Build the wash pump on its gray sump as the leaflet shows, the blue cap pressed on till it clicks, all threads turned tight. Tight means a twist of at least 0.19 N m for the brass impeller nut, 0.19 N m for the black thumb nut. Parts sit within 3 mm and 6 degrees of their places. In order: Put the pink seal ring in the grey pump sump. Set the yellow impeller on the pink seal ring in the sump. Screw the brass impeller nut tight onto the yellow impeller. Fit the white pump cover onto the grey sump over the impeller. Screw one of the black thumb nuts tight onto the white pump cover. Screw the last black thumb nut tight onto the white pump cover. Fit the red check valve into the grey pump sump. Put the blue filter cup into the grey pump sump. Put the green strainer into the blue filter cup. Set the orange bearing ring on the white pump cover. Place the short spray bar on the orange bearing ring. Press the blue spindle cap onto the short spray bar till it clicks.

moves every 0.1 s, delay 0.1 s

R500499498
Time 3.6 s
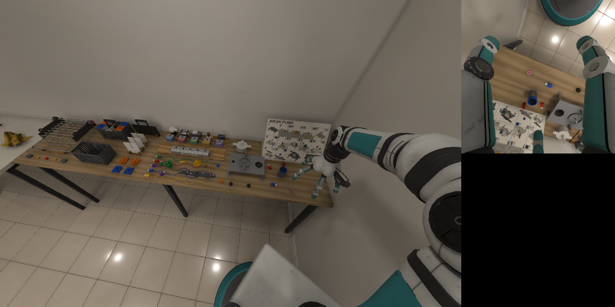C549 R597649342500600500423500564158t500410647i585472647m553573647r447573647l415472647e570537258 E540549

B502503504
B506510513
B512521526
B518532538
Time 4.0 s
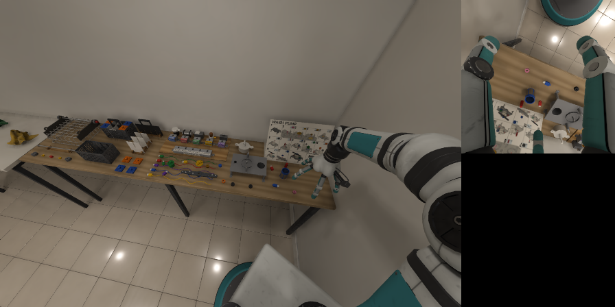C549 R597649343500600500423500564158t500410647i585472647m553573647r447573647l415472647e569537259 E540549

B523541549
B526547558
B528552564
B529556568
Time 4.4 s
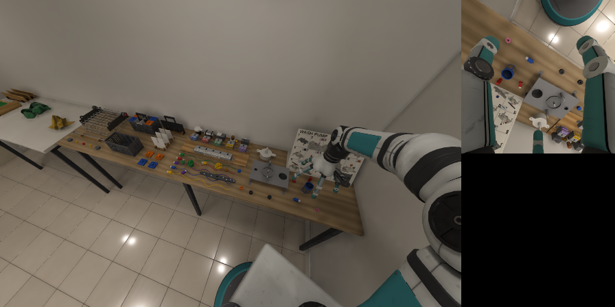C549 R597649343500600500423500564158t500410647i585472647m553573647r447573647l415472647e569537258 E540549

B529557569
B529556568
B528553565
B525548559
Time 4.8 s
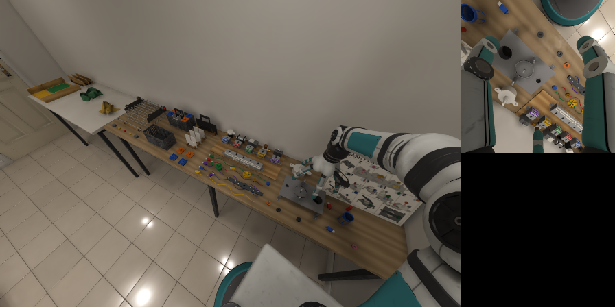C549 R597649342500600500423500564158t500410647i585472647m553573647r447573647l415472647e569537257 E540549

B522540550
B517531539
B512522528
B507512515
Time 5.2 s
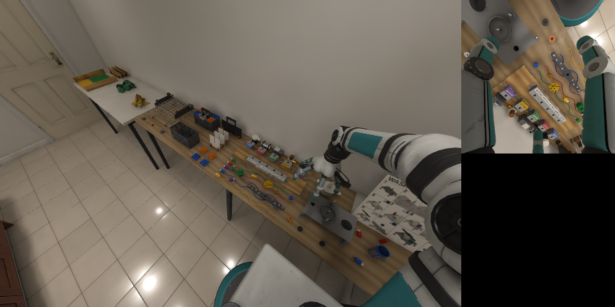C549 R598649341500600500423500564158t500410647i585472647m553573647r447573647l415472647e570536256 E540549

hold
hold
hold
hold
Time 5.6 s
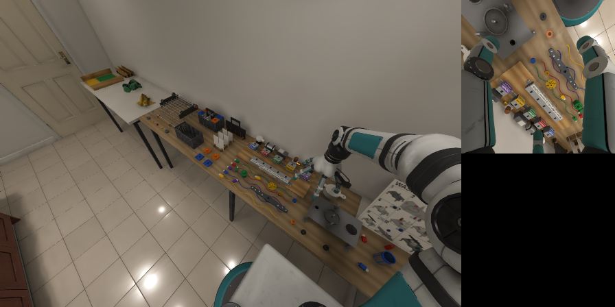C549 R598649342500600500423500564158t500410647i585472647m553573647r447573647l415472647e569537258 E540549

hold
hold
hold
hold
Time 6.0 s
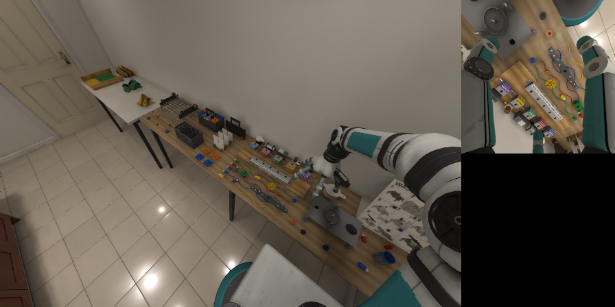C549 R597649342500600500423500564158t500410647i585472647m553573647r447573647l415472647e570537258 E540549

E498500
E482503
E453509
E419516
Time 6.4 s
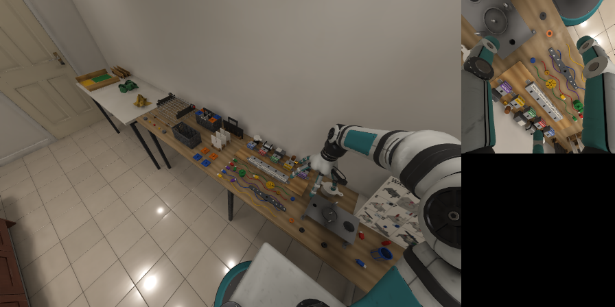C550 R589649349500600500419500558158t500410647i585472647m553573647r447573647l415472647e568537262 E536550

E391521
E377524
E381523
E402519
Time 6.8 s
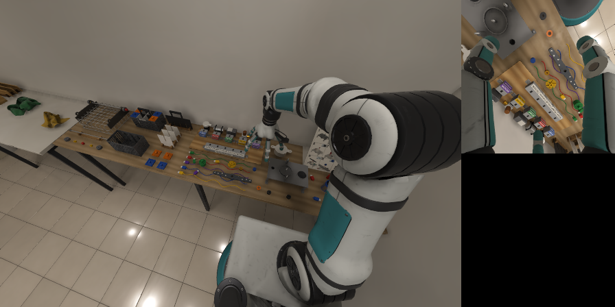C555 R524647377500600500401500513158t500410647i585472647m553573647r447573647l415472647e545535290 E508556

E436512
hold
hold
hold
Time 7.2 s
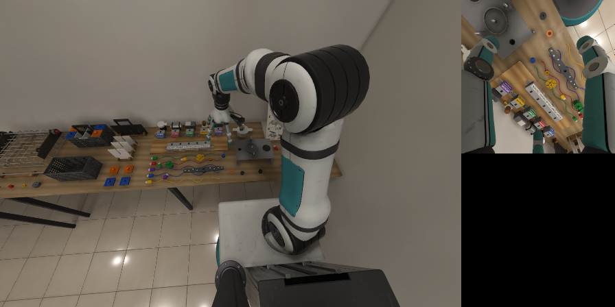C558 R492646379500600500400500491158t500410647i585472647m553573647r447573647l415472647e532534299 E495558

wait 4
Ri503499499l497499499
Ri512496494l488496494
Ri519494489l481494489
Ri516495491l484495491
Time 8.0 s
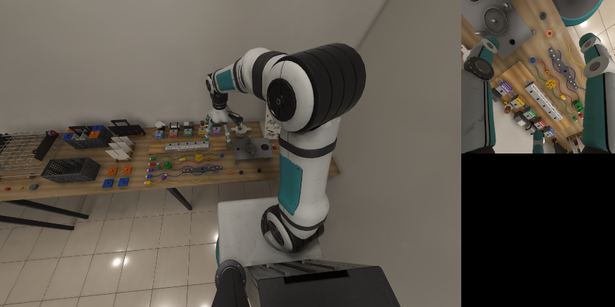C558 R492646379500600500400500491158t500410647i595469642m553573647r447573647l405469642e532534299 E495558

Ri513496491l487496491
Ri511496491l489496491
Ri505498495l495498495
Ri508498493l492498493
Rt500501500i505499495m499499500r501499500l495499495
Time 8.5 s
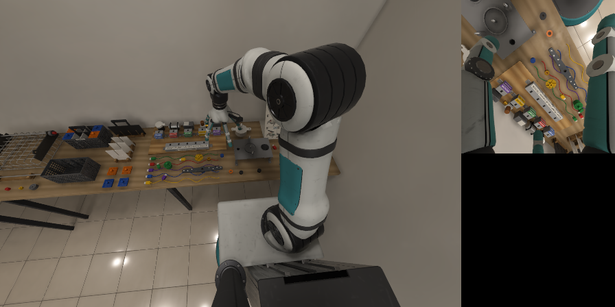C558 R492646379500600500400500491158t500410647i608465634m553573647r447573647l392465634e532534299 E495558

R503496499t500504500m497496500r503496500
R506493499t500508500i502499498m496494500r504494500l498499498
R514498498t500510500m495492500r505492500
R524507497t500510500m494492500r506492500
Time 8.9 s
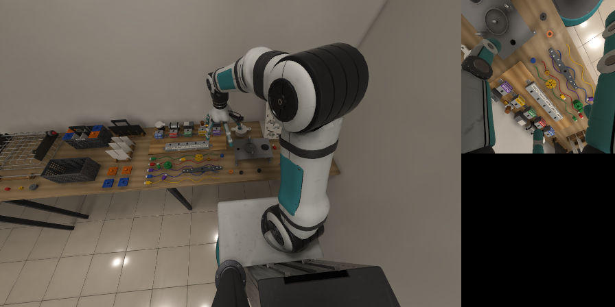C558 R493645378500600500400500491152t500416647i613463629m549568647r451568647l387463629e533534298 E495558

R533513496t500508500m494491500r506491500
R538516495t500507500m494491500r506491500
R540518494t500505500m494491500r506491500
R541519494t500506500m493491500r507491500
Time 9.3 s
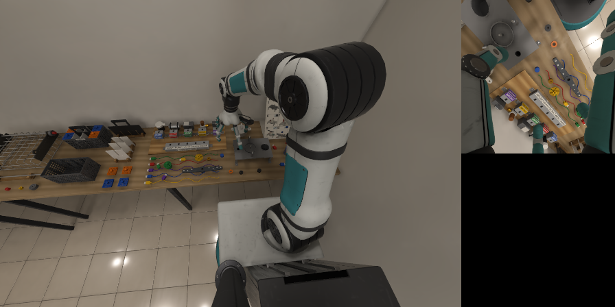C558 R507652377500600500400500491127t500427647i613463629m542557647r458557647l387463629e537533297 E495558

R541519494t500506500m493491500r507491500
R542519494t500507500m493491500r507491500
R542518495t500508500m493491500r507491500
R542518494t500508500m493491500r507491500
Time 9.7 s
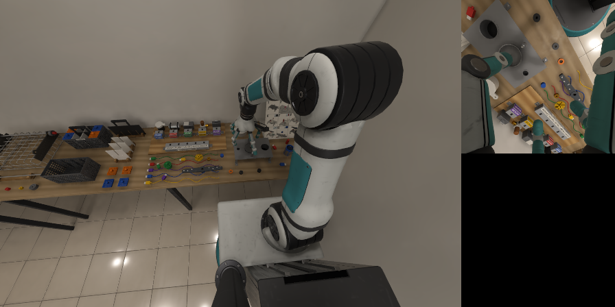C558 R525660375500600500400500491105t500434647i613463629m534547647r466547647l387463629e542533299 E495558

R541519494t500509500m493491500r507491500
R541519494t500508499m493490496r507490496
R541519494t500509499m493490492r507490492
R542518495t500509500m493491489r507491489
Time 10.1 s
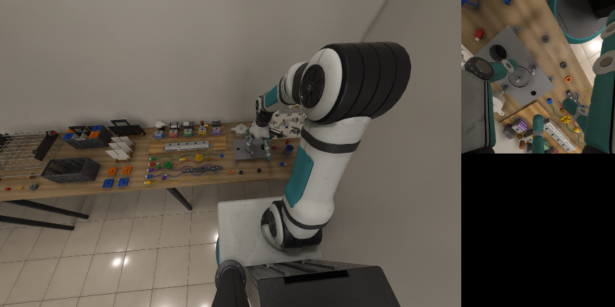C558 R543669373500600500400500491079t500445647i613463629m526535645r474535645l387463629e547534302 E495558

R542519494t500511500m494492489r506492489
R541519494t500511496m494492493r506492493
R541519494t500511491
R541518494t500511488
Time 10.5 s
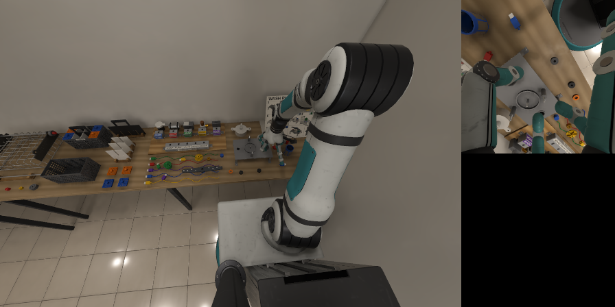C558 R561678371500600500400500491053t500458644i613463629m518525633r482525633l387463629e554537308 E495558

R541518494t500511490m498497499r502497499
R541519495t500511494
R540519494t500505500m498497498r502497498
R540519494t500495503m500499500r500499500
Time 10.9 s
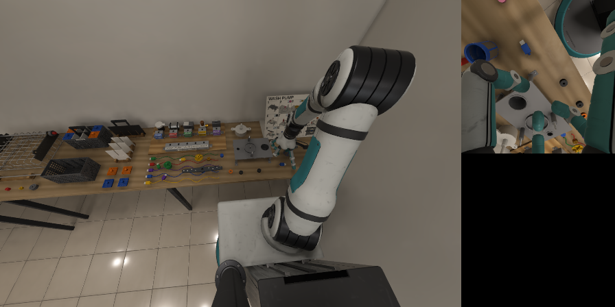C558 R579687369500600500400499491039t500472633i613463629m516522633r484522633l387463629e563542313 E495558

R541518494t500496499m500499500r500499500
R541519494t500501498m500500501r500500501
R540519495t500507497m499499500r501499500
R540519495t500513494i498501502m495494496r505494496l502501502
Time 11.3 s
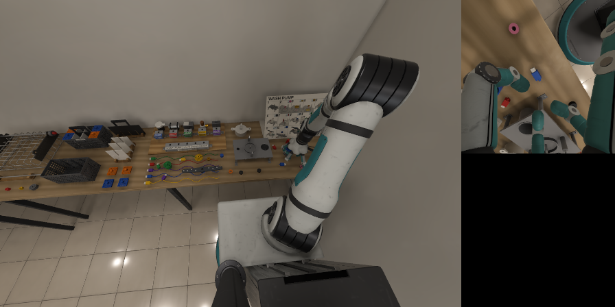C558 R596695367499600500400499491039t500470633i613463629m515521632r485521632l387463629e573548318 E495558

R539518494t500499500i500501500m499500500r501500500l500501500
R538517494t500499501i500500499m501501501r499501501l500500499
R532515497t500497503i501499499l499499499
R525513501i501499499l499499499
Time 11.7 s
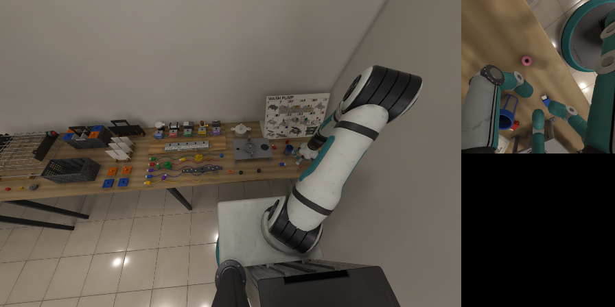C558 R613703365500600500400500491034t500474632i612464630m514519632r486519632l388464630e584555321 E495558

R516511503
R507509503
R501505501
hold
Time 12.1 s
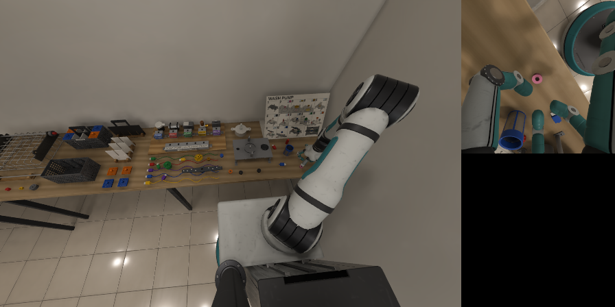C558 R619708367500600500400500491035t500474633i612463630m515520633r485520633l388463630e587560323 E495558

hold
hold
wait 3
R499498499
hold
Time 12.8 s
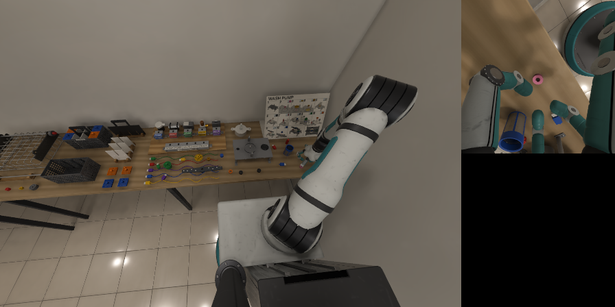C558 R619708367500600500400500491035t500474633i612464630m515520633r485520633l388464630e587559323 E495558

hold
R500499498
hold
R500502499
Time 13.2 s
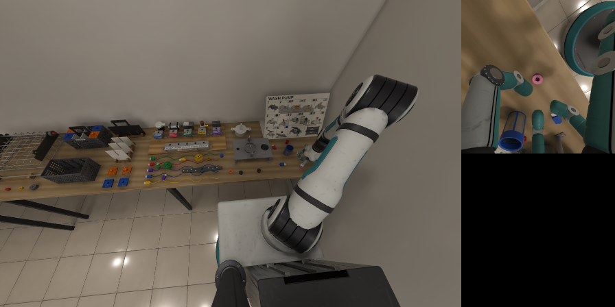C558 R619708367500600500400500491035t500474633i612464630m515520633r485520633l388464630e587559322 E495558

R499508500
R499513500
R499517499
R499520499
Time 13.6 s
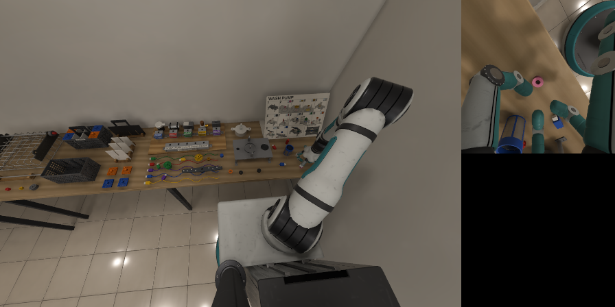C558 R619714367500600500400500491035t500474633i612464630m515520633r485520633l388464630e589563325 E495558

R499522500
R499522500
R499519499
R500514499
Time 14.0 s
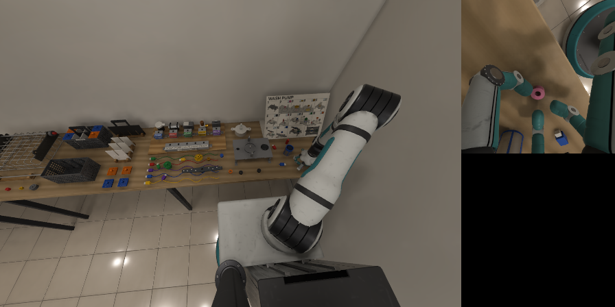C558 R618723367500600500400500491035t500474633i612464630m515520633r485520633l388464630e591570329 E495558

R500507499
hold
hold
hold
R500501499
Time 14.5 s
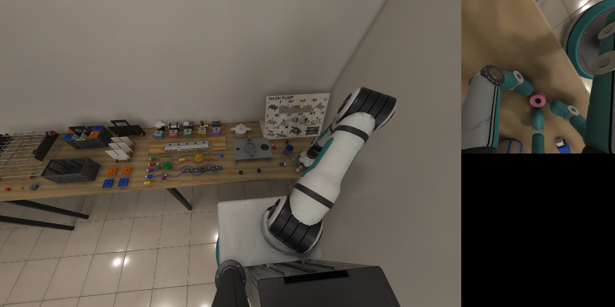C558 R619726367500600500400500491035t500474633i612464630m515520633r485520633l388464630e592572330 E495558

R499503499
R499504499
R499503499
R500499499
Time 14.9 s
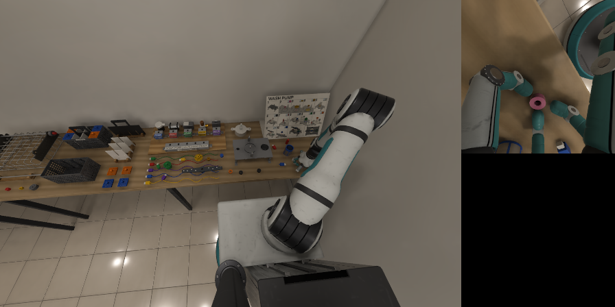C558 R619727367500600500400500491035t500475633i612464630m515520633r485520633l388464630e592573330 E495558

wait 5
R499501499
R499503499t500502500m499499500r501499500
Rt500505500m497496500r503496500
hold
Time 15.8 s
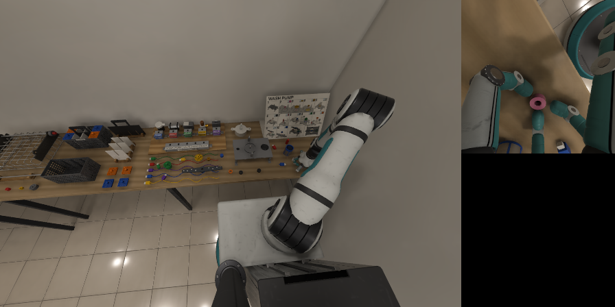C558 R619727367500600500400500491032t500477632i612464630m514519632r486519632l388464630e592573330 E495558

Rt500504501
Rt500504501m497497501r503497501
Rm497497501r503497501
Rt500504501m497497501r503497501
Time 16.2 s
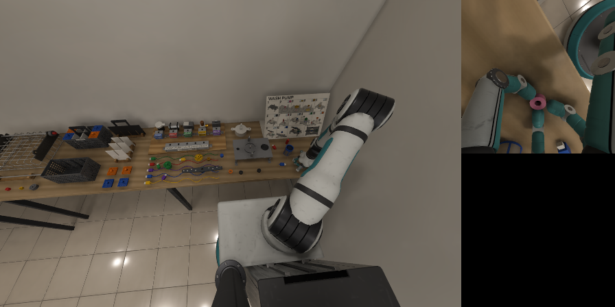C558 R619727367500600500400500491021t500482632i612464630m511515632r489515632l388464630e592573330 E495558

Rt500499500m497496500r501499500
Rt500501499m500500499
Rt500502498i499500501m499498498r501498498l501500501
Rt500505497i496502504m498498498r503497498l504502504
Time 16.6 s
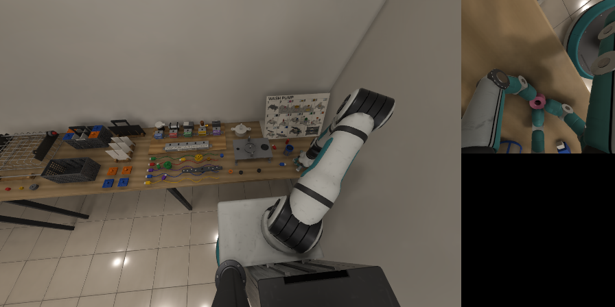C558 R619727367500600500400500491019t500482632i612464630m510514632r490514632l388464630e592573330 E495558

Ri493503506m498497498l507503506
Ri492503506l508503506
Ri493502505l507502506
Ri494502504r502497498
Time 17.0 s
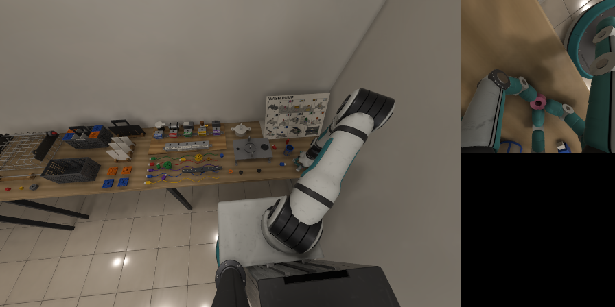C558 R619727367500600500400500491018t500483631i603467637m510514631r490514631l392465633e592573330 E495558

R499502499500500501500i493502504l506502505
hold
Ri493502504l507502505
R500500498i493502504
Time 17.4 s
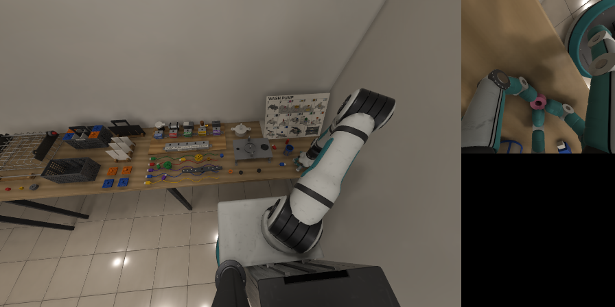C558 R619727368500600501400500491018t500483631i596469641m511513631r490514631l393465634e592573330 E495558

R499492498
R498481498i495502503m497497498
R494467498l506502504
R487456498l506502504
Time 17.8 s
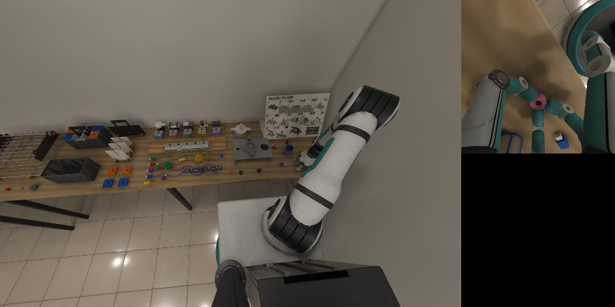C558 R617719367499600501400499491018t500483631i590471645m510514632r490514631l399467639e590567327 E495558

R474455501l506502504
R463461506l506502503
R453475513
R447487518
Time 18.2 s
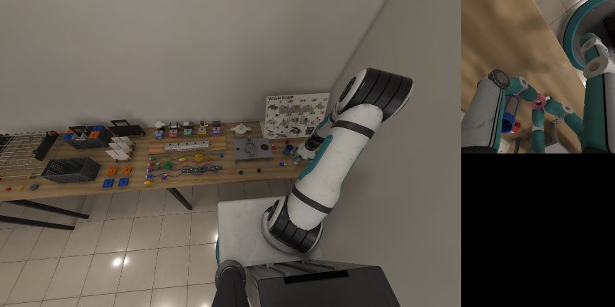C558 R603703370500600501400500491018t500483631i589471645m510514632r490514631l407469643e577554323 E495558

R445493520l504501502
R445494519
R445494519
R445493519
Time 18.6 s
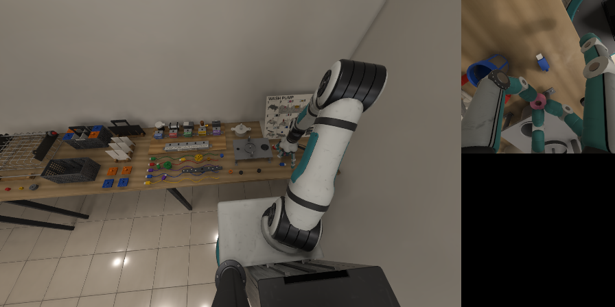C558 R578701379500600500400500491018t500483631i589471645m510514632r490514631l410470645e564552326 E495558

R445493519
R446493519
R446493520
R447494519
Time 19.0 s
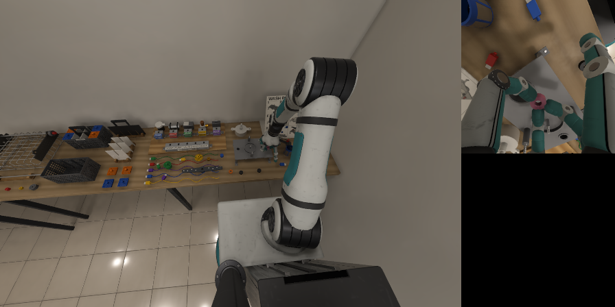C558 R554698387500600500400500491018t500483631i589471645m510514632r490514631l410471645e551552329 E495558

R451496516
R458498511
R474505505
R489511501
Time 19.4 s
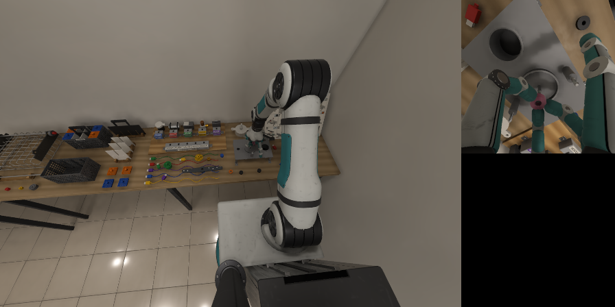C558 R536698393500600500400500491018t500483631i589471645m510514632r490514631l410471645e542554331 E495558

R498508499
hold
hold
hold
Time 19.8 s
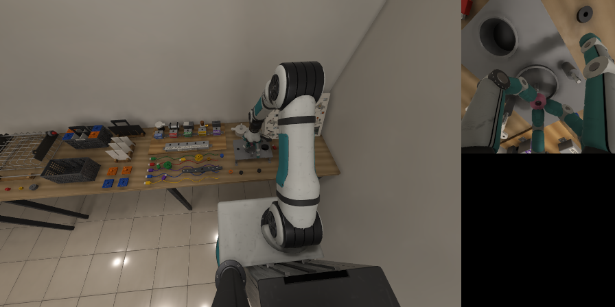C558 R535700393499600500400499491018t500483631i589471645m510514632r490514631l410471645e541555332 E495558

hold
R502500499
hold
R502499499
hold
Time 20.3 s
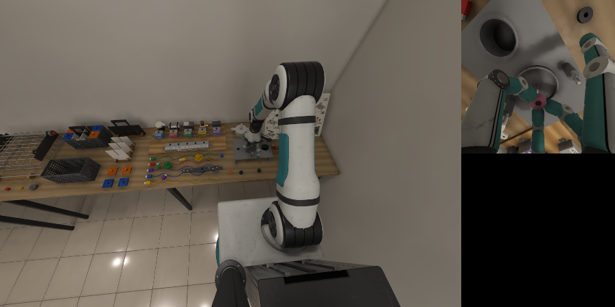C558 R536700393499600500400499491018t500483631i589471645m510514632r490514631l410471645e542555332 E495558

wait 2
R500500501
R499501502
R499502501
R500503500
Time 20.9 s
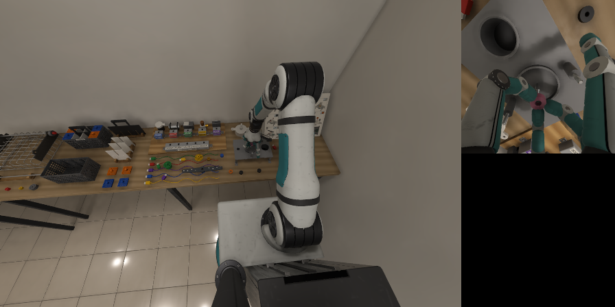C558 R535701393499600500400499491018t500483631i589471645m510514632r490514631l410471645e541556333 E495558

R501502500
hold
hold
hold
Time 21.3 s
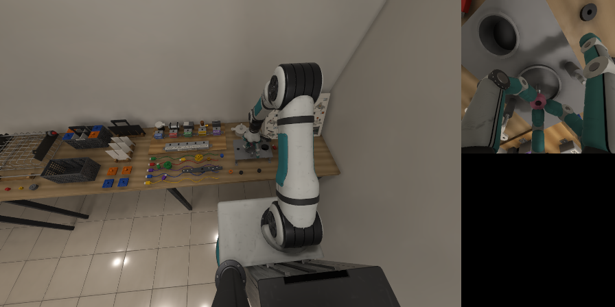C558 R535702394499600500400499491018t500483631i589471645m510514632r490514631l410471645e541557333 E495558

R501500499
R501501499
R501502499500500499500
R501503499
R500504499m499496497
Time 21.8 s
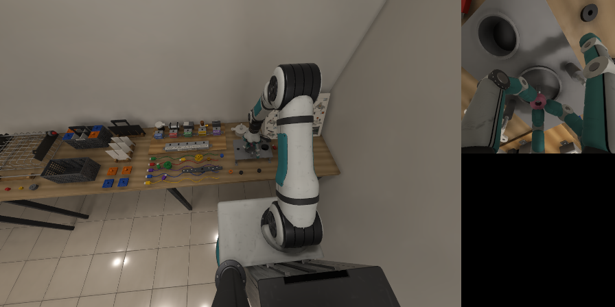C558 R535703394500600500400500491018t500483631i589471645m510514632r490514631l410471645e541558334 E495558

R501504499
R501504499
R501504499
R501504499
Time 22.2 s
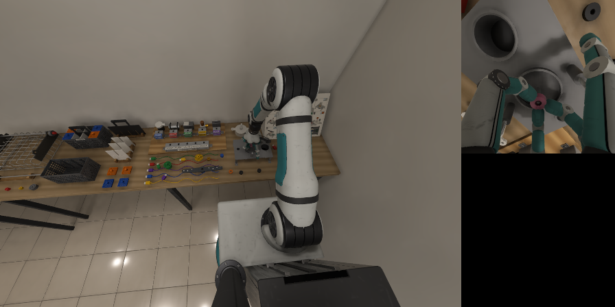C558 R535705394500600500400500491018t500483631i589471645m511513631r490514631l410471645e541559335 E495558

R501504499
R501504499
R501504499
R501504499
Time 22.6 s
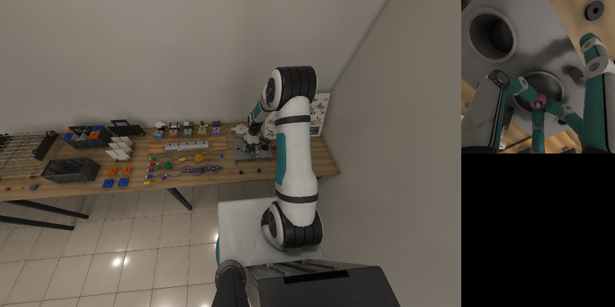C558 R535707394500600500400500491017t500483631i589471645m511513631r490513631l410471645e541560336 E495558

R501504499
R501504499m497497498
R501504499
R501504499
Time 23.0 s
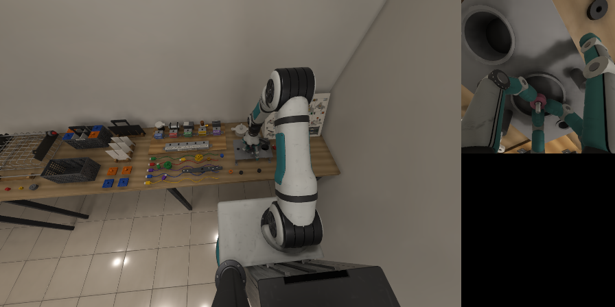C558 R535709393500600500400500491017t500483631i589471645m510513631r490513631l410471645e541562337 E495558

R501504499
R501503499
R501499499
hold
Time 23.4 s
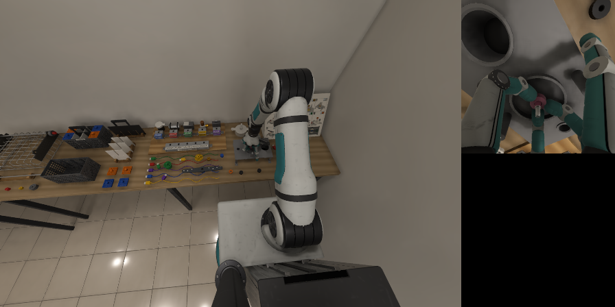C558 R535710394500600500400500491017t500483631i589471645m510513631r490513631l410471645e541562338 E495558

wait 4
Rt500503498m499497498
Rt500501499m499499499r501499499
Rt500499500m500501500r500501500
hold
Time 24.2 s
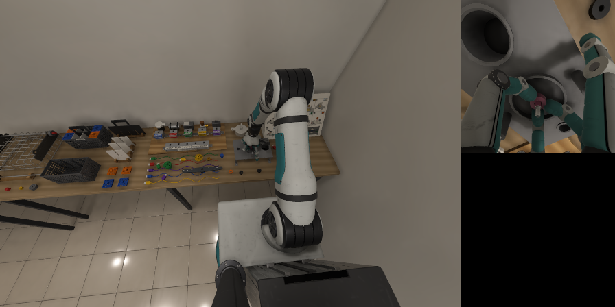C558 R535710393500600500400500491018t500483632i589471645m510514631r490514631l410471645e541562338 E495558

Rt500499500m501501500r499501500
Rt500499500r499501500
Rt500498500m502502500r498502500
Rt500495500i506498497m504505500r497505500l495498497
Rt500495500i513496492l487496492
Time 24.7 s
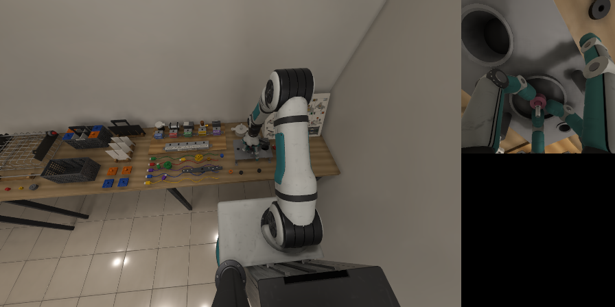C558 R535710393500600500400500491023t500481632i589471645m511515631r488515631l410470645e541562338 E495558

Ri513495492m504505501r497504501l482495489
R501499499t500497501i513496491m503504502r498503502l484495490
R501492499i512496491r498503502l489497492
R500482499t500498501i510497492m502504502r498503502l494498495
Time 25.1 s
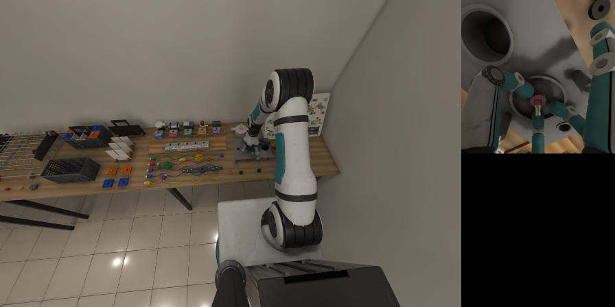C558 R535710393500600500400500491033t500476632i604466637m515520632r486520632l392465634e541561337 E495558

R497468498t500495500m503504500r497504500
R492457496t500492501m504505501r496506501l497499497
R477466489500508500500t500492502i502499498m504505502r496506502
R460484479500518501500t500495501r497504502
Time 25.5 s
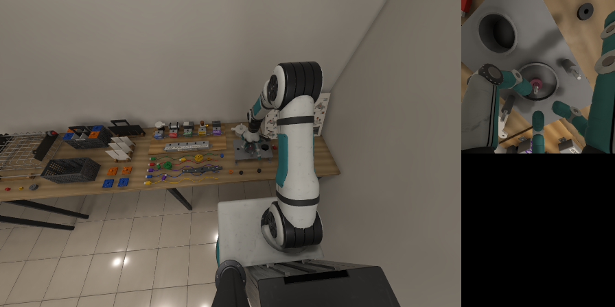C558 R532695393500600501400500492045t500469633i612464630m518525633r482525633l389464631e539552328 E495558

R450500474499526501500l497499497
R449507472499533500500
R450509472500536500500
R451509472500537501500t500500501
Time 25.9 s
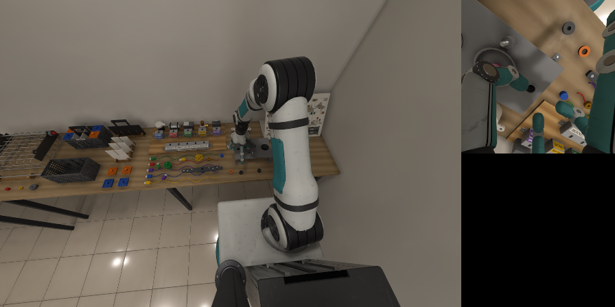C558 R511696381501600500406501534052t500466634i613463629m520527635r480527635l388464630e528550324 E495558

R451509472500536501500
R450509472500534501500
R449510471500526501500
R449509471500517501500
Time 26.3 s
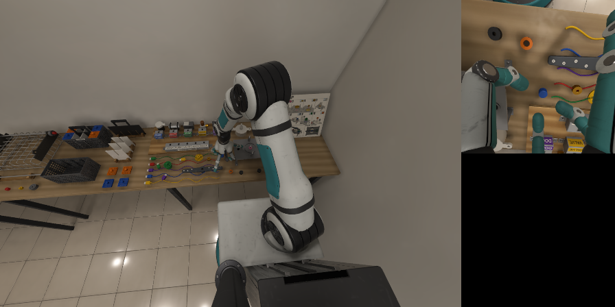C558 R489700369501600500435500576052t500466635i613463629m520527635r480527635l388464630e515552320 E495558

R453508473500508501500
R458508476
R471509484499500501500
R486511492
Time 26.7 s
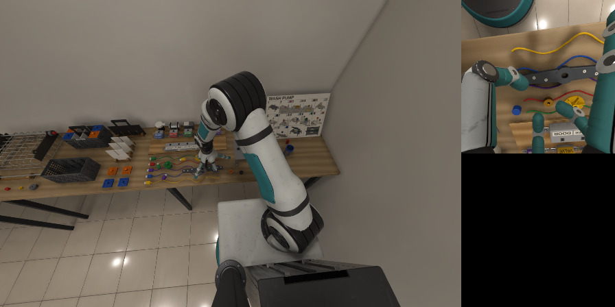C558 R469704358501600501444500583052t500466635i613463629m520527635r480527635l388464630e504556317 E495558

R497509497
hold
R501499499
hold
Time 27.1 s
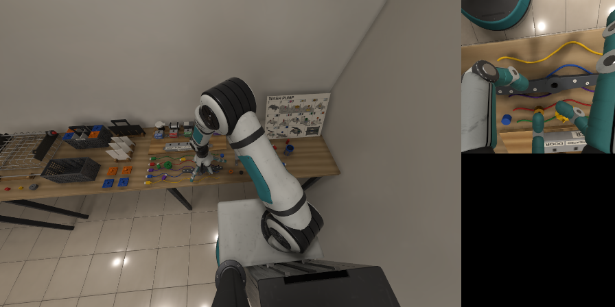C558 R467708357500600500444500583052t500466635i613463629m520527635r480527635l388464630e503558317 E495558

hold
R501504500
R500511501
R500517501
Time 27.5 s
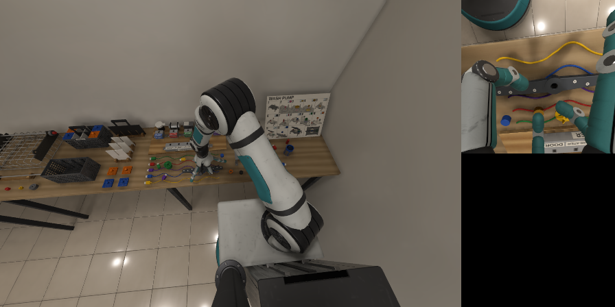C558 R466710358500600500444500583052t500466635i613463629m520527635r480527635l388464630e502560319 E495558

R500521501
R501521501
R501517500
R501512499
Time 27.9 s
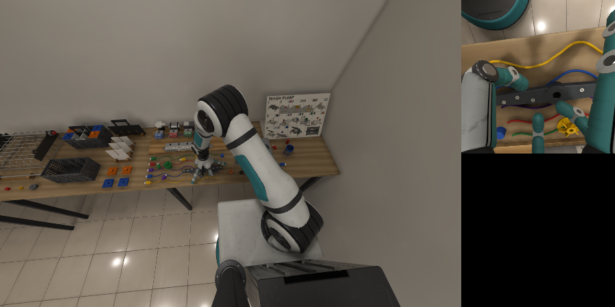C558 R466719358500600500444500583052t500466635i613463629m520527635r480527635l388464630e499566322 E495558

R501509499
R501506499
R501504499
R501502499
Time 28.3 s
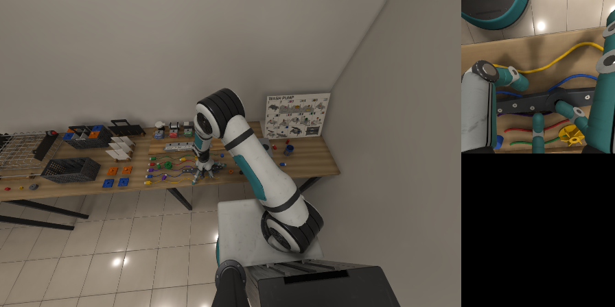C558 R466723358500600500444500583052t500466635i613463629m520527635r480527635l388464630e497569323 E495558

R501502499
hold
hold
R502501496500501500500
R502501492r499501501
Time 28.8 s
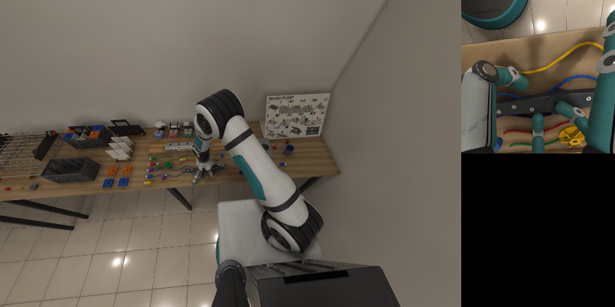C558 R466723358500600500444500583051t500466635i613463629m520527635r480527634l388464630e497569324 E495558

R502501489500500500500
R502500487
R502500486
R502500486
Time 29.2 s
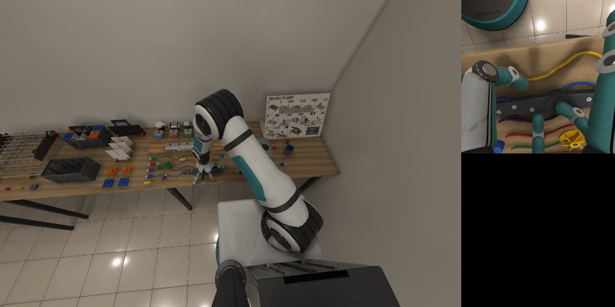C558 R466723354500600501444499583052t500466635i613463629m520528635r481527634l388464630e496568322 E495558

R502500486
R503500487r499501502
R503500488r498501502
R502501490
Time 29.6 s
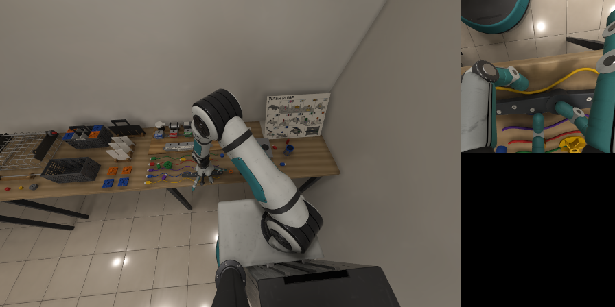C558 R467723349500600501444499583052t500466635i613463629m520528635r481527634l388464630e496567320 E495558

hold
R501501497
hold
hold
R500491498r499501502
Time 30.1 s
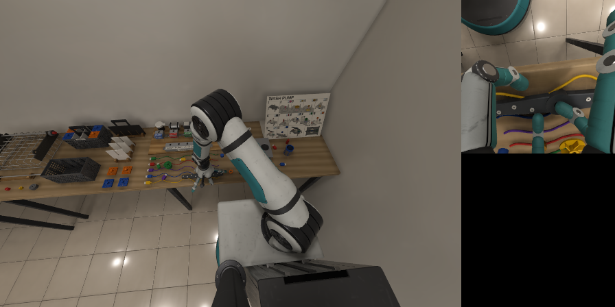C558 R467723347500600501444499583052t500466635i613463629m519528635r480528634l388464630e495566319 E495558

R497482501
R489476514500502500500
R481475528500504500500r501499499
R476476539500507500500
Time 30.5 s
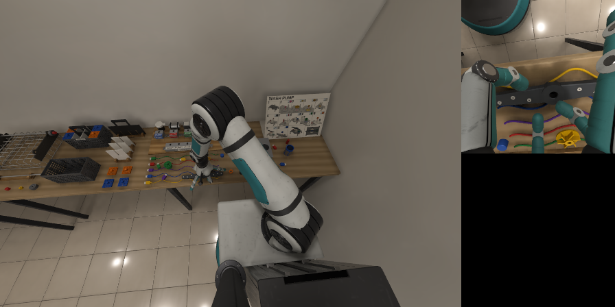C558 R464717350500600501445499584053t500466635i613463629m520527635r479529636l388464630e497563318 E495558

R475477544500509500500
R477479541500509500500
R481483535500507500500
R488494522500504500500
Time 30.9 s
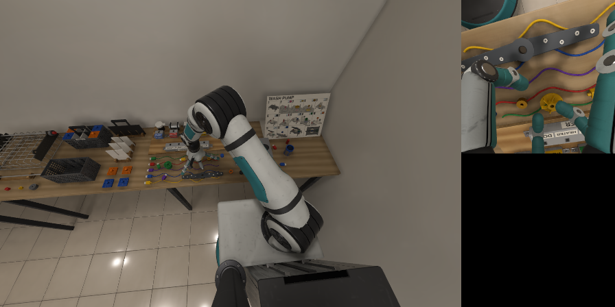C558 R452706370500600500457500590052t500466635i613463629m520528635r480528635l388464630e498566321 E495558

R495504509
R499505502
R500501500
hold
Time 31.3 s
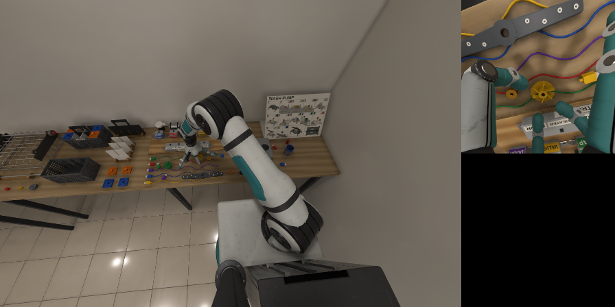C558 R450707374500600500459500591052t500466635i613463629m520528635r480528635l388464630e497569323 E495558

hold
R499506500
R497513502
R496519503
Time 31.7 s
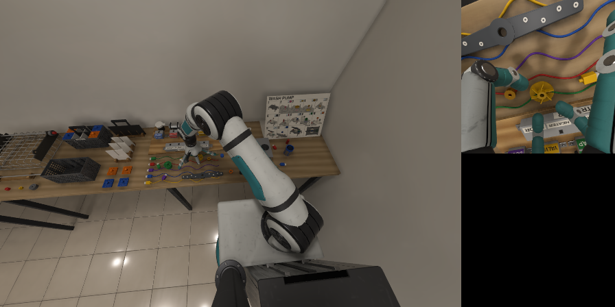C558 R449710375500600500459500591052t500466635i613463629m520528635r480528635l388464630e495572324 E495558

R496521504
R498520501
R500516499
R501511499
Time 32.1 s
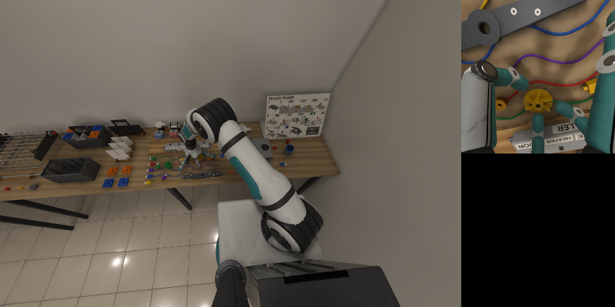C558 R448719376500600500459500591052t500466635i613463629m520528635r480528635l388464630e493579326 E495558

R502508499
R501505499
R501503499
R501502500
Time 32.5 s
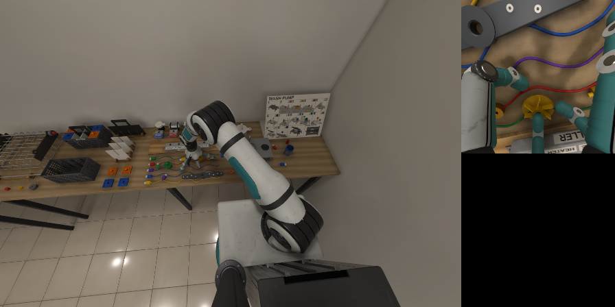C558 R448722376500600500459500591052t500466635i613463629m520528635r480528635l388464630e492581327 E495558

R501502500
R501501499
hold
hold
R502500496r500502502
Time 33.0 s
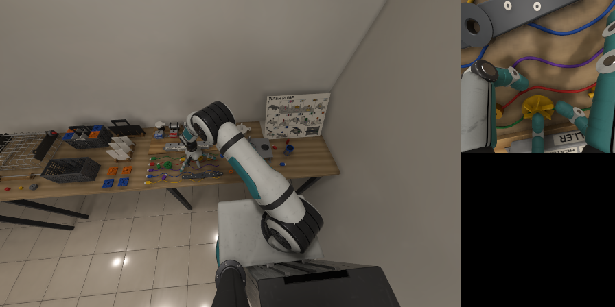C558 R447723376500600500459500591051t500466635i613463629m520528635r480526634l388464630e492582327 E495558

R504500493
R505500490r499502502
R505501489
R505501490
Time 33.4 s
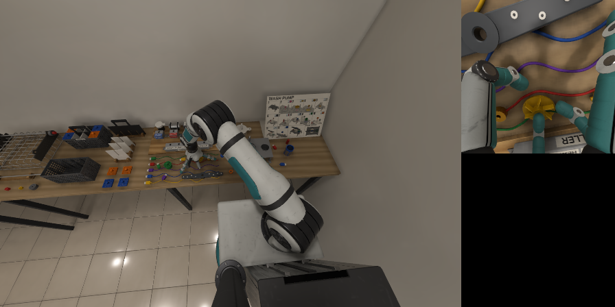C558 R449722373500600501459499591052t500466635i613463629m520528635r481528634l388464630e492580326 E495558

R505501492
R503501495r498500502
R502501497
hold
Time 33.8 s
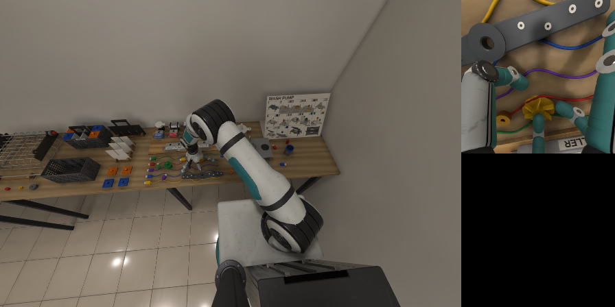C558 R449723371500600501459499591052t500466635i613463629m520528635r481527634l388464630e492579326 E495558

hold
R502492498t500501498m499499498r500500499l499500499
R501482500t500505498m497496498r502497499
R499471506500496501500t500508498m495493498r505493498
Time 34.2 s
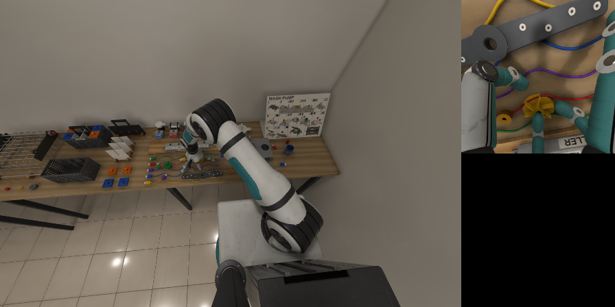C558 R449719371500600500459500591049t500468633i613463629m519526634r481526634l389464631e493576325 E495558

R499464511500491501500t500508499
R501463514500487500500t500500498i499500501m499499498r501499498l499499499
R502469515500486499500t500495500i501500500m499499500r501499499l498499498
R503485511500491500500t500497500m498497500r502497500
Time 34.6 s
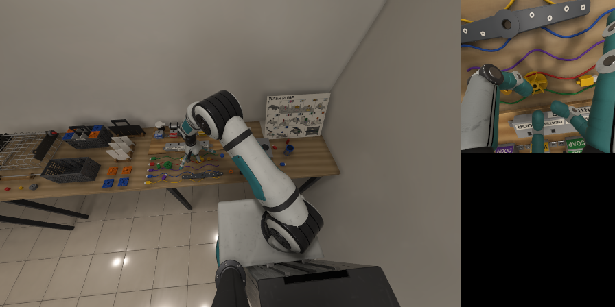C558 R449705377500600500444500583039t500472632i613463629m516522632r484522632l389464631e497569324 E495558

R503501506500496500500t500503501
R502505502t500503500
Rt500503500
Rt500504500m499499500r501499500
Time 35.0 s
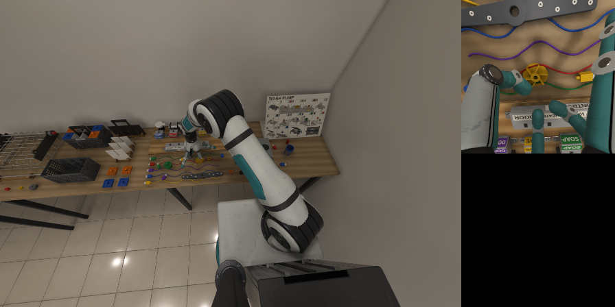C558 R450705379500600500441500580033t500473632i612464630m514519632r486519633l387463629e498570324 E495558

Rt500501499i500500499m499499499r501499499
R501500499t500501500m499500500r501500500
R501506499m500501500
R501513499t500502499i502499498m499499499r501498499l501500501
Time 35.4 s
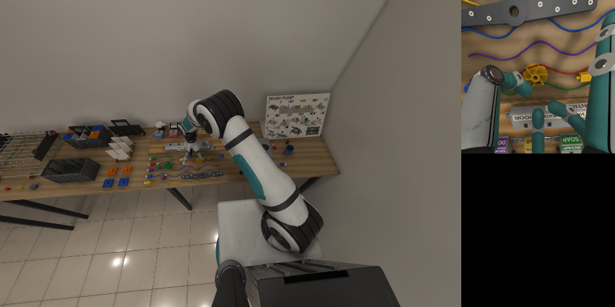C558 R450707379500600500441500581031t500475632i609465633m513518632r487518633l387463629e497571325 E495558

R501518499t500501500i504499496m500500501r499500500l500500499
R501520498m500499500r500499500
R501522498t500502499i502499498m499498499r501498499l501500501
R501523498t500501501i504499497m501500500r500501500l498499498
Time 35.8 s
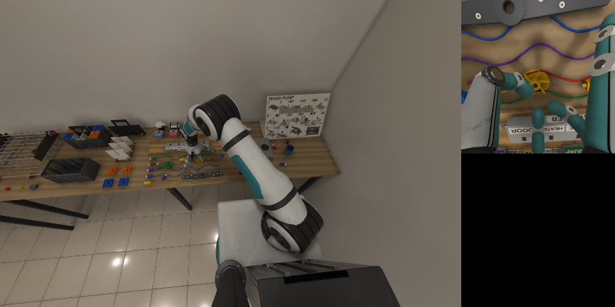C558 R450716379500600500441500581029t500476632i609465633m513518632r487517632l390464632e495577327 E495558

R501520499t500501501i502499498l497499497
R501516499i504499496m501501501
R501511499i502499498l497499497
R501507499
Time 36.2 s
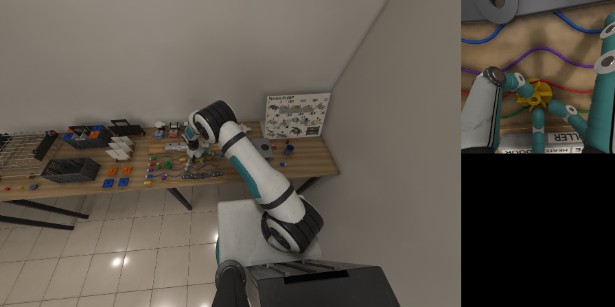C558 R450724379500600500441500581029t500477633i612464630m513518632r487518632l390464631e493583329 E495558

R501505499
R501503499
hold
Rl498500498
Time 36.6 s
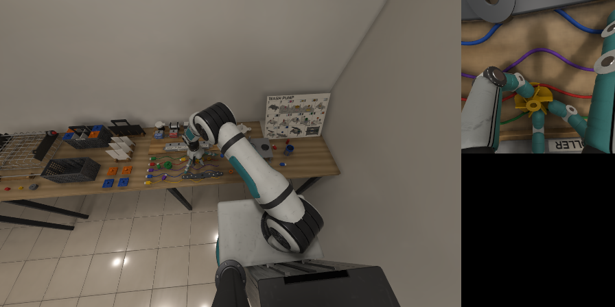C558 R450726379500600500441500581029t500477633i613463629m514518633r487518632l389464631e493584329 E495558

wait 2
Rt500504500m498497500r502497500l499499498
Rt500505500m497496500r503496500l498499498
Rt500505500m497496500
Rt500505500m497496500r503496500
Rt500500499m497496500r503495500
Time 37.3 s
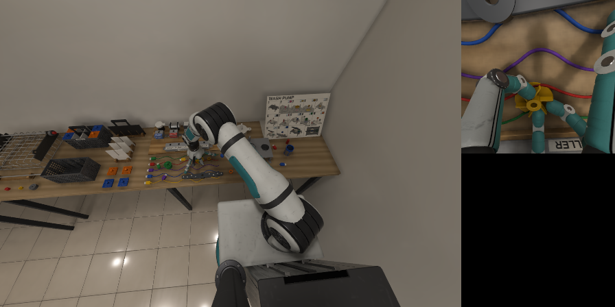C558 R450725379500600500441500581022t500481633i613463629m511515633r489516633l389464631e493584329 E495558

Rt500499499m497496499
Rm497495499r500499499
Rm497496500
Rm497496500
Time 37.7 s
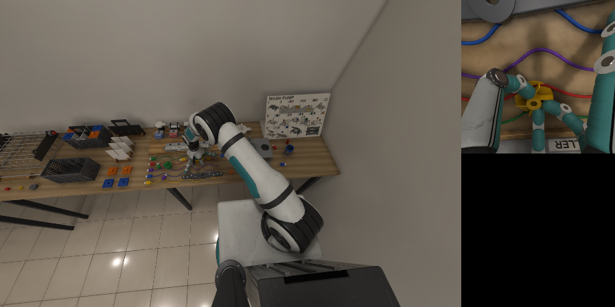C558 R450725379500600500441500581017t500480633i613463629m508510633r490514633l388463630e493584329 E495558

Rm498498500
Rt500503498i499500501m499499498r502497498l500500499
Rt500506496i496501503m498497496r504495497l503501502
Rt500508495i494502506m497495495r505494496l506502505
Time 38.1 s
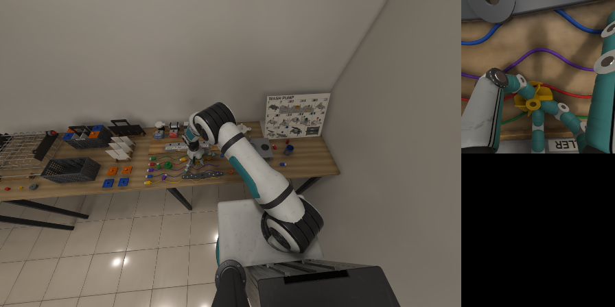C558 R450725379500600500441500581016t500480633i613463629m507509633r490514633l389464631e493584329 E495558

Ri494502505l506502505
Ri494502505l504502504
Ri494502505l503501502
Ri494502505
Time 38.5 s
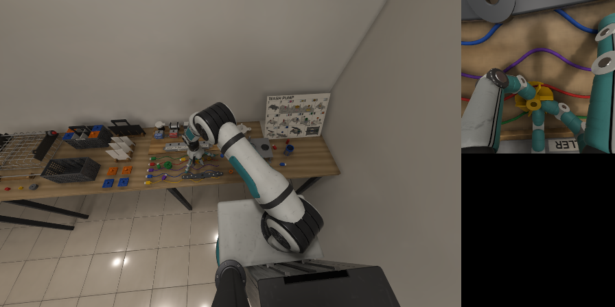C558 R450725379500600500441500581016t500481633i605466635m507509632r491514633l397467638e493584329 E495558

Ri494502504m496495496l503501502
Rl505502503
R501494500
R502486500i494502504l506502504
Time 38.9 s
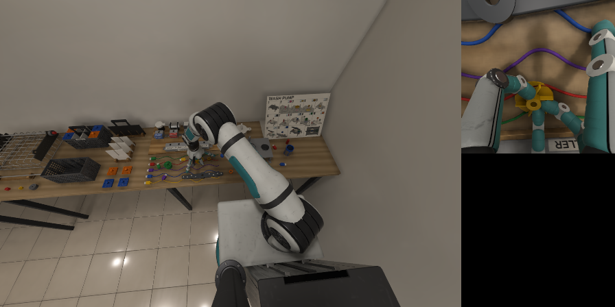C558 R450725379500600500441500581016t500481633i601467639m507509632r491514633l400467639e493584329 E495558

R510479501500499500500i493502504l506502503
R524474504500497500500
R537474507500490500500
R548478508500481500500i497501502m495496495l504501502
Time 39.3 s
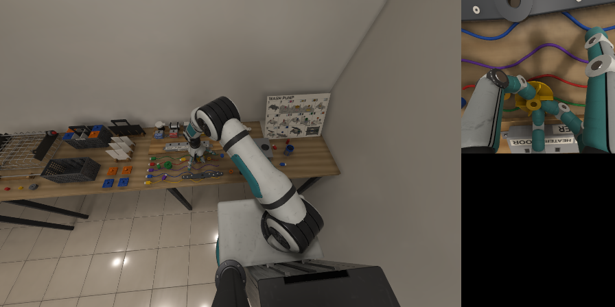C558 R456716380500600500438500578016t500481633i594469643m507509632r491514633l407470643e500574329 E495558

R554482508500473500500i497501502l504501502
R555482508500468500500
R554482508500466500500i499501500
R554482508500465499500
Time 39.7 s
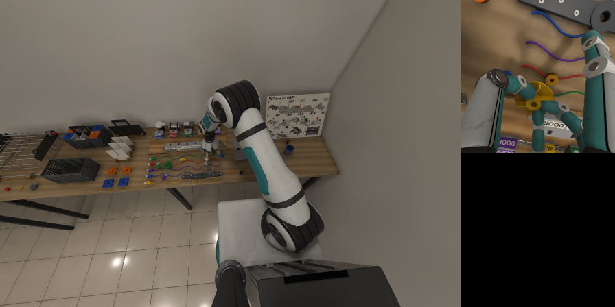C558 R479708384499600500411499546015t500481633i591470645m507509632r490514633l410471645e513564330 E495558

R555483508500466499500
R555483508500468499500i498501500
R555482507500474500500
R554482507500483500500
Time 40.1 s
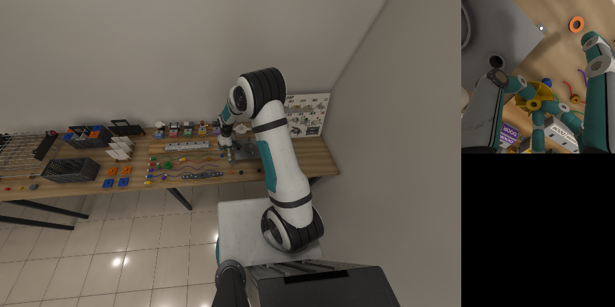C558 R503701388499600500400499498015t500481633i590471645m507509632r490514633l411471645e526556329 E495558

R554483508500491499500
R555483508500496499500
R549490506
R540503502
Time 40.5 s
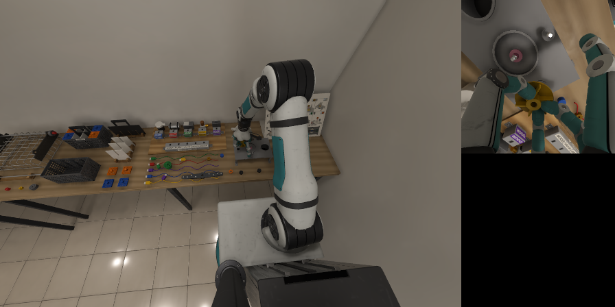C558 R526694392499600500401499486015t500481633i588472645m507509632r490514633l411471645e538552328 E495558

R526512499
R512515498
R504512498
R501505499
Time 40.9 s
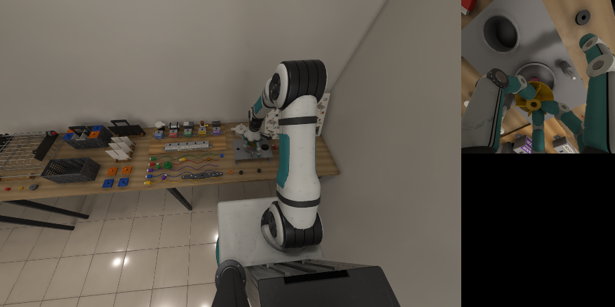C558 R535699392500600500401499486015t500481633i588472645m507509632r490514633l411471645e541555331 E495558

hold
hold
hold
R500501499501500500500
R500502499502500501500
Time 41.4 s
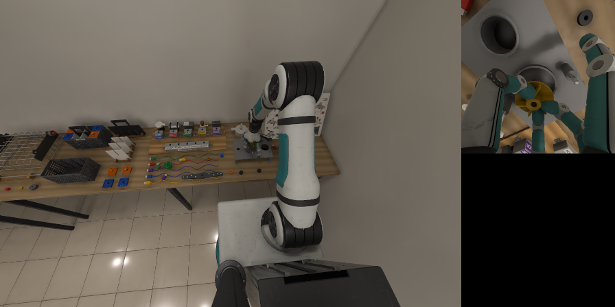C558 R535700392500600500401500486015t500481633i588472645m507509632r490514633l411471645e541555332 E495558

R501503499
R501503499
R501504499
R501504499
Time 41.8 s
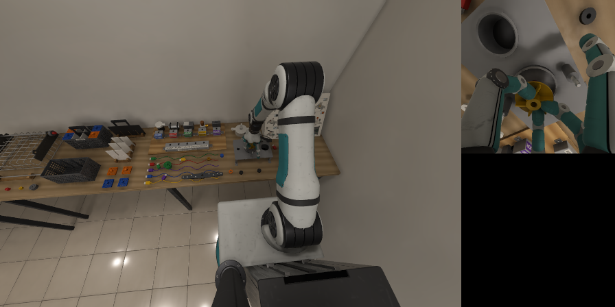C558 R535702392499600501401499486015t500481633i588472645m507509632r490514633l411471645e541556332 E495558

R501504500
R501504499
R501505499
R501505499
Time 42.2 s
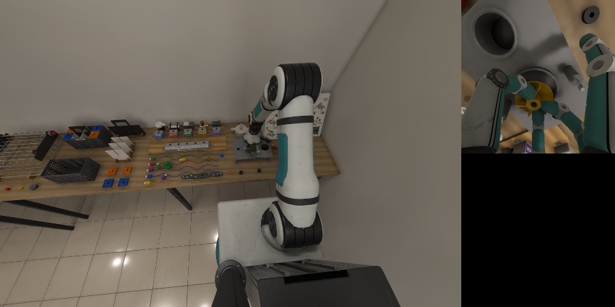C558 R535704392499600501401499486015t500481633i588472645m507509632r490514633l411471645e541557334 E495558

R501504499
R501504499
R501504499
R501504499
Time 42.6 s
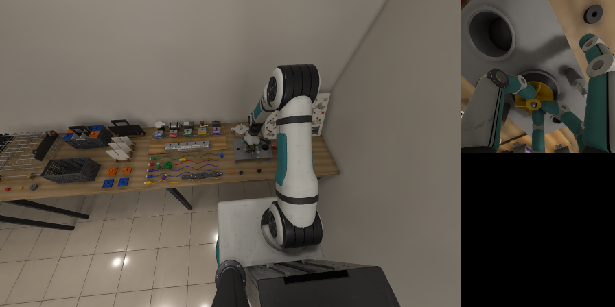C558 R535706392499600502401499486015t500481633i588472645m507509632r490514633l411471645e541559335 E495558

R501504499
R501504499
hold
R501499499
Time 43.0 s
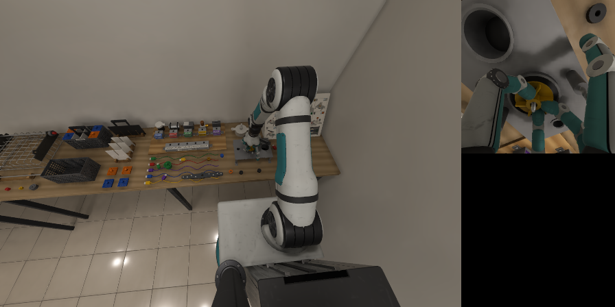C558 R535708392499600502401499486016t500481633i588472645m507509632r490514633l411471645e541560336 E495558

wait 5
Rm494497496
Rt500503498m497498498r502497498
Rt500499500m500499500r501500500
Rm500501500r500501500
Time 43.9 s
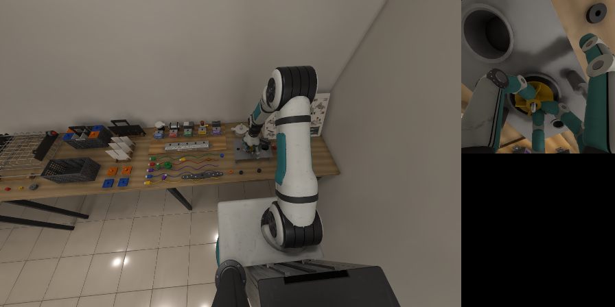C558 R535708392499600502401499486016t500481633i588472645m507509633r490514633l411471645e541560336 E495558

Rt500499500m501501500r499501500
Rt500499500r499501500
Rt500498500i503499499m502503500r498502500l497499499
Rt500495500i504499498m504505500r497504500l496499498
Rm504506500r496504500
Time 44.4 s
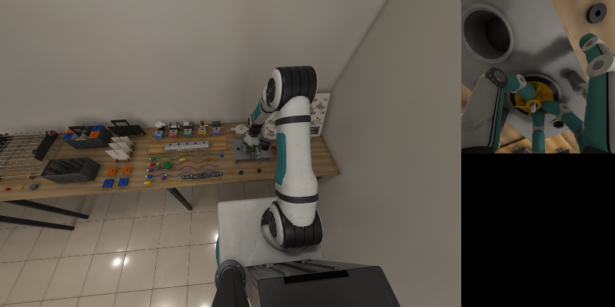C558 R535708392499600502401499486020t500479633i590471644m508511632r489515633l409470645e541560336 E495558

Rt500498500i505498497m503504500r498503500l496499497
Rt500501500i510496494m503504500r499501500l488496493
R501494499t500503500i516495490l487496492
R501485499i514495491m501502500r500499500l487496491
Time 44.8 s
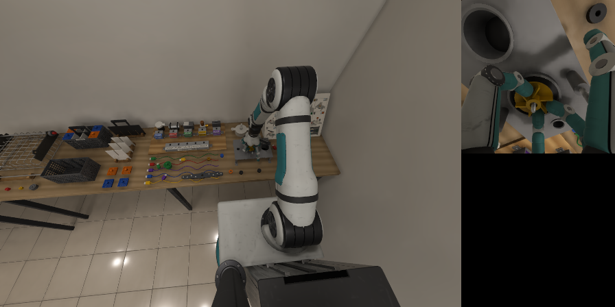C558 R535708392499600501401499486029t500476633i597468640m512516632r487519633l400468640e541559335 E495558

R502478503500499500500i508497494
R505475508499498499500i506498495
R507483511498497499500i505499496l496498496
R507495512
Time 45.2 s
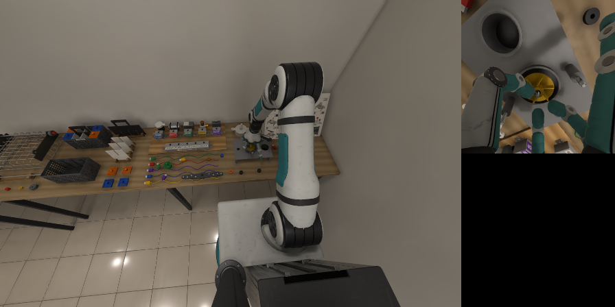C558 R536699395500600501401500484028t500478633i609464632m513518632r487518633l394466635e542556332 E495558

R506502508i502499498
R503502503l496499496
hold
R501499499
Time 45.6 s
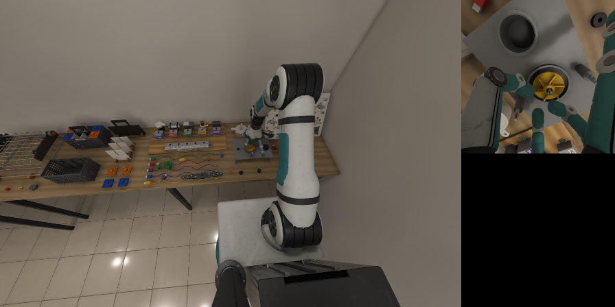C558 R538700397500600500402500483028t500478633i612463629m513518632r487518633l394465635e542557334 E495558

Rl494498494
R501499500500499500500t500496503i499501502m502503504r498503503l495498496
Rt500481512i492503507m511516513r489515512l502501501
Rt500458517i482506513m526536517r474536517l513504508
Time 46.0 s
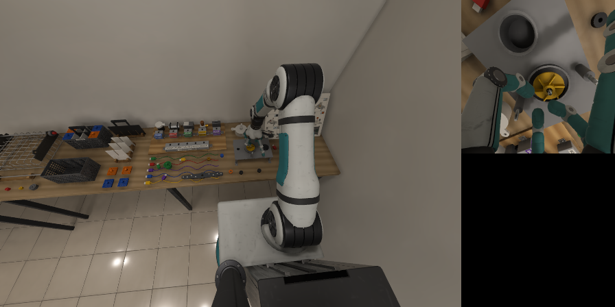C558 R538700398500600500402500482032t500476635i612463630m514519634r486519634l392465633e542557334 E495558

Rt500445511i476508515m534546511r467546511l521507512
Rt500454503i480506512m530541502r470541502l518506510
Rt500470497
hold
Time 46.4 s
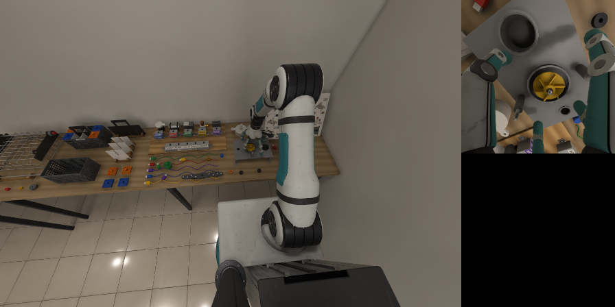C558 R538700398500600500402500482137t500424649i591470644m545562650r455561650l409470644e542557334 E495558

hold
R501498499t500499499i499501500r500501499
R499494499t500506500i496502500m498497500r502497500l504501501
R497489498t500510500i493503500m496494500r504494500l507502500
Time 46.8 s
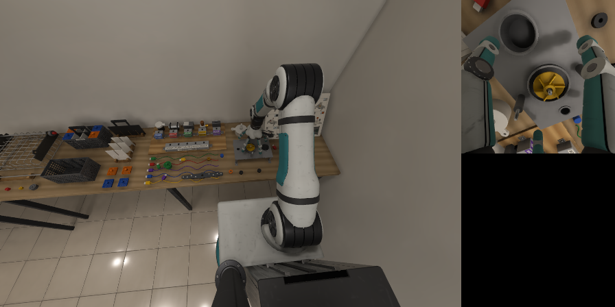C558 R538699398500600500402500482158t500411647i585472647m553572647r448572647l414472646e542557333 E495558

R493484498t500511500i491503500m494492500r506492500l510503500
R488482497t500509499i490503499m494492499r506492499l510503499
R479484496t500506499i490503499m494492499r506492499l510503499
R471489494t500505500i490503500m494492500r506492500l510503500
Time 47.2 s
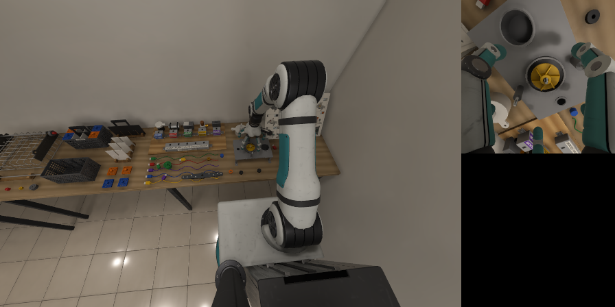C558 R533693397500600500402500482138t500424647i574476647m545563647r455562647l426476647e540553329 E495558

R466497492t500505500i490503500m494492500r507491500l510504500
R464504491t500506500i490503500m494491500r507491500l511504500
R463506491t500507500i489503500m494491500r507490500l511504500
R463506491t500507500i489503500m493491500r507491500l511504500
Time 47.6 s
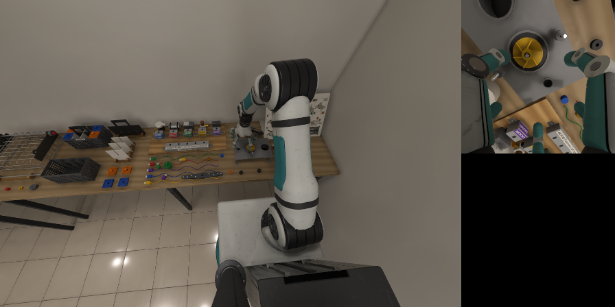C558 R518692394500600500402500482117t500430647i562480647m538553647r462552646l438480646e532553328 E495558

R464506491t500508500i489504500m493491500r507490500l511504500
R464507491t500508500i489504500m493491500r507490500l512504500
R463507491t500509500i489504500m493490500r507490500l512503500
R463507491t500508500i489504500m493490500r507490500l511503500
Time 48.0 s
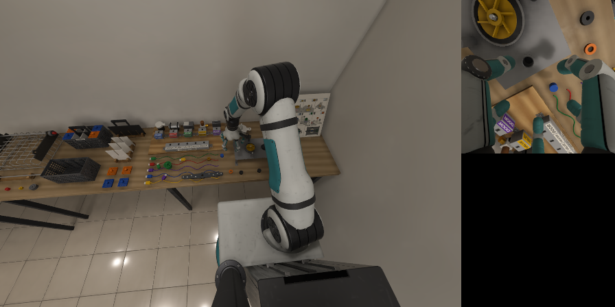C558 R501696390501600500402500482093t500440647i550484647m531542647r470541646l451484646e523556328 E495558

R464506492t500509500i488504500m493490500r507491500l511503500
R464506491t500510500i488504500m493490500r507490500l511504500
R463506491t500511500i488504500m493490500r507491500l511504500
R464506491t500511500i488504500m493490500r507490500l511504500
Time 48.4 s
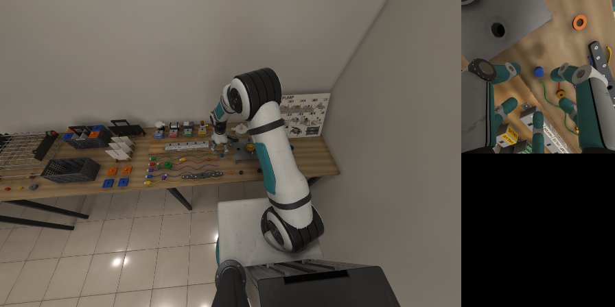C558 R485699387501600500402500482067t500451647i536488647m523531647r478530647l464488647e515560327 E495558

R466506492t500511500i494502500m496495500r503496500l507502500
R469505492t500511500i494502500m496495500r503496500l505501500
R476506490t500512500l504501500
R484506489t500504500i497501499m498498499l502501500
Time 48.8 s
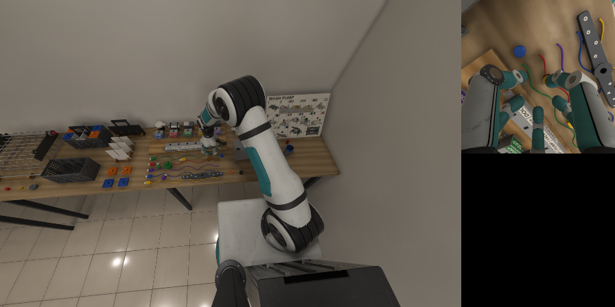C558 R470702383501600500402500482046t500465647i527491647m517524647r483523647l472491647e507563326 E495558

R493506492t500503498i492502497m495493497r505493497l508503497
R498506496t500502500i499500500m500499500r501499500l501500500
R501504498
Rt500503500i497501499m498497499r502498499l503501499
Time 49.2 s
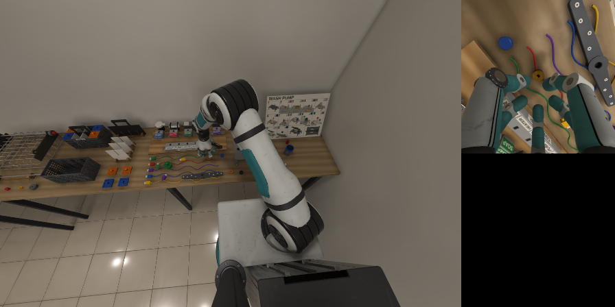C558 R467705381500600500402500482036t500470646i523493646m514520646r486520646l477492646e506565326 E495558

Rt500500501i502499500m501501500r499501500l499500500
Rt500501500i501500500m500501500
R501500499t500502500i503499501m502503501r498502501l497499501
R501504499
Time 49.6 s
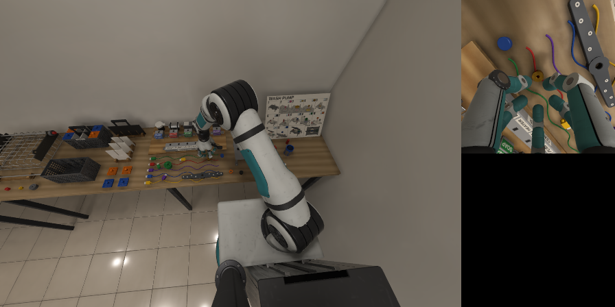C558 R467705381500600500402500482037t500472647i524492646m515521646r485521646l476492646e506565327 E495558

R501510499
R501515500
R501517500
R501519499
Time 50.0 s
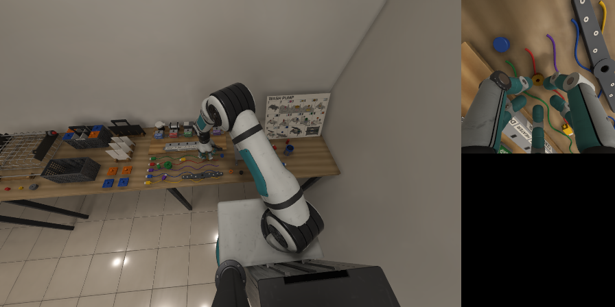C558 R467712381500600499402500482037t500474646i525492646m516522647r485521646l475492646e504569329 E495558

R501521499
R501520499
R501516499
R501511500
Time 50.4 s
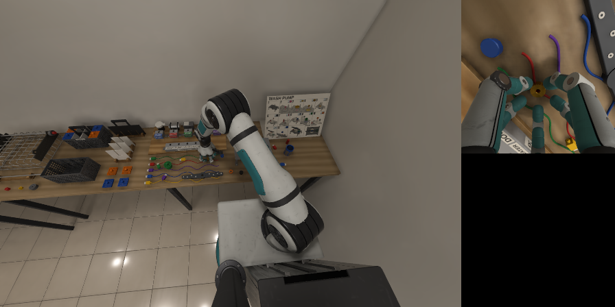C558 R467720381500600499402500482037t500474646i525492646m516522647r485521646l475492646e502575331 E495558

R501508499
R501505499
R501503499
hold
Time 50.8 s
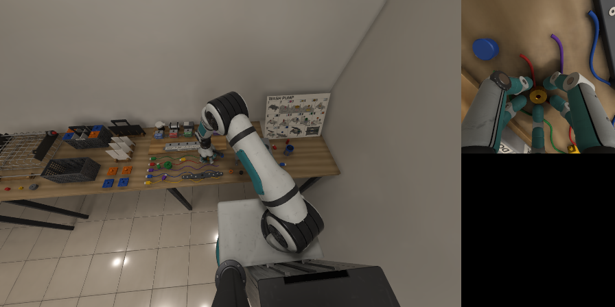C558 R467723381500600500402500482037t500474646i525492646m516521646r485521646l475492646e501577332 E495558

hold
Rt500503500i497501500m498498500r502498500l502501500
Rt500504500i496502500m497496500r503497500l504502500
Rt500504500
Rt500504500i496502500m497496500r502496500l504502500
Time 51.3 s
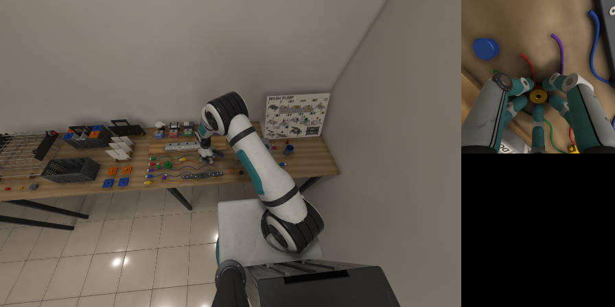C558 R466723381500600500402500482030t500477646i522493646m514519646r487519646l478493646e501577333 E495558

Rt500504500i496501500m497496500r502496500l504501500
Rt500504500i496501500r502496500l504501500
Rt500504500i496501500m497496500r503497500l504501500
Rt500504500i495501500m497496500r503497500l504501500
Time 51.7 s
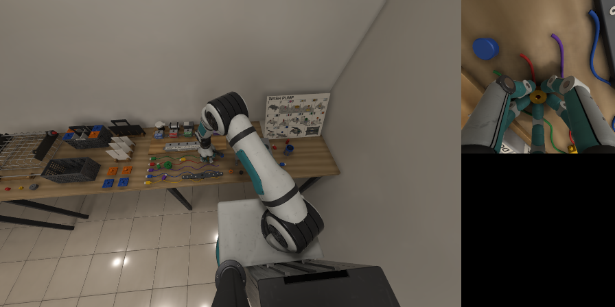C558 R466723381500600500402500482022t500481647i519494647m511515647r489515647l482494647e501577333 E495558

Rt500499500i500499500m499500500r500501500l502501500
Rt500504497i493502496m496495496r504495496l506502496
Rt500509494i487504492m492489492r508489492l513504492
Rt500513493i482506489m489485489r511485489l517506489
Rr510486491l516505491
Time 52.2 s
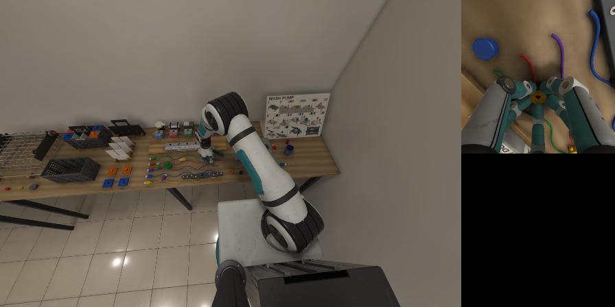C558 R467723381500600500402500482019t500482645i517495645m510514645r490514645l483494645e501578333 E495558

Ri484505491m490486491
hold
hold
R501491498
R504481499
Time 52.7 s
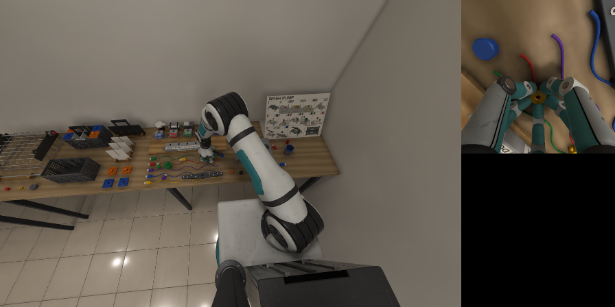C558 R467722381500600500402500482019t500482646i517495646m510514646r490514646l483494645e502577332 E495558

R517474501500494500500
R532473503500486500500
R546475506500477501500
R554479508500469500500
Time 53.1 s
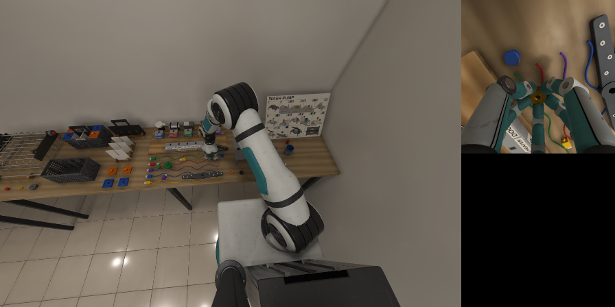C558 R479711383500600500407500462019t500482646i517495646m510514646r490514646l483494645e510566331 E495558

R557481509500464500500i483504491r509486491l515507491
R556481509500461500500
R557481509500461499500
R558481509501461499500
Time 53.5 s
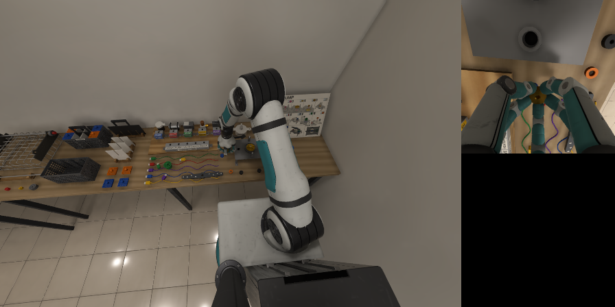C558 R503703387500600500442500419019t500482646i517495646m510514646r490514646l483495645e524558330 E495558

R558481510500464500500
R557481510500468500500
R553482509500478499500
R546486507500490499500
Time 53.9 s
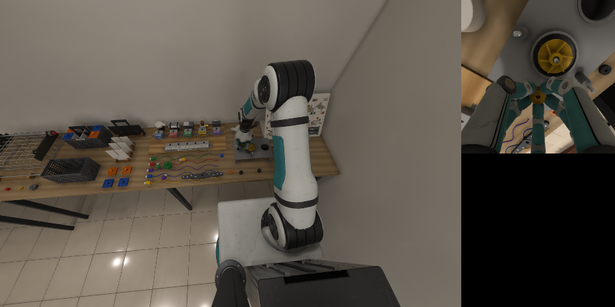C558 R527695392499600500484500401019t500482646i517495646m510514646r490514646l483495645e538553329 E495558

R530497505
R513509503500499500500
R503510501r508485491l516506491
hold
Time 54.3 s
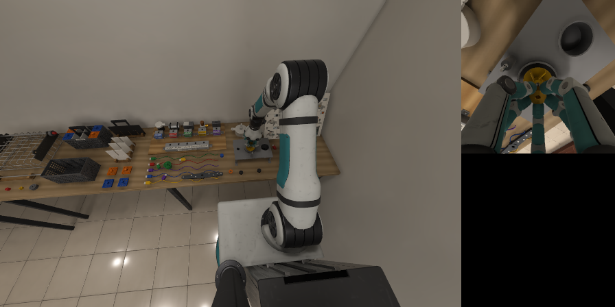C558 R535697393499600499487499401019t500482646i517495646m510514646r490514646l483495645e542554331 E495558

R500499499501500499500
hold
R501499499
hold
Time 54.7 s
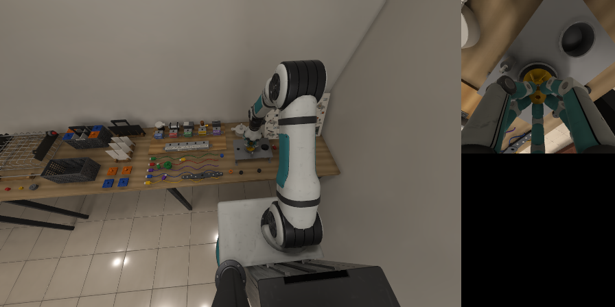C558 R535697394500600500487500401019t500482646i517495646m510514646r489514646l483494646e541554331 E495558

R501500499
R501501499
R501503499
R501504499
R501504499
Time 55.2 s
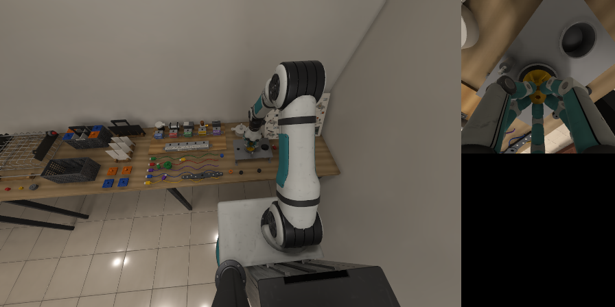C558 R535699393500600500487500401019t500482646i517495646m510514646r489514646l483494646e541555331 E495558

R501504499
R501504499
R501503499i483503490m491486491r509486491
R500502499
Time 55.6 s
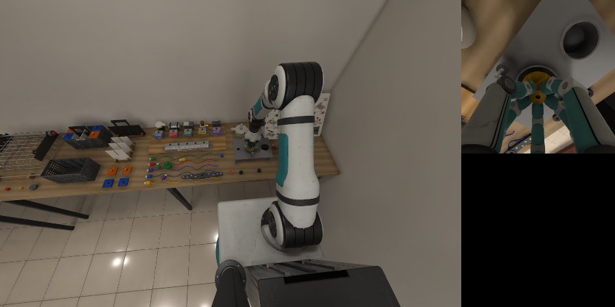C558 R535701393500600500487500401019t500482646i517495646m510514646r489514646l483494646e541556333 E495558

hold
R501499499
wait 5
R501499500500522501500
R501500500500544501500
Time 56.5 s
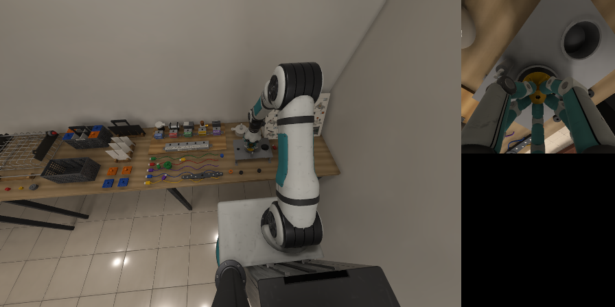C558 R535701393500600500483500402019t500482646i517494646m510513646r489514646l483494646e541556333 E495558

R501500500500552500500
R501500500500552500500
R501500500500552500500
R501500500500553500500
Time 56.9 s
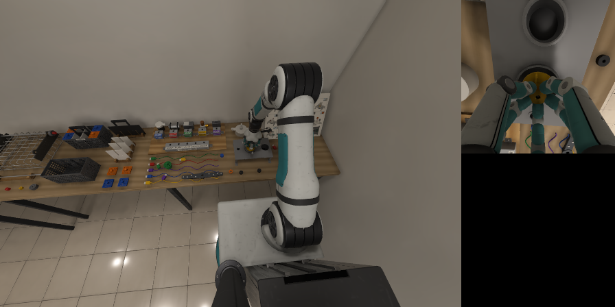C558 R535701394500600500419500442019t500482646i517494646m511513646r490514646l483495646e541557333 E495558

R501500499500553500500
R501500499500552500500m489487490l516504490
R501500499500552500500
R501500499500552501500
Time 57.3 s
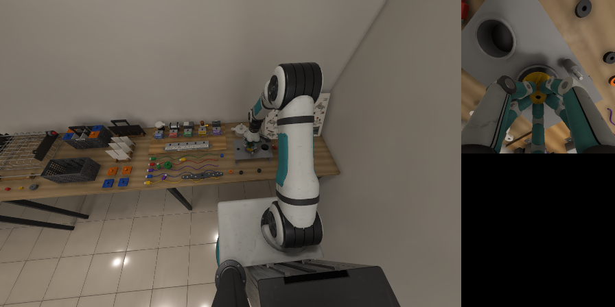C558 R535701394500600500402500517019t500482646i517494646m511513646r490514646l484495646e541557333 E495558

R501500499500553501500
R501500499499553500500
R501500499499552500500
R501500499500552500500
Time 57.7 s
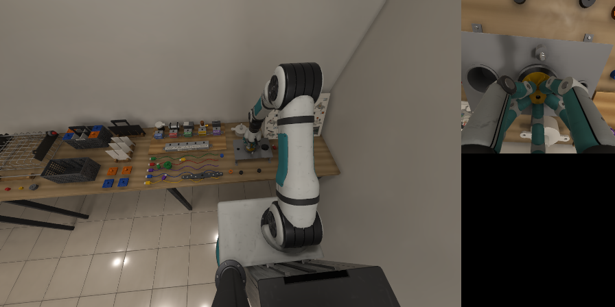C558 R535701394500600500443500582019t500482646i517494646m511513646r490514646l483494645e541557333 E495558

R501500499500552500500i484505491m489488491r508486491l516505491
R501500499500552500500
R501500499500553500500
R501500499500553500500
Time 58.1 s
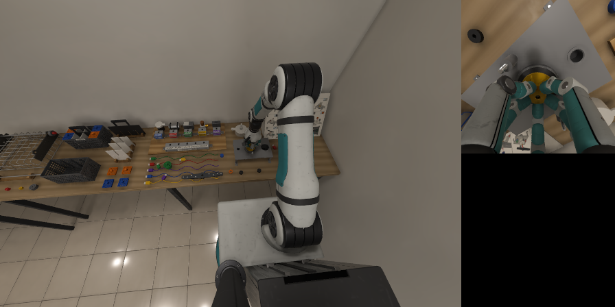C558 R535701394500600500509500600019t500482646i517494646m510513646r490514646l483494646e541557333 E495558

R501500499500552500500
R500500499500552500500
R500500499500553500500
R500500499500553500500
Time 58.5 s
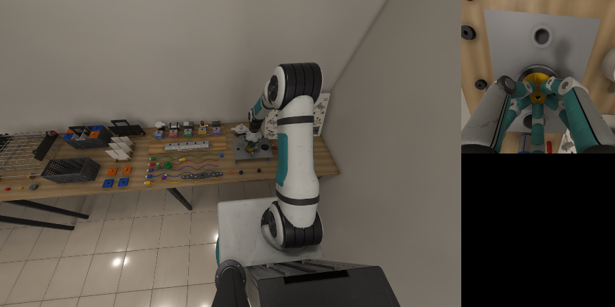C558 R535701394500600500577500564019t500482646i517495646m510514646r489514646l483494646e541557333 E495558

R500500499500552500500
R500500499500552500500
R500500499500553500500
R500500499500553500500
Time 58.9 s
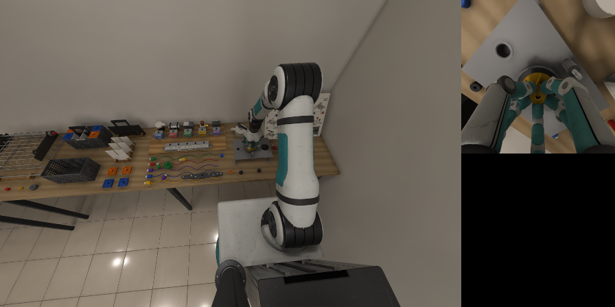C558 R535701394500600500598500480019t500482646i517495646m510514646r489514646l483494646e541557333 E495558

R500500499500552500500
R500500500500552500500i483503491m491487491l516506490
R500500500500552500500
R500500500500539500500
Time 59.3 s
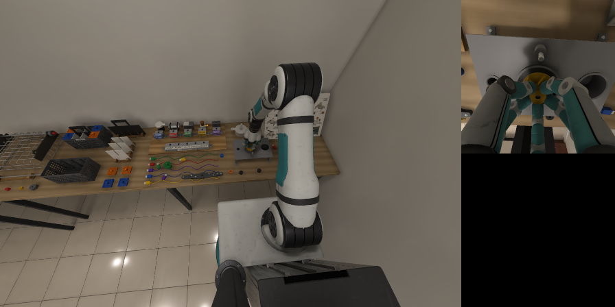C558 R535701394500600499554500416019t500482646i517495646m510514646r489514646l483494646e541557333 E495558

R500500500501518500500
hold
hold
R501499499500500500500
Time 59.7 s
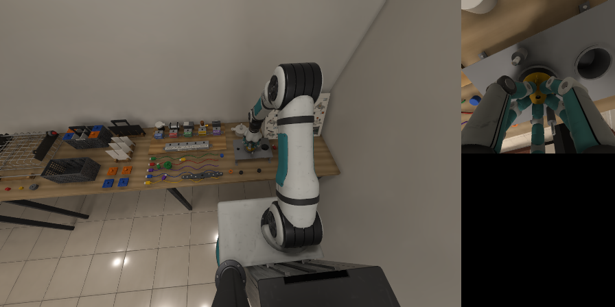C558 R535701394500600500531500405019t500482646i517494646m511513646r489514646l483495645e541557333 E495558

hold
hold
hold
R501500500500499500500t500509495i486504492m491490493r507488493l513504493
R501500500500495500500t500504499i495501498m497496498r503495498l505501498
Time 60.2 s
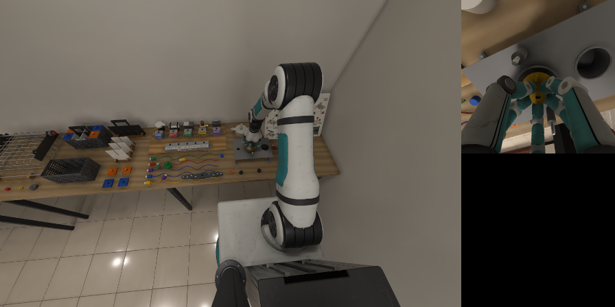C558 R535701393500600500531500405019t500482646i517494646m511513646r489514646l483495645e541557333 E495558

R500500500500478501500t500499500i501500500m501500500r500501500l499500500
R500500500500459501500m501500500
R501500500500450500500t500499499m501500499r500500499
R501499499501448500500t500499499i500499499m501500499r500500499l499500499
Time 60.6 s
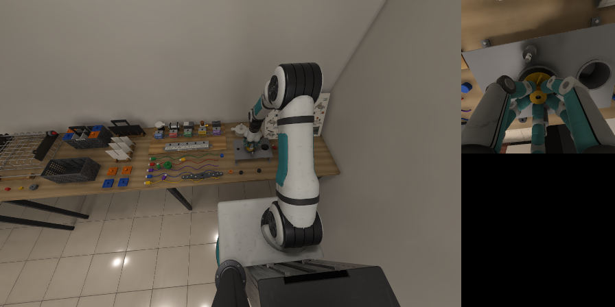C558 R535701394499600500559500419022t500481646i519494646m511515646r489515646l482494646e541557333 E495558

R501499499501448500500t500498500i501499500r499501500
R501498499500448500500r500501499l499500499
R501498499500448500500i501499500l499500500
R501499499500449501500
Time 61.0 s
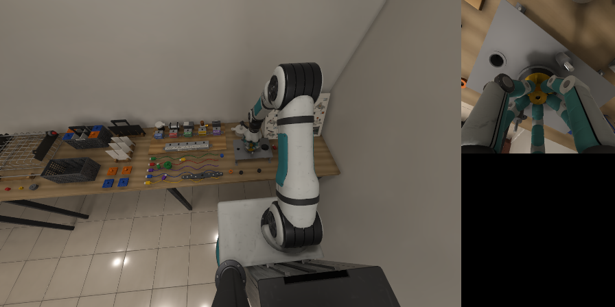C558 R535701394500600500600500495025t500479646i519494646m512516646r488516646l481494645e541556333 E495558

R501499499500449501500
R501499500500449500500
R501499499501448500500
R500499499501448500500i501500500m501501500r499501500
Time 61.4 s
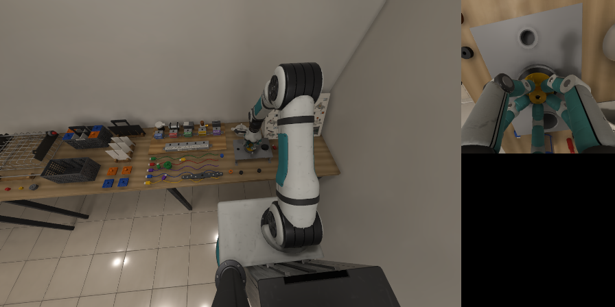C558 R535701394500600500575500566025t500479646i520493646m512516646r488516645l480494645e541556333 E495558

R501499499500449500500r499501501
R501499499500449500500
R501500499500449500500t500499501m500502501l499500501
R501500499500448500500r500501501
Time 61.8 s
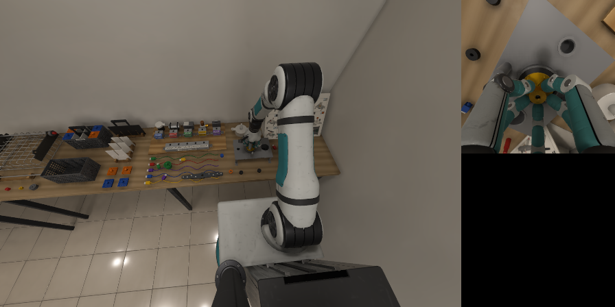C558 R535701394500600500507500600027t500479646i521493646m513516646r487517646l480494645e541556333 E495558

R501499499500448500500i501500501
R501499499500449500500t500499500l499500500
R501499499500449500500
R501499499500449501500
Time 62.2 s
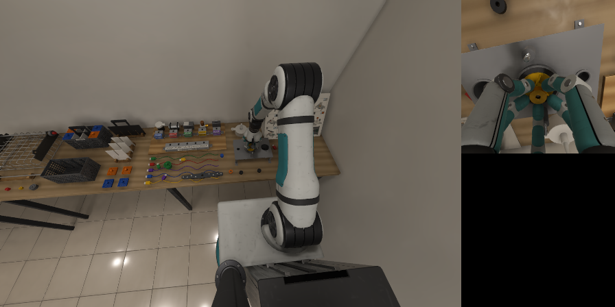C558 R535701394500600500435500576029t500478647i522493647m513518646r487518647l479493646e541557333 E495558

R501499499500449501500
R501499499501448500500
R500500499501448500500
R500500499500449500500
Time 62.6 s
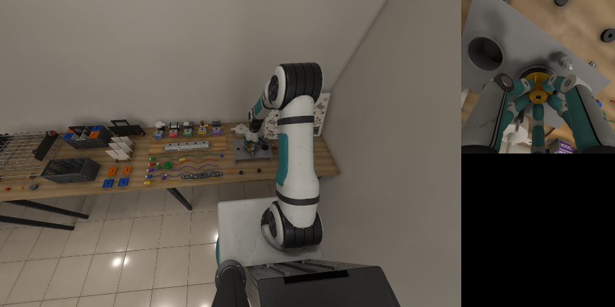C558 R535701394499600500400499508029t500477646i522493647m513518646r487518647l479493646e541557333 E495558

R501500500500449500500
R501499499501448500500
R501500499501448500500
R501500499500449500500t500503500i496501500m498498500r502497500l502500501
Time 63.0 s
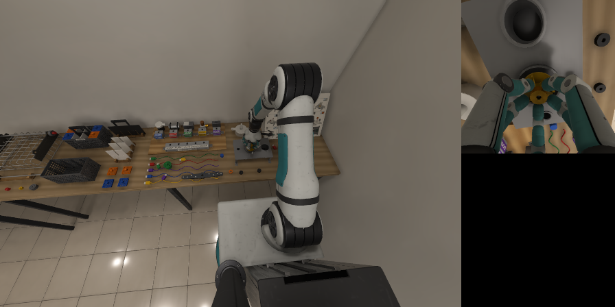C558 R535701394500600500424500435029t500477646i522493647m513518646r487518647l479493646e541557333 E495558

R501500499500449500500t500505500i495502500m497496500r503496500l504501501
R501499499500454500500i495502500r503495500
R501499499500473500500t500505500i494502500m497496500r503495500l506502500
R501499499500497501500t500500499i499500499m500499500r501499499l506502499
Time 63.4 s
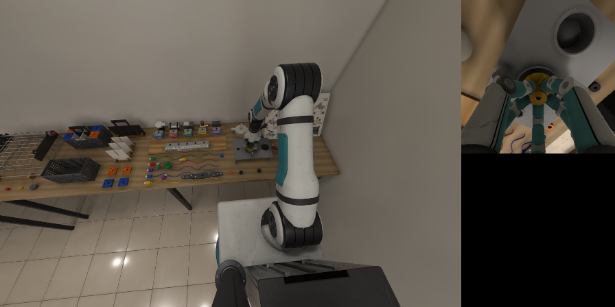C558 R535702394500600500483500401022t500481647i518494648m511516647r489515647l481494647e541557333 E495558

R501500499500523501500t500503498i494501497m498495497r504496497l505502497
R501500499500542500500t500508496i487504493m493489493r508490493l511504493
R501499499500550500500t500512494i482507489m489485490r510485490l517504490
R501499499500552500500t500513494i481508488m488485489r510483489l518505489
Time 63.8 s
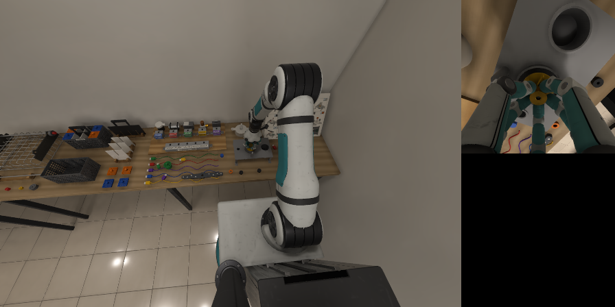C558 R535702394499600500446499416020t500482646i517493647m511515647r490515647l483495647e541557333 E495558

R501499499500552500500
R501499499500551500500
R500499499500551500500i482508489
R500499499499552500500
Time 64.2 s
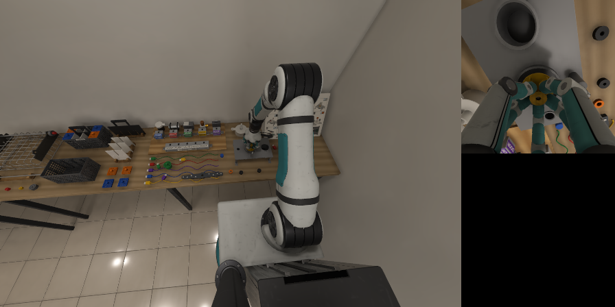C558 R535702394499600500405499469019t500483646i516494647m510515646r490514647l483495646e541557333 E495558

R501499500499552500500
R501499500500551500500
R500498499500551500500
R500499499500552500500t500512493i482509489
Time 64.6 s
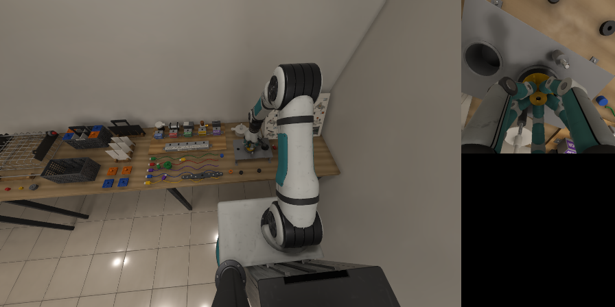C558 R535702394500600500415500553019t500483646i517494647m510515646r490514647l483495646e541557333 E495558

R501499500500552500500
R501498499500551500500
R500499500500551500500
R500499500500552500500
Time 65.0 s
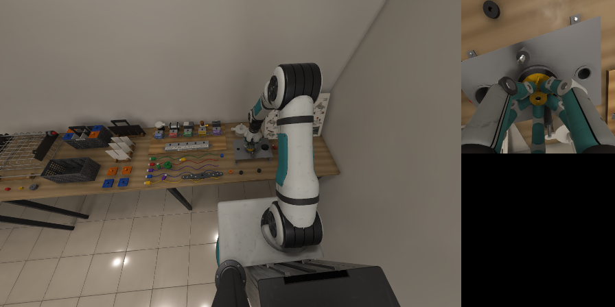C558 R535702394500600500477500597019t500483646i517494647m510515646r490514647l483494646e541557333 E495558

R501498500500552501500
R501499500500551501500
R501499500500551500500
R501498499500551500500i483510489m491485490
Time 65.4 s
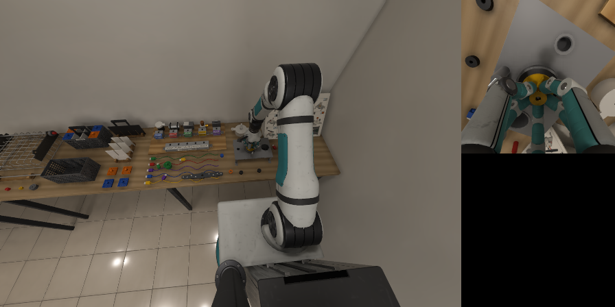C558 R535702394499600500552501585019t500483646i516494647m509515646r490514647l483494646e541557334 E495558

R501499499500551500500
R501499500500552500500
R501498500500552500500
R501499499500551500500
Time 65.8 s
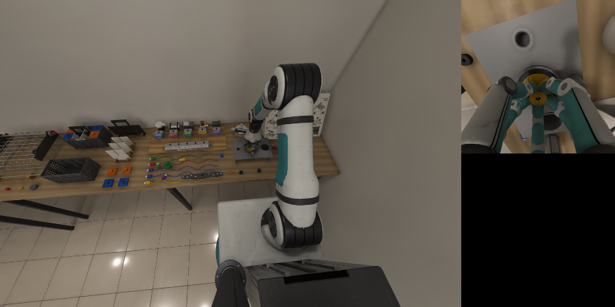C558 R535702394500600500597501524019t500483646i517495647m510515646r490514647l483494646e541557334 E495558

R501499499500551500500
R501498499500552500500
R501499499500552500500
R501499499500551500500
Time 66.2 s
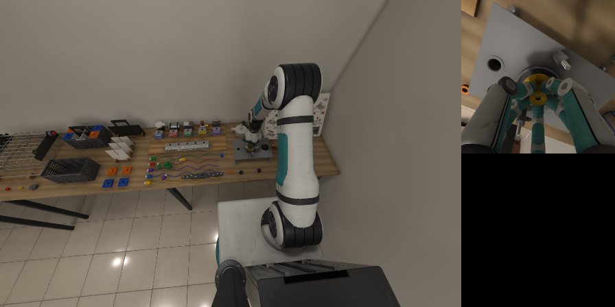C558 R535702394499600500586500449019t500483646i517495647m510515646r490514647l483494646e541557333 E495558

R501498499500551500500
R501499499500545500500
R501499499500526500500
hold
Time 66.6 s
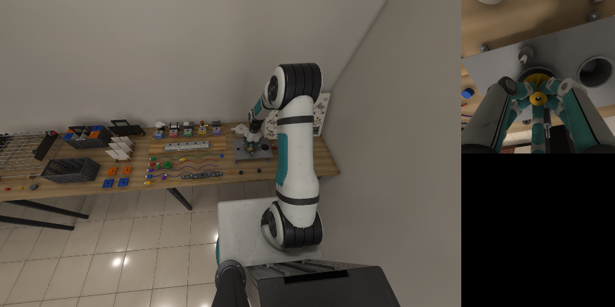C558 R535702394499600500534500406019t500483646i517495647m510515646r490514647l483494646e541557333 E495558

hold
Rt500511494i484508490m492486491r509485490l516506491
R501498499500496500500t500505497i493504496m496493496r504493496l507503496
R501498499500478500500t500499500i500500501m500500501r500500501l500499500
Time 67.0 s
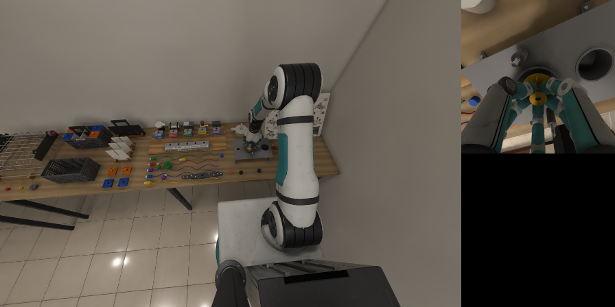C558 R535702394500600500532500405019t500483646i517495647m510515646r490514647l483494647e541557333 E495558

R501498499500459500500i501500500m501500500r500501500
R500498499500450500500m501500500l500500499
R500498499500448500500t500500499i501500499m501500499r500501499l500501499
R501498499501448500500t500498499i501499499m501501499r499502499l498500499
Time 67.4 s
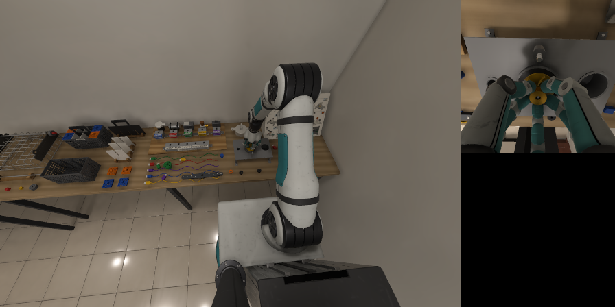C558 R535702394500600499580500441023t500481646i519495647m510517647r488515647l482493647e541557333 E495558

R501499499501449501500t500497500i503498499m502502499r499503499l497499500
R501499499500449501500
R501499500500449500500t500499500i502499500m501501500r499501500
R501499500500449500500m501500500r499501500l499500500
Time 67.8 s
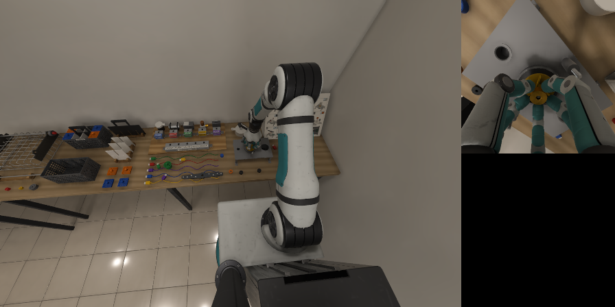C558 R535701394499600500599501514028t500478646i521493646m512519646r487518646l479493646e541557333 E495558

R501499499500448500500t500499500
R501499498500448500500
R501499499500449500500
R501499499500449500500
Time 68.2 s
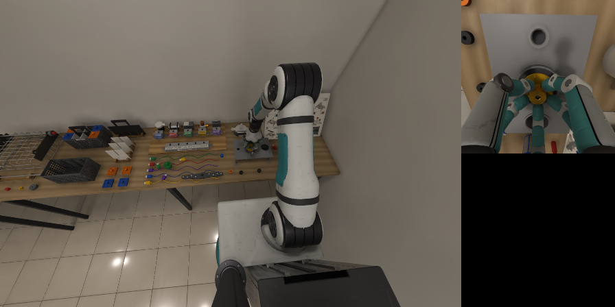C558 R535701394500600500560500580029t500478646i522493646m513518646r487519646l479493646e541557333 E495558

R501499499500448500500
R501499499500448501500
R501499499500449501500
R501499499501449500500
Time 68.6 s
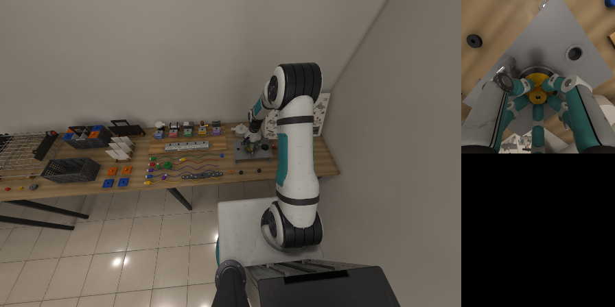C558 R535701394499600500487500599029t500477646i522493646m513518646r486519646l479493646e541557333 E495558

R501499499501449500500
R501499499500449500500
R501499499500448500500
R500499499500448500500
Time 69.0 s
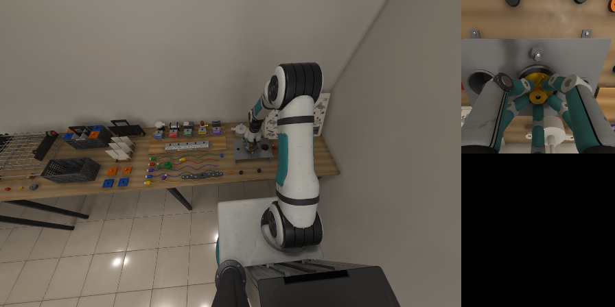C558 R535701394500600500421500561029t500477646i522493646m513518646r486519646l479493646e541557333 E495558

R501499499500449500500
R501500500500449500500
R501500499501449500500
R501500499501449500500
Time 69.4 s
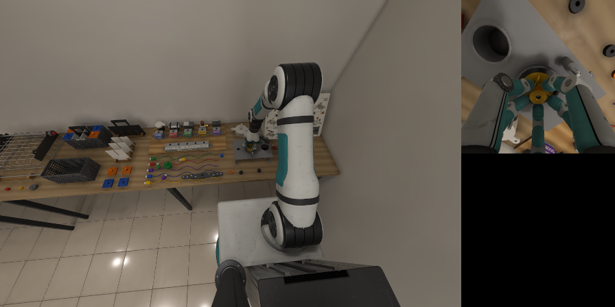C558 R535701394500600500401500488029t500477646i522493646m513518646r486519646l479493646e541557333 E495558

R501499499500448500500
R501499499500448500500
R501500499500449501500t500502500i497501500m499498500r501498500l502501500
R501500499500449500500t500504500i496501500m498496500r503497500l504502500
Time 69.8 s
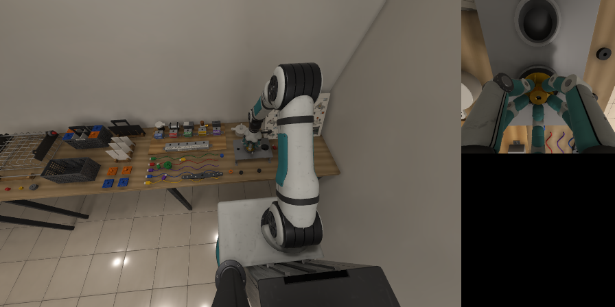C558 R535702394500600500431500428029t500477646i522493646m513518646r486519646l479493646e541557333 E495558

R501500499500454500500i495501500r503497500
R500499499500473500500t500504500i495501500m498496500r503496500l504502500
R501499499500497500500t500502500i497501500m501500500r502496500l502501500
R501499499500523500500t500500499i498500499m499499499r500499499
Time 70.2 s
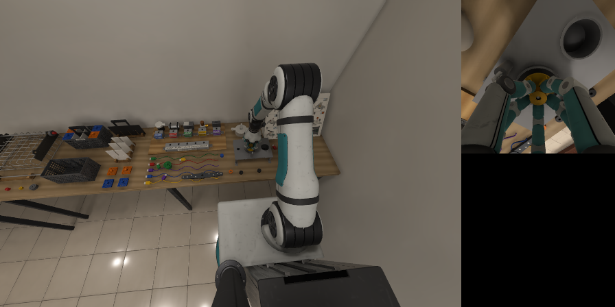C558 R535702394500600499485499401023t500481647i518494647m511516647r489516647l482494647e541557333 E495558

R501500499500542500500t500505497i491503495m495493495r504494495l508502495
R501500499500550500500t500509495i486505491m491488492r508489492l515504491
R501499499501552500500t500512494i482507489m489485490r510485490l519504489
R501499499500552500500
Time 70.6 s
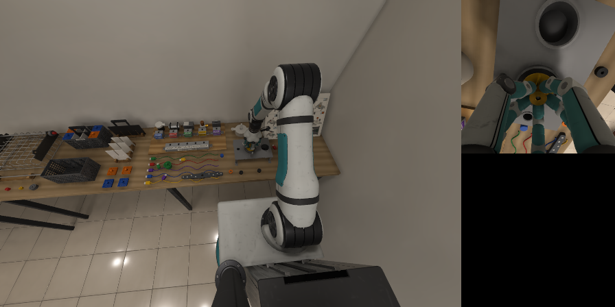C558 R535702393500600500430500428020t500482645i517494646m511515646r490515645l483495646e541557333 E495558

R500498499500551500500i483508490r509486491
R501498499500551500500
R501498499500551500500m490487491
R501498499500552500500l518503490
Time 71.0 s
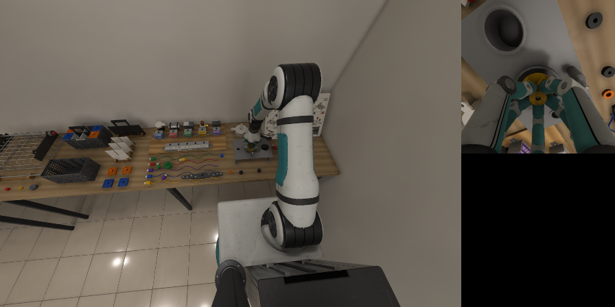C558 R535702393500600500400500498019t500482645i516494646m510514645r490514645l483495646e541557333 E495558

R501499499500552500500
R501498499500551500500
R501498499500551500500
R501499499500552500500
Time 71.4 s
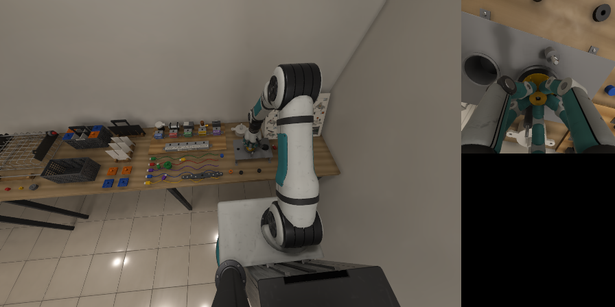C558 R535702393500600500427500569019t500482645i516494646m510514645r490514645l483495646e541557333 E495558

R501498499500552500500
R501498499500551500500
R501499499500551500500
R501498499500552500500i483509489m491486491
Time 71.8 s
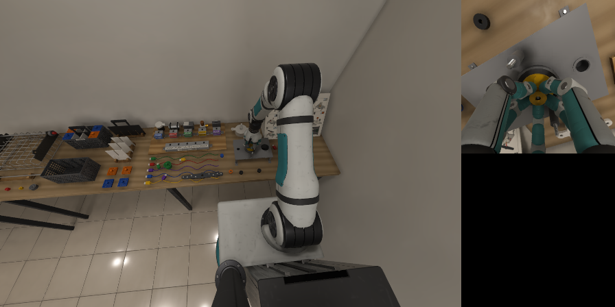C558 R535702393500600500496500600019t500482645i516494646m510514645r490514645l483495646e541557333 E495558

R501498499500552500500
R501499499500551500500
R501498499501551500500
R501498499501551500500
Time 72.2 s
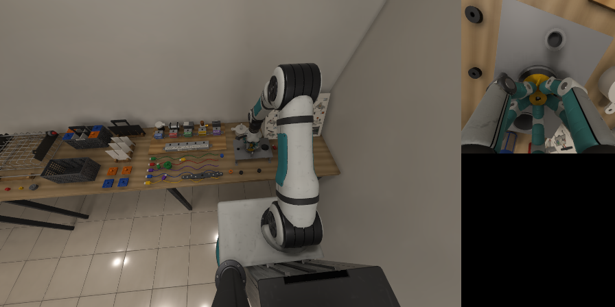C558 R535702393500600499568500574019t500482645i516494646m510514645r490514645l483495646e541557333 E495558

R500499499500552500500
R501499499500552500500
R501498499500551500500
R501498499500551500500
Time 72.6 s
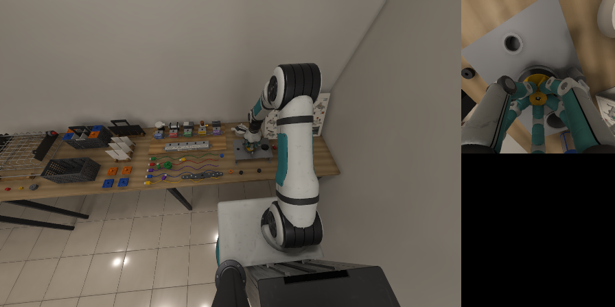C558 R535702393500600500599500514019t500483645i516494646m510514646r490514645l483495646e541557333 E495558

R501499499500552500500
R501498499500552500500
R501498499500551500500
R501499499500551500500i483509489m492486491l519503489
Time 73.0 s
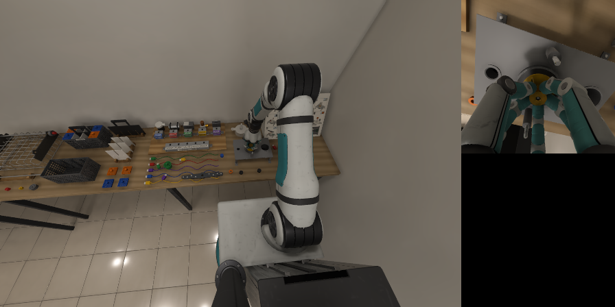C558 R535702393500600500574500433019t500483645i516494646m510514646r490514645l483495646e541557333 E495558

R500498499500545500500
R500498499500526500500
hold
Rt500508496i486508492m494489494r507490494l515502492
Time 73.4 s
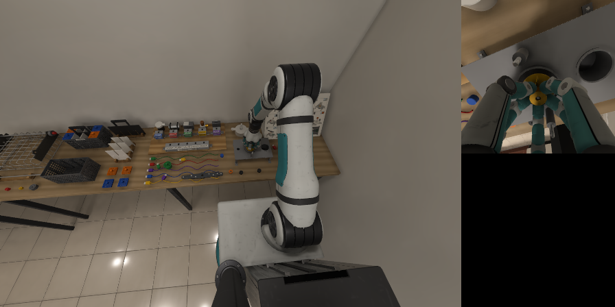C558 R535702393500600500531500405019t500483645i517494646m510514646r490514645l483494646e541557333 E495558

Rt500507497i488508493m495491495r506491495l513501493
Rt500505498i492505496m496494497r504494497l509501496
Rt500501499i498501499m499498499r501498499l502500499
R501499499500493500500t500500499i500500499m500500499r500500499l499500500
R501499499500474500500t500499499i500500499m500500499r500500499
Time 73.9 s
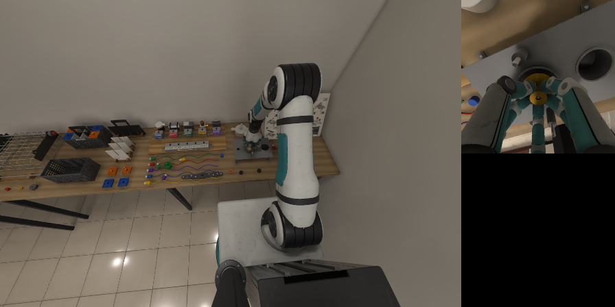C558 R535702394500600500535500407022t500481646i518494647m511516646r489515646l482494647e541557333 E495558

R501498499500457501500i500500499m500500499r500501499l500500499
R501498499500450501500t500499500i501499500m501500500r500501500l499500500
R501498499501448500500t500499500m501501500r499501500
R501499499501448500500i501499500
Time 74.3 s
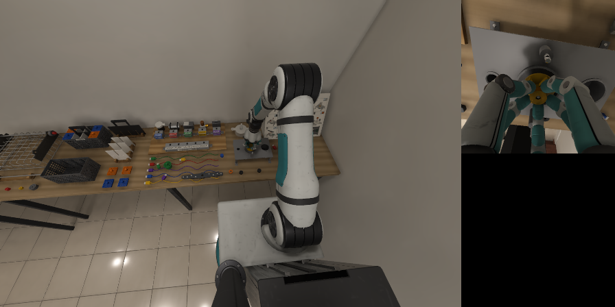C558 R535702394500600500588500452024t500480645i519494647m511517646r488516646l481493646e541557333 E495558

R501499499500449500500l499500500
R501499500500449500500
R501499500500448500500t500499500i502500500m501500500r500501500l498499500
R501499499500448500500t500499501
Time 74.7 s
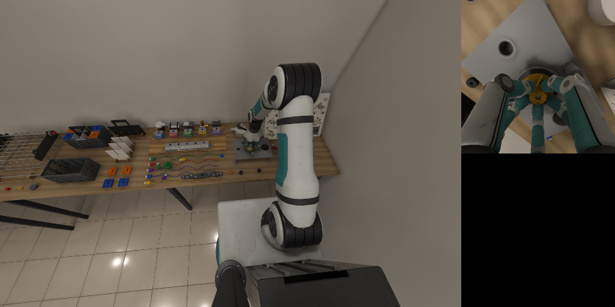C558 R535702394500600500596500528026t500479645i520493647m512517646r488517646l480493646e541557333 E495558

R501499499500449501500t500499501r500501501
R501499499500449501500t500499501m501501501r499501501l499500500
R501499499500449500500
R501499499500448500500t500499500
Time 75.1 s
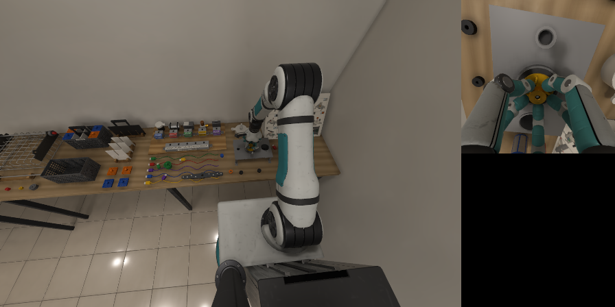C558 R535702394499600500557500582028t500478646i521493647m513518646r487518647l479493646e541557333 E495558

R500499499500448500500
R501499499501449500500
R501499499501449500500
R501499499500449500500
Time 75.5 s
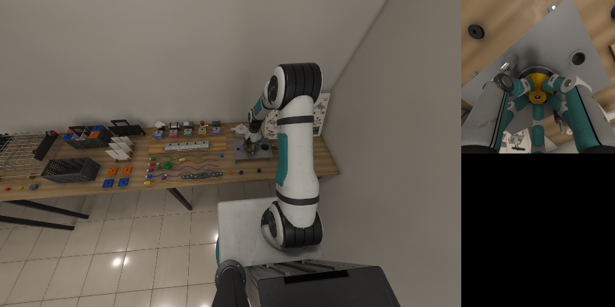C558 R535702394500600500474500596029t500477646i521493647m513518647r487518647l479493646e541557333 E495558

R501499499500448500500
R501499499500448500500
R501499499500449500500
R500499499500449500500
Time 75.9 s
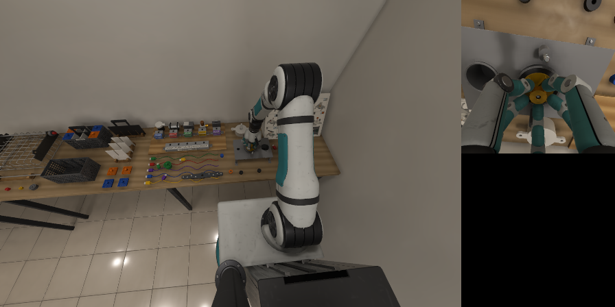C558 R535702394500600500413500550029t500477646i521493647m513518647r487518647l479493646e541557333 E495558

R501499499500449500500
R501499499500449500500
R501500499500448500500
R501500499501448500500
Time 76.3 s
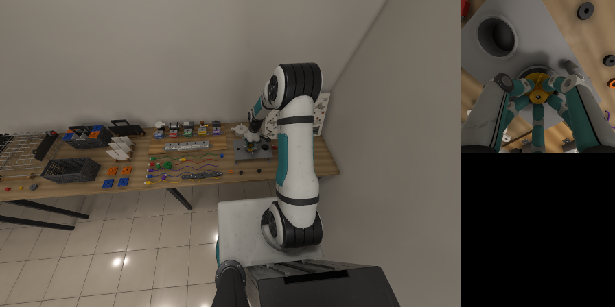C558 R535702394500600499403500475029t500477646i521493647m513518647r487518647l479493646e541557333 E495558

R501500499501449501500
R501499499500449500500m499499500
R501500499500449500500t500503500i496501500m497496500r502497500l503501500
R500500499500448500500t500505500i495501500r503496500l504502500
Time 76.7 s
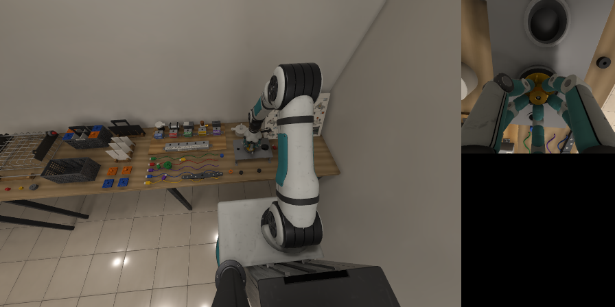C558 R535702394500600500449500414028t500478646i521493647m513517647r487518647l479493646e541557333 E495558

R501500499500457500500m496495500r503496500l505502500
R501499499500477500500t500505500i495502500m498497500r503496500l505502500
R501499500500502500500t500501500i498500499m499498499r501499499l501500500
R501499500500528500500t500505497i492502496m496493495r505494496l507502496
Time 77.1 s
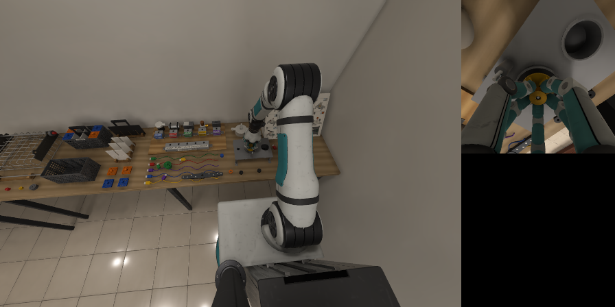C558 R535702394500600499482500402022t500481647i518494648m511516648r489515648l482494648e541557334 E495558

R501500499500545500500t500509494i486504491m491487491r509487491l513504492
R501499499501551500500t500513492i481506488m487483488r511483488l518506489
R501498499501552500500t500512493i482506489m488484489l517505490
R501498499500552500500r510484489
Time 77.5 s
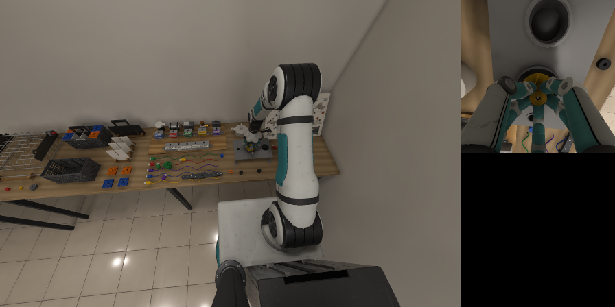C558 R535702393500600500421500439019t500482646i517495646m510514647r490514646l483495646e541557333 E495558

R501498500500551500500
R501498500500551500500
R501498499500552500500
R501498499500552500500
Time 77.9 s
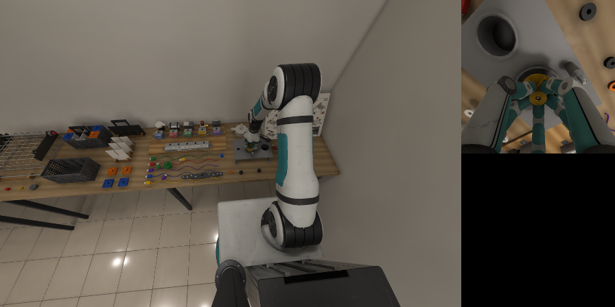C558 R535702394500600500401500512019t500482646i517495646m510514647r490514646l483494646e541557333 E495558

R501498499500551500500
R501498499500551500500
R501498499500551500500
R501498499500552500500m488485490r509484490l516506490
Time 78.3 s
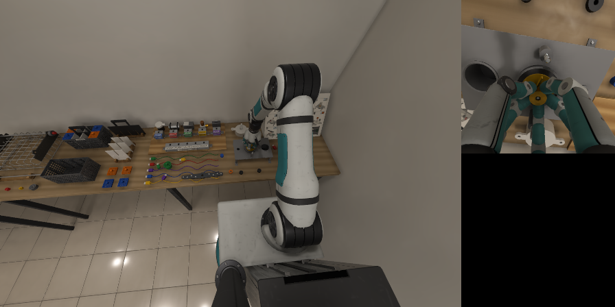C558 R535702393500600500437500578019t500482646i517495646m510514647r490514646l483494646e541557333 E495558

R501498499500552500500
R501498499500551500500
R501498499500551500500
R501498499500552500500
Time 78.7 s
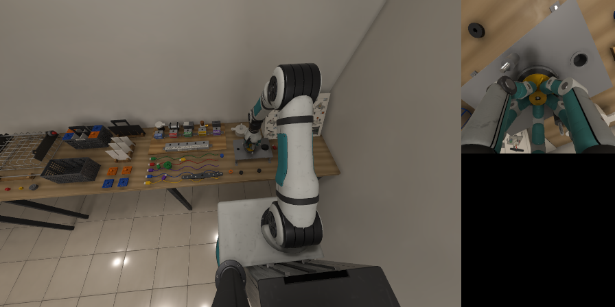C558 R535702394500600500510500600019t500482646i517495646m510514647r490514646l483494646e541557333 E495558

R501498499500552500500
R501498499500551500500
R500498499500551500500
R500498499500551500500
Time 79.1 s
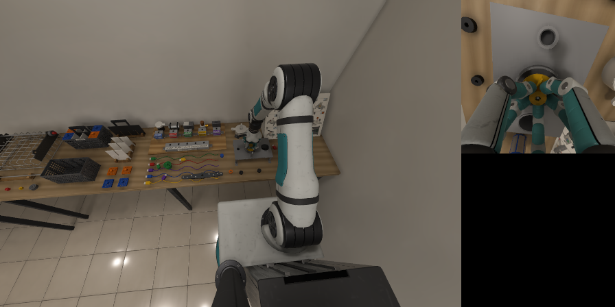C558 R535702393500600499577500564019t500482646i517495646m510514647r490514646l483494646e541557333 E495558

R500498499500552500500
R501498499501552500500m489485489r508483490l517507490
R501498499501551500500
R500498499500551500500
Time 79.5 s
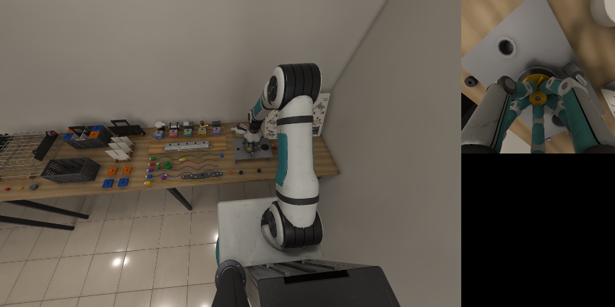C558 R535702393500600500600500491019t500482646i517495646m510514647r489514646l483494646e541557333 E495558

R500498499500552501500
R500498499500552501500
R500498499500551500500i483505491
R500498500500551500500
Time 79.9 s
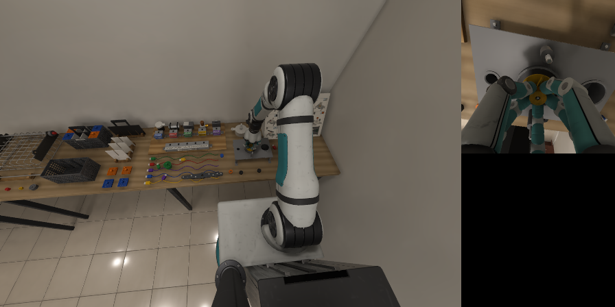C558 R535702393500600500565500424019t500482646i517495646m510514647r489514646l483495646e541557333 E495558

R500498500500542500500
R500498500500522500500
hold
hold
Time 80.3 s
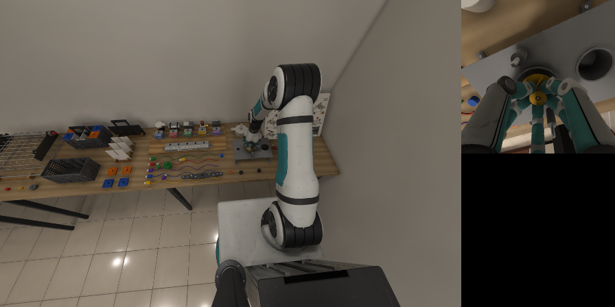C558 R535702393500600499531499405019t500482646i517495647m510514647r489514646l483495646e541557334 E495558

Rt500509495i486504492m490488491r508487492l514506492
R500498500501495500500t500504498i494501497m496495497r503495497l505502497
R500497500501477500500t500499500i501500500m501500500r499500500l499500500
R501497500500459500500m501500500
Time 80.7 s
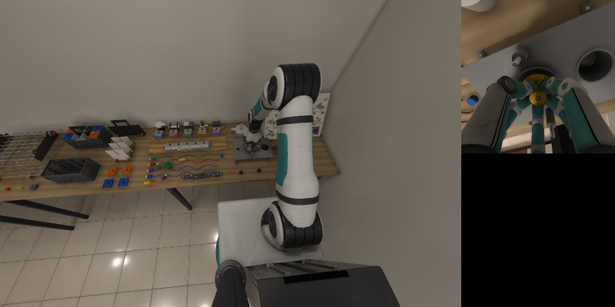C558 R535702394500600500544500410021t500482646i518495647m510515647r489515647l482494647e541557333 E495558

R501497499500450500500t500499500m501500500r500500499
R501498499500448501500i500499499r500500499l500500499
R501499499500449501500t500497500i502499500m501501499r500502499l498500499
R501499499501449500500i503498500m502501499r500503500l497499500
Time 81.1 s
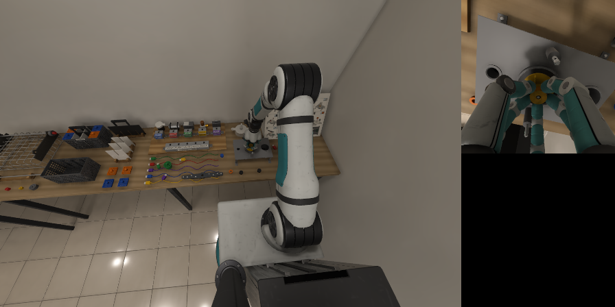C558 R535702394500600500594500465024t500480646i519494647m511516648r487516646l481494646e541557333 E495558

R501499499501449500500t500498500i502499500m502501499
R501499499500449500500m501501500r500501500
R501499499500449500500i501500500m501502500r499501500
R501499499500449500500
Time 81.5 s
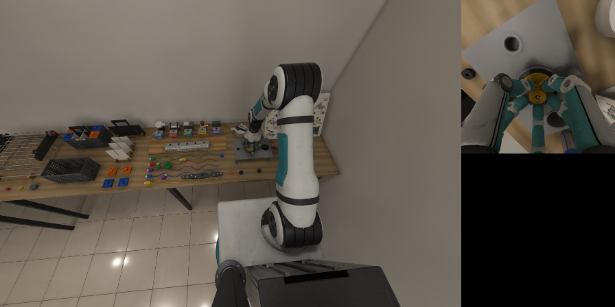C558 R535702394500600500591500541028t500478646i521493647m513517647r487518646l479493646e541557333 E495558

R501499499500449500500t500499500
R501499499500450500500
R501499499500450500500
R501499499500449500500
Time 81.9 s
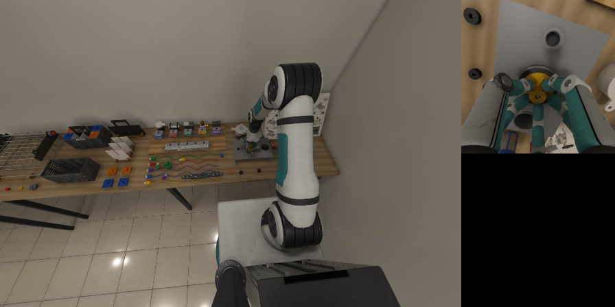C558 R535702394500600500537500593030t500477646i522493647m514519647r487519646l479493646e541557333 E495558

R500499499500449500500
R500499499500449500500
R501499499500449500500
R501499499500449500500
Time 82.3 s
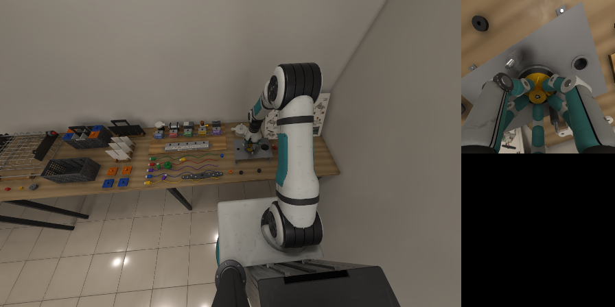C558 R535702394500600500462500592030t500477646i522493647m514519647r487519646l479493646e541557333 E495558

R501499499500449500500
R501499499500449500500
R501499499500449500500
R501500499500449500500
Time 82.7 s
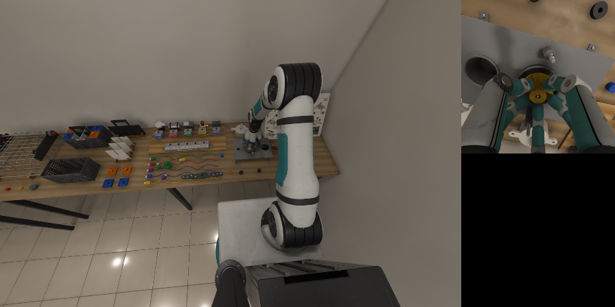C558 R535701394500600500408500540030t500477646i522493647m514519647r487519646l479493646e541557333 E495558

R501500499500450500500
R501500499501450501500
R501500499501449501500i499500500m499499500
R501499499500449500500t500503500i495501500m497496500r502497500l504501500
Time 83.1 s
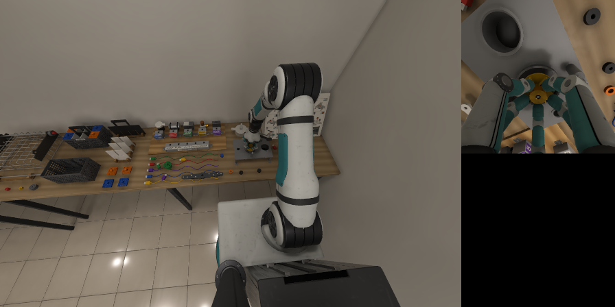C558 R535702394499600500406499465030t500477646i522493647m514519647r487519646l479493646e541557333 E495558

R501499499500449499500t500504500r503496500
R501500499500459500500i494502500m497496500l505501500
R501500499500480500500t500504501i494502500r503496500l505502500
R501499499500505500500t500499500i498500499r501499500l501501500
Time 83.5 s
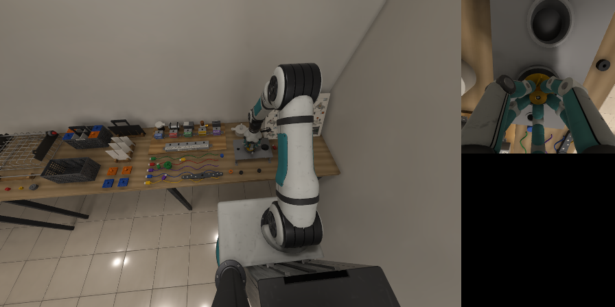C558 R535702394500600500440500420023t500481647i518495648m511516647r488516647l482494647e541557333 E495558

R500499499500530500500t500505497i490502494m495492495r506493495l508503495
R500500499500545500500t500511494i483505489m489485490r510486490l516505490
R501500500501550500500t500515491i478508485m486482485r513482486l522506485
R501499500501551500500t500514492m486484487r512483488l521505487
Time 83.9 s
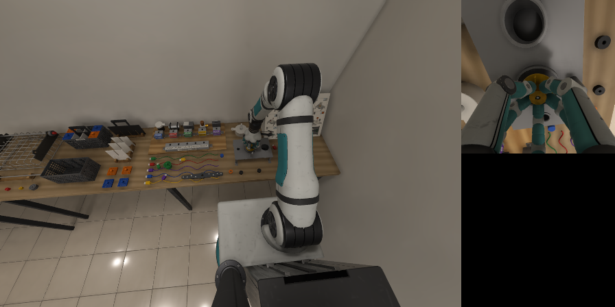C558 R535702393500600500406500466019t500482646i516494647m511513646r490514646l483495646e541557333 E495558

R501498500500551500500i479509486m485484487
R501498500500551501500r511483488
R501498500500551501500
R501498500500551500500
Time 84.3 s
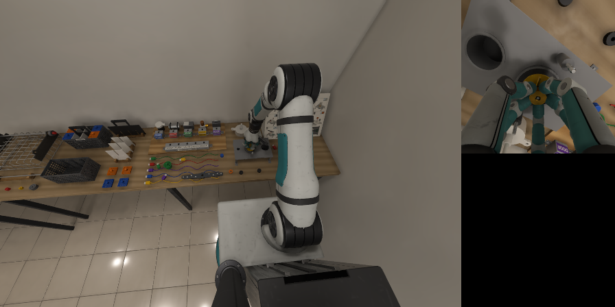C558 R535702394499600500409499542019t500482645i516494646m511513646r490514646l483495646e541557333 E495558

R501498500500551500500m485485487l521503487
R501498500500551500500
R501498499500551500500
R501498499500551500500
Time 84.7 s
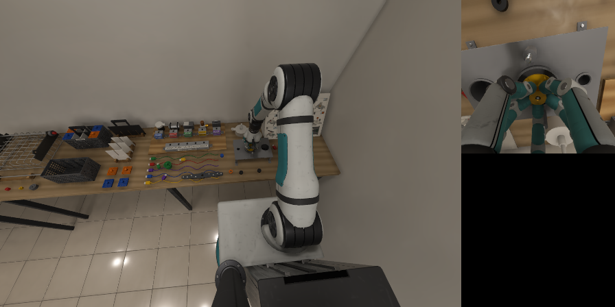C558 R535702394500600500464500593019t500482645i516494646m511513646r490514646l483495646e541557333 E495558

R501498499500551500500
R501498499500551500500
R501498499500551500500
R501498499500551501500
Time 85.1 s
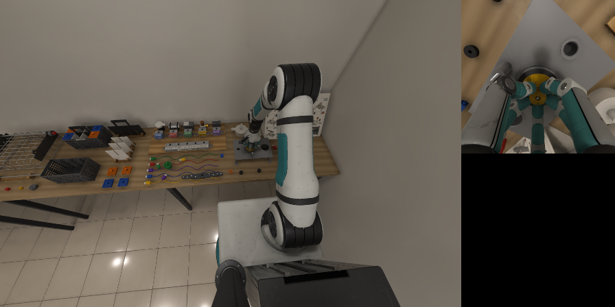C558 R535702394500600500539500592019t500482645i516494646m510513646r489514646l483495646e541557333 E495558

R501498499500551501500i480509487m485486488l522503487
R501498499500551500500
R501498499500550500500
R501498499500550500500
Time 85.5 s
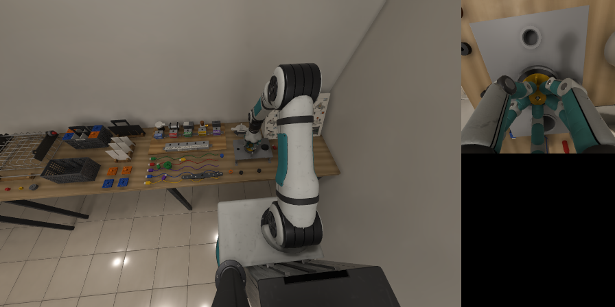C558 R535702394500600500592500539019t500482645i516495646m510514646r489514646l483494646e541557333 E495558

R501498499500551500500t500510495i484507491m488488491r510487491l518502490
R500498499500551500500t500509495i486506491m489491492r509489492l516501491
R500498499500551500500
R500498499500551500500i485508491m487489491r508487492l517501491
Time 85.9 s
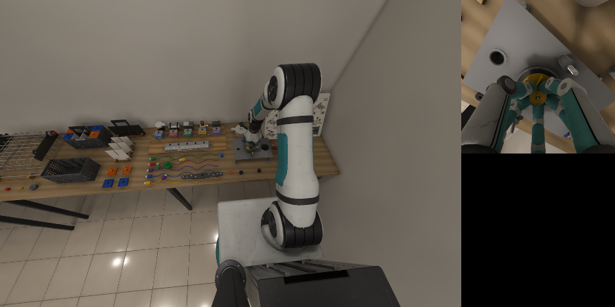C558 R535702394500600500593500464019t500482646i516494646m511514646r491515646l483495646e541557333 E495558

R500498499500551500500t500511494i483509489m486487489r509484490l520501489
R501498500500552500500t500512493i482513487m485485488r507481488l522499487
R501498499500550500500t500512493i481514487m484484487r507479488l522502487
R501498499500534500500i482515487m484485487r505479488
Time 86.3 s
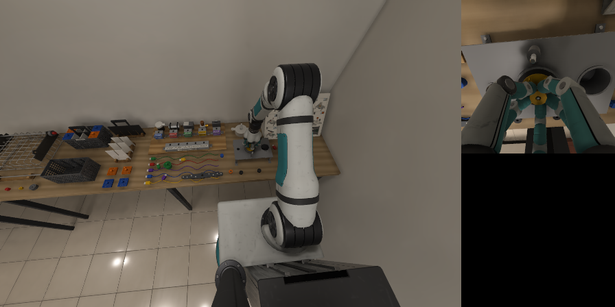C558 R535702394500600500551500414019t500483645i515491646m511514646r493516646l484494646e541557333 E495558

R501498499500514500500i482516487m483485487r504478488l521503487
Ri483518487m482486487r503477488
hold
Ri484519487r502476487l522501487
hold
Ri484521487r501475487
R500497499
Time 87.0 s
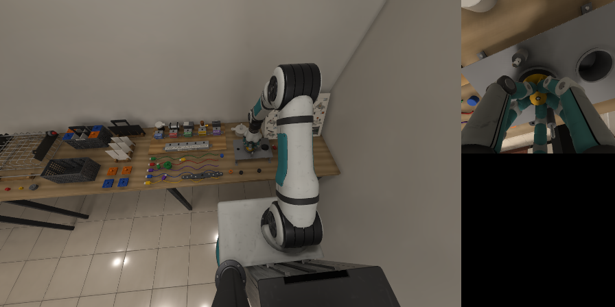C558 R535702394500600500533500406019t500483645i515491646m512513646r494517646l484495646e541557333 E495558

Ri484521486m481487487r500474487l522500487
R500497499i482512487l522501487
Rt500513493i481507488m482488488l522502487
Ri484497492m484487488r501477488l521505487
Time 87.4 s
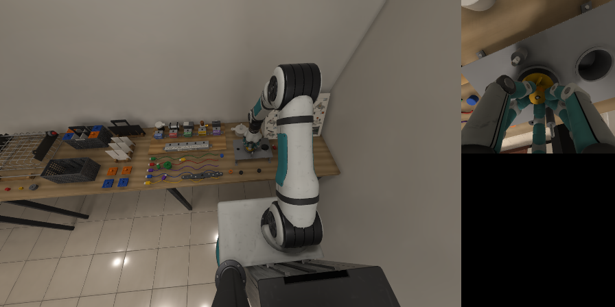C558 R535702393500600499533499406018t500481646i516507644m509514646r492514646l484492646e541557333 E495558

R501499499500500500500i483495492m489486489r503479488l521506486
Rt500515491i481493491m493484490r510489491l520507487
Rt500515491i479492490m494483489r513498495
Rt500515492i478491490r515499495l519508487
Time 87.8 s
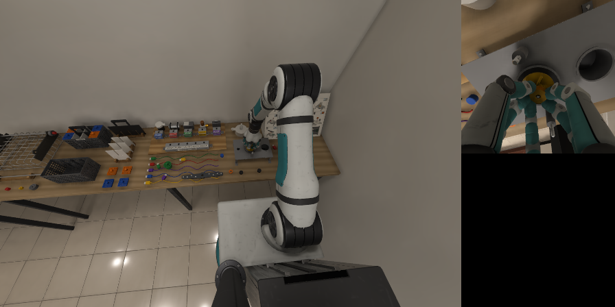C558 R535702393500600499534499406018t500481646i517505645m504515645r484502643l485493646e541557333 E495558

R501499499500500500500i477489489m494483490r516499495
Ri477488489m494482490r516500495
Rt500516491i476487488m495482489r517500494l519508487
Ri475487487r519501494l518508487
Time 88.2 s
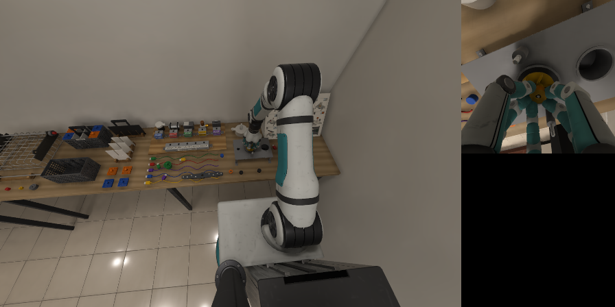C558 R535702393500600499534499406018t500481646i518504646m505515645r485504643l485493645e541557333 E495558

Rt500513493i479490490m494486492r515500496l514507490
R502498500t500505498i491496497m498494497r506499499l504503497
R501498501501501501500t500499500i500501500m499500500r502500500l498500500
R501498501i501500500m500501500l497499500
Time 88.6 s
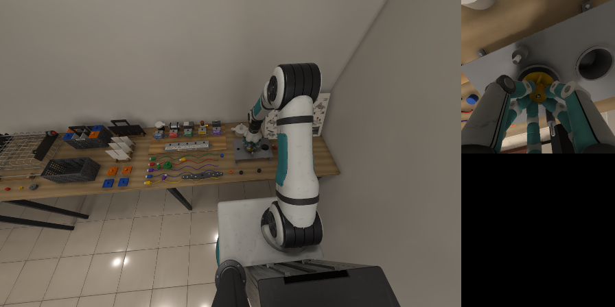C558 R535702393500600500533500405019t500480646i519504646m506516646r485505644l484494646e541557333 E495558

R501498501501498500500t500499500r503501499l497499500
R501498501500480500500t500499500i500498500m501500499r503501499l497499500
R501497500500460500500t500498500i501498500m502500499r502502499l496499500
R502498500500451500500t500499500
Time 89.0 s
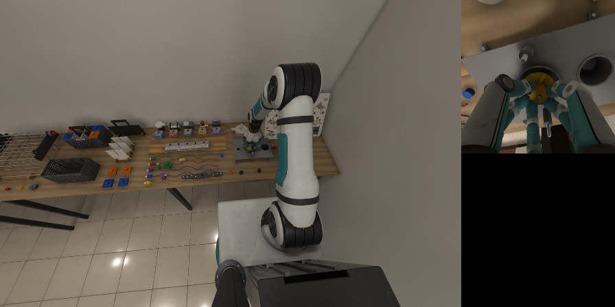C558 R535701393500600500559500419023t500478646i521504646m507519646r484506644l480492646e541557333 E495558

R502498500500448500500i501498499r502501499l498500500
R501499499500448501500t500501500m501499499r501501499l500501500
R501499499500449501500r501501499l501500500
R501500499501449500500t500501500i497492501m505499501r506510503l498501501
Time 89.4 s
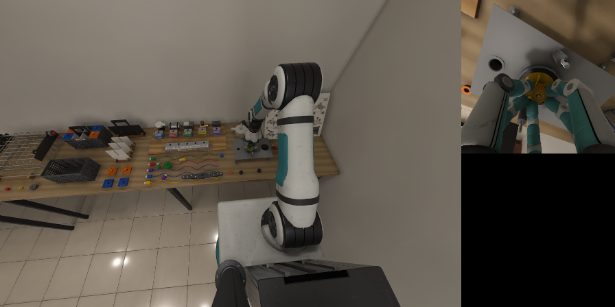C558 R535701394500600500599500483024t500479646i521502645m508518645r484507643l479492646e541557333 E495558

R501500500501449500500t500504500i495493501r505510503l501501501
R501501499500449500500t500504500i495494501m504500501l502502501
R501501499500464500500t500505500i500497500
Rt500499500r500501500l504501500
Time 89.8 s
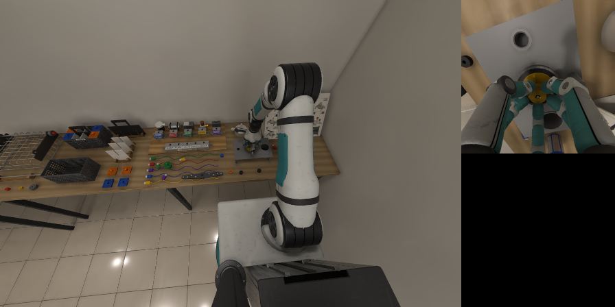C558 R535702394500600500587500550025t500481647i518495647m513518646r488517646l480494647e541557333 E495558

R501499499500513500500t500499500l505501500
R501499499500537500500r499500500l505501499
R501499499500549500500t500501499l501500499
R501499499500551500500t500508497i491503496m495493496r505492496l509503495
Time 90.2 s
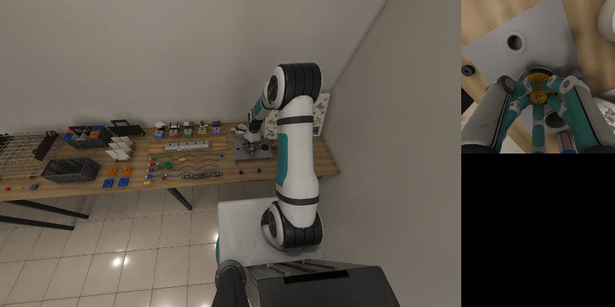C558 R535702393500600500600500508026t500481647i519494646m513518646r488517646l482495647e541557333 E495558

R501499500500551500500t500514493i482506490m489485491r511485490l518505489
R501499500500551500500t500518490i476508485m486480486r514480485l524507484
R501499500500552500500t500516491i480508487m487484488r511483488l522504486
R501499499500552500500t500512493i486510491m488490492r505485492l519498490
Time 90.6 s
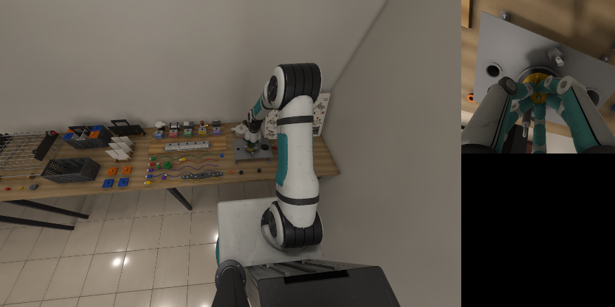C558 R535702393500600500583500444019t500483646i515490645m513513645r493516644l483500645e541557333 E495558

R501498499501552500500t500514492i486514490m484491490r503481490l521493489
R502498499500540500500t500516490i486518488m480491488r501477488l524491487
R501498498500520500500i488521488m478492488r500474487l525490486
Ri488523488m476494488r501475487l525489486
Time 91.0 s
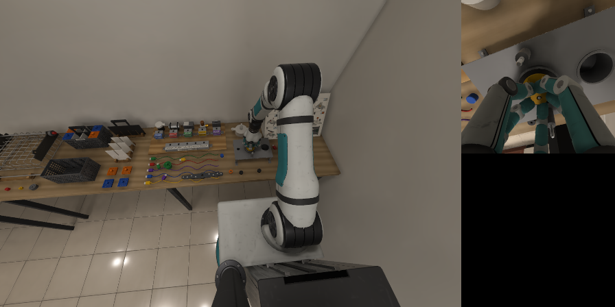C558 R535702394500600500532500405019t500484645i511487644m517509644r495517644l484502645e541557333 E495558

Ri488524487m475495488r500474486l526487486
hold
Rt500508496i491507494m487497495r503487494l514494494
Rt500501500i497498499m501499500r503501500l501502499
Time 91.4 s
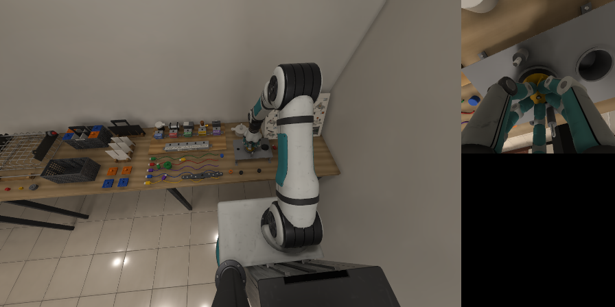C558 R535702393500600500532500405019t500484646i515492645m515510644r491515645l483500645e541557333 E495558

Rt500500499i497497499m502499500r503502500l500502499
R501499499t500500499i498497499m501500500r502502499l500501499
Rt500500499m500501500r500501499l500500499
Rt500500499i499498498m500502499r500501499l500499499
Rt500497500i502498499m502504500r498503500l497498500
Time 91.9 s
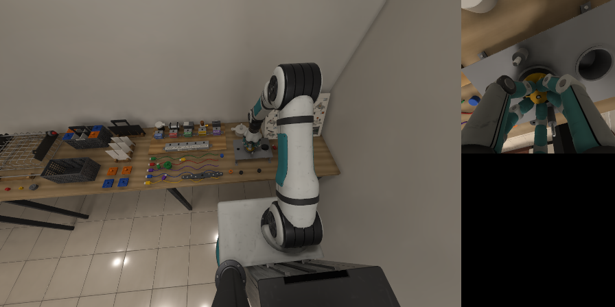C558 R535702393500600500532500405024t500481646i515487645m518510644r493519644l481501645e541557333 E495558

Rt500497499l497498500
Rm501502500r499502500
Rt500498500i503502501m498503501r497500501l498497501
R501494499t500498501i505504502m496505502r496499501l498495501
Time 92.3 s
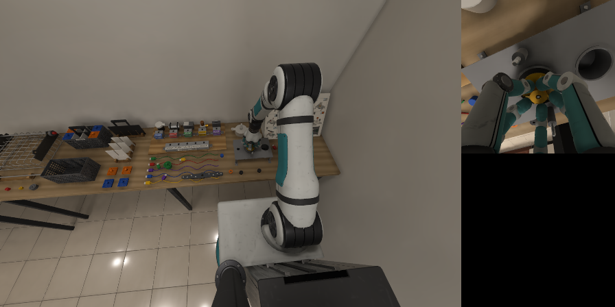C558 R535702393500600500531500405029t500478645i517486644m519513644r492521645l479499645e541557333 E495558

R500486499i505505502m496505502r495499502l498495501
R498476503500496500500t500497501i506504501m498505501r495501501l497495501
R495469508500490500500i504502501m499504501
R493474518500480500500
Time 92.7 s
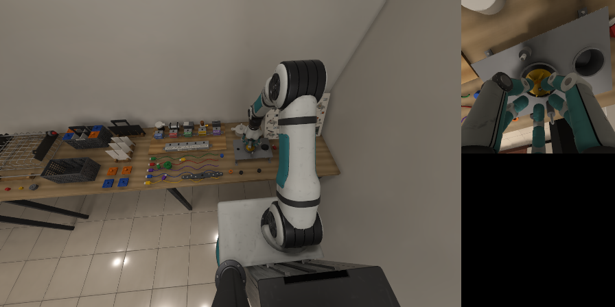C558 R534693395500600500538500408034t500475646i523491646m515519646r486520646l476493646e541552329 E495558

R491487530500467500500t500499500
R491498537500459500500
R491501537500456501500
R491501535500455501500
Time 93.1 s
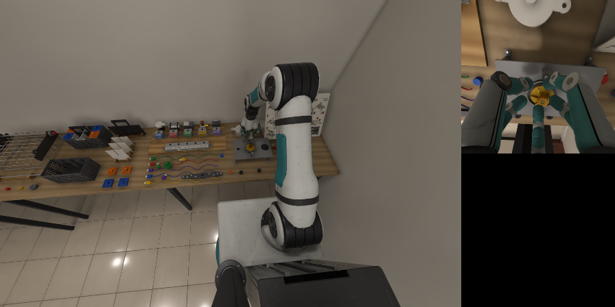C558 R530690410500600500582500443035t500474646i524491646m515521646r485521646l475493646e539559335 E495558

R491500534501455500500
R491500534501455500500
R491501535501456500500
R492501534501460501500
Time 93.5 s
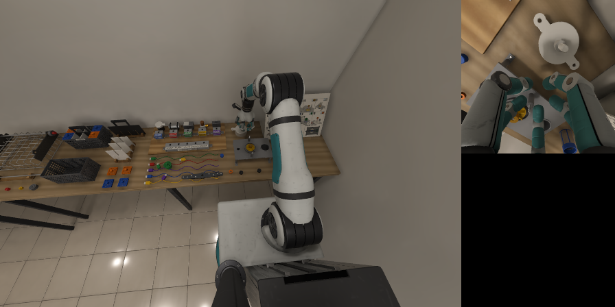C558 R525691426500600500600500507035t500474646i524491647m515521646r485521646l475493646e537570342 E495558

R493501532500467501500
R496503524500477500500
R499508512501488500500
R501508504501496500500
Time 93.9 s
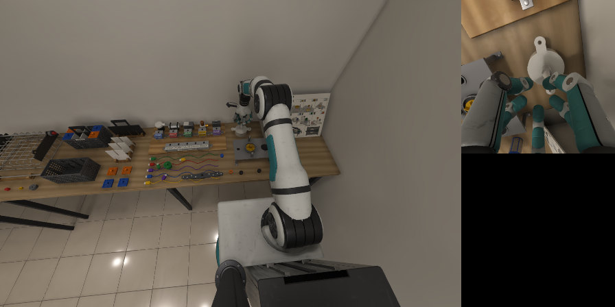C558 R523693436500600500591500542035t500474646i524491647m515521646r485521646l475493646e536581347 E495558

hold
hold
R501499499
hold
hold
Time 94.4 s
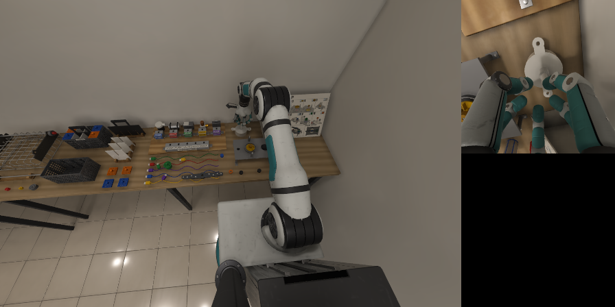C558 R523694437500600500591500542035t500474646i524491647m515521646r485521646l475493646e536582348 E495558

hold
R501499499
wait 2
R499511505
R498523511
R499528508
R500524502
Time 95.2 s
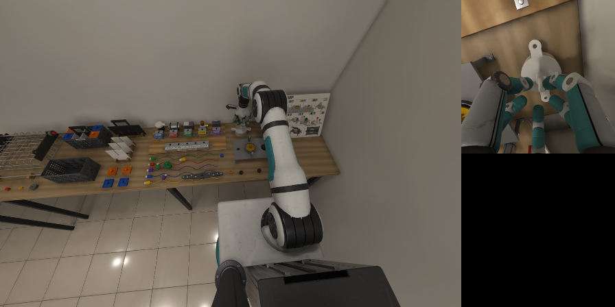C558 R522701440500600500591500542035t500474646i524491647m515521646r485521646l475493646e535591351 E495558

R501519499
R501515499
R501511499
R501508499
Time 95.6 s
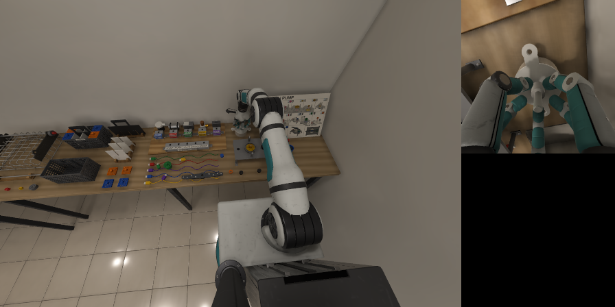C558 R522709440500600500591500542035t500474646i524491647m515521646r485521646l475493646e535596352 E495558

R501505498
R501503499
hold
hold
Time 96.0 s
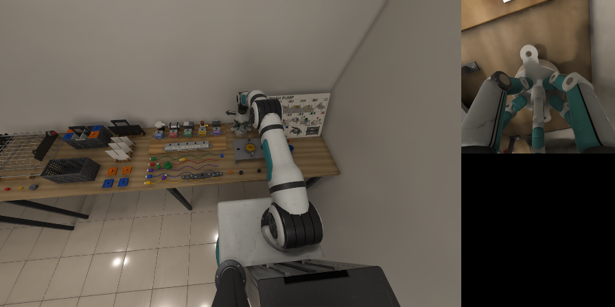C558 R522712440500600500591500542035t500474646i524491647m515521646r485521646l475493646e535598353 E495558

hold
Rt500503500i497502500m498497500r501498500l503500500
Rt500505500i496502500m497496500r502497500l505501500
Ri495502500r502497500
Rt500505500i495502500m497496500r502496500l505502500
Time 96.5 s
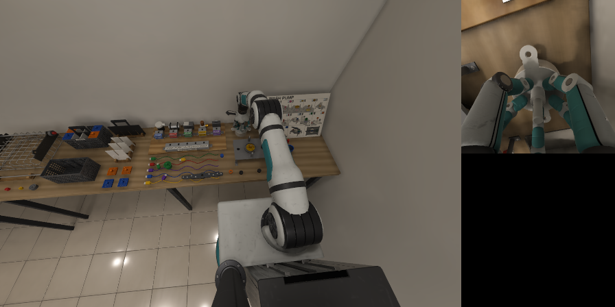C558 R522712440500600500591500542030t500478646i522493647m513518647r486519646l478493647e535597353 E495558

Rt500504500i495502500m497496500r502496500l505502500
R501499498t500504500i495502500m497496500r502496500l505502500
Rt500505500i495502500m497496500r503497500l505501500
Rt500505500i495502500m499500500r503496500l501500500
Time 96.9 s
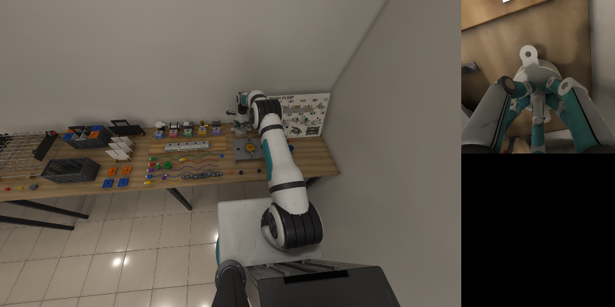C558 R522712440500600500591500542021t500482646i516495647m511515647r488516646l483495647e535597352 E495558

Rt500501500i497501499m498498499r501499500l503501499
Rt500507495i487504492m491488492r507490493l514505492
Rt500515490i477507484m485479484r514481485l524508484
Rt500520486i471509478m482475478r517476479l530510478
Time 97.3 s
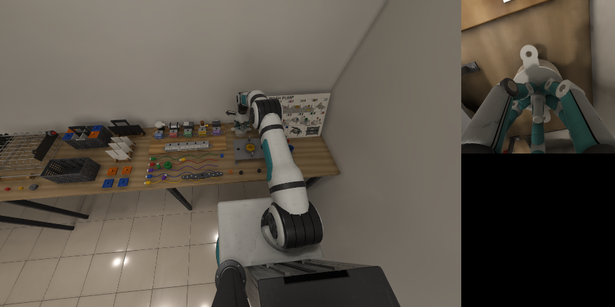C558 R522712440500600500591500542017t500485646i514495647m510513647r489514646l484495647e535597352 E495558

Rt500519488i473509479m483476479r517477481
hold
hold
R501489499500499500500m483477480l529509479
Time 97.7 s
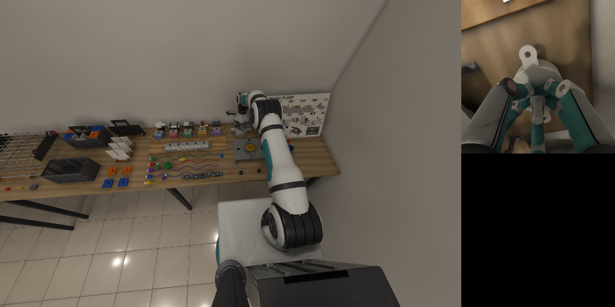C558 R522712440500600500591500542016t500485645i514495646m509513646r490514646l484495646e535597352 E495558

R501478497500496500500
R502466493500488500500
R504458488500480501500
R506451481500471501500
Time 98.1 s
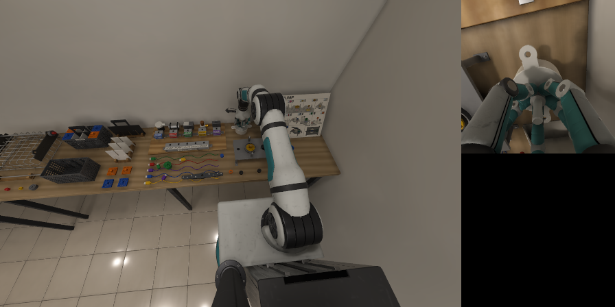C558 R522699437500600500582500557016t500485645i514495646m509513646r490514646l484495646e536585349 E495558

R508449474500463500500
R510457463500458500500
R513469452500456500500
R516480445499456500500
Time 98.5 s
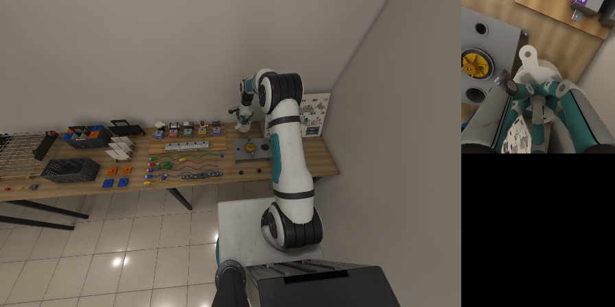C558 R526681422499600501534499594016t500485645i514495646m509513646r490514646l484495646e538562337 E495558

R517487443499456499500
R517493443500458499500
R516499446499461500500
R512515463499468500500
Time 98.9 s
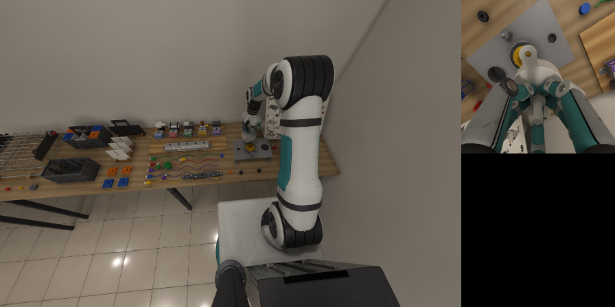C558 R533678398500600501472499596016t500485645i514495646m509513646r490514646l484495646e541547323 E495558

R509530483499477500500
R506530495499487500500
R503520498500494500500
R501509498
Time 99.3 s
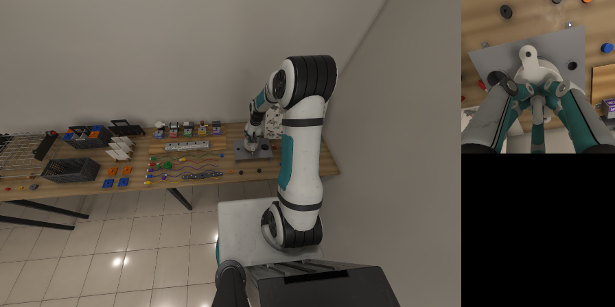C558 R535689394499600500450500587016t500485645i514495646m509513646r490514646l484495646e542550326 E495558

hold
hold
hold
hold
R501500499500501500500i474510481r516477481
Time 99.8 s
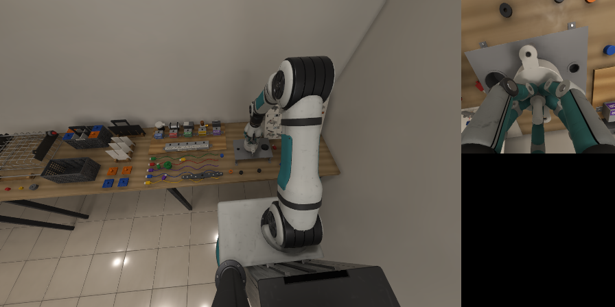C558 R535690394500600500450500587016t500485645i514495646m509513646r490514646l484495646e542550327 E495558

R501502499
R501503499500501500500
R501504499
R501504499
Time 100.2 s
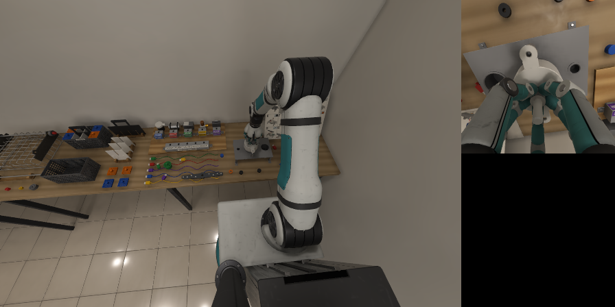C558 R535692393500600500451500587016t500485645i514496646m509513646r489514646l484495646e542551328 E495558

R501504499
R501504499
R501505499
R501505499
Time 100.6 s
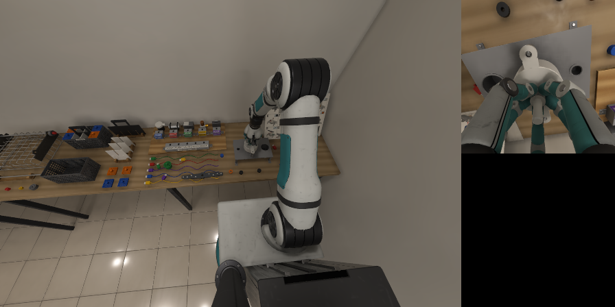C558 R535694393500600500451500587016t500485645i514496646m509513646r490514646l484495646e542552329 E495558

R501505499
R501504499
R500504499
hold
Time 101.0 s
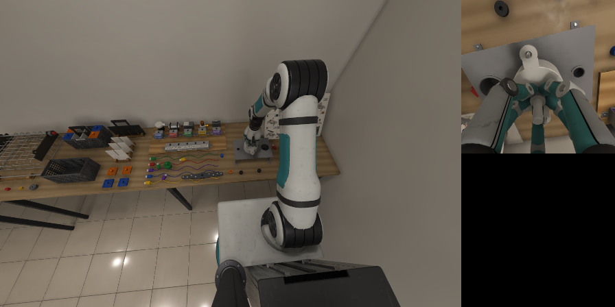C558 R535697393500600500452500587016t500485645i514496646m509513646r490514646l484495646e541554330 E495558

R501499499
hold
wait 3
Rt499518489m484477481r516477480l529509478
Rt499516490i476509483m486479483r515479483l527509481
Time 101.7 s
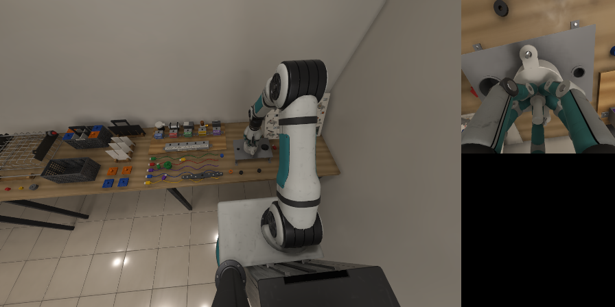C558 R535697393500600500452500587016t500485645i514496646m509513646r490513646l484495646e541554330 E495558

Rt500507496i489504494m493490494r507490494l513504493
Rt500499500i499500500m499500500r500500501l500500501
Ri501500500m500501500r499500500l499500500
Rr499501500
Rt500500499i500500499m500500499l500500499
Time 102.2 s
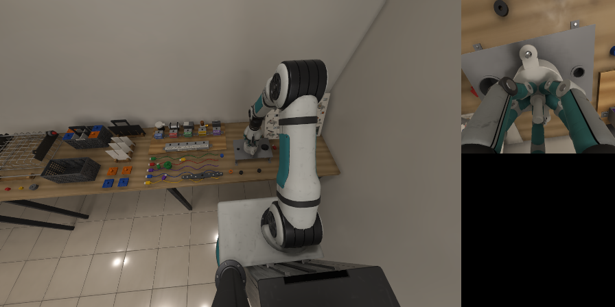C558 R535696393500600500452500587020t500483646i516495647m510515647r488515647l482495647e541554330 E495558

Rt500499499i501500499m501501499r499501499l499500499
Rt500494499i506498499m504505499r497505499l494498499
Rt500492501i509497500m505506500r496506500l493498500
Rt500494501i507498500m504505500
Rm502502501r499502501l498499501
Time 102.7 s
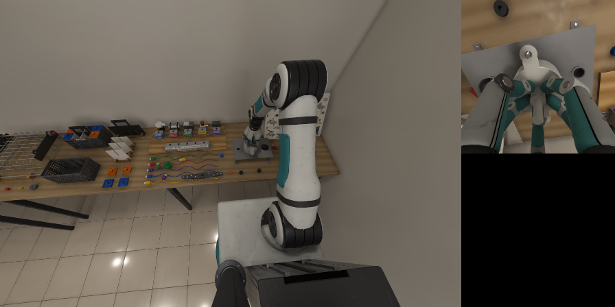C558 R535697393500600500452500587031t500477646i522493646m514519646r485520646l477493646e541554330 E495558

R501492499i501500500r501499500
R501483499r501499500l501500500
R502471498r501499500
R504461496t500498501i501499501m500501500r500501501l499500500
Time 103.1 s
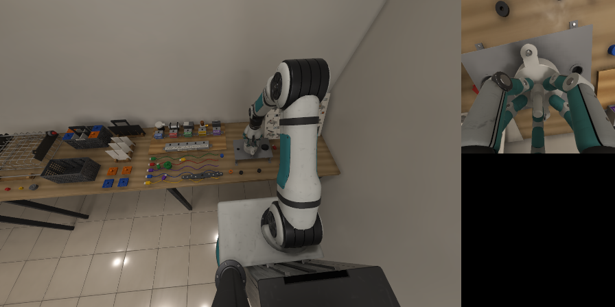C558 R535692393500600500452500587034t500476646i524493646m515520647r485520646l476492647e542550326 E495558

R509469486500493500500m501501500r499502501l498499500
R516488471500483500500t500498500i501499500r499501500
R518508460500473500500i501500500
R517522456500465500500
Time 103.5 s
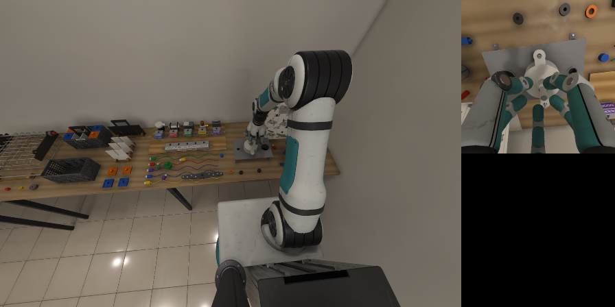C558 R540682385500600501437499578036t500474647i525492647m516521647r485521647l475492647e545542317 E495558

R515529454499462500500
R515530455499463500500
R513528461500470500500
R512527470500480499500
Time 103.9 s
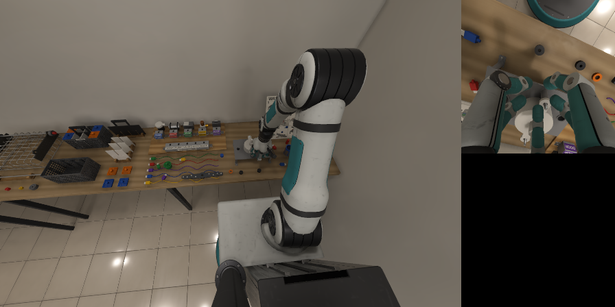C558 R546695366499600500406500534037t500473646i525492647m516521647r485521647l474492647e547543318 E495558

R509523481500489499500
R505519491
R503511497
hold
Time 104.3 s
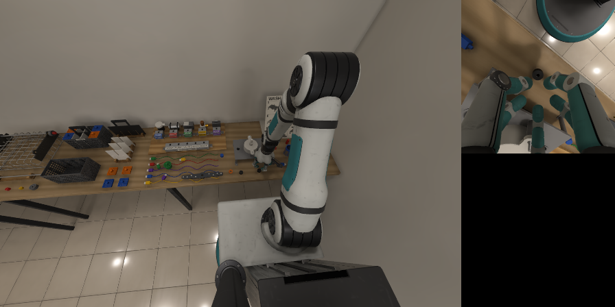C558 R549705359500600500402500520037t500473646i525492647m516521647r484521647l474492647e549547323 E495558

hold
R500505499
R500512499
R500516500500499500500
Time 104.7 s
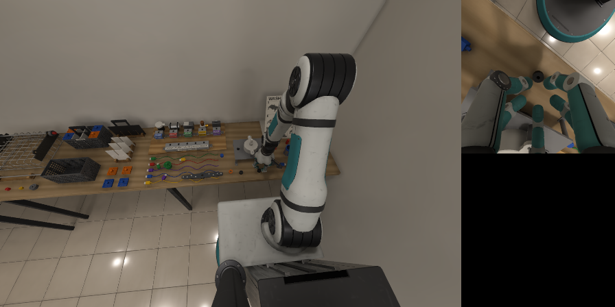C558 R549707359500600500402500520037t500473646i525492647m516521647r484521647l474492647e549549326 E495558

R500517500
R500519500
R500522499
R500520499
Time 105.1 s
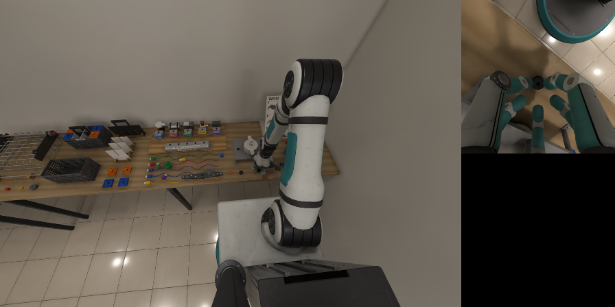C558 R549715359500600499402500519037t500473646i525492647m516521647r484521647l474492647e548556333 E495558

R501516499
R501512499
R501508499
R500505500
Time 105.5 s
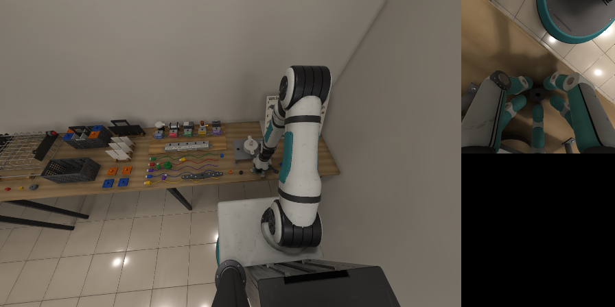C558 R549722359500600499402501519037t500473646i525492647m516521647r484521647l474492647e549560336 E495558

R500503499
Rr500501500
Rl500501500
Rm499501500
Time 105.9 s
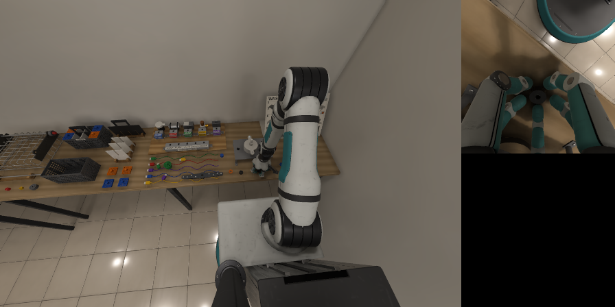C558 R549723360500600500402500519037t500473646i525492646m516521646r485521646l475492646e548561337 E495558

R501502499
Rt500501500i499501500m499500500r500500501l501501500
Rt500504500i496501500m497497500r502497500l504502500
hold
Rt500504500i496501500m497497500r502496500l504502500
Rt500504500i496501500m497497500r502496500l504501500
Rt500504500i496501500m498497500r502497500l504501500
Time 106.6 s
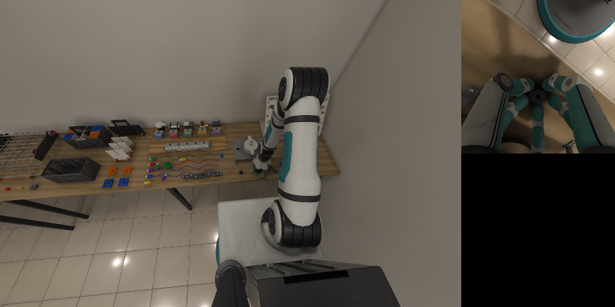C558 R549723360500600500402500519030t500477646i522493646m513518646r486519646l478493646e549561337 E495558

Rt500504500i496501500m498496500r502497500l504501500
Rt500504500i496501500m498496500r503497500l504501500
Rt500501500i496501500m501500500r503497500l504501500
Ri499500499m499499499r501499499l501500499
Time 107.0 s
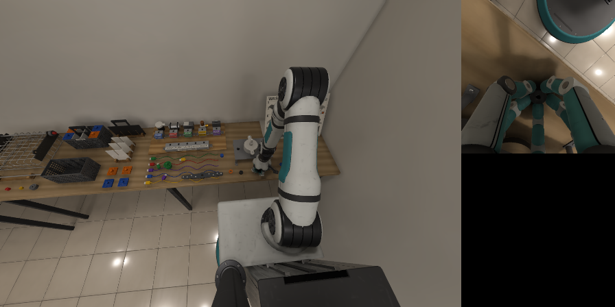C558 R549723360500600500402500519022t500481647i518494647m511516647r489516647l482494647e549561337 E495558

Rt500506497i492503496m495493496r504494496l508503496
Rt500511494i486505492m490487492r508489492l514504492
Rt500513493i482506490m489485490r510486490l517506490
Rl517505490
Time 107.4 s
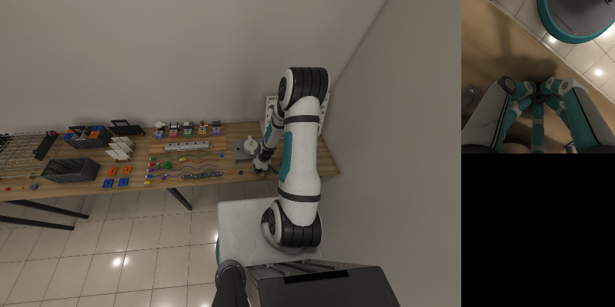C558 R549723360501600500402501519020t500483646i516495646m510514646r489514645l483495646e548561337 E495558

hold
Ri484505491
hold
R500500498
R500493498
R500483499500499501500
R500471501501494501500
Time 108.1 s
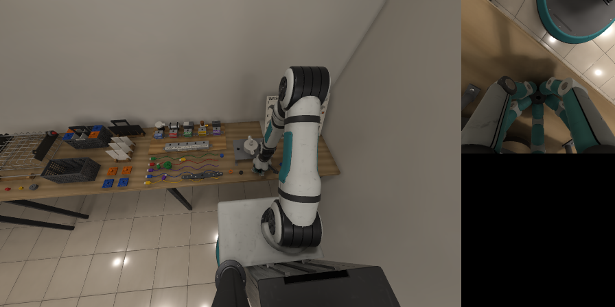C558 R549720359500600500402500519019t500483646i516495646m510514646r489514645l483495646e549558335 E495558

R499464502500487500500
R496463509500474500500
R493466515500463500500
R492469517500457500500
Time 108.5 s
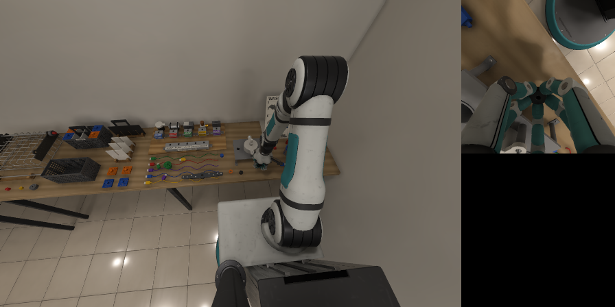C558 R547705364500600500402500482019t500483646i516495646m510514646r489514645l483495646e547548325 E495558

R492471516500456500500
R492471516500456500500
R492471516500456500500
R492469518500457500500
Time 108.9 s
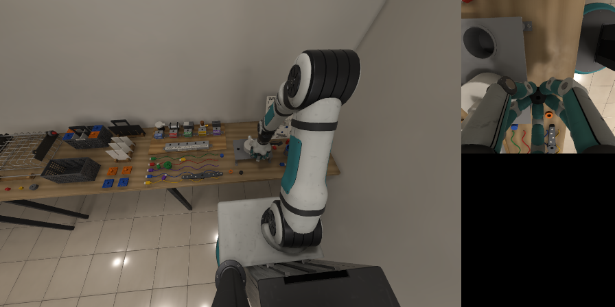C558 R543692371500600500434500425019t500483646i516495646m510514646r489514645l483495646e545542317 E495558

R491470518500461500500i484504490r511488491
R488490515500476500500
R486512510
R490520505500499501500
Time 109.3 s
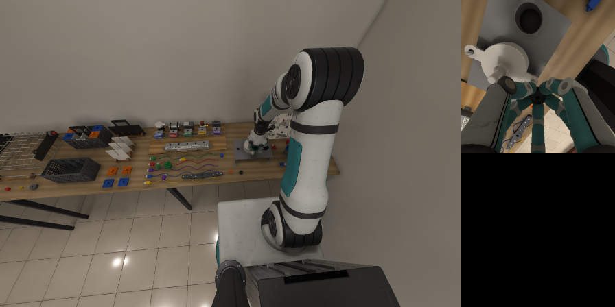C558 R538687378500600500466500406019t500483646i516494646m511514646r490515645l483495646e543543318 E495558

R496516501m488487491l517504490
R500508498500500500500
R501502498
hold
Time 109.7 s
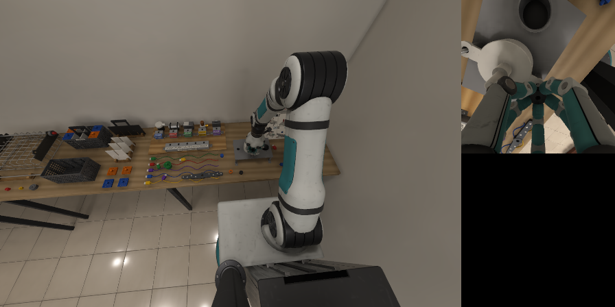C558 R536692378500600500467500406019t500483646i516494646m510514646r489514645l483495646e542545321 E495558

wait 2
R502500499
R502502499
R501503499
R501503499
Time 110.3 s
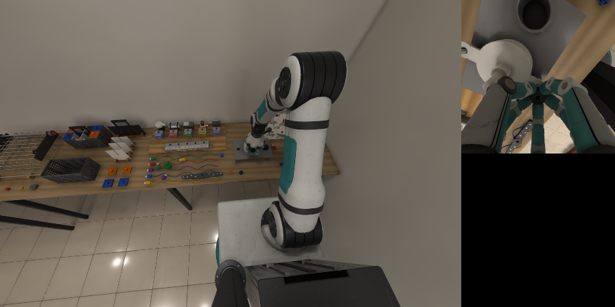C558 R537693378500600500467500406019t500483646i516495646m510514646r489514645l483495646e542546322 E495558

R501503499
R501504499
R501504500
R501504499
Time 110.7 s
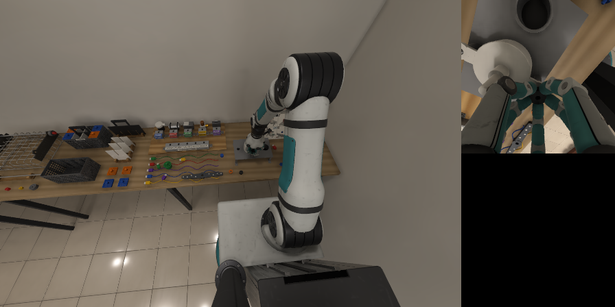C558 R537695378500600500467500406019t500483646i516495646m510514646r489514645l483495646e542547323 E495558

R501504499
R501503499
R501501499i485505491m488487490l517504490
hold
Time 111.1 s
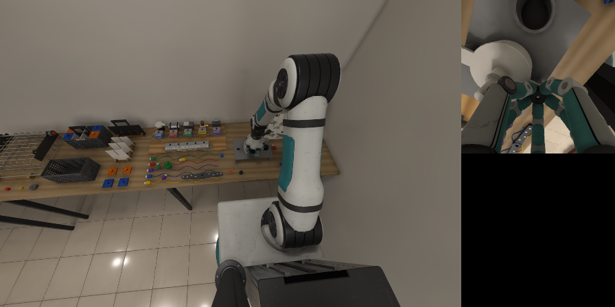C558 R537697378500600500467500406019t500483646i516495646m510514646r489514645l483495646e542548324 E495558

hold
R501500498503520501500
R500500498506540502500
R500500498507548503500
R500500498505549504500
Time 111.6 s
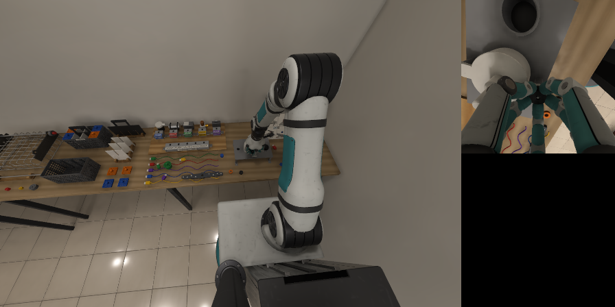C558 R537697378499600506434504425019t500482646i516494645m510514646r489514645l483495646e542546322 E495558

R500500499503549505500
R501500499502550505500
R501500499501551505500
R500500499500552505500
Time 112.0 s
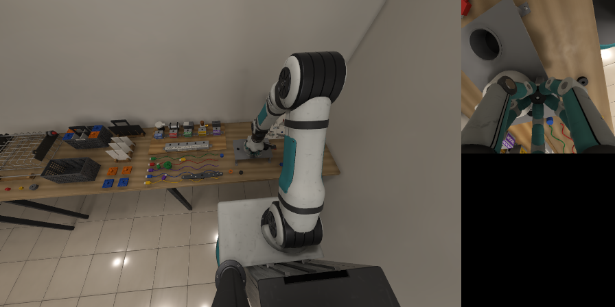C558 R537697378499599511400500491019t500483646i516494645m510514645r489514646l483495646e542546322 E495558

R500500500499552506500
R501500500499552506500i486506492m488488491r510487491l519503489
R501500499500552505500
R501500499500552505500
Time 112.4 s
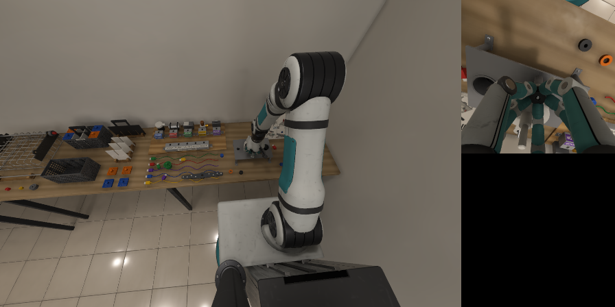C558 R537697378499600510424493564019t500483646i516495645m510514646r489515646l483495646e542546322 E495558

R501500500500552506500
R501500500500551506500
R501500500500551506500i486503492m489486489r512487490l517505489
R501500500500552505500
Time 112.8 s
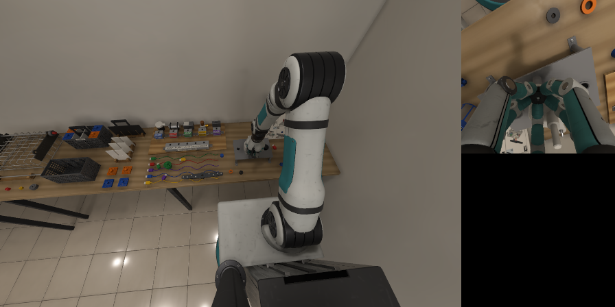C558 R537697378499600510491490599020t500483645i516496645m509515646r488514646l484494645e542546322 E495558

R501500499500552505500
R501500499500552506500i484503492r511487491l516505491
R501500500500552506500
R501500500500552505500
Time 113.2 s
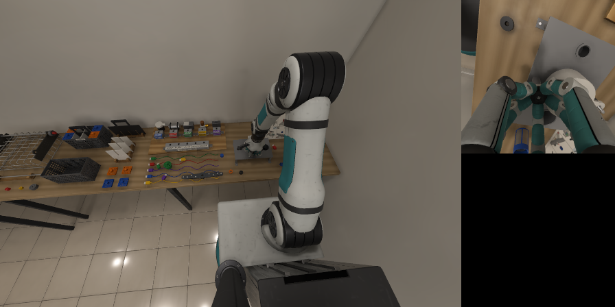C558 R537697378499600510565493576020t500483645i517495646m510515646r489514646l484495645e542546322 E495558

R501500499500552505500
R501500499500551505500
R501500499500551505500
R501500499500552506500
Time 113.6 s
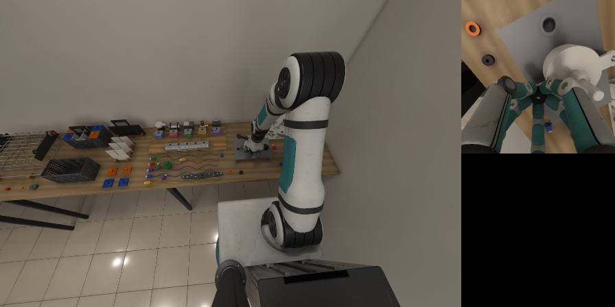C558 R537697378499600510600500509019t500483646i517495646m511515646r490514645l484495645e542546322 E495558

R501500499500552506500
R501500499500552505500i484505490r510488492l515504492
R501500499500552505500
R501500499500552505500
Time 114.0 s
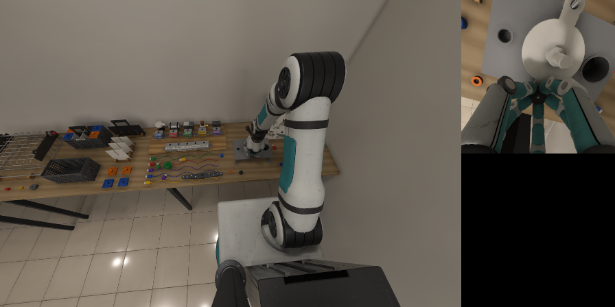C558 R537697378499599510576507436019t500482646i517494646m511514645r490514645l484495645e542546322 E495558

R501500499500547505500
R501500499500528503500
hold
Rm487489491r509488492l517504491
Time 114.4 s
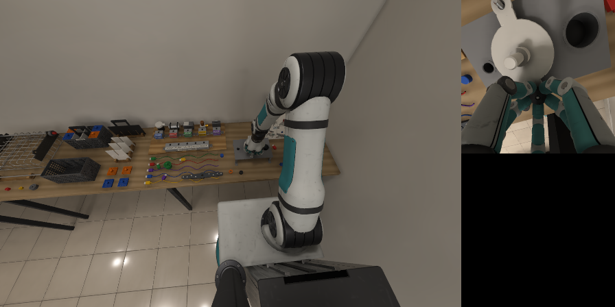C558 R537697378499600510532510406019t500482646i516494646m511514645r490514645l483495646e542546322 E495558

hold
Rt500509496i489504494m491492494r507492495l512503494
Rt500503499i497501499m498497499r502498499l503501499
R500500499501494500500t500499500i500499500m501500500r500501500l500501500
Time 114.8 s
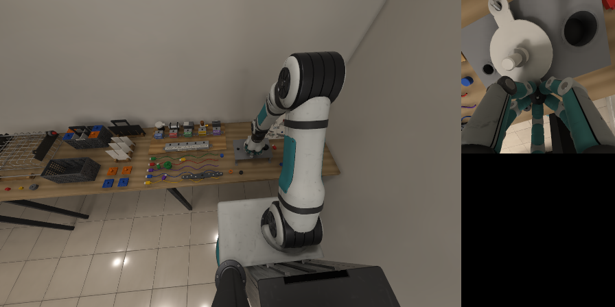C558 R537697378499600510531510406019t500482647i517494646m510514645r489514645l483494646e542546322 E495558

R500500499501476498500i500499500l499500500
R501500499501458496500t500499499i500499499m500500499
R501499499501449495500i500499499m500500499r500501500l499500499
R501499499501448495500t500498499i501499499m501501499r499502500l498500499
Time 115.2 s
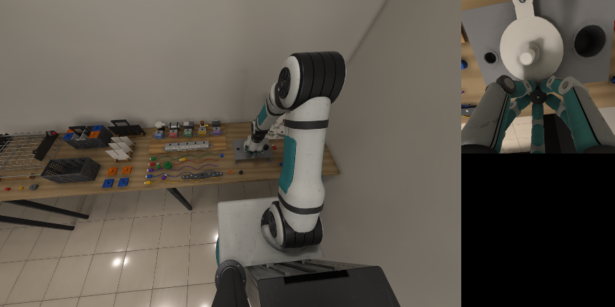C558 R537697378499599510569508428023t500480646i519494647m511515645r488515646l482493646e542546322 E495558

R501499500501449494500
R501498499501449494500t500499500
R500498499500449495500m501500500
R501499499500449495500i501500500m500501501l499500500
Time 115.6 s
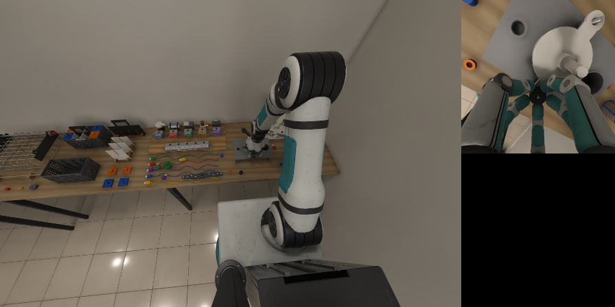C558 R537696378499599511600501497026t500478646i519493646m512516645r488516645l480493645e542545321 E495558

R501499499500449495500l499500501
R501499499501449495500
R501499499501449495500t500499501i501500501m500501501r500501501
R501499499501449494500i501500501m501501501r499502501
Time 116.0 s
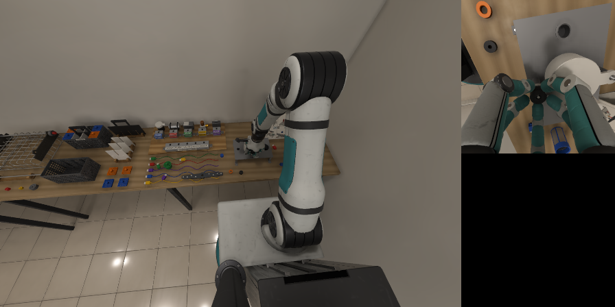C558 R537696378499599511574494567026t500478646i520493646m512517646r487517646l479493646e542545321 E495558

R501499499500448494500l499500501
R501499499500448495500i501500500l499500500
R501500499500449495500
R501500499501449495500
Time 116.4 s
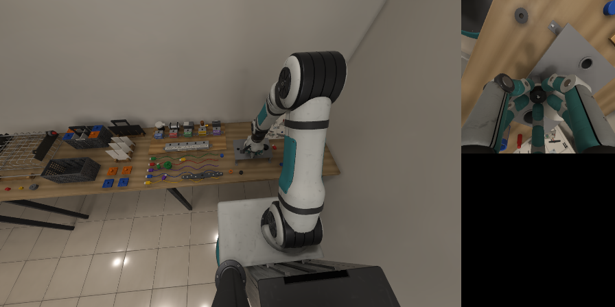C558 R537696378499599510504490599029t500477647i521493647m513518646r487518646l478493647e542545321 E495558

R500499499501449495500
R501499499501449495500
R501499499501449494500
R501499499500449494500
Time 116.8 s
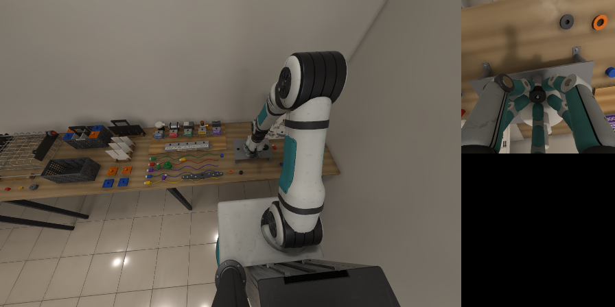C558 R537696378499599511433491574029t500477647i522493647m513518646r487518646l478493646e542545321 E495558

R501499499500449494500
R501500499501449495500
R501500499501449495500
R501500499500449495500
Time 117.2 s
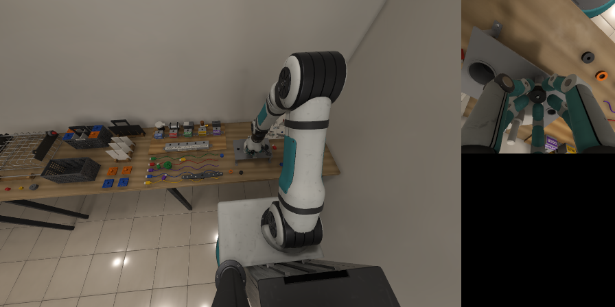C558 R537697378499599511400498505029t500477647i522493647m513518646r487518646l478493646e542546321 E495558

R501500499500449495500
R501500500501449495500
R501500500501449495500
R501500499501449494500t500504500i497501500m498498500r502497500l503501500
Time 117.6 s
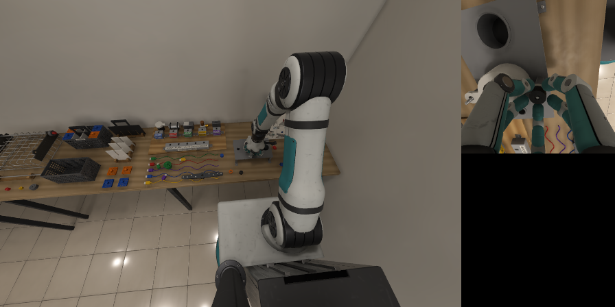C558 R537697378499599510425506434029t500477647i522493647m513518646r487518646l478493646e542546322 E495558

R501500499501449494500t500506500i496502500m497496500r503496500l504501500
R500500499501455496500i495502500l504501500
R501499499500475498500t500504500i495502500m497496500r503496500l504501500
R501499499500500500500t500500499i499500500m500500499r501500500l504501500
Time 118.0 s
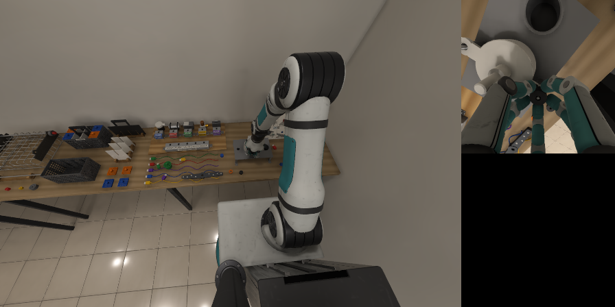C558 R537697378499599510484510402022t500481648i519494647m511516647r488515647l482494646e542546322 E495558

R501500499500525503500t500504498i497501499m499497499r502498499l502500499
R501500499500543505500t500509496i491503495m495491495r506492495l508502496
R501500499499550505500t500514494i484506491m489486491r509486491l514504492
R501499499499551505500t500515492i482507489m487484489r511484489l517505490
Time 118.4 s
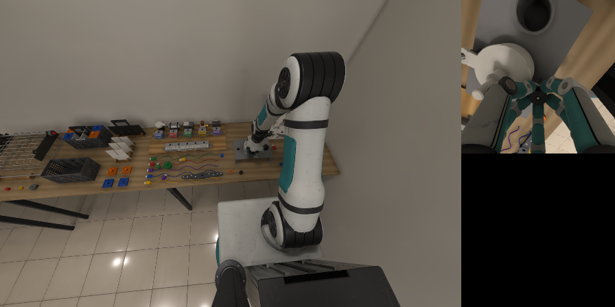C558 R537697378499599511444508417021t500482647i517494647m511515647r489515647l483495646e542546322 E495558

R501499499500552505500m488485489
R500499499500552506500l517504490
R500499499500551506500i484505490
R500499499500551506500
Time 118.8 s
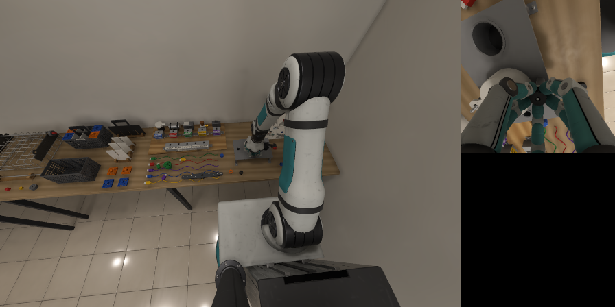C558 R537697378499599510402501481019t500483647i516495646m510514646r489514647l483496646e542546322 E495558

R500499499500551506500
R500499499499551506500
R500499499499551506500i485505491m488485489r512484488l518503490
R500499500500552506500
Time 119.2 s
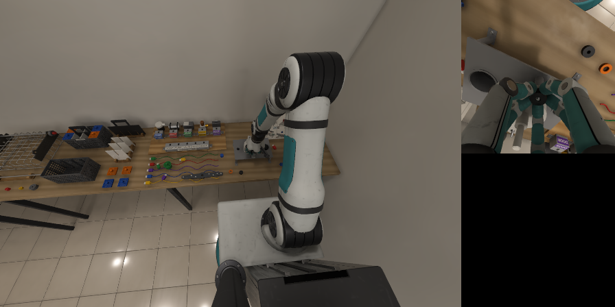C558 R537698378499599510416494554019t500483647i516495646m510515647r489515647l483496646e542546322 E495558

R500499500500552505500
R500499500500551506500
R500499500500551506500
R500499500500551506500
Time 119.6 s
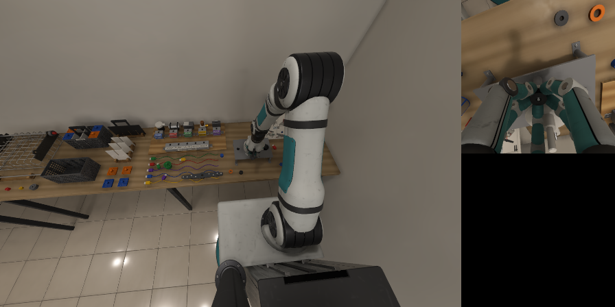C558 R537698378499600510479490597019t500484646i517496646m510515647r489514647l484496646e542546322 E495558

R500499500500551506500
R500499500501551506500t500512494m487485489r513484488
R500499500501551505500
R501499500500551505500i483505491m486484488l516503491
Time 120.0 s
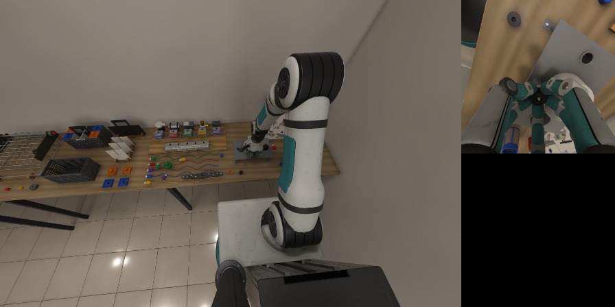C558 R537698378499599510553492584019t500484646i517496646m510515647r489514647l484495645e542546322 E495558

R501499500500552506500
R501499500501552506500
R501499500501551505500
R501499500500551505500
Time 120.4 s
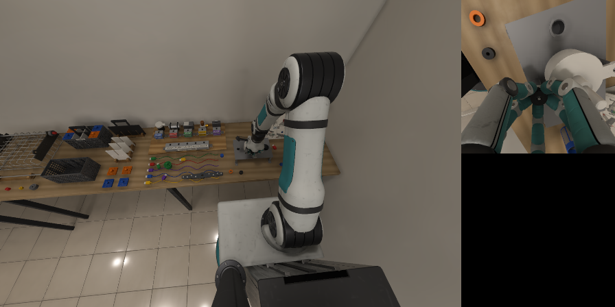C558 R537698378499599510598499522019t500483647i518495647m510515647r489514646l485495645e542546322 E495558

R501499500500551506500
R501499500500551506500t500513493i482505489m486484487r512486489l514504492
R501499499500551505500
R501499499500551505500
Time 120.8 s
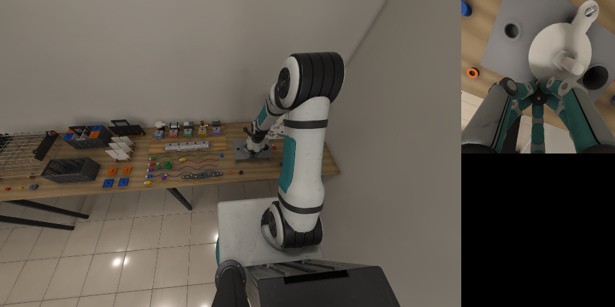C558 R537698378499599510590506456019t500483647i518495647m510515647r489514646l484495645e542546322 E495558

R501499499500551505500
R501499499500544505500
R501499499500524503500
hold
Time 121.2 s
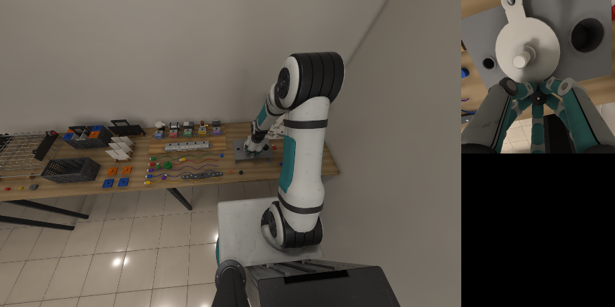C558 R537698378499599510533510406019t500483647i517495647m510515647r489513646l484495646e542546322 E495558

hold
Rt500511494i485505491m489487490r511489491l513504493
R501499499500496499500t500505498i494502497m495494497r505495497l506502498
R501498499501478498500t500499500i501500500m500500501r500500501l499500500
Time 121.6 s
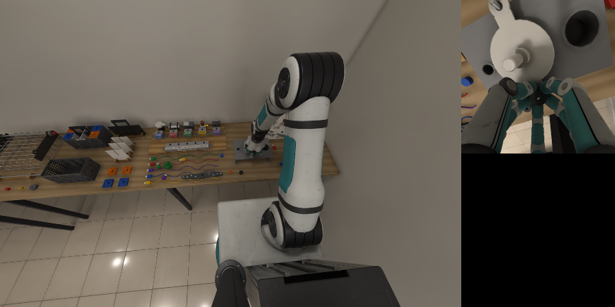C558 R537698378499599510532510406019t500482647i517495647m510515646r489514646l484495646e542546322 E495558

R501498499501459496500m500501500r500501500
R501498499501451495500m500500499
R501498499501449495500t500500499i500499499m501500499r500501499l499500499
R501498499500449495500t500498499i501499499m502501499r499502499l498500499
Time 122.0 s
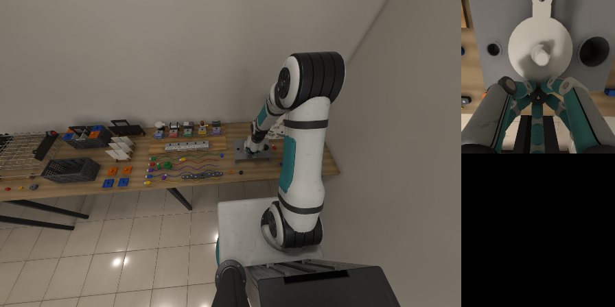C558 R537697378499599511580507441023t500481647i519495647m511517647r487515647l482494646e542546322 E495558

R501498499500449494500t500496499i503498499m503503499r498503499l496499499
R501499499501448494500t500496500r499503500l497499500
R501499499501448495500i502499500m501501500
R501499499500449495500t500499500l500500501
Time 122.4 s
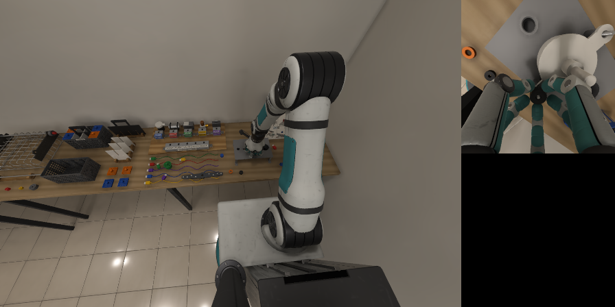C558 R537697378499599511599499515030t500477647i522493646m513519646r486518646l479493645e542546321 E495558

R501499499500449495500l500500501
R501499499501449495500t500501500l500500501
R501499499501449495500
R501499499500449494500
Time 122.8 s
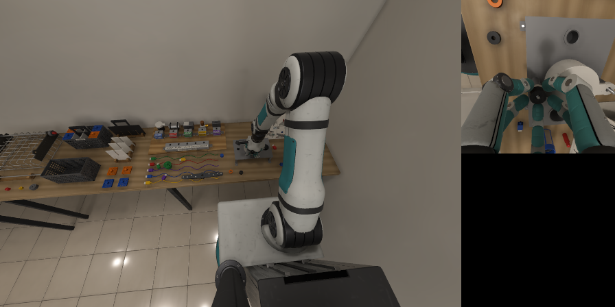C558 R537697378499599511560492579030t500477647i522493646m513519646r487518646l479493646e542546321 E495558

R501499499500449494500
R501500499501449495500
R501500499501449495500
R501499499500449495500
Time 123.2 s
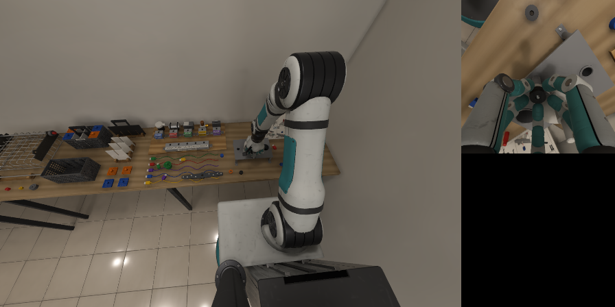C558 R537697378499599511487489599029t500477647i522493646m513518646r487518646l479493647e542546321 E495558

R500499499500449495500
R501499499501449495500
R501499499501449494500
R501499499501449494500
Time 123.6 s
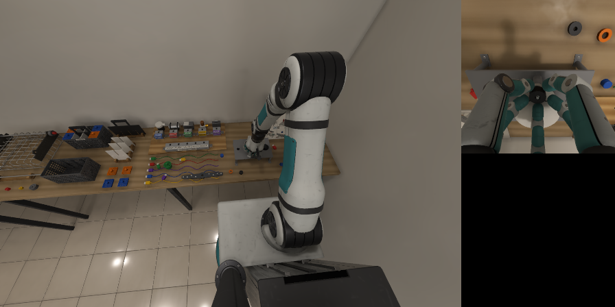C558 R537697378499599510427492568029t500477647i522493646m513518646r487518646l479493647e542546321 E495558

R501499499500449495500
R501500499500449495500
R501500500501449495500
R501500499501449494500
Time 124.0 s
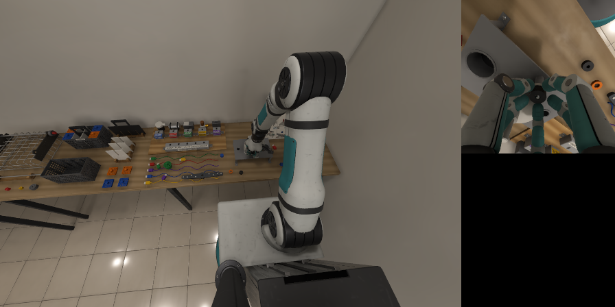C558 R537697378499599510401500488029t500477647i522493646m513518646r487518646l479493647e542546322 E495558

R501500499501449494500
R500500499501449495500
R501500499500449495500t500504500i498500500m499498500r501499500l503501500
R501500499500449495500t500505500i496501500m498496500r502497500l505502500
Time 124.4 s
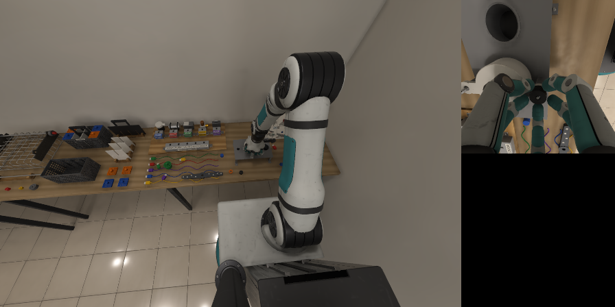C558 R536697378499599511438508422029t500478647i522493646m513518646r487518646l479493647e542546322 E495558

R501500499501454495500t500505500m497496500
R501499499501473497500t500501499i496501500m497496500r503497500l505502499
R501499499500496500500t500500499i496501500m498498500r503497500l501500499
R501499499500523503500t500502499i499500500m499499499r500501500l501501499
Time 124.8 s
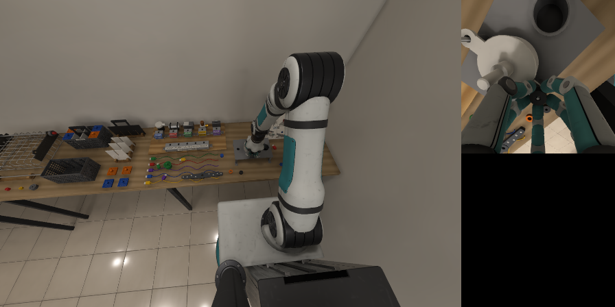C558 R537697378499599511485510402023t500481647i519494647m511516647r488516646l482494647e542546322 E495558

R501499499500543505500t500508497i493502496m495493496r504495497l508503496
R501500499500550505500t500512495i488505492m491488492r507489493l515505492
R501500499499551505500t500515493i483507490m488485489r510485490l520505489
R500499499499551506500t500513493i485506491m488485489
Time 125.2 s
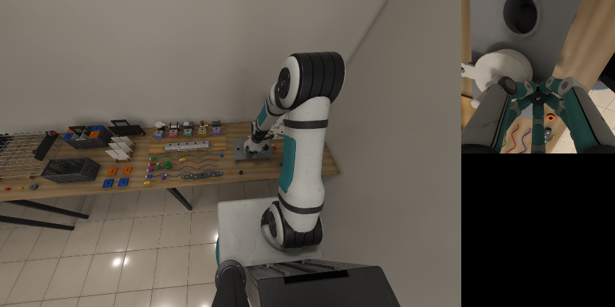C558 R537698378499599511430507429020t500482647i516494646m511514647r489515646l483495646e542546322 E495558

R500499499500551506500
R500499499500551505500
R500499499500551505500m487486489
R500499499500551506500
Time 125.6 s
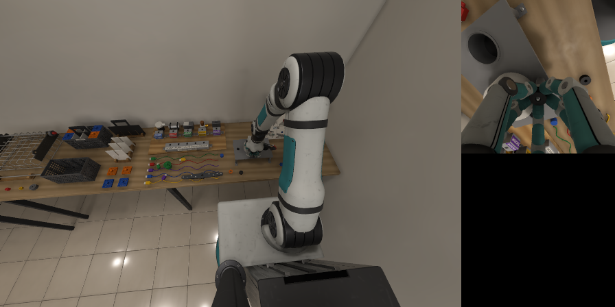C558 R537698378499599511401501488019t500483646i516494645m511514646r489515646l483495646e542546322 E495558

R500499499500551506500
R500499499500551506500r509485489l519503489
R500499499500552506500
R500499500500552506500
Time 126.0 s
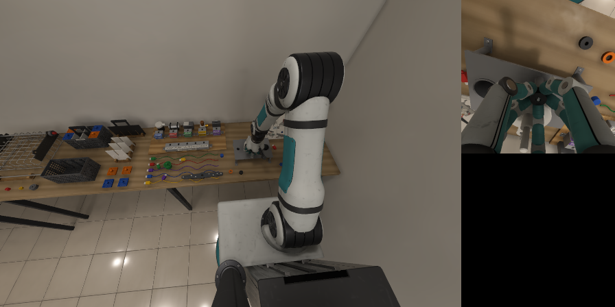C558 R537698378500599511427493568020t500483646i516495645m511514646r489515646l483496646e542546322 E495558

R500499500500551506500
R500498500500551506500
R500499500500551506500
R501499500501551506500t500511494i487506492m483488488r510484489l519502490
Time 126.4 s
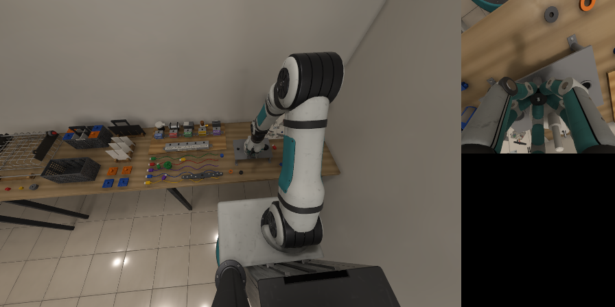C558 R536698378500600510496490599020t500484646i516495645m514512647r489515646l483496646e542546322 E495558

R501499500501552506500m479491488l519501490
R501499500500552506500m475494488
R501499500500551506500i485503492m477495489r513485488
R502499499500551505500t500510495i485501492r515486488l517505490
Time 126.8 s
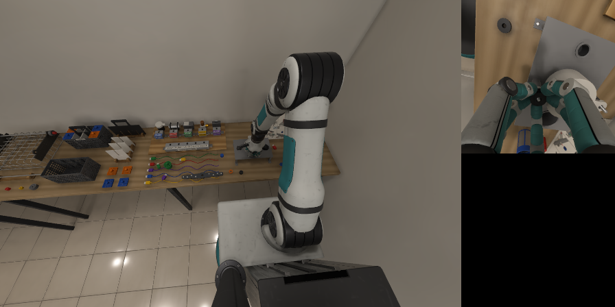C558 R536698378499599510568493573019t500484646i517498645m513512646r486513646l484492646e542546322 E495558

R502499499500551505500i485500492r516488489l517507490
R502499498500551506500
R502499498500552506500i485499492r516489489l516509490
R502499498500552505500
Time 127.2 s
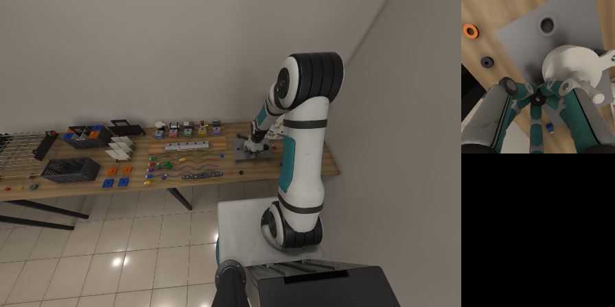C558 R537698378499599510600501505019t500484646i517497646m512512646r487514646l484492646e542546322 E495558

R501499498500551505500
R501499497500551506500
R501499497500551506500
R501499497500551505500
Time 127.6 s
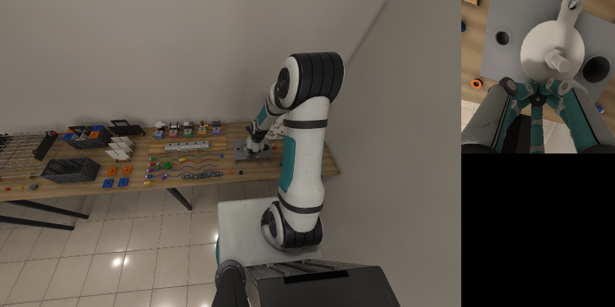C558 R537698378499599510574508434019t500484646i516495646m512512646r487514645l484492646e542546322 E495558

R500499497500545504500i486500492r516488489l517509489
R500499497500525503500
R500499498500508501500
hold
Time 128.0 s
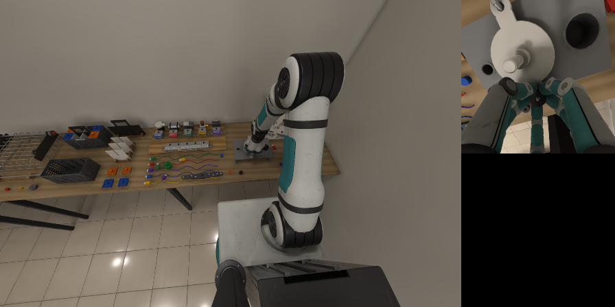C558 R537698378499599511531510406019t500483646i515495645m512512645r487514645l483493646e542546322 E495558

Rm480494490l517510489
R500499499500500500500
hold
hold
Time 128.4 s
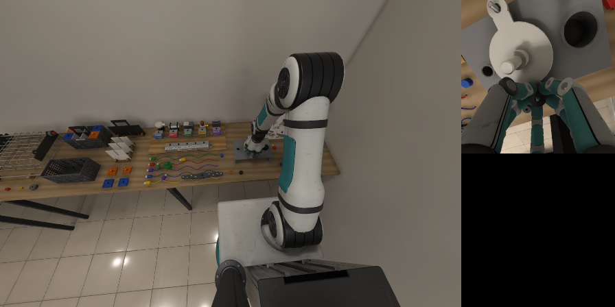C558 R537698378499599510530510405019t500484646i515495645m512512645r487515646l483493646e542546322 E495558

hold
R500499498t500508496i490500495m488492493r511490492l513508492
R499499497501494500500t500503499i497500498m495498498r505497498l505503498
R499499497501476498500t500499500i501500500m500501500r500501500l499500500
R500498497501458496500
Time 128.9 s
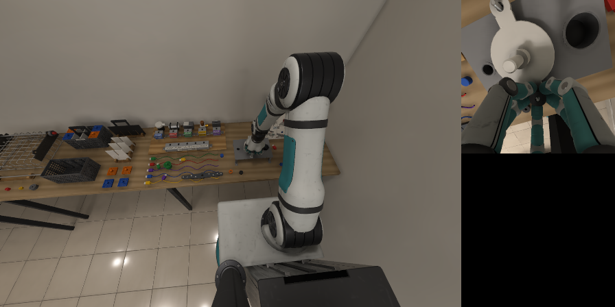C558 R537698378499599511544510411021t500482647i517494646m514512646r487515646l483493647e542546322 E495558

R500498498500450494500m499502500r500501500
R500499498500448494500t500499499i500499499r499501499l499500499
R500499498500448495500t500498499i502499499m501502499r498502500l497500499
R501498498501448495500t500497499i502498499m501502499
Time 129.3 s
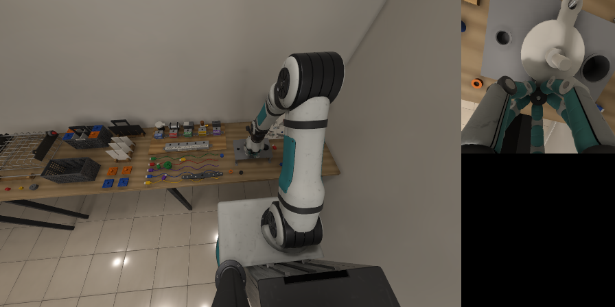C558 R536697378499599510594504467025t500481646i519494646m514515646r486516645l481492646e542546322 E495558

R501498499501449495500t500498500r499501500
R501498499501449495500i500499500r501500500l499500501
R501499499500449495500t500499501i500500501m500501501
R501499499500449494500i501500501m499501501r501500501
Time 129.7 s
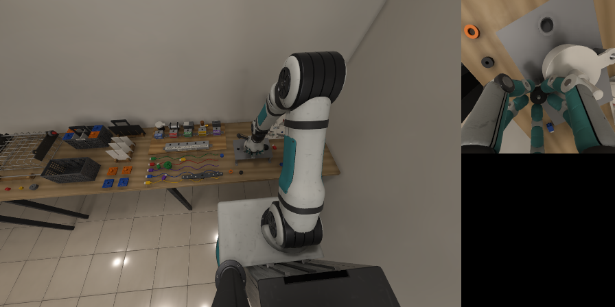C558 R537697378499599510591497542028t500478646i520493645m515516645r486517645l479492647e542546322 E495558

R501499499501449495500t500499500m499501501r501501501l500501500
R501499499501449495500i501500501m499501501
R501500499500449495500
R501500500500449494500
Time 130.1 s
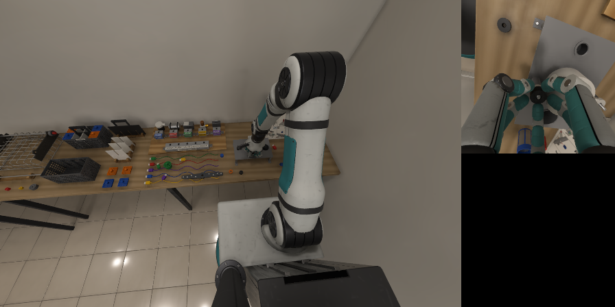C558 R536697378499599510535491593029t500478646i521493647m514518647r487518646l479493647e542546322 E495558

R501499500501449494500
R500499499501449495500
R501499498500449495500
R501499499500449495500
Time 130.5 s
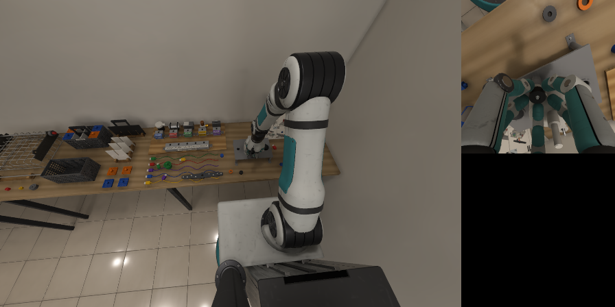C558 R537697378499599510459490591029t500478646i521493647m514518647r487518646l479493647e542546322 E495558

R501499500501449495500
R501499499501449495500
R501499499501448494500
R501499499501448494500
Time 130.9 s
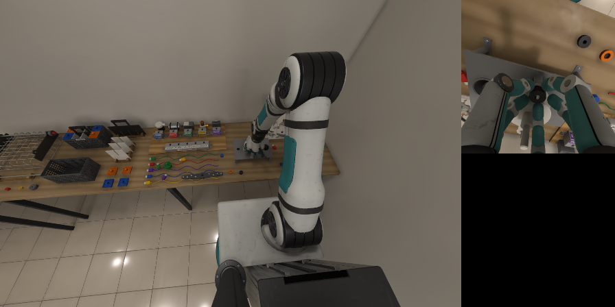C558 R537697378499599511407495535029t500478646i521493647m514518647r487518646l479493647e542546322 E495558

R501500499500449494500
R501500499500449495500
R501500499501449495500
R501500499501449495500
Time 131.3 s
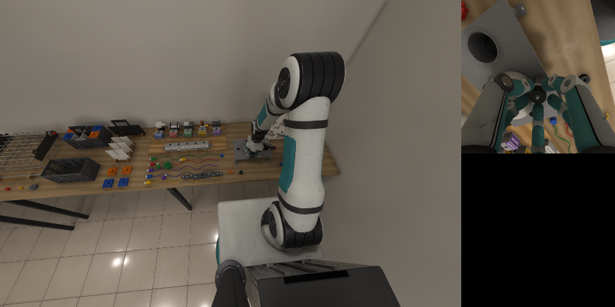C558 R537697378499599511408503460029t500478646i521493647m514518647r487518646l479493647e542546322 E495558

R501500499501449495500
R501500499501449494500t500503500i497501500m497497500r502498500l503501500
R501500499501449494500t500504500i495502500m496495500r503496500l505502500
R500500499500454495500t500504500i495502500
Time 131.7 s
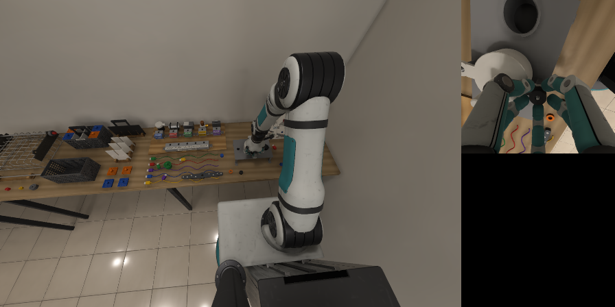C558 R537698378499599511463510408025t500480646i519493647m512516647r488517647l481493647e542546322 E495558

R501499499500473497500t500505500i494502500m496495499r503496500l505502500
R501499499500497500500t500499500i499500499m499499499r503496500l500500499
R501500499500523503500t500503498i494502497m497494497r502496498l506502497
R501500499500542505500t500508496i487504493m493488493r506491494l512504493
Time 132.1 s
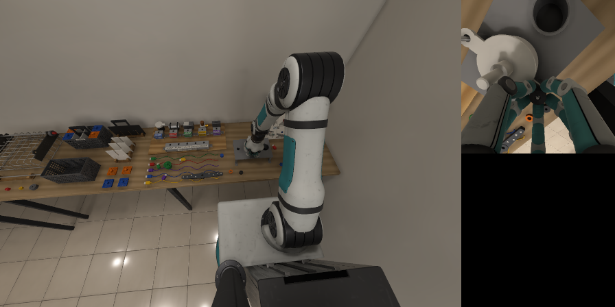C558 R537698378499599510471510405021t500480647i518494647m511515647r490515648l482494647e542546322 E495558

R501500500500550505500t500513493i481506489m488484489r509486489l519506489
R501499500500552505500m488486490r509487491l519503490
R501499500500552506500t500510495i485506492m490489492r506489493l518496492
R501499500500551506500t500511494i484507491m490488491r507488492l517494492
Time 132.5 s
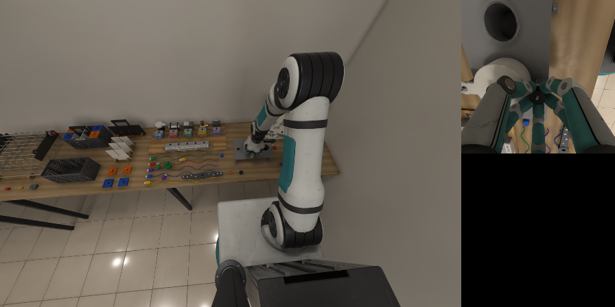C558 R537698378499599511413505452018t500481646i517494647m510513647r491514646l482499646e542546322 E495558

R501499499499551506500t500513493i482507489m489486489r509486490l520494490
R501499499499551506500m489485489
R502499499500551506500l521494489
R502499499500551505500t500511494i483506491m490487491r509488491l519493491
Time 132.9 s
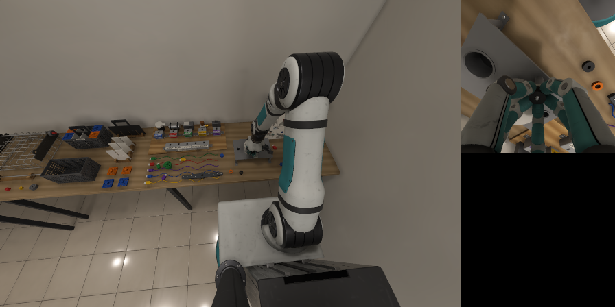C558 R536698378499599511404496526018t500482646i517495647m509514647r490513646l483498646e542546322 E495558

R501499499499552506500t500512493i482506489m489485489r510486489l521493489
R501499499500552506500r510486490l521492490
R501499498500551506500t500511495i484506491m491488492r509489492l519492492
R501499498500551506500t500512494i481506489m489485489r511487490l521492490
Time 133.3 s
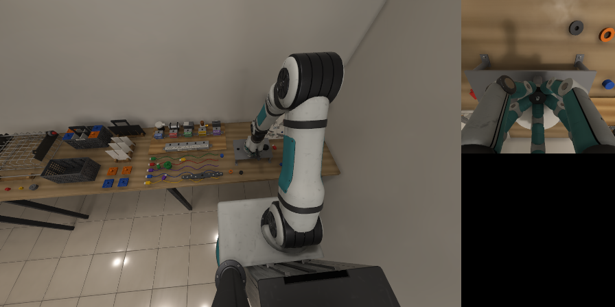C558 R536698378499599511450491586018t500482646i517496647m508514647r490513646l483497646e542546322 E495558

R501499498500551506500l522493489
R501499498500551506500m487485488
R501499498500551506500m483488488
R501499498500552506500i482505490m479491488r512486489l522493489
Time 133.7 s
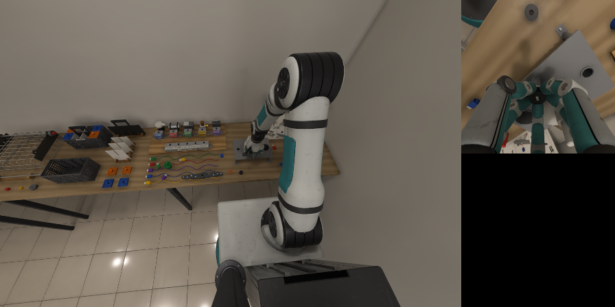C558 R536698378499599511525490596020t500483646i516495647m517508647r490514646l483496647e542546322 E495558

R501499499499552506500m475494488
R501499499499552506500m472497489r512484488
R501499498500551505500i482506488m485489489r513487489l521496488
R501499498500551505500i482505489m487487489l521499488
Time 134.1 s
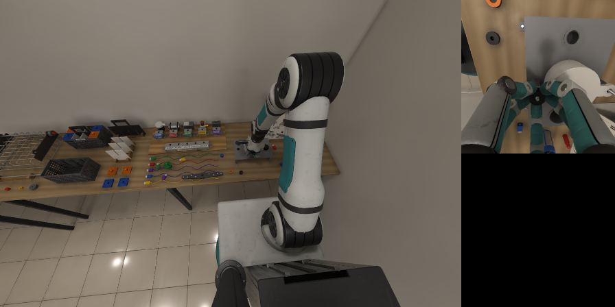C558 R536698378499599510586495551019t500483646i516497647m513510646r487513647l483493647e542546322 E495558

R501500497500552506500
R501499497500552506500i483504490r515488489l521500489
R501499498500551506500
R500499498500551505500
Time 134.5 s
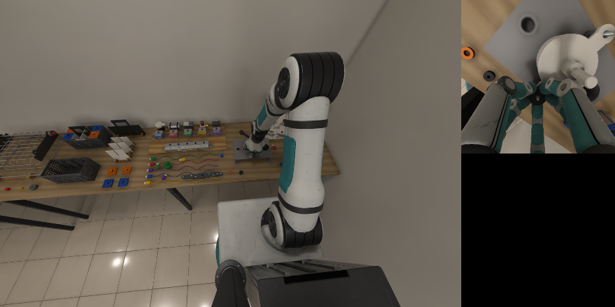C558 R537698378499599511597504476019t500482646i516494647m515507646r489514646l483494646e542546322 E495558

R500499498499551505500
R500499498499551506500
R500499498500551506500t499512493i484508489m485490490r512487490l521497489
R500500499500545505500
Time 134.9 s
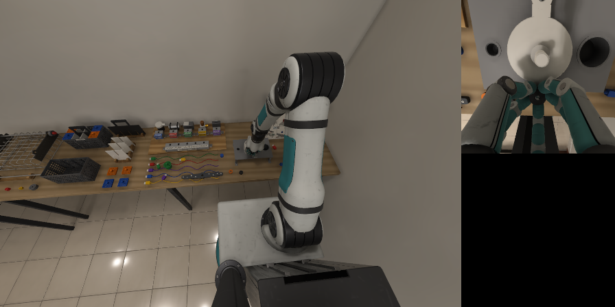C558 R537698378499599511553510415019t500482646i515493646m516506645r490514646l482495647e542546322 E495558

R500499499500526503500
Rt499512493i485510490m485491491
hold
Rt499513493r511487490l522496488
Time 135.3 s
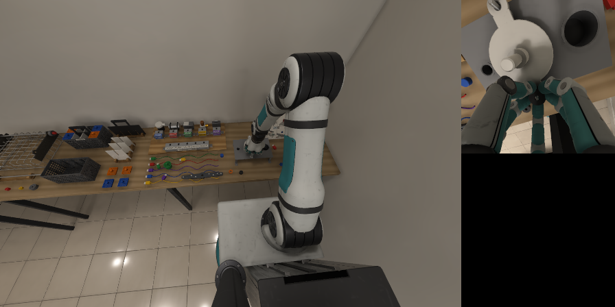C558 R537698378499599511532510406019t500482646i516493646m516506645r490514646l483494647e542546322 E495558

Rt499508496i490506494m491493495r508491494l514500493
Rt500502499i497501499m498498499r502498499l504500499
R499499499500493500500t500499500i500499500m500501500r500501500l499500500
R500499499500474498500i500499500m500501500
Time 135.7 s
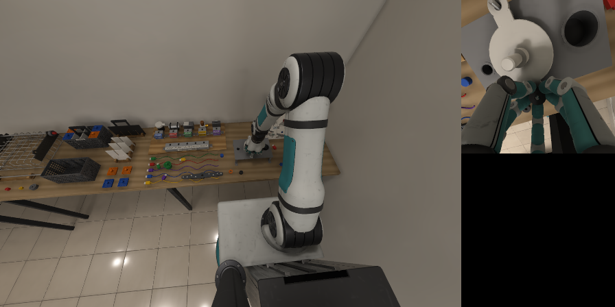C558 R537698378499599511535510407021t500480647i517493647m517507646r489514646l482495647e542546322 E495558

R500499500500457495500t500500499i500499499l499499499
R500498499501450495500t500499499i500499499m500501499r500501499
R500498499501449495500t500498499i502499499m501502499r499503499l498499499
R501498499501449495500l498499500
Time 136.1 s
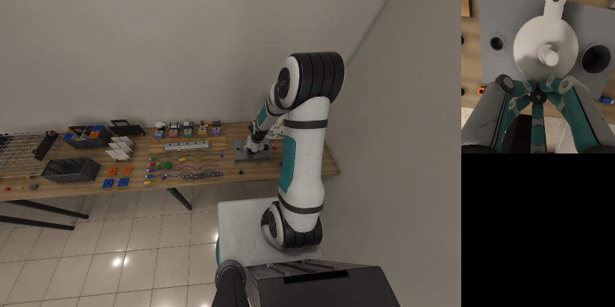C558 R537697378499599511587506452025t500479646i519492646m518509645r488516646l481494646e542546322 E495558

R500498499500449495500t500499500r499502500
R501498499500449495500
R501499499501449495500r500500501
R501499499501450495500i501500501m499504501l499500501
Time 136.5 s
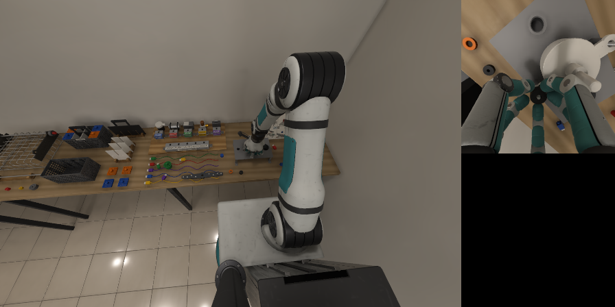C558 R536697378499599511596498527027t500478646i520492646m518510645r487518646l479493646e542546322 E495558

R501499499501450494500t500500501i502501501m497506502r500500501
R501499499500449494500m496507501l499500500
R501499499500449495500t500499501m497505501r500501500
R501500499500449495500m498503500
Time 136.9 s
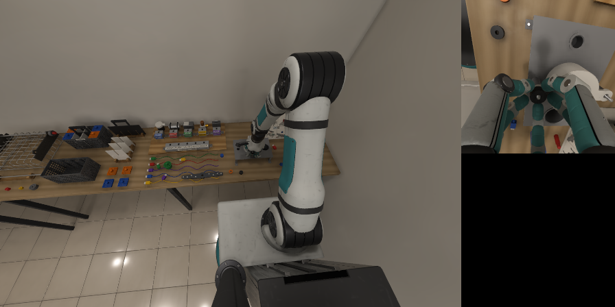C558 R537697378499599510550491586028t500478647i521493647m515516646r487518647l478493647e542546322 E495558

R501500499501449495500m499502500
R501499499501449495500
R501499499501450495500
R501499499500450494500
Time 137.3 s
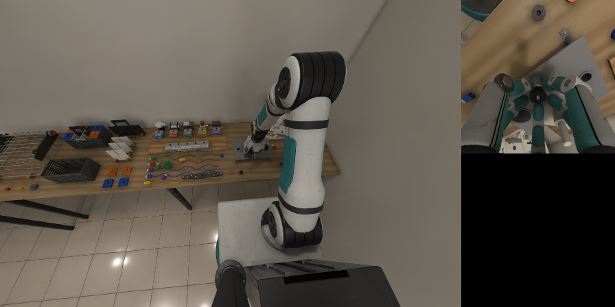C558 R536697378499599511476489596029t500477647i521493647m514518646r487518646l478493646e542546322 E495558

R501499499500449494500
R501499500501449495500
R501499499501449495500
R501499499500449495500
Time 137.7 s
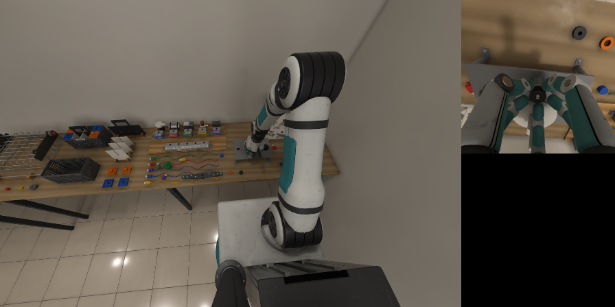C558 R537697378499599511415493552029t500477647i521493647m514518646r487518646l478493646e542546322 E495558

R501500499500449494500
R501500499501450494500
R500500499501450495500
R501500499501449495500
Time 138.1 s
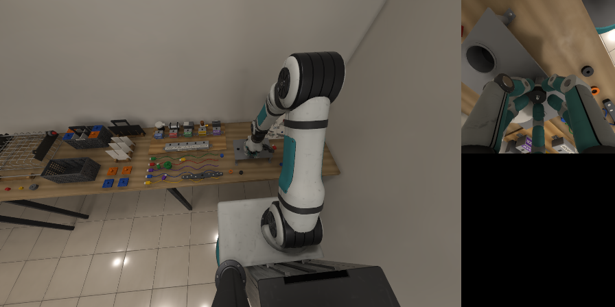C558 R536697378499599511402501478029t500477647i521493647m514518646r487518646l478493646e542546322 E495558

R501500499501449495500t500502500i499501500r500499500l501500500
R501500499500449495500t500505500i496502500m497497500r502496500l504501500
R501500499500450495500t500506500i495502500
R501500499501463496500t500506500i495502500m497496500r503496500l505502500
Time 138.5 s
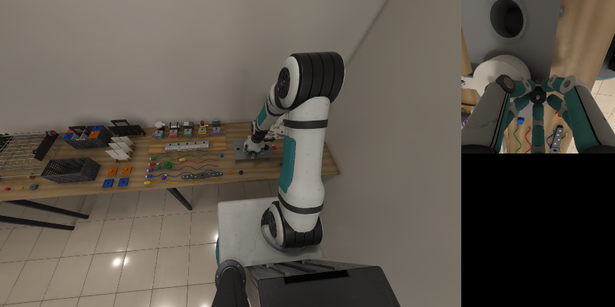C558 R537698378499599510445508417024t500481647i519494647m512517647r488516647l481494647e542546322 E495558

Rt500500499i499500499m497496500r503496500l505502500
R500500499500510501500t500501499i498500499m500499500r501499500l501500500
R500500499499534504500t500509496i489502495m495493495r506493495l509503495
R501500499499548505500t500515493i481506490m490487490r509486490l516505490
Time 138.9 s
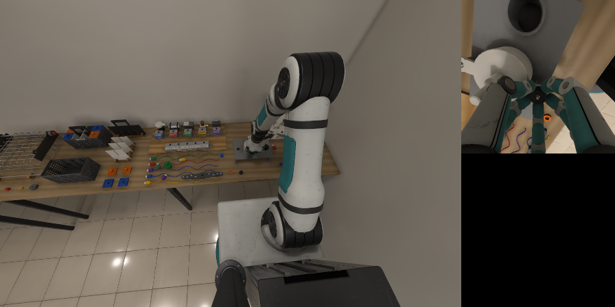C558 R536698378499599510438507422021t500481647i518494647m511514647r490515647l482495647e542546322 E495558

R501500499500551505500t500519490i477508486m486484487r511482487l521506487
R500499499500551505500r511482487l521505487
R500499499500551506500m488484488
R500499499500551506500i479506487r511482487
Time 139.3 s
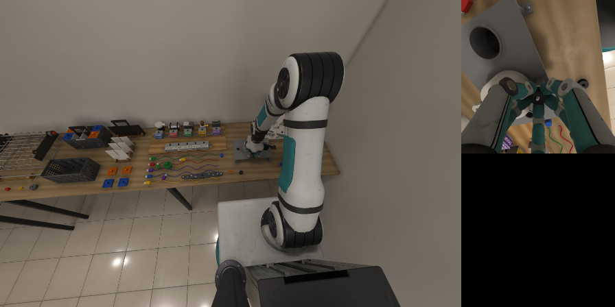C558 R536698378499599511401501488019t500483647i517496646m510514646r490515646l483495646e542546322 E495558

R500499499500551506500t500516491i479505487
R500499499499551506500r509480487
R500499499499551506500
R501499499500551506500
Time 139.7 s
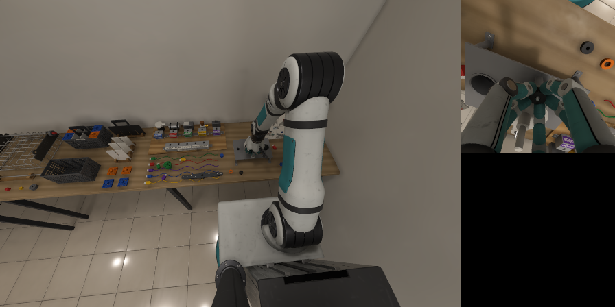C558 R536698378499599510420493560019t500483647i516496646m510514646r491515646l483495646e542546322 E495558

R500499499500551506500r508479487
R500499499500550506500
R501499499500550506500
R501499499500551506500
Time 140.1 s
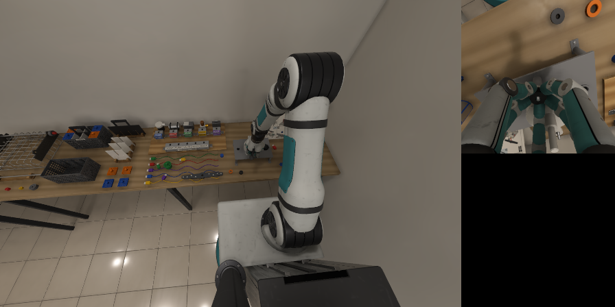C558 R537698378499599510485490598019t500483647i517496646m510514646r491515646l483495646e542546322 E495558

R500499499500551506500
R500499499500551506500r507478486
R501499499500551506500
R501499499500551506500
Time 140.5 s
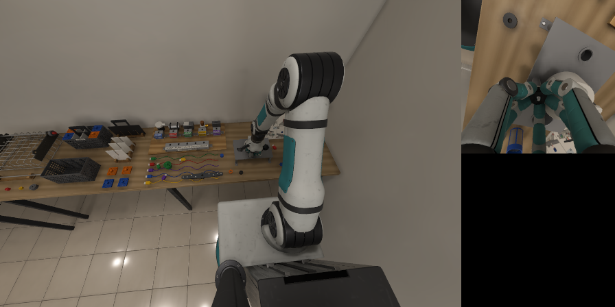C558 R537698378499599510558492581019t500483647i517496647m510514646r491515646l484495646e542546322 E495558

R500499499500551506500
R500499499500551505500i478506486m487483487r506478487l519505489
R501499499500551505500i479510486l519504489
R501499499500551505500i481515486
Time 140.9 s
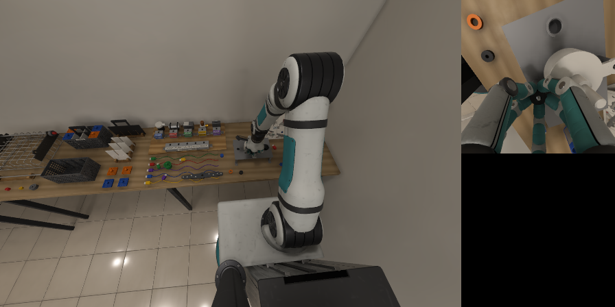C558 R536698378499600510598499518019t500483646i513488646m511514646r491515646l484495645e542546322 E495558

R501499499500551505500i484520487r505477486
R501499499500551506500
R501499499500551506500
R501499499500551505500i485520487m486483486r504476487l519502489
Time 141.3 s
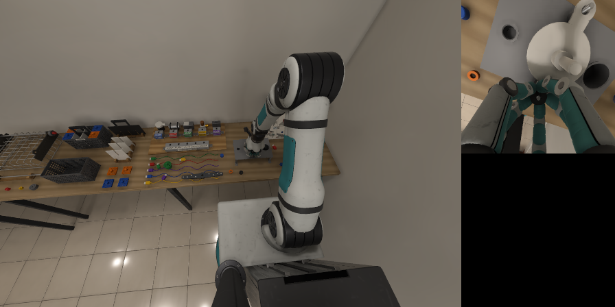C558 R536698378499599510583507444019t500483647i514489646m512513646r492516645l484496645e542546322 E495558

R501499499500551505500
R502499499500548505500i486524487m482486486r502476487l519497490
R502499499500531503500t501515491m478488486l518493491
R502499499500512501500t501515491m477489486l519491491
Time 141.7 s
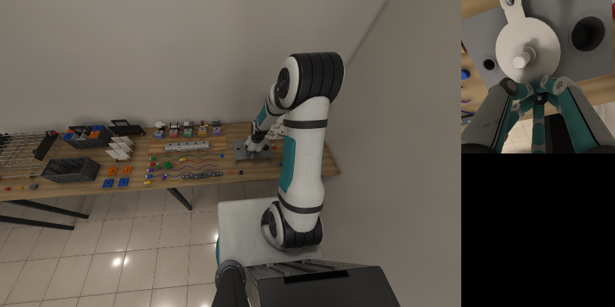C558 R536698378499599510534510407019t500484646i512487645m516511646r490514646l485500645e542546322 E495558

Rt501515491m476490486l519489490
hold
R501499499500500500500t501515491m474491485l520487490
Rt501513493r512483488l517498491
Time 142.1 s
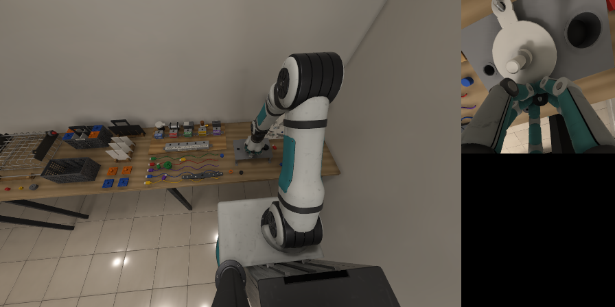C558 R536698379499599511533510406018t500487645i510490645m515513646r483506644l492488642e542546322 E495558

Rt501509495i491521490m476487485r517487488l511514492
Rt501509495i493520490r519491489
Rt501507496i491513492m480487487r517492491l510510493
R502499494t500502499i496505498m491494496r507496497l503503498
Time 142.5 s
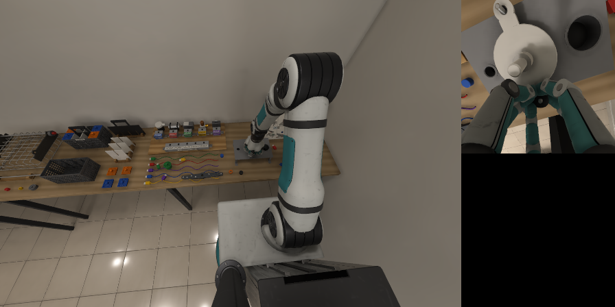C558 R536698379499599511533510406018t500488644i510491644m515515647r483505643l492490643e542546322 E495558

R503499494t500499500i500499500m499499500r499499500l498499500
R503499494t500499500i501501500m499500500r499500500l497499500
R502499495500499500500t500499499i502502499m499501499r499500499l497501499
R502498496500483498500t500500499i502503499m499502500r499501500l497502500
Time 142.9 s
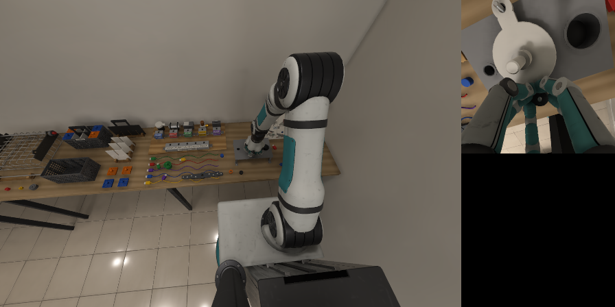C558 R536698378499599511533510406022t500484646i512487646m516514647r481504644l489487643e542546322 E495558

R502497497500462496500t500499499i503503499m500503500r498503500l496501500
R502497497500451495500t500497499i503503499m501504500r498504500l494501500
R502498497500448495500m501503500r498504500
R501499498500448495500t500499499i501501499m500501500r499501500l497500500
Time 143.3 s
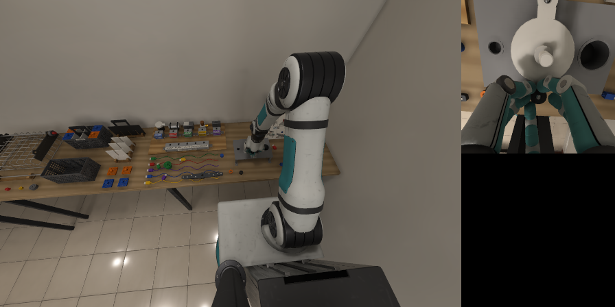C558 R537697378499599510584506446028t500481645i517490645m516518647r479507643l484488643e542546322 E495558

R501499499501449495500i499500499m499499500l501499500
R501500499501449495500t500497501i504503501m497501500r506508503l491504504
R501501499501449495500i505503502m495498500r510508503l495506504
R501502499500449494500m495497500r509506503l497505503
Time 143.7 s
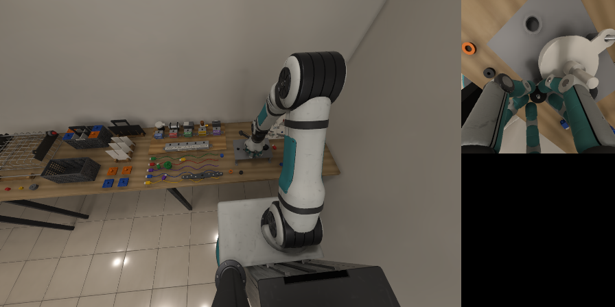C558 R537697378499599511599500511028t500479645i518492645m515518647r482511645l480490645e542546322 E495558

R501501500500463496500t500498501r506500501l502503501
R500500500500484499500m497496500r504497500l504502500
R501499499500510501500m501500500r504496500l505501500
R500500499500534503500r501500499l505501500
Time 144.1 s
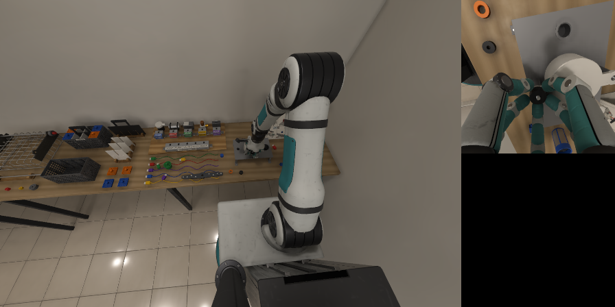C558 R537698378499599510589496545024t500477647i521494647m511515647r489514648l481494647e542546322 E495558

R500500499500548505500l506501500
R500499499500551506500t500505498i493502497m494493496r505491495l508502496
R500499499500552506500t500512494i483505491m488485490r511482489l517504489
R500499500500552506500t500518490i476507485m483478483r516477483l524505482
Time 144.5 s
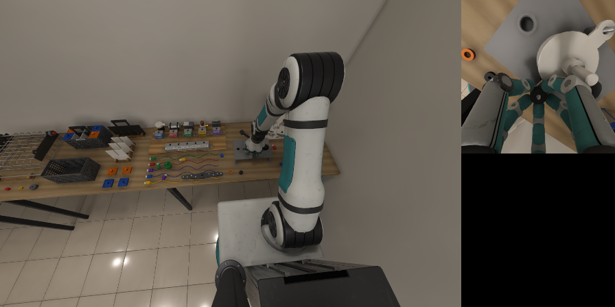C558 R537698378499599510596504473020t500480645i519493646m512513646r492514646l483498647e542546322 E495558

R500499500500551506500
R500498501500551505500t500514492i480511486m481484485r509476484l523500485
R500498501500552505500i482515487m478487486r505475485l523496487
R500497501500542505500i485519488m476490486l523492488
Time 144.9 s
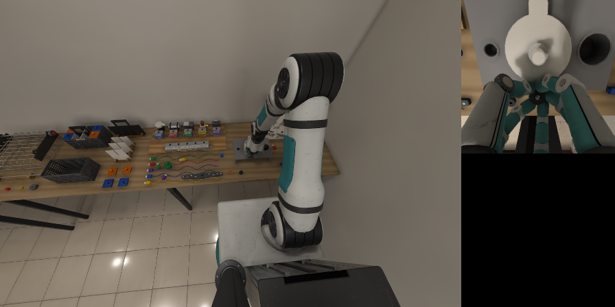C558 R537698378499599510550509414018t500481645i513486644m515506644r500515644l485506643e542547323 E495558

R500497500500522503500t500514492i487522489r501474486l522486489
Ri489524489m475494487r498473486l523482489
Rm475496488r497473486l524480488
Rt500515492i489523488r496472486l525478488
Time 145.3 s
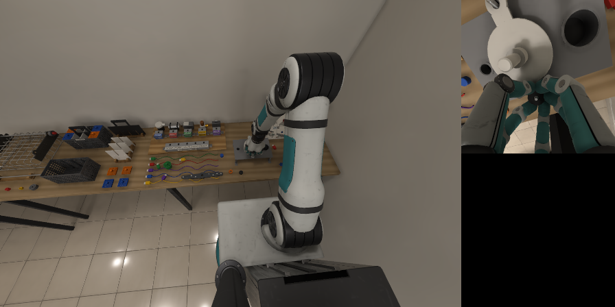C558 R537698378499599510532510406017t500481645i513489644m514504644r501515644l484507643e542547322 E495558

R500499499500500500500t501516491i489523488m474497488r496471486l525478487
hold
Rt501515491i487522487m474497488r495471485
Rt501516491i487515489m475496488r495472486
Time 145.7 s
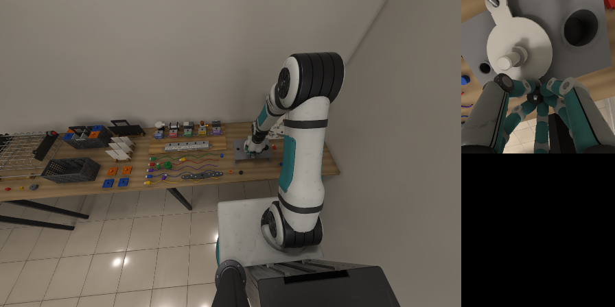C558 R537698377499600510533509406015t500477646i514505641m506510644r499511644l484503644e542546323 E495558

Rt501519490i484496492m485495492r496476488
Rm496483489r513488489l520485490
Ri491492496m499483490r516486486l519489490
Rt500520489i492495496m498484490r514486487l517492490
Rt500510495i497498498m500492495r506493494l507498496
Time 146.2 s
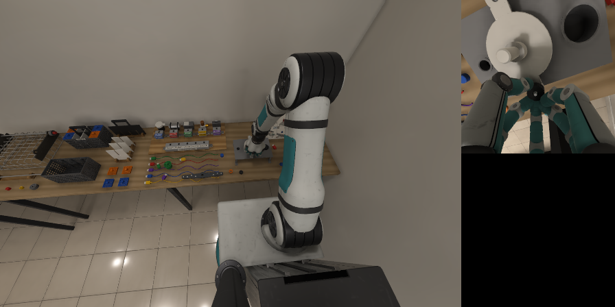C558 R537698377499600510532509406015t500475647i509507638m499511642r492506644l485498645e542546323 E495558

Rt500500499i501501500m501500500r498500500l498500500
Rt500499500i502500500m502500500r497500500l498501500
Rm502499499r497499499l498501499
Rt500498501i502499500m502499499r498498499l499500499
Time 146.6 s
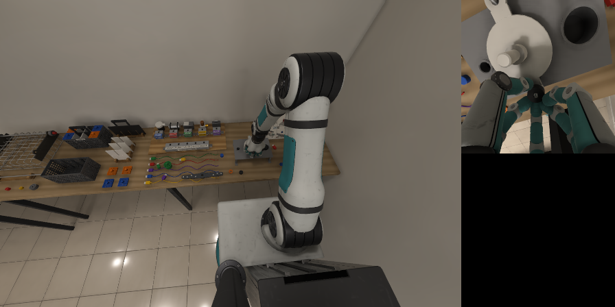C558 R537698377499600510532509406021t500475646i512508638m501515643r489510646l481498645e542546323 E495558

Rt500497500m502499499r498498498
R500494502501499500500t500496501
R499484502501497500500
R499475501500486499500t500497500i502498500m502500499r500499498l499499499
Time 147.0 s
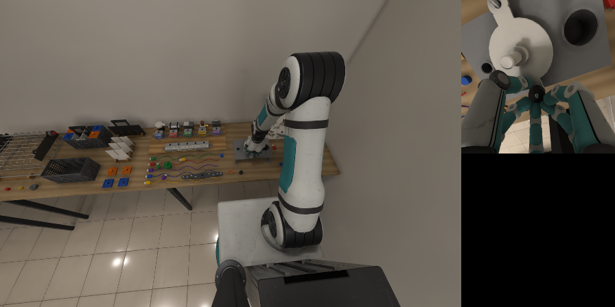C558 R537695378499599510534510406025t500472647i514507638m503516643r486510645l480498645e542545320 E495558

R499472498500471497500t500499500i503497502m504501500r499501500l498499500
R497474494499460496500t500501500i508493505m511505503r497507501l495497501
R495478491498454496500t500502500i508490507m512506504r496510502l495496502
R492488489498453496500t500503500i508490506m510505504r497509502
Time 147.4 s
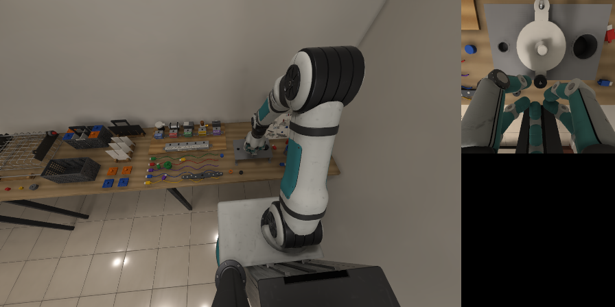C558 R535684376499600508578506438031t500472647i520501642m511518644r485515645l477495645e542539312 E495558

R490501486499452496500i505492504l498497501
R489510485499452497500t500501500i503495502r500503501
R490513485498452497500
R490513486498452497500
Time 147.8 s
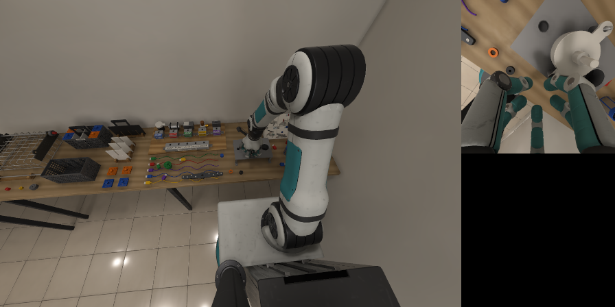C558 R530687370500600506600500506037t500474647i525493646m516521646r483521646l475492646e540539312 E495558

R491514486499452498500
R491513486499452498500i501499500
R490513485498452498500
R489514484498452499500i500499500m499500500r501501500
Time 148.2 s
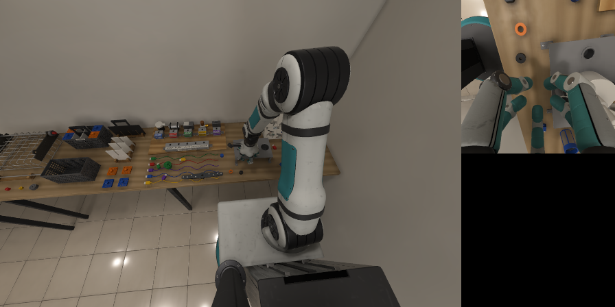C558 R526693365500600504577497564037t500474647i525492646m516521646r484521647l475492646e537541314 E495558

R489515484498452499500
R489515485499454500500
R489515485499458500500
R493515488499469500500
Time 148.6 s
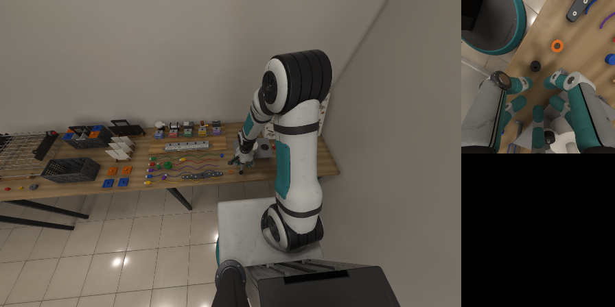C558 R520701358500600501509499600037t500474647i525492646m515521646r485522647l475492646e532544318 E495558

R499514493499482500500
R502510498500492500500
hold
hold
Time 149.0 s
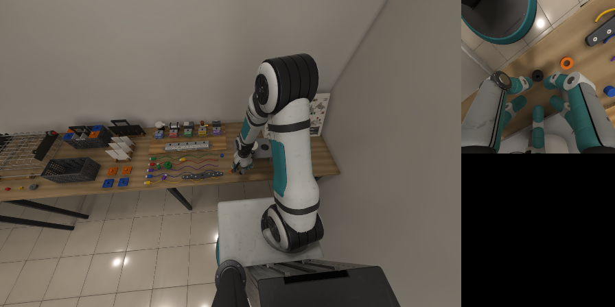C558 R520705356500600500492500600037t500474647i525492646m515521646r485522647l475492646e531547321 E495558

R501500499
R501505499
R501510499
R501514500
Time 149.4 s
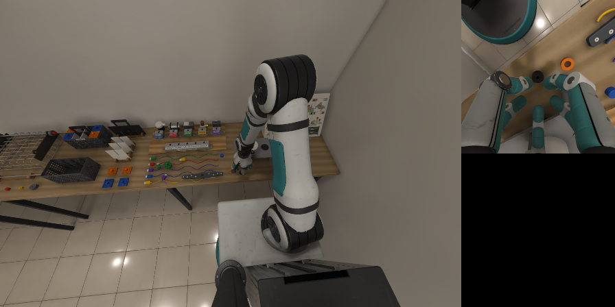C558 R520708356500600500492500600037t500474647i525492646m515521646r485522647l475492646e530549323 E495558

R501517500
R501520499
R502522498
R502520499
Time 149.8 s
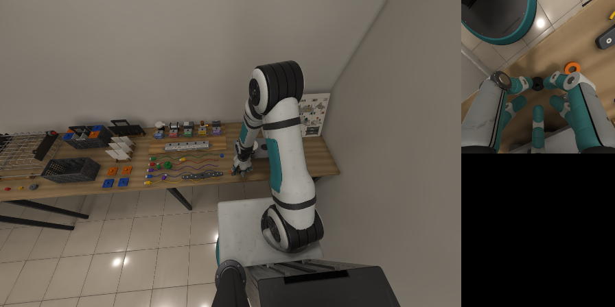C558 R520717356500600500492500600037t500474647i525492646m515521646r485522647l475492646e528556330 E495558

R501516500
R501512499
R501508499
R501505499
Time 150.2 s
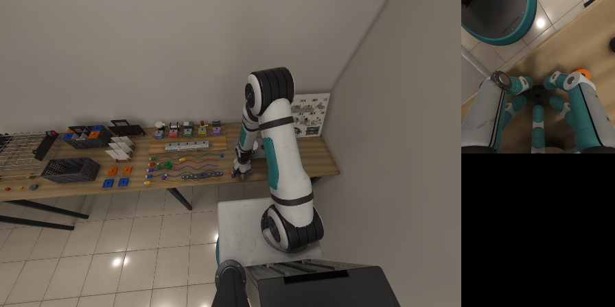C558 R520723356500600500492500600037t500474647i525492646m515521646r485522647l475492646e527561334 E495558

R501503499
hold
hold
Rt500503500i498501500m498498500r502497500l503501500
Rt500504500i496502500m498496500r502496500l504501500
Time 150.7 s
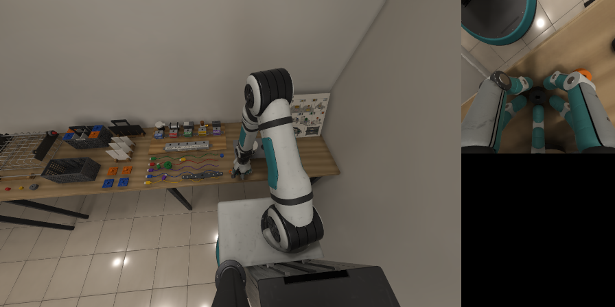C558 R520723356500600500492500600037t500474646i525492646m515521646r485522646l475492646e527561334 E495558

hold
Rt500504500i496501500m498496500r503496500l504501500
Rt500504500i496501500m497496500r503496500l504501500
Rt500504500i496501500l504501500
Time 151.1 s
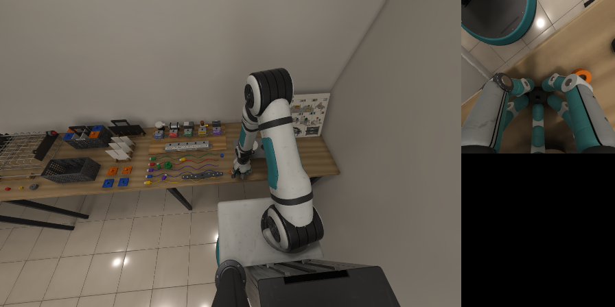C558 R520723356500600500492500600028t500478646i521493646m513517646r487518646l479493646e527561334 E495558

Rt500504500i496501500m497496500r503496500l504501500
Rt500504500i496501500m497496500r503496500l504501500
Rt500499500i496502500m500501500r501500500l499500500
Rt500503498i496502497m497496497r503496497l505502497
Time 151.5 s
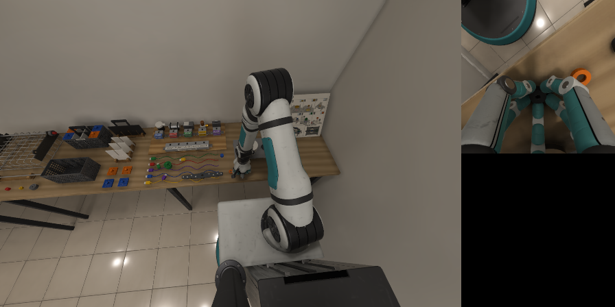C558 R520723357500600501492499600022t500481647i518494647m511515647r489515647l482494647e527561334 E495558

Rt500508495i490504493m493491493r507491493l511504493
Rt500513493i484505490m489485490r511485490l518506490
Rr511486490
hold
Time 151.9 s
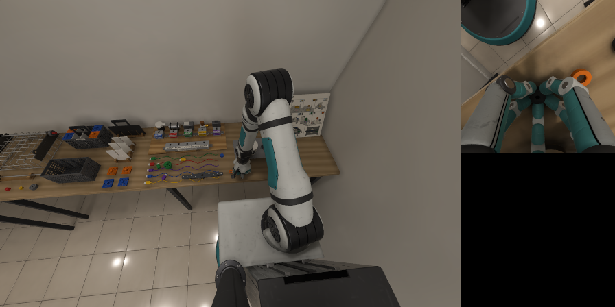C558 R520723356500600500492500600019t500482645i516494645m510514646r490514646l483495646e527561334 E495558

hold
R501491499i485506491r510486491
R501480499500499500500
R501467498500489500500
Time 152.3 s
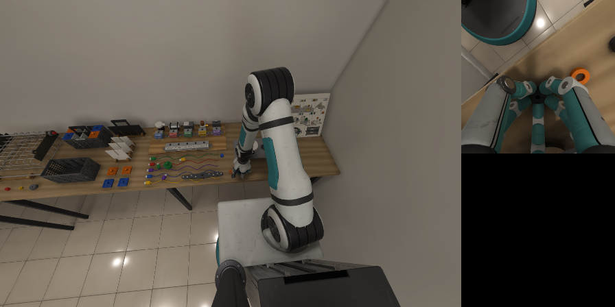C558 R520719356500600500492500600019t500482645i516494645m510514646r490514646l483495646e528558331 E495558

R501457498500477500500
R501448499500466500500
R501443499499458500500l517504490
R501443500499454500500
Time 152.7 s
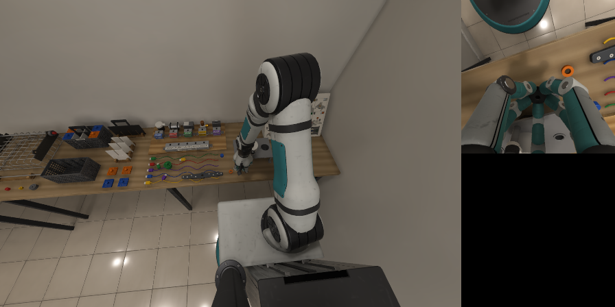C558 R520698356500600500447500585019t500482645i516494645m510514646r490514646l483495646e533542315 E495558

R502447505500453500500
R505455516500453500500
R507464527500453500500
R509477536499454500500
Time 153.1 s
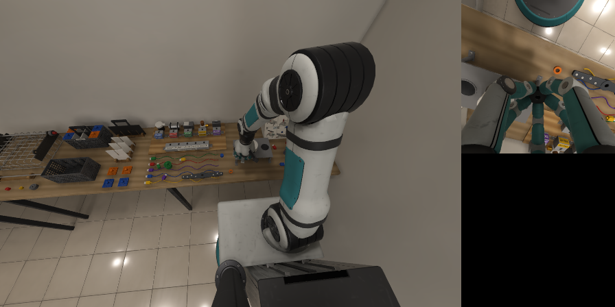C558 R521678363500600501404499529019t500482646i516494645m510514646r490514646l483495646e538535303 E495558

R511488542500454500500
R512496545500454500500
R513499545500454499500
R513500546501454500500
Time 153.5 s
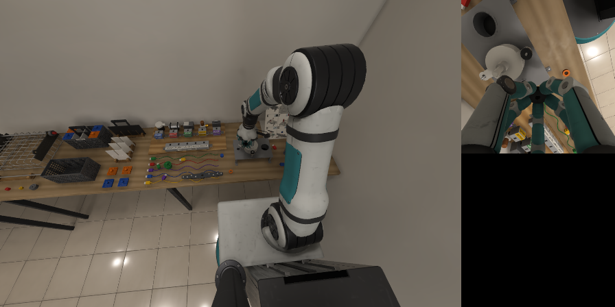C558 R526675382500600499408500461019t500482646i516494645m510514646r490514646l483495646e539539312 E495558

R513500548501454500500
R514505548501454500500
R514513547501455500500
R513523535501460500500
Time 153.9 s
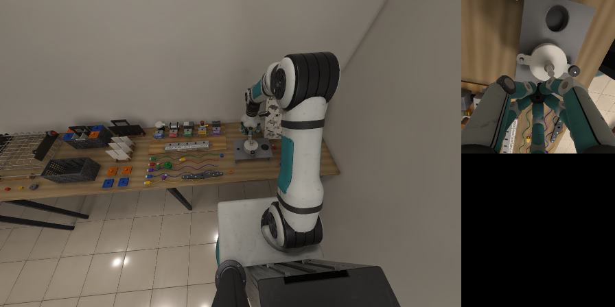C558 R531678403500600499454499411019t500482646i516494645m510514646r490514646l483495646e540550326 E495558

R510532519501468500500
R506532507501479500500
R503524501501490500500m490486490r510486490l517503490
R502513499
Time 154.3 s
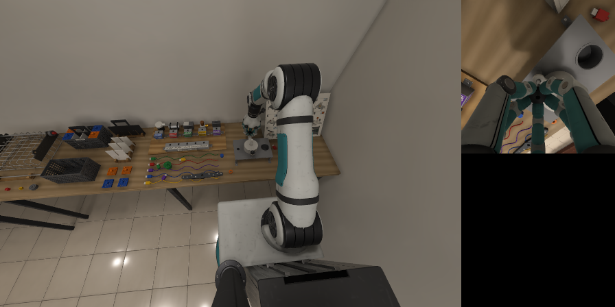C558 R534691409500600499486499401019t500482646i516494645m510514646r490514646l483494646e541558334 E495558

R501504499
hold
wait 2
R501500499
R501501499
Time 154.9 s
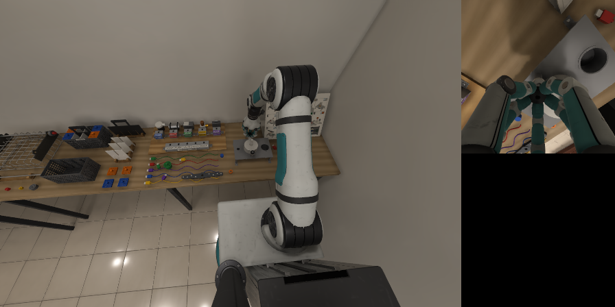C558 R534692409500600500486500401019t500482646i516494645m510514646r490513646l483494646e541559335 E495558

R501503499
R501503499
R501503499
R501503499
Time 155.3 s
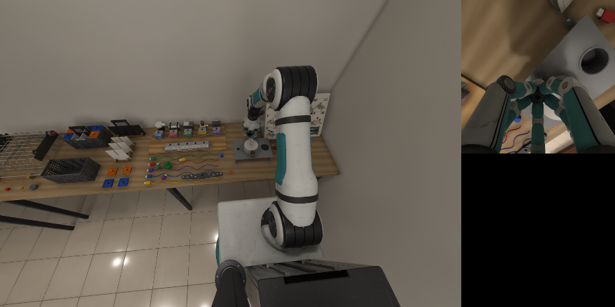C558 R534694409500600500486500401019t500482646i516494645m510514646r490513646l483494646e541560336 E495558

R501504499
R501504499
R501503499
R501503499
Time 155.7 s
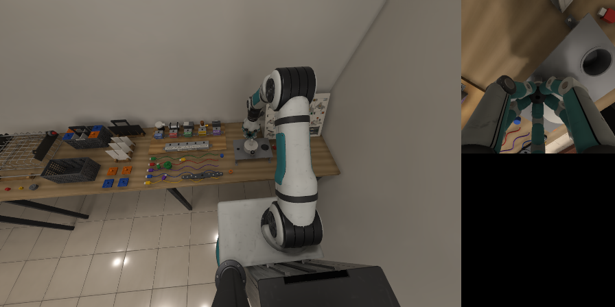C558 R534695409500600500486500401019t500482646i517494645m510514646r490513646l483494646e541561336 E495558

R501503499
hold
hold
R500500500497520499500
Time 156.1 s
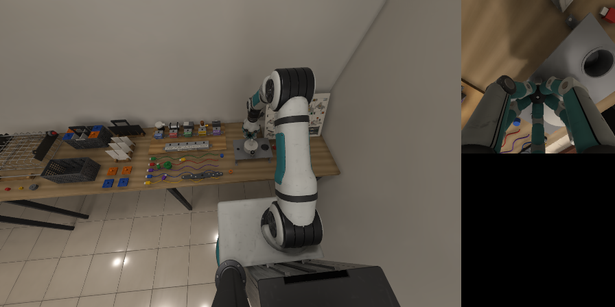C558 R534697409500600500486500401019t500482646i517494645m510514646r490513646l483494646e541562337 E495558

R500500501493541498500
R500500501493549497500
R501500500495550496500
R501500500498551496500
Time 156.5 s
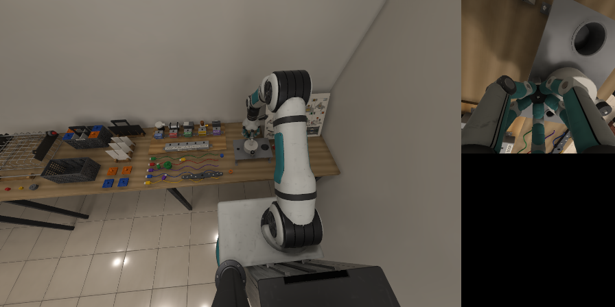C558 R534697409501600491434494425019t500482645i517494646m511514646r491514646l484495645e540565340 E495558

R501500499499552495500
R501500499500552495500i484506491m490485490l515502492
R501500499500552495500
R501500498500552495500
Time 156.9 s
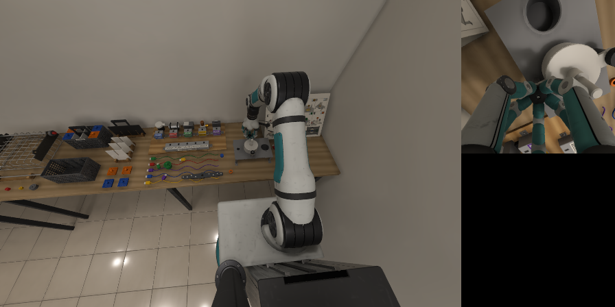C558 R534697409501600490400500493019t500482646i517493646m511513646r491514645l484495645e541566340 E495558

R501500498500552495500
R501500498500552494500
R501500498500553494500i484507490r508487492
R501500498500552495500
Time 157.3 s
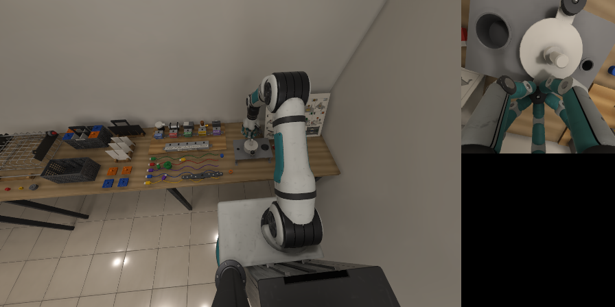C558 R534697409501599490425508566019t500481646i517493646m511513646r491514645l483495645e540566340 E495558

R501500498500552495500
R501500498500552495500
R500500498500552495500
R500500498500552495500i484508491m489487491r508487492l517501492
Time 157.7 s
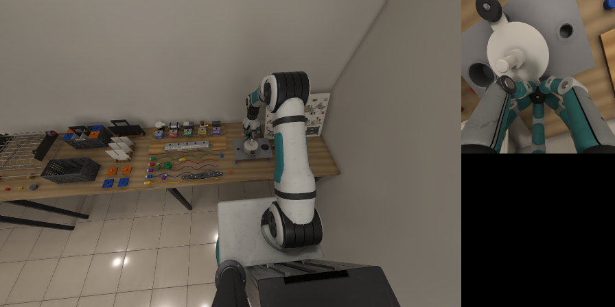C558 R534697409501599490495510599019t500481646i517493646m511513645r491513645l483494646e541566340 E495558

R500500498500552495500
R500500498500553495500
R500500498500553494500t500513493i485507491m491487491l518503490
R500500498500552494500
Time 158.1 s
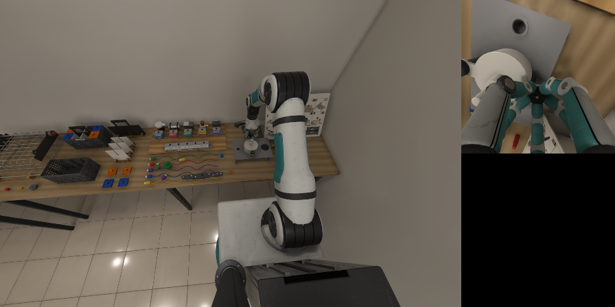C558 R534697409501600490560508580019t500481646i516495645m510513645r489513646l483493647e541566340 E495558

R500500498500552495500
R500500498500552495500i486505492r511487490l518504489
R500500498500552495500
R500500498500552495500
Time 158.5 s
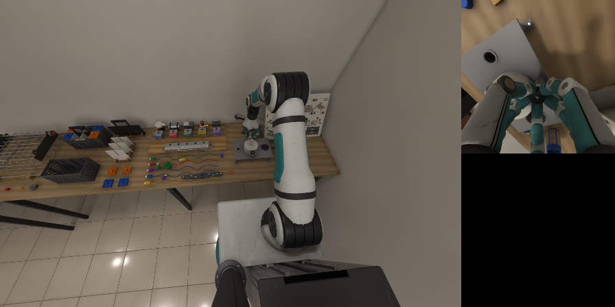C558 R534697409501599490600499503019t500482646i516495645m510513645r489513646l483493646e540566340 E495558

R500500498501552495500
R500500498500552494500t500511494i485504492r512486490
R500500498500552494500
R500500499500552495500
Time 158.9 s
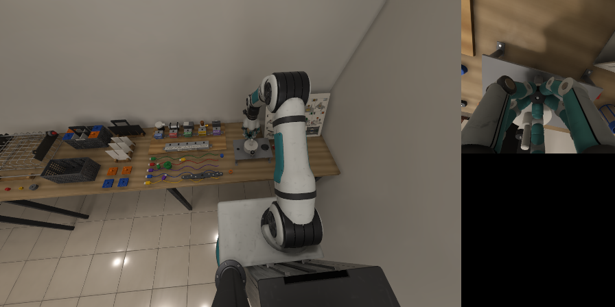C558 R534697409501599490573492432019t500482645i516495645m511514646r489514646l483494646e540566340 E495558

R500500499500542496500
R500500499500522498500
hold
Ri485504491m488487490r511485489
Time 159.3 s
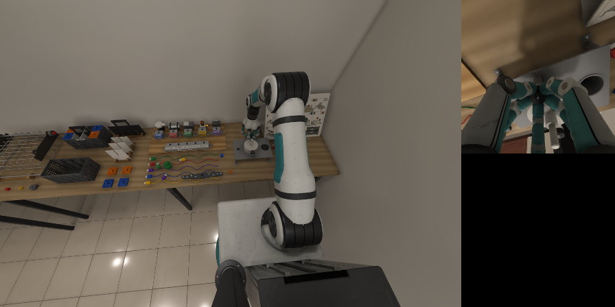C558 R534697409501599490531490406019t500483645i516495646m511514646r490514646l483495646e541566340 E495558

hold
Rt500506497i491502495m493492495r506491494l510502495
Rt500501500i499500500m500499500r501499500l501500500
R500500499500489501500t500499500i501500500m501500500r500501500l499500500
R500500499500469503500
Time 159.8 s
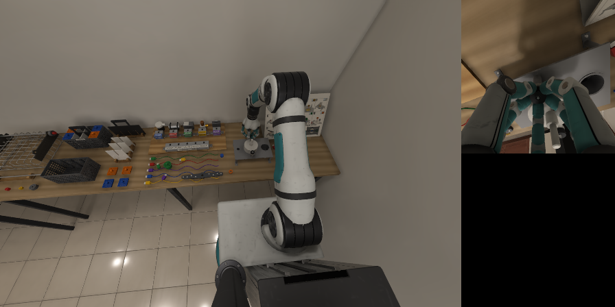C558 R534697409501599490537490408022t500482646i518495646m512515647r489516647l482494646e541566340 E495558

R500500498499454505500t500499499m501500499r500500499l499499499
R500500499499449505500t500499500i501499500m501500499r500501499
R500499499500448505500t500498500r499501500l498499500
R501498499500448506500m501501500r499501500
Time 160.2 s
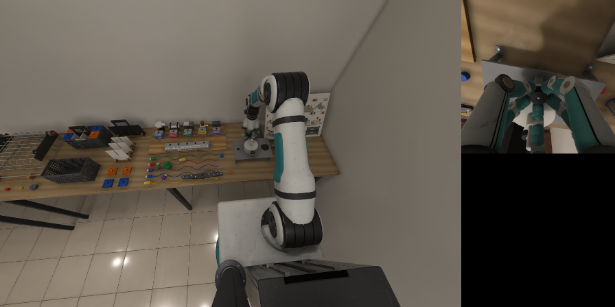C558 R534697409501599490590494456025t500480645i519495646m513516646r488517646l481494645e540566340 E495558

R501497499499449506500t500499500r500501500
R501498499499449505500t500501500
R501499499500449505500
R501499499500449506500m500499500
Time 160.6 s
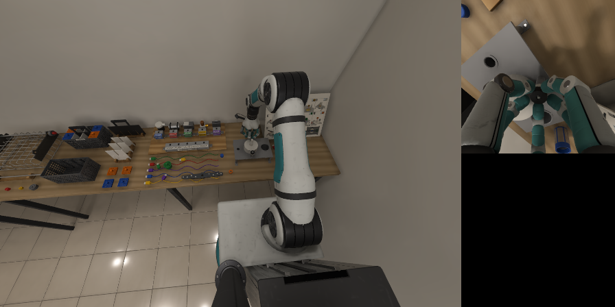C558 R534697409501599490595502531026t500480646i519494646m513517646r488517647l480493646e540566340 E495558

R501499499499449506500t500499500i501500500m501500500r499501500
R501499499499449506500i501499500m500501500
R501499499500449505500i502499500
R501499500500449505500t500499501l499500501
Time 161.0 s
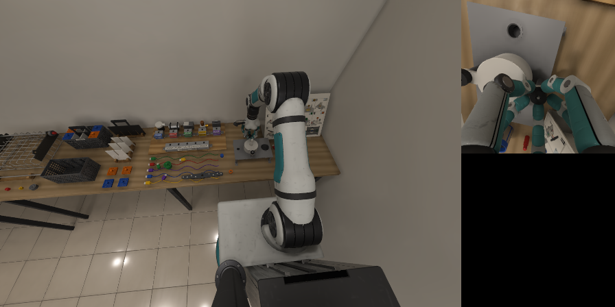C558 R534697409501599490546509589027t500479646i520493646m513517646r487518647l480493646e540566340 E495558

R501499499500449506500t500499501m500501500
R501499499499449506500t500499501i501500501
R501499499500449505500t500499500l499500500
R500499499500449505500
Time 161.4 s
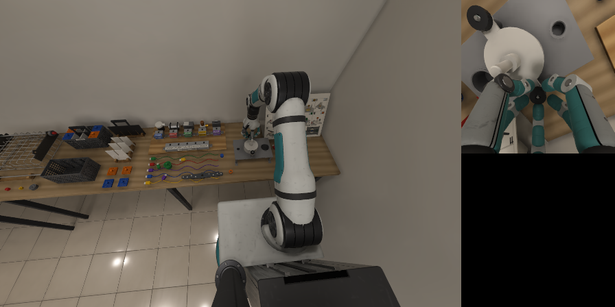C558 R534697409501599489479511597029t500478647i521493646m513518646r487518647l479493647e541566340 E495558

R501499499499449505500
R501499499499449505500
R501499499500449506500
R501499499500448506500
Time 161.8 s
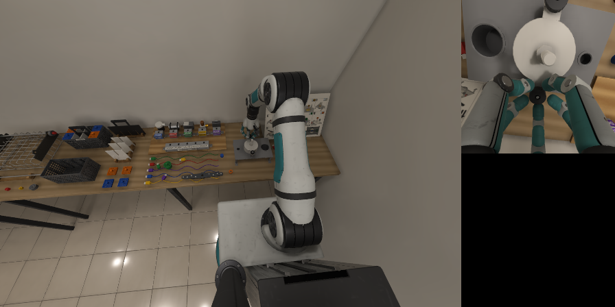C558 R534697409501599490412506546029t500477646i522493647m513518646r487518647l478493646e541566340 E495558

R501499499500448505500
R501500499500449505500
R501500499499449506500
R501500499499449506500
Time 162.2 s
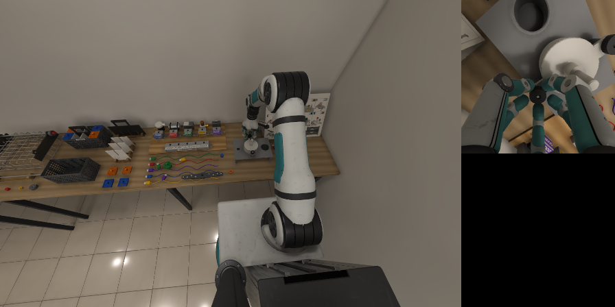C558 R534697409501599489404498471029t500477646i522493647m513518646r487518647l478493646e541566340 E495558

R501500499500449505500
R501500499500449505500i498500500r500499500l501500500
R500500499500449506500t500504500i495501500m498497500r502496500l504501500
R501500499500449506500i495502500m497497500r503496500
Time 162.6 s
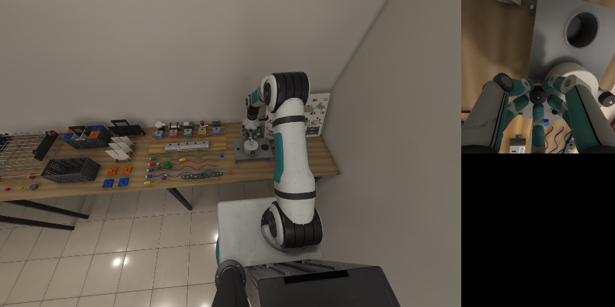C558 R534697409501599489452491412028t500478646i520493647m513518646r487517647l479493647e541566340 E495558

R501499499500461504500t500504500i494502499m497497500r503496500l505501500
R501499499500482502500t500499500i499500499m497496500r503496500l505502500
R500499499500508499500t500499500m499498500r501500500l505502500
R501499499500532497500t500504498i493501497m498496498r503496497l504502498
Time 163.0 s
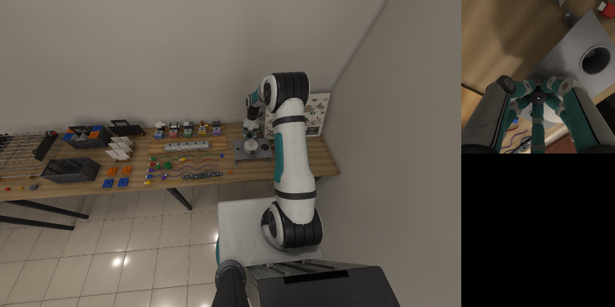C558 R534697409501599489479490403023t500479647i519494647m511515647r489515648l483494648e540566340 E495558

R501500499501546495500t500509496i487504494m494492494r507491494l510503494
R501500499501551494500t500512494i482506491m490488491r509487491l515504490
R501499499500551495500t500512494i481507490m489487490r510485490l517504489
R501499499500551495500t500513494i481507489m488487490r511485490l518504489
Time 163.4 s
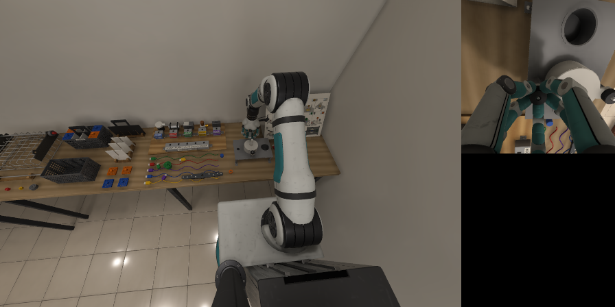C558 R534697409501599490419495442019t500481646i517494647m512513646r490514646l484496646e541566340 E495558

R501499499501551495500l517504490
R501499499501551494500i481507488
R501499499500552495500t500512493
R501499499500552495500
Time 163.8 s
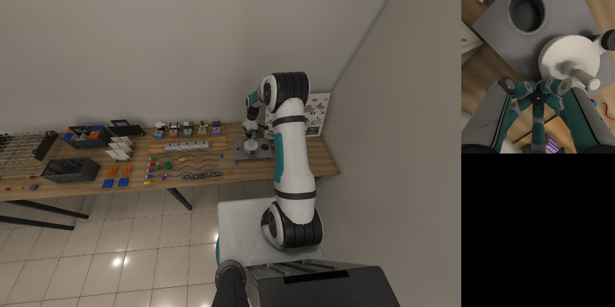C558 R534698409501599490401502515019t500481647i517494647m511513646r490513646l484496646e541566340 E495558

R501499498500551495500
R501499498500551494500
R501499498500551494500
R500499498500551495500t500513493m488489491r510486490l517503490
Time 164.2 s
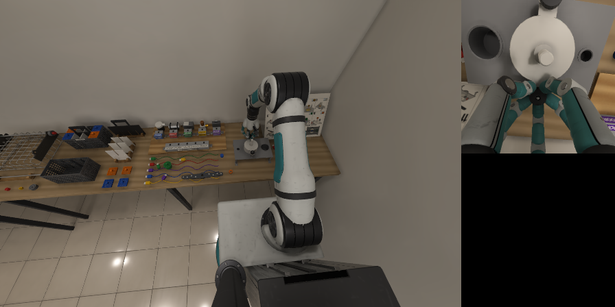C558 R534698409501599490440509580019t500481646i517494647m511513645r490513646l483496646e541566340 E495558

R500499498500551495500
R501499498500551495500
R500499498500551495500m489490492
R500498498500551494500
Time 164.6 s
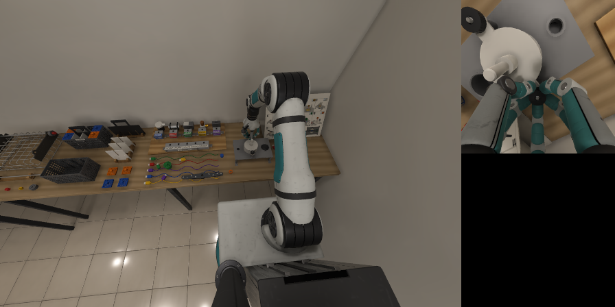C558 R534698409501600490514510599019t500481647i516494646m510513645r489513646l483495647e541566340 E495558

R500498498500551494500
R500499498500552495500
R500498498500552495500m491489493r513487490l519505489
R500498498500551495500
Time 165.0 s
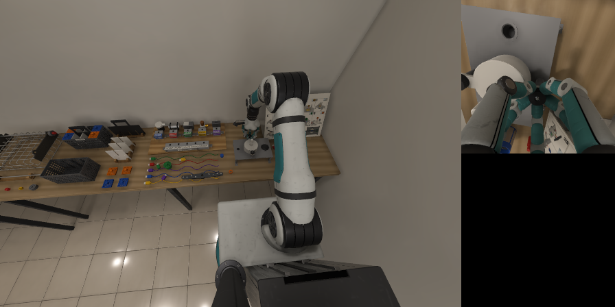C558 R534698409501600490580505560019t500482646i516495646m509514645r489513646l483495647e540566340 E495558

R500499498500551495500
R500499498500551495500
R500499498500551495500
R500499499500551495500
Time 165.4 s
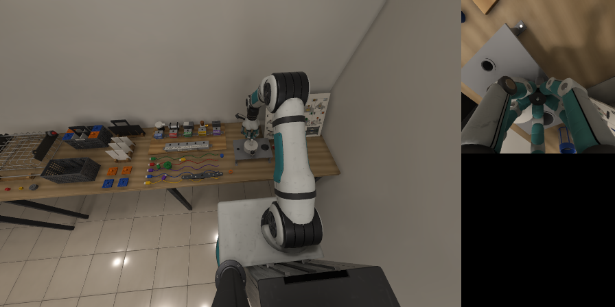C558 R534698409501600490599498488019t500482646i516495646m510514646r489514647l483496647e540566340 E495558

R500499499500551495500t499512493i482504489
R500499499500551495500
R500499499500551495500
R500498499500551495500
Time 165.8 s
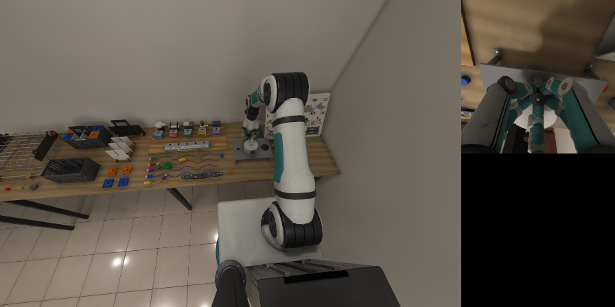C558 R534698409501599490569492428019t500483646i516495646m510514646r490515647l483496647e540566340 E495558

R500498499500538496500t499512493r513484488
R500499499500517498500
R500499499500504500500t499512493m489488491r512485489l518503489
hold
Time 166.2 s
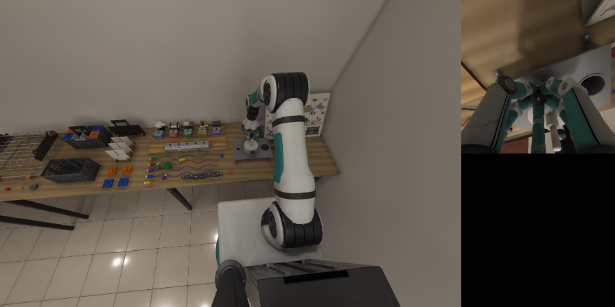C558 R534698409501599489532490406019t500483646i516495646m511514646r490515647l483496646e540566340 E495558

Rt499511494i482505490m489489492r511485490l517503490
Rt499505498i491503496m494495497r505493496l508502496
Rt500499500i499500500m500499500r500499500l500500501
R500498499500486502500i501500500m501500500r500501500l499500500
R500498498500465504500m500500499
R501498499500453505500t500500499i500499499m500500499r500501499l499500499
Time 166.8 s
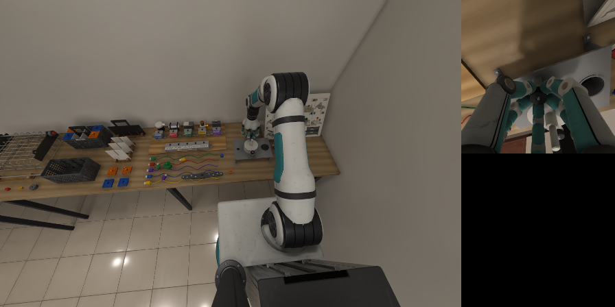C558 R534697409501599489546490412023t500481646i519495647m512516647r489516647l482496647e540566340 E495558

R501498499500449505500t500499499i500499499m501501499
R501498499500449506500t500497499i501498499m502502499r499502499l498499499
R501498499499449506500t500498500
R501498499499449505500t500499501m501501500
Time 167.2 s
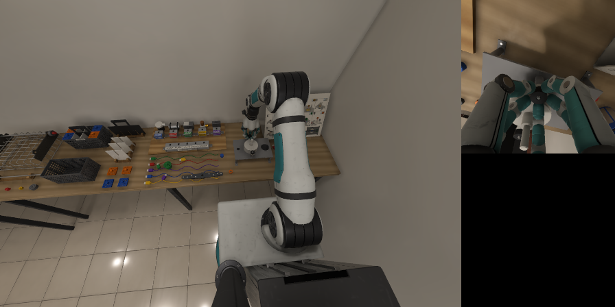C558 R534697409501599490595496468026t500479645i520494646m513517646r488517646l481495646e541566340 E495558

R501499499500449505500r499501501l498499501
R501499499500449506500t500500501i501500501l498499501
R501499499499449506500t500499501l499498501
R501499499500449505500
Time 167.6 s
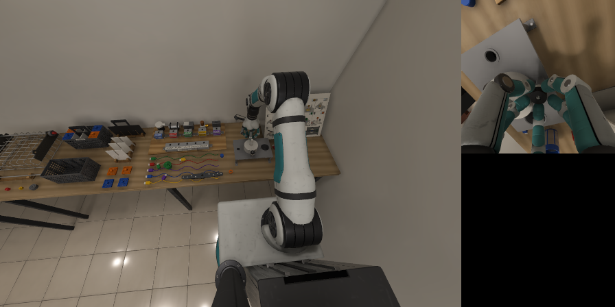C558 R534697409501599490590504544029t500479646i521493646m514518646r487519647l479494647e541566340 E495558

R501499499500449505500t500499500i501500500r499500499
R501499499499449505500
R501499499499449506500
R501499499500449506500
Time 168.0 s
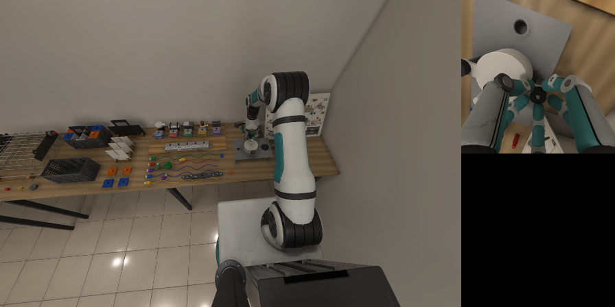C558 R534697409501599489533510594029t500477646i522493647m514518646r487518646l479493647e541566340 E495558

R501499499500449505500
R501499499500448505500
R500499499499448506500
R501499499499449506500
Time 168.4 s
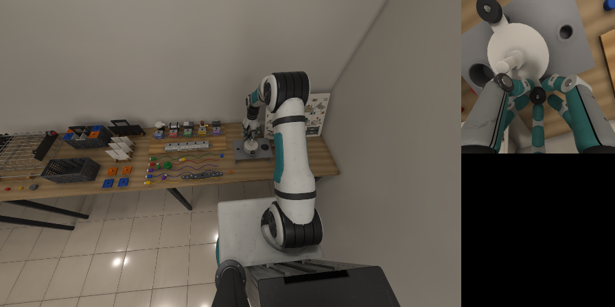C558 R534697409501599490457510590030t500477646i522493647m514518646r487519646l479493647e541566340 E495558

R501499499500449505500
R501499499500449505500
R501499499500449505500
R501500499500449506500
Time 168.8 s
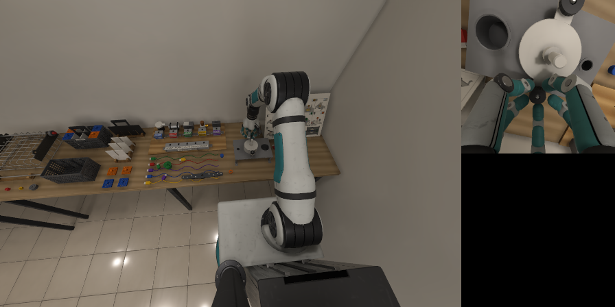C558 R534697409501599490406505534030t500477646i522493647m514518646r487519646l479493647e540566340 E495558

R501499499500449506500
R501500499500449505500
R501500499500449505500
R500500499499449505500
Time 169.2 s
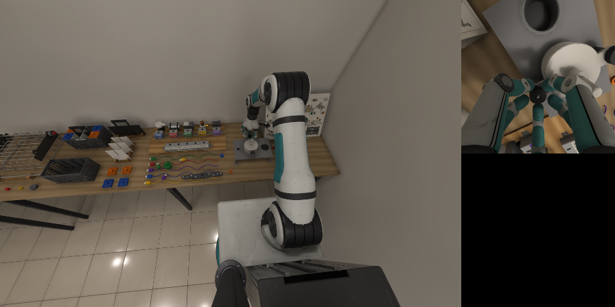C558 R534697409501599490409496458030t500477646i522493647m514518646r487519646l479493647e540566340 E495558

R501500499499449505500t500501500i498500500m499500500r500499500l502501499
R501500499500449506500t500505500i495501500m497497500r502497500l505502499
R501499499500450506500l505502500
R501499499500465504500t500505500i495502500r503497500l504501500
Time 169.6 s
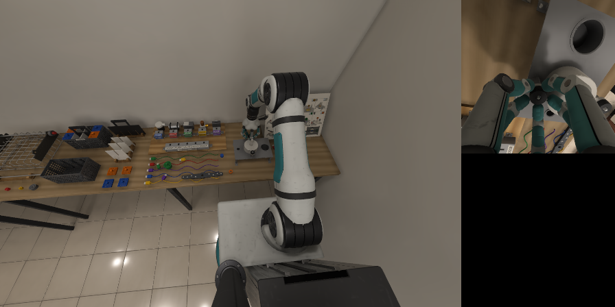C558 R534697409501599489465490407026t500480647i520493647m512517646r487517646l481494646e541566340 E495558

Rt500499500i499500500m497497500r503497500l499500500
R501500499500513499500m500500501r503496500l500500499
R501500499501536496500t500503499i495501498m499498499r501498499l504501499
R500500499501548495500t500509496i489504494m495493495r504493495l511503495
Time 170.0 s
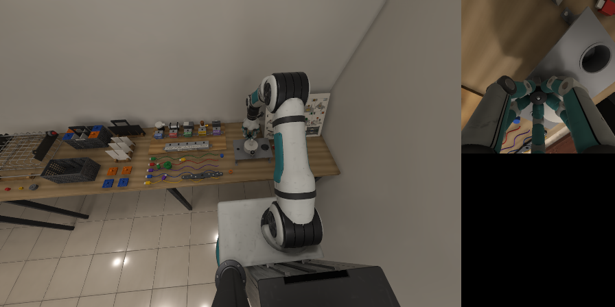C558 R534698409501599489469490405023t500480647i519494647m511516647r490515647l482494647e540566340 E495558

R500499499500551495500t500514494i483506490m490487491r508487491l517505491
R501499499500551495500t500515492i480507488m489486489r510485489l518506489
R501499499500551494500r509486491
R500499498500551494500t500510495i487509492m490491493r506489494l514501493
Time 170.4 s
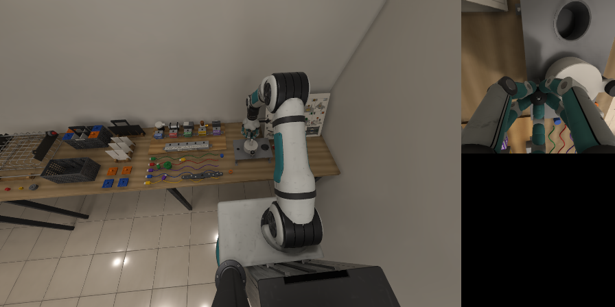C558 R534698409501599490412496453019t500482646i516492646m512514646r491515645l483497646e540566340 E495558

R500498499501552495500i486508492m490491493l515501493
R500498499501552495500t500512493i485509490m489490492r506487492l517501491
R500499499500551495500t500514492i482509489m488488491r508486491l519503489
R500499499500551495500
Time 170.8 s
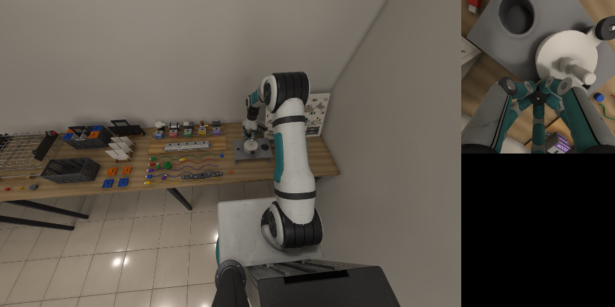C558 R534698409501600490402503519019t500482647i517494647m511514646r490514645l483495646e540566340 E495558

R501499498500551495500r509488492
R500499499500551495500m489489492l519505489
R500499499500551494500
R500499499500551494500
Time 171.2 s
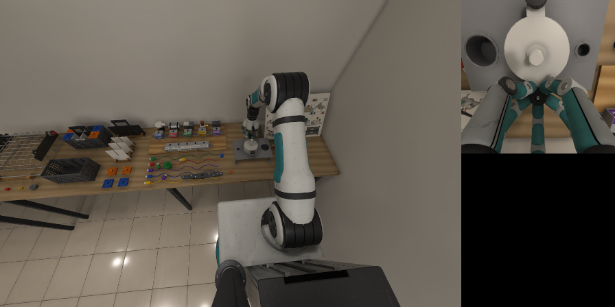C558 R534698409501599490452509587019t500482647i516494646m510514645r490514645l483495646e540566340 E495558

R500499499501552495500t500512493i486507491m491491494r508491494l517504490
R501499499501552495500t500514493i484507490m491490493r510490493l519504489
R500499499500551495500t500514492i483507489m491489492r511488491l520505487
R500499499500551495500t500513493i485506491m492490494r510489493l519504489
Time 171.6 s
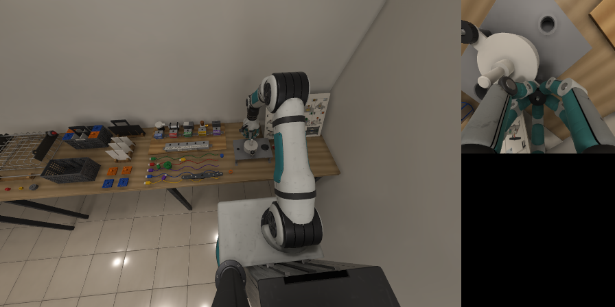C558 R534698409501600490527509596019t500482647i516495646m510514645r490514646l483496647e540566340 E495558

R500499499500551495500t500511494i488506493m492493495r507491494l517500491
R500499499500552495500t500512493i486508491m490493494r507489493l520495489
R500499498500552495500t500514492i485509490m489491493r508487492l523491488
R500499499500551495500i484509490m489490492r510487491l523495487
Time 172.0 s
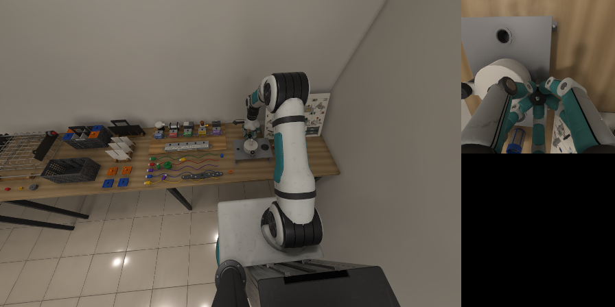C558 R534698409501599490587504549020t500482647i516495646m510514645r489515646l482498646e540566340 E495558

R500499499500551495500i483507490l523498487
R500499499500552494500i483504491m492488493r513488491l521502488
R501499499500551494500
R501499498501551495500i482503490m493487492r513488490l520503488
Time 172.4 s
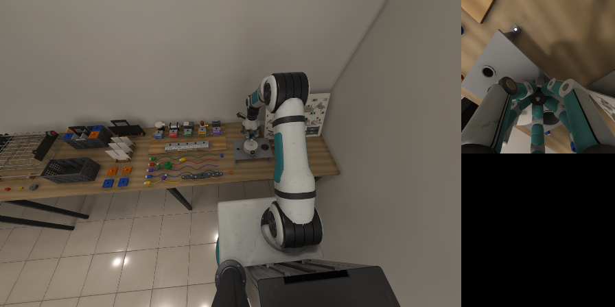C558 R534698409501599489599497484020t500483646i517498646m508516645r489515646l484494646e540567340 E495558

R501499498501551495500
R501499499500551495500
R500499499500550495500
R500499498500534496500
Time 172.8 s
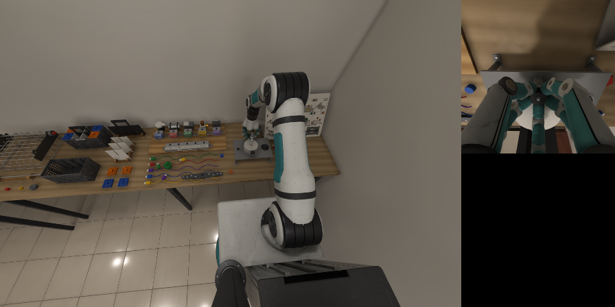C558 R534698409501599490551491415020t500483646i517497646m510515646r490515646l484496646e541566340 E495558

R501499498500514498500
hold
Ri482504490m490487492l520503489
Rt500511494i484503491m491489493r509489492l517503490
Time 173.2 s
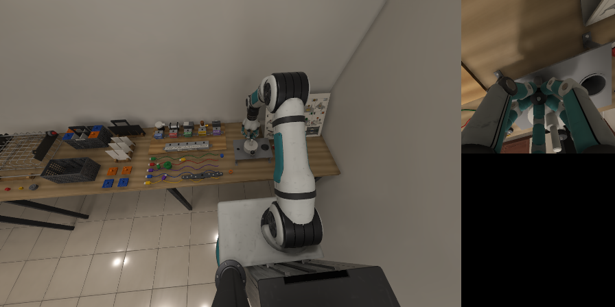C558 R534698409501599490531490405020t500483646i517496646m510515646r490516646l484496646e540566340 E495558

Rt500505498i493501497m496495497r504495497l507501496
R501499499499497501500t500499500i500501500m500500499r500501500l500499500
R501499499499481502500i501500500m500501500l500499500
R501499498500462504500m501500500r500501500l500499500
R500498499500452505500t500499500i501499500m501500500l500500499
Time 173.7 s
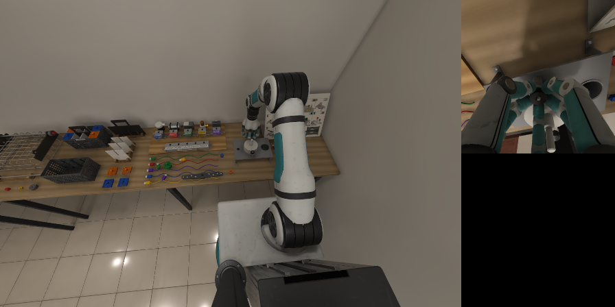C558 R534698409501599490557491418023t500481647i519496647m510517646r490517647l482495646e540566340 E495558

R501498499499449505500t500498499i501499499m502502499r499502499l498500499
R501498499499448506500t500497499i502498499m502502499l498500499
R501498499500449506500r499502500
R501498499500449506500t500499500i501499500r499501500
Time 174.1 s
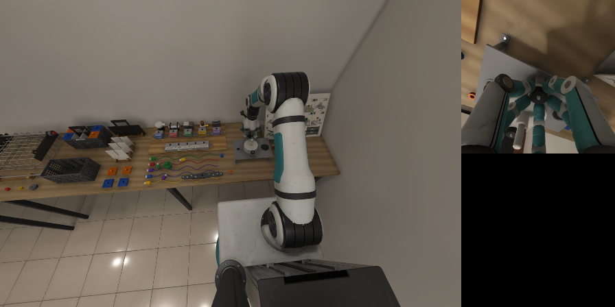C558 R534697409501599490598497482028t500478646i521495646m512518646r489518646l480495645e541566340 E495558

R501498499500449505500m500500501r499500501l499499501
R501499499500449505500t500500501i500499501l499499501
R500499499499449506500t500499501m500500501r499500501l499499501
R501499499499449506500i500499500r499500500
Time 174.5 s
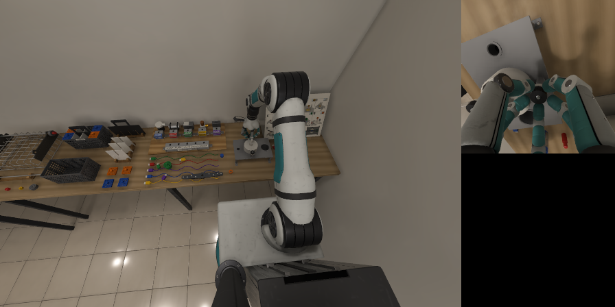C558 R534697409501599490583505556029t500478646i522494647m513519646r488519647l479494646e540566340 E495558

R501499499500449505500i500499500m501500500l499499500
R501499499500449505500
R501499499499449505500
R501499499499449506500
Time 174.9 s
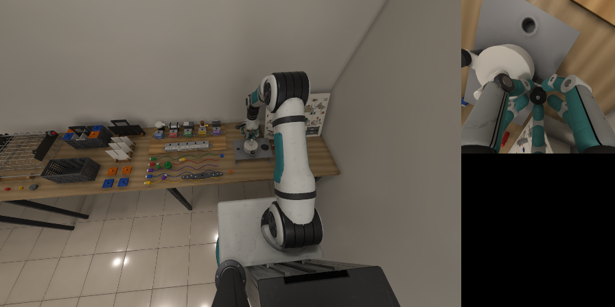C558 R534697409501599489520510597030t500477647i521493647m513519647r487519647l478493646e540566340 E495558

R501499499500449506500
R501499499500449506500
R501499499500448505500
R501500499500449505500
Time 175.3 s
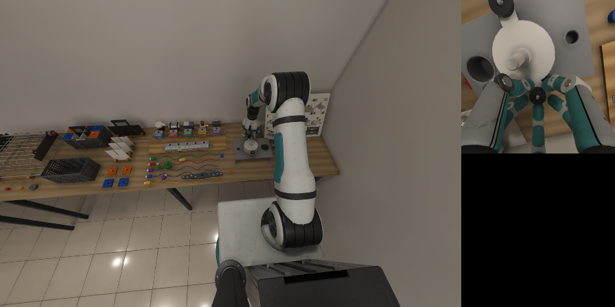C558 R534697409501599490445509583030t500477647i521493647m514519647r487519647l478493646e541566340 E495558

R501499499500449505500
R501499499499449505500
R501499499499449505500
R500500499500449506500
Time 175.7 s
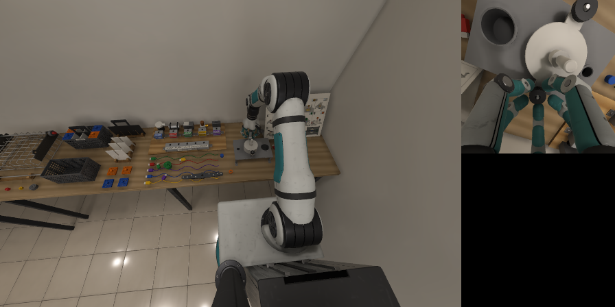C558 R534697409501599489402503521030t500477647i521493647m514519647r487519647l478493646e540566340 E495558

R501499499500449506500
R501499499500449505500
R501500500500449505500
R501500499499449506500
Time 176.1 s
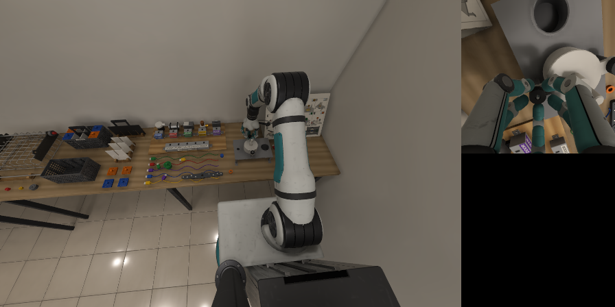C558 R534697409501599490416495447030t500477647i521493647m514519647r487519647l478493646e540566340 E495558

R501500499499449506500t500503500i497501500m499498500r501498500l502501500
R501500499500449505500t500505500i495502500m497496500r503496500l504501500
R501500499500451505500t500505500
R501499499500468504500t500505500i495502500m497496500r503496500l504501500
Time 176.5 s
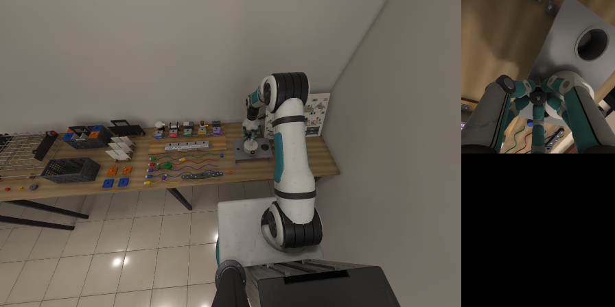C558 R534698409501599489476490403023t500481647i519495647m512516647r489516647l481494646e540567340 E495558

R500499499500491501500t500500499i499499499m497496500r503496500l504502500
R500500499501518498500t500502499i497500499m499499499r502499499l501501500
R500500499501540496500t500507496i490502495m495493495r506493495l507503496
R501500499501550495500t500513494i483505491m490490492r508488491l513504492
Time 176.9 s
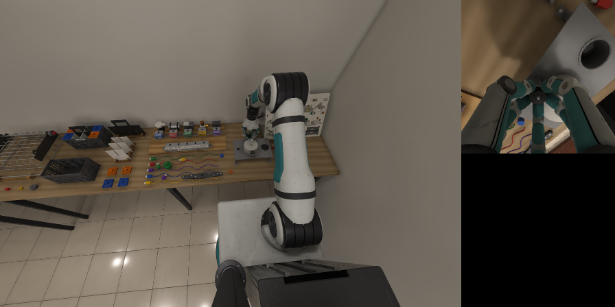C558 R534698409501599490458491410021t500481647i518494647m512514647r490515647l482495647e540566340 E495558

R501499499500552495500t500515492i480507488m487486489r510484489l518504489
R501499499500551495500m488487490r509485490
R501499499500551495500
R500499499501551495500i482511488r508484490l516503491
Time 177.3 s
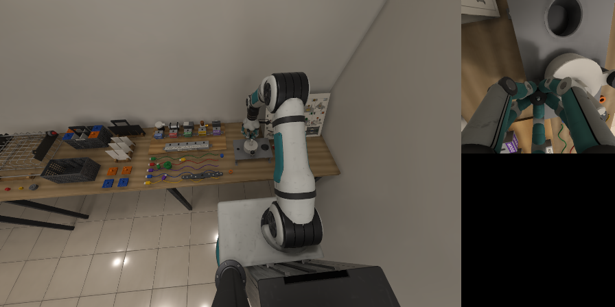C558 R534698409501599489410496456019t500482647i516491647m511514646r491515646l483495646e541566340 E495558

R500499499501552494500i484516488
R500499498500552494500i486521488l516502491
R500499498500551495500i489525489r507483490l516501491
R500499498501551495500i486513490m489486490l516503491
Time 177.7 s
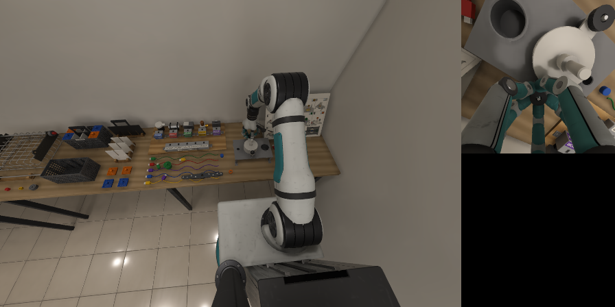C558 R534698409501599489409505541019t500483646i513488646m509515646r489514646l484493646e540566340 E495558

R500499499501552495500
R500499499500552495500i485509490m492484491r511486490l515506491
R499499498499552495500
R499499499500551494500i483510489m491484490r509486491l513507492
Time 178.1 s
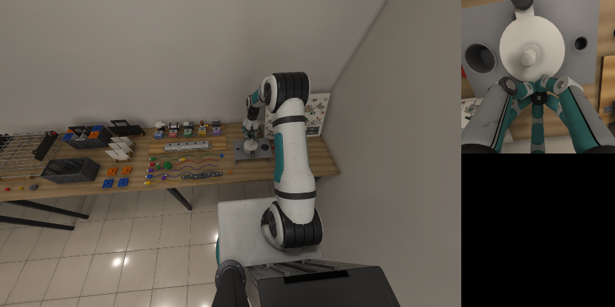C558 R534698409500599490464510593019t500483646i513487646m510515646r489513646l485493646e540566340 E495558

R499499499500551494500
R499499499500552495500
R499499499501552495500i485510490l514507491
R499499499501551494500
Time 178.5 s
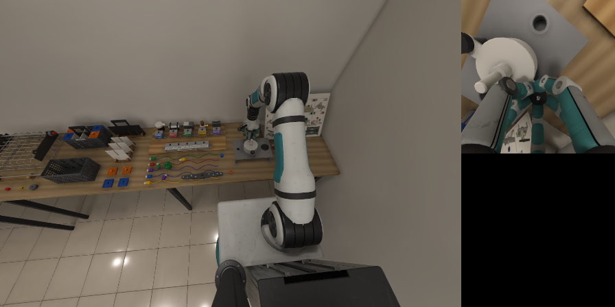C558 R534698409501599490540509591019t500483646i511486645m510515646r489514646l484494646e540566340 E495558

R500499499500551495500
R500499500500551495500
R500499500500551495500m492484491r510485490l515507490
R500499500501551495500
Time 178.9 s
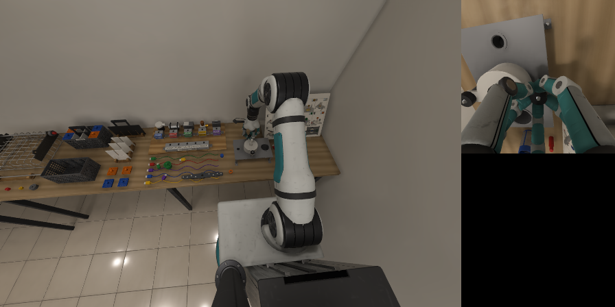C558 R534698409501599489593503537019t500483646i511486645m510515646r490514646l484494646e540566340 E495558

R500499500501551495500
R500499500500551495500
R500499500500552495500
R501499500500552495500i488511491m488486490r503480489
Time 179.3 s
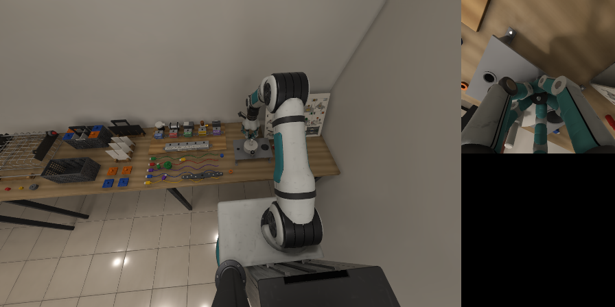C558 R534698409501599489592495462020t500483646i509485644m512514646r496519646l484497646e540567341 E495558

R501499499501551495500i489512492r499477489l516504490
R501499499501551494500t501512494m488487491r495475490
R501499498500548495500t501512494i490512493r493476491l518505489
R500499498500530497500
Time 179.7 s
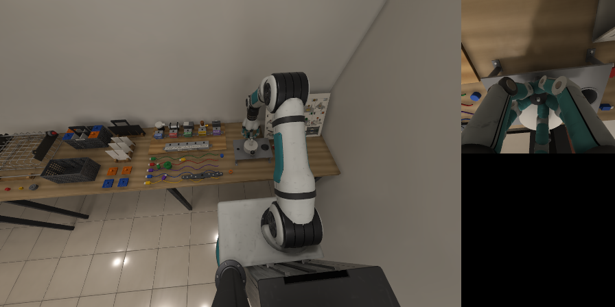C558 R534698409501599490548491413019t500484646i510487644m510515646r497518646l483495646e540566340 E495558

R500499498500511499500t501512494m492485491l516508490
hold
hold
Rt501509495i491507494m492489493r501483492l512506492
R500499498500496501500t500503498i497503498m497496498r500494498l504502498
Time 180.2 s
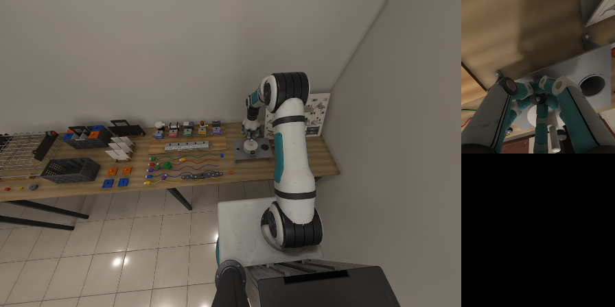C558 R534698409501599490532490406019t500483646i510487644m511515646r495518646l483494646e540566340 E495558

R500499498499478503500t500499500i501500500m500501500r499500500l500499500
R500498498499459504500m501500500r499500500
R500498498500450505500t500499500m502500500r499501500l499500500
R500498498500449506500i500500499
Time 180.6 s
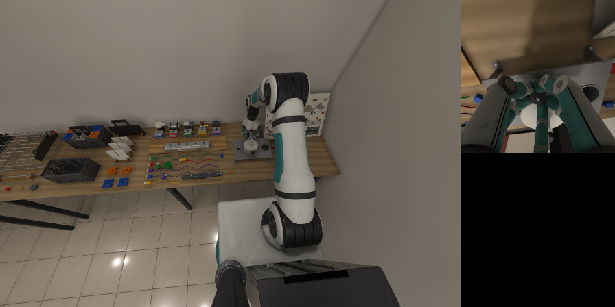C558 R534698409501599490567492426023t500481647i512486645m511517647r495519646l482493647e540566340 E495558

R500498499499449505500t500497499i502499499m502502499r498502499l497500499
R501498499499449505500i502499499m503502499r498502500
R501498499499450506500t500498500m502502499r498502500
R501498499500450506500i501500500m501501500
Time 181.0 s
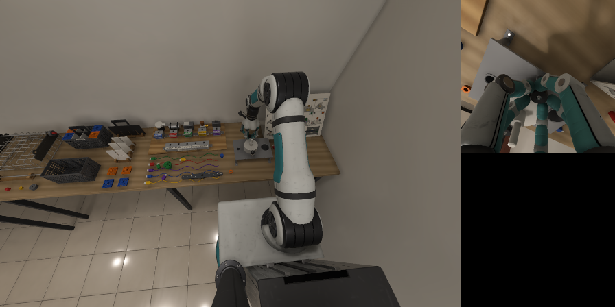C558 R534697409501599489600498494028t500479646i514485644m513518646r493521646l480493646e541566340 E495558

R501499499500449505500t500499500i504504501r496499500l499500500
R501499499500449505500t500499500i505506502m499500500r495498500l499500501
R501500499499450506500i505506502r496498500
R501500499499450506500i504504501r497498500
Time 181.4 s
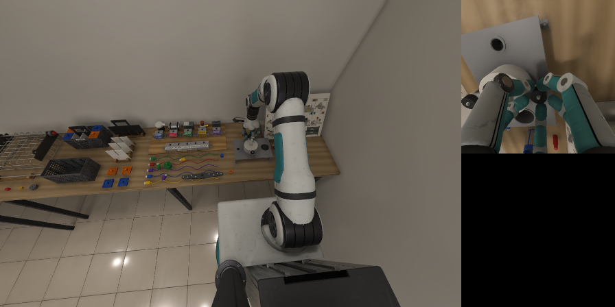C558 R534697409501599490576506565030t500478646i518490646m514519646r489520646l478493646e541566340 E495558

R501499499500449505500
R501498499500449505500
R501499499500450505500
R501500499500450506500
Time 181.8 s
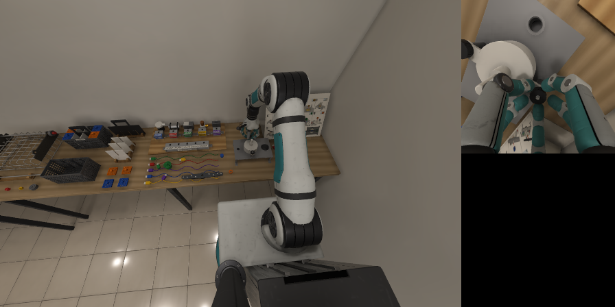C558 R534697409501599490509510599029t500478646i521493646m513519646r487518646l478493647e540566340 E495558

R501499499499449506500
R501499499499449505500
R501499499500449505500
R501499499500450505500
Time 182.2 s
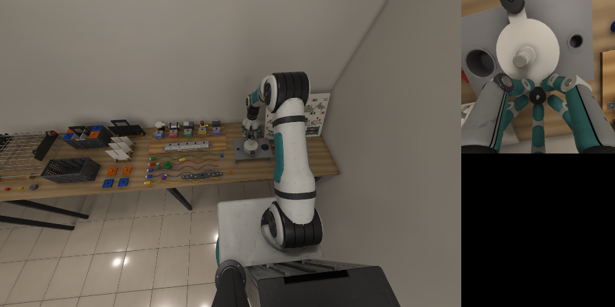C558 R534697409501599489437509577029t500478646i521493646m513519646r487518646l478493647e540566340 E495558

R501499499500450505500
R501500499500449506500
R501500499500449506500
R501500499499450505500
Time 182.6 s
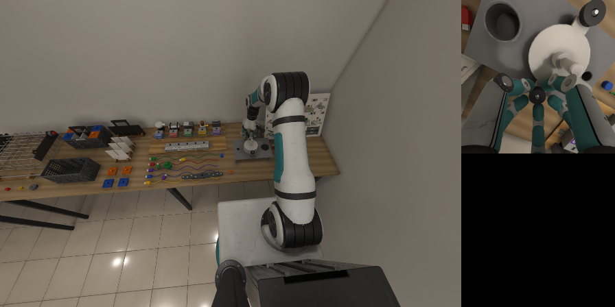C558 R534697409501599490401502512029t500478646i521493646m513519646r487518646l478493647e541566340 E495558

R501500499500450505500l501500500
R500500499500449505500t500503500i497501500m498497500r502497500l504501500
R501499499500449505500t500504500i496502500l505502500
R501500499500459505500t500504500m498496500r502497500l505502500
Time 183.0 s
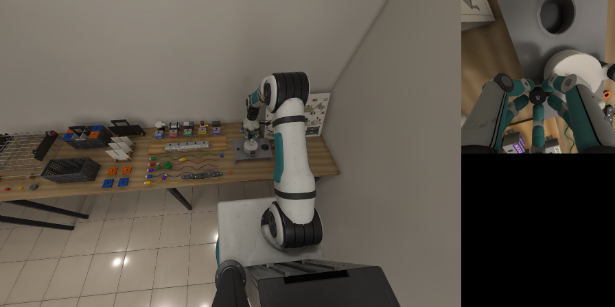C558 R534698409501599490421495439027t500479646i520493646m512518646r488517646l480493647e540566340 E495558

R501500499500480503500t500499500i496502500m498496500r502496500l505502500
R500499499500505499500i500499500m498496500r502496500l500500499
R500499499500530497500t500501500i499500500m500499500r499500500l502501499
R501500499500545495500t500507498i492502496m495494496r504494496l510503495
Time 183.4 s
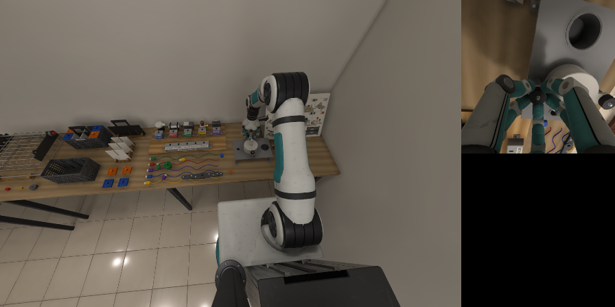C558 R534698409501599490431493428023t500479647i519493647m512514647r490515647l482494647e540566340 E495558

R501500499500550495500t500513494i484506491m490488491r509488491l518506490
R501500499501551495500t500516491i478509485m486483486r513482486l524507485
R500499499501551495500t500514492i479514486r512483487l523505486
R500499498500551495500i484515489m487484488r510482488
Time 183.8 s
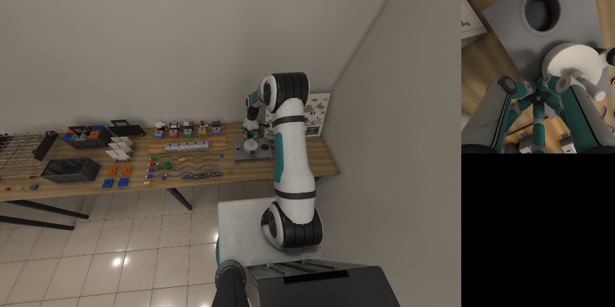C558 R534698409501599490400500495019t500482646i514489645m511513646r491514645l483497646e540566340 E495558

R500499498500551495500i484516488l523502486
R500498498500551494500i485516488
R500498498500551494500i485517488
R500499498501550495500
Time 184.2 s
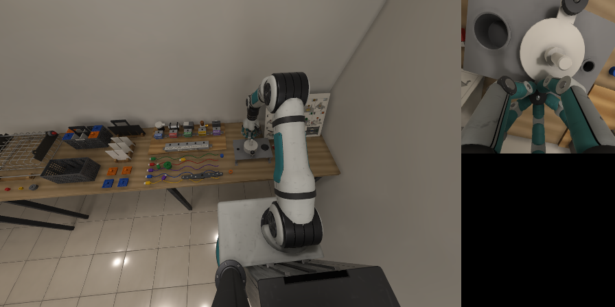C558 R534698409501599489425508566018t500482646i515491646m510514645r490514645l483496646e540566340 E495558

R500499498501550495500i485517488r510484489
R500499498500551495500
R500499499500551495500
R500498499500551495500i485516488m491483489l524504485
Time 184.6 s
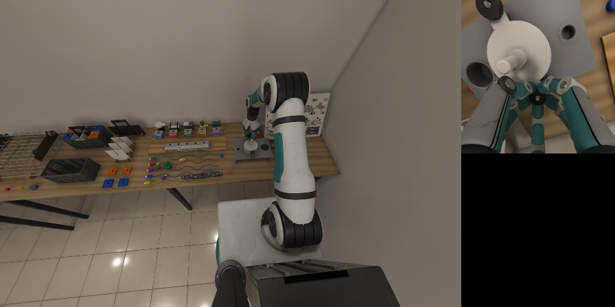C558 R534698409501600490492510599019t500482646i515492645m509514645r489513645l483495647e540566340 E495558

R500498498500551495500
R500498498500551494500
R500499498500550494500
R500499498500551495500i485516489r511483488l526496485
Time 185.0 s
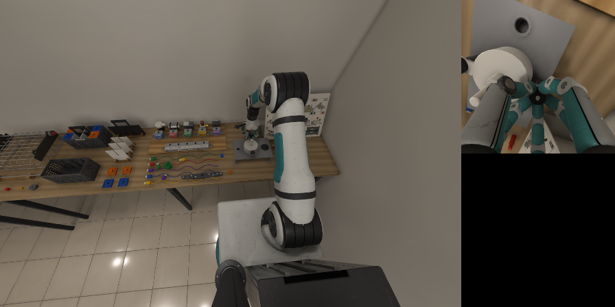C558 R534698409501600490563507577019t500482646i516493645m510514645r490514645l481501647e540566340 E495558

R500499498500551495500i485517489l527491485
R499498498500551495500t499514492m490484489l527485486
R499498498500551495500t499515491i485518488m490485490r510484489l526480487
R499499499500551495500r512485488
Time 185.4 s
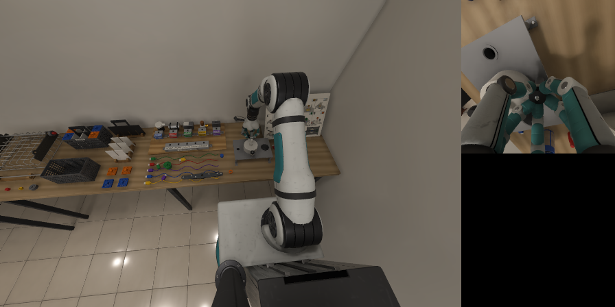C558 R534698409501599490599500512018t500481646i517494646m509513645r489513645l484504645e540566340 E495558

R499498499500551495500
R499498499500551495500
R499498499500551495500
R499498500500552495500
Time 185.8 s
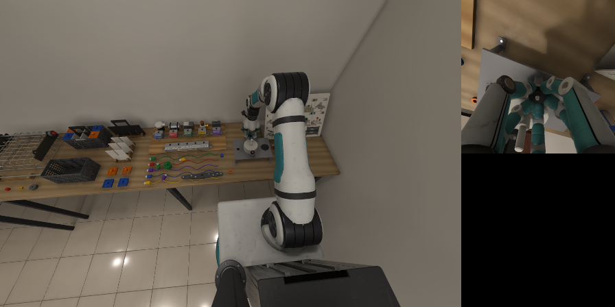C558 R534698408501599489580493440018t500481646i518499646m512511645r492513645l485504644e540566340 E495558

R499498501501550494500i481508488m486489490r509487490l522482489
R499498502501534496500t500517490i482501490m483491490r505487491
R500498502500515498500i478499488m483491490r503487492
R501498502
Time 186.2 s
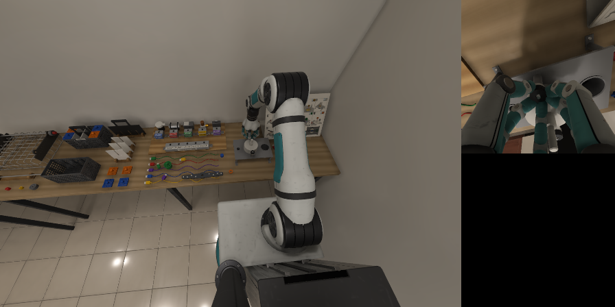C558 R534698408501599490534490406019t500480646i519503646m514510645r497514644l486502644e540566341 E495558

Rt500517491i478501487m481492490r501485492l520485490
R501499499500500500500
hold
Ri478503487m480493490r500485493
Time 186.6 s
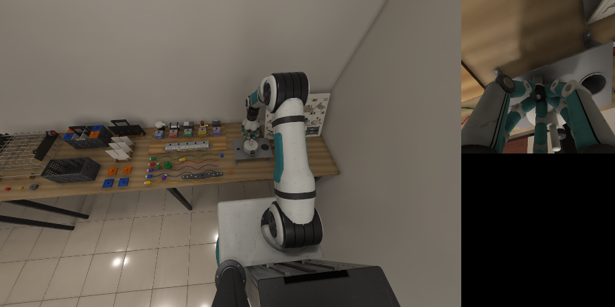C558 R534698408501599489533490406019t500480646i519502646m514510645r496514644l486501644e540566340 E495558

hold
R501499499500500500500
Ri478504486m479493489r500484492
Rm479493489
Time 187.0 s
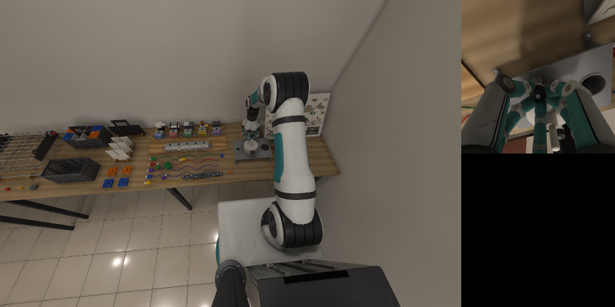C558 R534698408501599490535490407018t500480646i519502646m514511645r495513644l486501644e540566340 E495558

Ri479504486m478493489
Rt500519490i478505486m486490491r501486493l519487491
Rm494488493r502488494
Ri476505484m503489496r503491494l518487491
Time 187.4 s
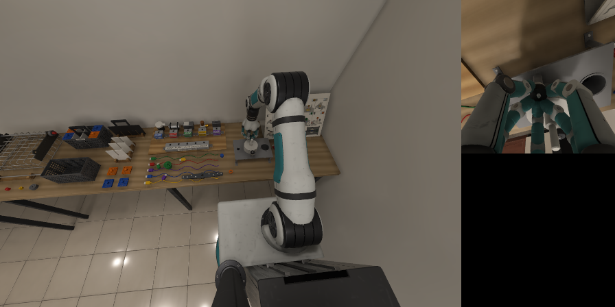C558 R533698408501599490535490407015t500479646i520503645m500513643r492509644l487499645e540566340 E495558

Rt500514492i481504489m500494497r501493496l513494493
R502499502500502500500t500505498i493501497m502497499r498498499l503497498
R503499504500503500500t500499500i500499500m501500500r497500500l498500500
R503499503500502500500i501499500m502500500r496500500l497499500
R502499502500497500500t500498500m503499499l498498500
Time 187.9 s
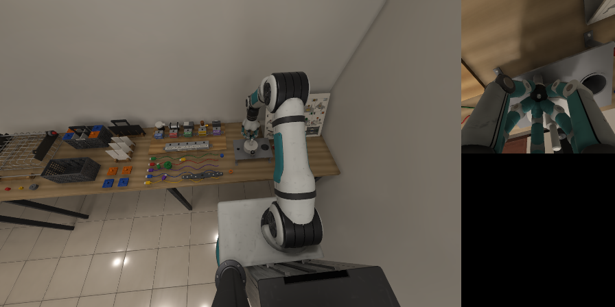C558 R534698409501599489533490406019t500479647i521503646m500516643r489511645l484501645e541566341 E495558

R502498501500479502500i501500500m503499499r498499499l499498500
R502496501500459504500t500498500i502499500m504499500r498500499l499498500
R502496501500450506500t500499500m504499500
R501497500500448506500t500501500m502498500
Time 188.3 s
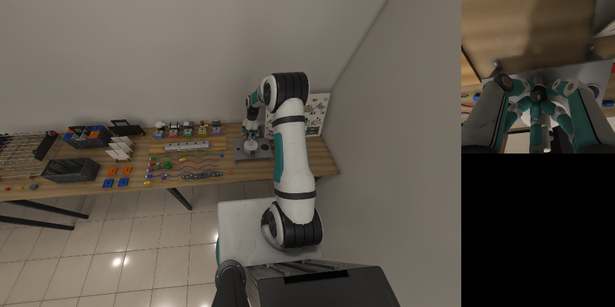C558 R534697409501599489567491427024t500477647i522502646m502518643r486512644l481498645e541566340 E495558

R501499500500448506500t500501500
R501499499500449505500m500497500r501500500l501501499
R501500499500449505500t500502500i496492501m512500504r498507503l499497501
R500501500499449506500t500505500i494493501r499507502l502497501
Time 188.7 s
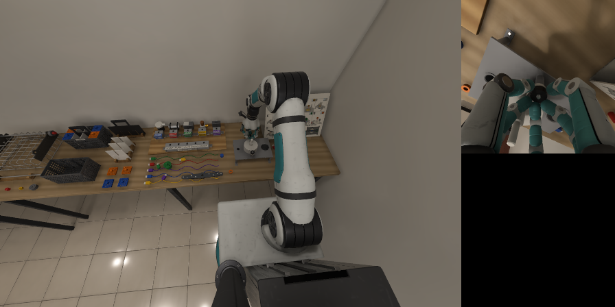C558 R534697409501599490600498495023t500478647i523502646m501517643r486512644l481498645e540566340 E495558

R500502499499450505500r499505502
R501501499500467504500t500505500i494499500r500503501l501499501
R501499499500489502500t500499500i495501500m501501500l498499500
R501499499500516498500t500501500i499499500m499500500l501500500
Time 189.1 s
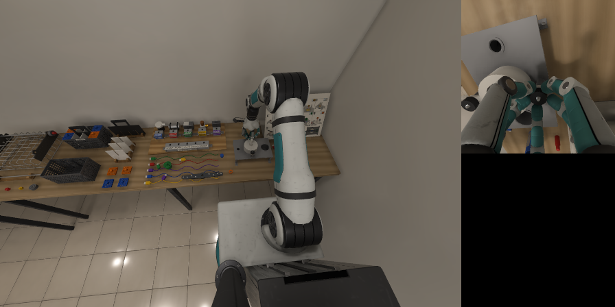C558 R534698409501599489586505551027t500482647i518495647m514517647r485518647l482494647e541566340 E495558

R501500499500538496500t500507496i491502495m494493496r505493496l509503495
R501500499501548495500t500513493i483505489m489486491r511486491l517506490
R502499499501551494500t500517489i476508483m485480485r515480485l524508484
R502498499501551495500i477511483r513482487l524505485
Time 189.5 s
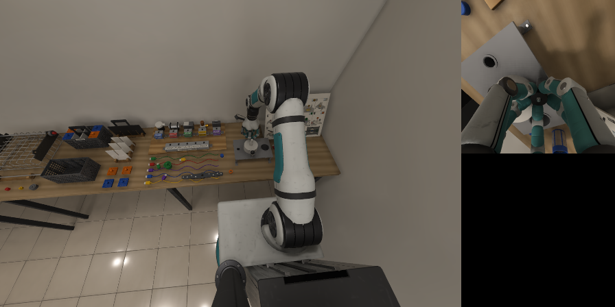C558 R534698409501599490600499498021t500485645i515492646m513514645r489516645l484497645e540567340 E495558

R502498499501551495500t500516491i479514484m482485486r509482488l523501487
R502498499500552495500i482517486m479488487r506480489l523496488
R503497499500552494500i485521487m476491488r502478489l523490488
R503497499500552494500i487524487m473494488r498476489l524485488
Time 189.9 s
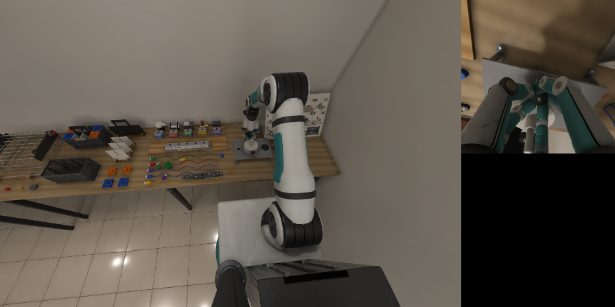C558 R533698409500599490570492429020t500485645i510487644m519506643r498520643l485504644e541567340 E495558

R502497497500539496500i489525488m473498489r496473488l526485486
R503497497500518498500t501514491i492526489m471502490r495471487l527484485
Ri494525490m470502489r496470486l522499485
R502497495i486513488m477504494r500472486l516512487
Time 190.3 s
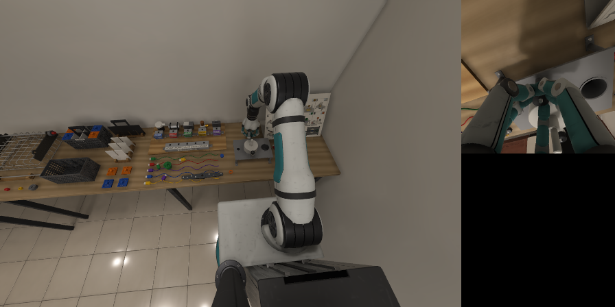C558 R534698409500599490533490406019t500487645i508489643m517505643r495521645l490490644e541567340 E495558

R501499498500500500500i490510492m478503492r500471485
R499499498t501513492i488508491m479502492r501471484l517517485
Rt501513492m479501492r501469484l516515487
Rt501512492m479501492l516515486
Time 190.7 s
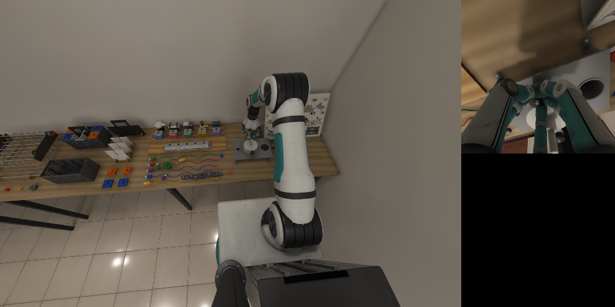C558 R534698410501600490533490406017t500488644i507493642m512508643r491521646l491488643e541567340 E495558

hold
R500499499500500500500
Rl515515486
Ri490507492m480501493
Rt500511493l515515487
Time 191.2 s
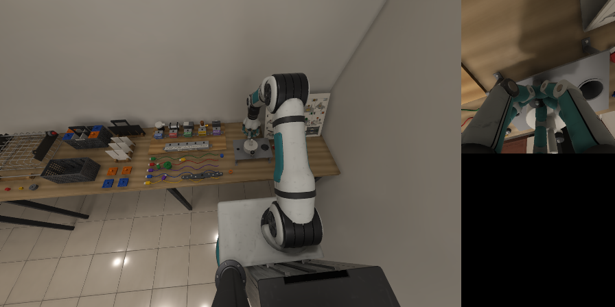C558 R535698411501599490534490406017t500489643i507494642m511509643r490522646l490488643e541568341 E495558

R500499499500500500500t500510493i493506493m482502494r503469484l514514487
Ri489509489m484502495l515513487
Rt500509493i489509490m485501495r504469483l514514488
Rl514514488
Rt500506495i493506494m492498497r507476488l510510492
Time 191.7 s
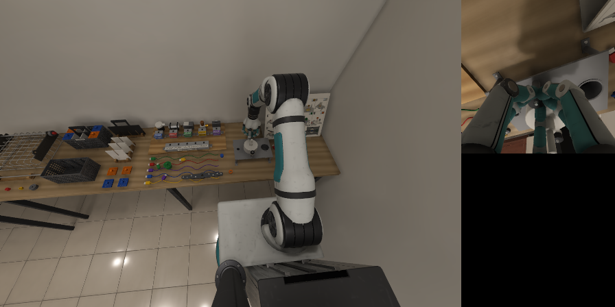C558 R535698411501599489534490406017t500489642i509497641m510510643r489522646l488488643e541568341 E495558

Rt500501498i500503498m496500499r502492497l500505498
Rt500498500i504502501m500501500r500500501l495501501
Rt500497500i504502501r499500500l495501501
Ri504502501m500501500r499500500l496501501
Rt500498500r498500499l498500500
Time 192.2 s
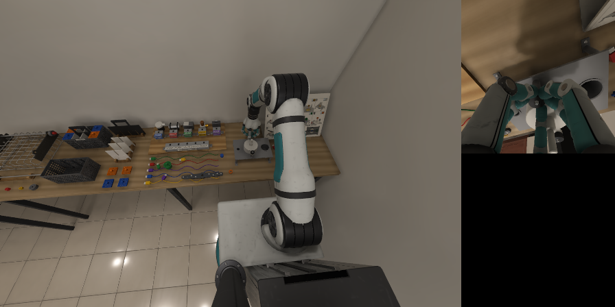C558 R535698411501599490534490406022t500486642i512498642m512511644r490524646l484489644e541568341 E495558

Rt500497501i504500500m500502499r497501500l498499500
Ri504500500m500503499r496502500
R500498498i503500500r496502500l500499500
R499489495500502500500i501500500m500502499
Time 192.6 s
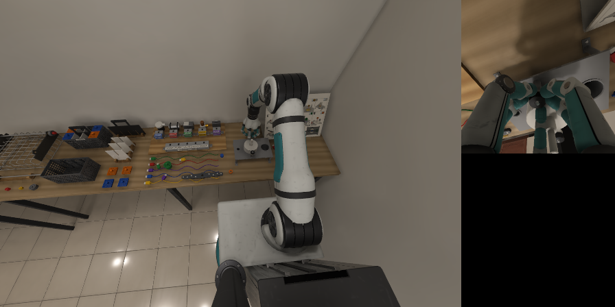C558 R535698411501599490534490406027t500483643i516498642m513514644r486526646l482488644e541567341 E495558

R500481493i499499500r499500500l501500500
R515481495501497500500t500498500i501498500m500501500r501498500l500501500
R533487500501492501500t500495502i504497503m501503502r500497500l497503502
R549495503501488502500t500494502i506497503m501504502r500496500l495504502
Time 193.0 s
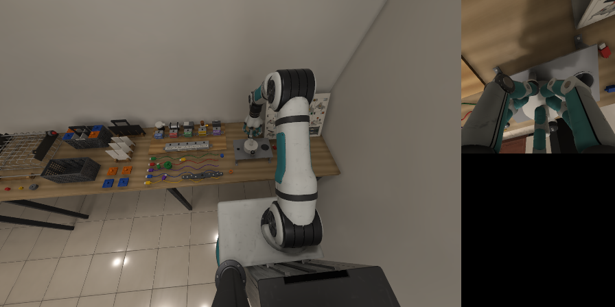C558 R541691409501600491537491408029t500481644i517496643m513515644r486525646l482489644e545562338 E495558

R557500504502484502500t500495503i506497504m502504503r498498501l495504503
R559502503503482501500m500502502r500496501
R559501502503481501500t500499501r502496500
R559501502503480501500t500503498i495501498m497496498r503494497l506502497
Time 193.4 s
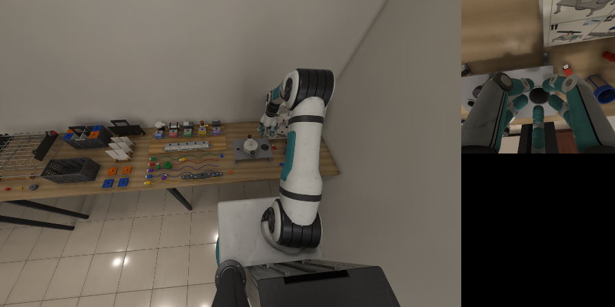C558 R562692411500600494557495418033t500476646i522494646m514519646r484522647l477492647e553563338 E495558

R559502503503480501500t500501500i499499500m499500500r502498499l501501499
R558503503503481500500m500501500
R557502502503483500500i502499501m501502501l498499501
R551503501502487500500r500500501
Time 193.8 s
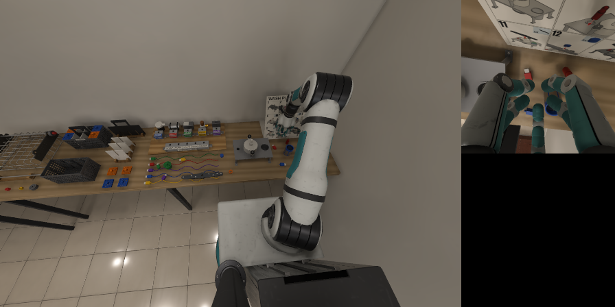C558 R591693413500600498580499440030t500477646i521493646m513518646r487519646l479493646e568567338 E495558

R543506500502491500500
R527510500501495500500
R513512499
R504508498
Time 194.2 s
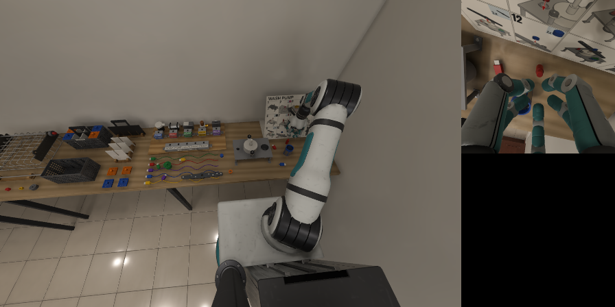C558 R604698414499600499585501448030t500477646i522493646m513519646r487519647l479493646e575572339 E495558

R500501499501500499500
hold
R499499498
R499501499
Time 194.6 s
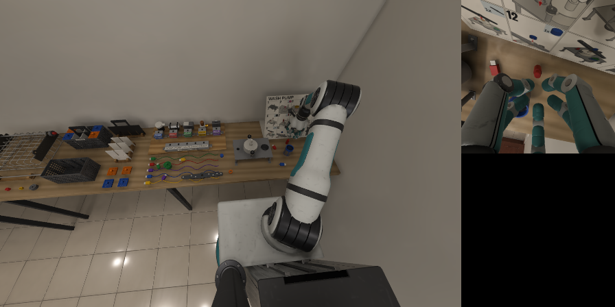C558 R604698413500600500585500448030t500477646i522493646m513519646r487519647l479493646e575572339 E495558

R499510500
R498519502500499500500
R498524502
R498523502
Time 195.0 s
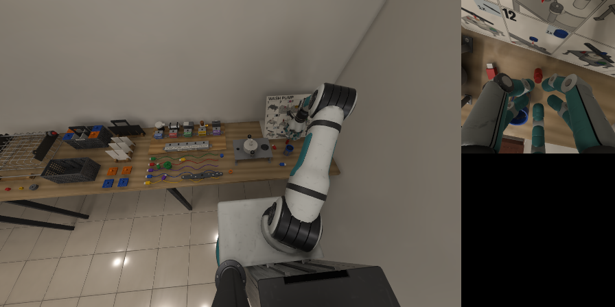C558 R604706414500600500586500448030t500477646i522493646m513519646r487519647l479493646e576577341 E495558

R499520500
R500516500
R500511499
R499508499
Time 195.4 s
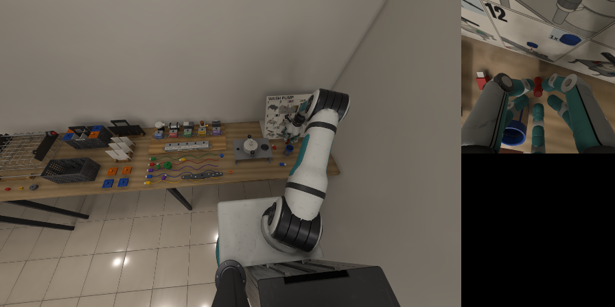C558 R604713415500600500586500448030t500477646i522493646m513519646r487519647l479493646e576583344 E495558

R499505499
R500503499
hold
hold
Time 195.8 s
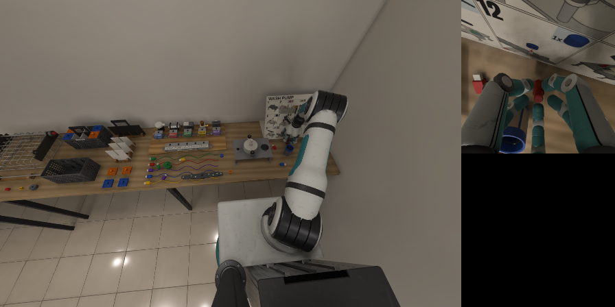C558 R604715415500600500586500448030t500477646i522493646m513519646r487519647l479493646e577584344 E495558

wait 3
R499499499
hold
R499499499
hold
hold
Rt500501500i499500500m500499500r501498500l501501500
Rt500505500i496501500m498496500r503496500l504502500
Rr503496500
Rt500505500i496502500m497496500r503496500l504501500
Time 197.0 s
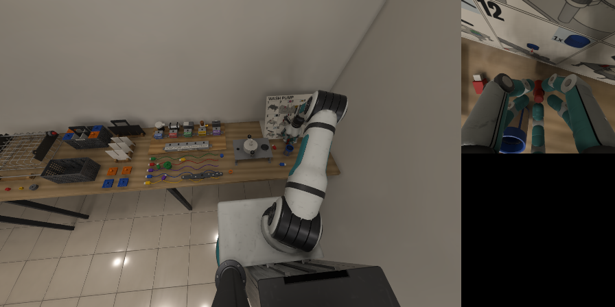C558 R603715415500600500586500448025t500480647i520493646m512517646r488517647l480494646e576584344 E495558

Rt500505500i496502500m497496500r503495500l504501500
Rt500505500i496502500m497496500r503495500l504501500
Rt500505500i495501500m497496500r503495500l504501500
Rt500505500i495501500m497496500r504495499l504502500
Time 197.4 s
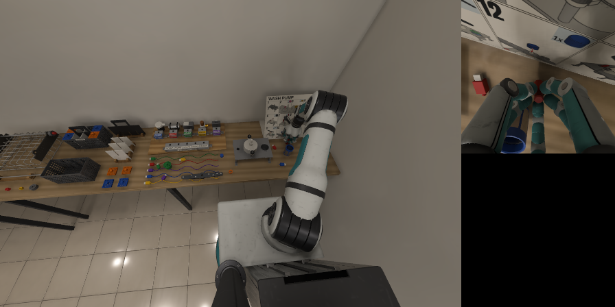C558 R603715415500600500586500448014t500486647i516495647m509513647r491512647l485495646e576584344 E495558

Rt500501500i495501500m498498500r501499499l504502500
Ri499500500m500500499l505502500
Rt500499499m500500499l503501500
Rt500512494i486505491m491487491r510486491l513504492
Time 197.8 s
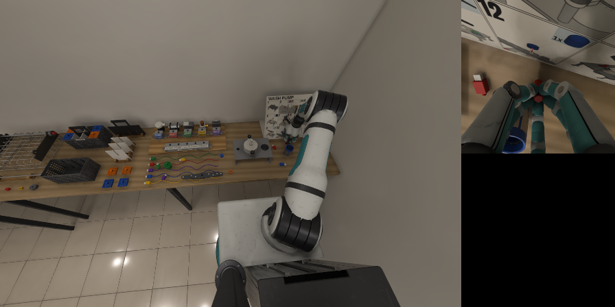C558 R603715415500600500586500448012t500487647i513496648m509512647r492511647l488496647e576584344 E495558

Rt500521487i474509481m483477481r517477481l524507481
Ri473509481r517477481l525508481
Rl524507482
Ri475508482l523507482
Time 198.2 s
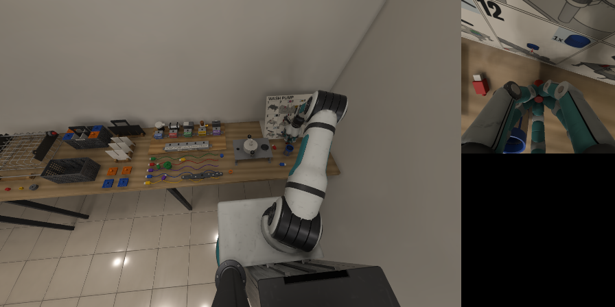C558 R603715415500600500586500448008t500489646i512496646m508510646r493510646l489497646e576584344 E495558

hold
hold
R499489499
R498477499500499500500
R493464498500498500500
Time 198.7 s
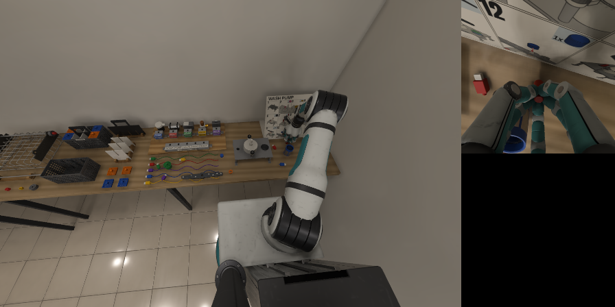C558 R603712415500600500586500449008t500489646i512496646m508510646r493510646l490497646e576580343 E495558

R486455497500497500500
R478450496500495500500t500520487i474509480m482477480r517476479l524508481
R469453495499492500500t500521486i472510479m481476479r518475478l525508480
R457465492499489500500t500522485i471510477m481475477r519474476l527509478
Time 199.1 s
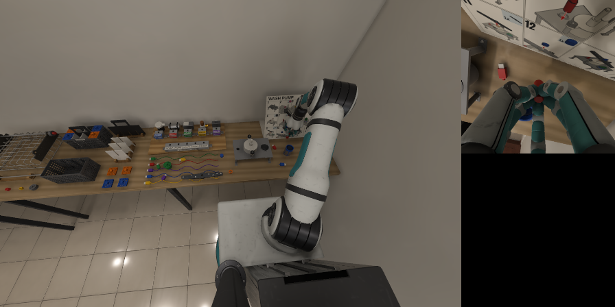C558 R596693414500600500589500454008t500489646i512496646m508510646r493509646l490497646e569565336 E495558

R447478489500488500500t500524483i468511473m479473473r520472472l529510475
R443488488500488500500t500525481i467511471m478472471r521471470l531510473
R442492488500488500500t500525482i467511472
R442494488499487501500
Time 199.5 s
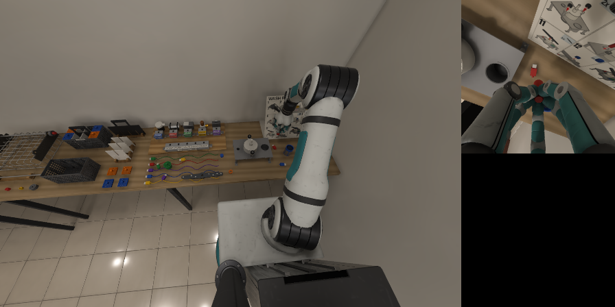C558 R573684410501600500596499471007t500489646i511496646m508510646r493509646l490497646e557556332 E495558

R442494488499487501500
R442494488500487501500
R442494487500487501500
R442494487500488500500
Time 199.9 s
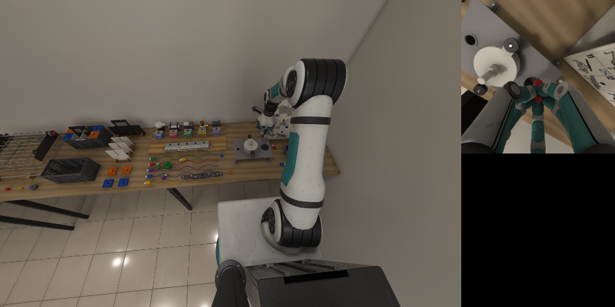C558 R547682405500600500600500491007t500489646i511496646m508510646r493509646l490497646e546551328 E495558

R443495487500489500500l530511474
R447504484500490501500
R453515482500492501500
R468528480500495501500
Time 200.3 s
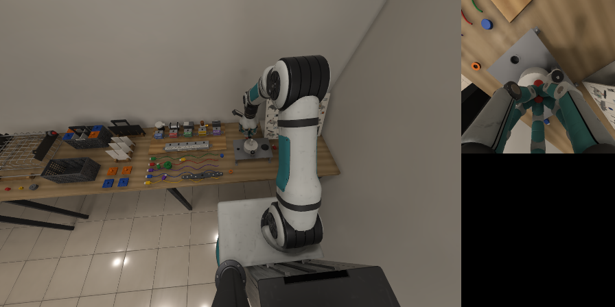C558 R523683398501600500600499507007t500489646i511496646m508510646r493509646l490497646e535550326 E495558

R482534481
R493530487
R498520494
R500509497
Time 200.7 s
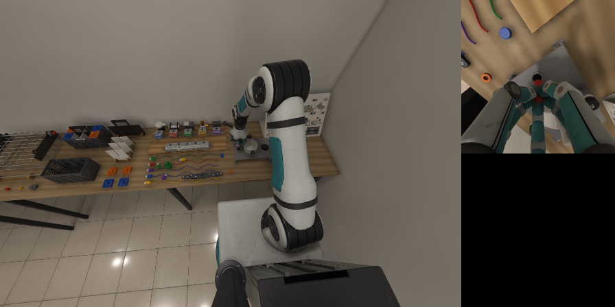C558 R515696392500600500600500510007t500489646i511496646m508510646r493509646l490497646e531555329 E495558

R501502498
hold
hold
hold
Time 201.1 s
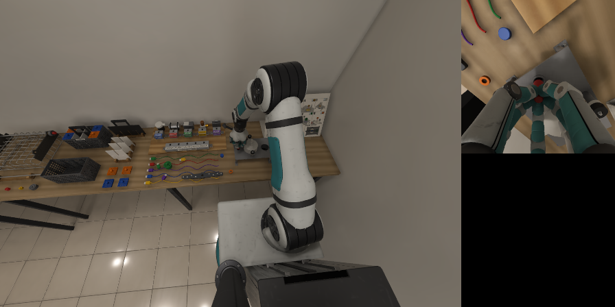C558 R515698392500600500600500510007t500489646i511496646m508510646r493509646l490497646e531555330 E495558

hold
R502499500
hold
R502499499m477472471r522471470l529510475
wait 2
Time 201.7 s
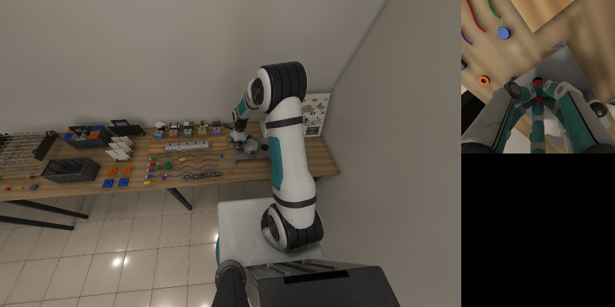C558 R515698392500600500600500510007t500489646i511496646m507510646r493509646l490497646e531555330 E495558

hold
R501500499
R501502499
R501503499
R501504499
R501504499
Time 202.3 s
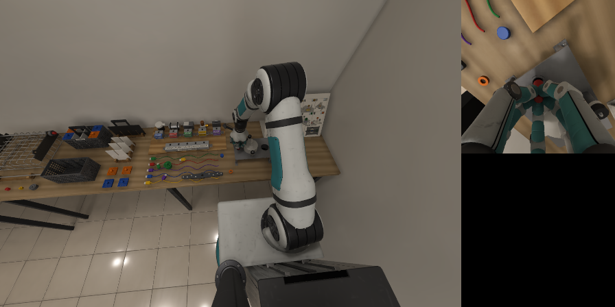C558 R515699392500600500600500510007t500489646i511496646m507510646r493509646l490497646e531556331 E495558

R501504499
R501504499
R501505499
Rt499525482i468511473m478471470r522470469l529511476
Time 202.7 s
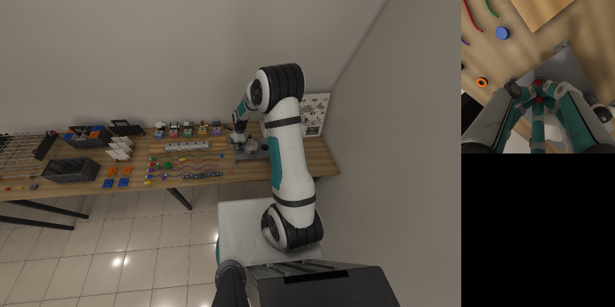C558 R515701392500600500600500510007t500489646i511496646m507510646r493509646l490497646e531557332 E495558

hold
R501499499
hold
hold
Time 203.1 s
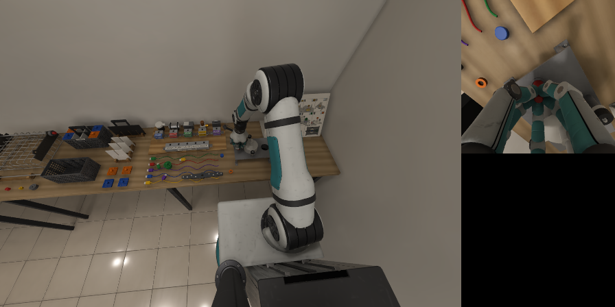C558 R515701392500600500600500510007t500489646i511496646m508510646r493509646l490497646e531557332 E495558

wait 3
R501502499t499526481m477471469r523470468
R501505499t499526481i467511472r523469467
R501507499
R501509499
R501510499
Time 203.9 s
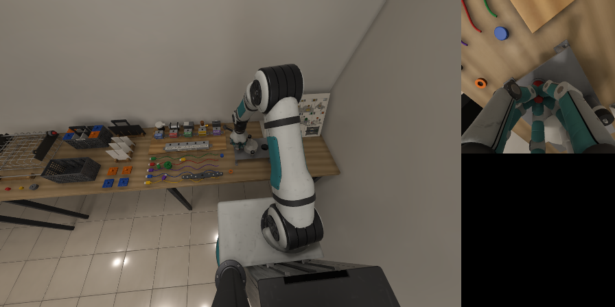C558 R515702392500600500600500510007t500489646i511496646m507510646r493509646l490497646e531558333 E495558

R501510498
R501511498
R501512498
R501512498
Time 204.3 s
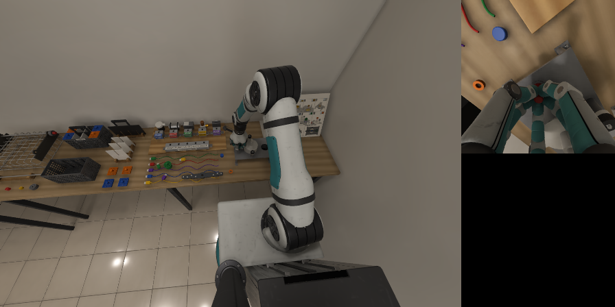C558 R515704392500600501600500510007t500489646i511496646m507510646r493509646l490497646e530560334 E495558

R501512498
R501511498
R501511498t499526480m476471468
Rt500526481i466511470m479471470r522470469l532510471
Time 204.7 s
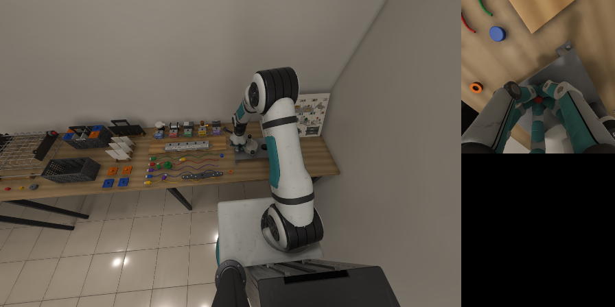C558 R515706393500600501600500510007t500489646i511496646m507510646r493509646l490497646e530561335 E495558

R501510498500500500500
hold
hold
R502508499t500514492i481506487m488484487r512483487l518506488
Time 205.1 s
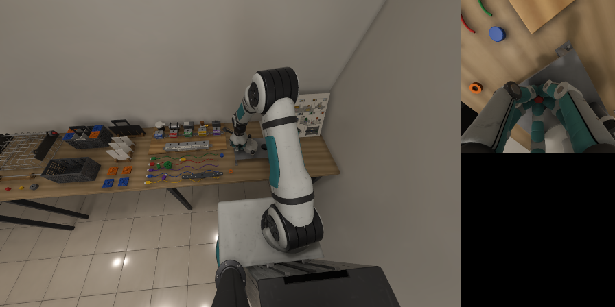C558 R515706393500600501600500510007t500489646i511496646m508510646r493509646l490497645e530561335 E495558

R502505499t500500499i499500500m500499500r500499500l501500500
R501502498t500499500i501500500m500501500r500501500l499500500
R501501498t500501500i499500500m500499500r501500500l501500500
R501500498t500501499i499500499m499499499r501499499l501500499
Rt500501499i499500499m500499499r500499499l501500499
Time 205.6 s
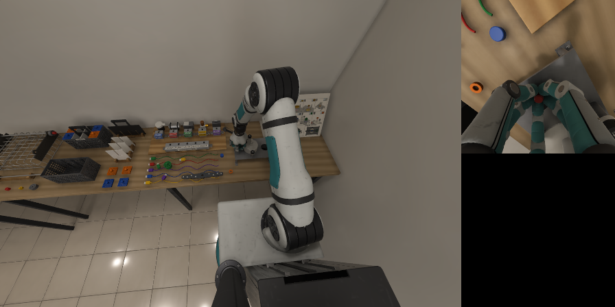C558 R515706392500600501600500510011t500487647i513495647m509511647r492511647l488496646e530560334 E495558

Rt500497499i503499499m502502499r498502499l497499499
Rt500493499i506498499m503505499r496506499l493498499
R501500499t500492500i507498500m504506500r496507500l492497500
Rt500495501i505499500m502504500r497504500l495498501
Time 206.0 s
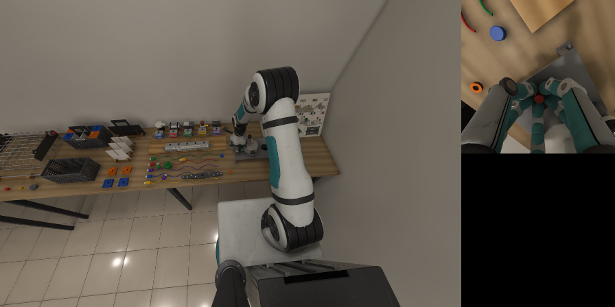C558 R515706391500600501600500510021t500482645i518494646m511515646r489515646l483495645e530560334 E495558

Ri502500501m500501501r499501501
R501497499l500500501
R502489499
R502479499t500498500i502499500m501502500r499502500l498499500
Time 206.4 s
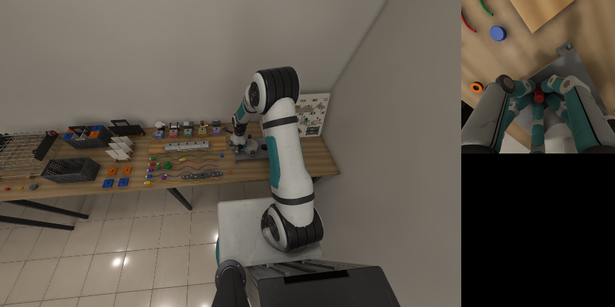C558 R515705391500600501600500510025t500480647i520494647m512516647r488516647l481494646e530560334 E495558

R505465497t500494500i505498500m503505500r497505500l494498500
R510455494t500491500i508497500m505508500r495508500l491497500
R521452493t500489500i510497500m507509500r494509500l489497500
R533457494t500489500i511496500m507510500r493510500l489497500
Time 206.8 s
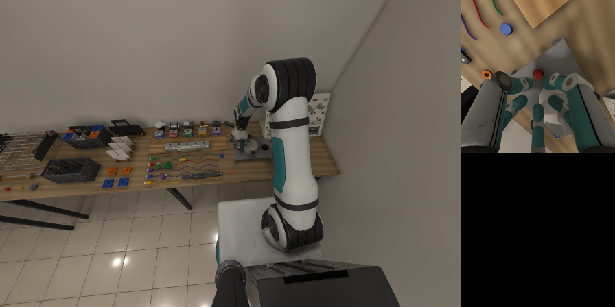C558 R520687390500600501600500510040t500471647i526491647m516523647r484523647l473491646e535548323 E495558

R546474499t500489500i512496500m508510500r493510500l489496500
R556492502t500492500l491497500
R560502503
R561503503r498502500
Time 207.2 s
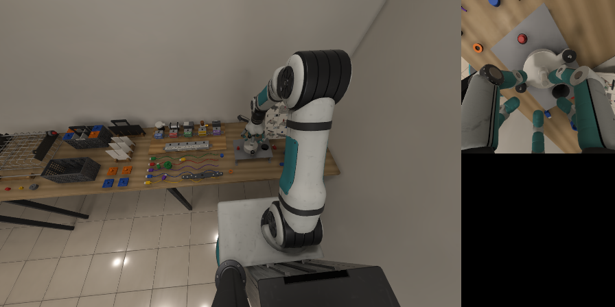C558 R542681391499600501600501510063t500460647i537488647m523532647r477532647l462488646e545544320 E495558

R561503503500499499500
R560503503
R560503503
R560503503500500500500
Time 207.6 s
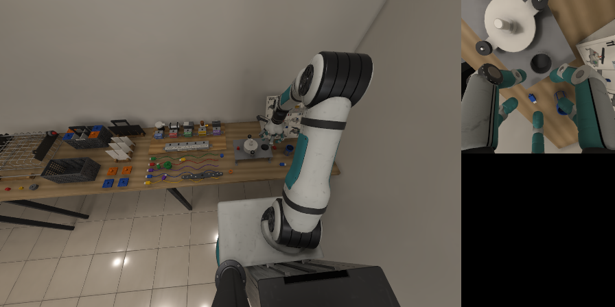C558 R568683392500600500599500510065t500460647i538487647m524533647r476533647l461487646e557547322 E495558

R560503504
R558504503
R551511501
R541518499
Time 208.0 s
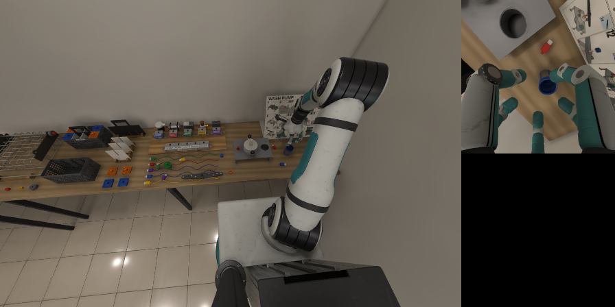C558 R591684394499600500599501511065t500460647i538487647m524533647r476533647l461487646e566550324 E495558

R526519498
R512515499
R504508499
hold
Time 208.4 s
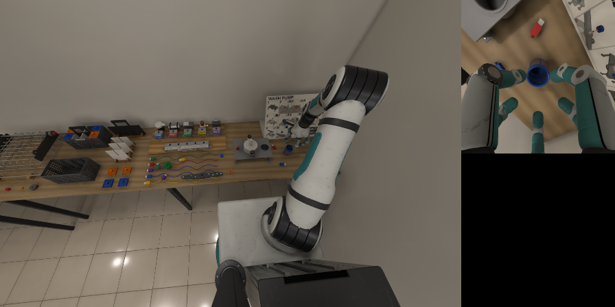C558 R601692394499600500599501511065t500460647i538487647m524533647r476533647l461487646e573557328 E495558

hold
R499500499
R499502499
R499511499
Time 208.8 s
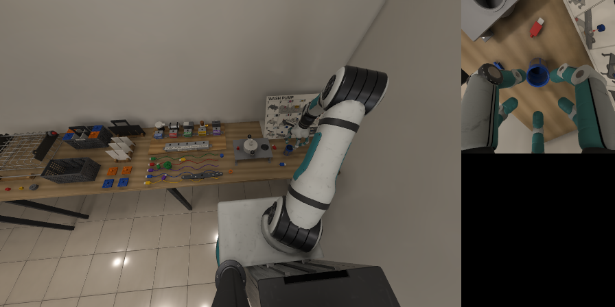C558 R601693394500600501599500511065t500460647i538487647m524533647r476533647l461487646e573557328 E495558

R499520499
R499525499
R499524499
R499520499
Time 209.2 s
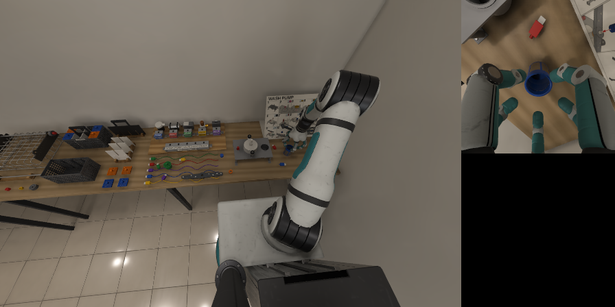C558 R600703394500600500599500511065t500460647i538487647m524533647r476533647l461487646e575563332 E495558

R500515499
R500511499
R500508499
R500506499500499500500
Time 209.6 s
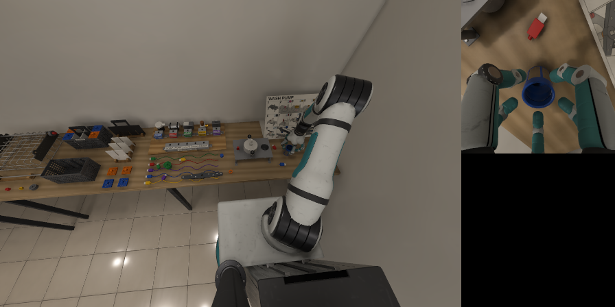C558 R600709394500600500599500511065t500460647i538487647m524533647r476533647l461487646e576566335 E495558

R500503499
hold
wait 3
R499499499
hold
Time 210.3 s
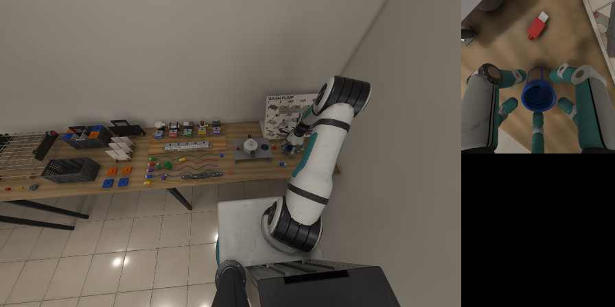C558 R600710394500600500599500511065t500460647i538487647m524533647r476533647l461487646e576567335 E495558

hold
hold
Rt500504500i497501500m498497500r502497500l503501500
Rt500505500i495502500m497496500r503496500l504501500
Rt500505500r503496500
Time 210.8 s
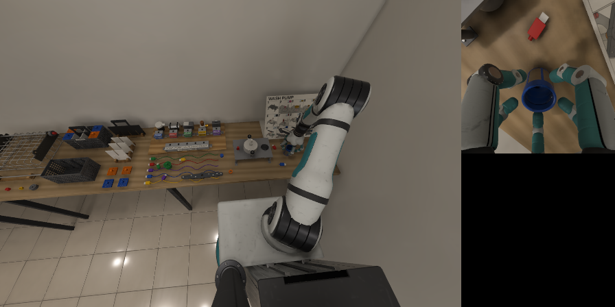C558 R600710394500600500599500511060t500463647i536488647m523531647r477531647l463488646e576567335 E495558

Rt500505500i495502500m497496500r503496500l504501500
Rt500505500i495502500m497496500r503496500l504502500
Rt500505500i495501500m497496500r503496500l504502500
Rt500505500i495501500m497496500r503496500l504502500
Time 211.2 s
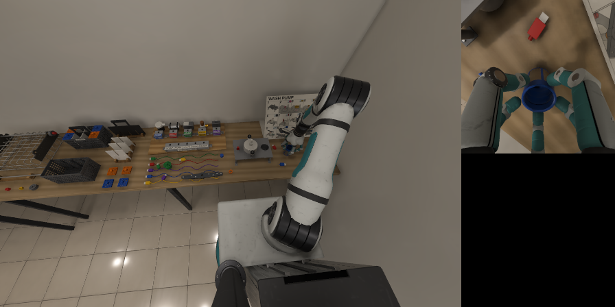C558 R600710394500600500599500511049t500469647i531490647m519526647r481526647l468490646e576567335 E495558

Rt500505500i495501500m497496500r503496500l504501500
Rt500500499i499500500m500500499r501500500l504501500
Rt500503498i496502498m497496498r503496498l503501499
Rt500509496i488504495m492489495r508489495l511503496
Rt500515494i480507490m488483491r512483490l518506491
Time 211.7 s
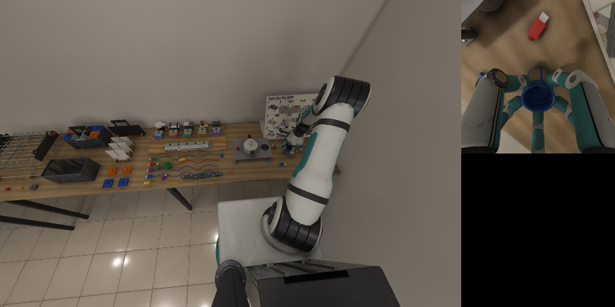C558 R600710394500600500599500511045t500470646i529491647m518525646r482525647l470491647e576567335 E495558

Rt500516493i478507489m487481490r514481489l520506490
Rt500516493
Rl519506491
Rr513482490
hold
R499494500
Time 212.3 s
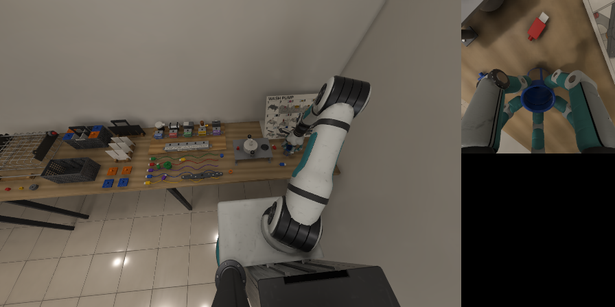C558 R600710394500600500599500511043t500471646i528490646m517524646r483524646l471491646e576567335 E495558

R498486500
R489478500500496499500
R476474501500490500500
R463472502500484500500
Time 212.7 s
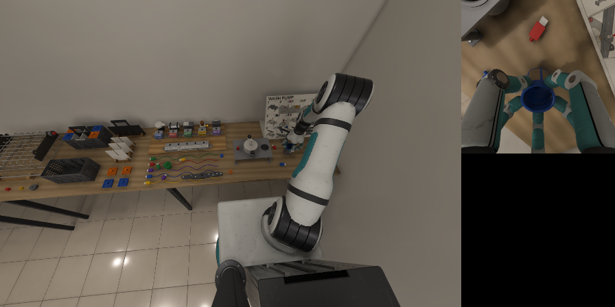C558 R596703394500600500599500516043t500471646i528490646m517524646r483524646l471491646e571561332 E495558

R453472501500479500500
R448472500500476500500
R448473499500476500500
R452481500500479500500
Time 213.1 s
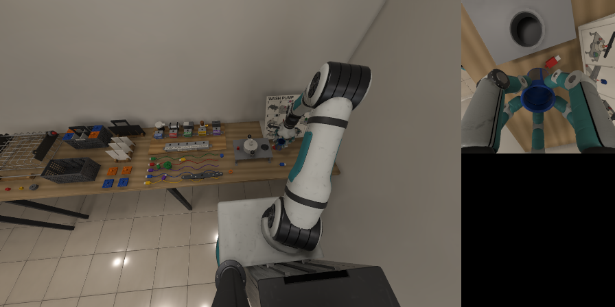C558 R576691395501600501589499547043t500471646i528490646m517524646r483524646l471491646e559552327 E495558

R458494501500484501500
R469505501499490501500
R484512501i480508489m488482490
R495511500
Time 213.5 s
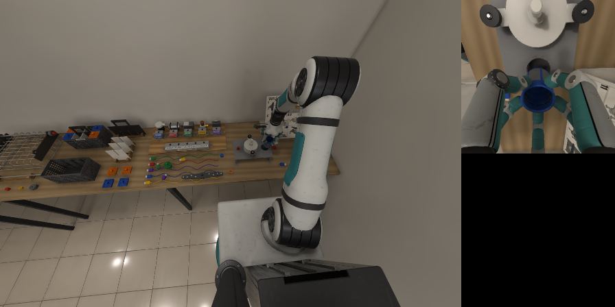C558 R560690396500600500577500564043t500471646i528490646m517524646r483524646l471491646e553552328 E495558

R499505499
hold
hold
hold
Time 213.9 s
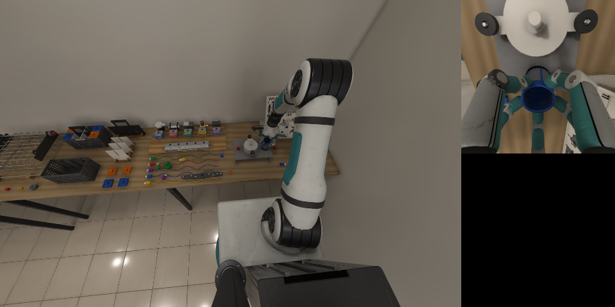C558 R559692396500600500577500564043t500471646i527491646m517524646r483524646l471491646e553552329 E495558

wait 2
R502500499
hold
R501499499
hold
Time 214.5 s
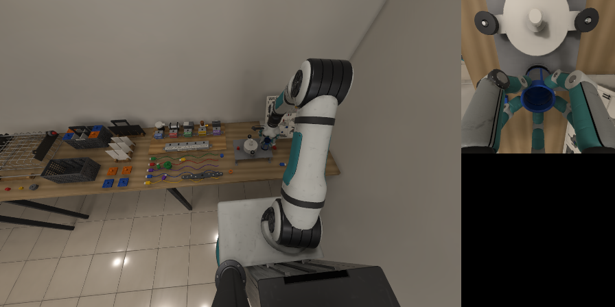C558 R559692396500600500577500564043t500471646i527491646m517524646r483524646l471491646e553553329 E495558

hold
Ri480508490m489481490r512481489l519507490
R500500499
R500502499
R501503499
R501504500
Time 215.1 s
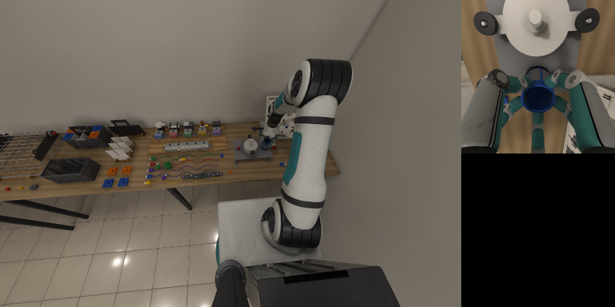C558 R559693396500600500577500564043t500471646i528491646m518524646r482524646l471491646e553553330 E495558

R501504500
R500504499
R500504499
R500504499
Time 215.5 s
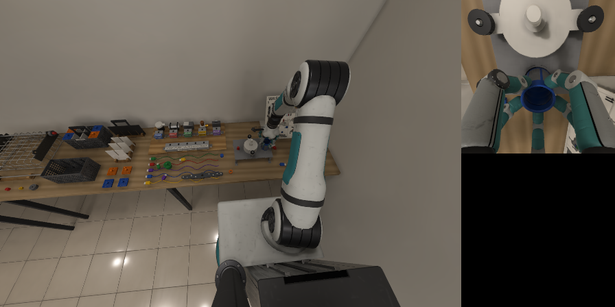C558 R559696396500600500577500564043t500471646i528491646m518524646r482524646l471491646e553554331 E495558

R501504499
R501504499
R501504499
R500504499
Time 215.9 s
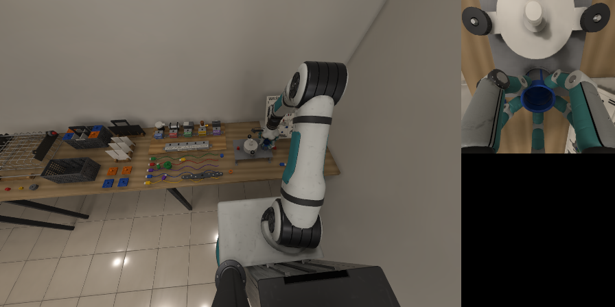C558 R559698396500600500577500564043t500471646i528491646m518524646r482524646l471491646e553556332 E495558

R500504499
R501504499
R501505499
R500505499
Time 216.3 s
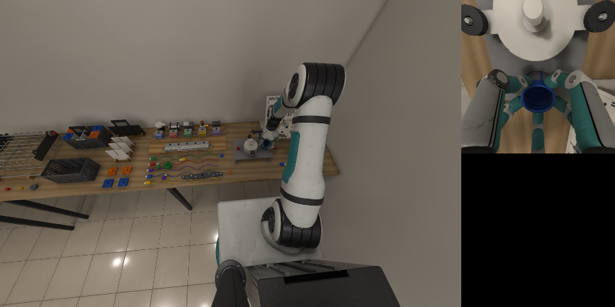C558 R559700396500600500577500564043t500471646i528491646m518524646r482524646l471491646e554557333 E495558

R500504499
R501504499
R501504499
R500504499
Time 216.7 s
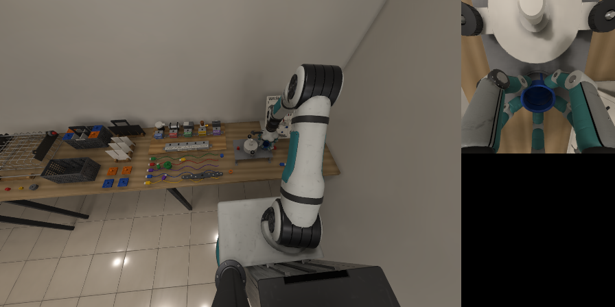C558 R559703396500600500577500564043t500471646i528491646m518524646r482524646l471491646e554558334 E495558

R500504499
R501505499
R501505499
R500504499
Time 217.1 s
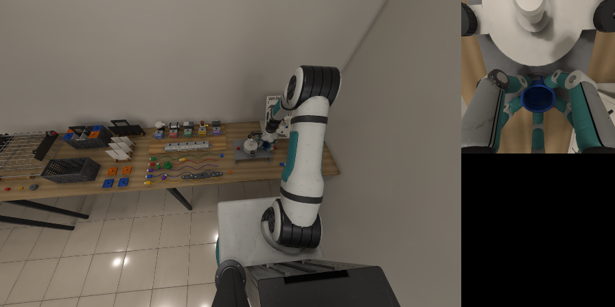C558 R559705396500600500577500564043t500471646i528491646m518524646r482524646l471491646e554560336 E495558

R500503499
R501503499
R501502499
hold
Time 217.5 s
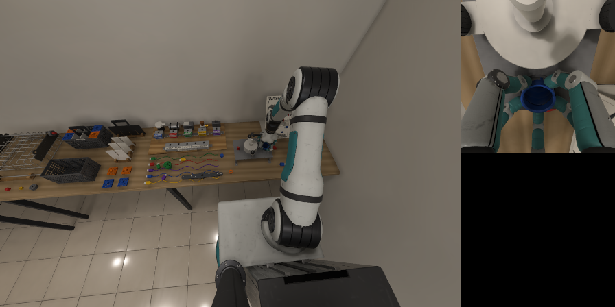C558 R559706396500600500577500564043t500471646i528491646m518524646r482524646l471491646e554561336 E495558

hold
Rt500508497i490505496m494490496r506490496l510503496
Rt500499500i499500500m500499500r500499500l501500500
Ri501500500m500501500r500501500l499500500
Rr500501500
R500501499t500499500m501500500
Ri501500500m501500500r499500500l499500500
Rt500495500i505498500m503504500r497504500l496498500
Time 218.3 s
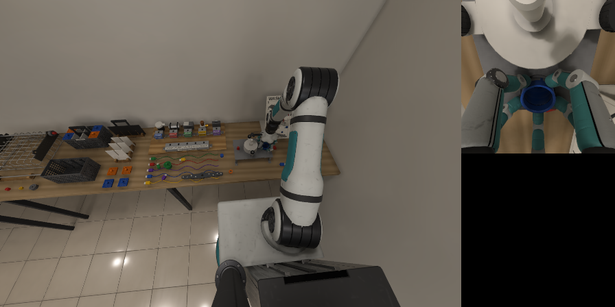C558 R559707396500600500577500564048t500469647i529490647m519526647r481526647l469490646e554561337 E495558

Rt500494500i508498500m504506500r495506500l493497500
Ri506498500m504505500r495507499
Rt500497500i503499500m502502500r498503500l497499501
Ri501500500
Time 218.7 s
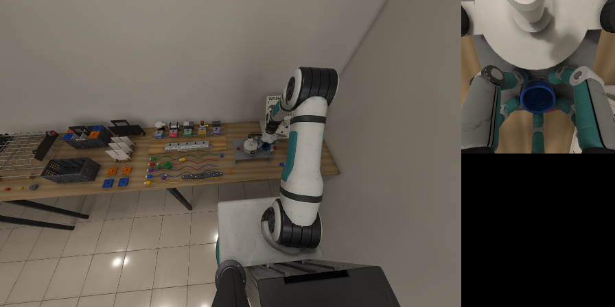C558 R559707396500600500577500564060t500463647i536488647m522531647r477531646l463488646e554561337 E495558

Rr501499500l501500500
R500494499
R500484499
R497471500
R491459502
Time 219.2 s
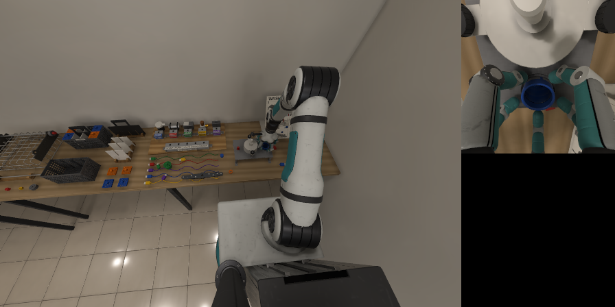C558 R559704396500600500577500564060t500462647i536488647m523531647r477531646l464488646e554559335 E495558

R482452503
R473451502
R461462498500500500500t500503500i497501500m498497500r502498500l503501500
R450481492t500507500i493502500m495494500r504495500l506502500
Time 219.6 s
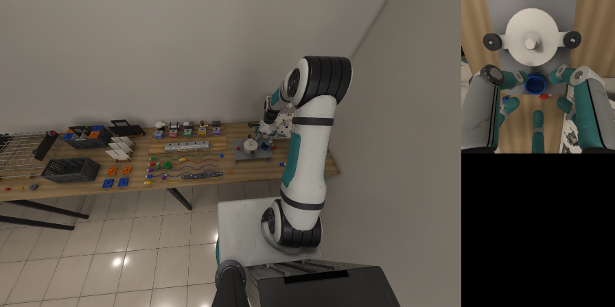C558 R549682397500600501577499564060t500462647i536488647m523531647r478531646l464488646e547547323 E495558

R443496488t500510500i490503500m494492500r506492500l509503500
R442502488t500511500i489504500m493491500r507491500l511504500
R442505487t500502499i496501499m497497499r502497499l503501499
R442506486t500507497i490504496m493491496r506491496l510504496
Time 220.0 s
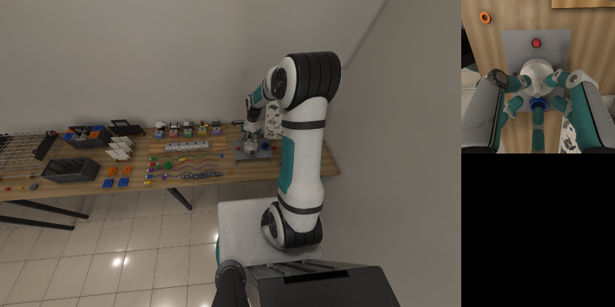C558 R525681392501600500577499564039t500473647i526491647m516523647r484523647l473491647e536546321 E495558

R443506486t500502500i498501500m499498500r501498500l501501500
R443505486t500499500i499500500m500499500r500500501
R443505486t500503499i494502498m496495498r503495498l506502498
R442505486t500499501i501500501m500500501r499501501l499499501
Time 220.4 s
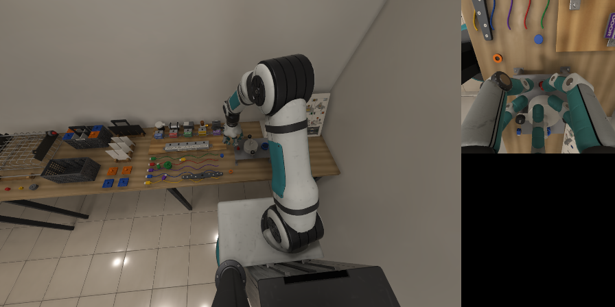C558 R499684386501600500577499564034t500475646i523493646m514519646r485520646l476493646e524548320 E495558

R442505487t500499500i500500501m500500501r500499500l500499500
R443506487t500504499i494502498m496495498r504495498l506502498
R443506486t500500501i501499501m501502501r500501501l499500501
R443505486t500501500i497501499m499498499r501499500l502501500
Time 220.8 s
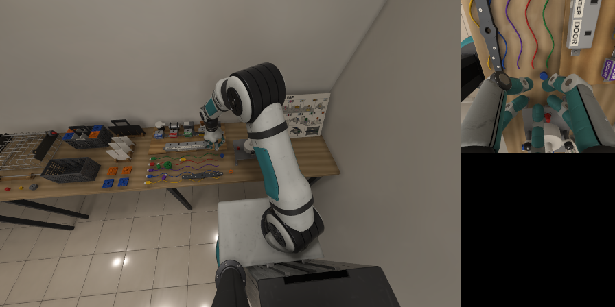C558 R473687381501600500577499564027t500477645i519494645m511516645r488517645l480493645e512553319 E495558

R443505486t500505498i493502496m496494496r505494497l507502497
R443505486t500499501i503499501m502502501r499502501l498499501
R442505487m503504502
R442505487r496505503
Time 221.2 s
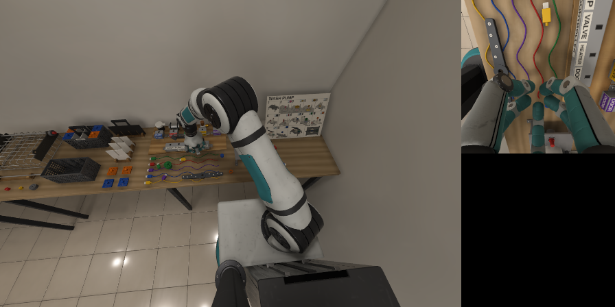C558 R447689375501600500577499564023t500478645i517494644m511515644r489516644l482494644e499562318 E495558

R443505486
R443505486
R445505487
R451505488
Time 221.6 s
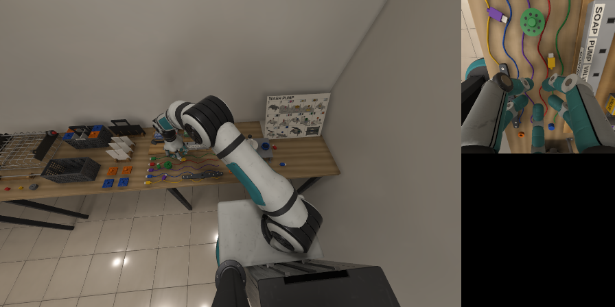C558 R422692369501600500577499564032t500476647i522493646m514519646r486519647l478493646e486574315 E495558

R464506490
R482509494
R495509497
hold
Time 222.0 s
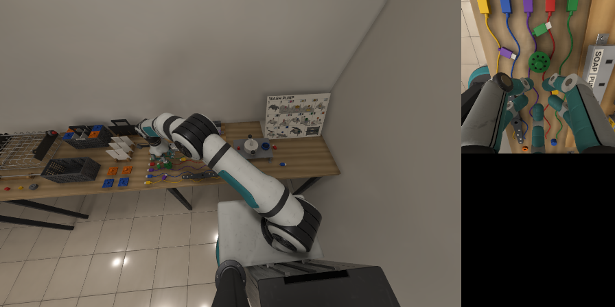C558 R409696366501600500577499564032t500476647i522493646m514519647r486519647l477492646e481582315 E495558

hold
hold
hold
R495510499
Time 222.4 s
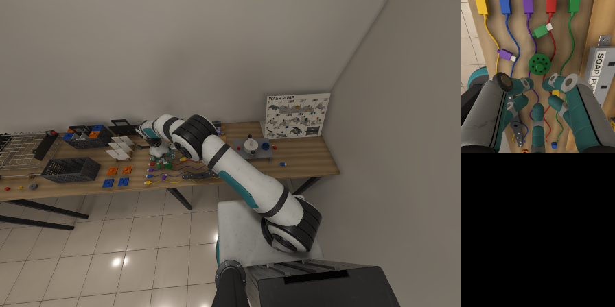C558 R408697366500600500577500564032t500476647i522493646m514519647r486519647l477492646e481582315 E495558

R490521500
R488526500
R488523500
R494519499
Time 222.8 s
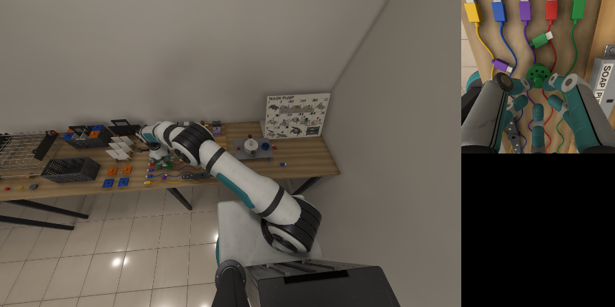C558 R403707366500600500577500564032t500476647i522493646m514519647r486519647l477492646e477594316 E495558

R499515499
R501511499
R501508499
R501505499
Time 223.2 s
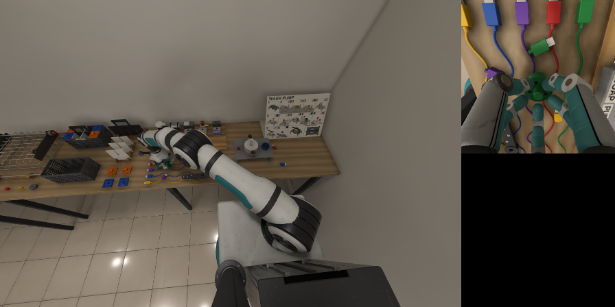C558 R402713366500600500577500564032t500476647i522493646m514519647r486519647l477492646e476599316 E495558

R502502499
R501500499
hold
hold
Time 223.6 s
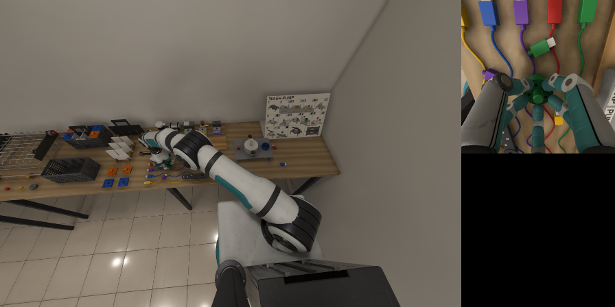C558 R402714366500600500577500564032t500476647i522493646m514519647r486519647l477492646e476600316 E495558

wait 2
R502498499
hold
R502498499
hold
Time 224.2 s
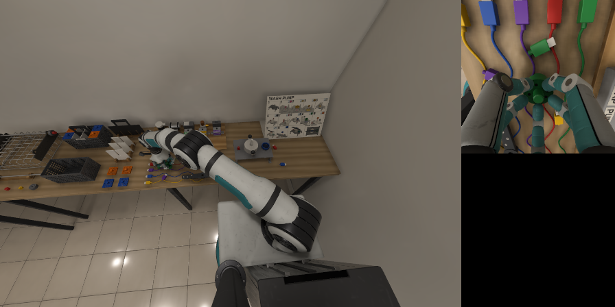C558 R403714366500600500577500564032t500476647i522493646m514519647r486519647l477492646e476600316 E495558

R501498499
hold
Rt500502500i499500500m499499500r501498500l501500500
Rt500506500i496501500m497496500r503496500l504501500
hold
Rt500506500i496502500m497496500r503496500l504502500
Rt500506500i496502500m497496500r503495500l504502500
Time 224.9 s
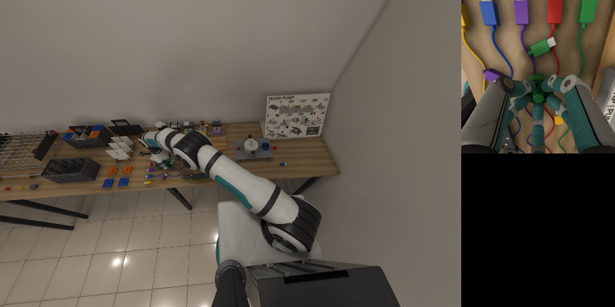C558 R402714366500600500577500564023t500481647i519494646m512516647r488516647l480493646e476600316 E495558

Rt500506500i496502500m497496500r503495500l504502500
Rt500506500i495501500m497496500r503495500l504501500
Rt500506500i495501500m497495500r504495500l505501500
Rt500501499i495501500m500499499r501499499l505501500
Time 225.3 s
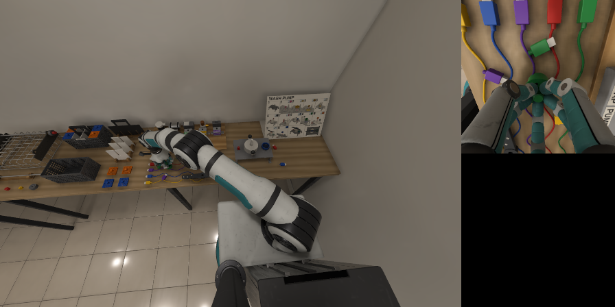C558 R402714366500600500577500564014t500486648i515495647m509513647r491512648l485495647e476599316 E495558

Ri495502500l505502500
Rt500507497i496502498m496494497r505493496l504501498
Rt500513494i488504492m491487493r510486492l511504493
Rt500517491i481506486m486481487r514480486l518506487
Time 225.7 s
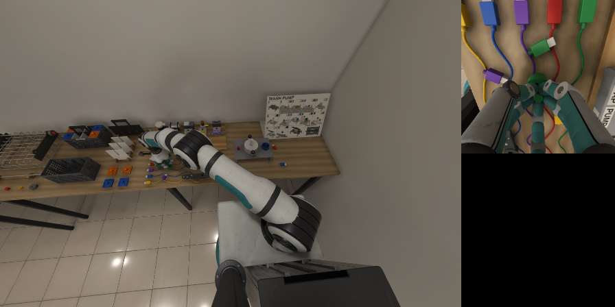C558 R402714366500600500577500564013t500487648i513496648m509512647r491512648l487496647e476599316 E495558

Rt500518489i479507485m485480485r515479484l520506486
Rm486481485
Rl519506487
hold
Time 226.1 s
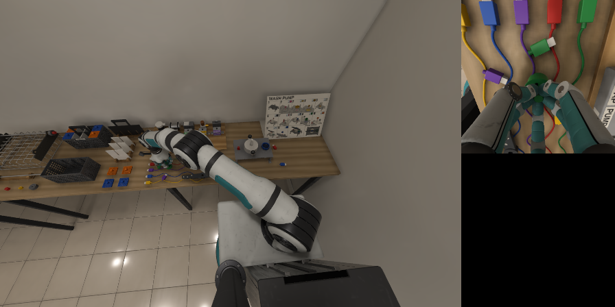C558 R402714366500600500577500564010t500488647i512496646m508511647r492511648l488496646e476600316 E495558

hold
R502489499
R504478500
R508466501
R513457502
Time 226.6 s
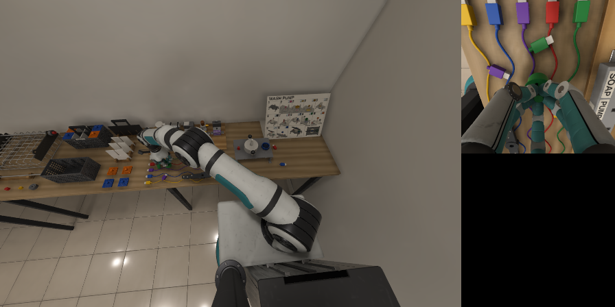C558 R404708366500600500577500564010t500488647i512496646m508511647r492511648l488496646e477596316 E495558

R520450504
R528450505
R539460507
R548473509
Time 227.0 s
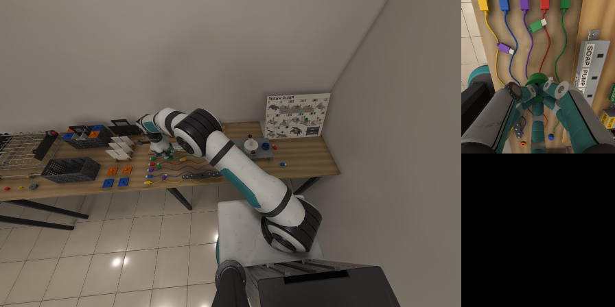C558 R416686369500600501577500564010t500488647i512496646m508511647r492511648l488496646e487572315 E495558

R554484511
R556490511
R557493511
R558493511
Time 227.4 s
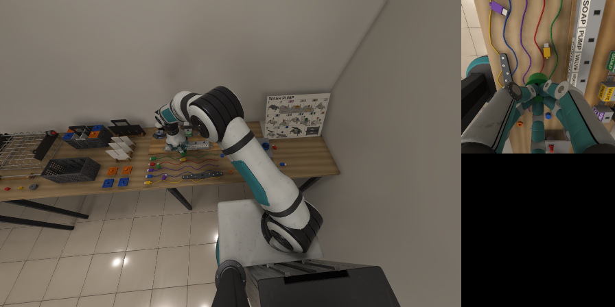C558 R439681375499600500577500564010t500488647i512496646m508511647r492511648l488496646e499559315 E495558

R558493511
R557493511
R557493511
R557493512
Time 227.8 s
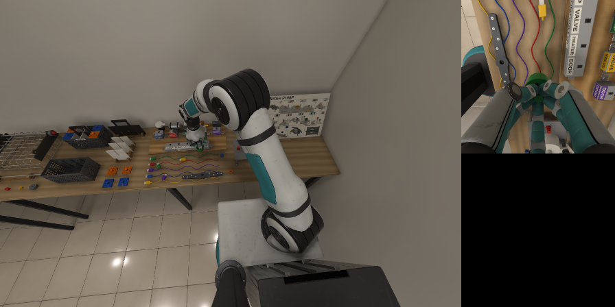C558 R464678380499600500577500564010t500488647i512496646m508511647r492511648l488496646e512551316 E495558

R557493511
R557493511
R557493511
R558493511
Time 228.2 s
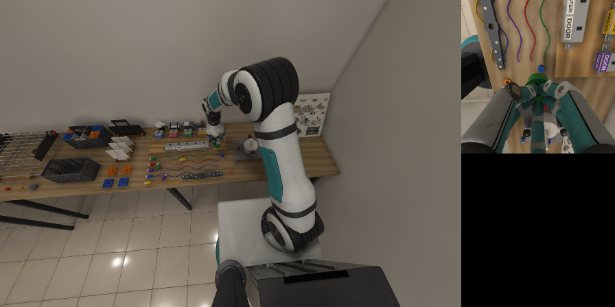C558 R489676385499600500577500564010t500488647i512496646m508511647r492511648l488496646e523546316 E495558

R558493511
R557494511
R557494511
R557493511
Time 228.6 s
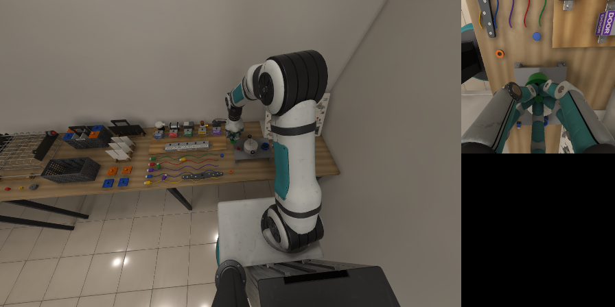C558 R513674391499600500577500564010t500488647i512496646m508511647r492511648l488496646e534543317 E495558

R557493511
R557493511500501499500
R557494511t500517490r515480484l519507486
R556499510
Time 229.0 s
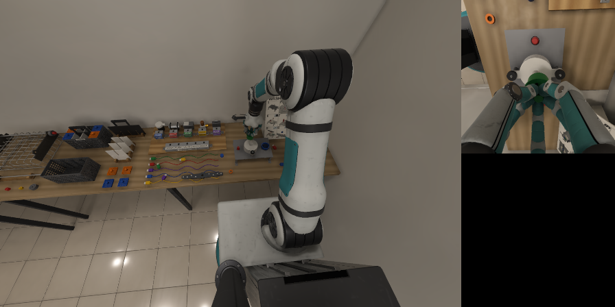C558 R538671396500600500578500563010t500488647i512496646m508511647r492511648l488496646e544543318 E495558

R551514504500500500500
R543529499
R532537495
R521537493
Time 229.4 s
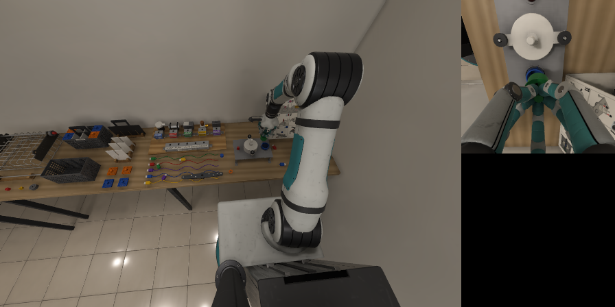C558 R557682397499600500578501563010t500488647i512496646m508511647r492511648l488496646e551548324 E495558

R510530494
R504520496
R501509498
hold
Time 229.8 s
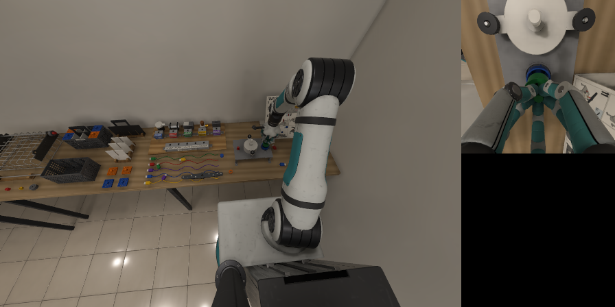C558 R560692395500600500577500563010t500488647i512496646m508511647r492511648l488496646e553552328 E495558

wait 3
R500500499
hold
hold
R500499499
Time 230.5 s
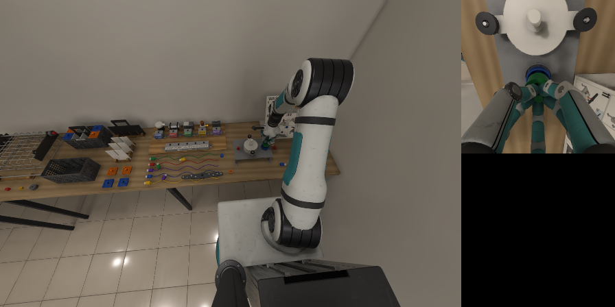C558 R559692396500600500578500563010t500488647i512496646m508511647r492511648l488496646e553552329 E495558

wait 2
R500500499500500499500
R500501499500500498500
R500502499500500498500
R500503499
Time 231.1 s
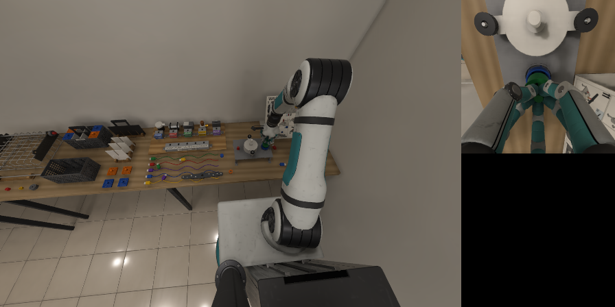C558 R559692396502600500577498563010t500488647i512496646m508511647r492511648l488496646e552553329 E495558

R501504499
R501504499
R501504499
R501504499
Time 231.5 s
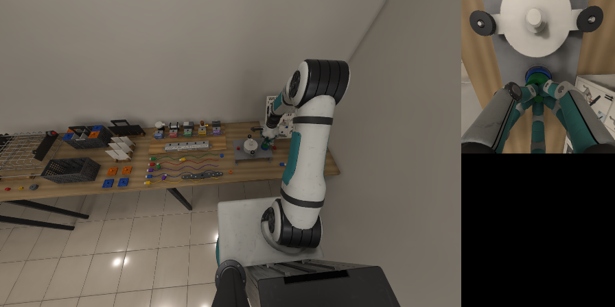C558 R559695396502600500577498563010t500488647i512496646m508511647r492511648l488496646e552554330 E495558

R501504499t500516491i479508485l519507487
R500504499
R500504499
R501504499
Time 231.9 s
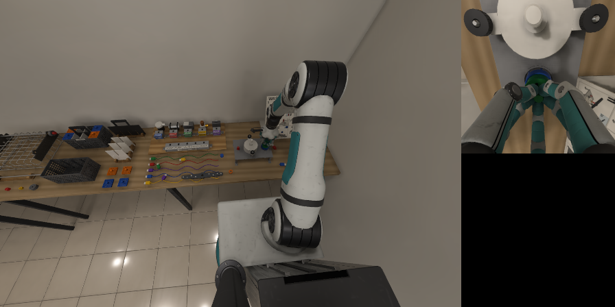C558 R559697396502600500578498563010t500488647i512496646m508511647r492511648l488496646e553555331 E495558

R501504500
R501504500
R500504499
R500504499
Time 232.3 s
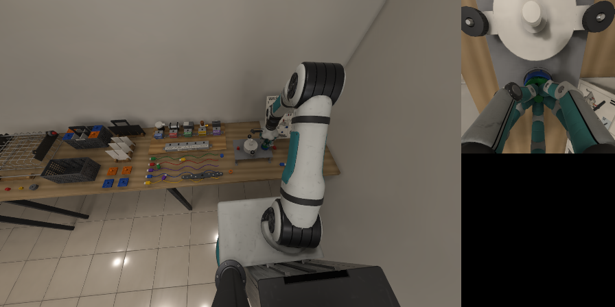C558 R559699396502600500578498563010t500488647i512496646m508511647r492511648l488496646e553556333 E495558

R500504499
R501504499
R501503499
R501501499
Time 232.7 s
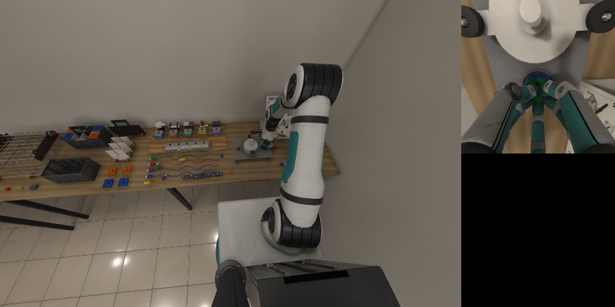C558 R559701396502600500577498563010t500488647i512496646m508511647r492511648l488496646e553557334 E495558

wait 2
Rt500508496i489504493m493490493r508490493l510503494
R500500499t500500501i499500500m500499500r500499500l501500500
Rt500499500i501500500m500501500r500501500l499500500
Rr500501500
R501500498t500499499i501500499m500500499r500500499l500500499
Rm501501499r500501499l499500499
Rt500495499i505499499m503504499r497504499l496499499
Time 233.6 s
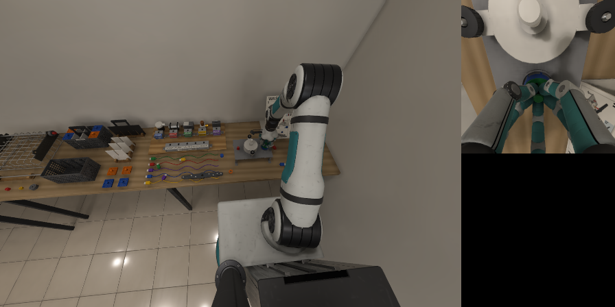C558 R559701396502600500577498563015t500486648i514496647m509513647r490513648l486495646e553557334 E495558

Rt500490499i509497500m505507499r495506499l491497500
Rt500489499i511496500m506508499r494508499l489496500
Rt500491500i510496501m506507500r495507500l490496501
Rt500495500i505498501m503504501l494498501
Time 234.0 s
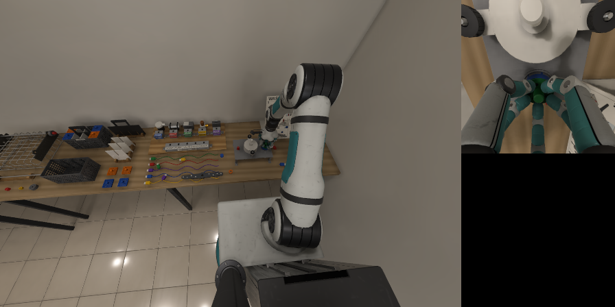C558 R559701396502600500578498563032t500476647i523493646m514519646r486519647l478493646e553557334 E495558

Rr499502500l498499501
hold
R500498500
R500492499
R501485499500499500500
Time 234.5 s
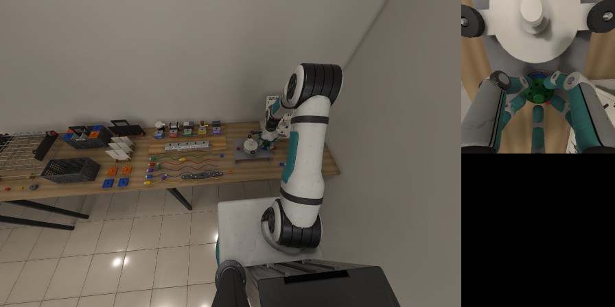C558 R559700396502600500578498563038t500473647i526491647m516522647r484522647l474491647e553557333 E495558

R501482498500492501500
R501484499500486502500
R501492499500487502500
R501500500500491501500
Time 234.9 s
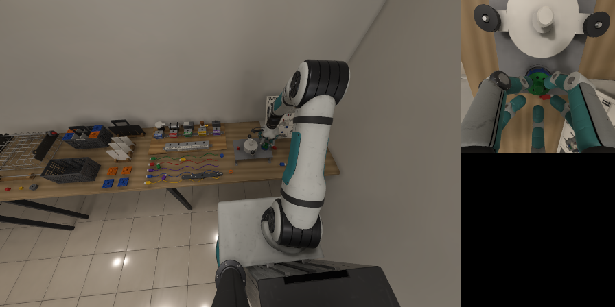C558 R559694396501600500568499573038t500473647i526491647m516522647r484522647l474491647e553553330 E495558

R500503500500495500500
R500501499
hold
hold
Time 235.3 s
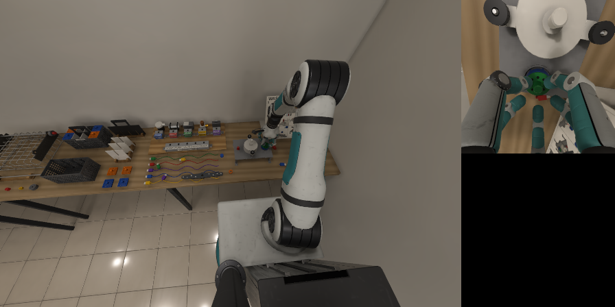C558 R559695396500600500563500577038t500473647i526491647m516522647r484522647l474491647e553554330 E495558

hold
Rt500491503i513496504m505507503r495507503l487496504
Rt500471506i542486505m517523506r483524506l458487505
Rt500454504i565479495m529540503r473537504l435479495
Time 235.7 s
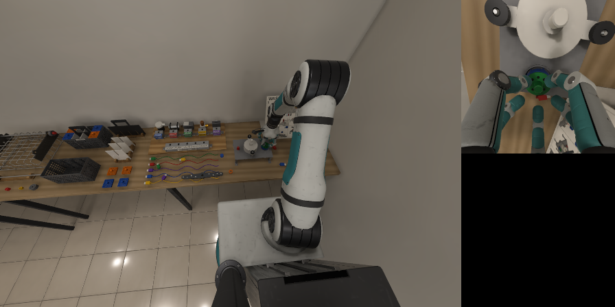C558 R559695396500600500564500577056t500463650i539487651m521529650r479529650l461487651e553554330 E495558

Rt500451498i565479485m531542497r471539498l435479485
Rt500464494i550484478m523531494r477532494l450484478
Rt500480494
Ri514495489l486495490
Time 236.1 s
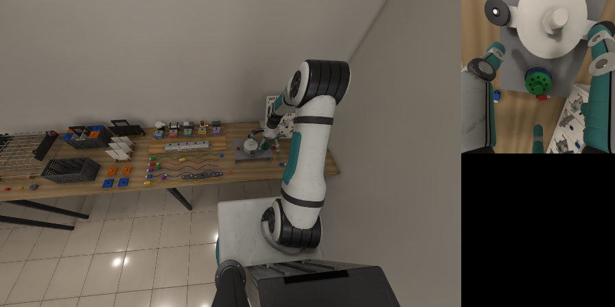C558 R559695396500600500564500577158t500413647i606466635m551571648r450570648l394466635e553554330 E495558

Rt500497499i506498495l493498494
Ri504499497
R500496499t500510500m498498499r501498499
R500491498t500514500m496495499r504495500
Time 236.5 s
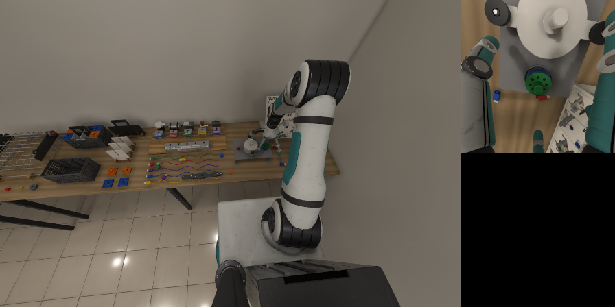C558 R559694396500600500564500577158t500412647i613463629m552572647r448572647l388464629e553553330 E495558

R499484495m495493500r505492500
R497477492t500508500m494492500r506492500
R494472489t500506500m494492500r506491500
R489468485t500505500m494491500r506491500
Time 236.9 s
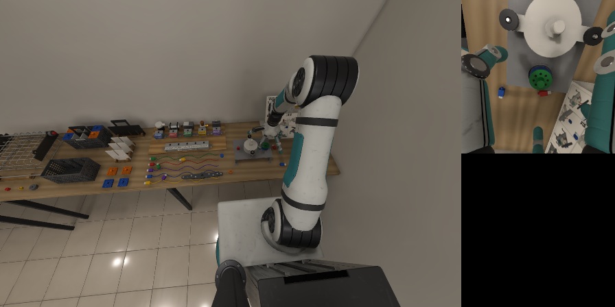C558 R558685393500600500564500577136t500426647i613463629m545563647r455562647l387464629e552547323 E495558

R481472482t500504500m494491500r507491500
R471485479500499501500t500504500m493491500r507491500
R465497479t500505500m493491500r507491500
R462503480t500507500m493491500r507491500
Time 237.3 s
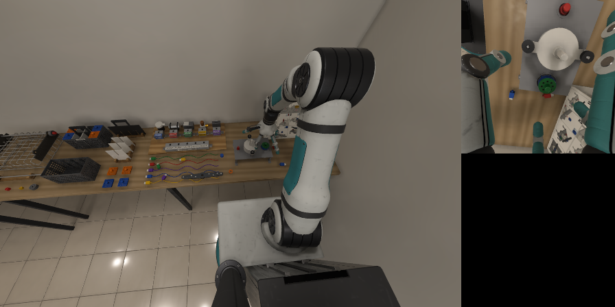C558 R546678385500600501563500578115t500432647i613463629m538552647r463552647l387464629e547541315 E495558

R462506480t500508500m493491500r507491500
R462507480t500508500m493491500r507490500
R462507480500499500500t500508500m493490500r507490500
R462506480t500508500m493490498r507490497
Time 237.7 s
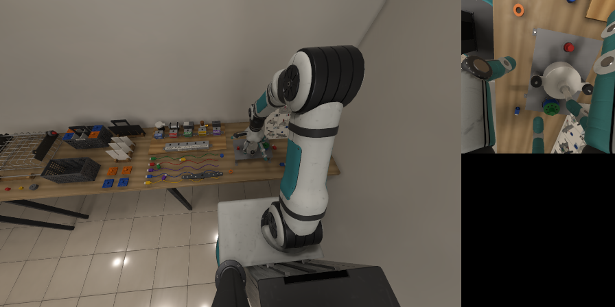C558 R529681376500600501562499578091t500441647i613463629m530542647r471541647l387464629e540539312 E495558

R463508480t500508500m493490494r507490493
R464510480t500509500m493490490r507491490
R467516479499499501500t500510499m494491488r506491488
R472523480t500511495m494492491r506492492
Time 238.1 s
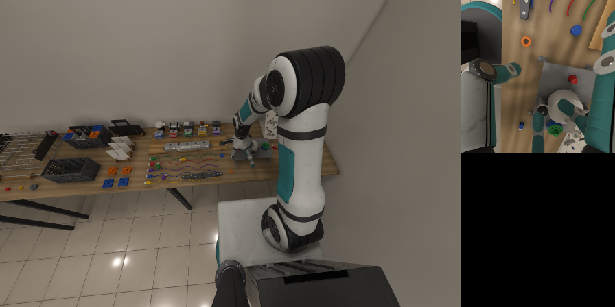C558 R513686368501600500562499579063t500452647i613463629m521529638r480528637l387464629e532540312 E495558

R478529481t500512491m498497495r502496495
R485532482t500511489m497497498r502497499
R490531484t500510491m498497500r502497500
R493527487t500510494m498497500
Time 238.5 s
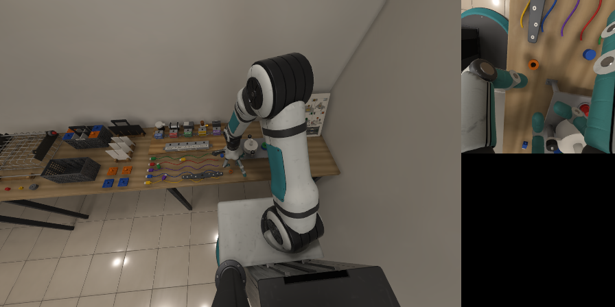C558 R505700360500600500562500579046t500466635i613463629m517524633r483523633l387464629e524547318 E495558

R495521491t500502501i499500501m499498499r502498499l500500501
R498515495t500496502i499500500m499499500r501499500
R500509498t500498499
R501503499t500503497
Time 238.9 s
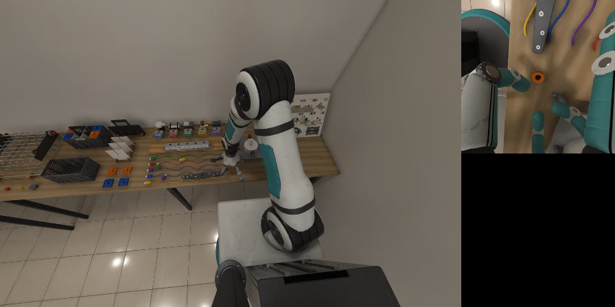C558 R503708358500600500562500579042t500467635i610464631m516522633r484522633l387464629e521551322 E495558

Rt500505498i502499498
Rt500504499
hold
Ri504499496
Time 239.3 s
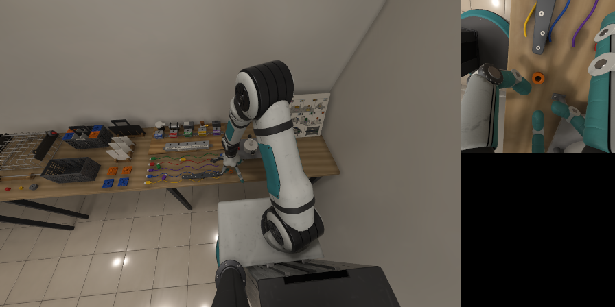C558 R503708358500600500562500579038t500473632i610464631m516522633r484522633l387464630e521551322 E495558

hold
hold
R502499500
Ri504499496
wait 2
R501506499i503499497
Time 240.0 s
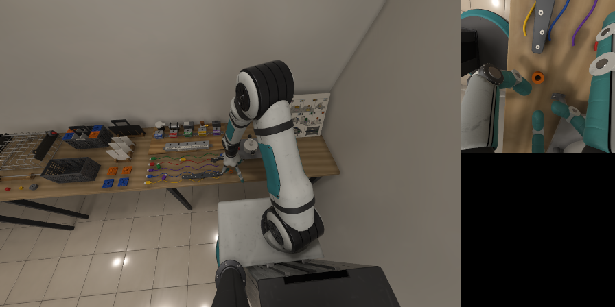C558 R503708358500600500562500579038t500473632i611464631m516522633r484522633l387464630e521551322 E495558

R501513499
R501517499
R501519498
R501521498
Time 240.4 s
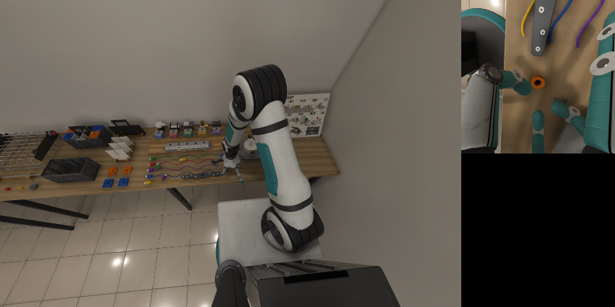C558 R503715358500600500562500579038t500473632i611464631m516522633r484522633l387464630e519556327 E495558

R501522499
R501520500
R501516499
R501512499
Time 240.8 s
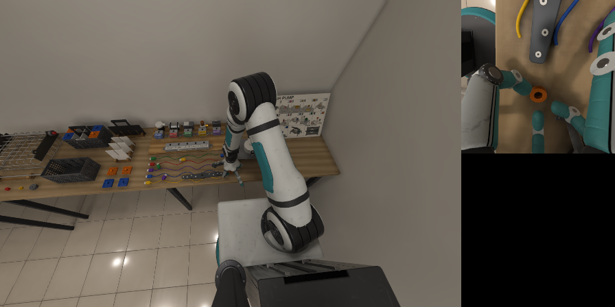C558 R503724358500600500562500579038t500473632i611464631m516522633r484522633l387464630e516564332 E495558

R501508499
R501505499
R501503499
hold
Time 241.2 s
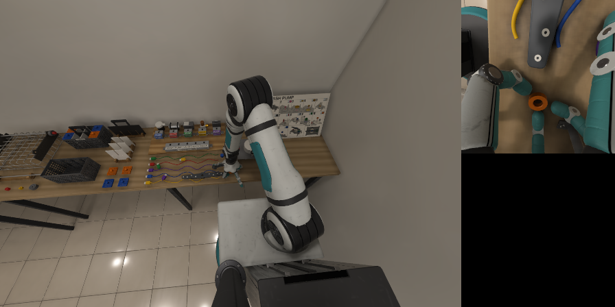C558 R503727358500600500562500579038t500473632i611464631m516522632r484521632l387464630e516566333 E495558

hold
Rt500503500i501499499m498497500r502498500
Rt500505500m497496500r503496500
hold
Rt500504501m498496501r502497501
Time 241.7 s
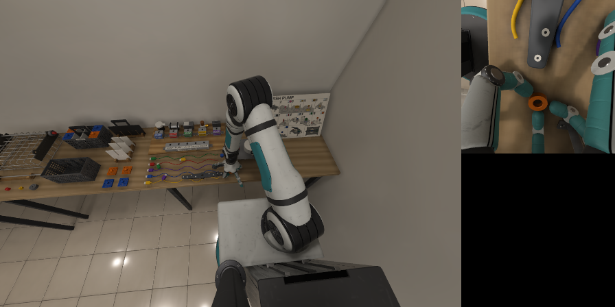C558 R503727358500600500562500579030t500477632i612463630m513519632r487518632l387464630e515566333 E495558

Rt500503501m498497501r502497501
Rt500503501m498497501r502497501
Rt500504500m497496500r503496500
Rt500499500m497496500r500500501
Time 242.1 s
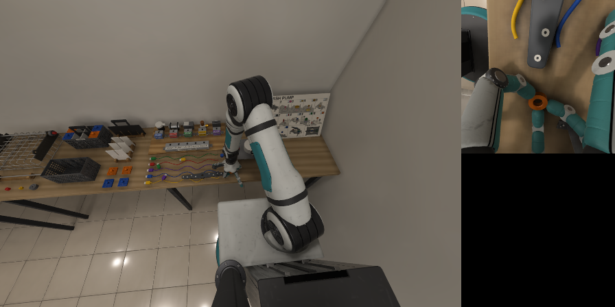C558 R503727358500600500562500579023t500480633i612463630m511516633r489516633l387464630e515566333 E495558

Rt500500499m500500499r500499499
Rt500502498i499501501m499499498r502498498l501500501
Rt500506497i496502504m498498498r503497498l505501504
Ri493503506m498497498r503497498l506502505
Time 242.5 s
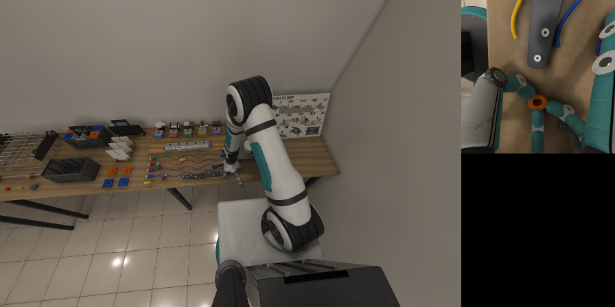C558 R503727358500600500562500579022t500481632i611464631m511515632r489515632l389464631e515566333 E495558

Ri494502505l506502505
Ri494502505l506502505
Ri494502505r502496498l506502505
Rl506502505
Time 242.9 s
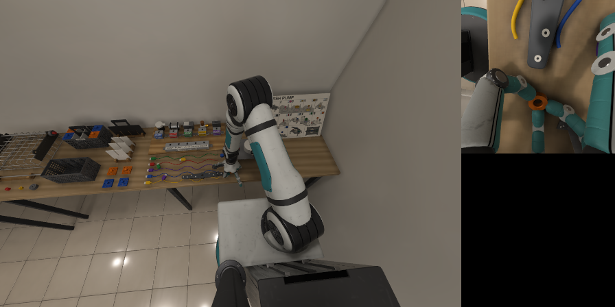C558 R503727358500600500561500579021t500481632i608465634m511515632r489515632l396466637e516566333 E495558

Ri494502505l506502504
R502496499i493502505
R502488499
R503477499i494502505l503501502
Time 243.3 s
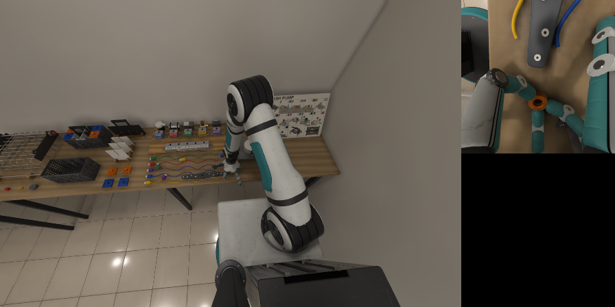C558 R504725358500600500562500579021t500481632i602467638m511515632r489515632l402468641e516564332 E495558

R505465499i494502504l504501502
R512460506
R521462519500501500500
R528466529i498501501l503501501
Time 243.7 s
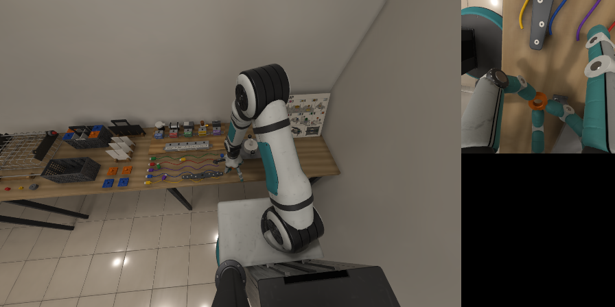C558 R508709362500600500562500578021t500481632i597469642m511515632r489515632l406469643e524553325 E495558

R530468533
R530469533500501499500i498501501l504501502
R530469533i497501501
R530469533
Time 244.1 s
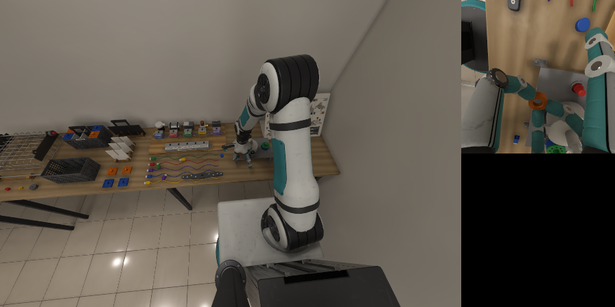C558 R519697374500600500563500578021t500481632i595469643m511515632r489515632l409470644e532548323 E495558

R531469533500501500500i497501501
R529473531i496501502
R525479528
R517491521
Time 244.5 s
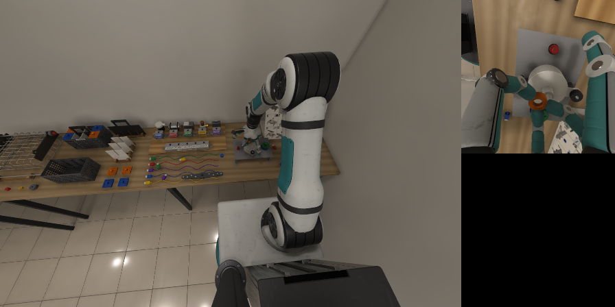C558 R533684390500600500564500577021t500481632i590471645m511515632r489515632l411471645e541546322 E495558

R509504511
R503509503
hold
hold
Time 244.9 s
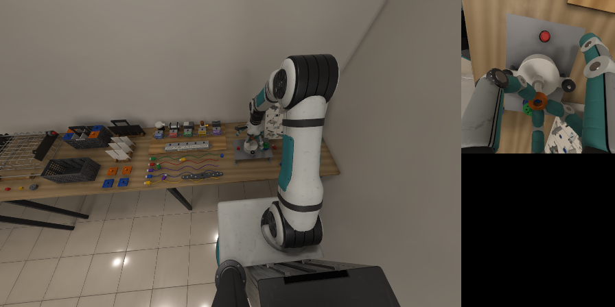C558 R535686394500600500564500577021t500481632i589471645m511515632r489515632l411471645e542548325 E495558

hold
R501500499
hold
R501501499
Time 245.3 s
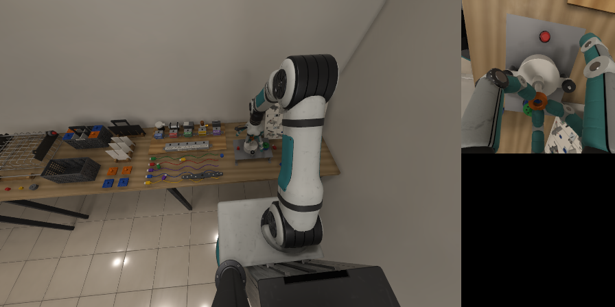C558 R535686394500600500564500577021t500481632i589471645m511515632r489515632l411471645e542549325 E495558

R501502499
R501504499
R501505499
R501505499
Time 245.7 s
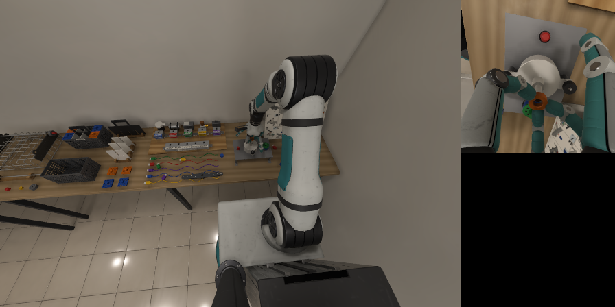C558 R535688394500600500564500577021t500481632i589471645m511515632r489515632l411471645e542549326 E495558

R501504499
R501505499
R501504499
R501504499
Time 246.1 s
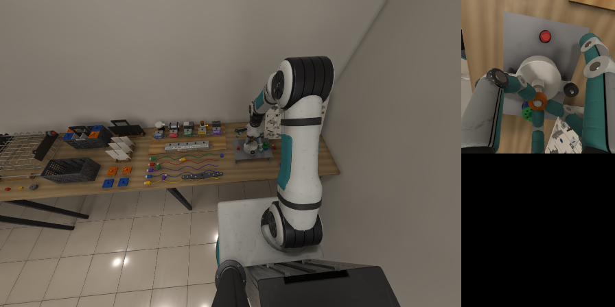C558 R535690394500600500564500577021t500481632i589471645m511515632r489515632l411471645e542551327 E495558

R501505499
R501505499
R501504499
R501504499
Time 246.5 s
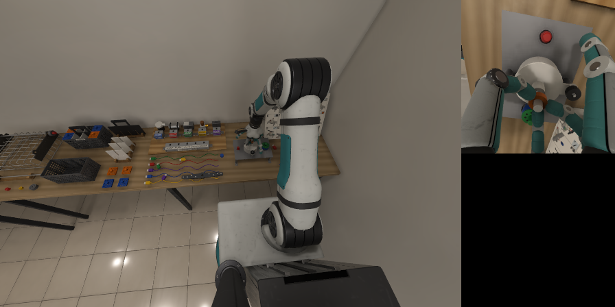C558 R535693394500600500564500577021t500481632i589471645m511515632r489515632l411471645e542552328 E495558

R500504499
R500504499
R501505499m499497499r503497497
R501505499
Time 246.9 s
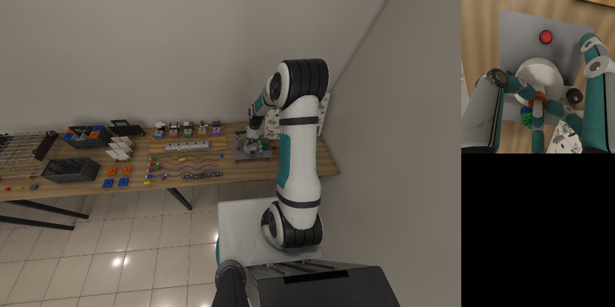C558 R535695394500600500564500577021t500481632i589471645m511515632r489515632l411471645e541553329 E495558

R501503499
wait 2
Rt500502499m499498499r501498499
Rt500499500m499500500r500499500
Rm500501500r500501500
Rt500499500m501501500r500501500
Rt500499500m501501500r499501500
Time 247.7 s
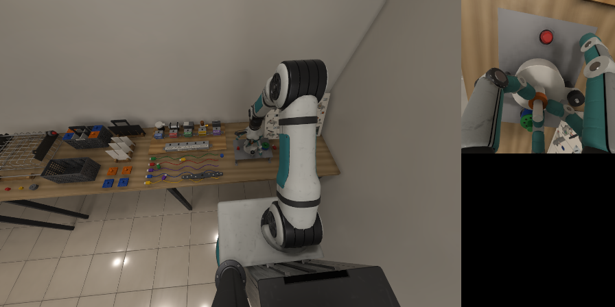C558 R535696394500600500564500577024t500480632i589471645m512516632r489516632l411471645e541554330 E495558

Rt500499500m501501500r499501500
Rt500495500m503504500r497504500
Rt500496500
Ri508497496l492498496
Ri513496492l487496492
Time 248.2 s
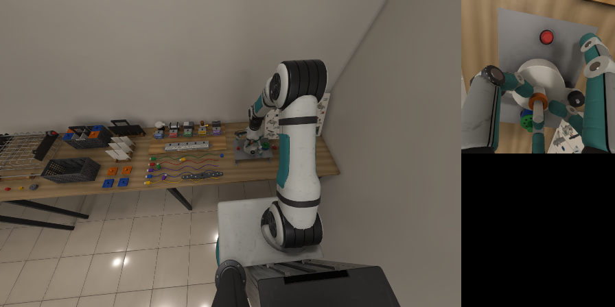C558 R535696393500600500564500577033t500476632i590471645m514520632r486520632l409470645e541554330 E495558

R501494499t500499500i513496492l487496492
R501486499i513496491r499500501l487496491
R497475497t500496501i512496491m502503501r497503501l489496491
R491466493t500493501i509497493m504506501r495506501l491497492
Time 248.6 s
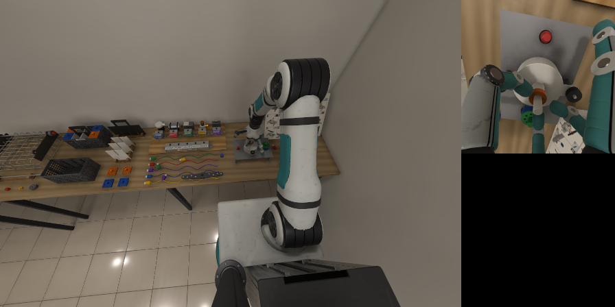C558 R535691393500600500564500577035t500474632i606466635m515521632r485521632l394465635e541550327 E495558

R479473486500497500500t500493501i506498495m505506501r496506501l494498495
R464494478500492500500t500495501i503499497r497504501
R454510473500486500500
R452514472500480500500
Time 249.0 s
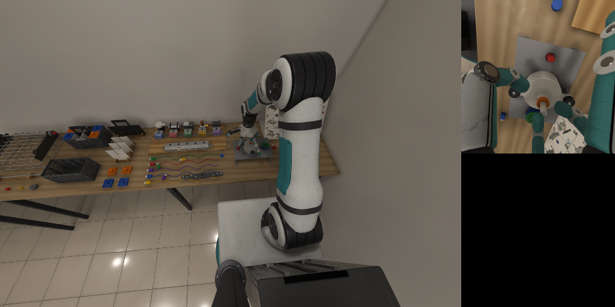C558 R523685387500600500557500582049t500467633i612464630m519526633r481526633l387463629e537546321 E495558

R453514472500475500500
R453514472500473501500
R453514471500473501500
R453514472500474501500
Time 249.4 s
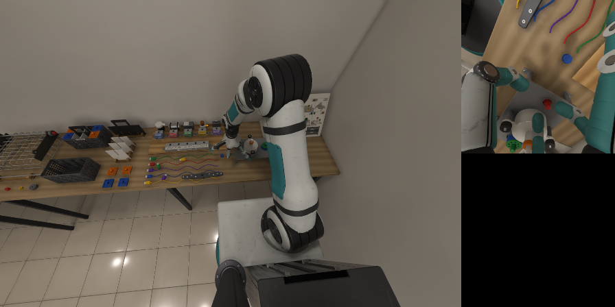C558 R499693373500600501517499598050t500467634i612464629m520526633r481526634l388463629e524547318 E495558

R453514472499478501500
R453513472499483500500
R454513472500489500500
R453514472500495501500
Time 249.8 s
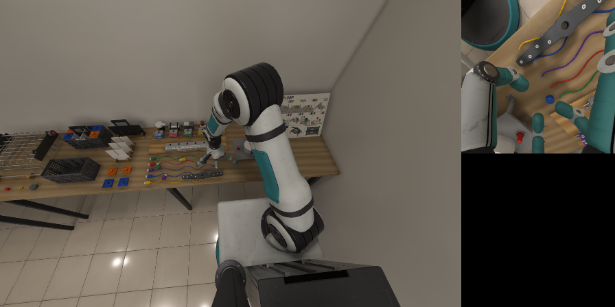C558 R478699361501600500491500600050t500467634i613464629m520526633r481526634l388463630e511551316 E495558

R456513474
R461511477
R471511483500500501500
R484512491
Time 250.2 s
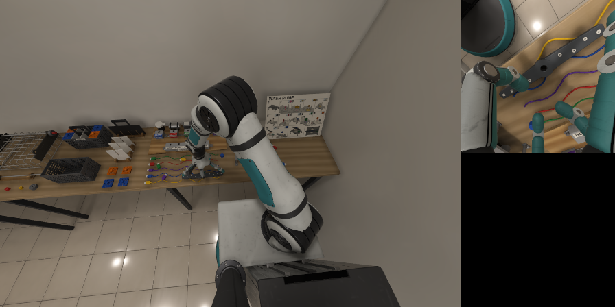C558 R461705351501600500489500599050t500467634i613464629m520526633r481526634l388463630e500556313 E495558

R494509497
hold
hold
R501499499
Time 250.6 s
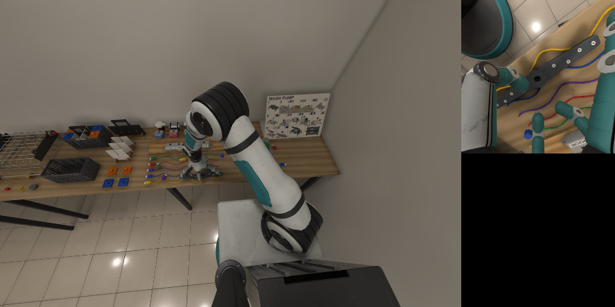C558 R459708350500600500489500599050t500467634i613464629m520526633r481526634l388463630e499558314 E495558

hold
R501502499
R501508500
R502514500
R502517499
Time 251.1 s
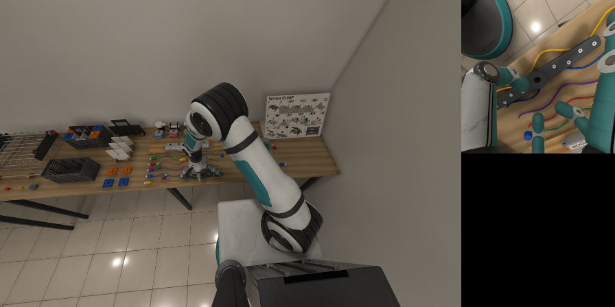C558 R459710351500600500489500599050t500467634i613464629m520526633r481526634l388463630e497561315 E495558

R501519499
R501522499
R501521499
R501518499
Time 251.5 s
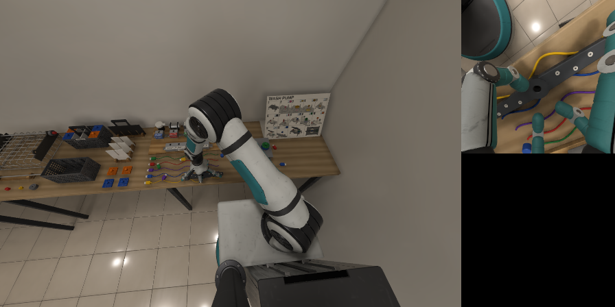C558 R459720351500600500489500599050t500467634i613464629m520526633r481526634l388463630e494568318 E495558

R501513499
R502509499
R501506499
R501504499
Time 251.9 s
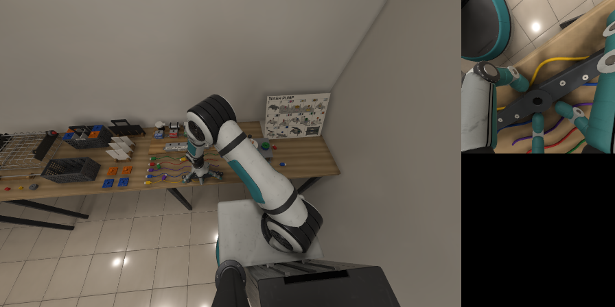C558 R459726351500600500489500599050t500467634i613464629m520526633r481526634l388463630e492571320 E495558

R501502499
hold
Rm500500501
Rt500500501r500501501
hold
Rt500504499m497497499r502498499
Rt500505499m497496499r503496499
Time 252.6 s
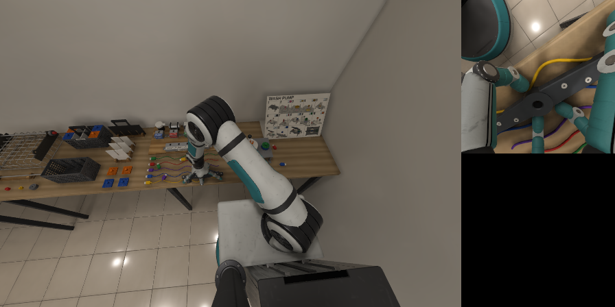C558 R459726351500600500489500599049t500467633i613464629m520526634r481526634l388463630e492572320 E495558

hold
Rm497496500r503496500
R501499499m497496500r503496500
Rt500498501m497496500r503496500
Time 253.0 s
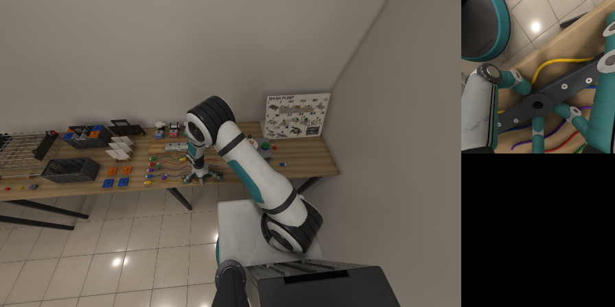C558 R459727351500600500489500599039t500472633i613464629m516522633r484522633l388463630e492572320 E495558

Rt500502500m500500499r500500499
Rt500506497i498500502m499498498r501498498l501500501
Rt500509496i495501504m497496497r502496497l504501503
Rt500510495i494502505m496494496r504494496l507502506
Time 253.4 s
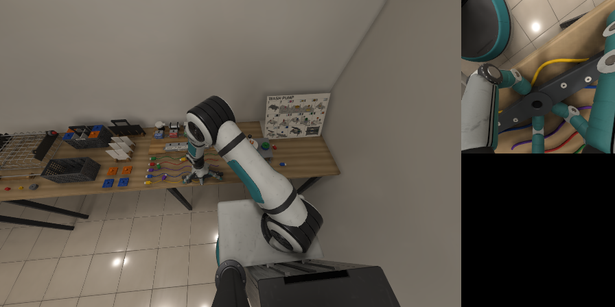C558 R459727350500600500489500599037t500473632i612464630m515521632r485521632l388463630e492572320 E495558

Ri494502505l506502505
Rt500508496i494502505m496493496r504493496l506502505
Ri494502505l506502505
Ri494502505l506502505
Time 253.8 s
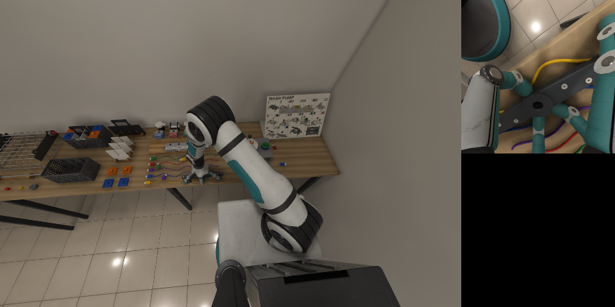C558 R459726351500600500489500599036t500474632i607465634m515522632r485522632l393465634e492572320 E495558

hold
R501495500i494502505l506502505
R500485500
R501474505i494502504
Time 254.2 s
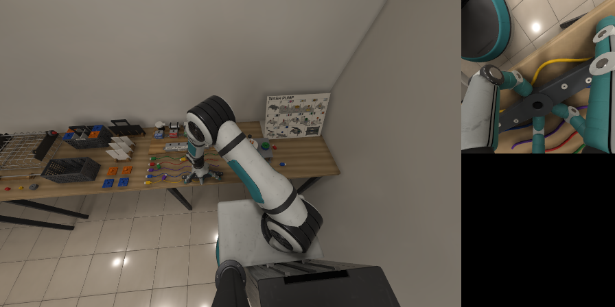C558 R459725351500600500489500599036t500474632i603466638m515522633r485522632l398466638e493570319 E495558

R503464512i497501502
R515463519
R534470523i498501501m497493496
R548476524
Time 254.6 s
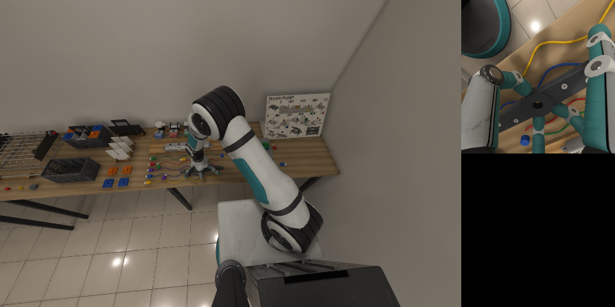C558 R462712356500600500489500599036t500474632i599468640m515522633r485522633l401468641e499562318 E495558

R553477524500501500500
R553477523i497501502
R552478523
R552478523
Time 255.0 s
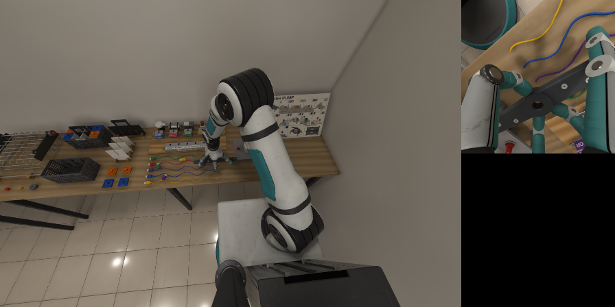C558 R486701368499600500490500600036t500474632i596469642m515522633r485522632l401468641e517552321 E495558

R552477524
R552477524500501499500
R552478524
R552478524
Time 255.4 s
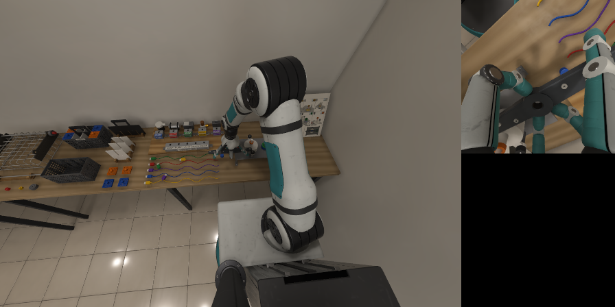C558 R508692379499600500491500600036t500474632i594469643m515522633r485522632l401468641e530547321 E495558

R552477524
R549480523
R543486522
R531497518
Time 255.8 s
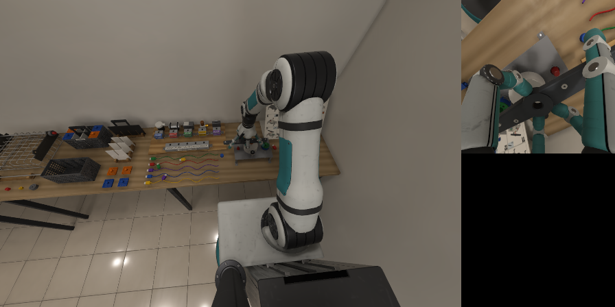C558 R529683390499600500491500600036t500474632i594469643m515522633r485522632l401468641e541546321 E495558

R515508511
R504511504
R501506500
hold
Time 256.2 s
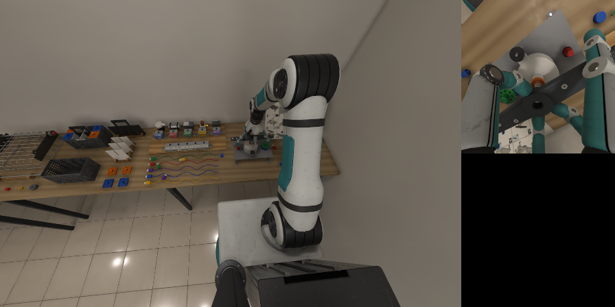C558 R535686394500600500491500600036t500474632i594469643m515522633r485522632l401468641e542548325 E495558

Rm497492496r503492496
hold
R500500499501500500500
R500501498
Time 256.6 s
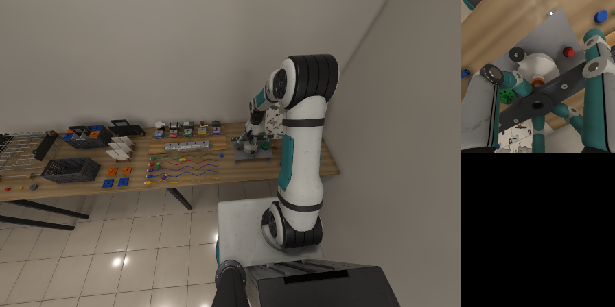C558 R535686394500600500491500600036t500474632i594469643m515521633r485522633l401468641e542548325 E495558

R500502498501501500500
R500503499
R501504499
R501504499
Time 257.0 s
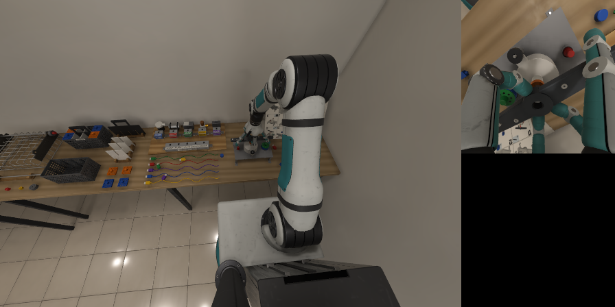C558 R535687394500600501492499600036t500474632i594469643m515521633r485521633l401468641e542549325 E495558

R501504499
R501504499
R501504499
R501503499
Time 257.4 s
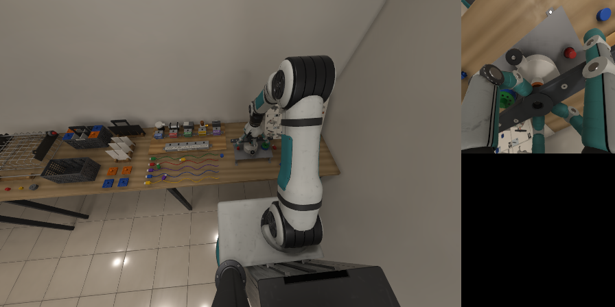C558 R535690394500600501492499600036t500474632i594469643m515521633r485521633l401468641e542550326 E495558

R501503499
R501504499
R501504499
R501504499
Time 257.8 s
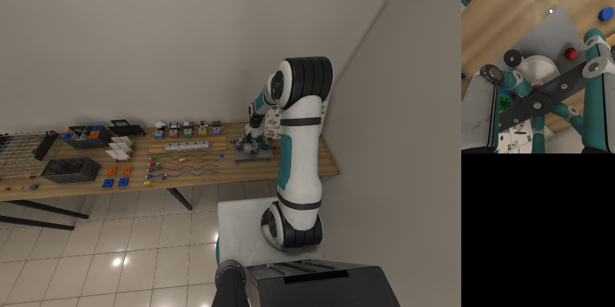C558 R535692394500600501492499600036t500474632i594469643m515521633r485521633l401468641e541551328 E495558

R501504499
R501504499
R501502499m498492495r502492495
hold
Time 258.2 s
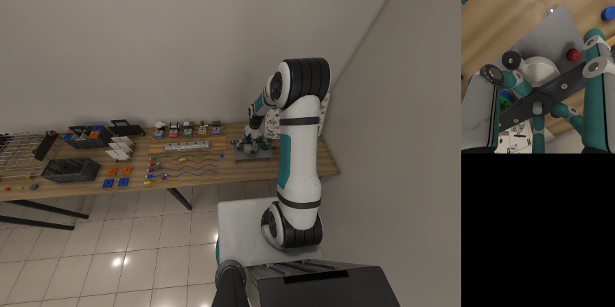C558 R535694394500600501492499600036t500474632i594469643m515521633r485521633l401468641e541552329 E495558

hold
Rt500504498m499496498r501496498l499500500
Rt500500499m500500501r500500501
Rt500499500m500501500r500501500
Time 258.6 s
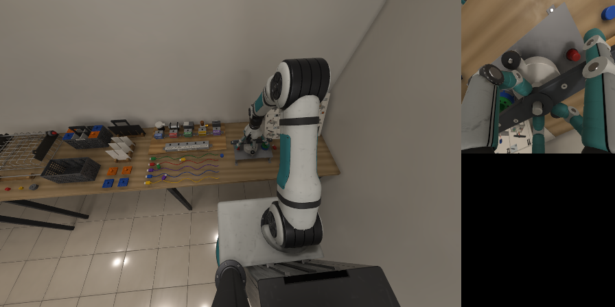C558 R535694394500600501492499600037t500473633i594469643m515521632r485521633l401468641e541552329 E495558

Rt500499500m501501500r499501500
Rt500499500m501501500r499501500l501500501
Rt500499500m501502500r499501500l500500501
Rt500496500m503503500r497503500l501500501
Rm502503500
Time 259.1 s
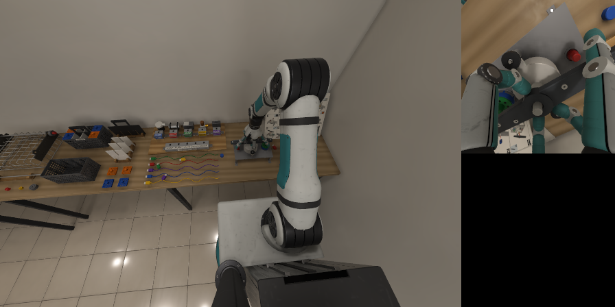C558 R535694394500600501492499600040t500471632i594469643m516523633r484523633l401468640e541552329 E495558

Rt500498500i506498496m502502500l496499497
R501497499i510497493l494498496
R501490499i514496490l489497491
R502483499i513496490l491497493
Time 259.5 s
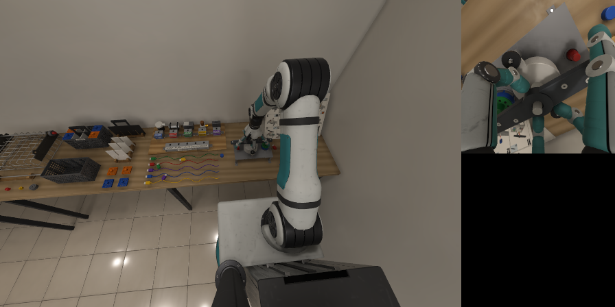C558 R535692394500600501492499600047t500468633i603467638m518525633r482525633l397466637e542551328 E495558

R507479496500498500500i509497492
R512479492499497500500i505498495l495498495
R513488493499497500500i503499497l496499496
R512498494
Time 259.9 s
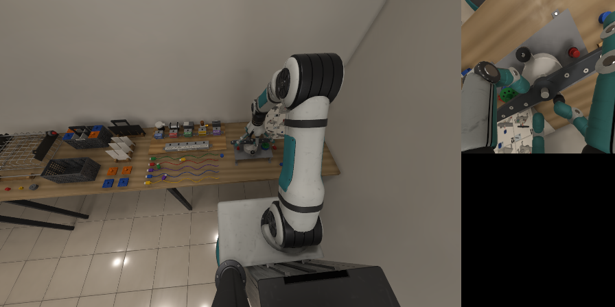C558 R539685392500600501488499599047t500469633i611464630m518525633r482525633l389464631e543547323 E495558

R508502496500499500500
hold
hold
hold
Rt500497502i499500501m502502502r498502502l501500501
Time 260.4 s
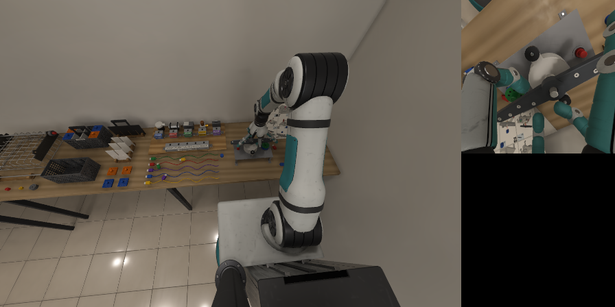C558 R541686391500600500488500599047t500469633i613464629m518526633r482525633l387464629e544547323 E495558

Rt500487510i493502506m509512510r491512510l507502506
Rt500465516i483505513m521529516r479529516l517505513
Rt500452512i476508515m530541512r470541512l524508515
Rt500458504i479507512m526536504r474536504l521507512
Rt500473499m516522498r484522498
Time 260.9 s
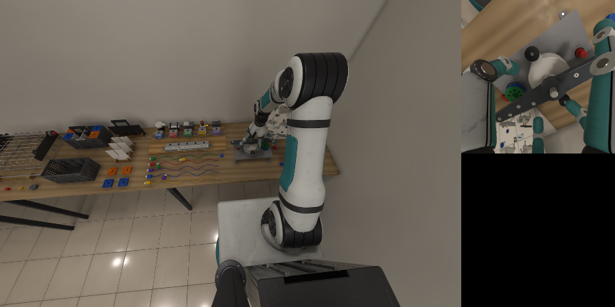C558 R541686391500600500488500599127t500429649i595469642m542558649r458558649l405469642e544547323 E495558

Rt500488498
hold
hold
R500495500t500508500i496501501m498498500r502498500l505502501
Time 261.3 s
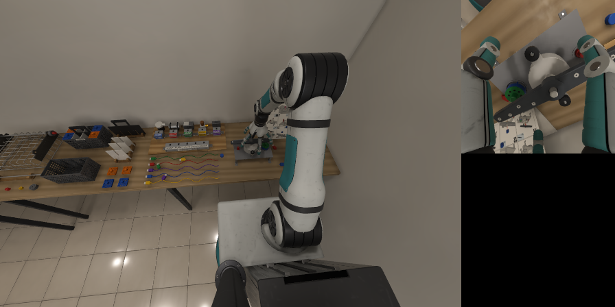C558 R541686391500600500488500599158t500411647i586472646m552572647r448572647l414472646e544547323 E495558

R497492500t500512500i492502501m496495500r504495500l508503501
R491493499t500512500i490503501m495492500r506492500l510503501
R485495498t500508500i489504500m494491500r506491500l510503500
R478497497t500505499i491503499m494491499r506491499l510503499
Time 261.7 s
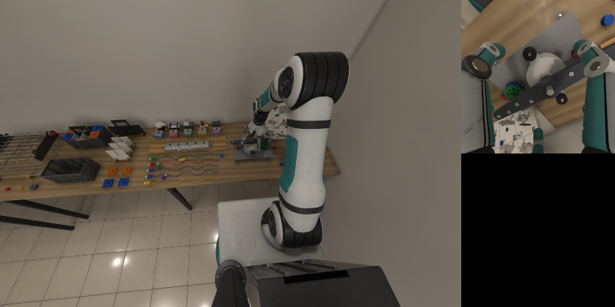C558 R538683391500600500488500599144t500423647i577475647m548566647r453566647l423475647e542546321 E495558

R473498496t500504499i491503499m494492499r506491499l509503499
R470498495t500504500i491503500m494492500r506492500l509503500
R468497494t500505500i490503500m494492500r506492500l510503500
R467497494t500507500i489504500m493491500r507491500l511503500
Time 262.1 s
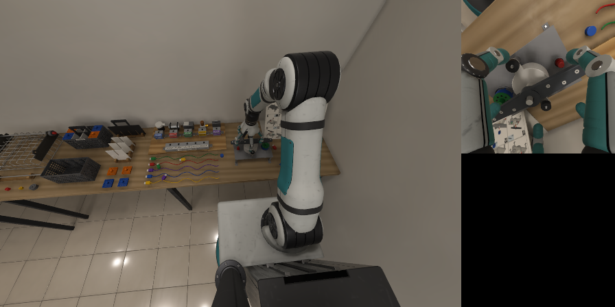C558 R525682389501600501488500599123t500428647i566478647m540556647r460555647l434479647e537545320 E495558

R467498494t500508500i489504500m493491500r507490500l511504500
R467498494t500508500i489504500m493491500r507490500l511504500
R467498494t500508500i489503500m493490500r507491500l511504500
R467498494t500508500i489503500m493490500r507491500l511504500
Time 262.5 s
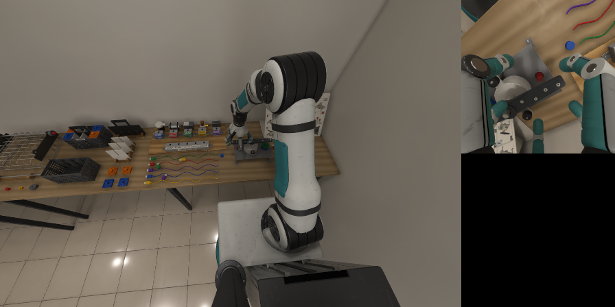C558 R510682387501600501488500599099t500438647i553483647m533545647r468544647l447483647e530546319 E495558

R467498494t500508500i489504500m493490500r507490500l511503500
R468501495t500509500i489504500m493490500r507490500l512504500
R470506495t500510500i488504500m493490500r507490500l512504500
R476516497t500511500i488504500m493490500r507490500l512504500
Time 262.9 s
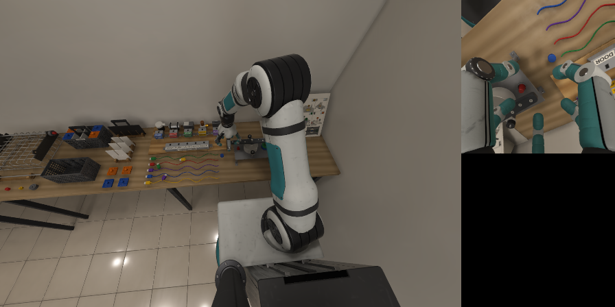C558 R496682385501600501488500599074t500448647i541487647m524534647r476533647l460487647e524548319 E495558

R483524499t500511500i488504500m493490500r507490500l511504500
R490527501500500501500t500511500i493502500m497495500r503496500l505502500
R495525501t500511500i494502500m497495500r503496500l506502500
R497521500t500511500i496501500m498497500r502497500
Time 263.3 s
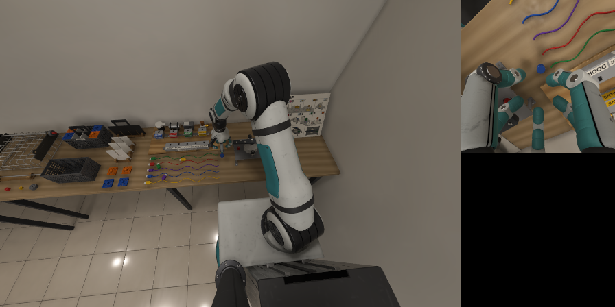C558 R489693385500600500488500599050t500461647i529491647m518524647r482524647l471491647e519555325 E495558

R498516500t500506500i498501499m499499499r501498499l502500499
R499511500t500503498i492502497m495493497r505493497l508502497
R501507499t500501500i499500500m499499500r501499500l501500500
Rt500504501
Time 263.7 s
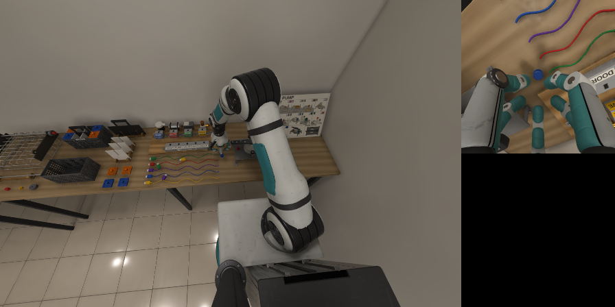C558 R487700385500600500488500599038t500470646i524492646m515520645r485520645l476492645e517558327 E495558

R501500499t500504500i497501499m498498499r502498499l503501499
Rt500510496i488504494m492490494r507490494l512504494
Rt500501500i501500500m501501500r499501500l499500500
R502500500m503504502r497504502
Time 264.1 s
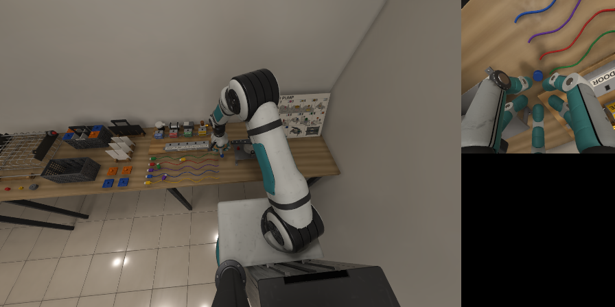C558 R487700385500600500488500599025t500476644i518494643m511515643r489515643l482494643e517559328 E495558

R502507501
R503516502
R503522503
R503525503
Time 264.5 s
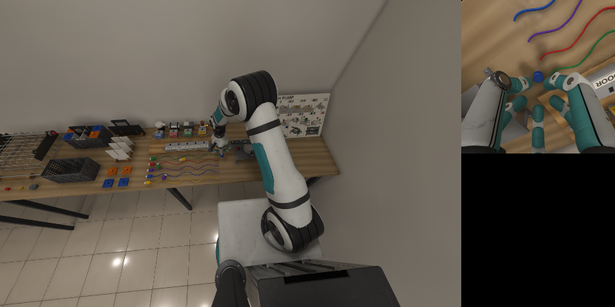C558 R488705387500600500488500599036t500474647i524492646m515521646r485521646l475492646e516563331 E495558

R502525501
R501523500
R501520499
R501516499
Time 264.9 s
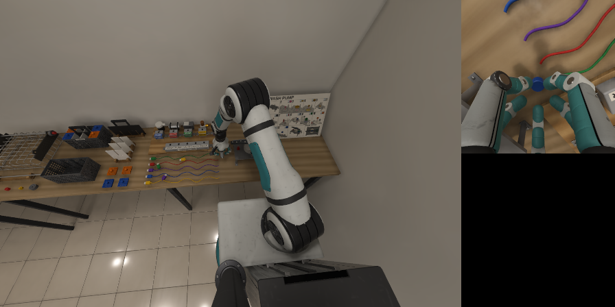C558 R488717387500600500488500599037t500473647i525492646m515521646r485521646l475492646e514570335 E495558

R501511499
R501508499
R501505499
R501503499
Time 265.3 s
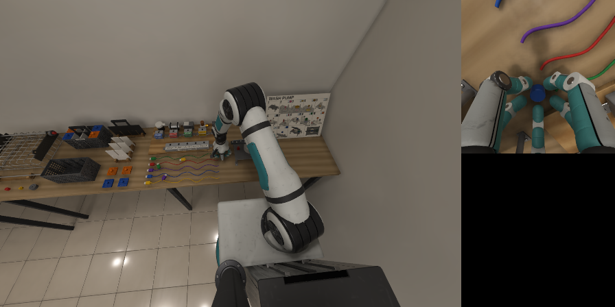C558 R488722387500600500488500599037t500473647i525492646m516521646r485521646l475492646e513574337 E495558

hold
hold
hold
Rt500504500i498501500m498497500r502498500l502501500
Rt500505500i496501500m497496500r503496500l504501500
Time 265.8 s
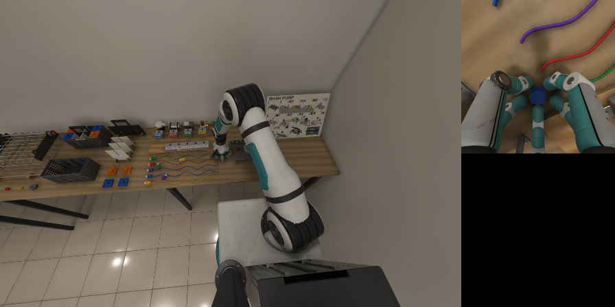C558 R488722387500600500488500599036t500474647i525492646m515521647r485521646l475492646e513574337 E495558

Rt500505500
Rt500505500i496501500m497496500r503496500l504501500
Rt500505500i496501500m497496500r503496500l504501500
Rt500505500i496501500m497496500r503496500l504501500
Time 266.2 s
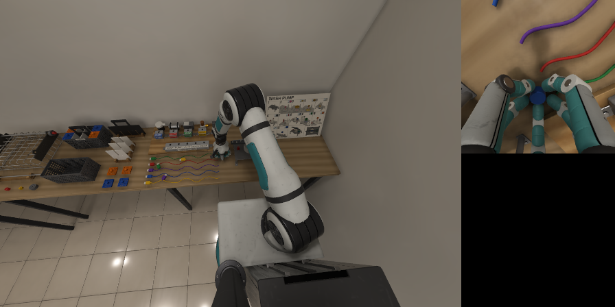C558 R488722387500600500488500599024t500481647i520493646m512516647r488517647l480493646e513574337 E495558

Rt500505500i496501500m497496500r503496500l504501500
Rt500500499i496502500m500499499r500500499l504501500
Rt500500499i496502500m500500499r500500499l499500500
Rt500506498i496501498m496495497r504494497l505502498
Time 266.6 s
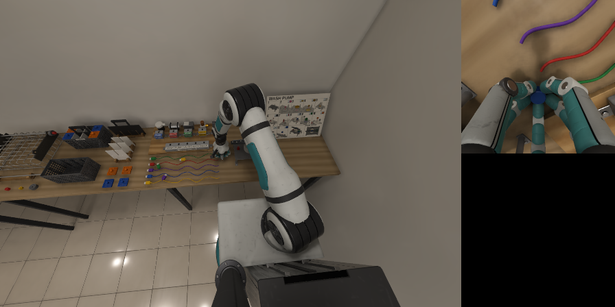C558 R488722387500600500488500599022t500482647i517494647m511515647r489516647l482494647e513574337 E495558

Rt500514494i487504492m489486492r510485492l514505492
Rt500520489i478507484m484479484r516478484l524508484
Rt500521487i476508483m483477482r517476481l526508482
hold
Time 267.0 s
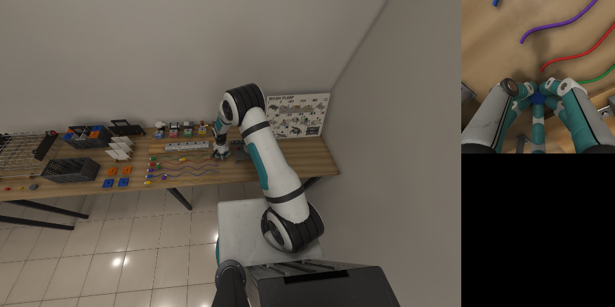C558 R488722387500600500488500599018t500484647i515495645m510514646r490515647l483495646e513574337 E495558

hold
R501489499l525507483
R500478499
R496465499
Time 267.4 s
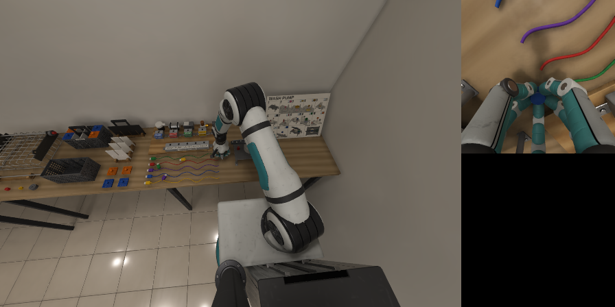C558 R488718387500600500488500599018t500484647i515495645m510513646r490515647l483495646e514571335 E495558

R492454499
R489446500
R490443500
R501443502
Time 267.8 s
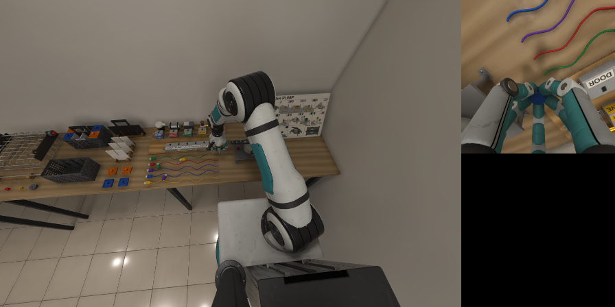C558 R484696387500600501488499599018t500484647i515495645m510513646r490515647l483495646e516557326 E495558

R516448503
R536464504
R551480505
R559491505
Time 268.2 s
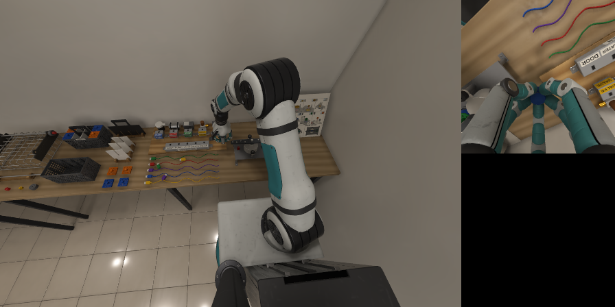C558 R497680390500600501488499599018t500484647i515495645m510513646r490515647l483495646e526548320 E495558

R560495505500499500500
R560497504i478507485m483479483r515476481l526506483
R559497504500499499500
R554497504
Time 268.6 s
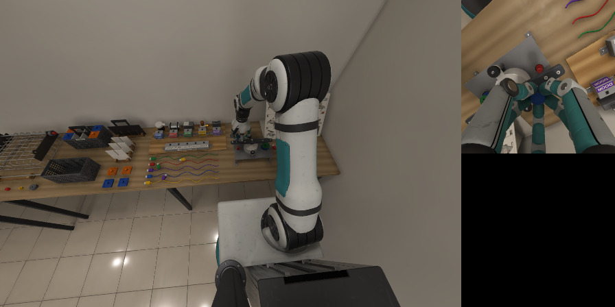C558 R523678392499600500486500599018t500484647i515495645m510513646r490515647l483494646e537545320 E495558

R546499503
R527506502
R509512502500499500500l525508483
R501509501
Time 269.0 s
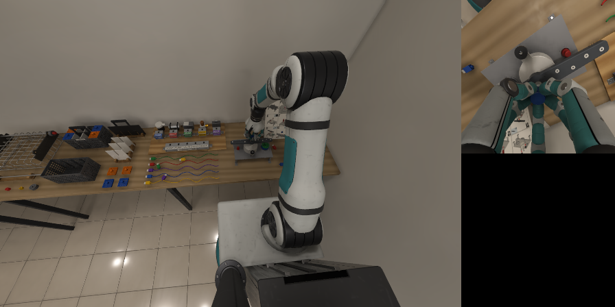C558 R535681394499600500486500599018t500484647i515495645m509513646r490514647l483494646e542546322 E495558

hold
hold
hold
hold
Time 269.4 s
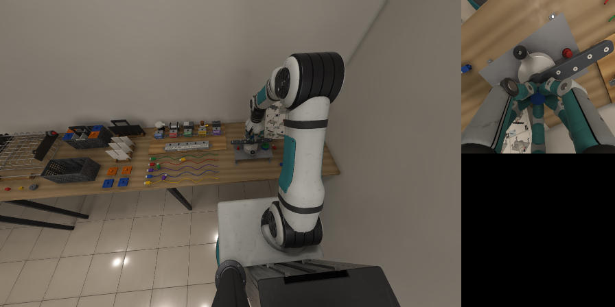C558 R535682394500600500485500599018t500484647i515495645m509513646r490514647l483495646e542546322 E495558

R500501499
R500502499
R500503499
R500503499
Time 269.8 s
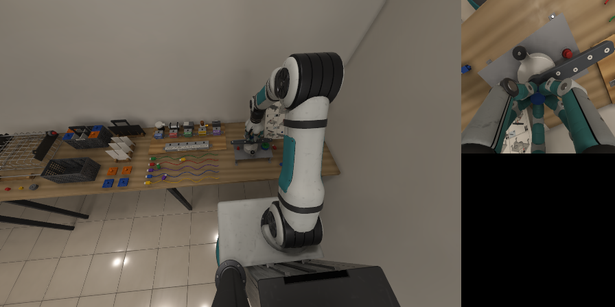C558 R535683393500600500485500599018t500484647i515495645m509513646r490514647l483495646e542547323 E495558

R501504499
R501504499
R501504499
R501504499
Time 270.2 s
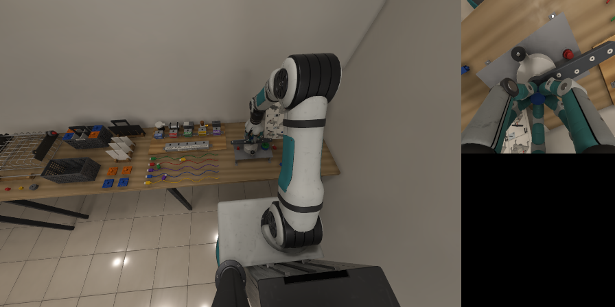C558 R535685394500600500485500599017t500484647i515495645m509513646r490514647l483495646e542548324 E495558

R501502499
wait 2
R501502499t499525483i471509478m479474476r520470474l532510475
R501504499t499527482i469510476m478472474r520469472l534511473
R501506499t499527481i469510475m478472473r521469471l534511472
R501507499t499527481
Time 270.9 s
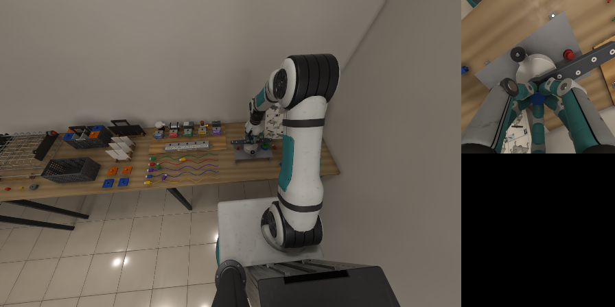C558 R535686394500600500485500599017t500484647i514495645m509513646r490514646l483495646e542548325 E495558

R501509499
R501510499i469510474m479471472r522470471l534510473
R501511499
R501513499
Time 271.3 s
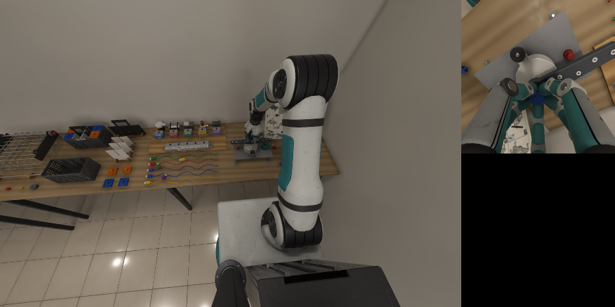C558 R535686394500600501485499599017t500484647i514495645m509513646r490514646l483495645e542549326 E495558

hold
hold
hold
R501508499
R501504499
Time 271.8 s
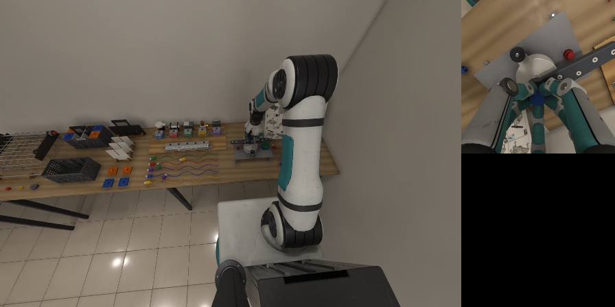C558 R535686395500600501485499599017t500484646i514495645m509512646r490514646l483495645e542549326 E495558

R501501499
R501499499
R501498499500500500500
hold
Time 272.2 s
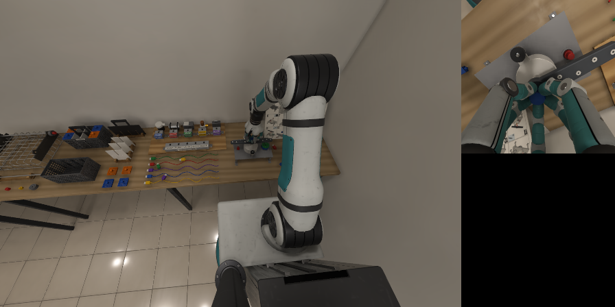C558 R535686394500600500485500599017t500484647i514495645m509513646r490514646l483495646e542548324 E495558

hold
R501498499
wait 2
Rt500515492i483506489m488484488r512483488l519506489
Rt500499500i499500500m500499500r500499500l501500500
Ri501500500m500501500r500501500l499500500
hold
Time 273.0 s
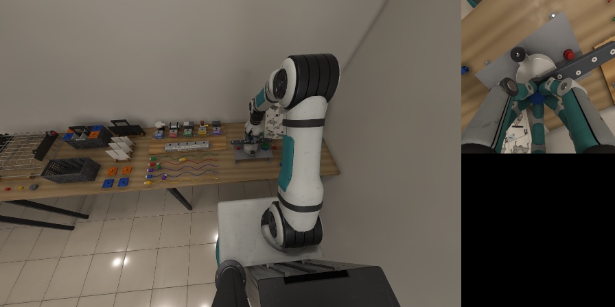C558 R535685393500600500485500599020t500482647i516494646m510514647r489515647l482495647e542548324 E495558

Rt500500499i500500499m500500499r500500499l500500499
Rt500500499i500500499m500500499r500500499l500500499
Rt500495499i504499499m503503499r498503499l496499499
Rt500492500i508498500m505506500r496506500l493497500
Rt500493500m504506500r496505500
Rt500497500i504499501m502504501r498503500l497498501
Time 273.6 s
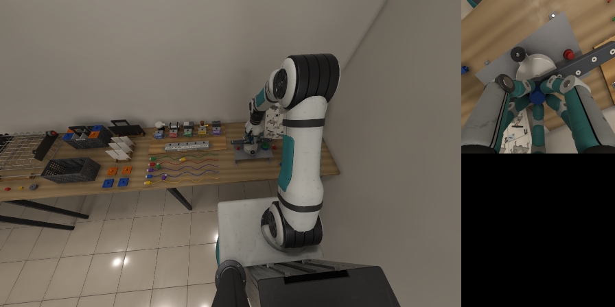C558 R535685393500600500485500599031t500476647i521493645m514518646r487519646l477493646e542548324 E495558

R501495499t500498500i503499501m502503501r498502500l498499501
R501487499t500495500i505498501m503505500r497504500l495498500
R501477497t500492500i508497501m505507500r495506500l492498500
R501468495l494498500
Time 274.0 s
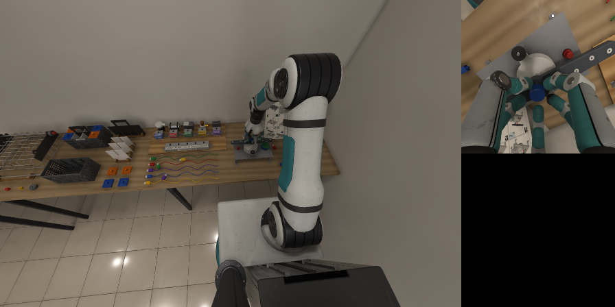C558 R535682393500600500485500599041t500471647i526491646m516523646r484523646l472491646e542545321 E495558

R501463491
R502463487
R502469486
R502477489
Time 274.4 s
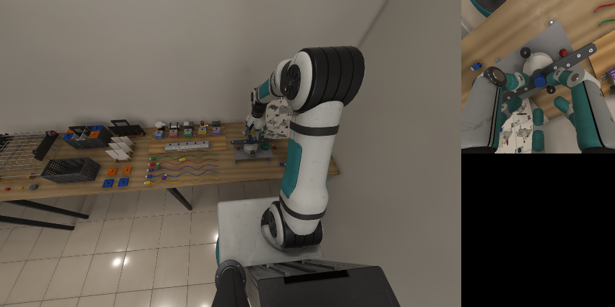C558 R535666389500600501485499599052t500466646i532489647m520528647r480527646l468489647e543538310 E495558

R502486493
hold
hold
hold
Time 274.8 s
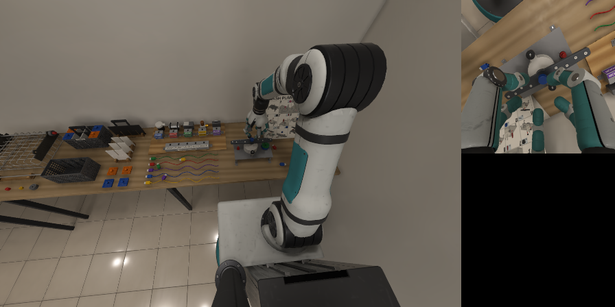C558 R536662387500600500485500599052t500466646i532489647m520528647r480527646l468489647e543536307 E495558

hold
hold
hold
hold
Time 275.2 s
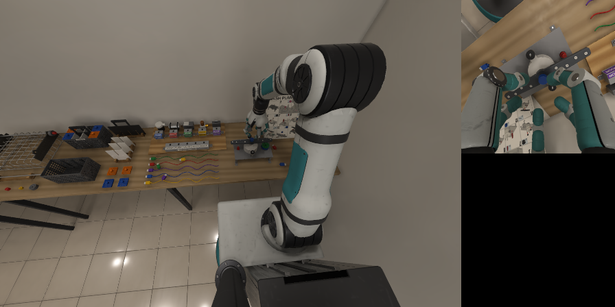C558 R536662387500600500485500599052t500466646i532489647m520528647r480527646l468489647e543536307 E495558

hold
hold
hold
hold
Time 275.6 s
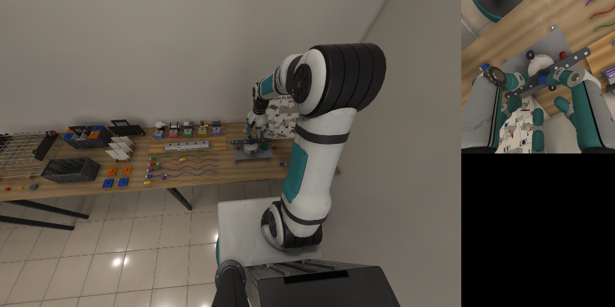C558 R536662387500600500485500599052t500466646i532489647m520528647r480527646l468489647e543536307 E495558

done
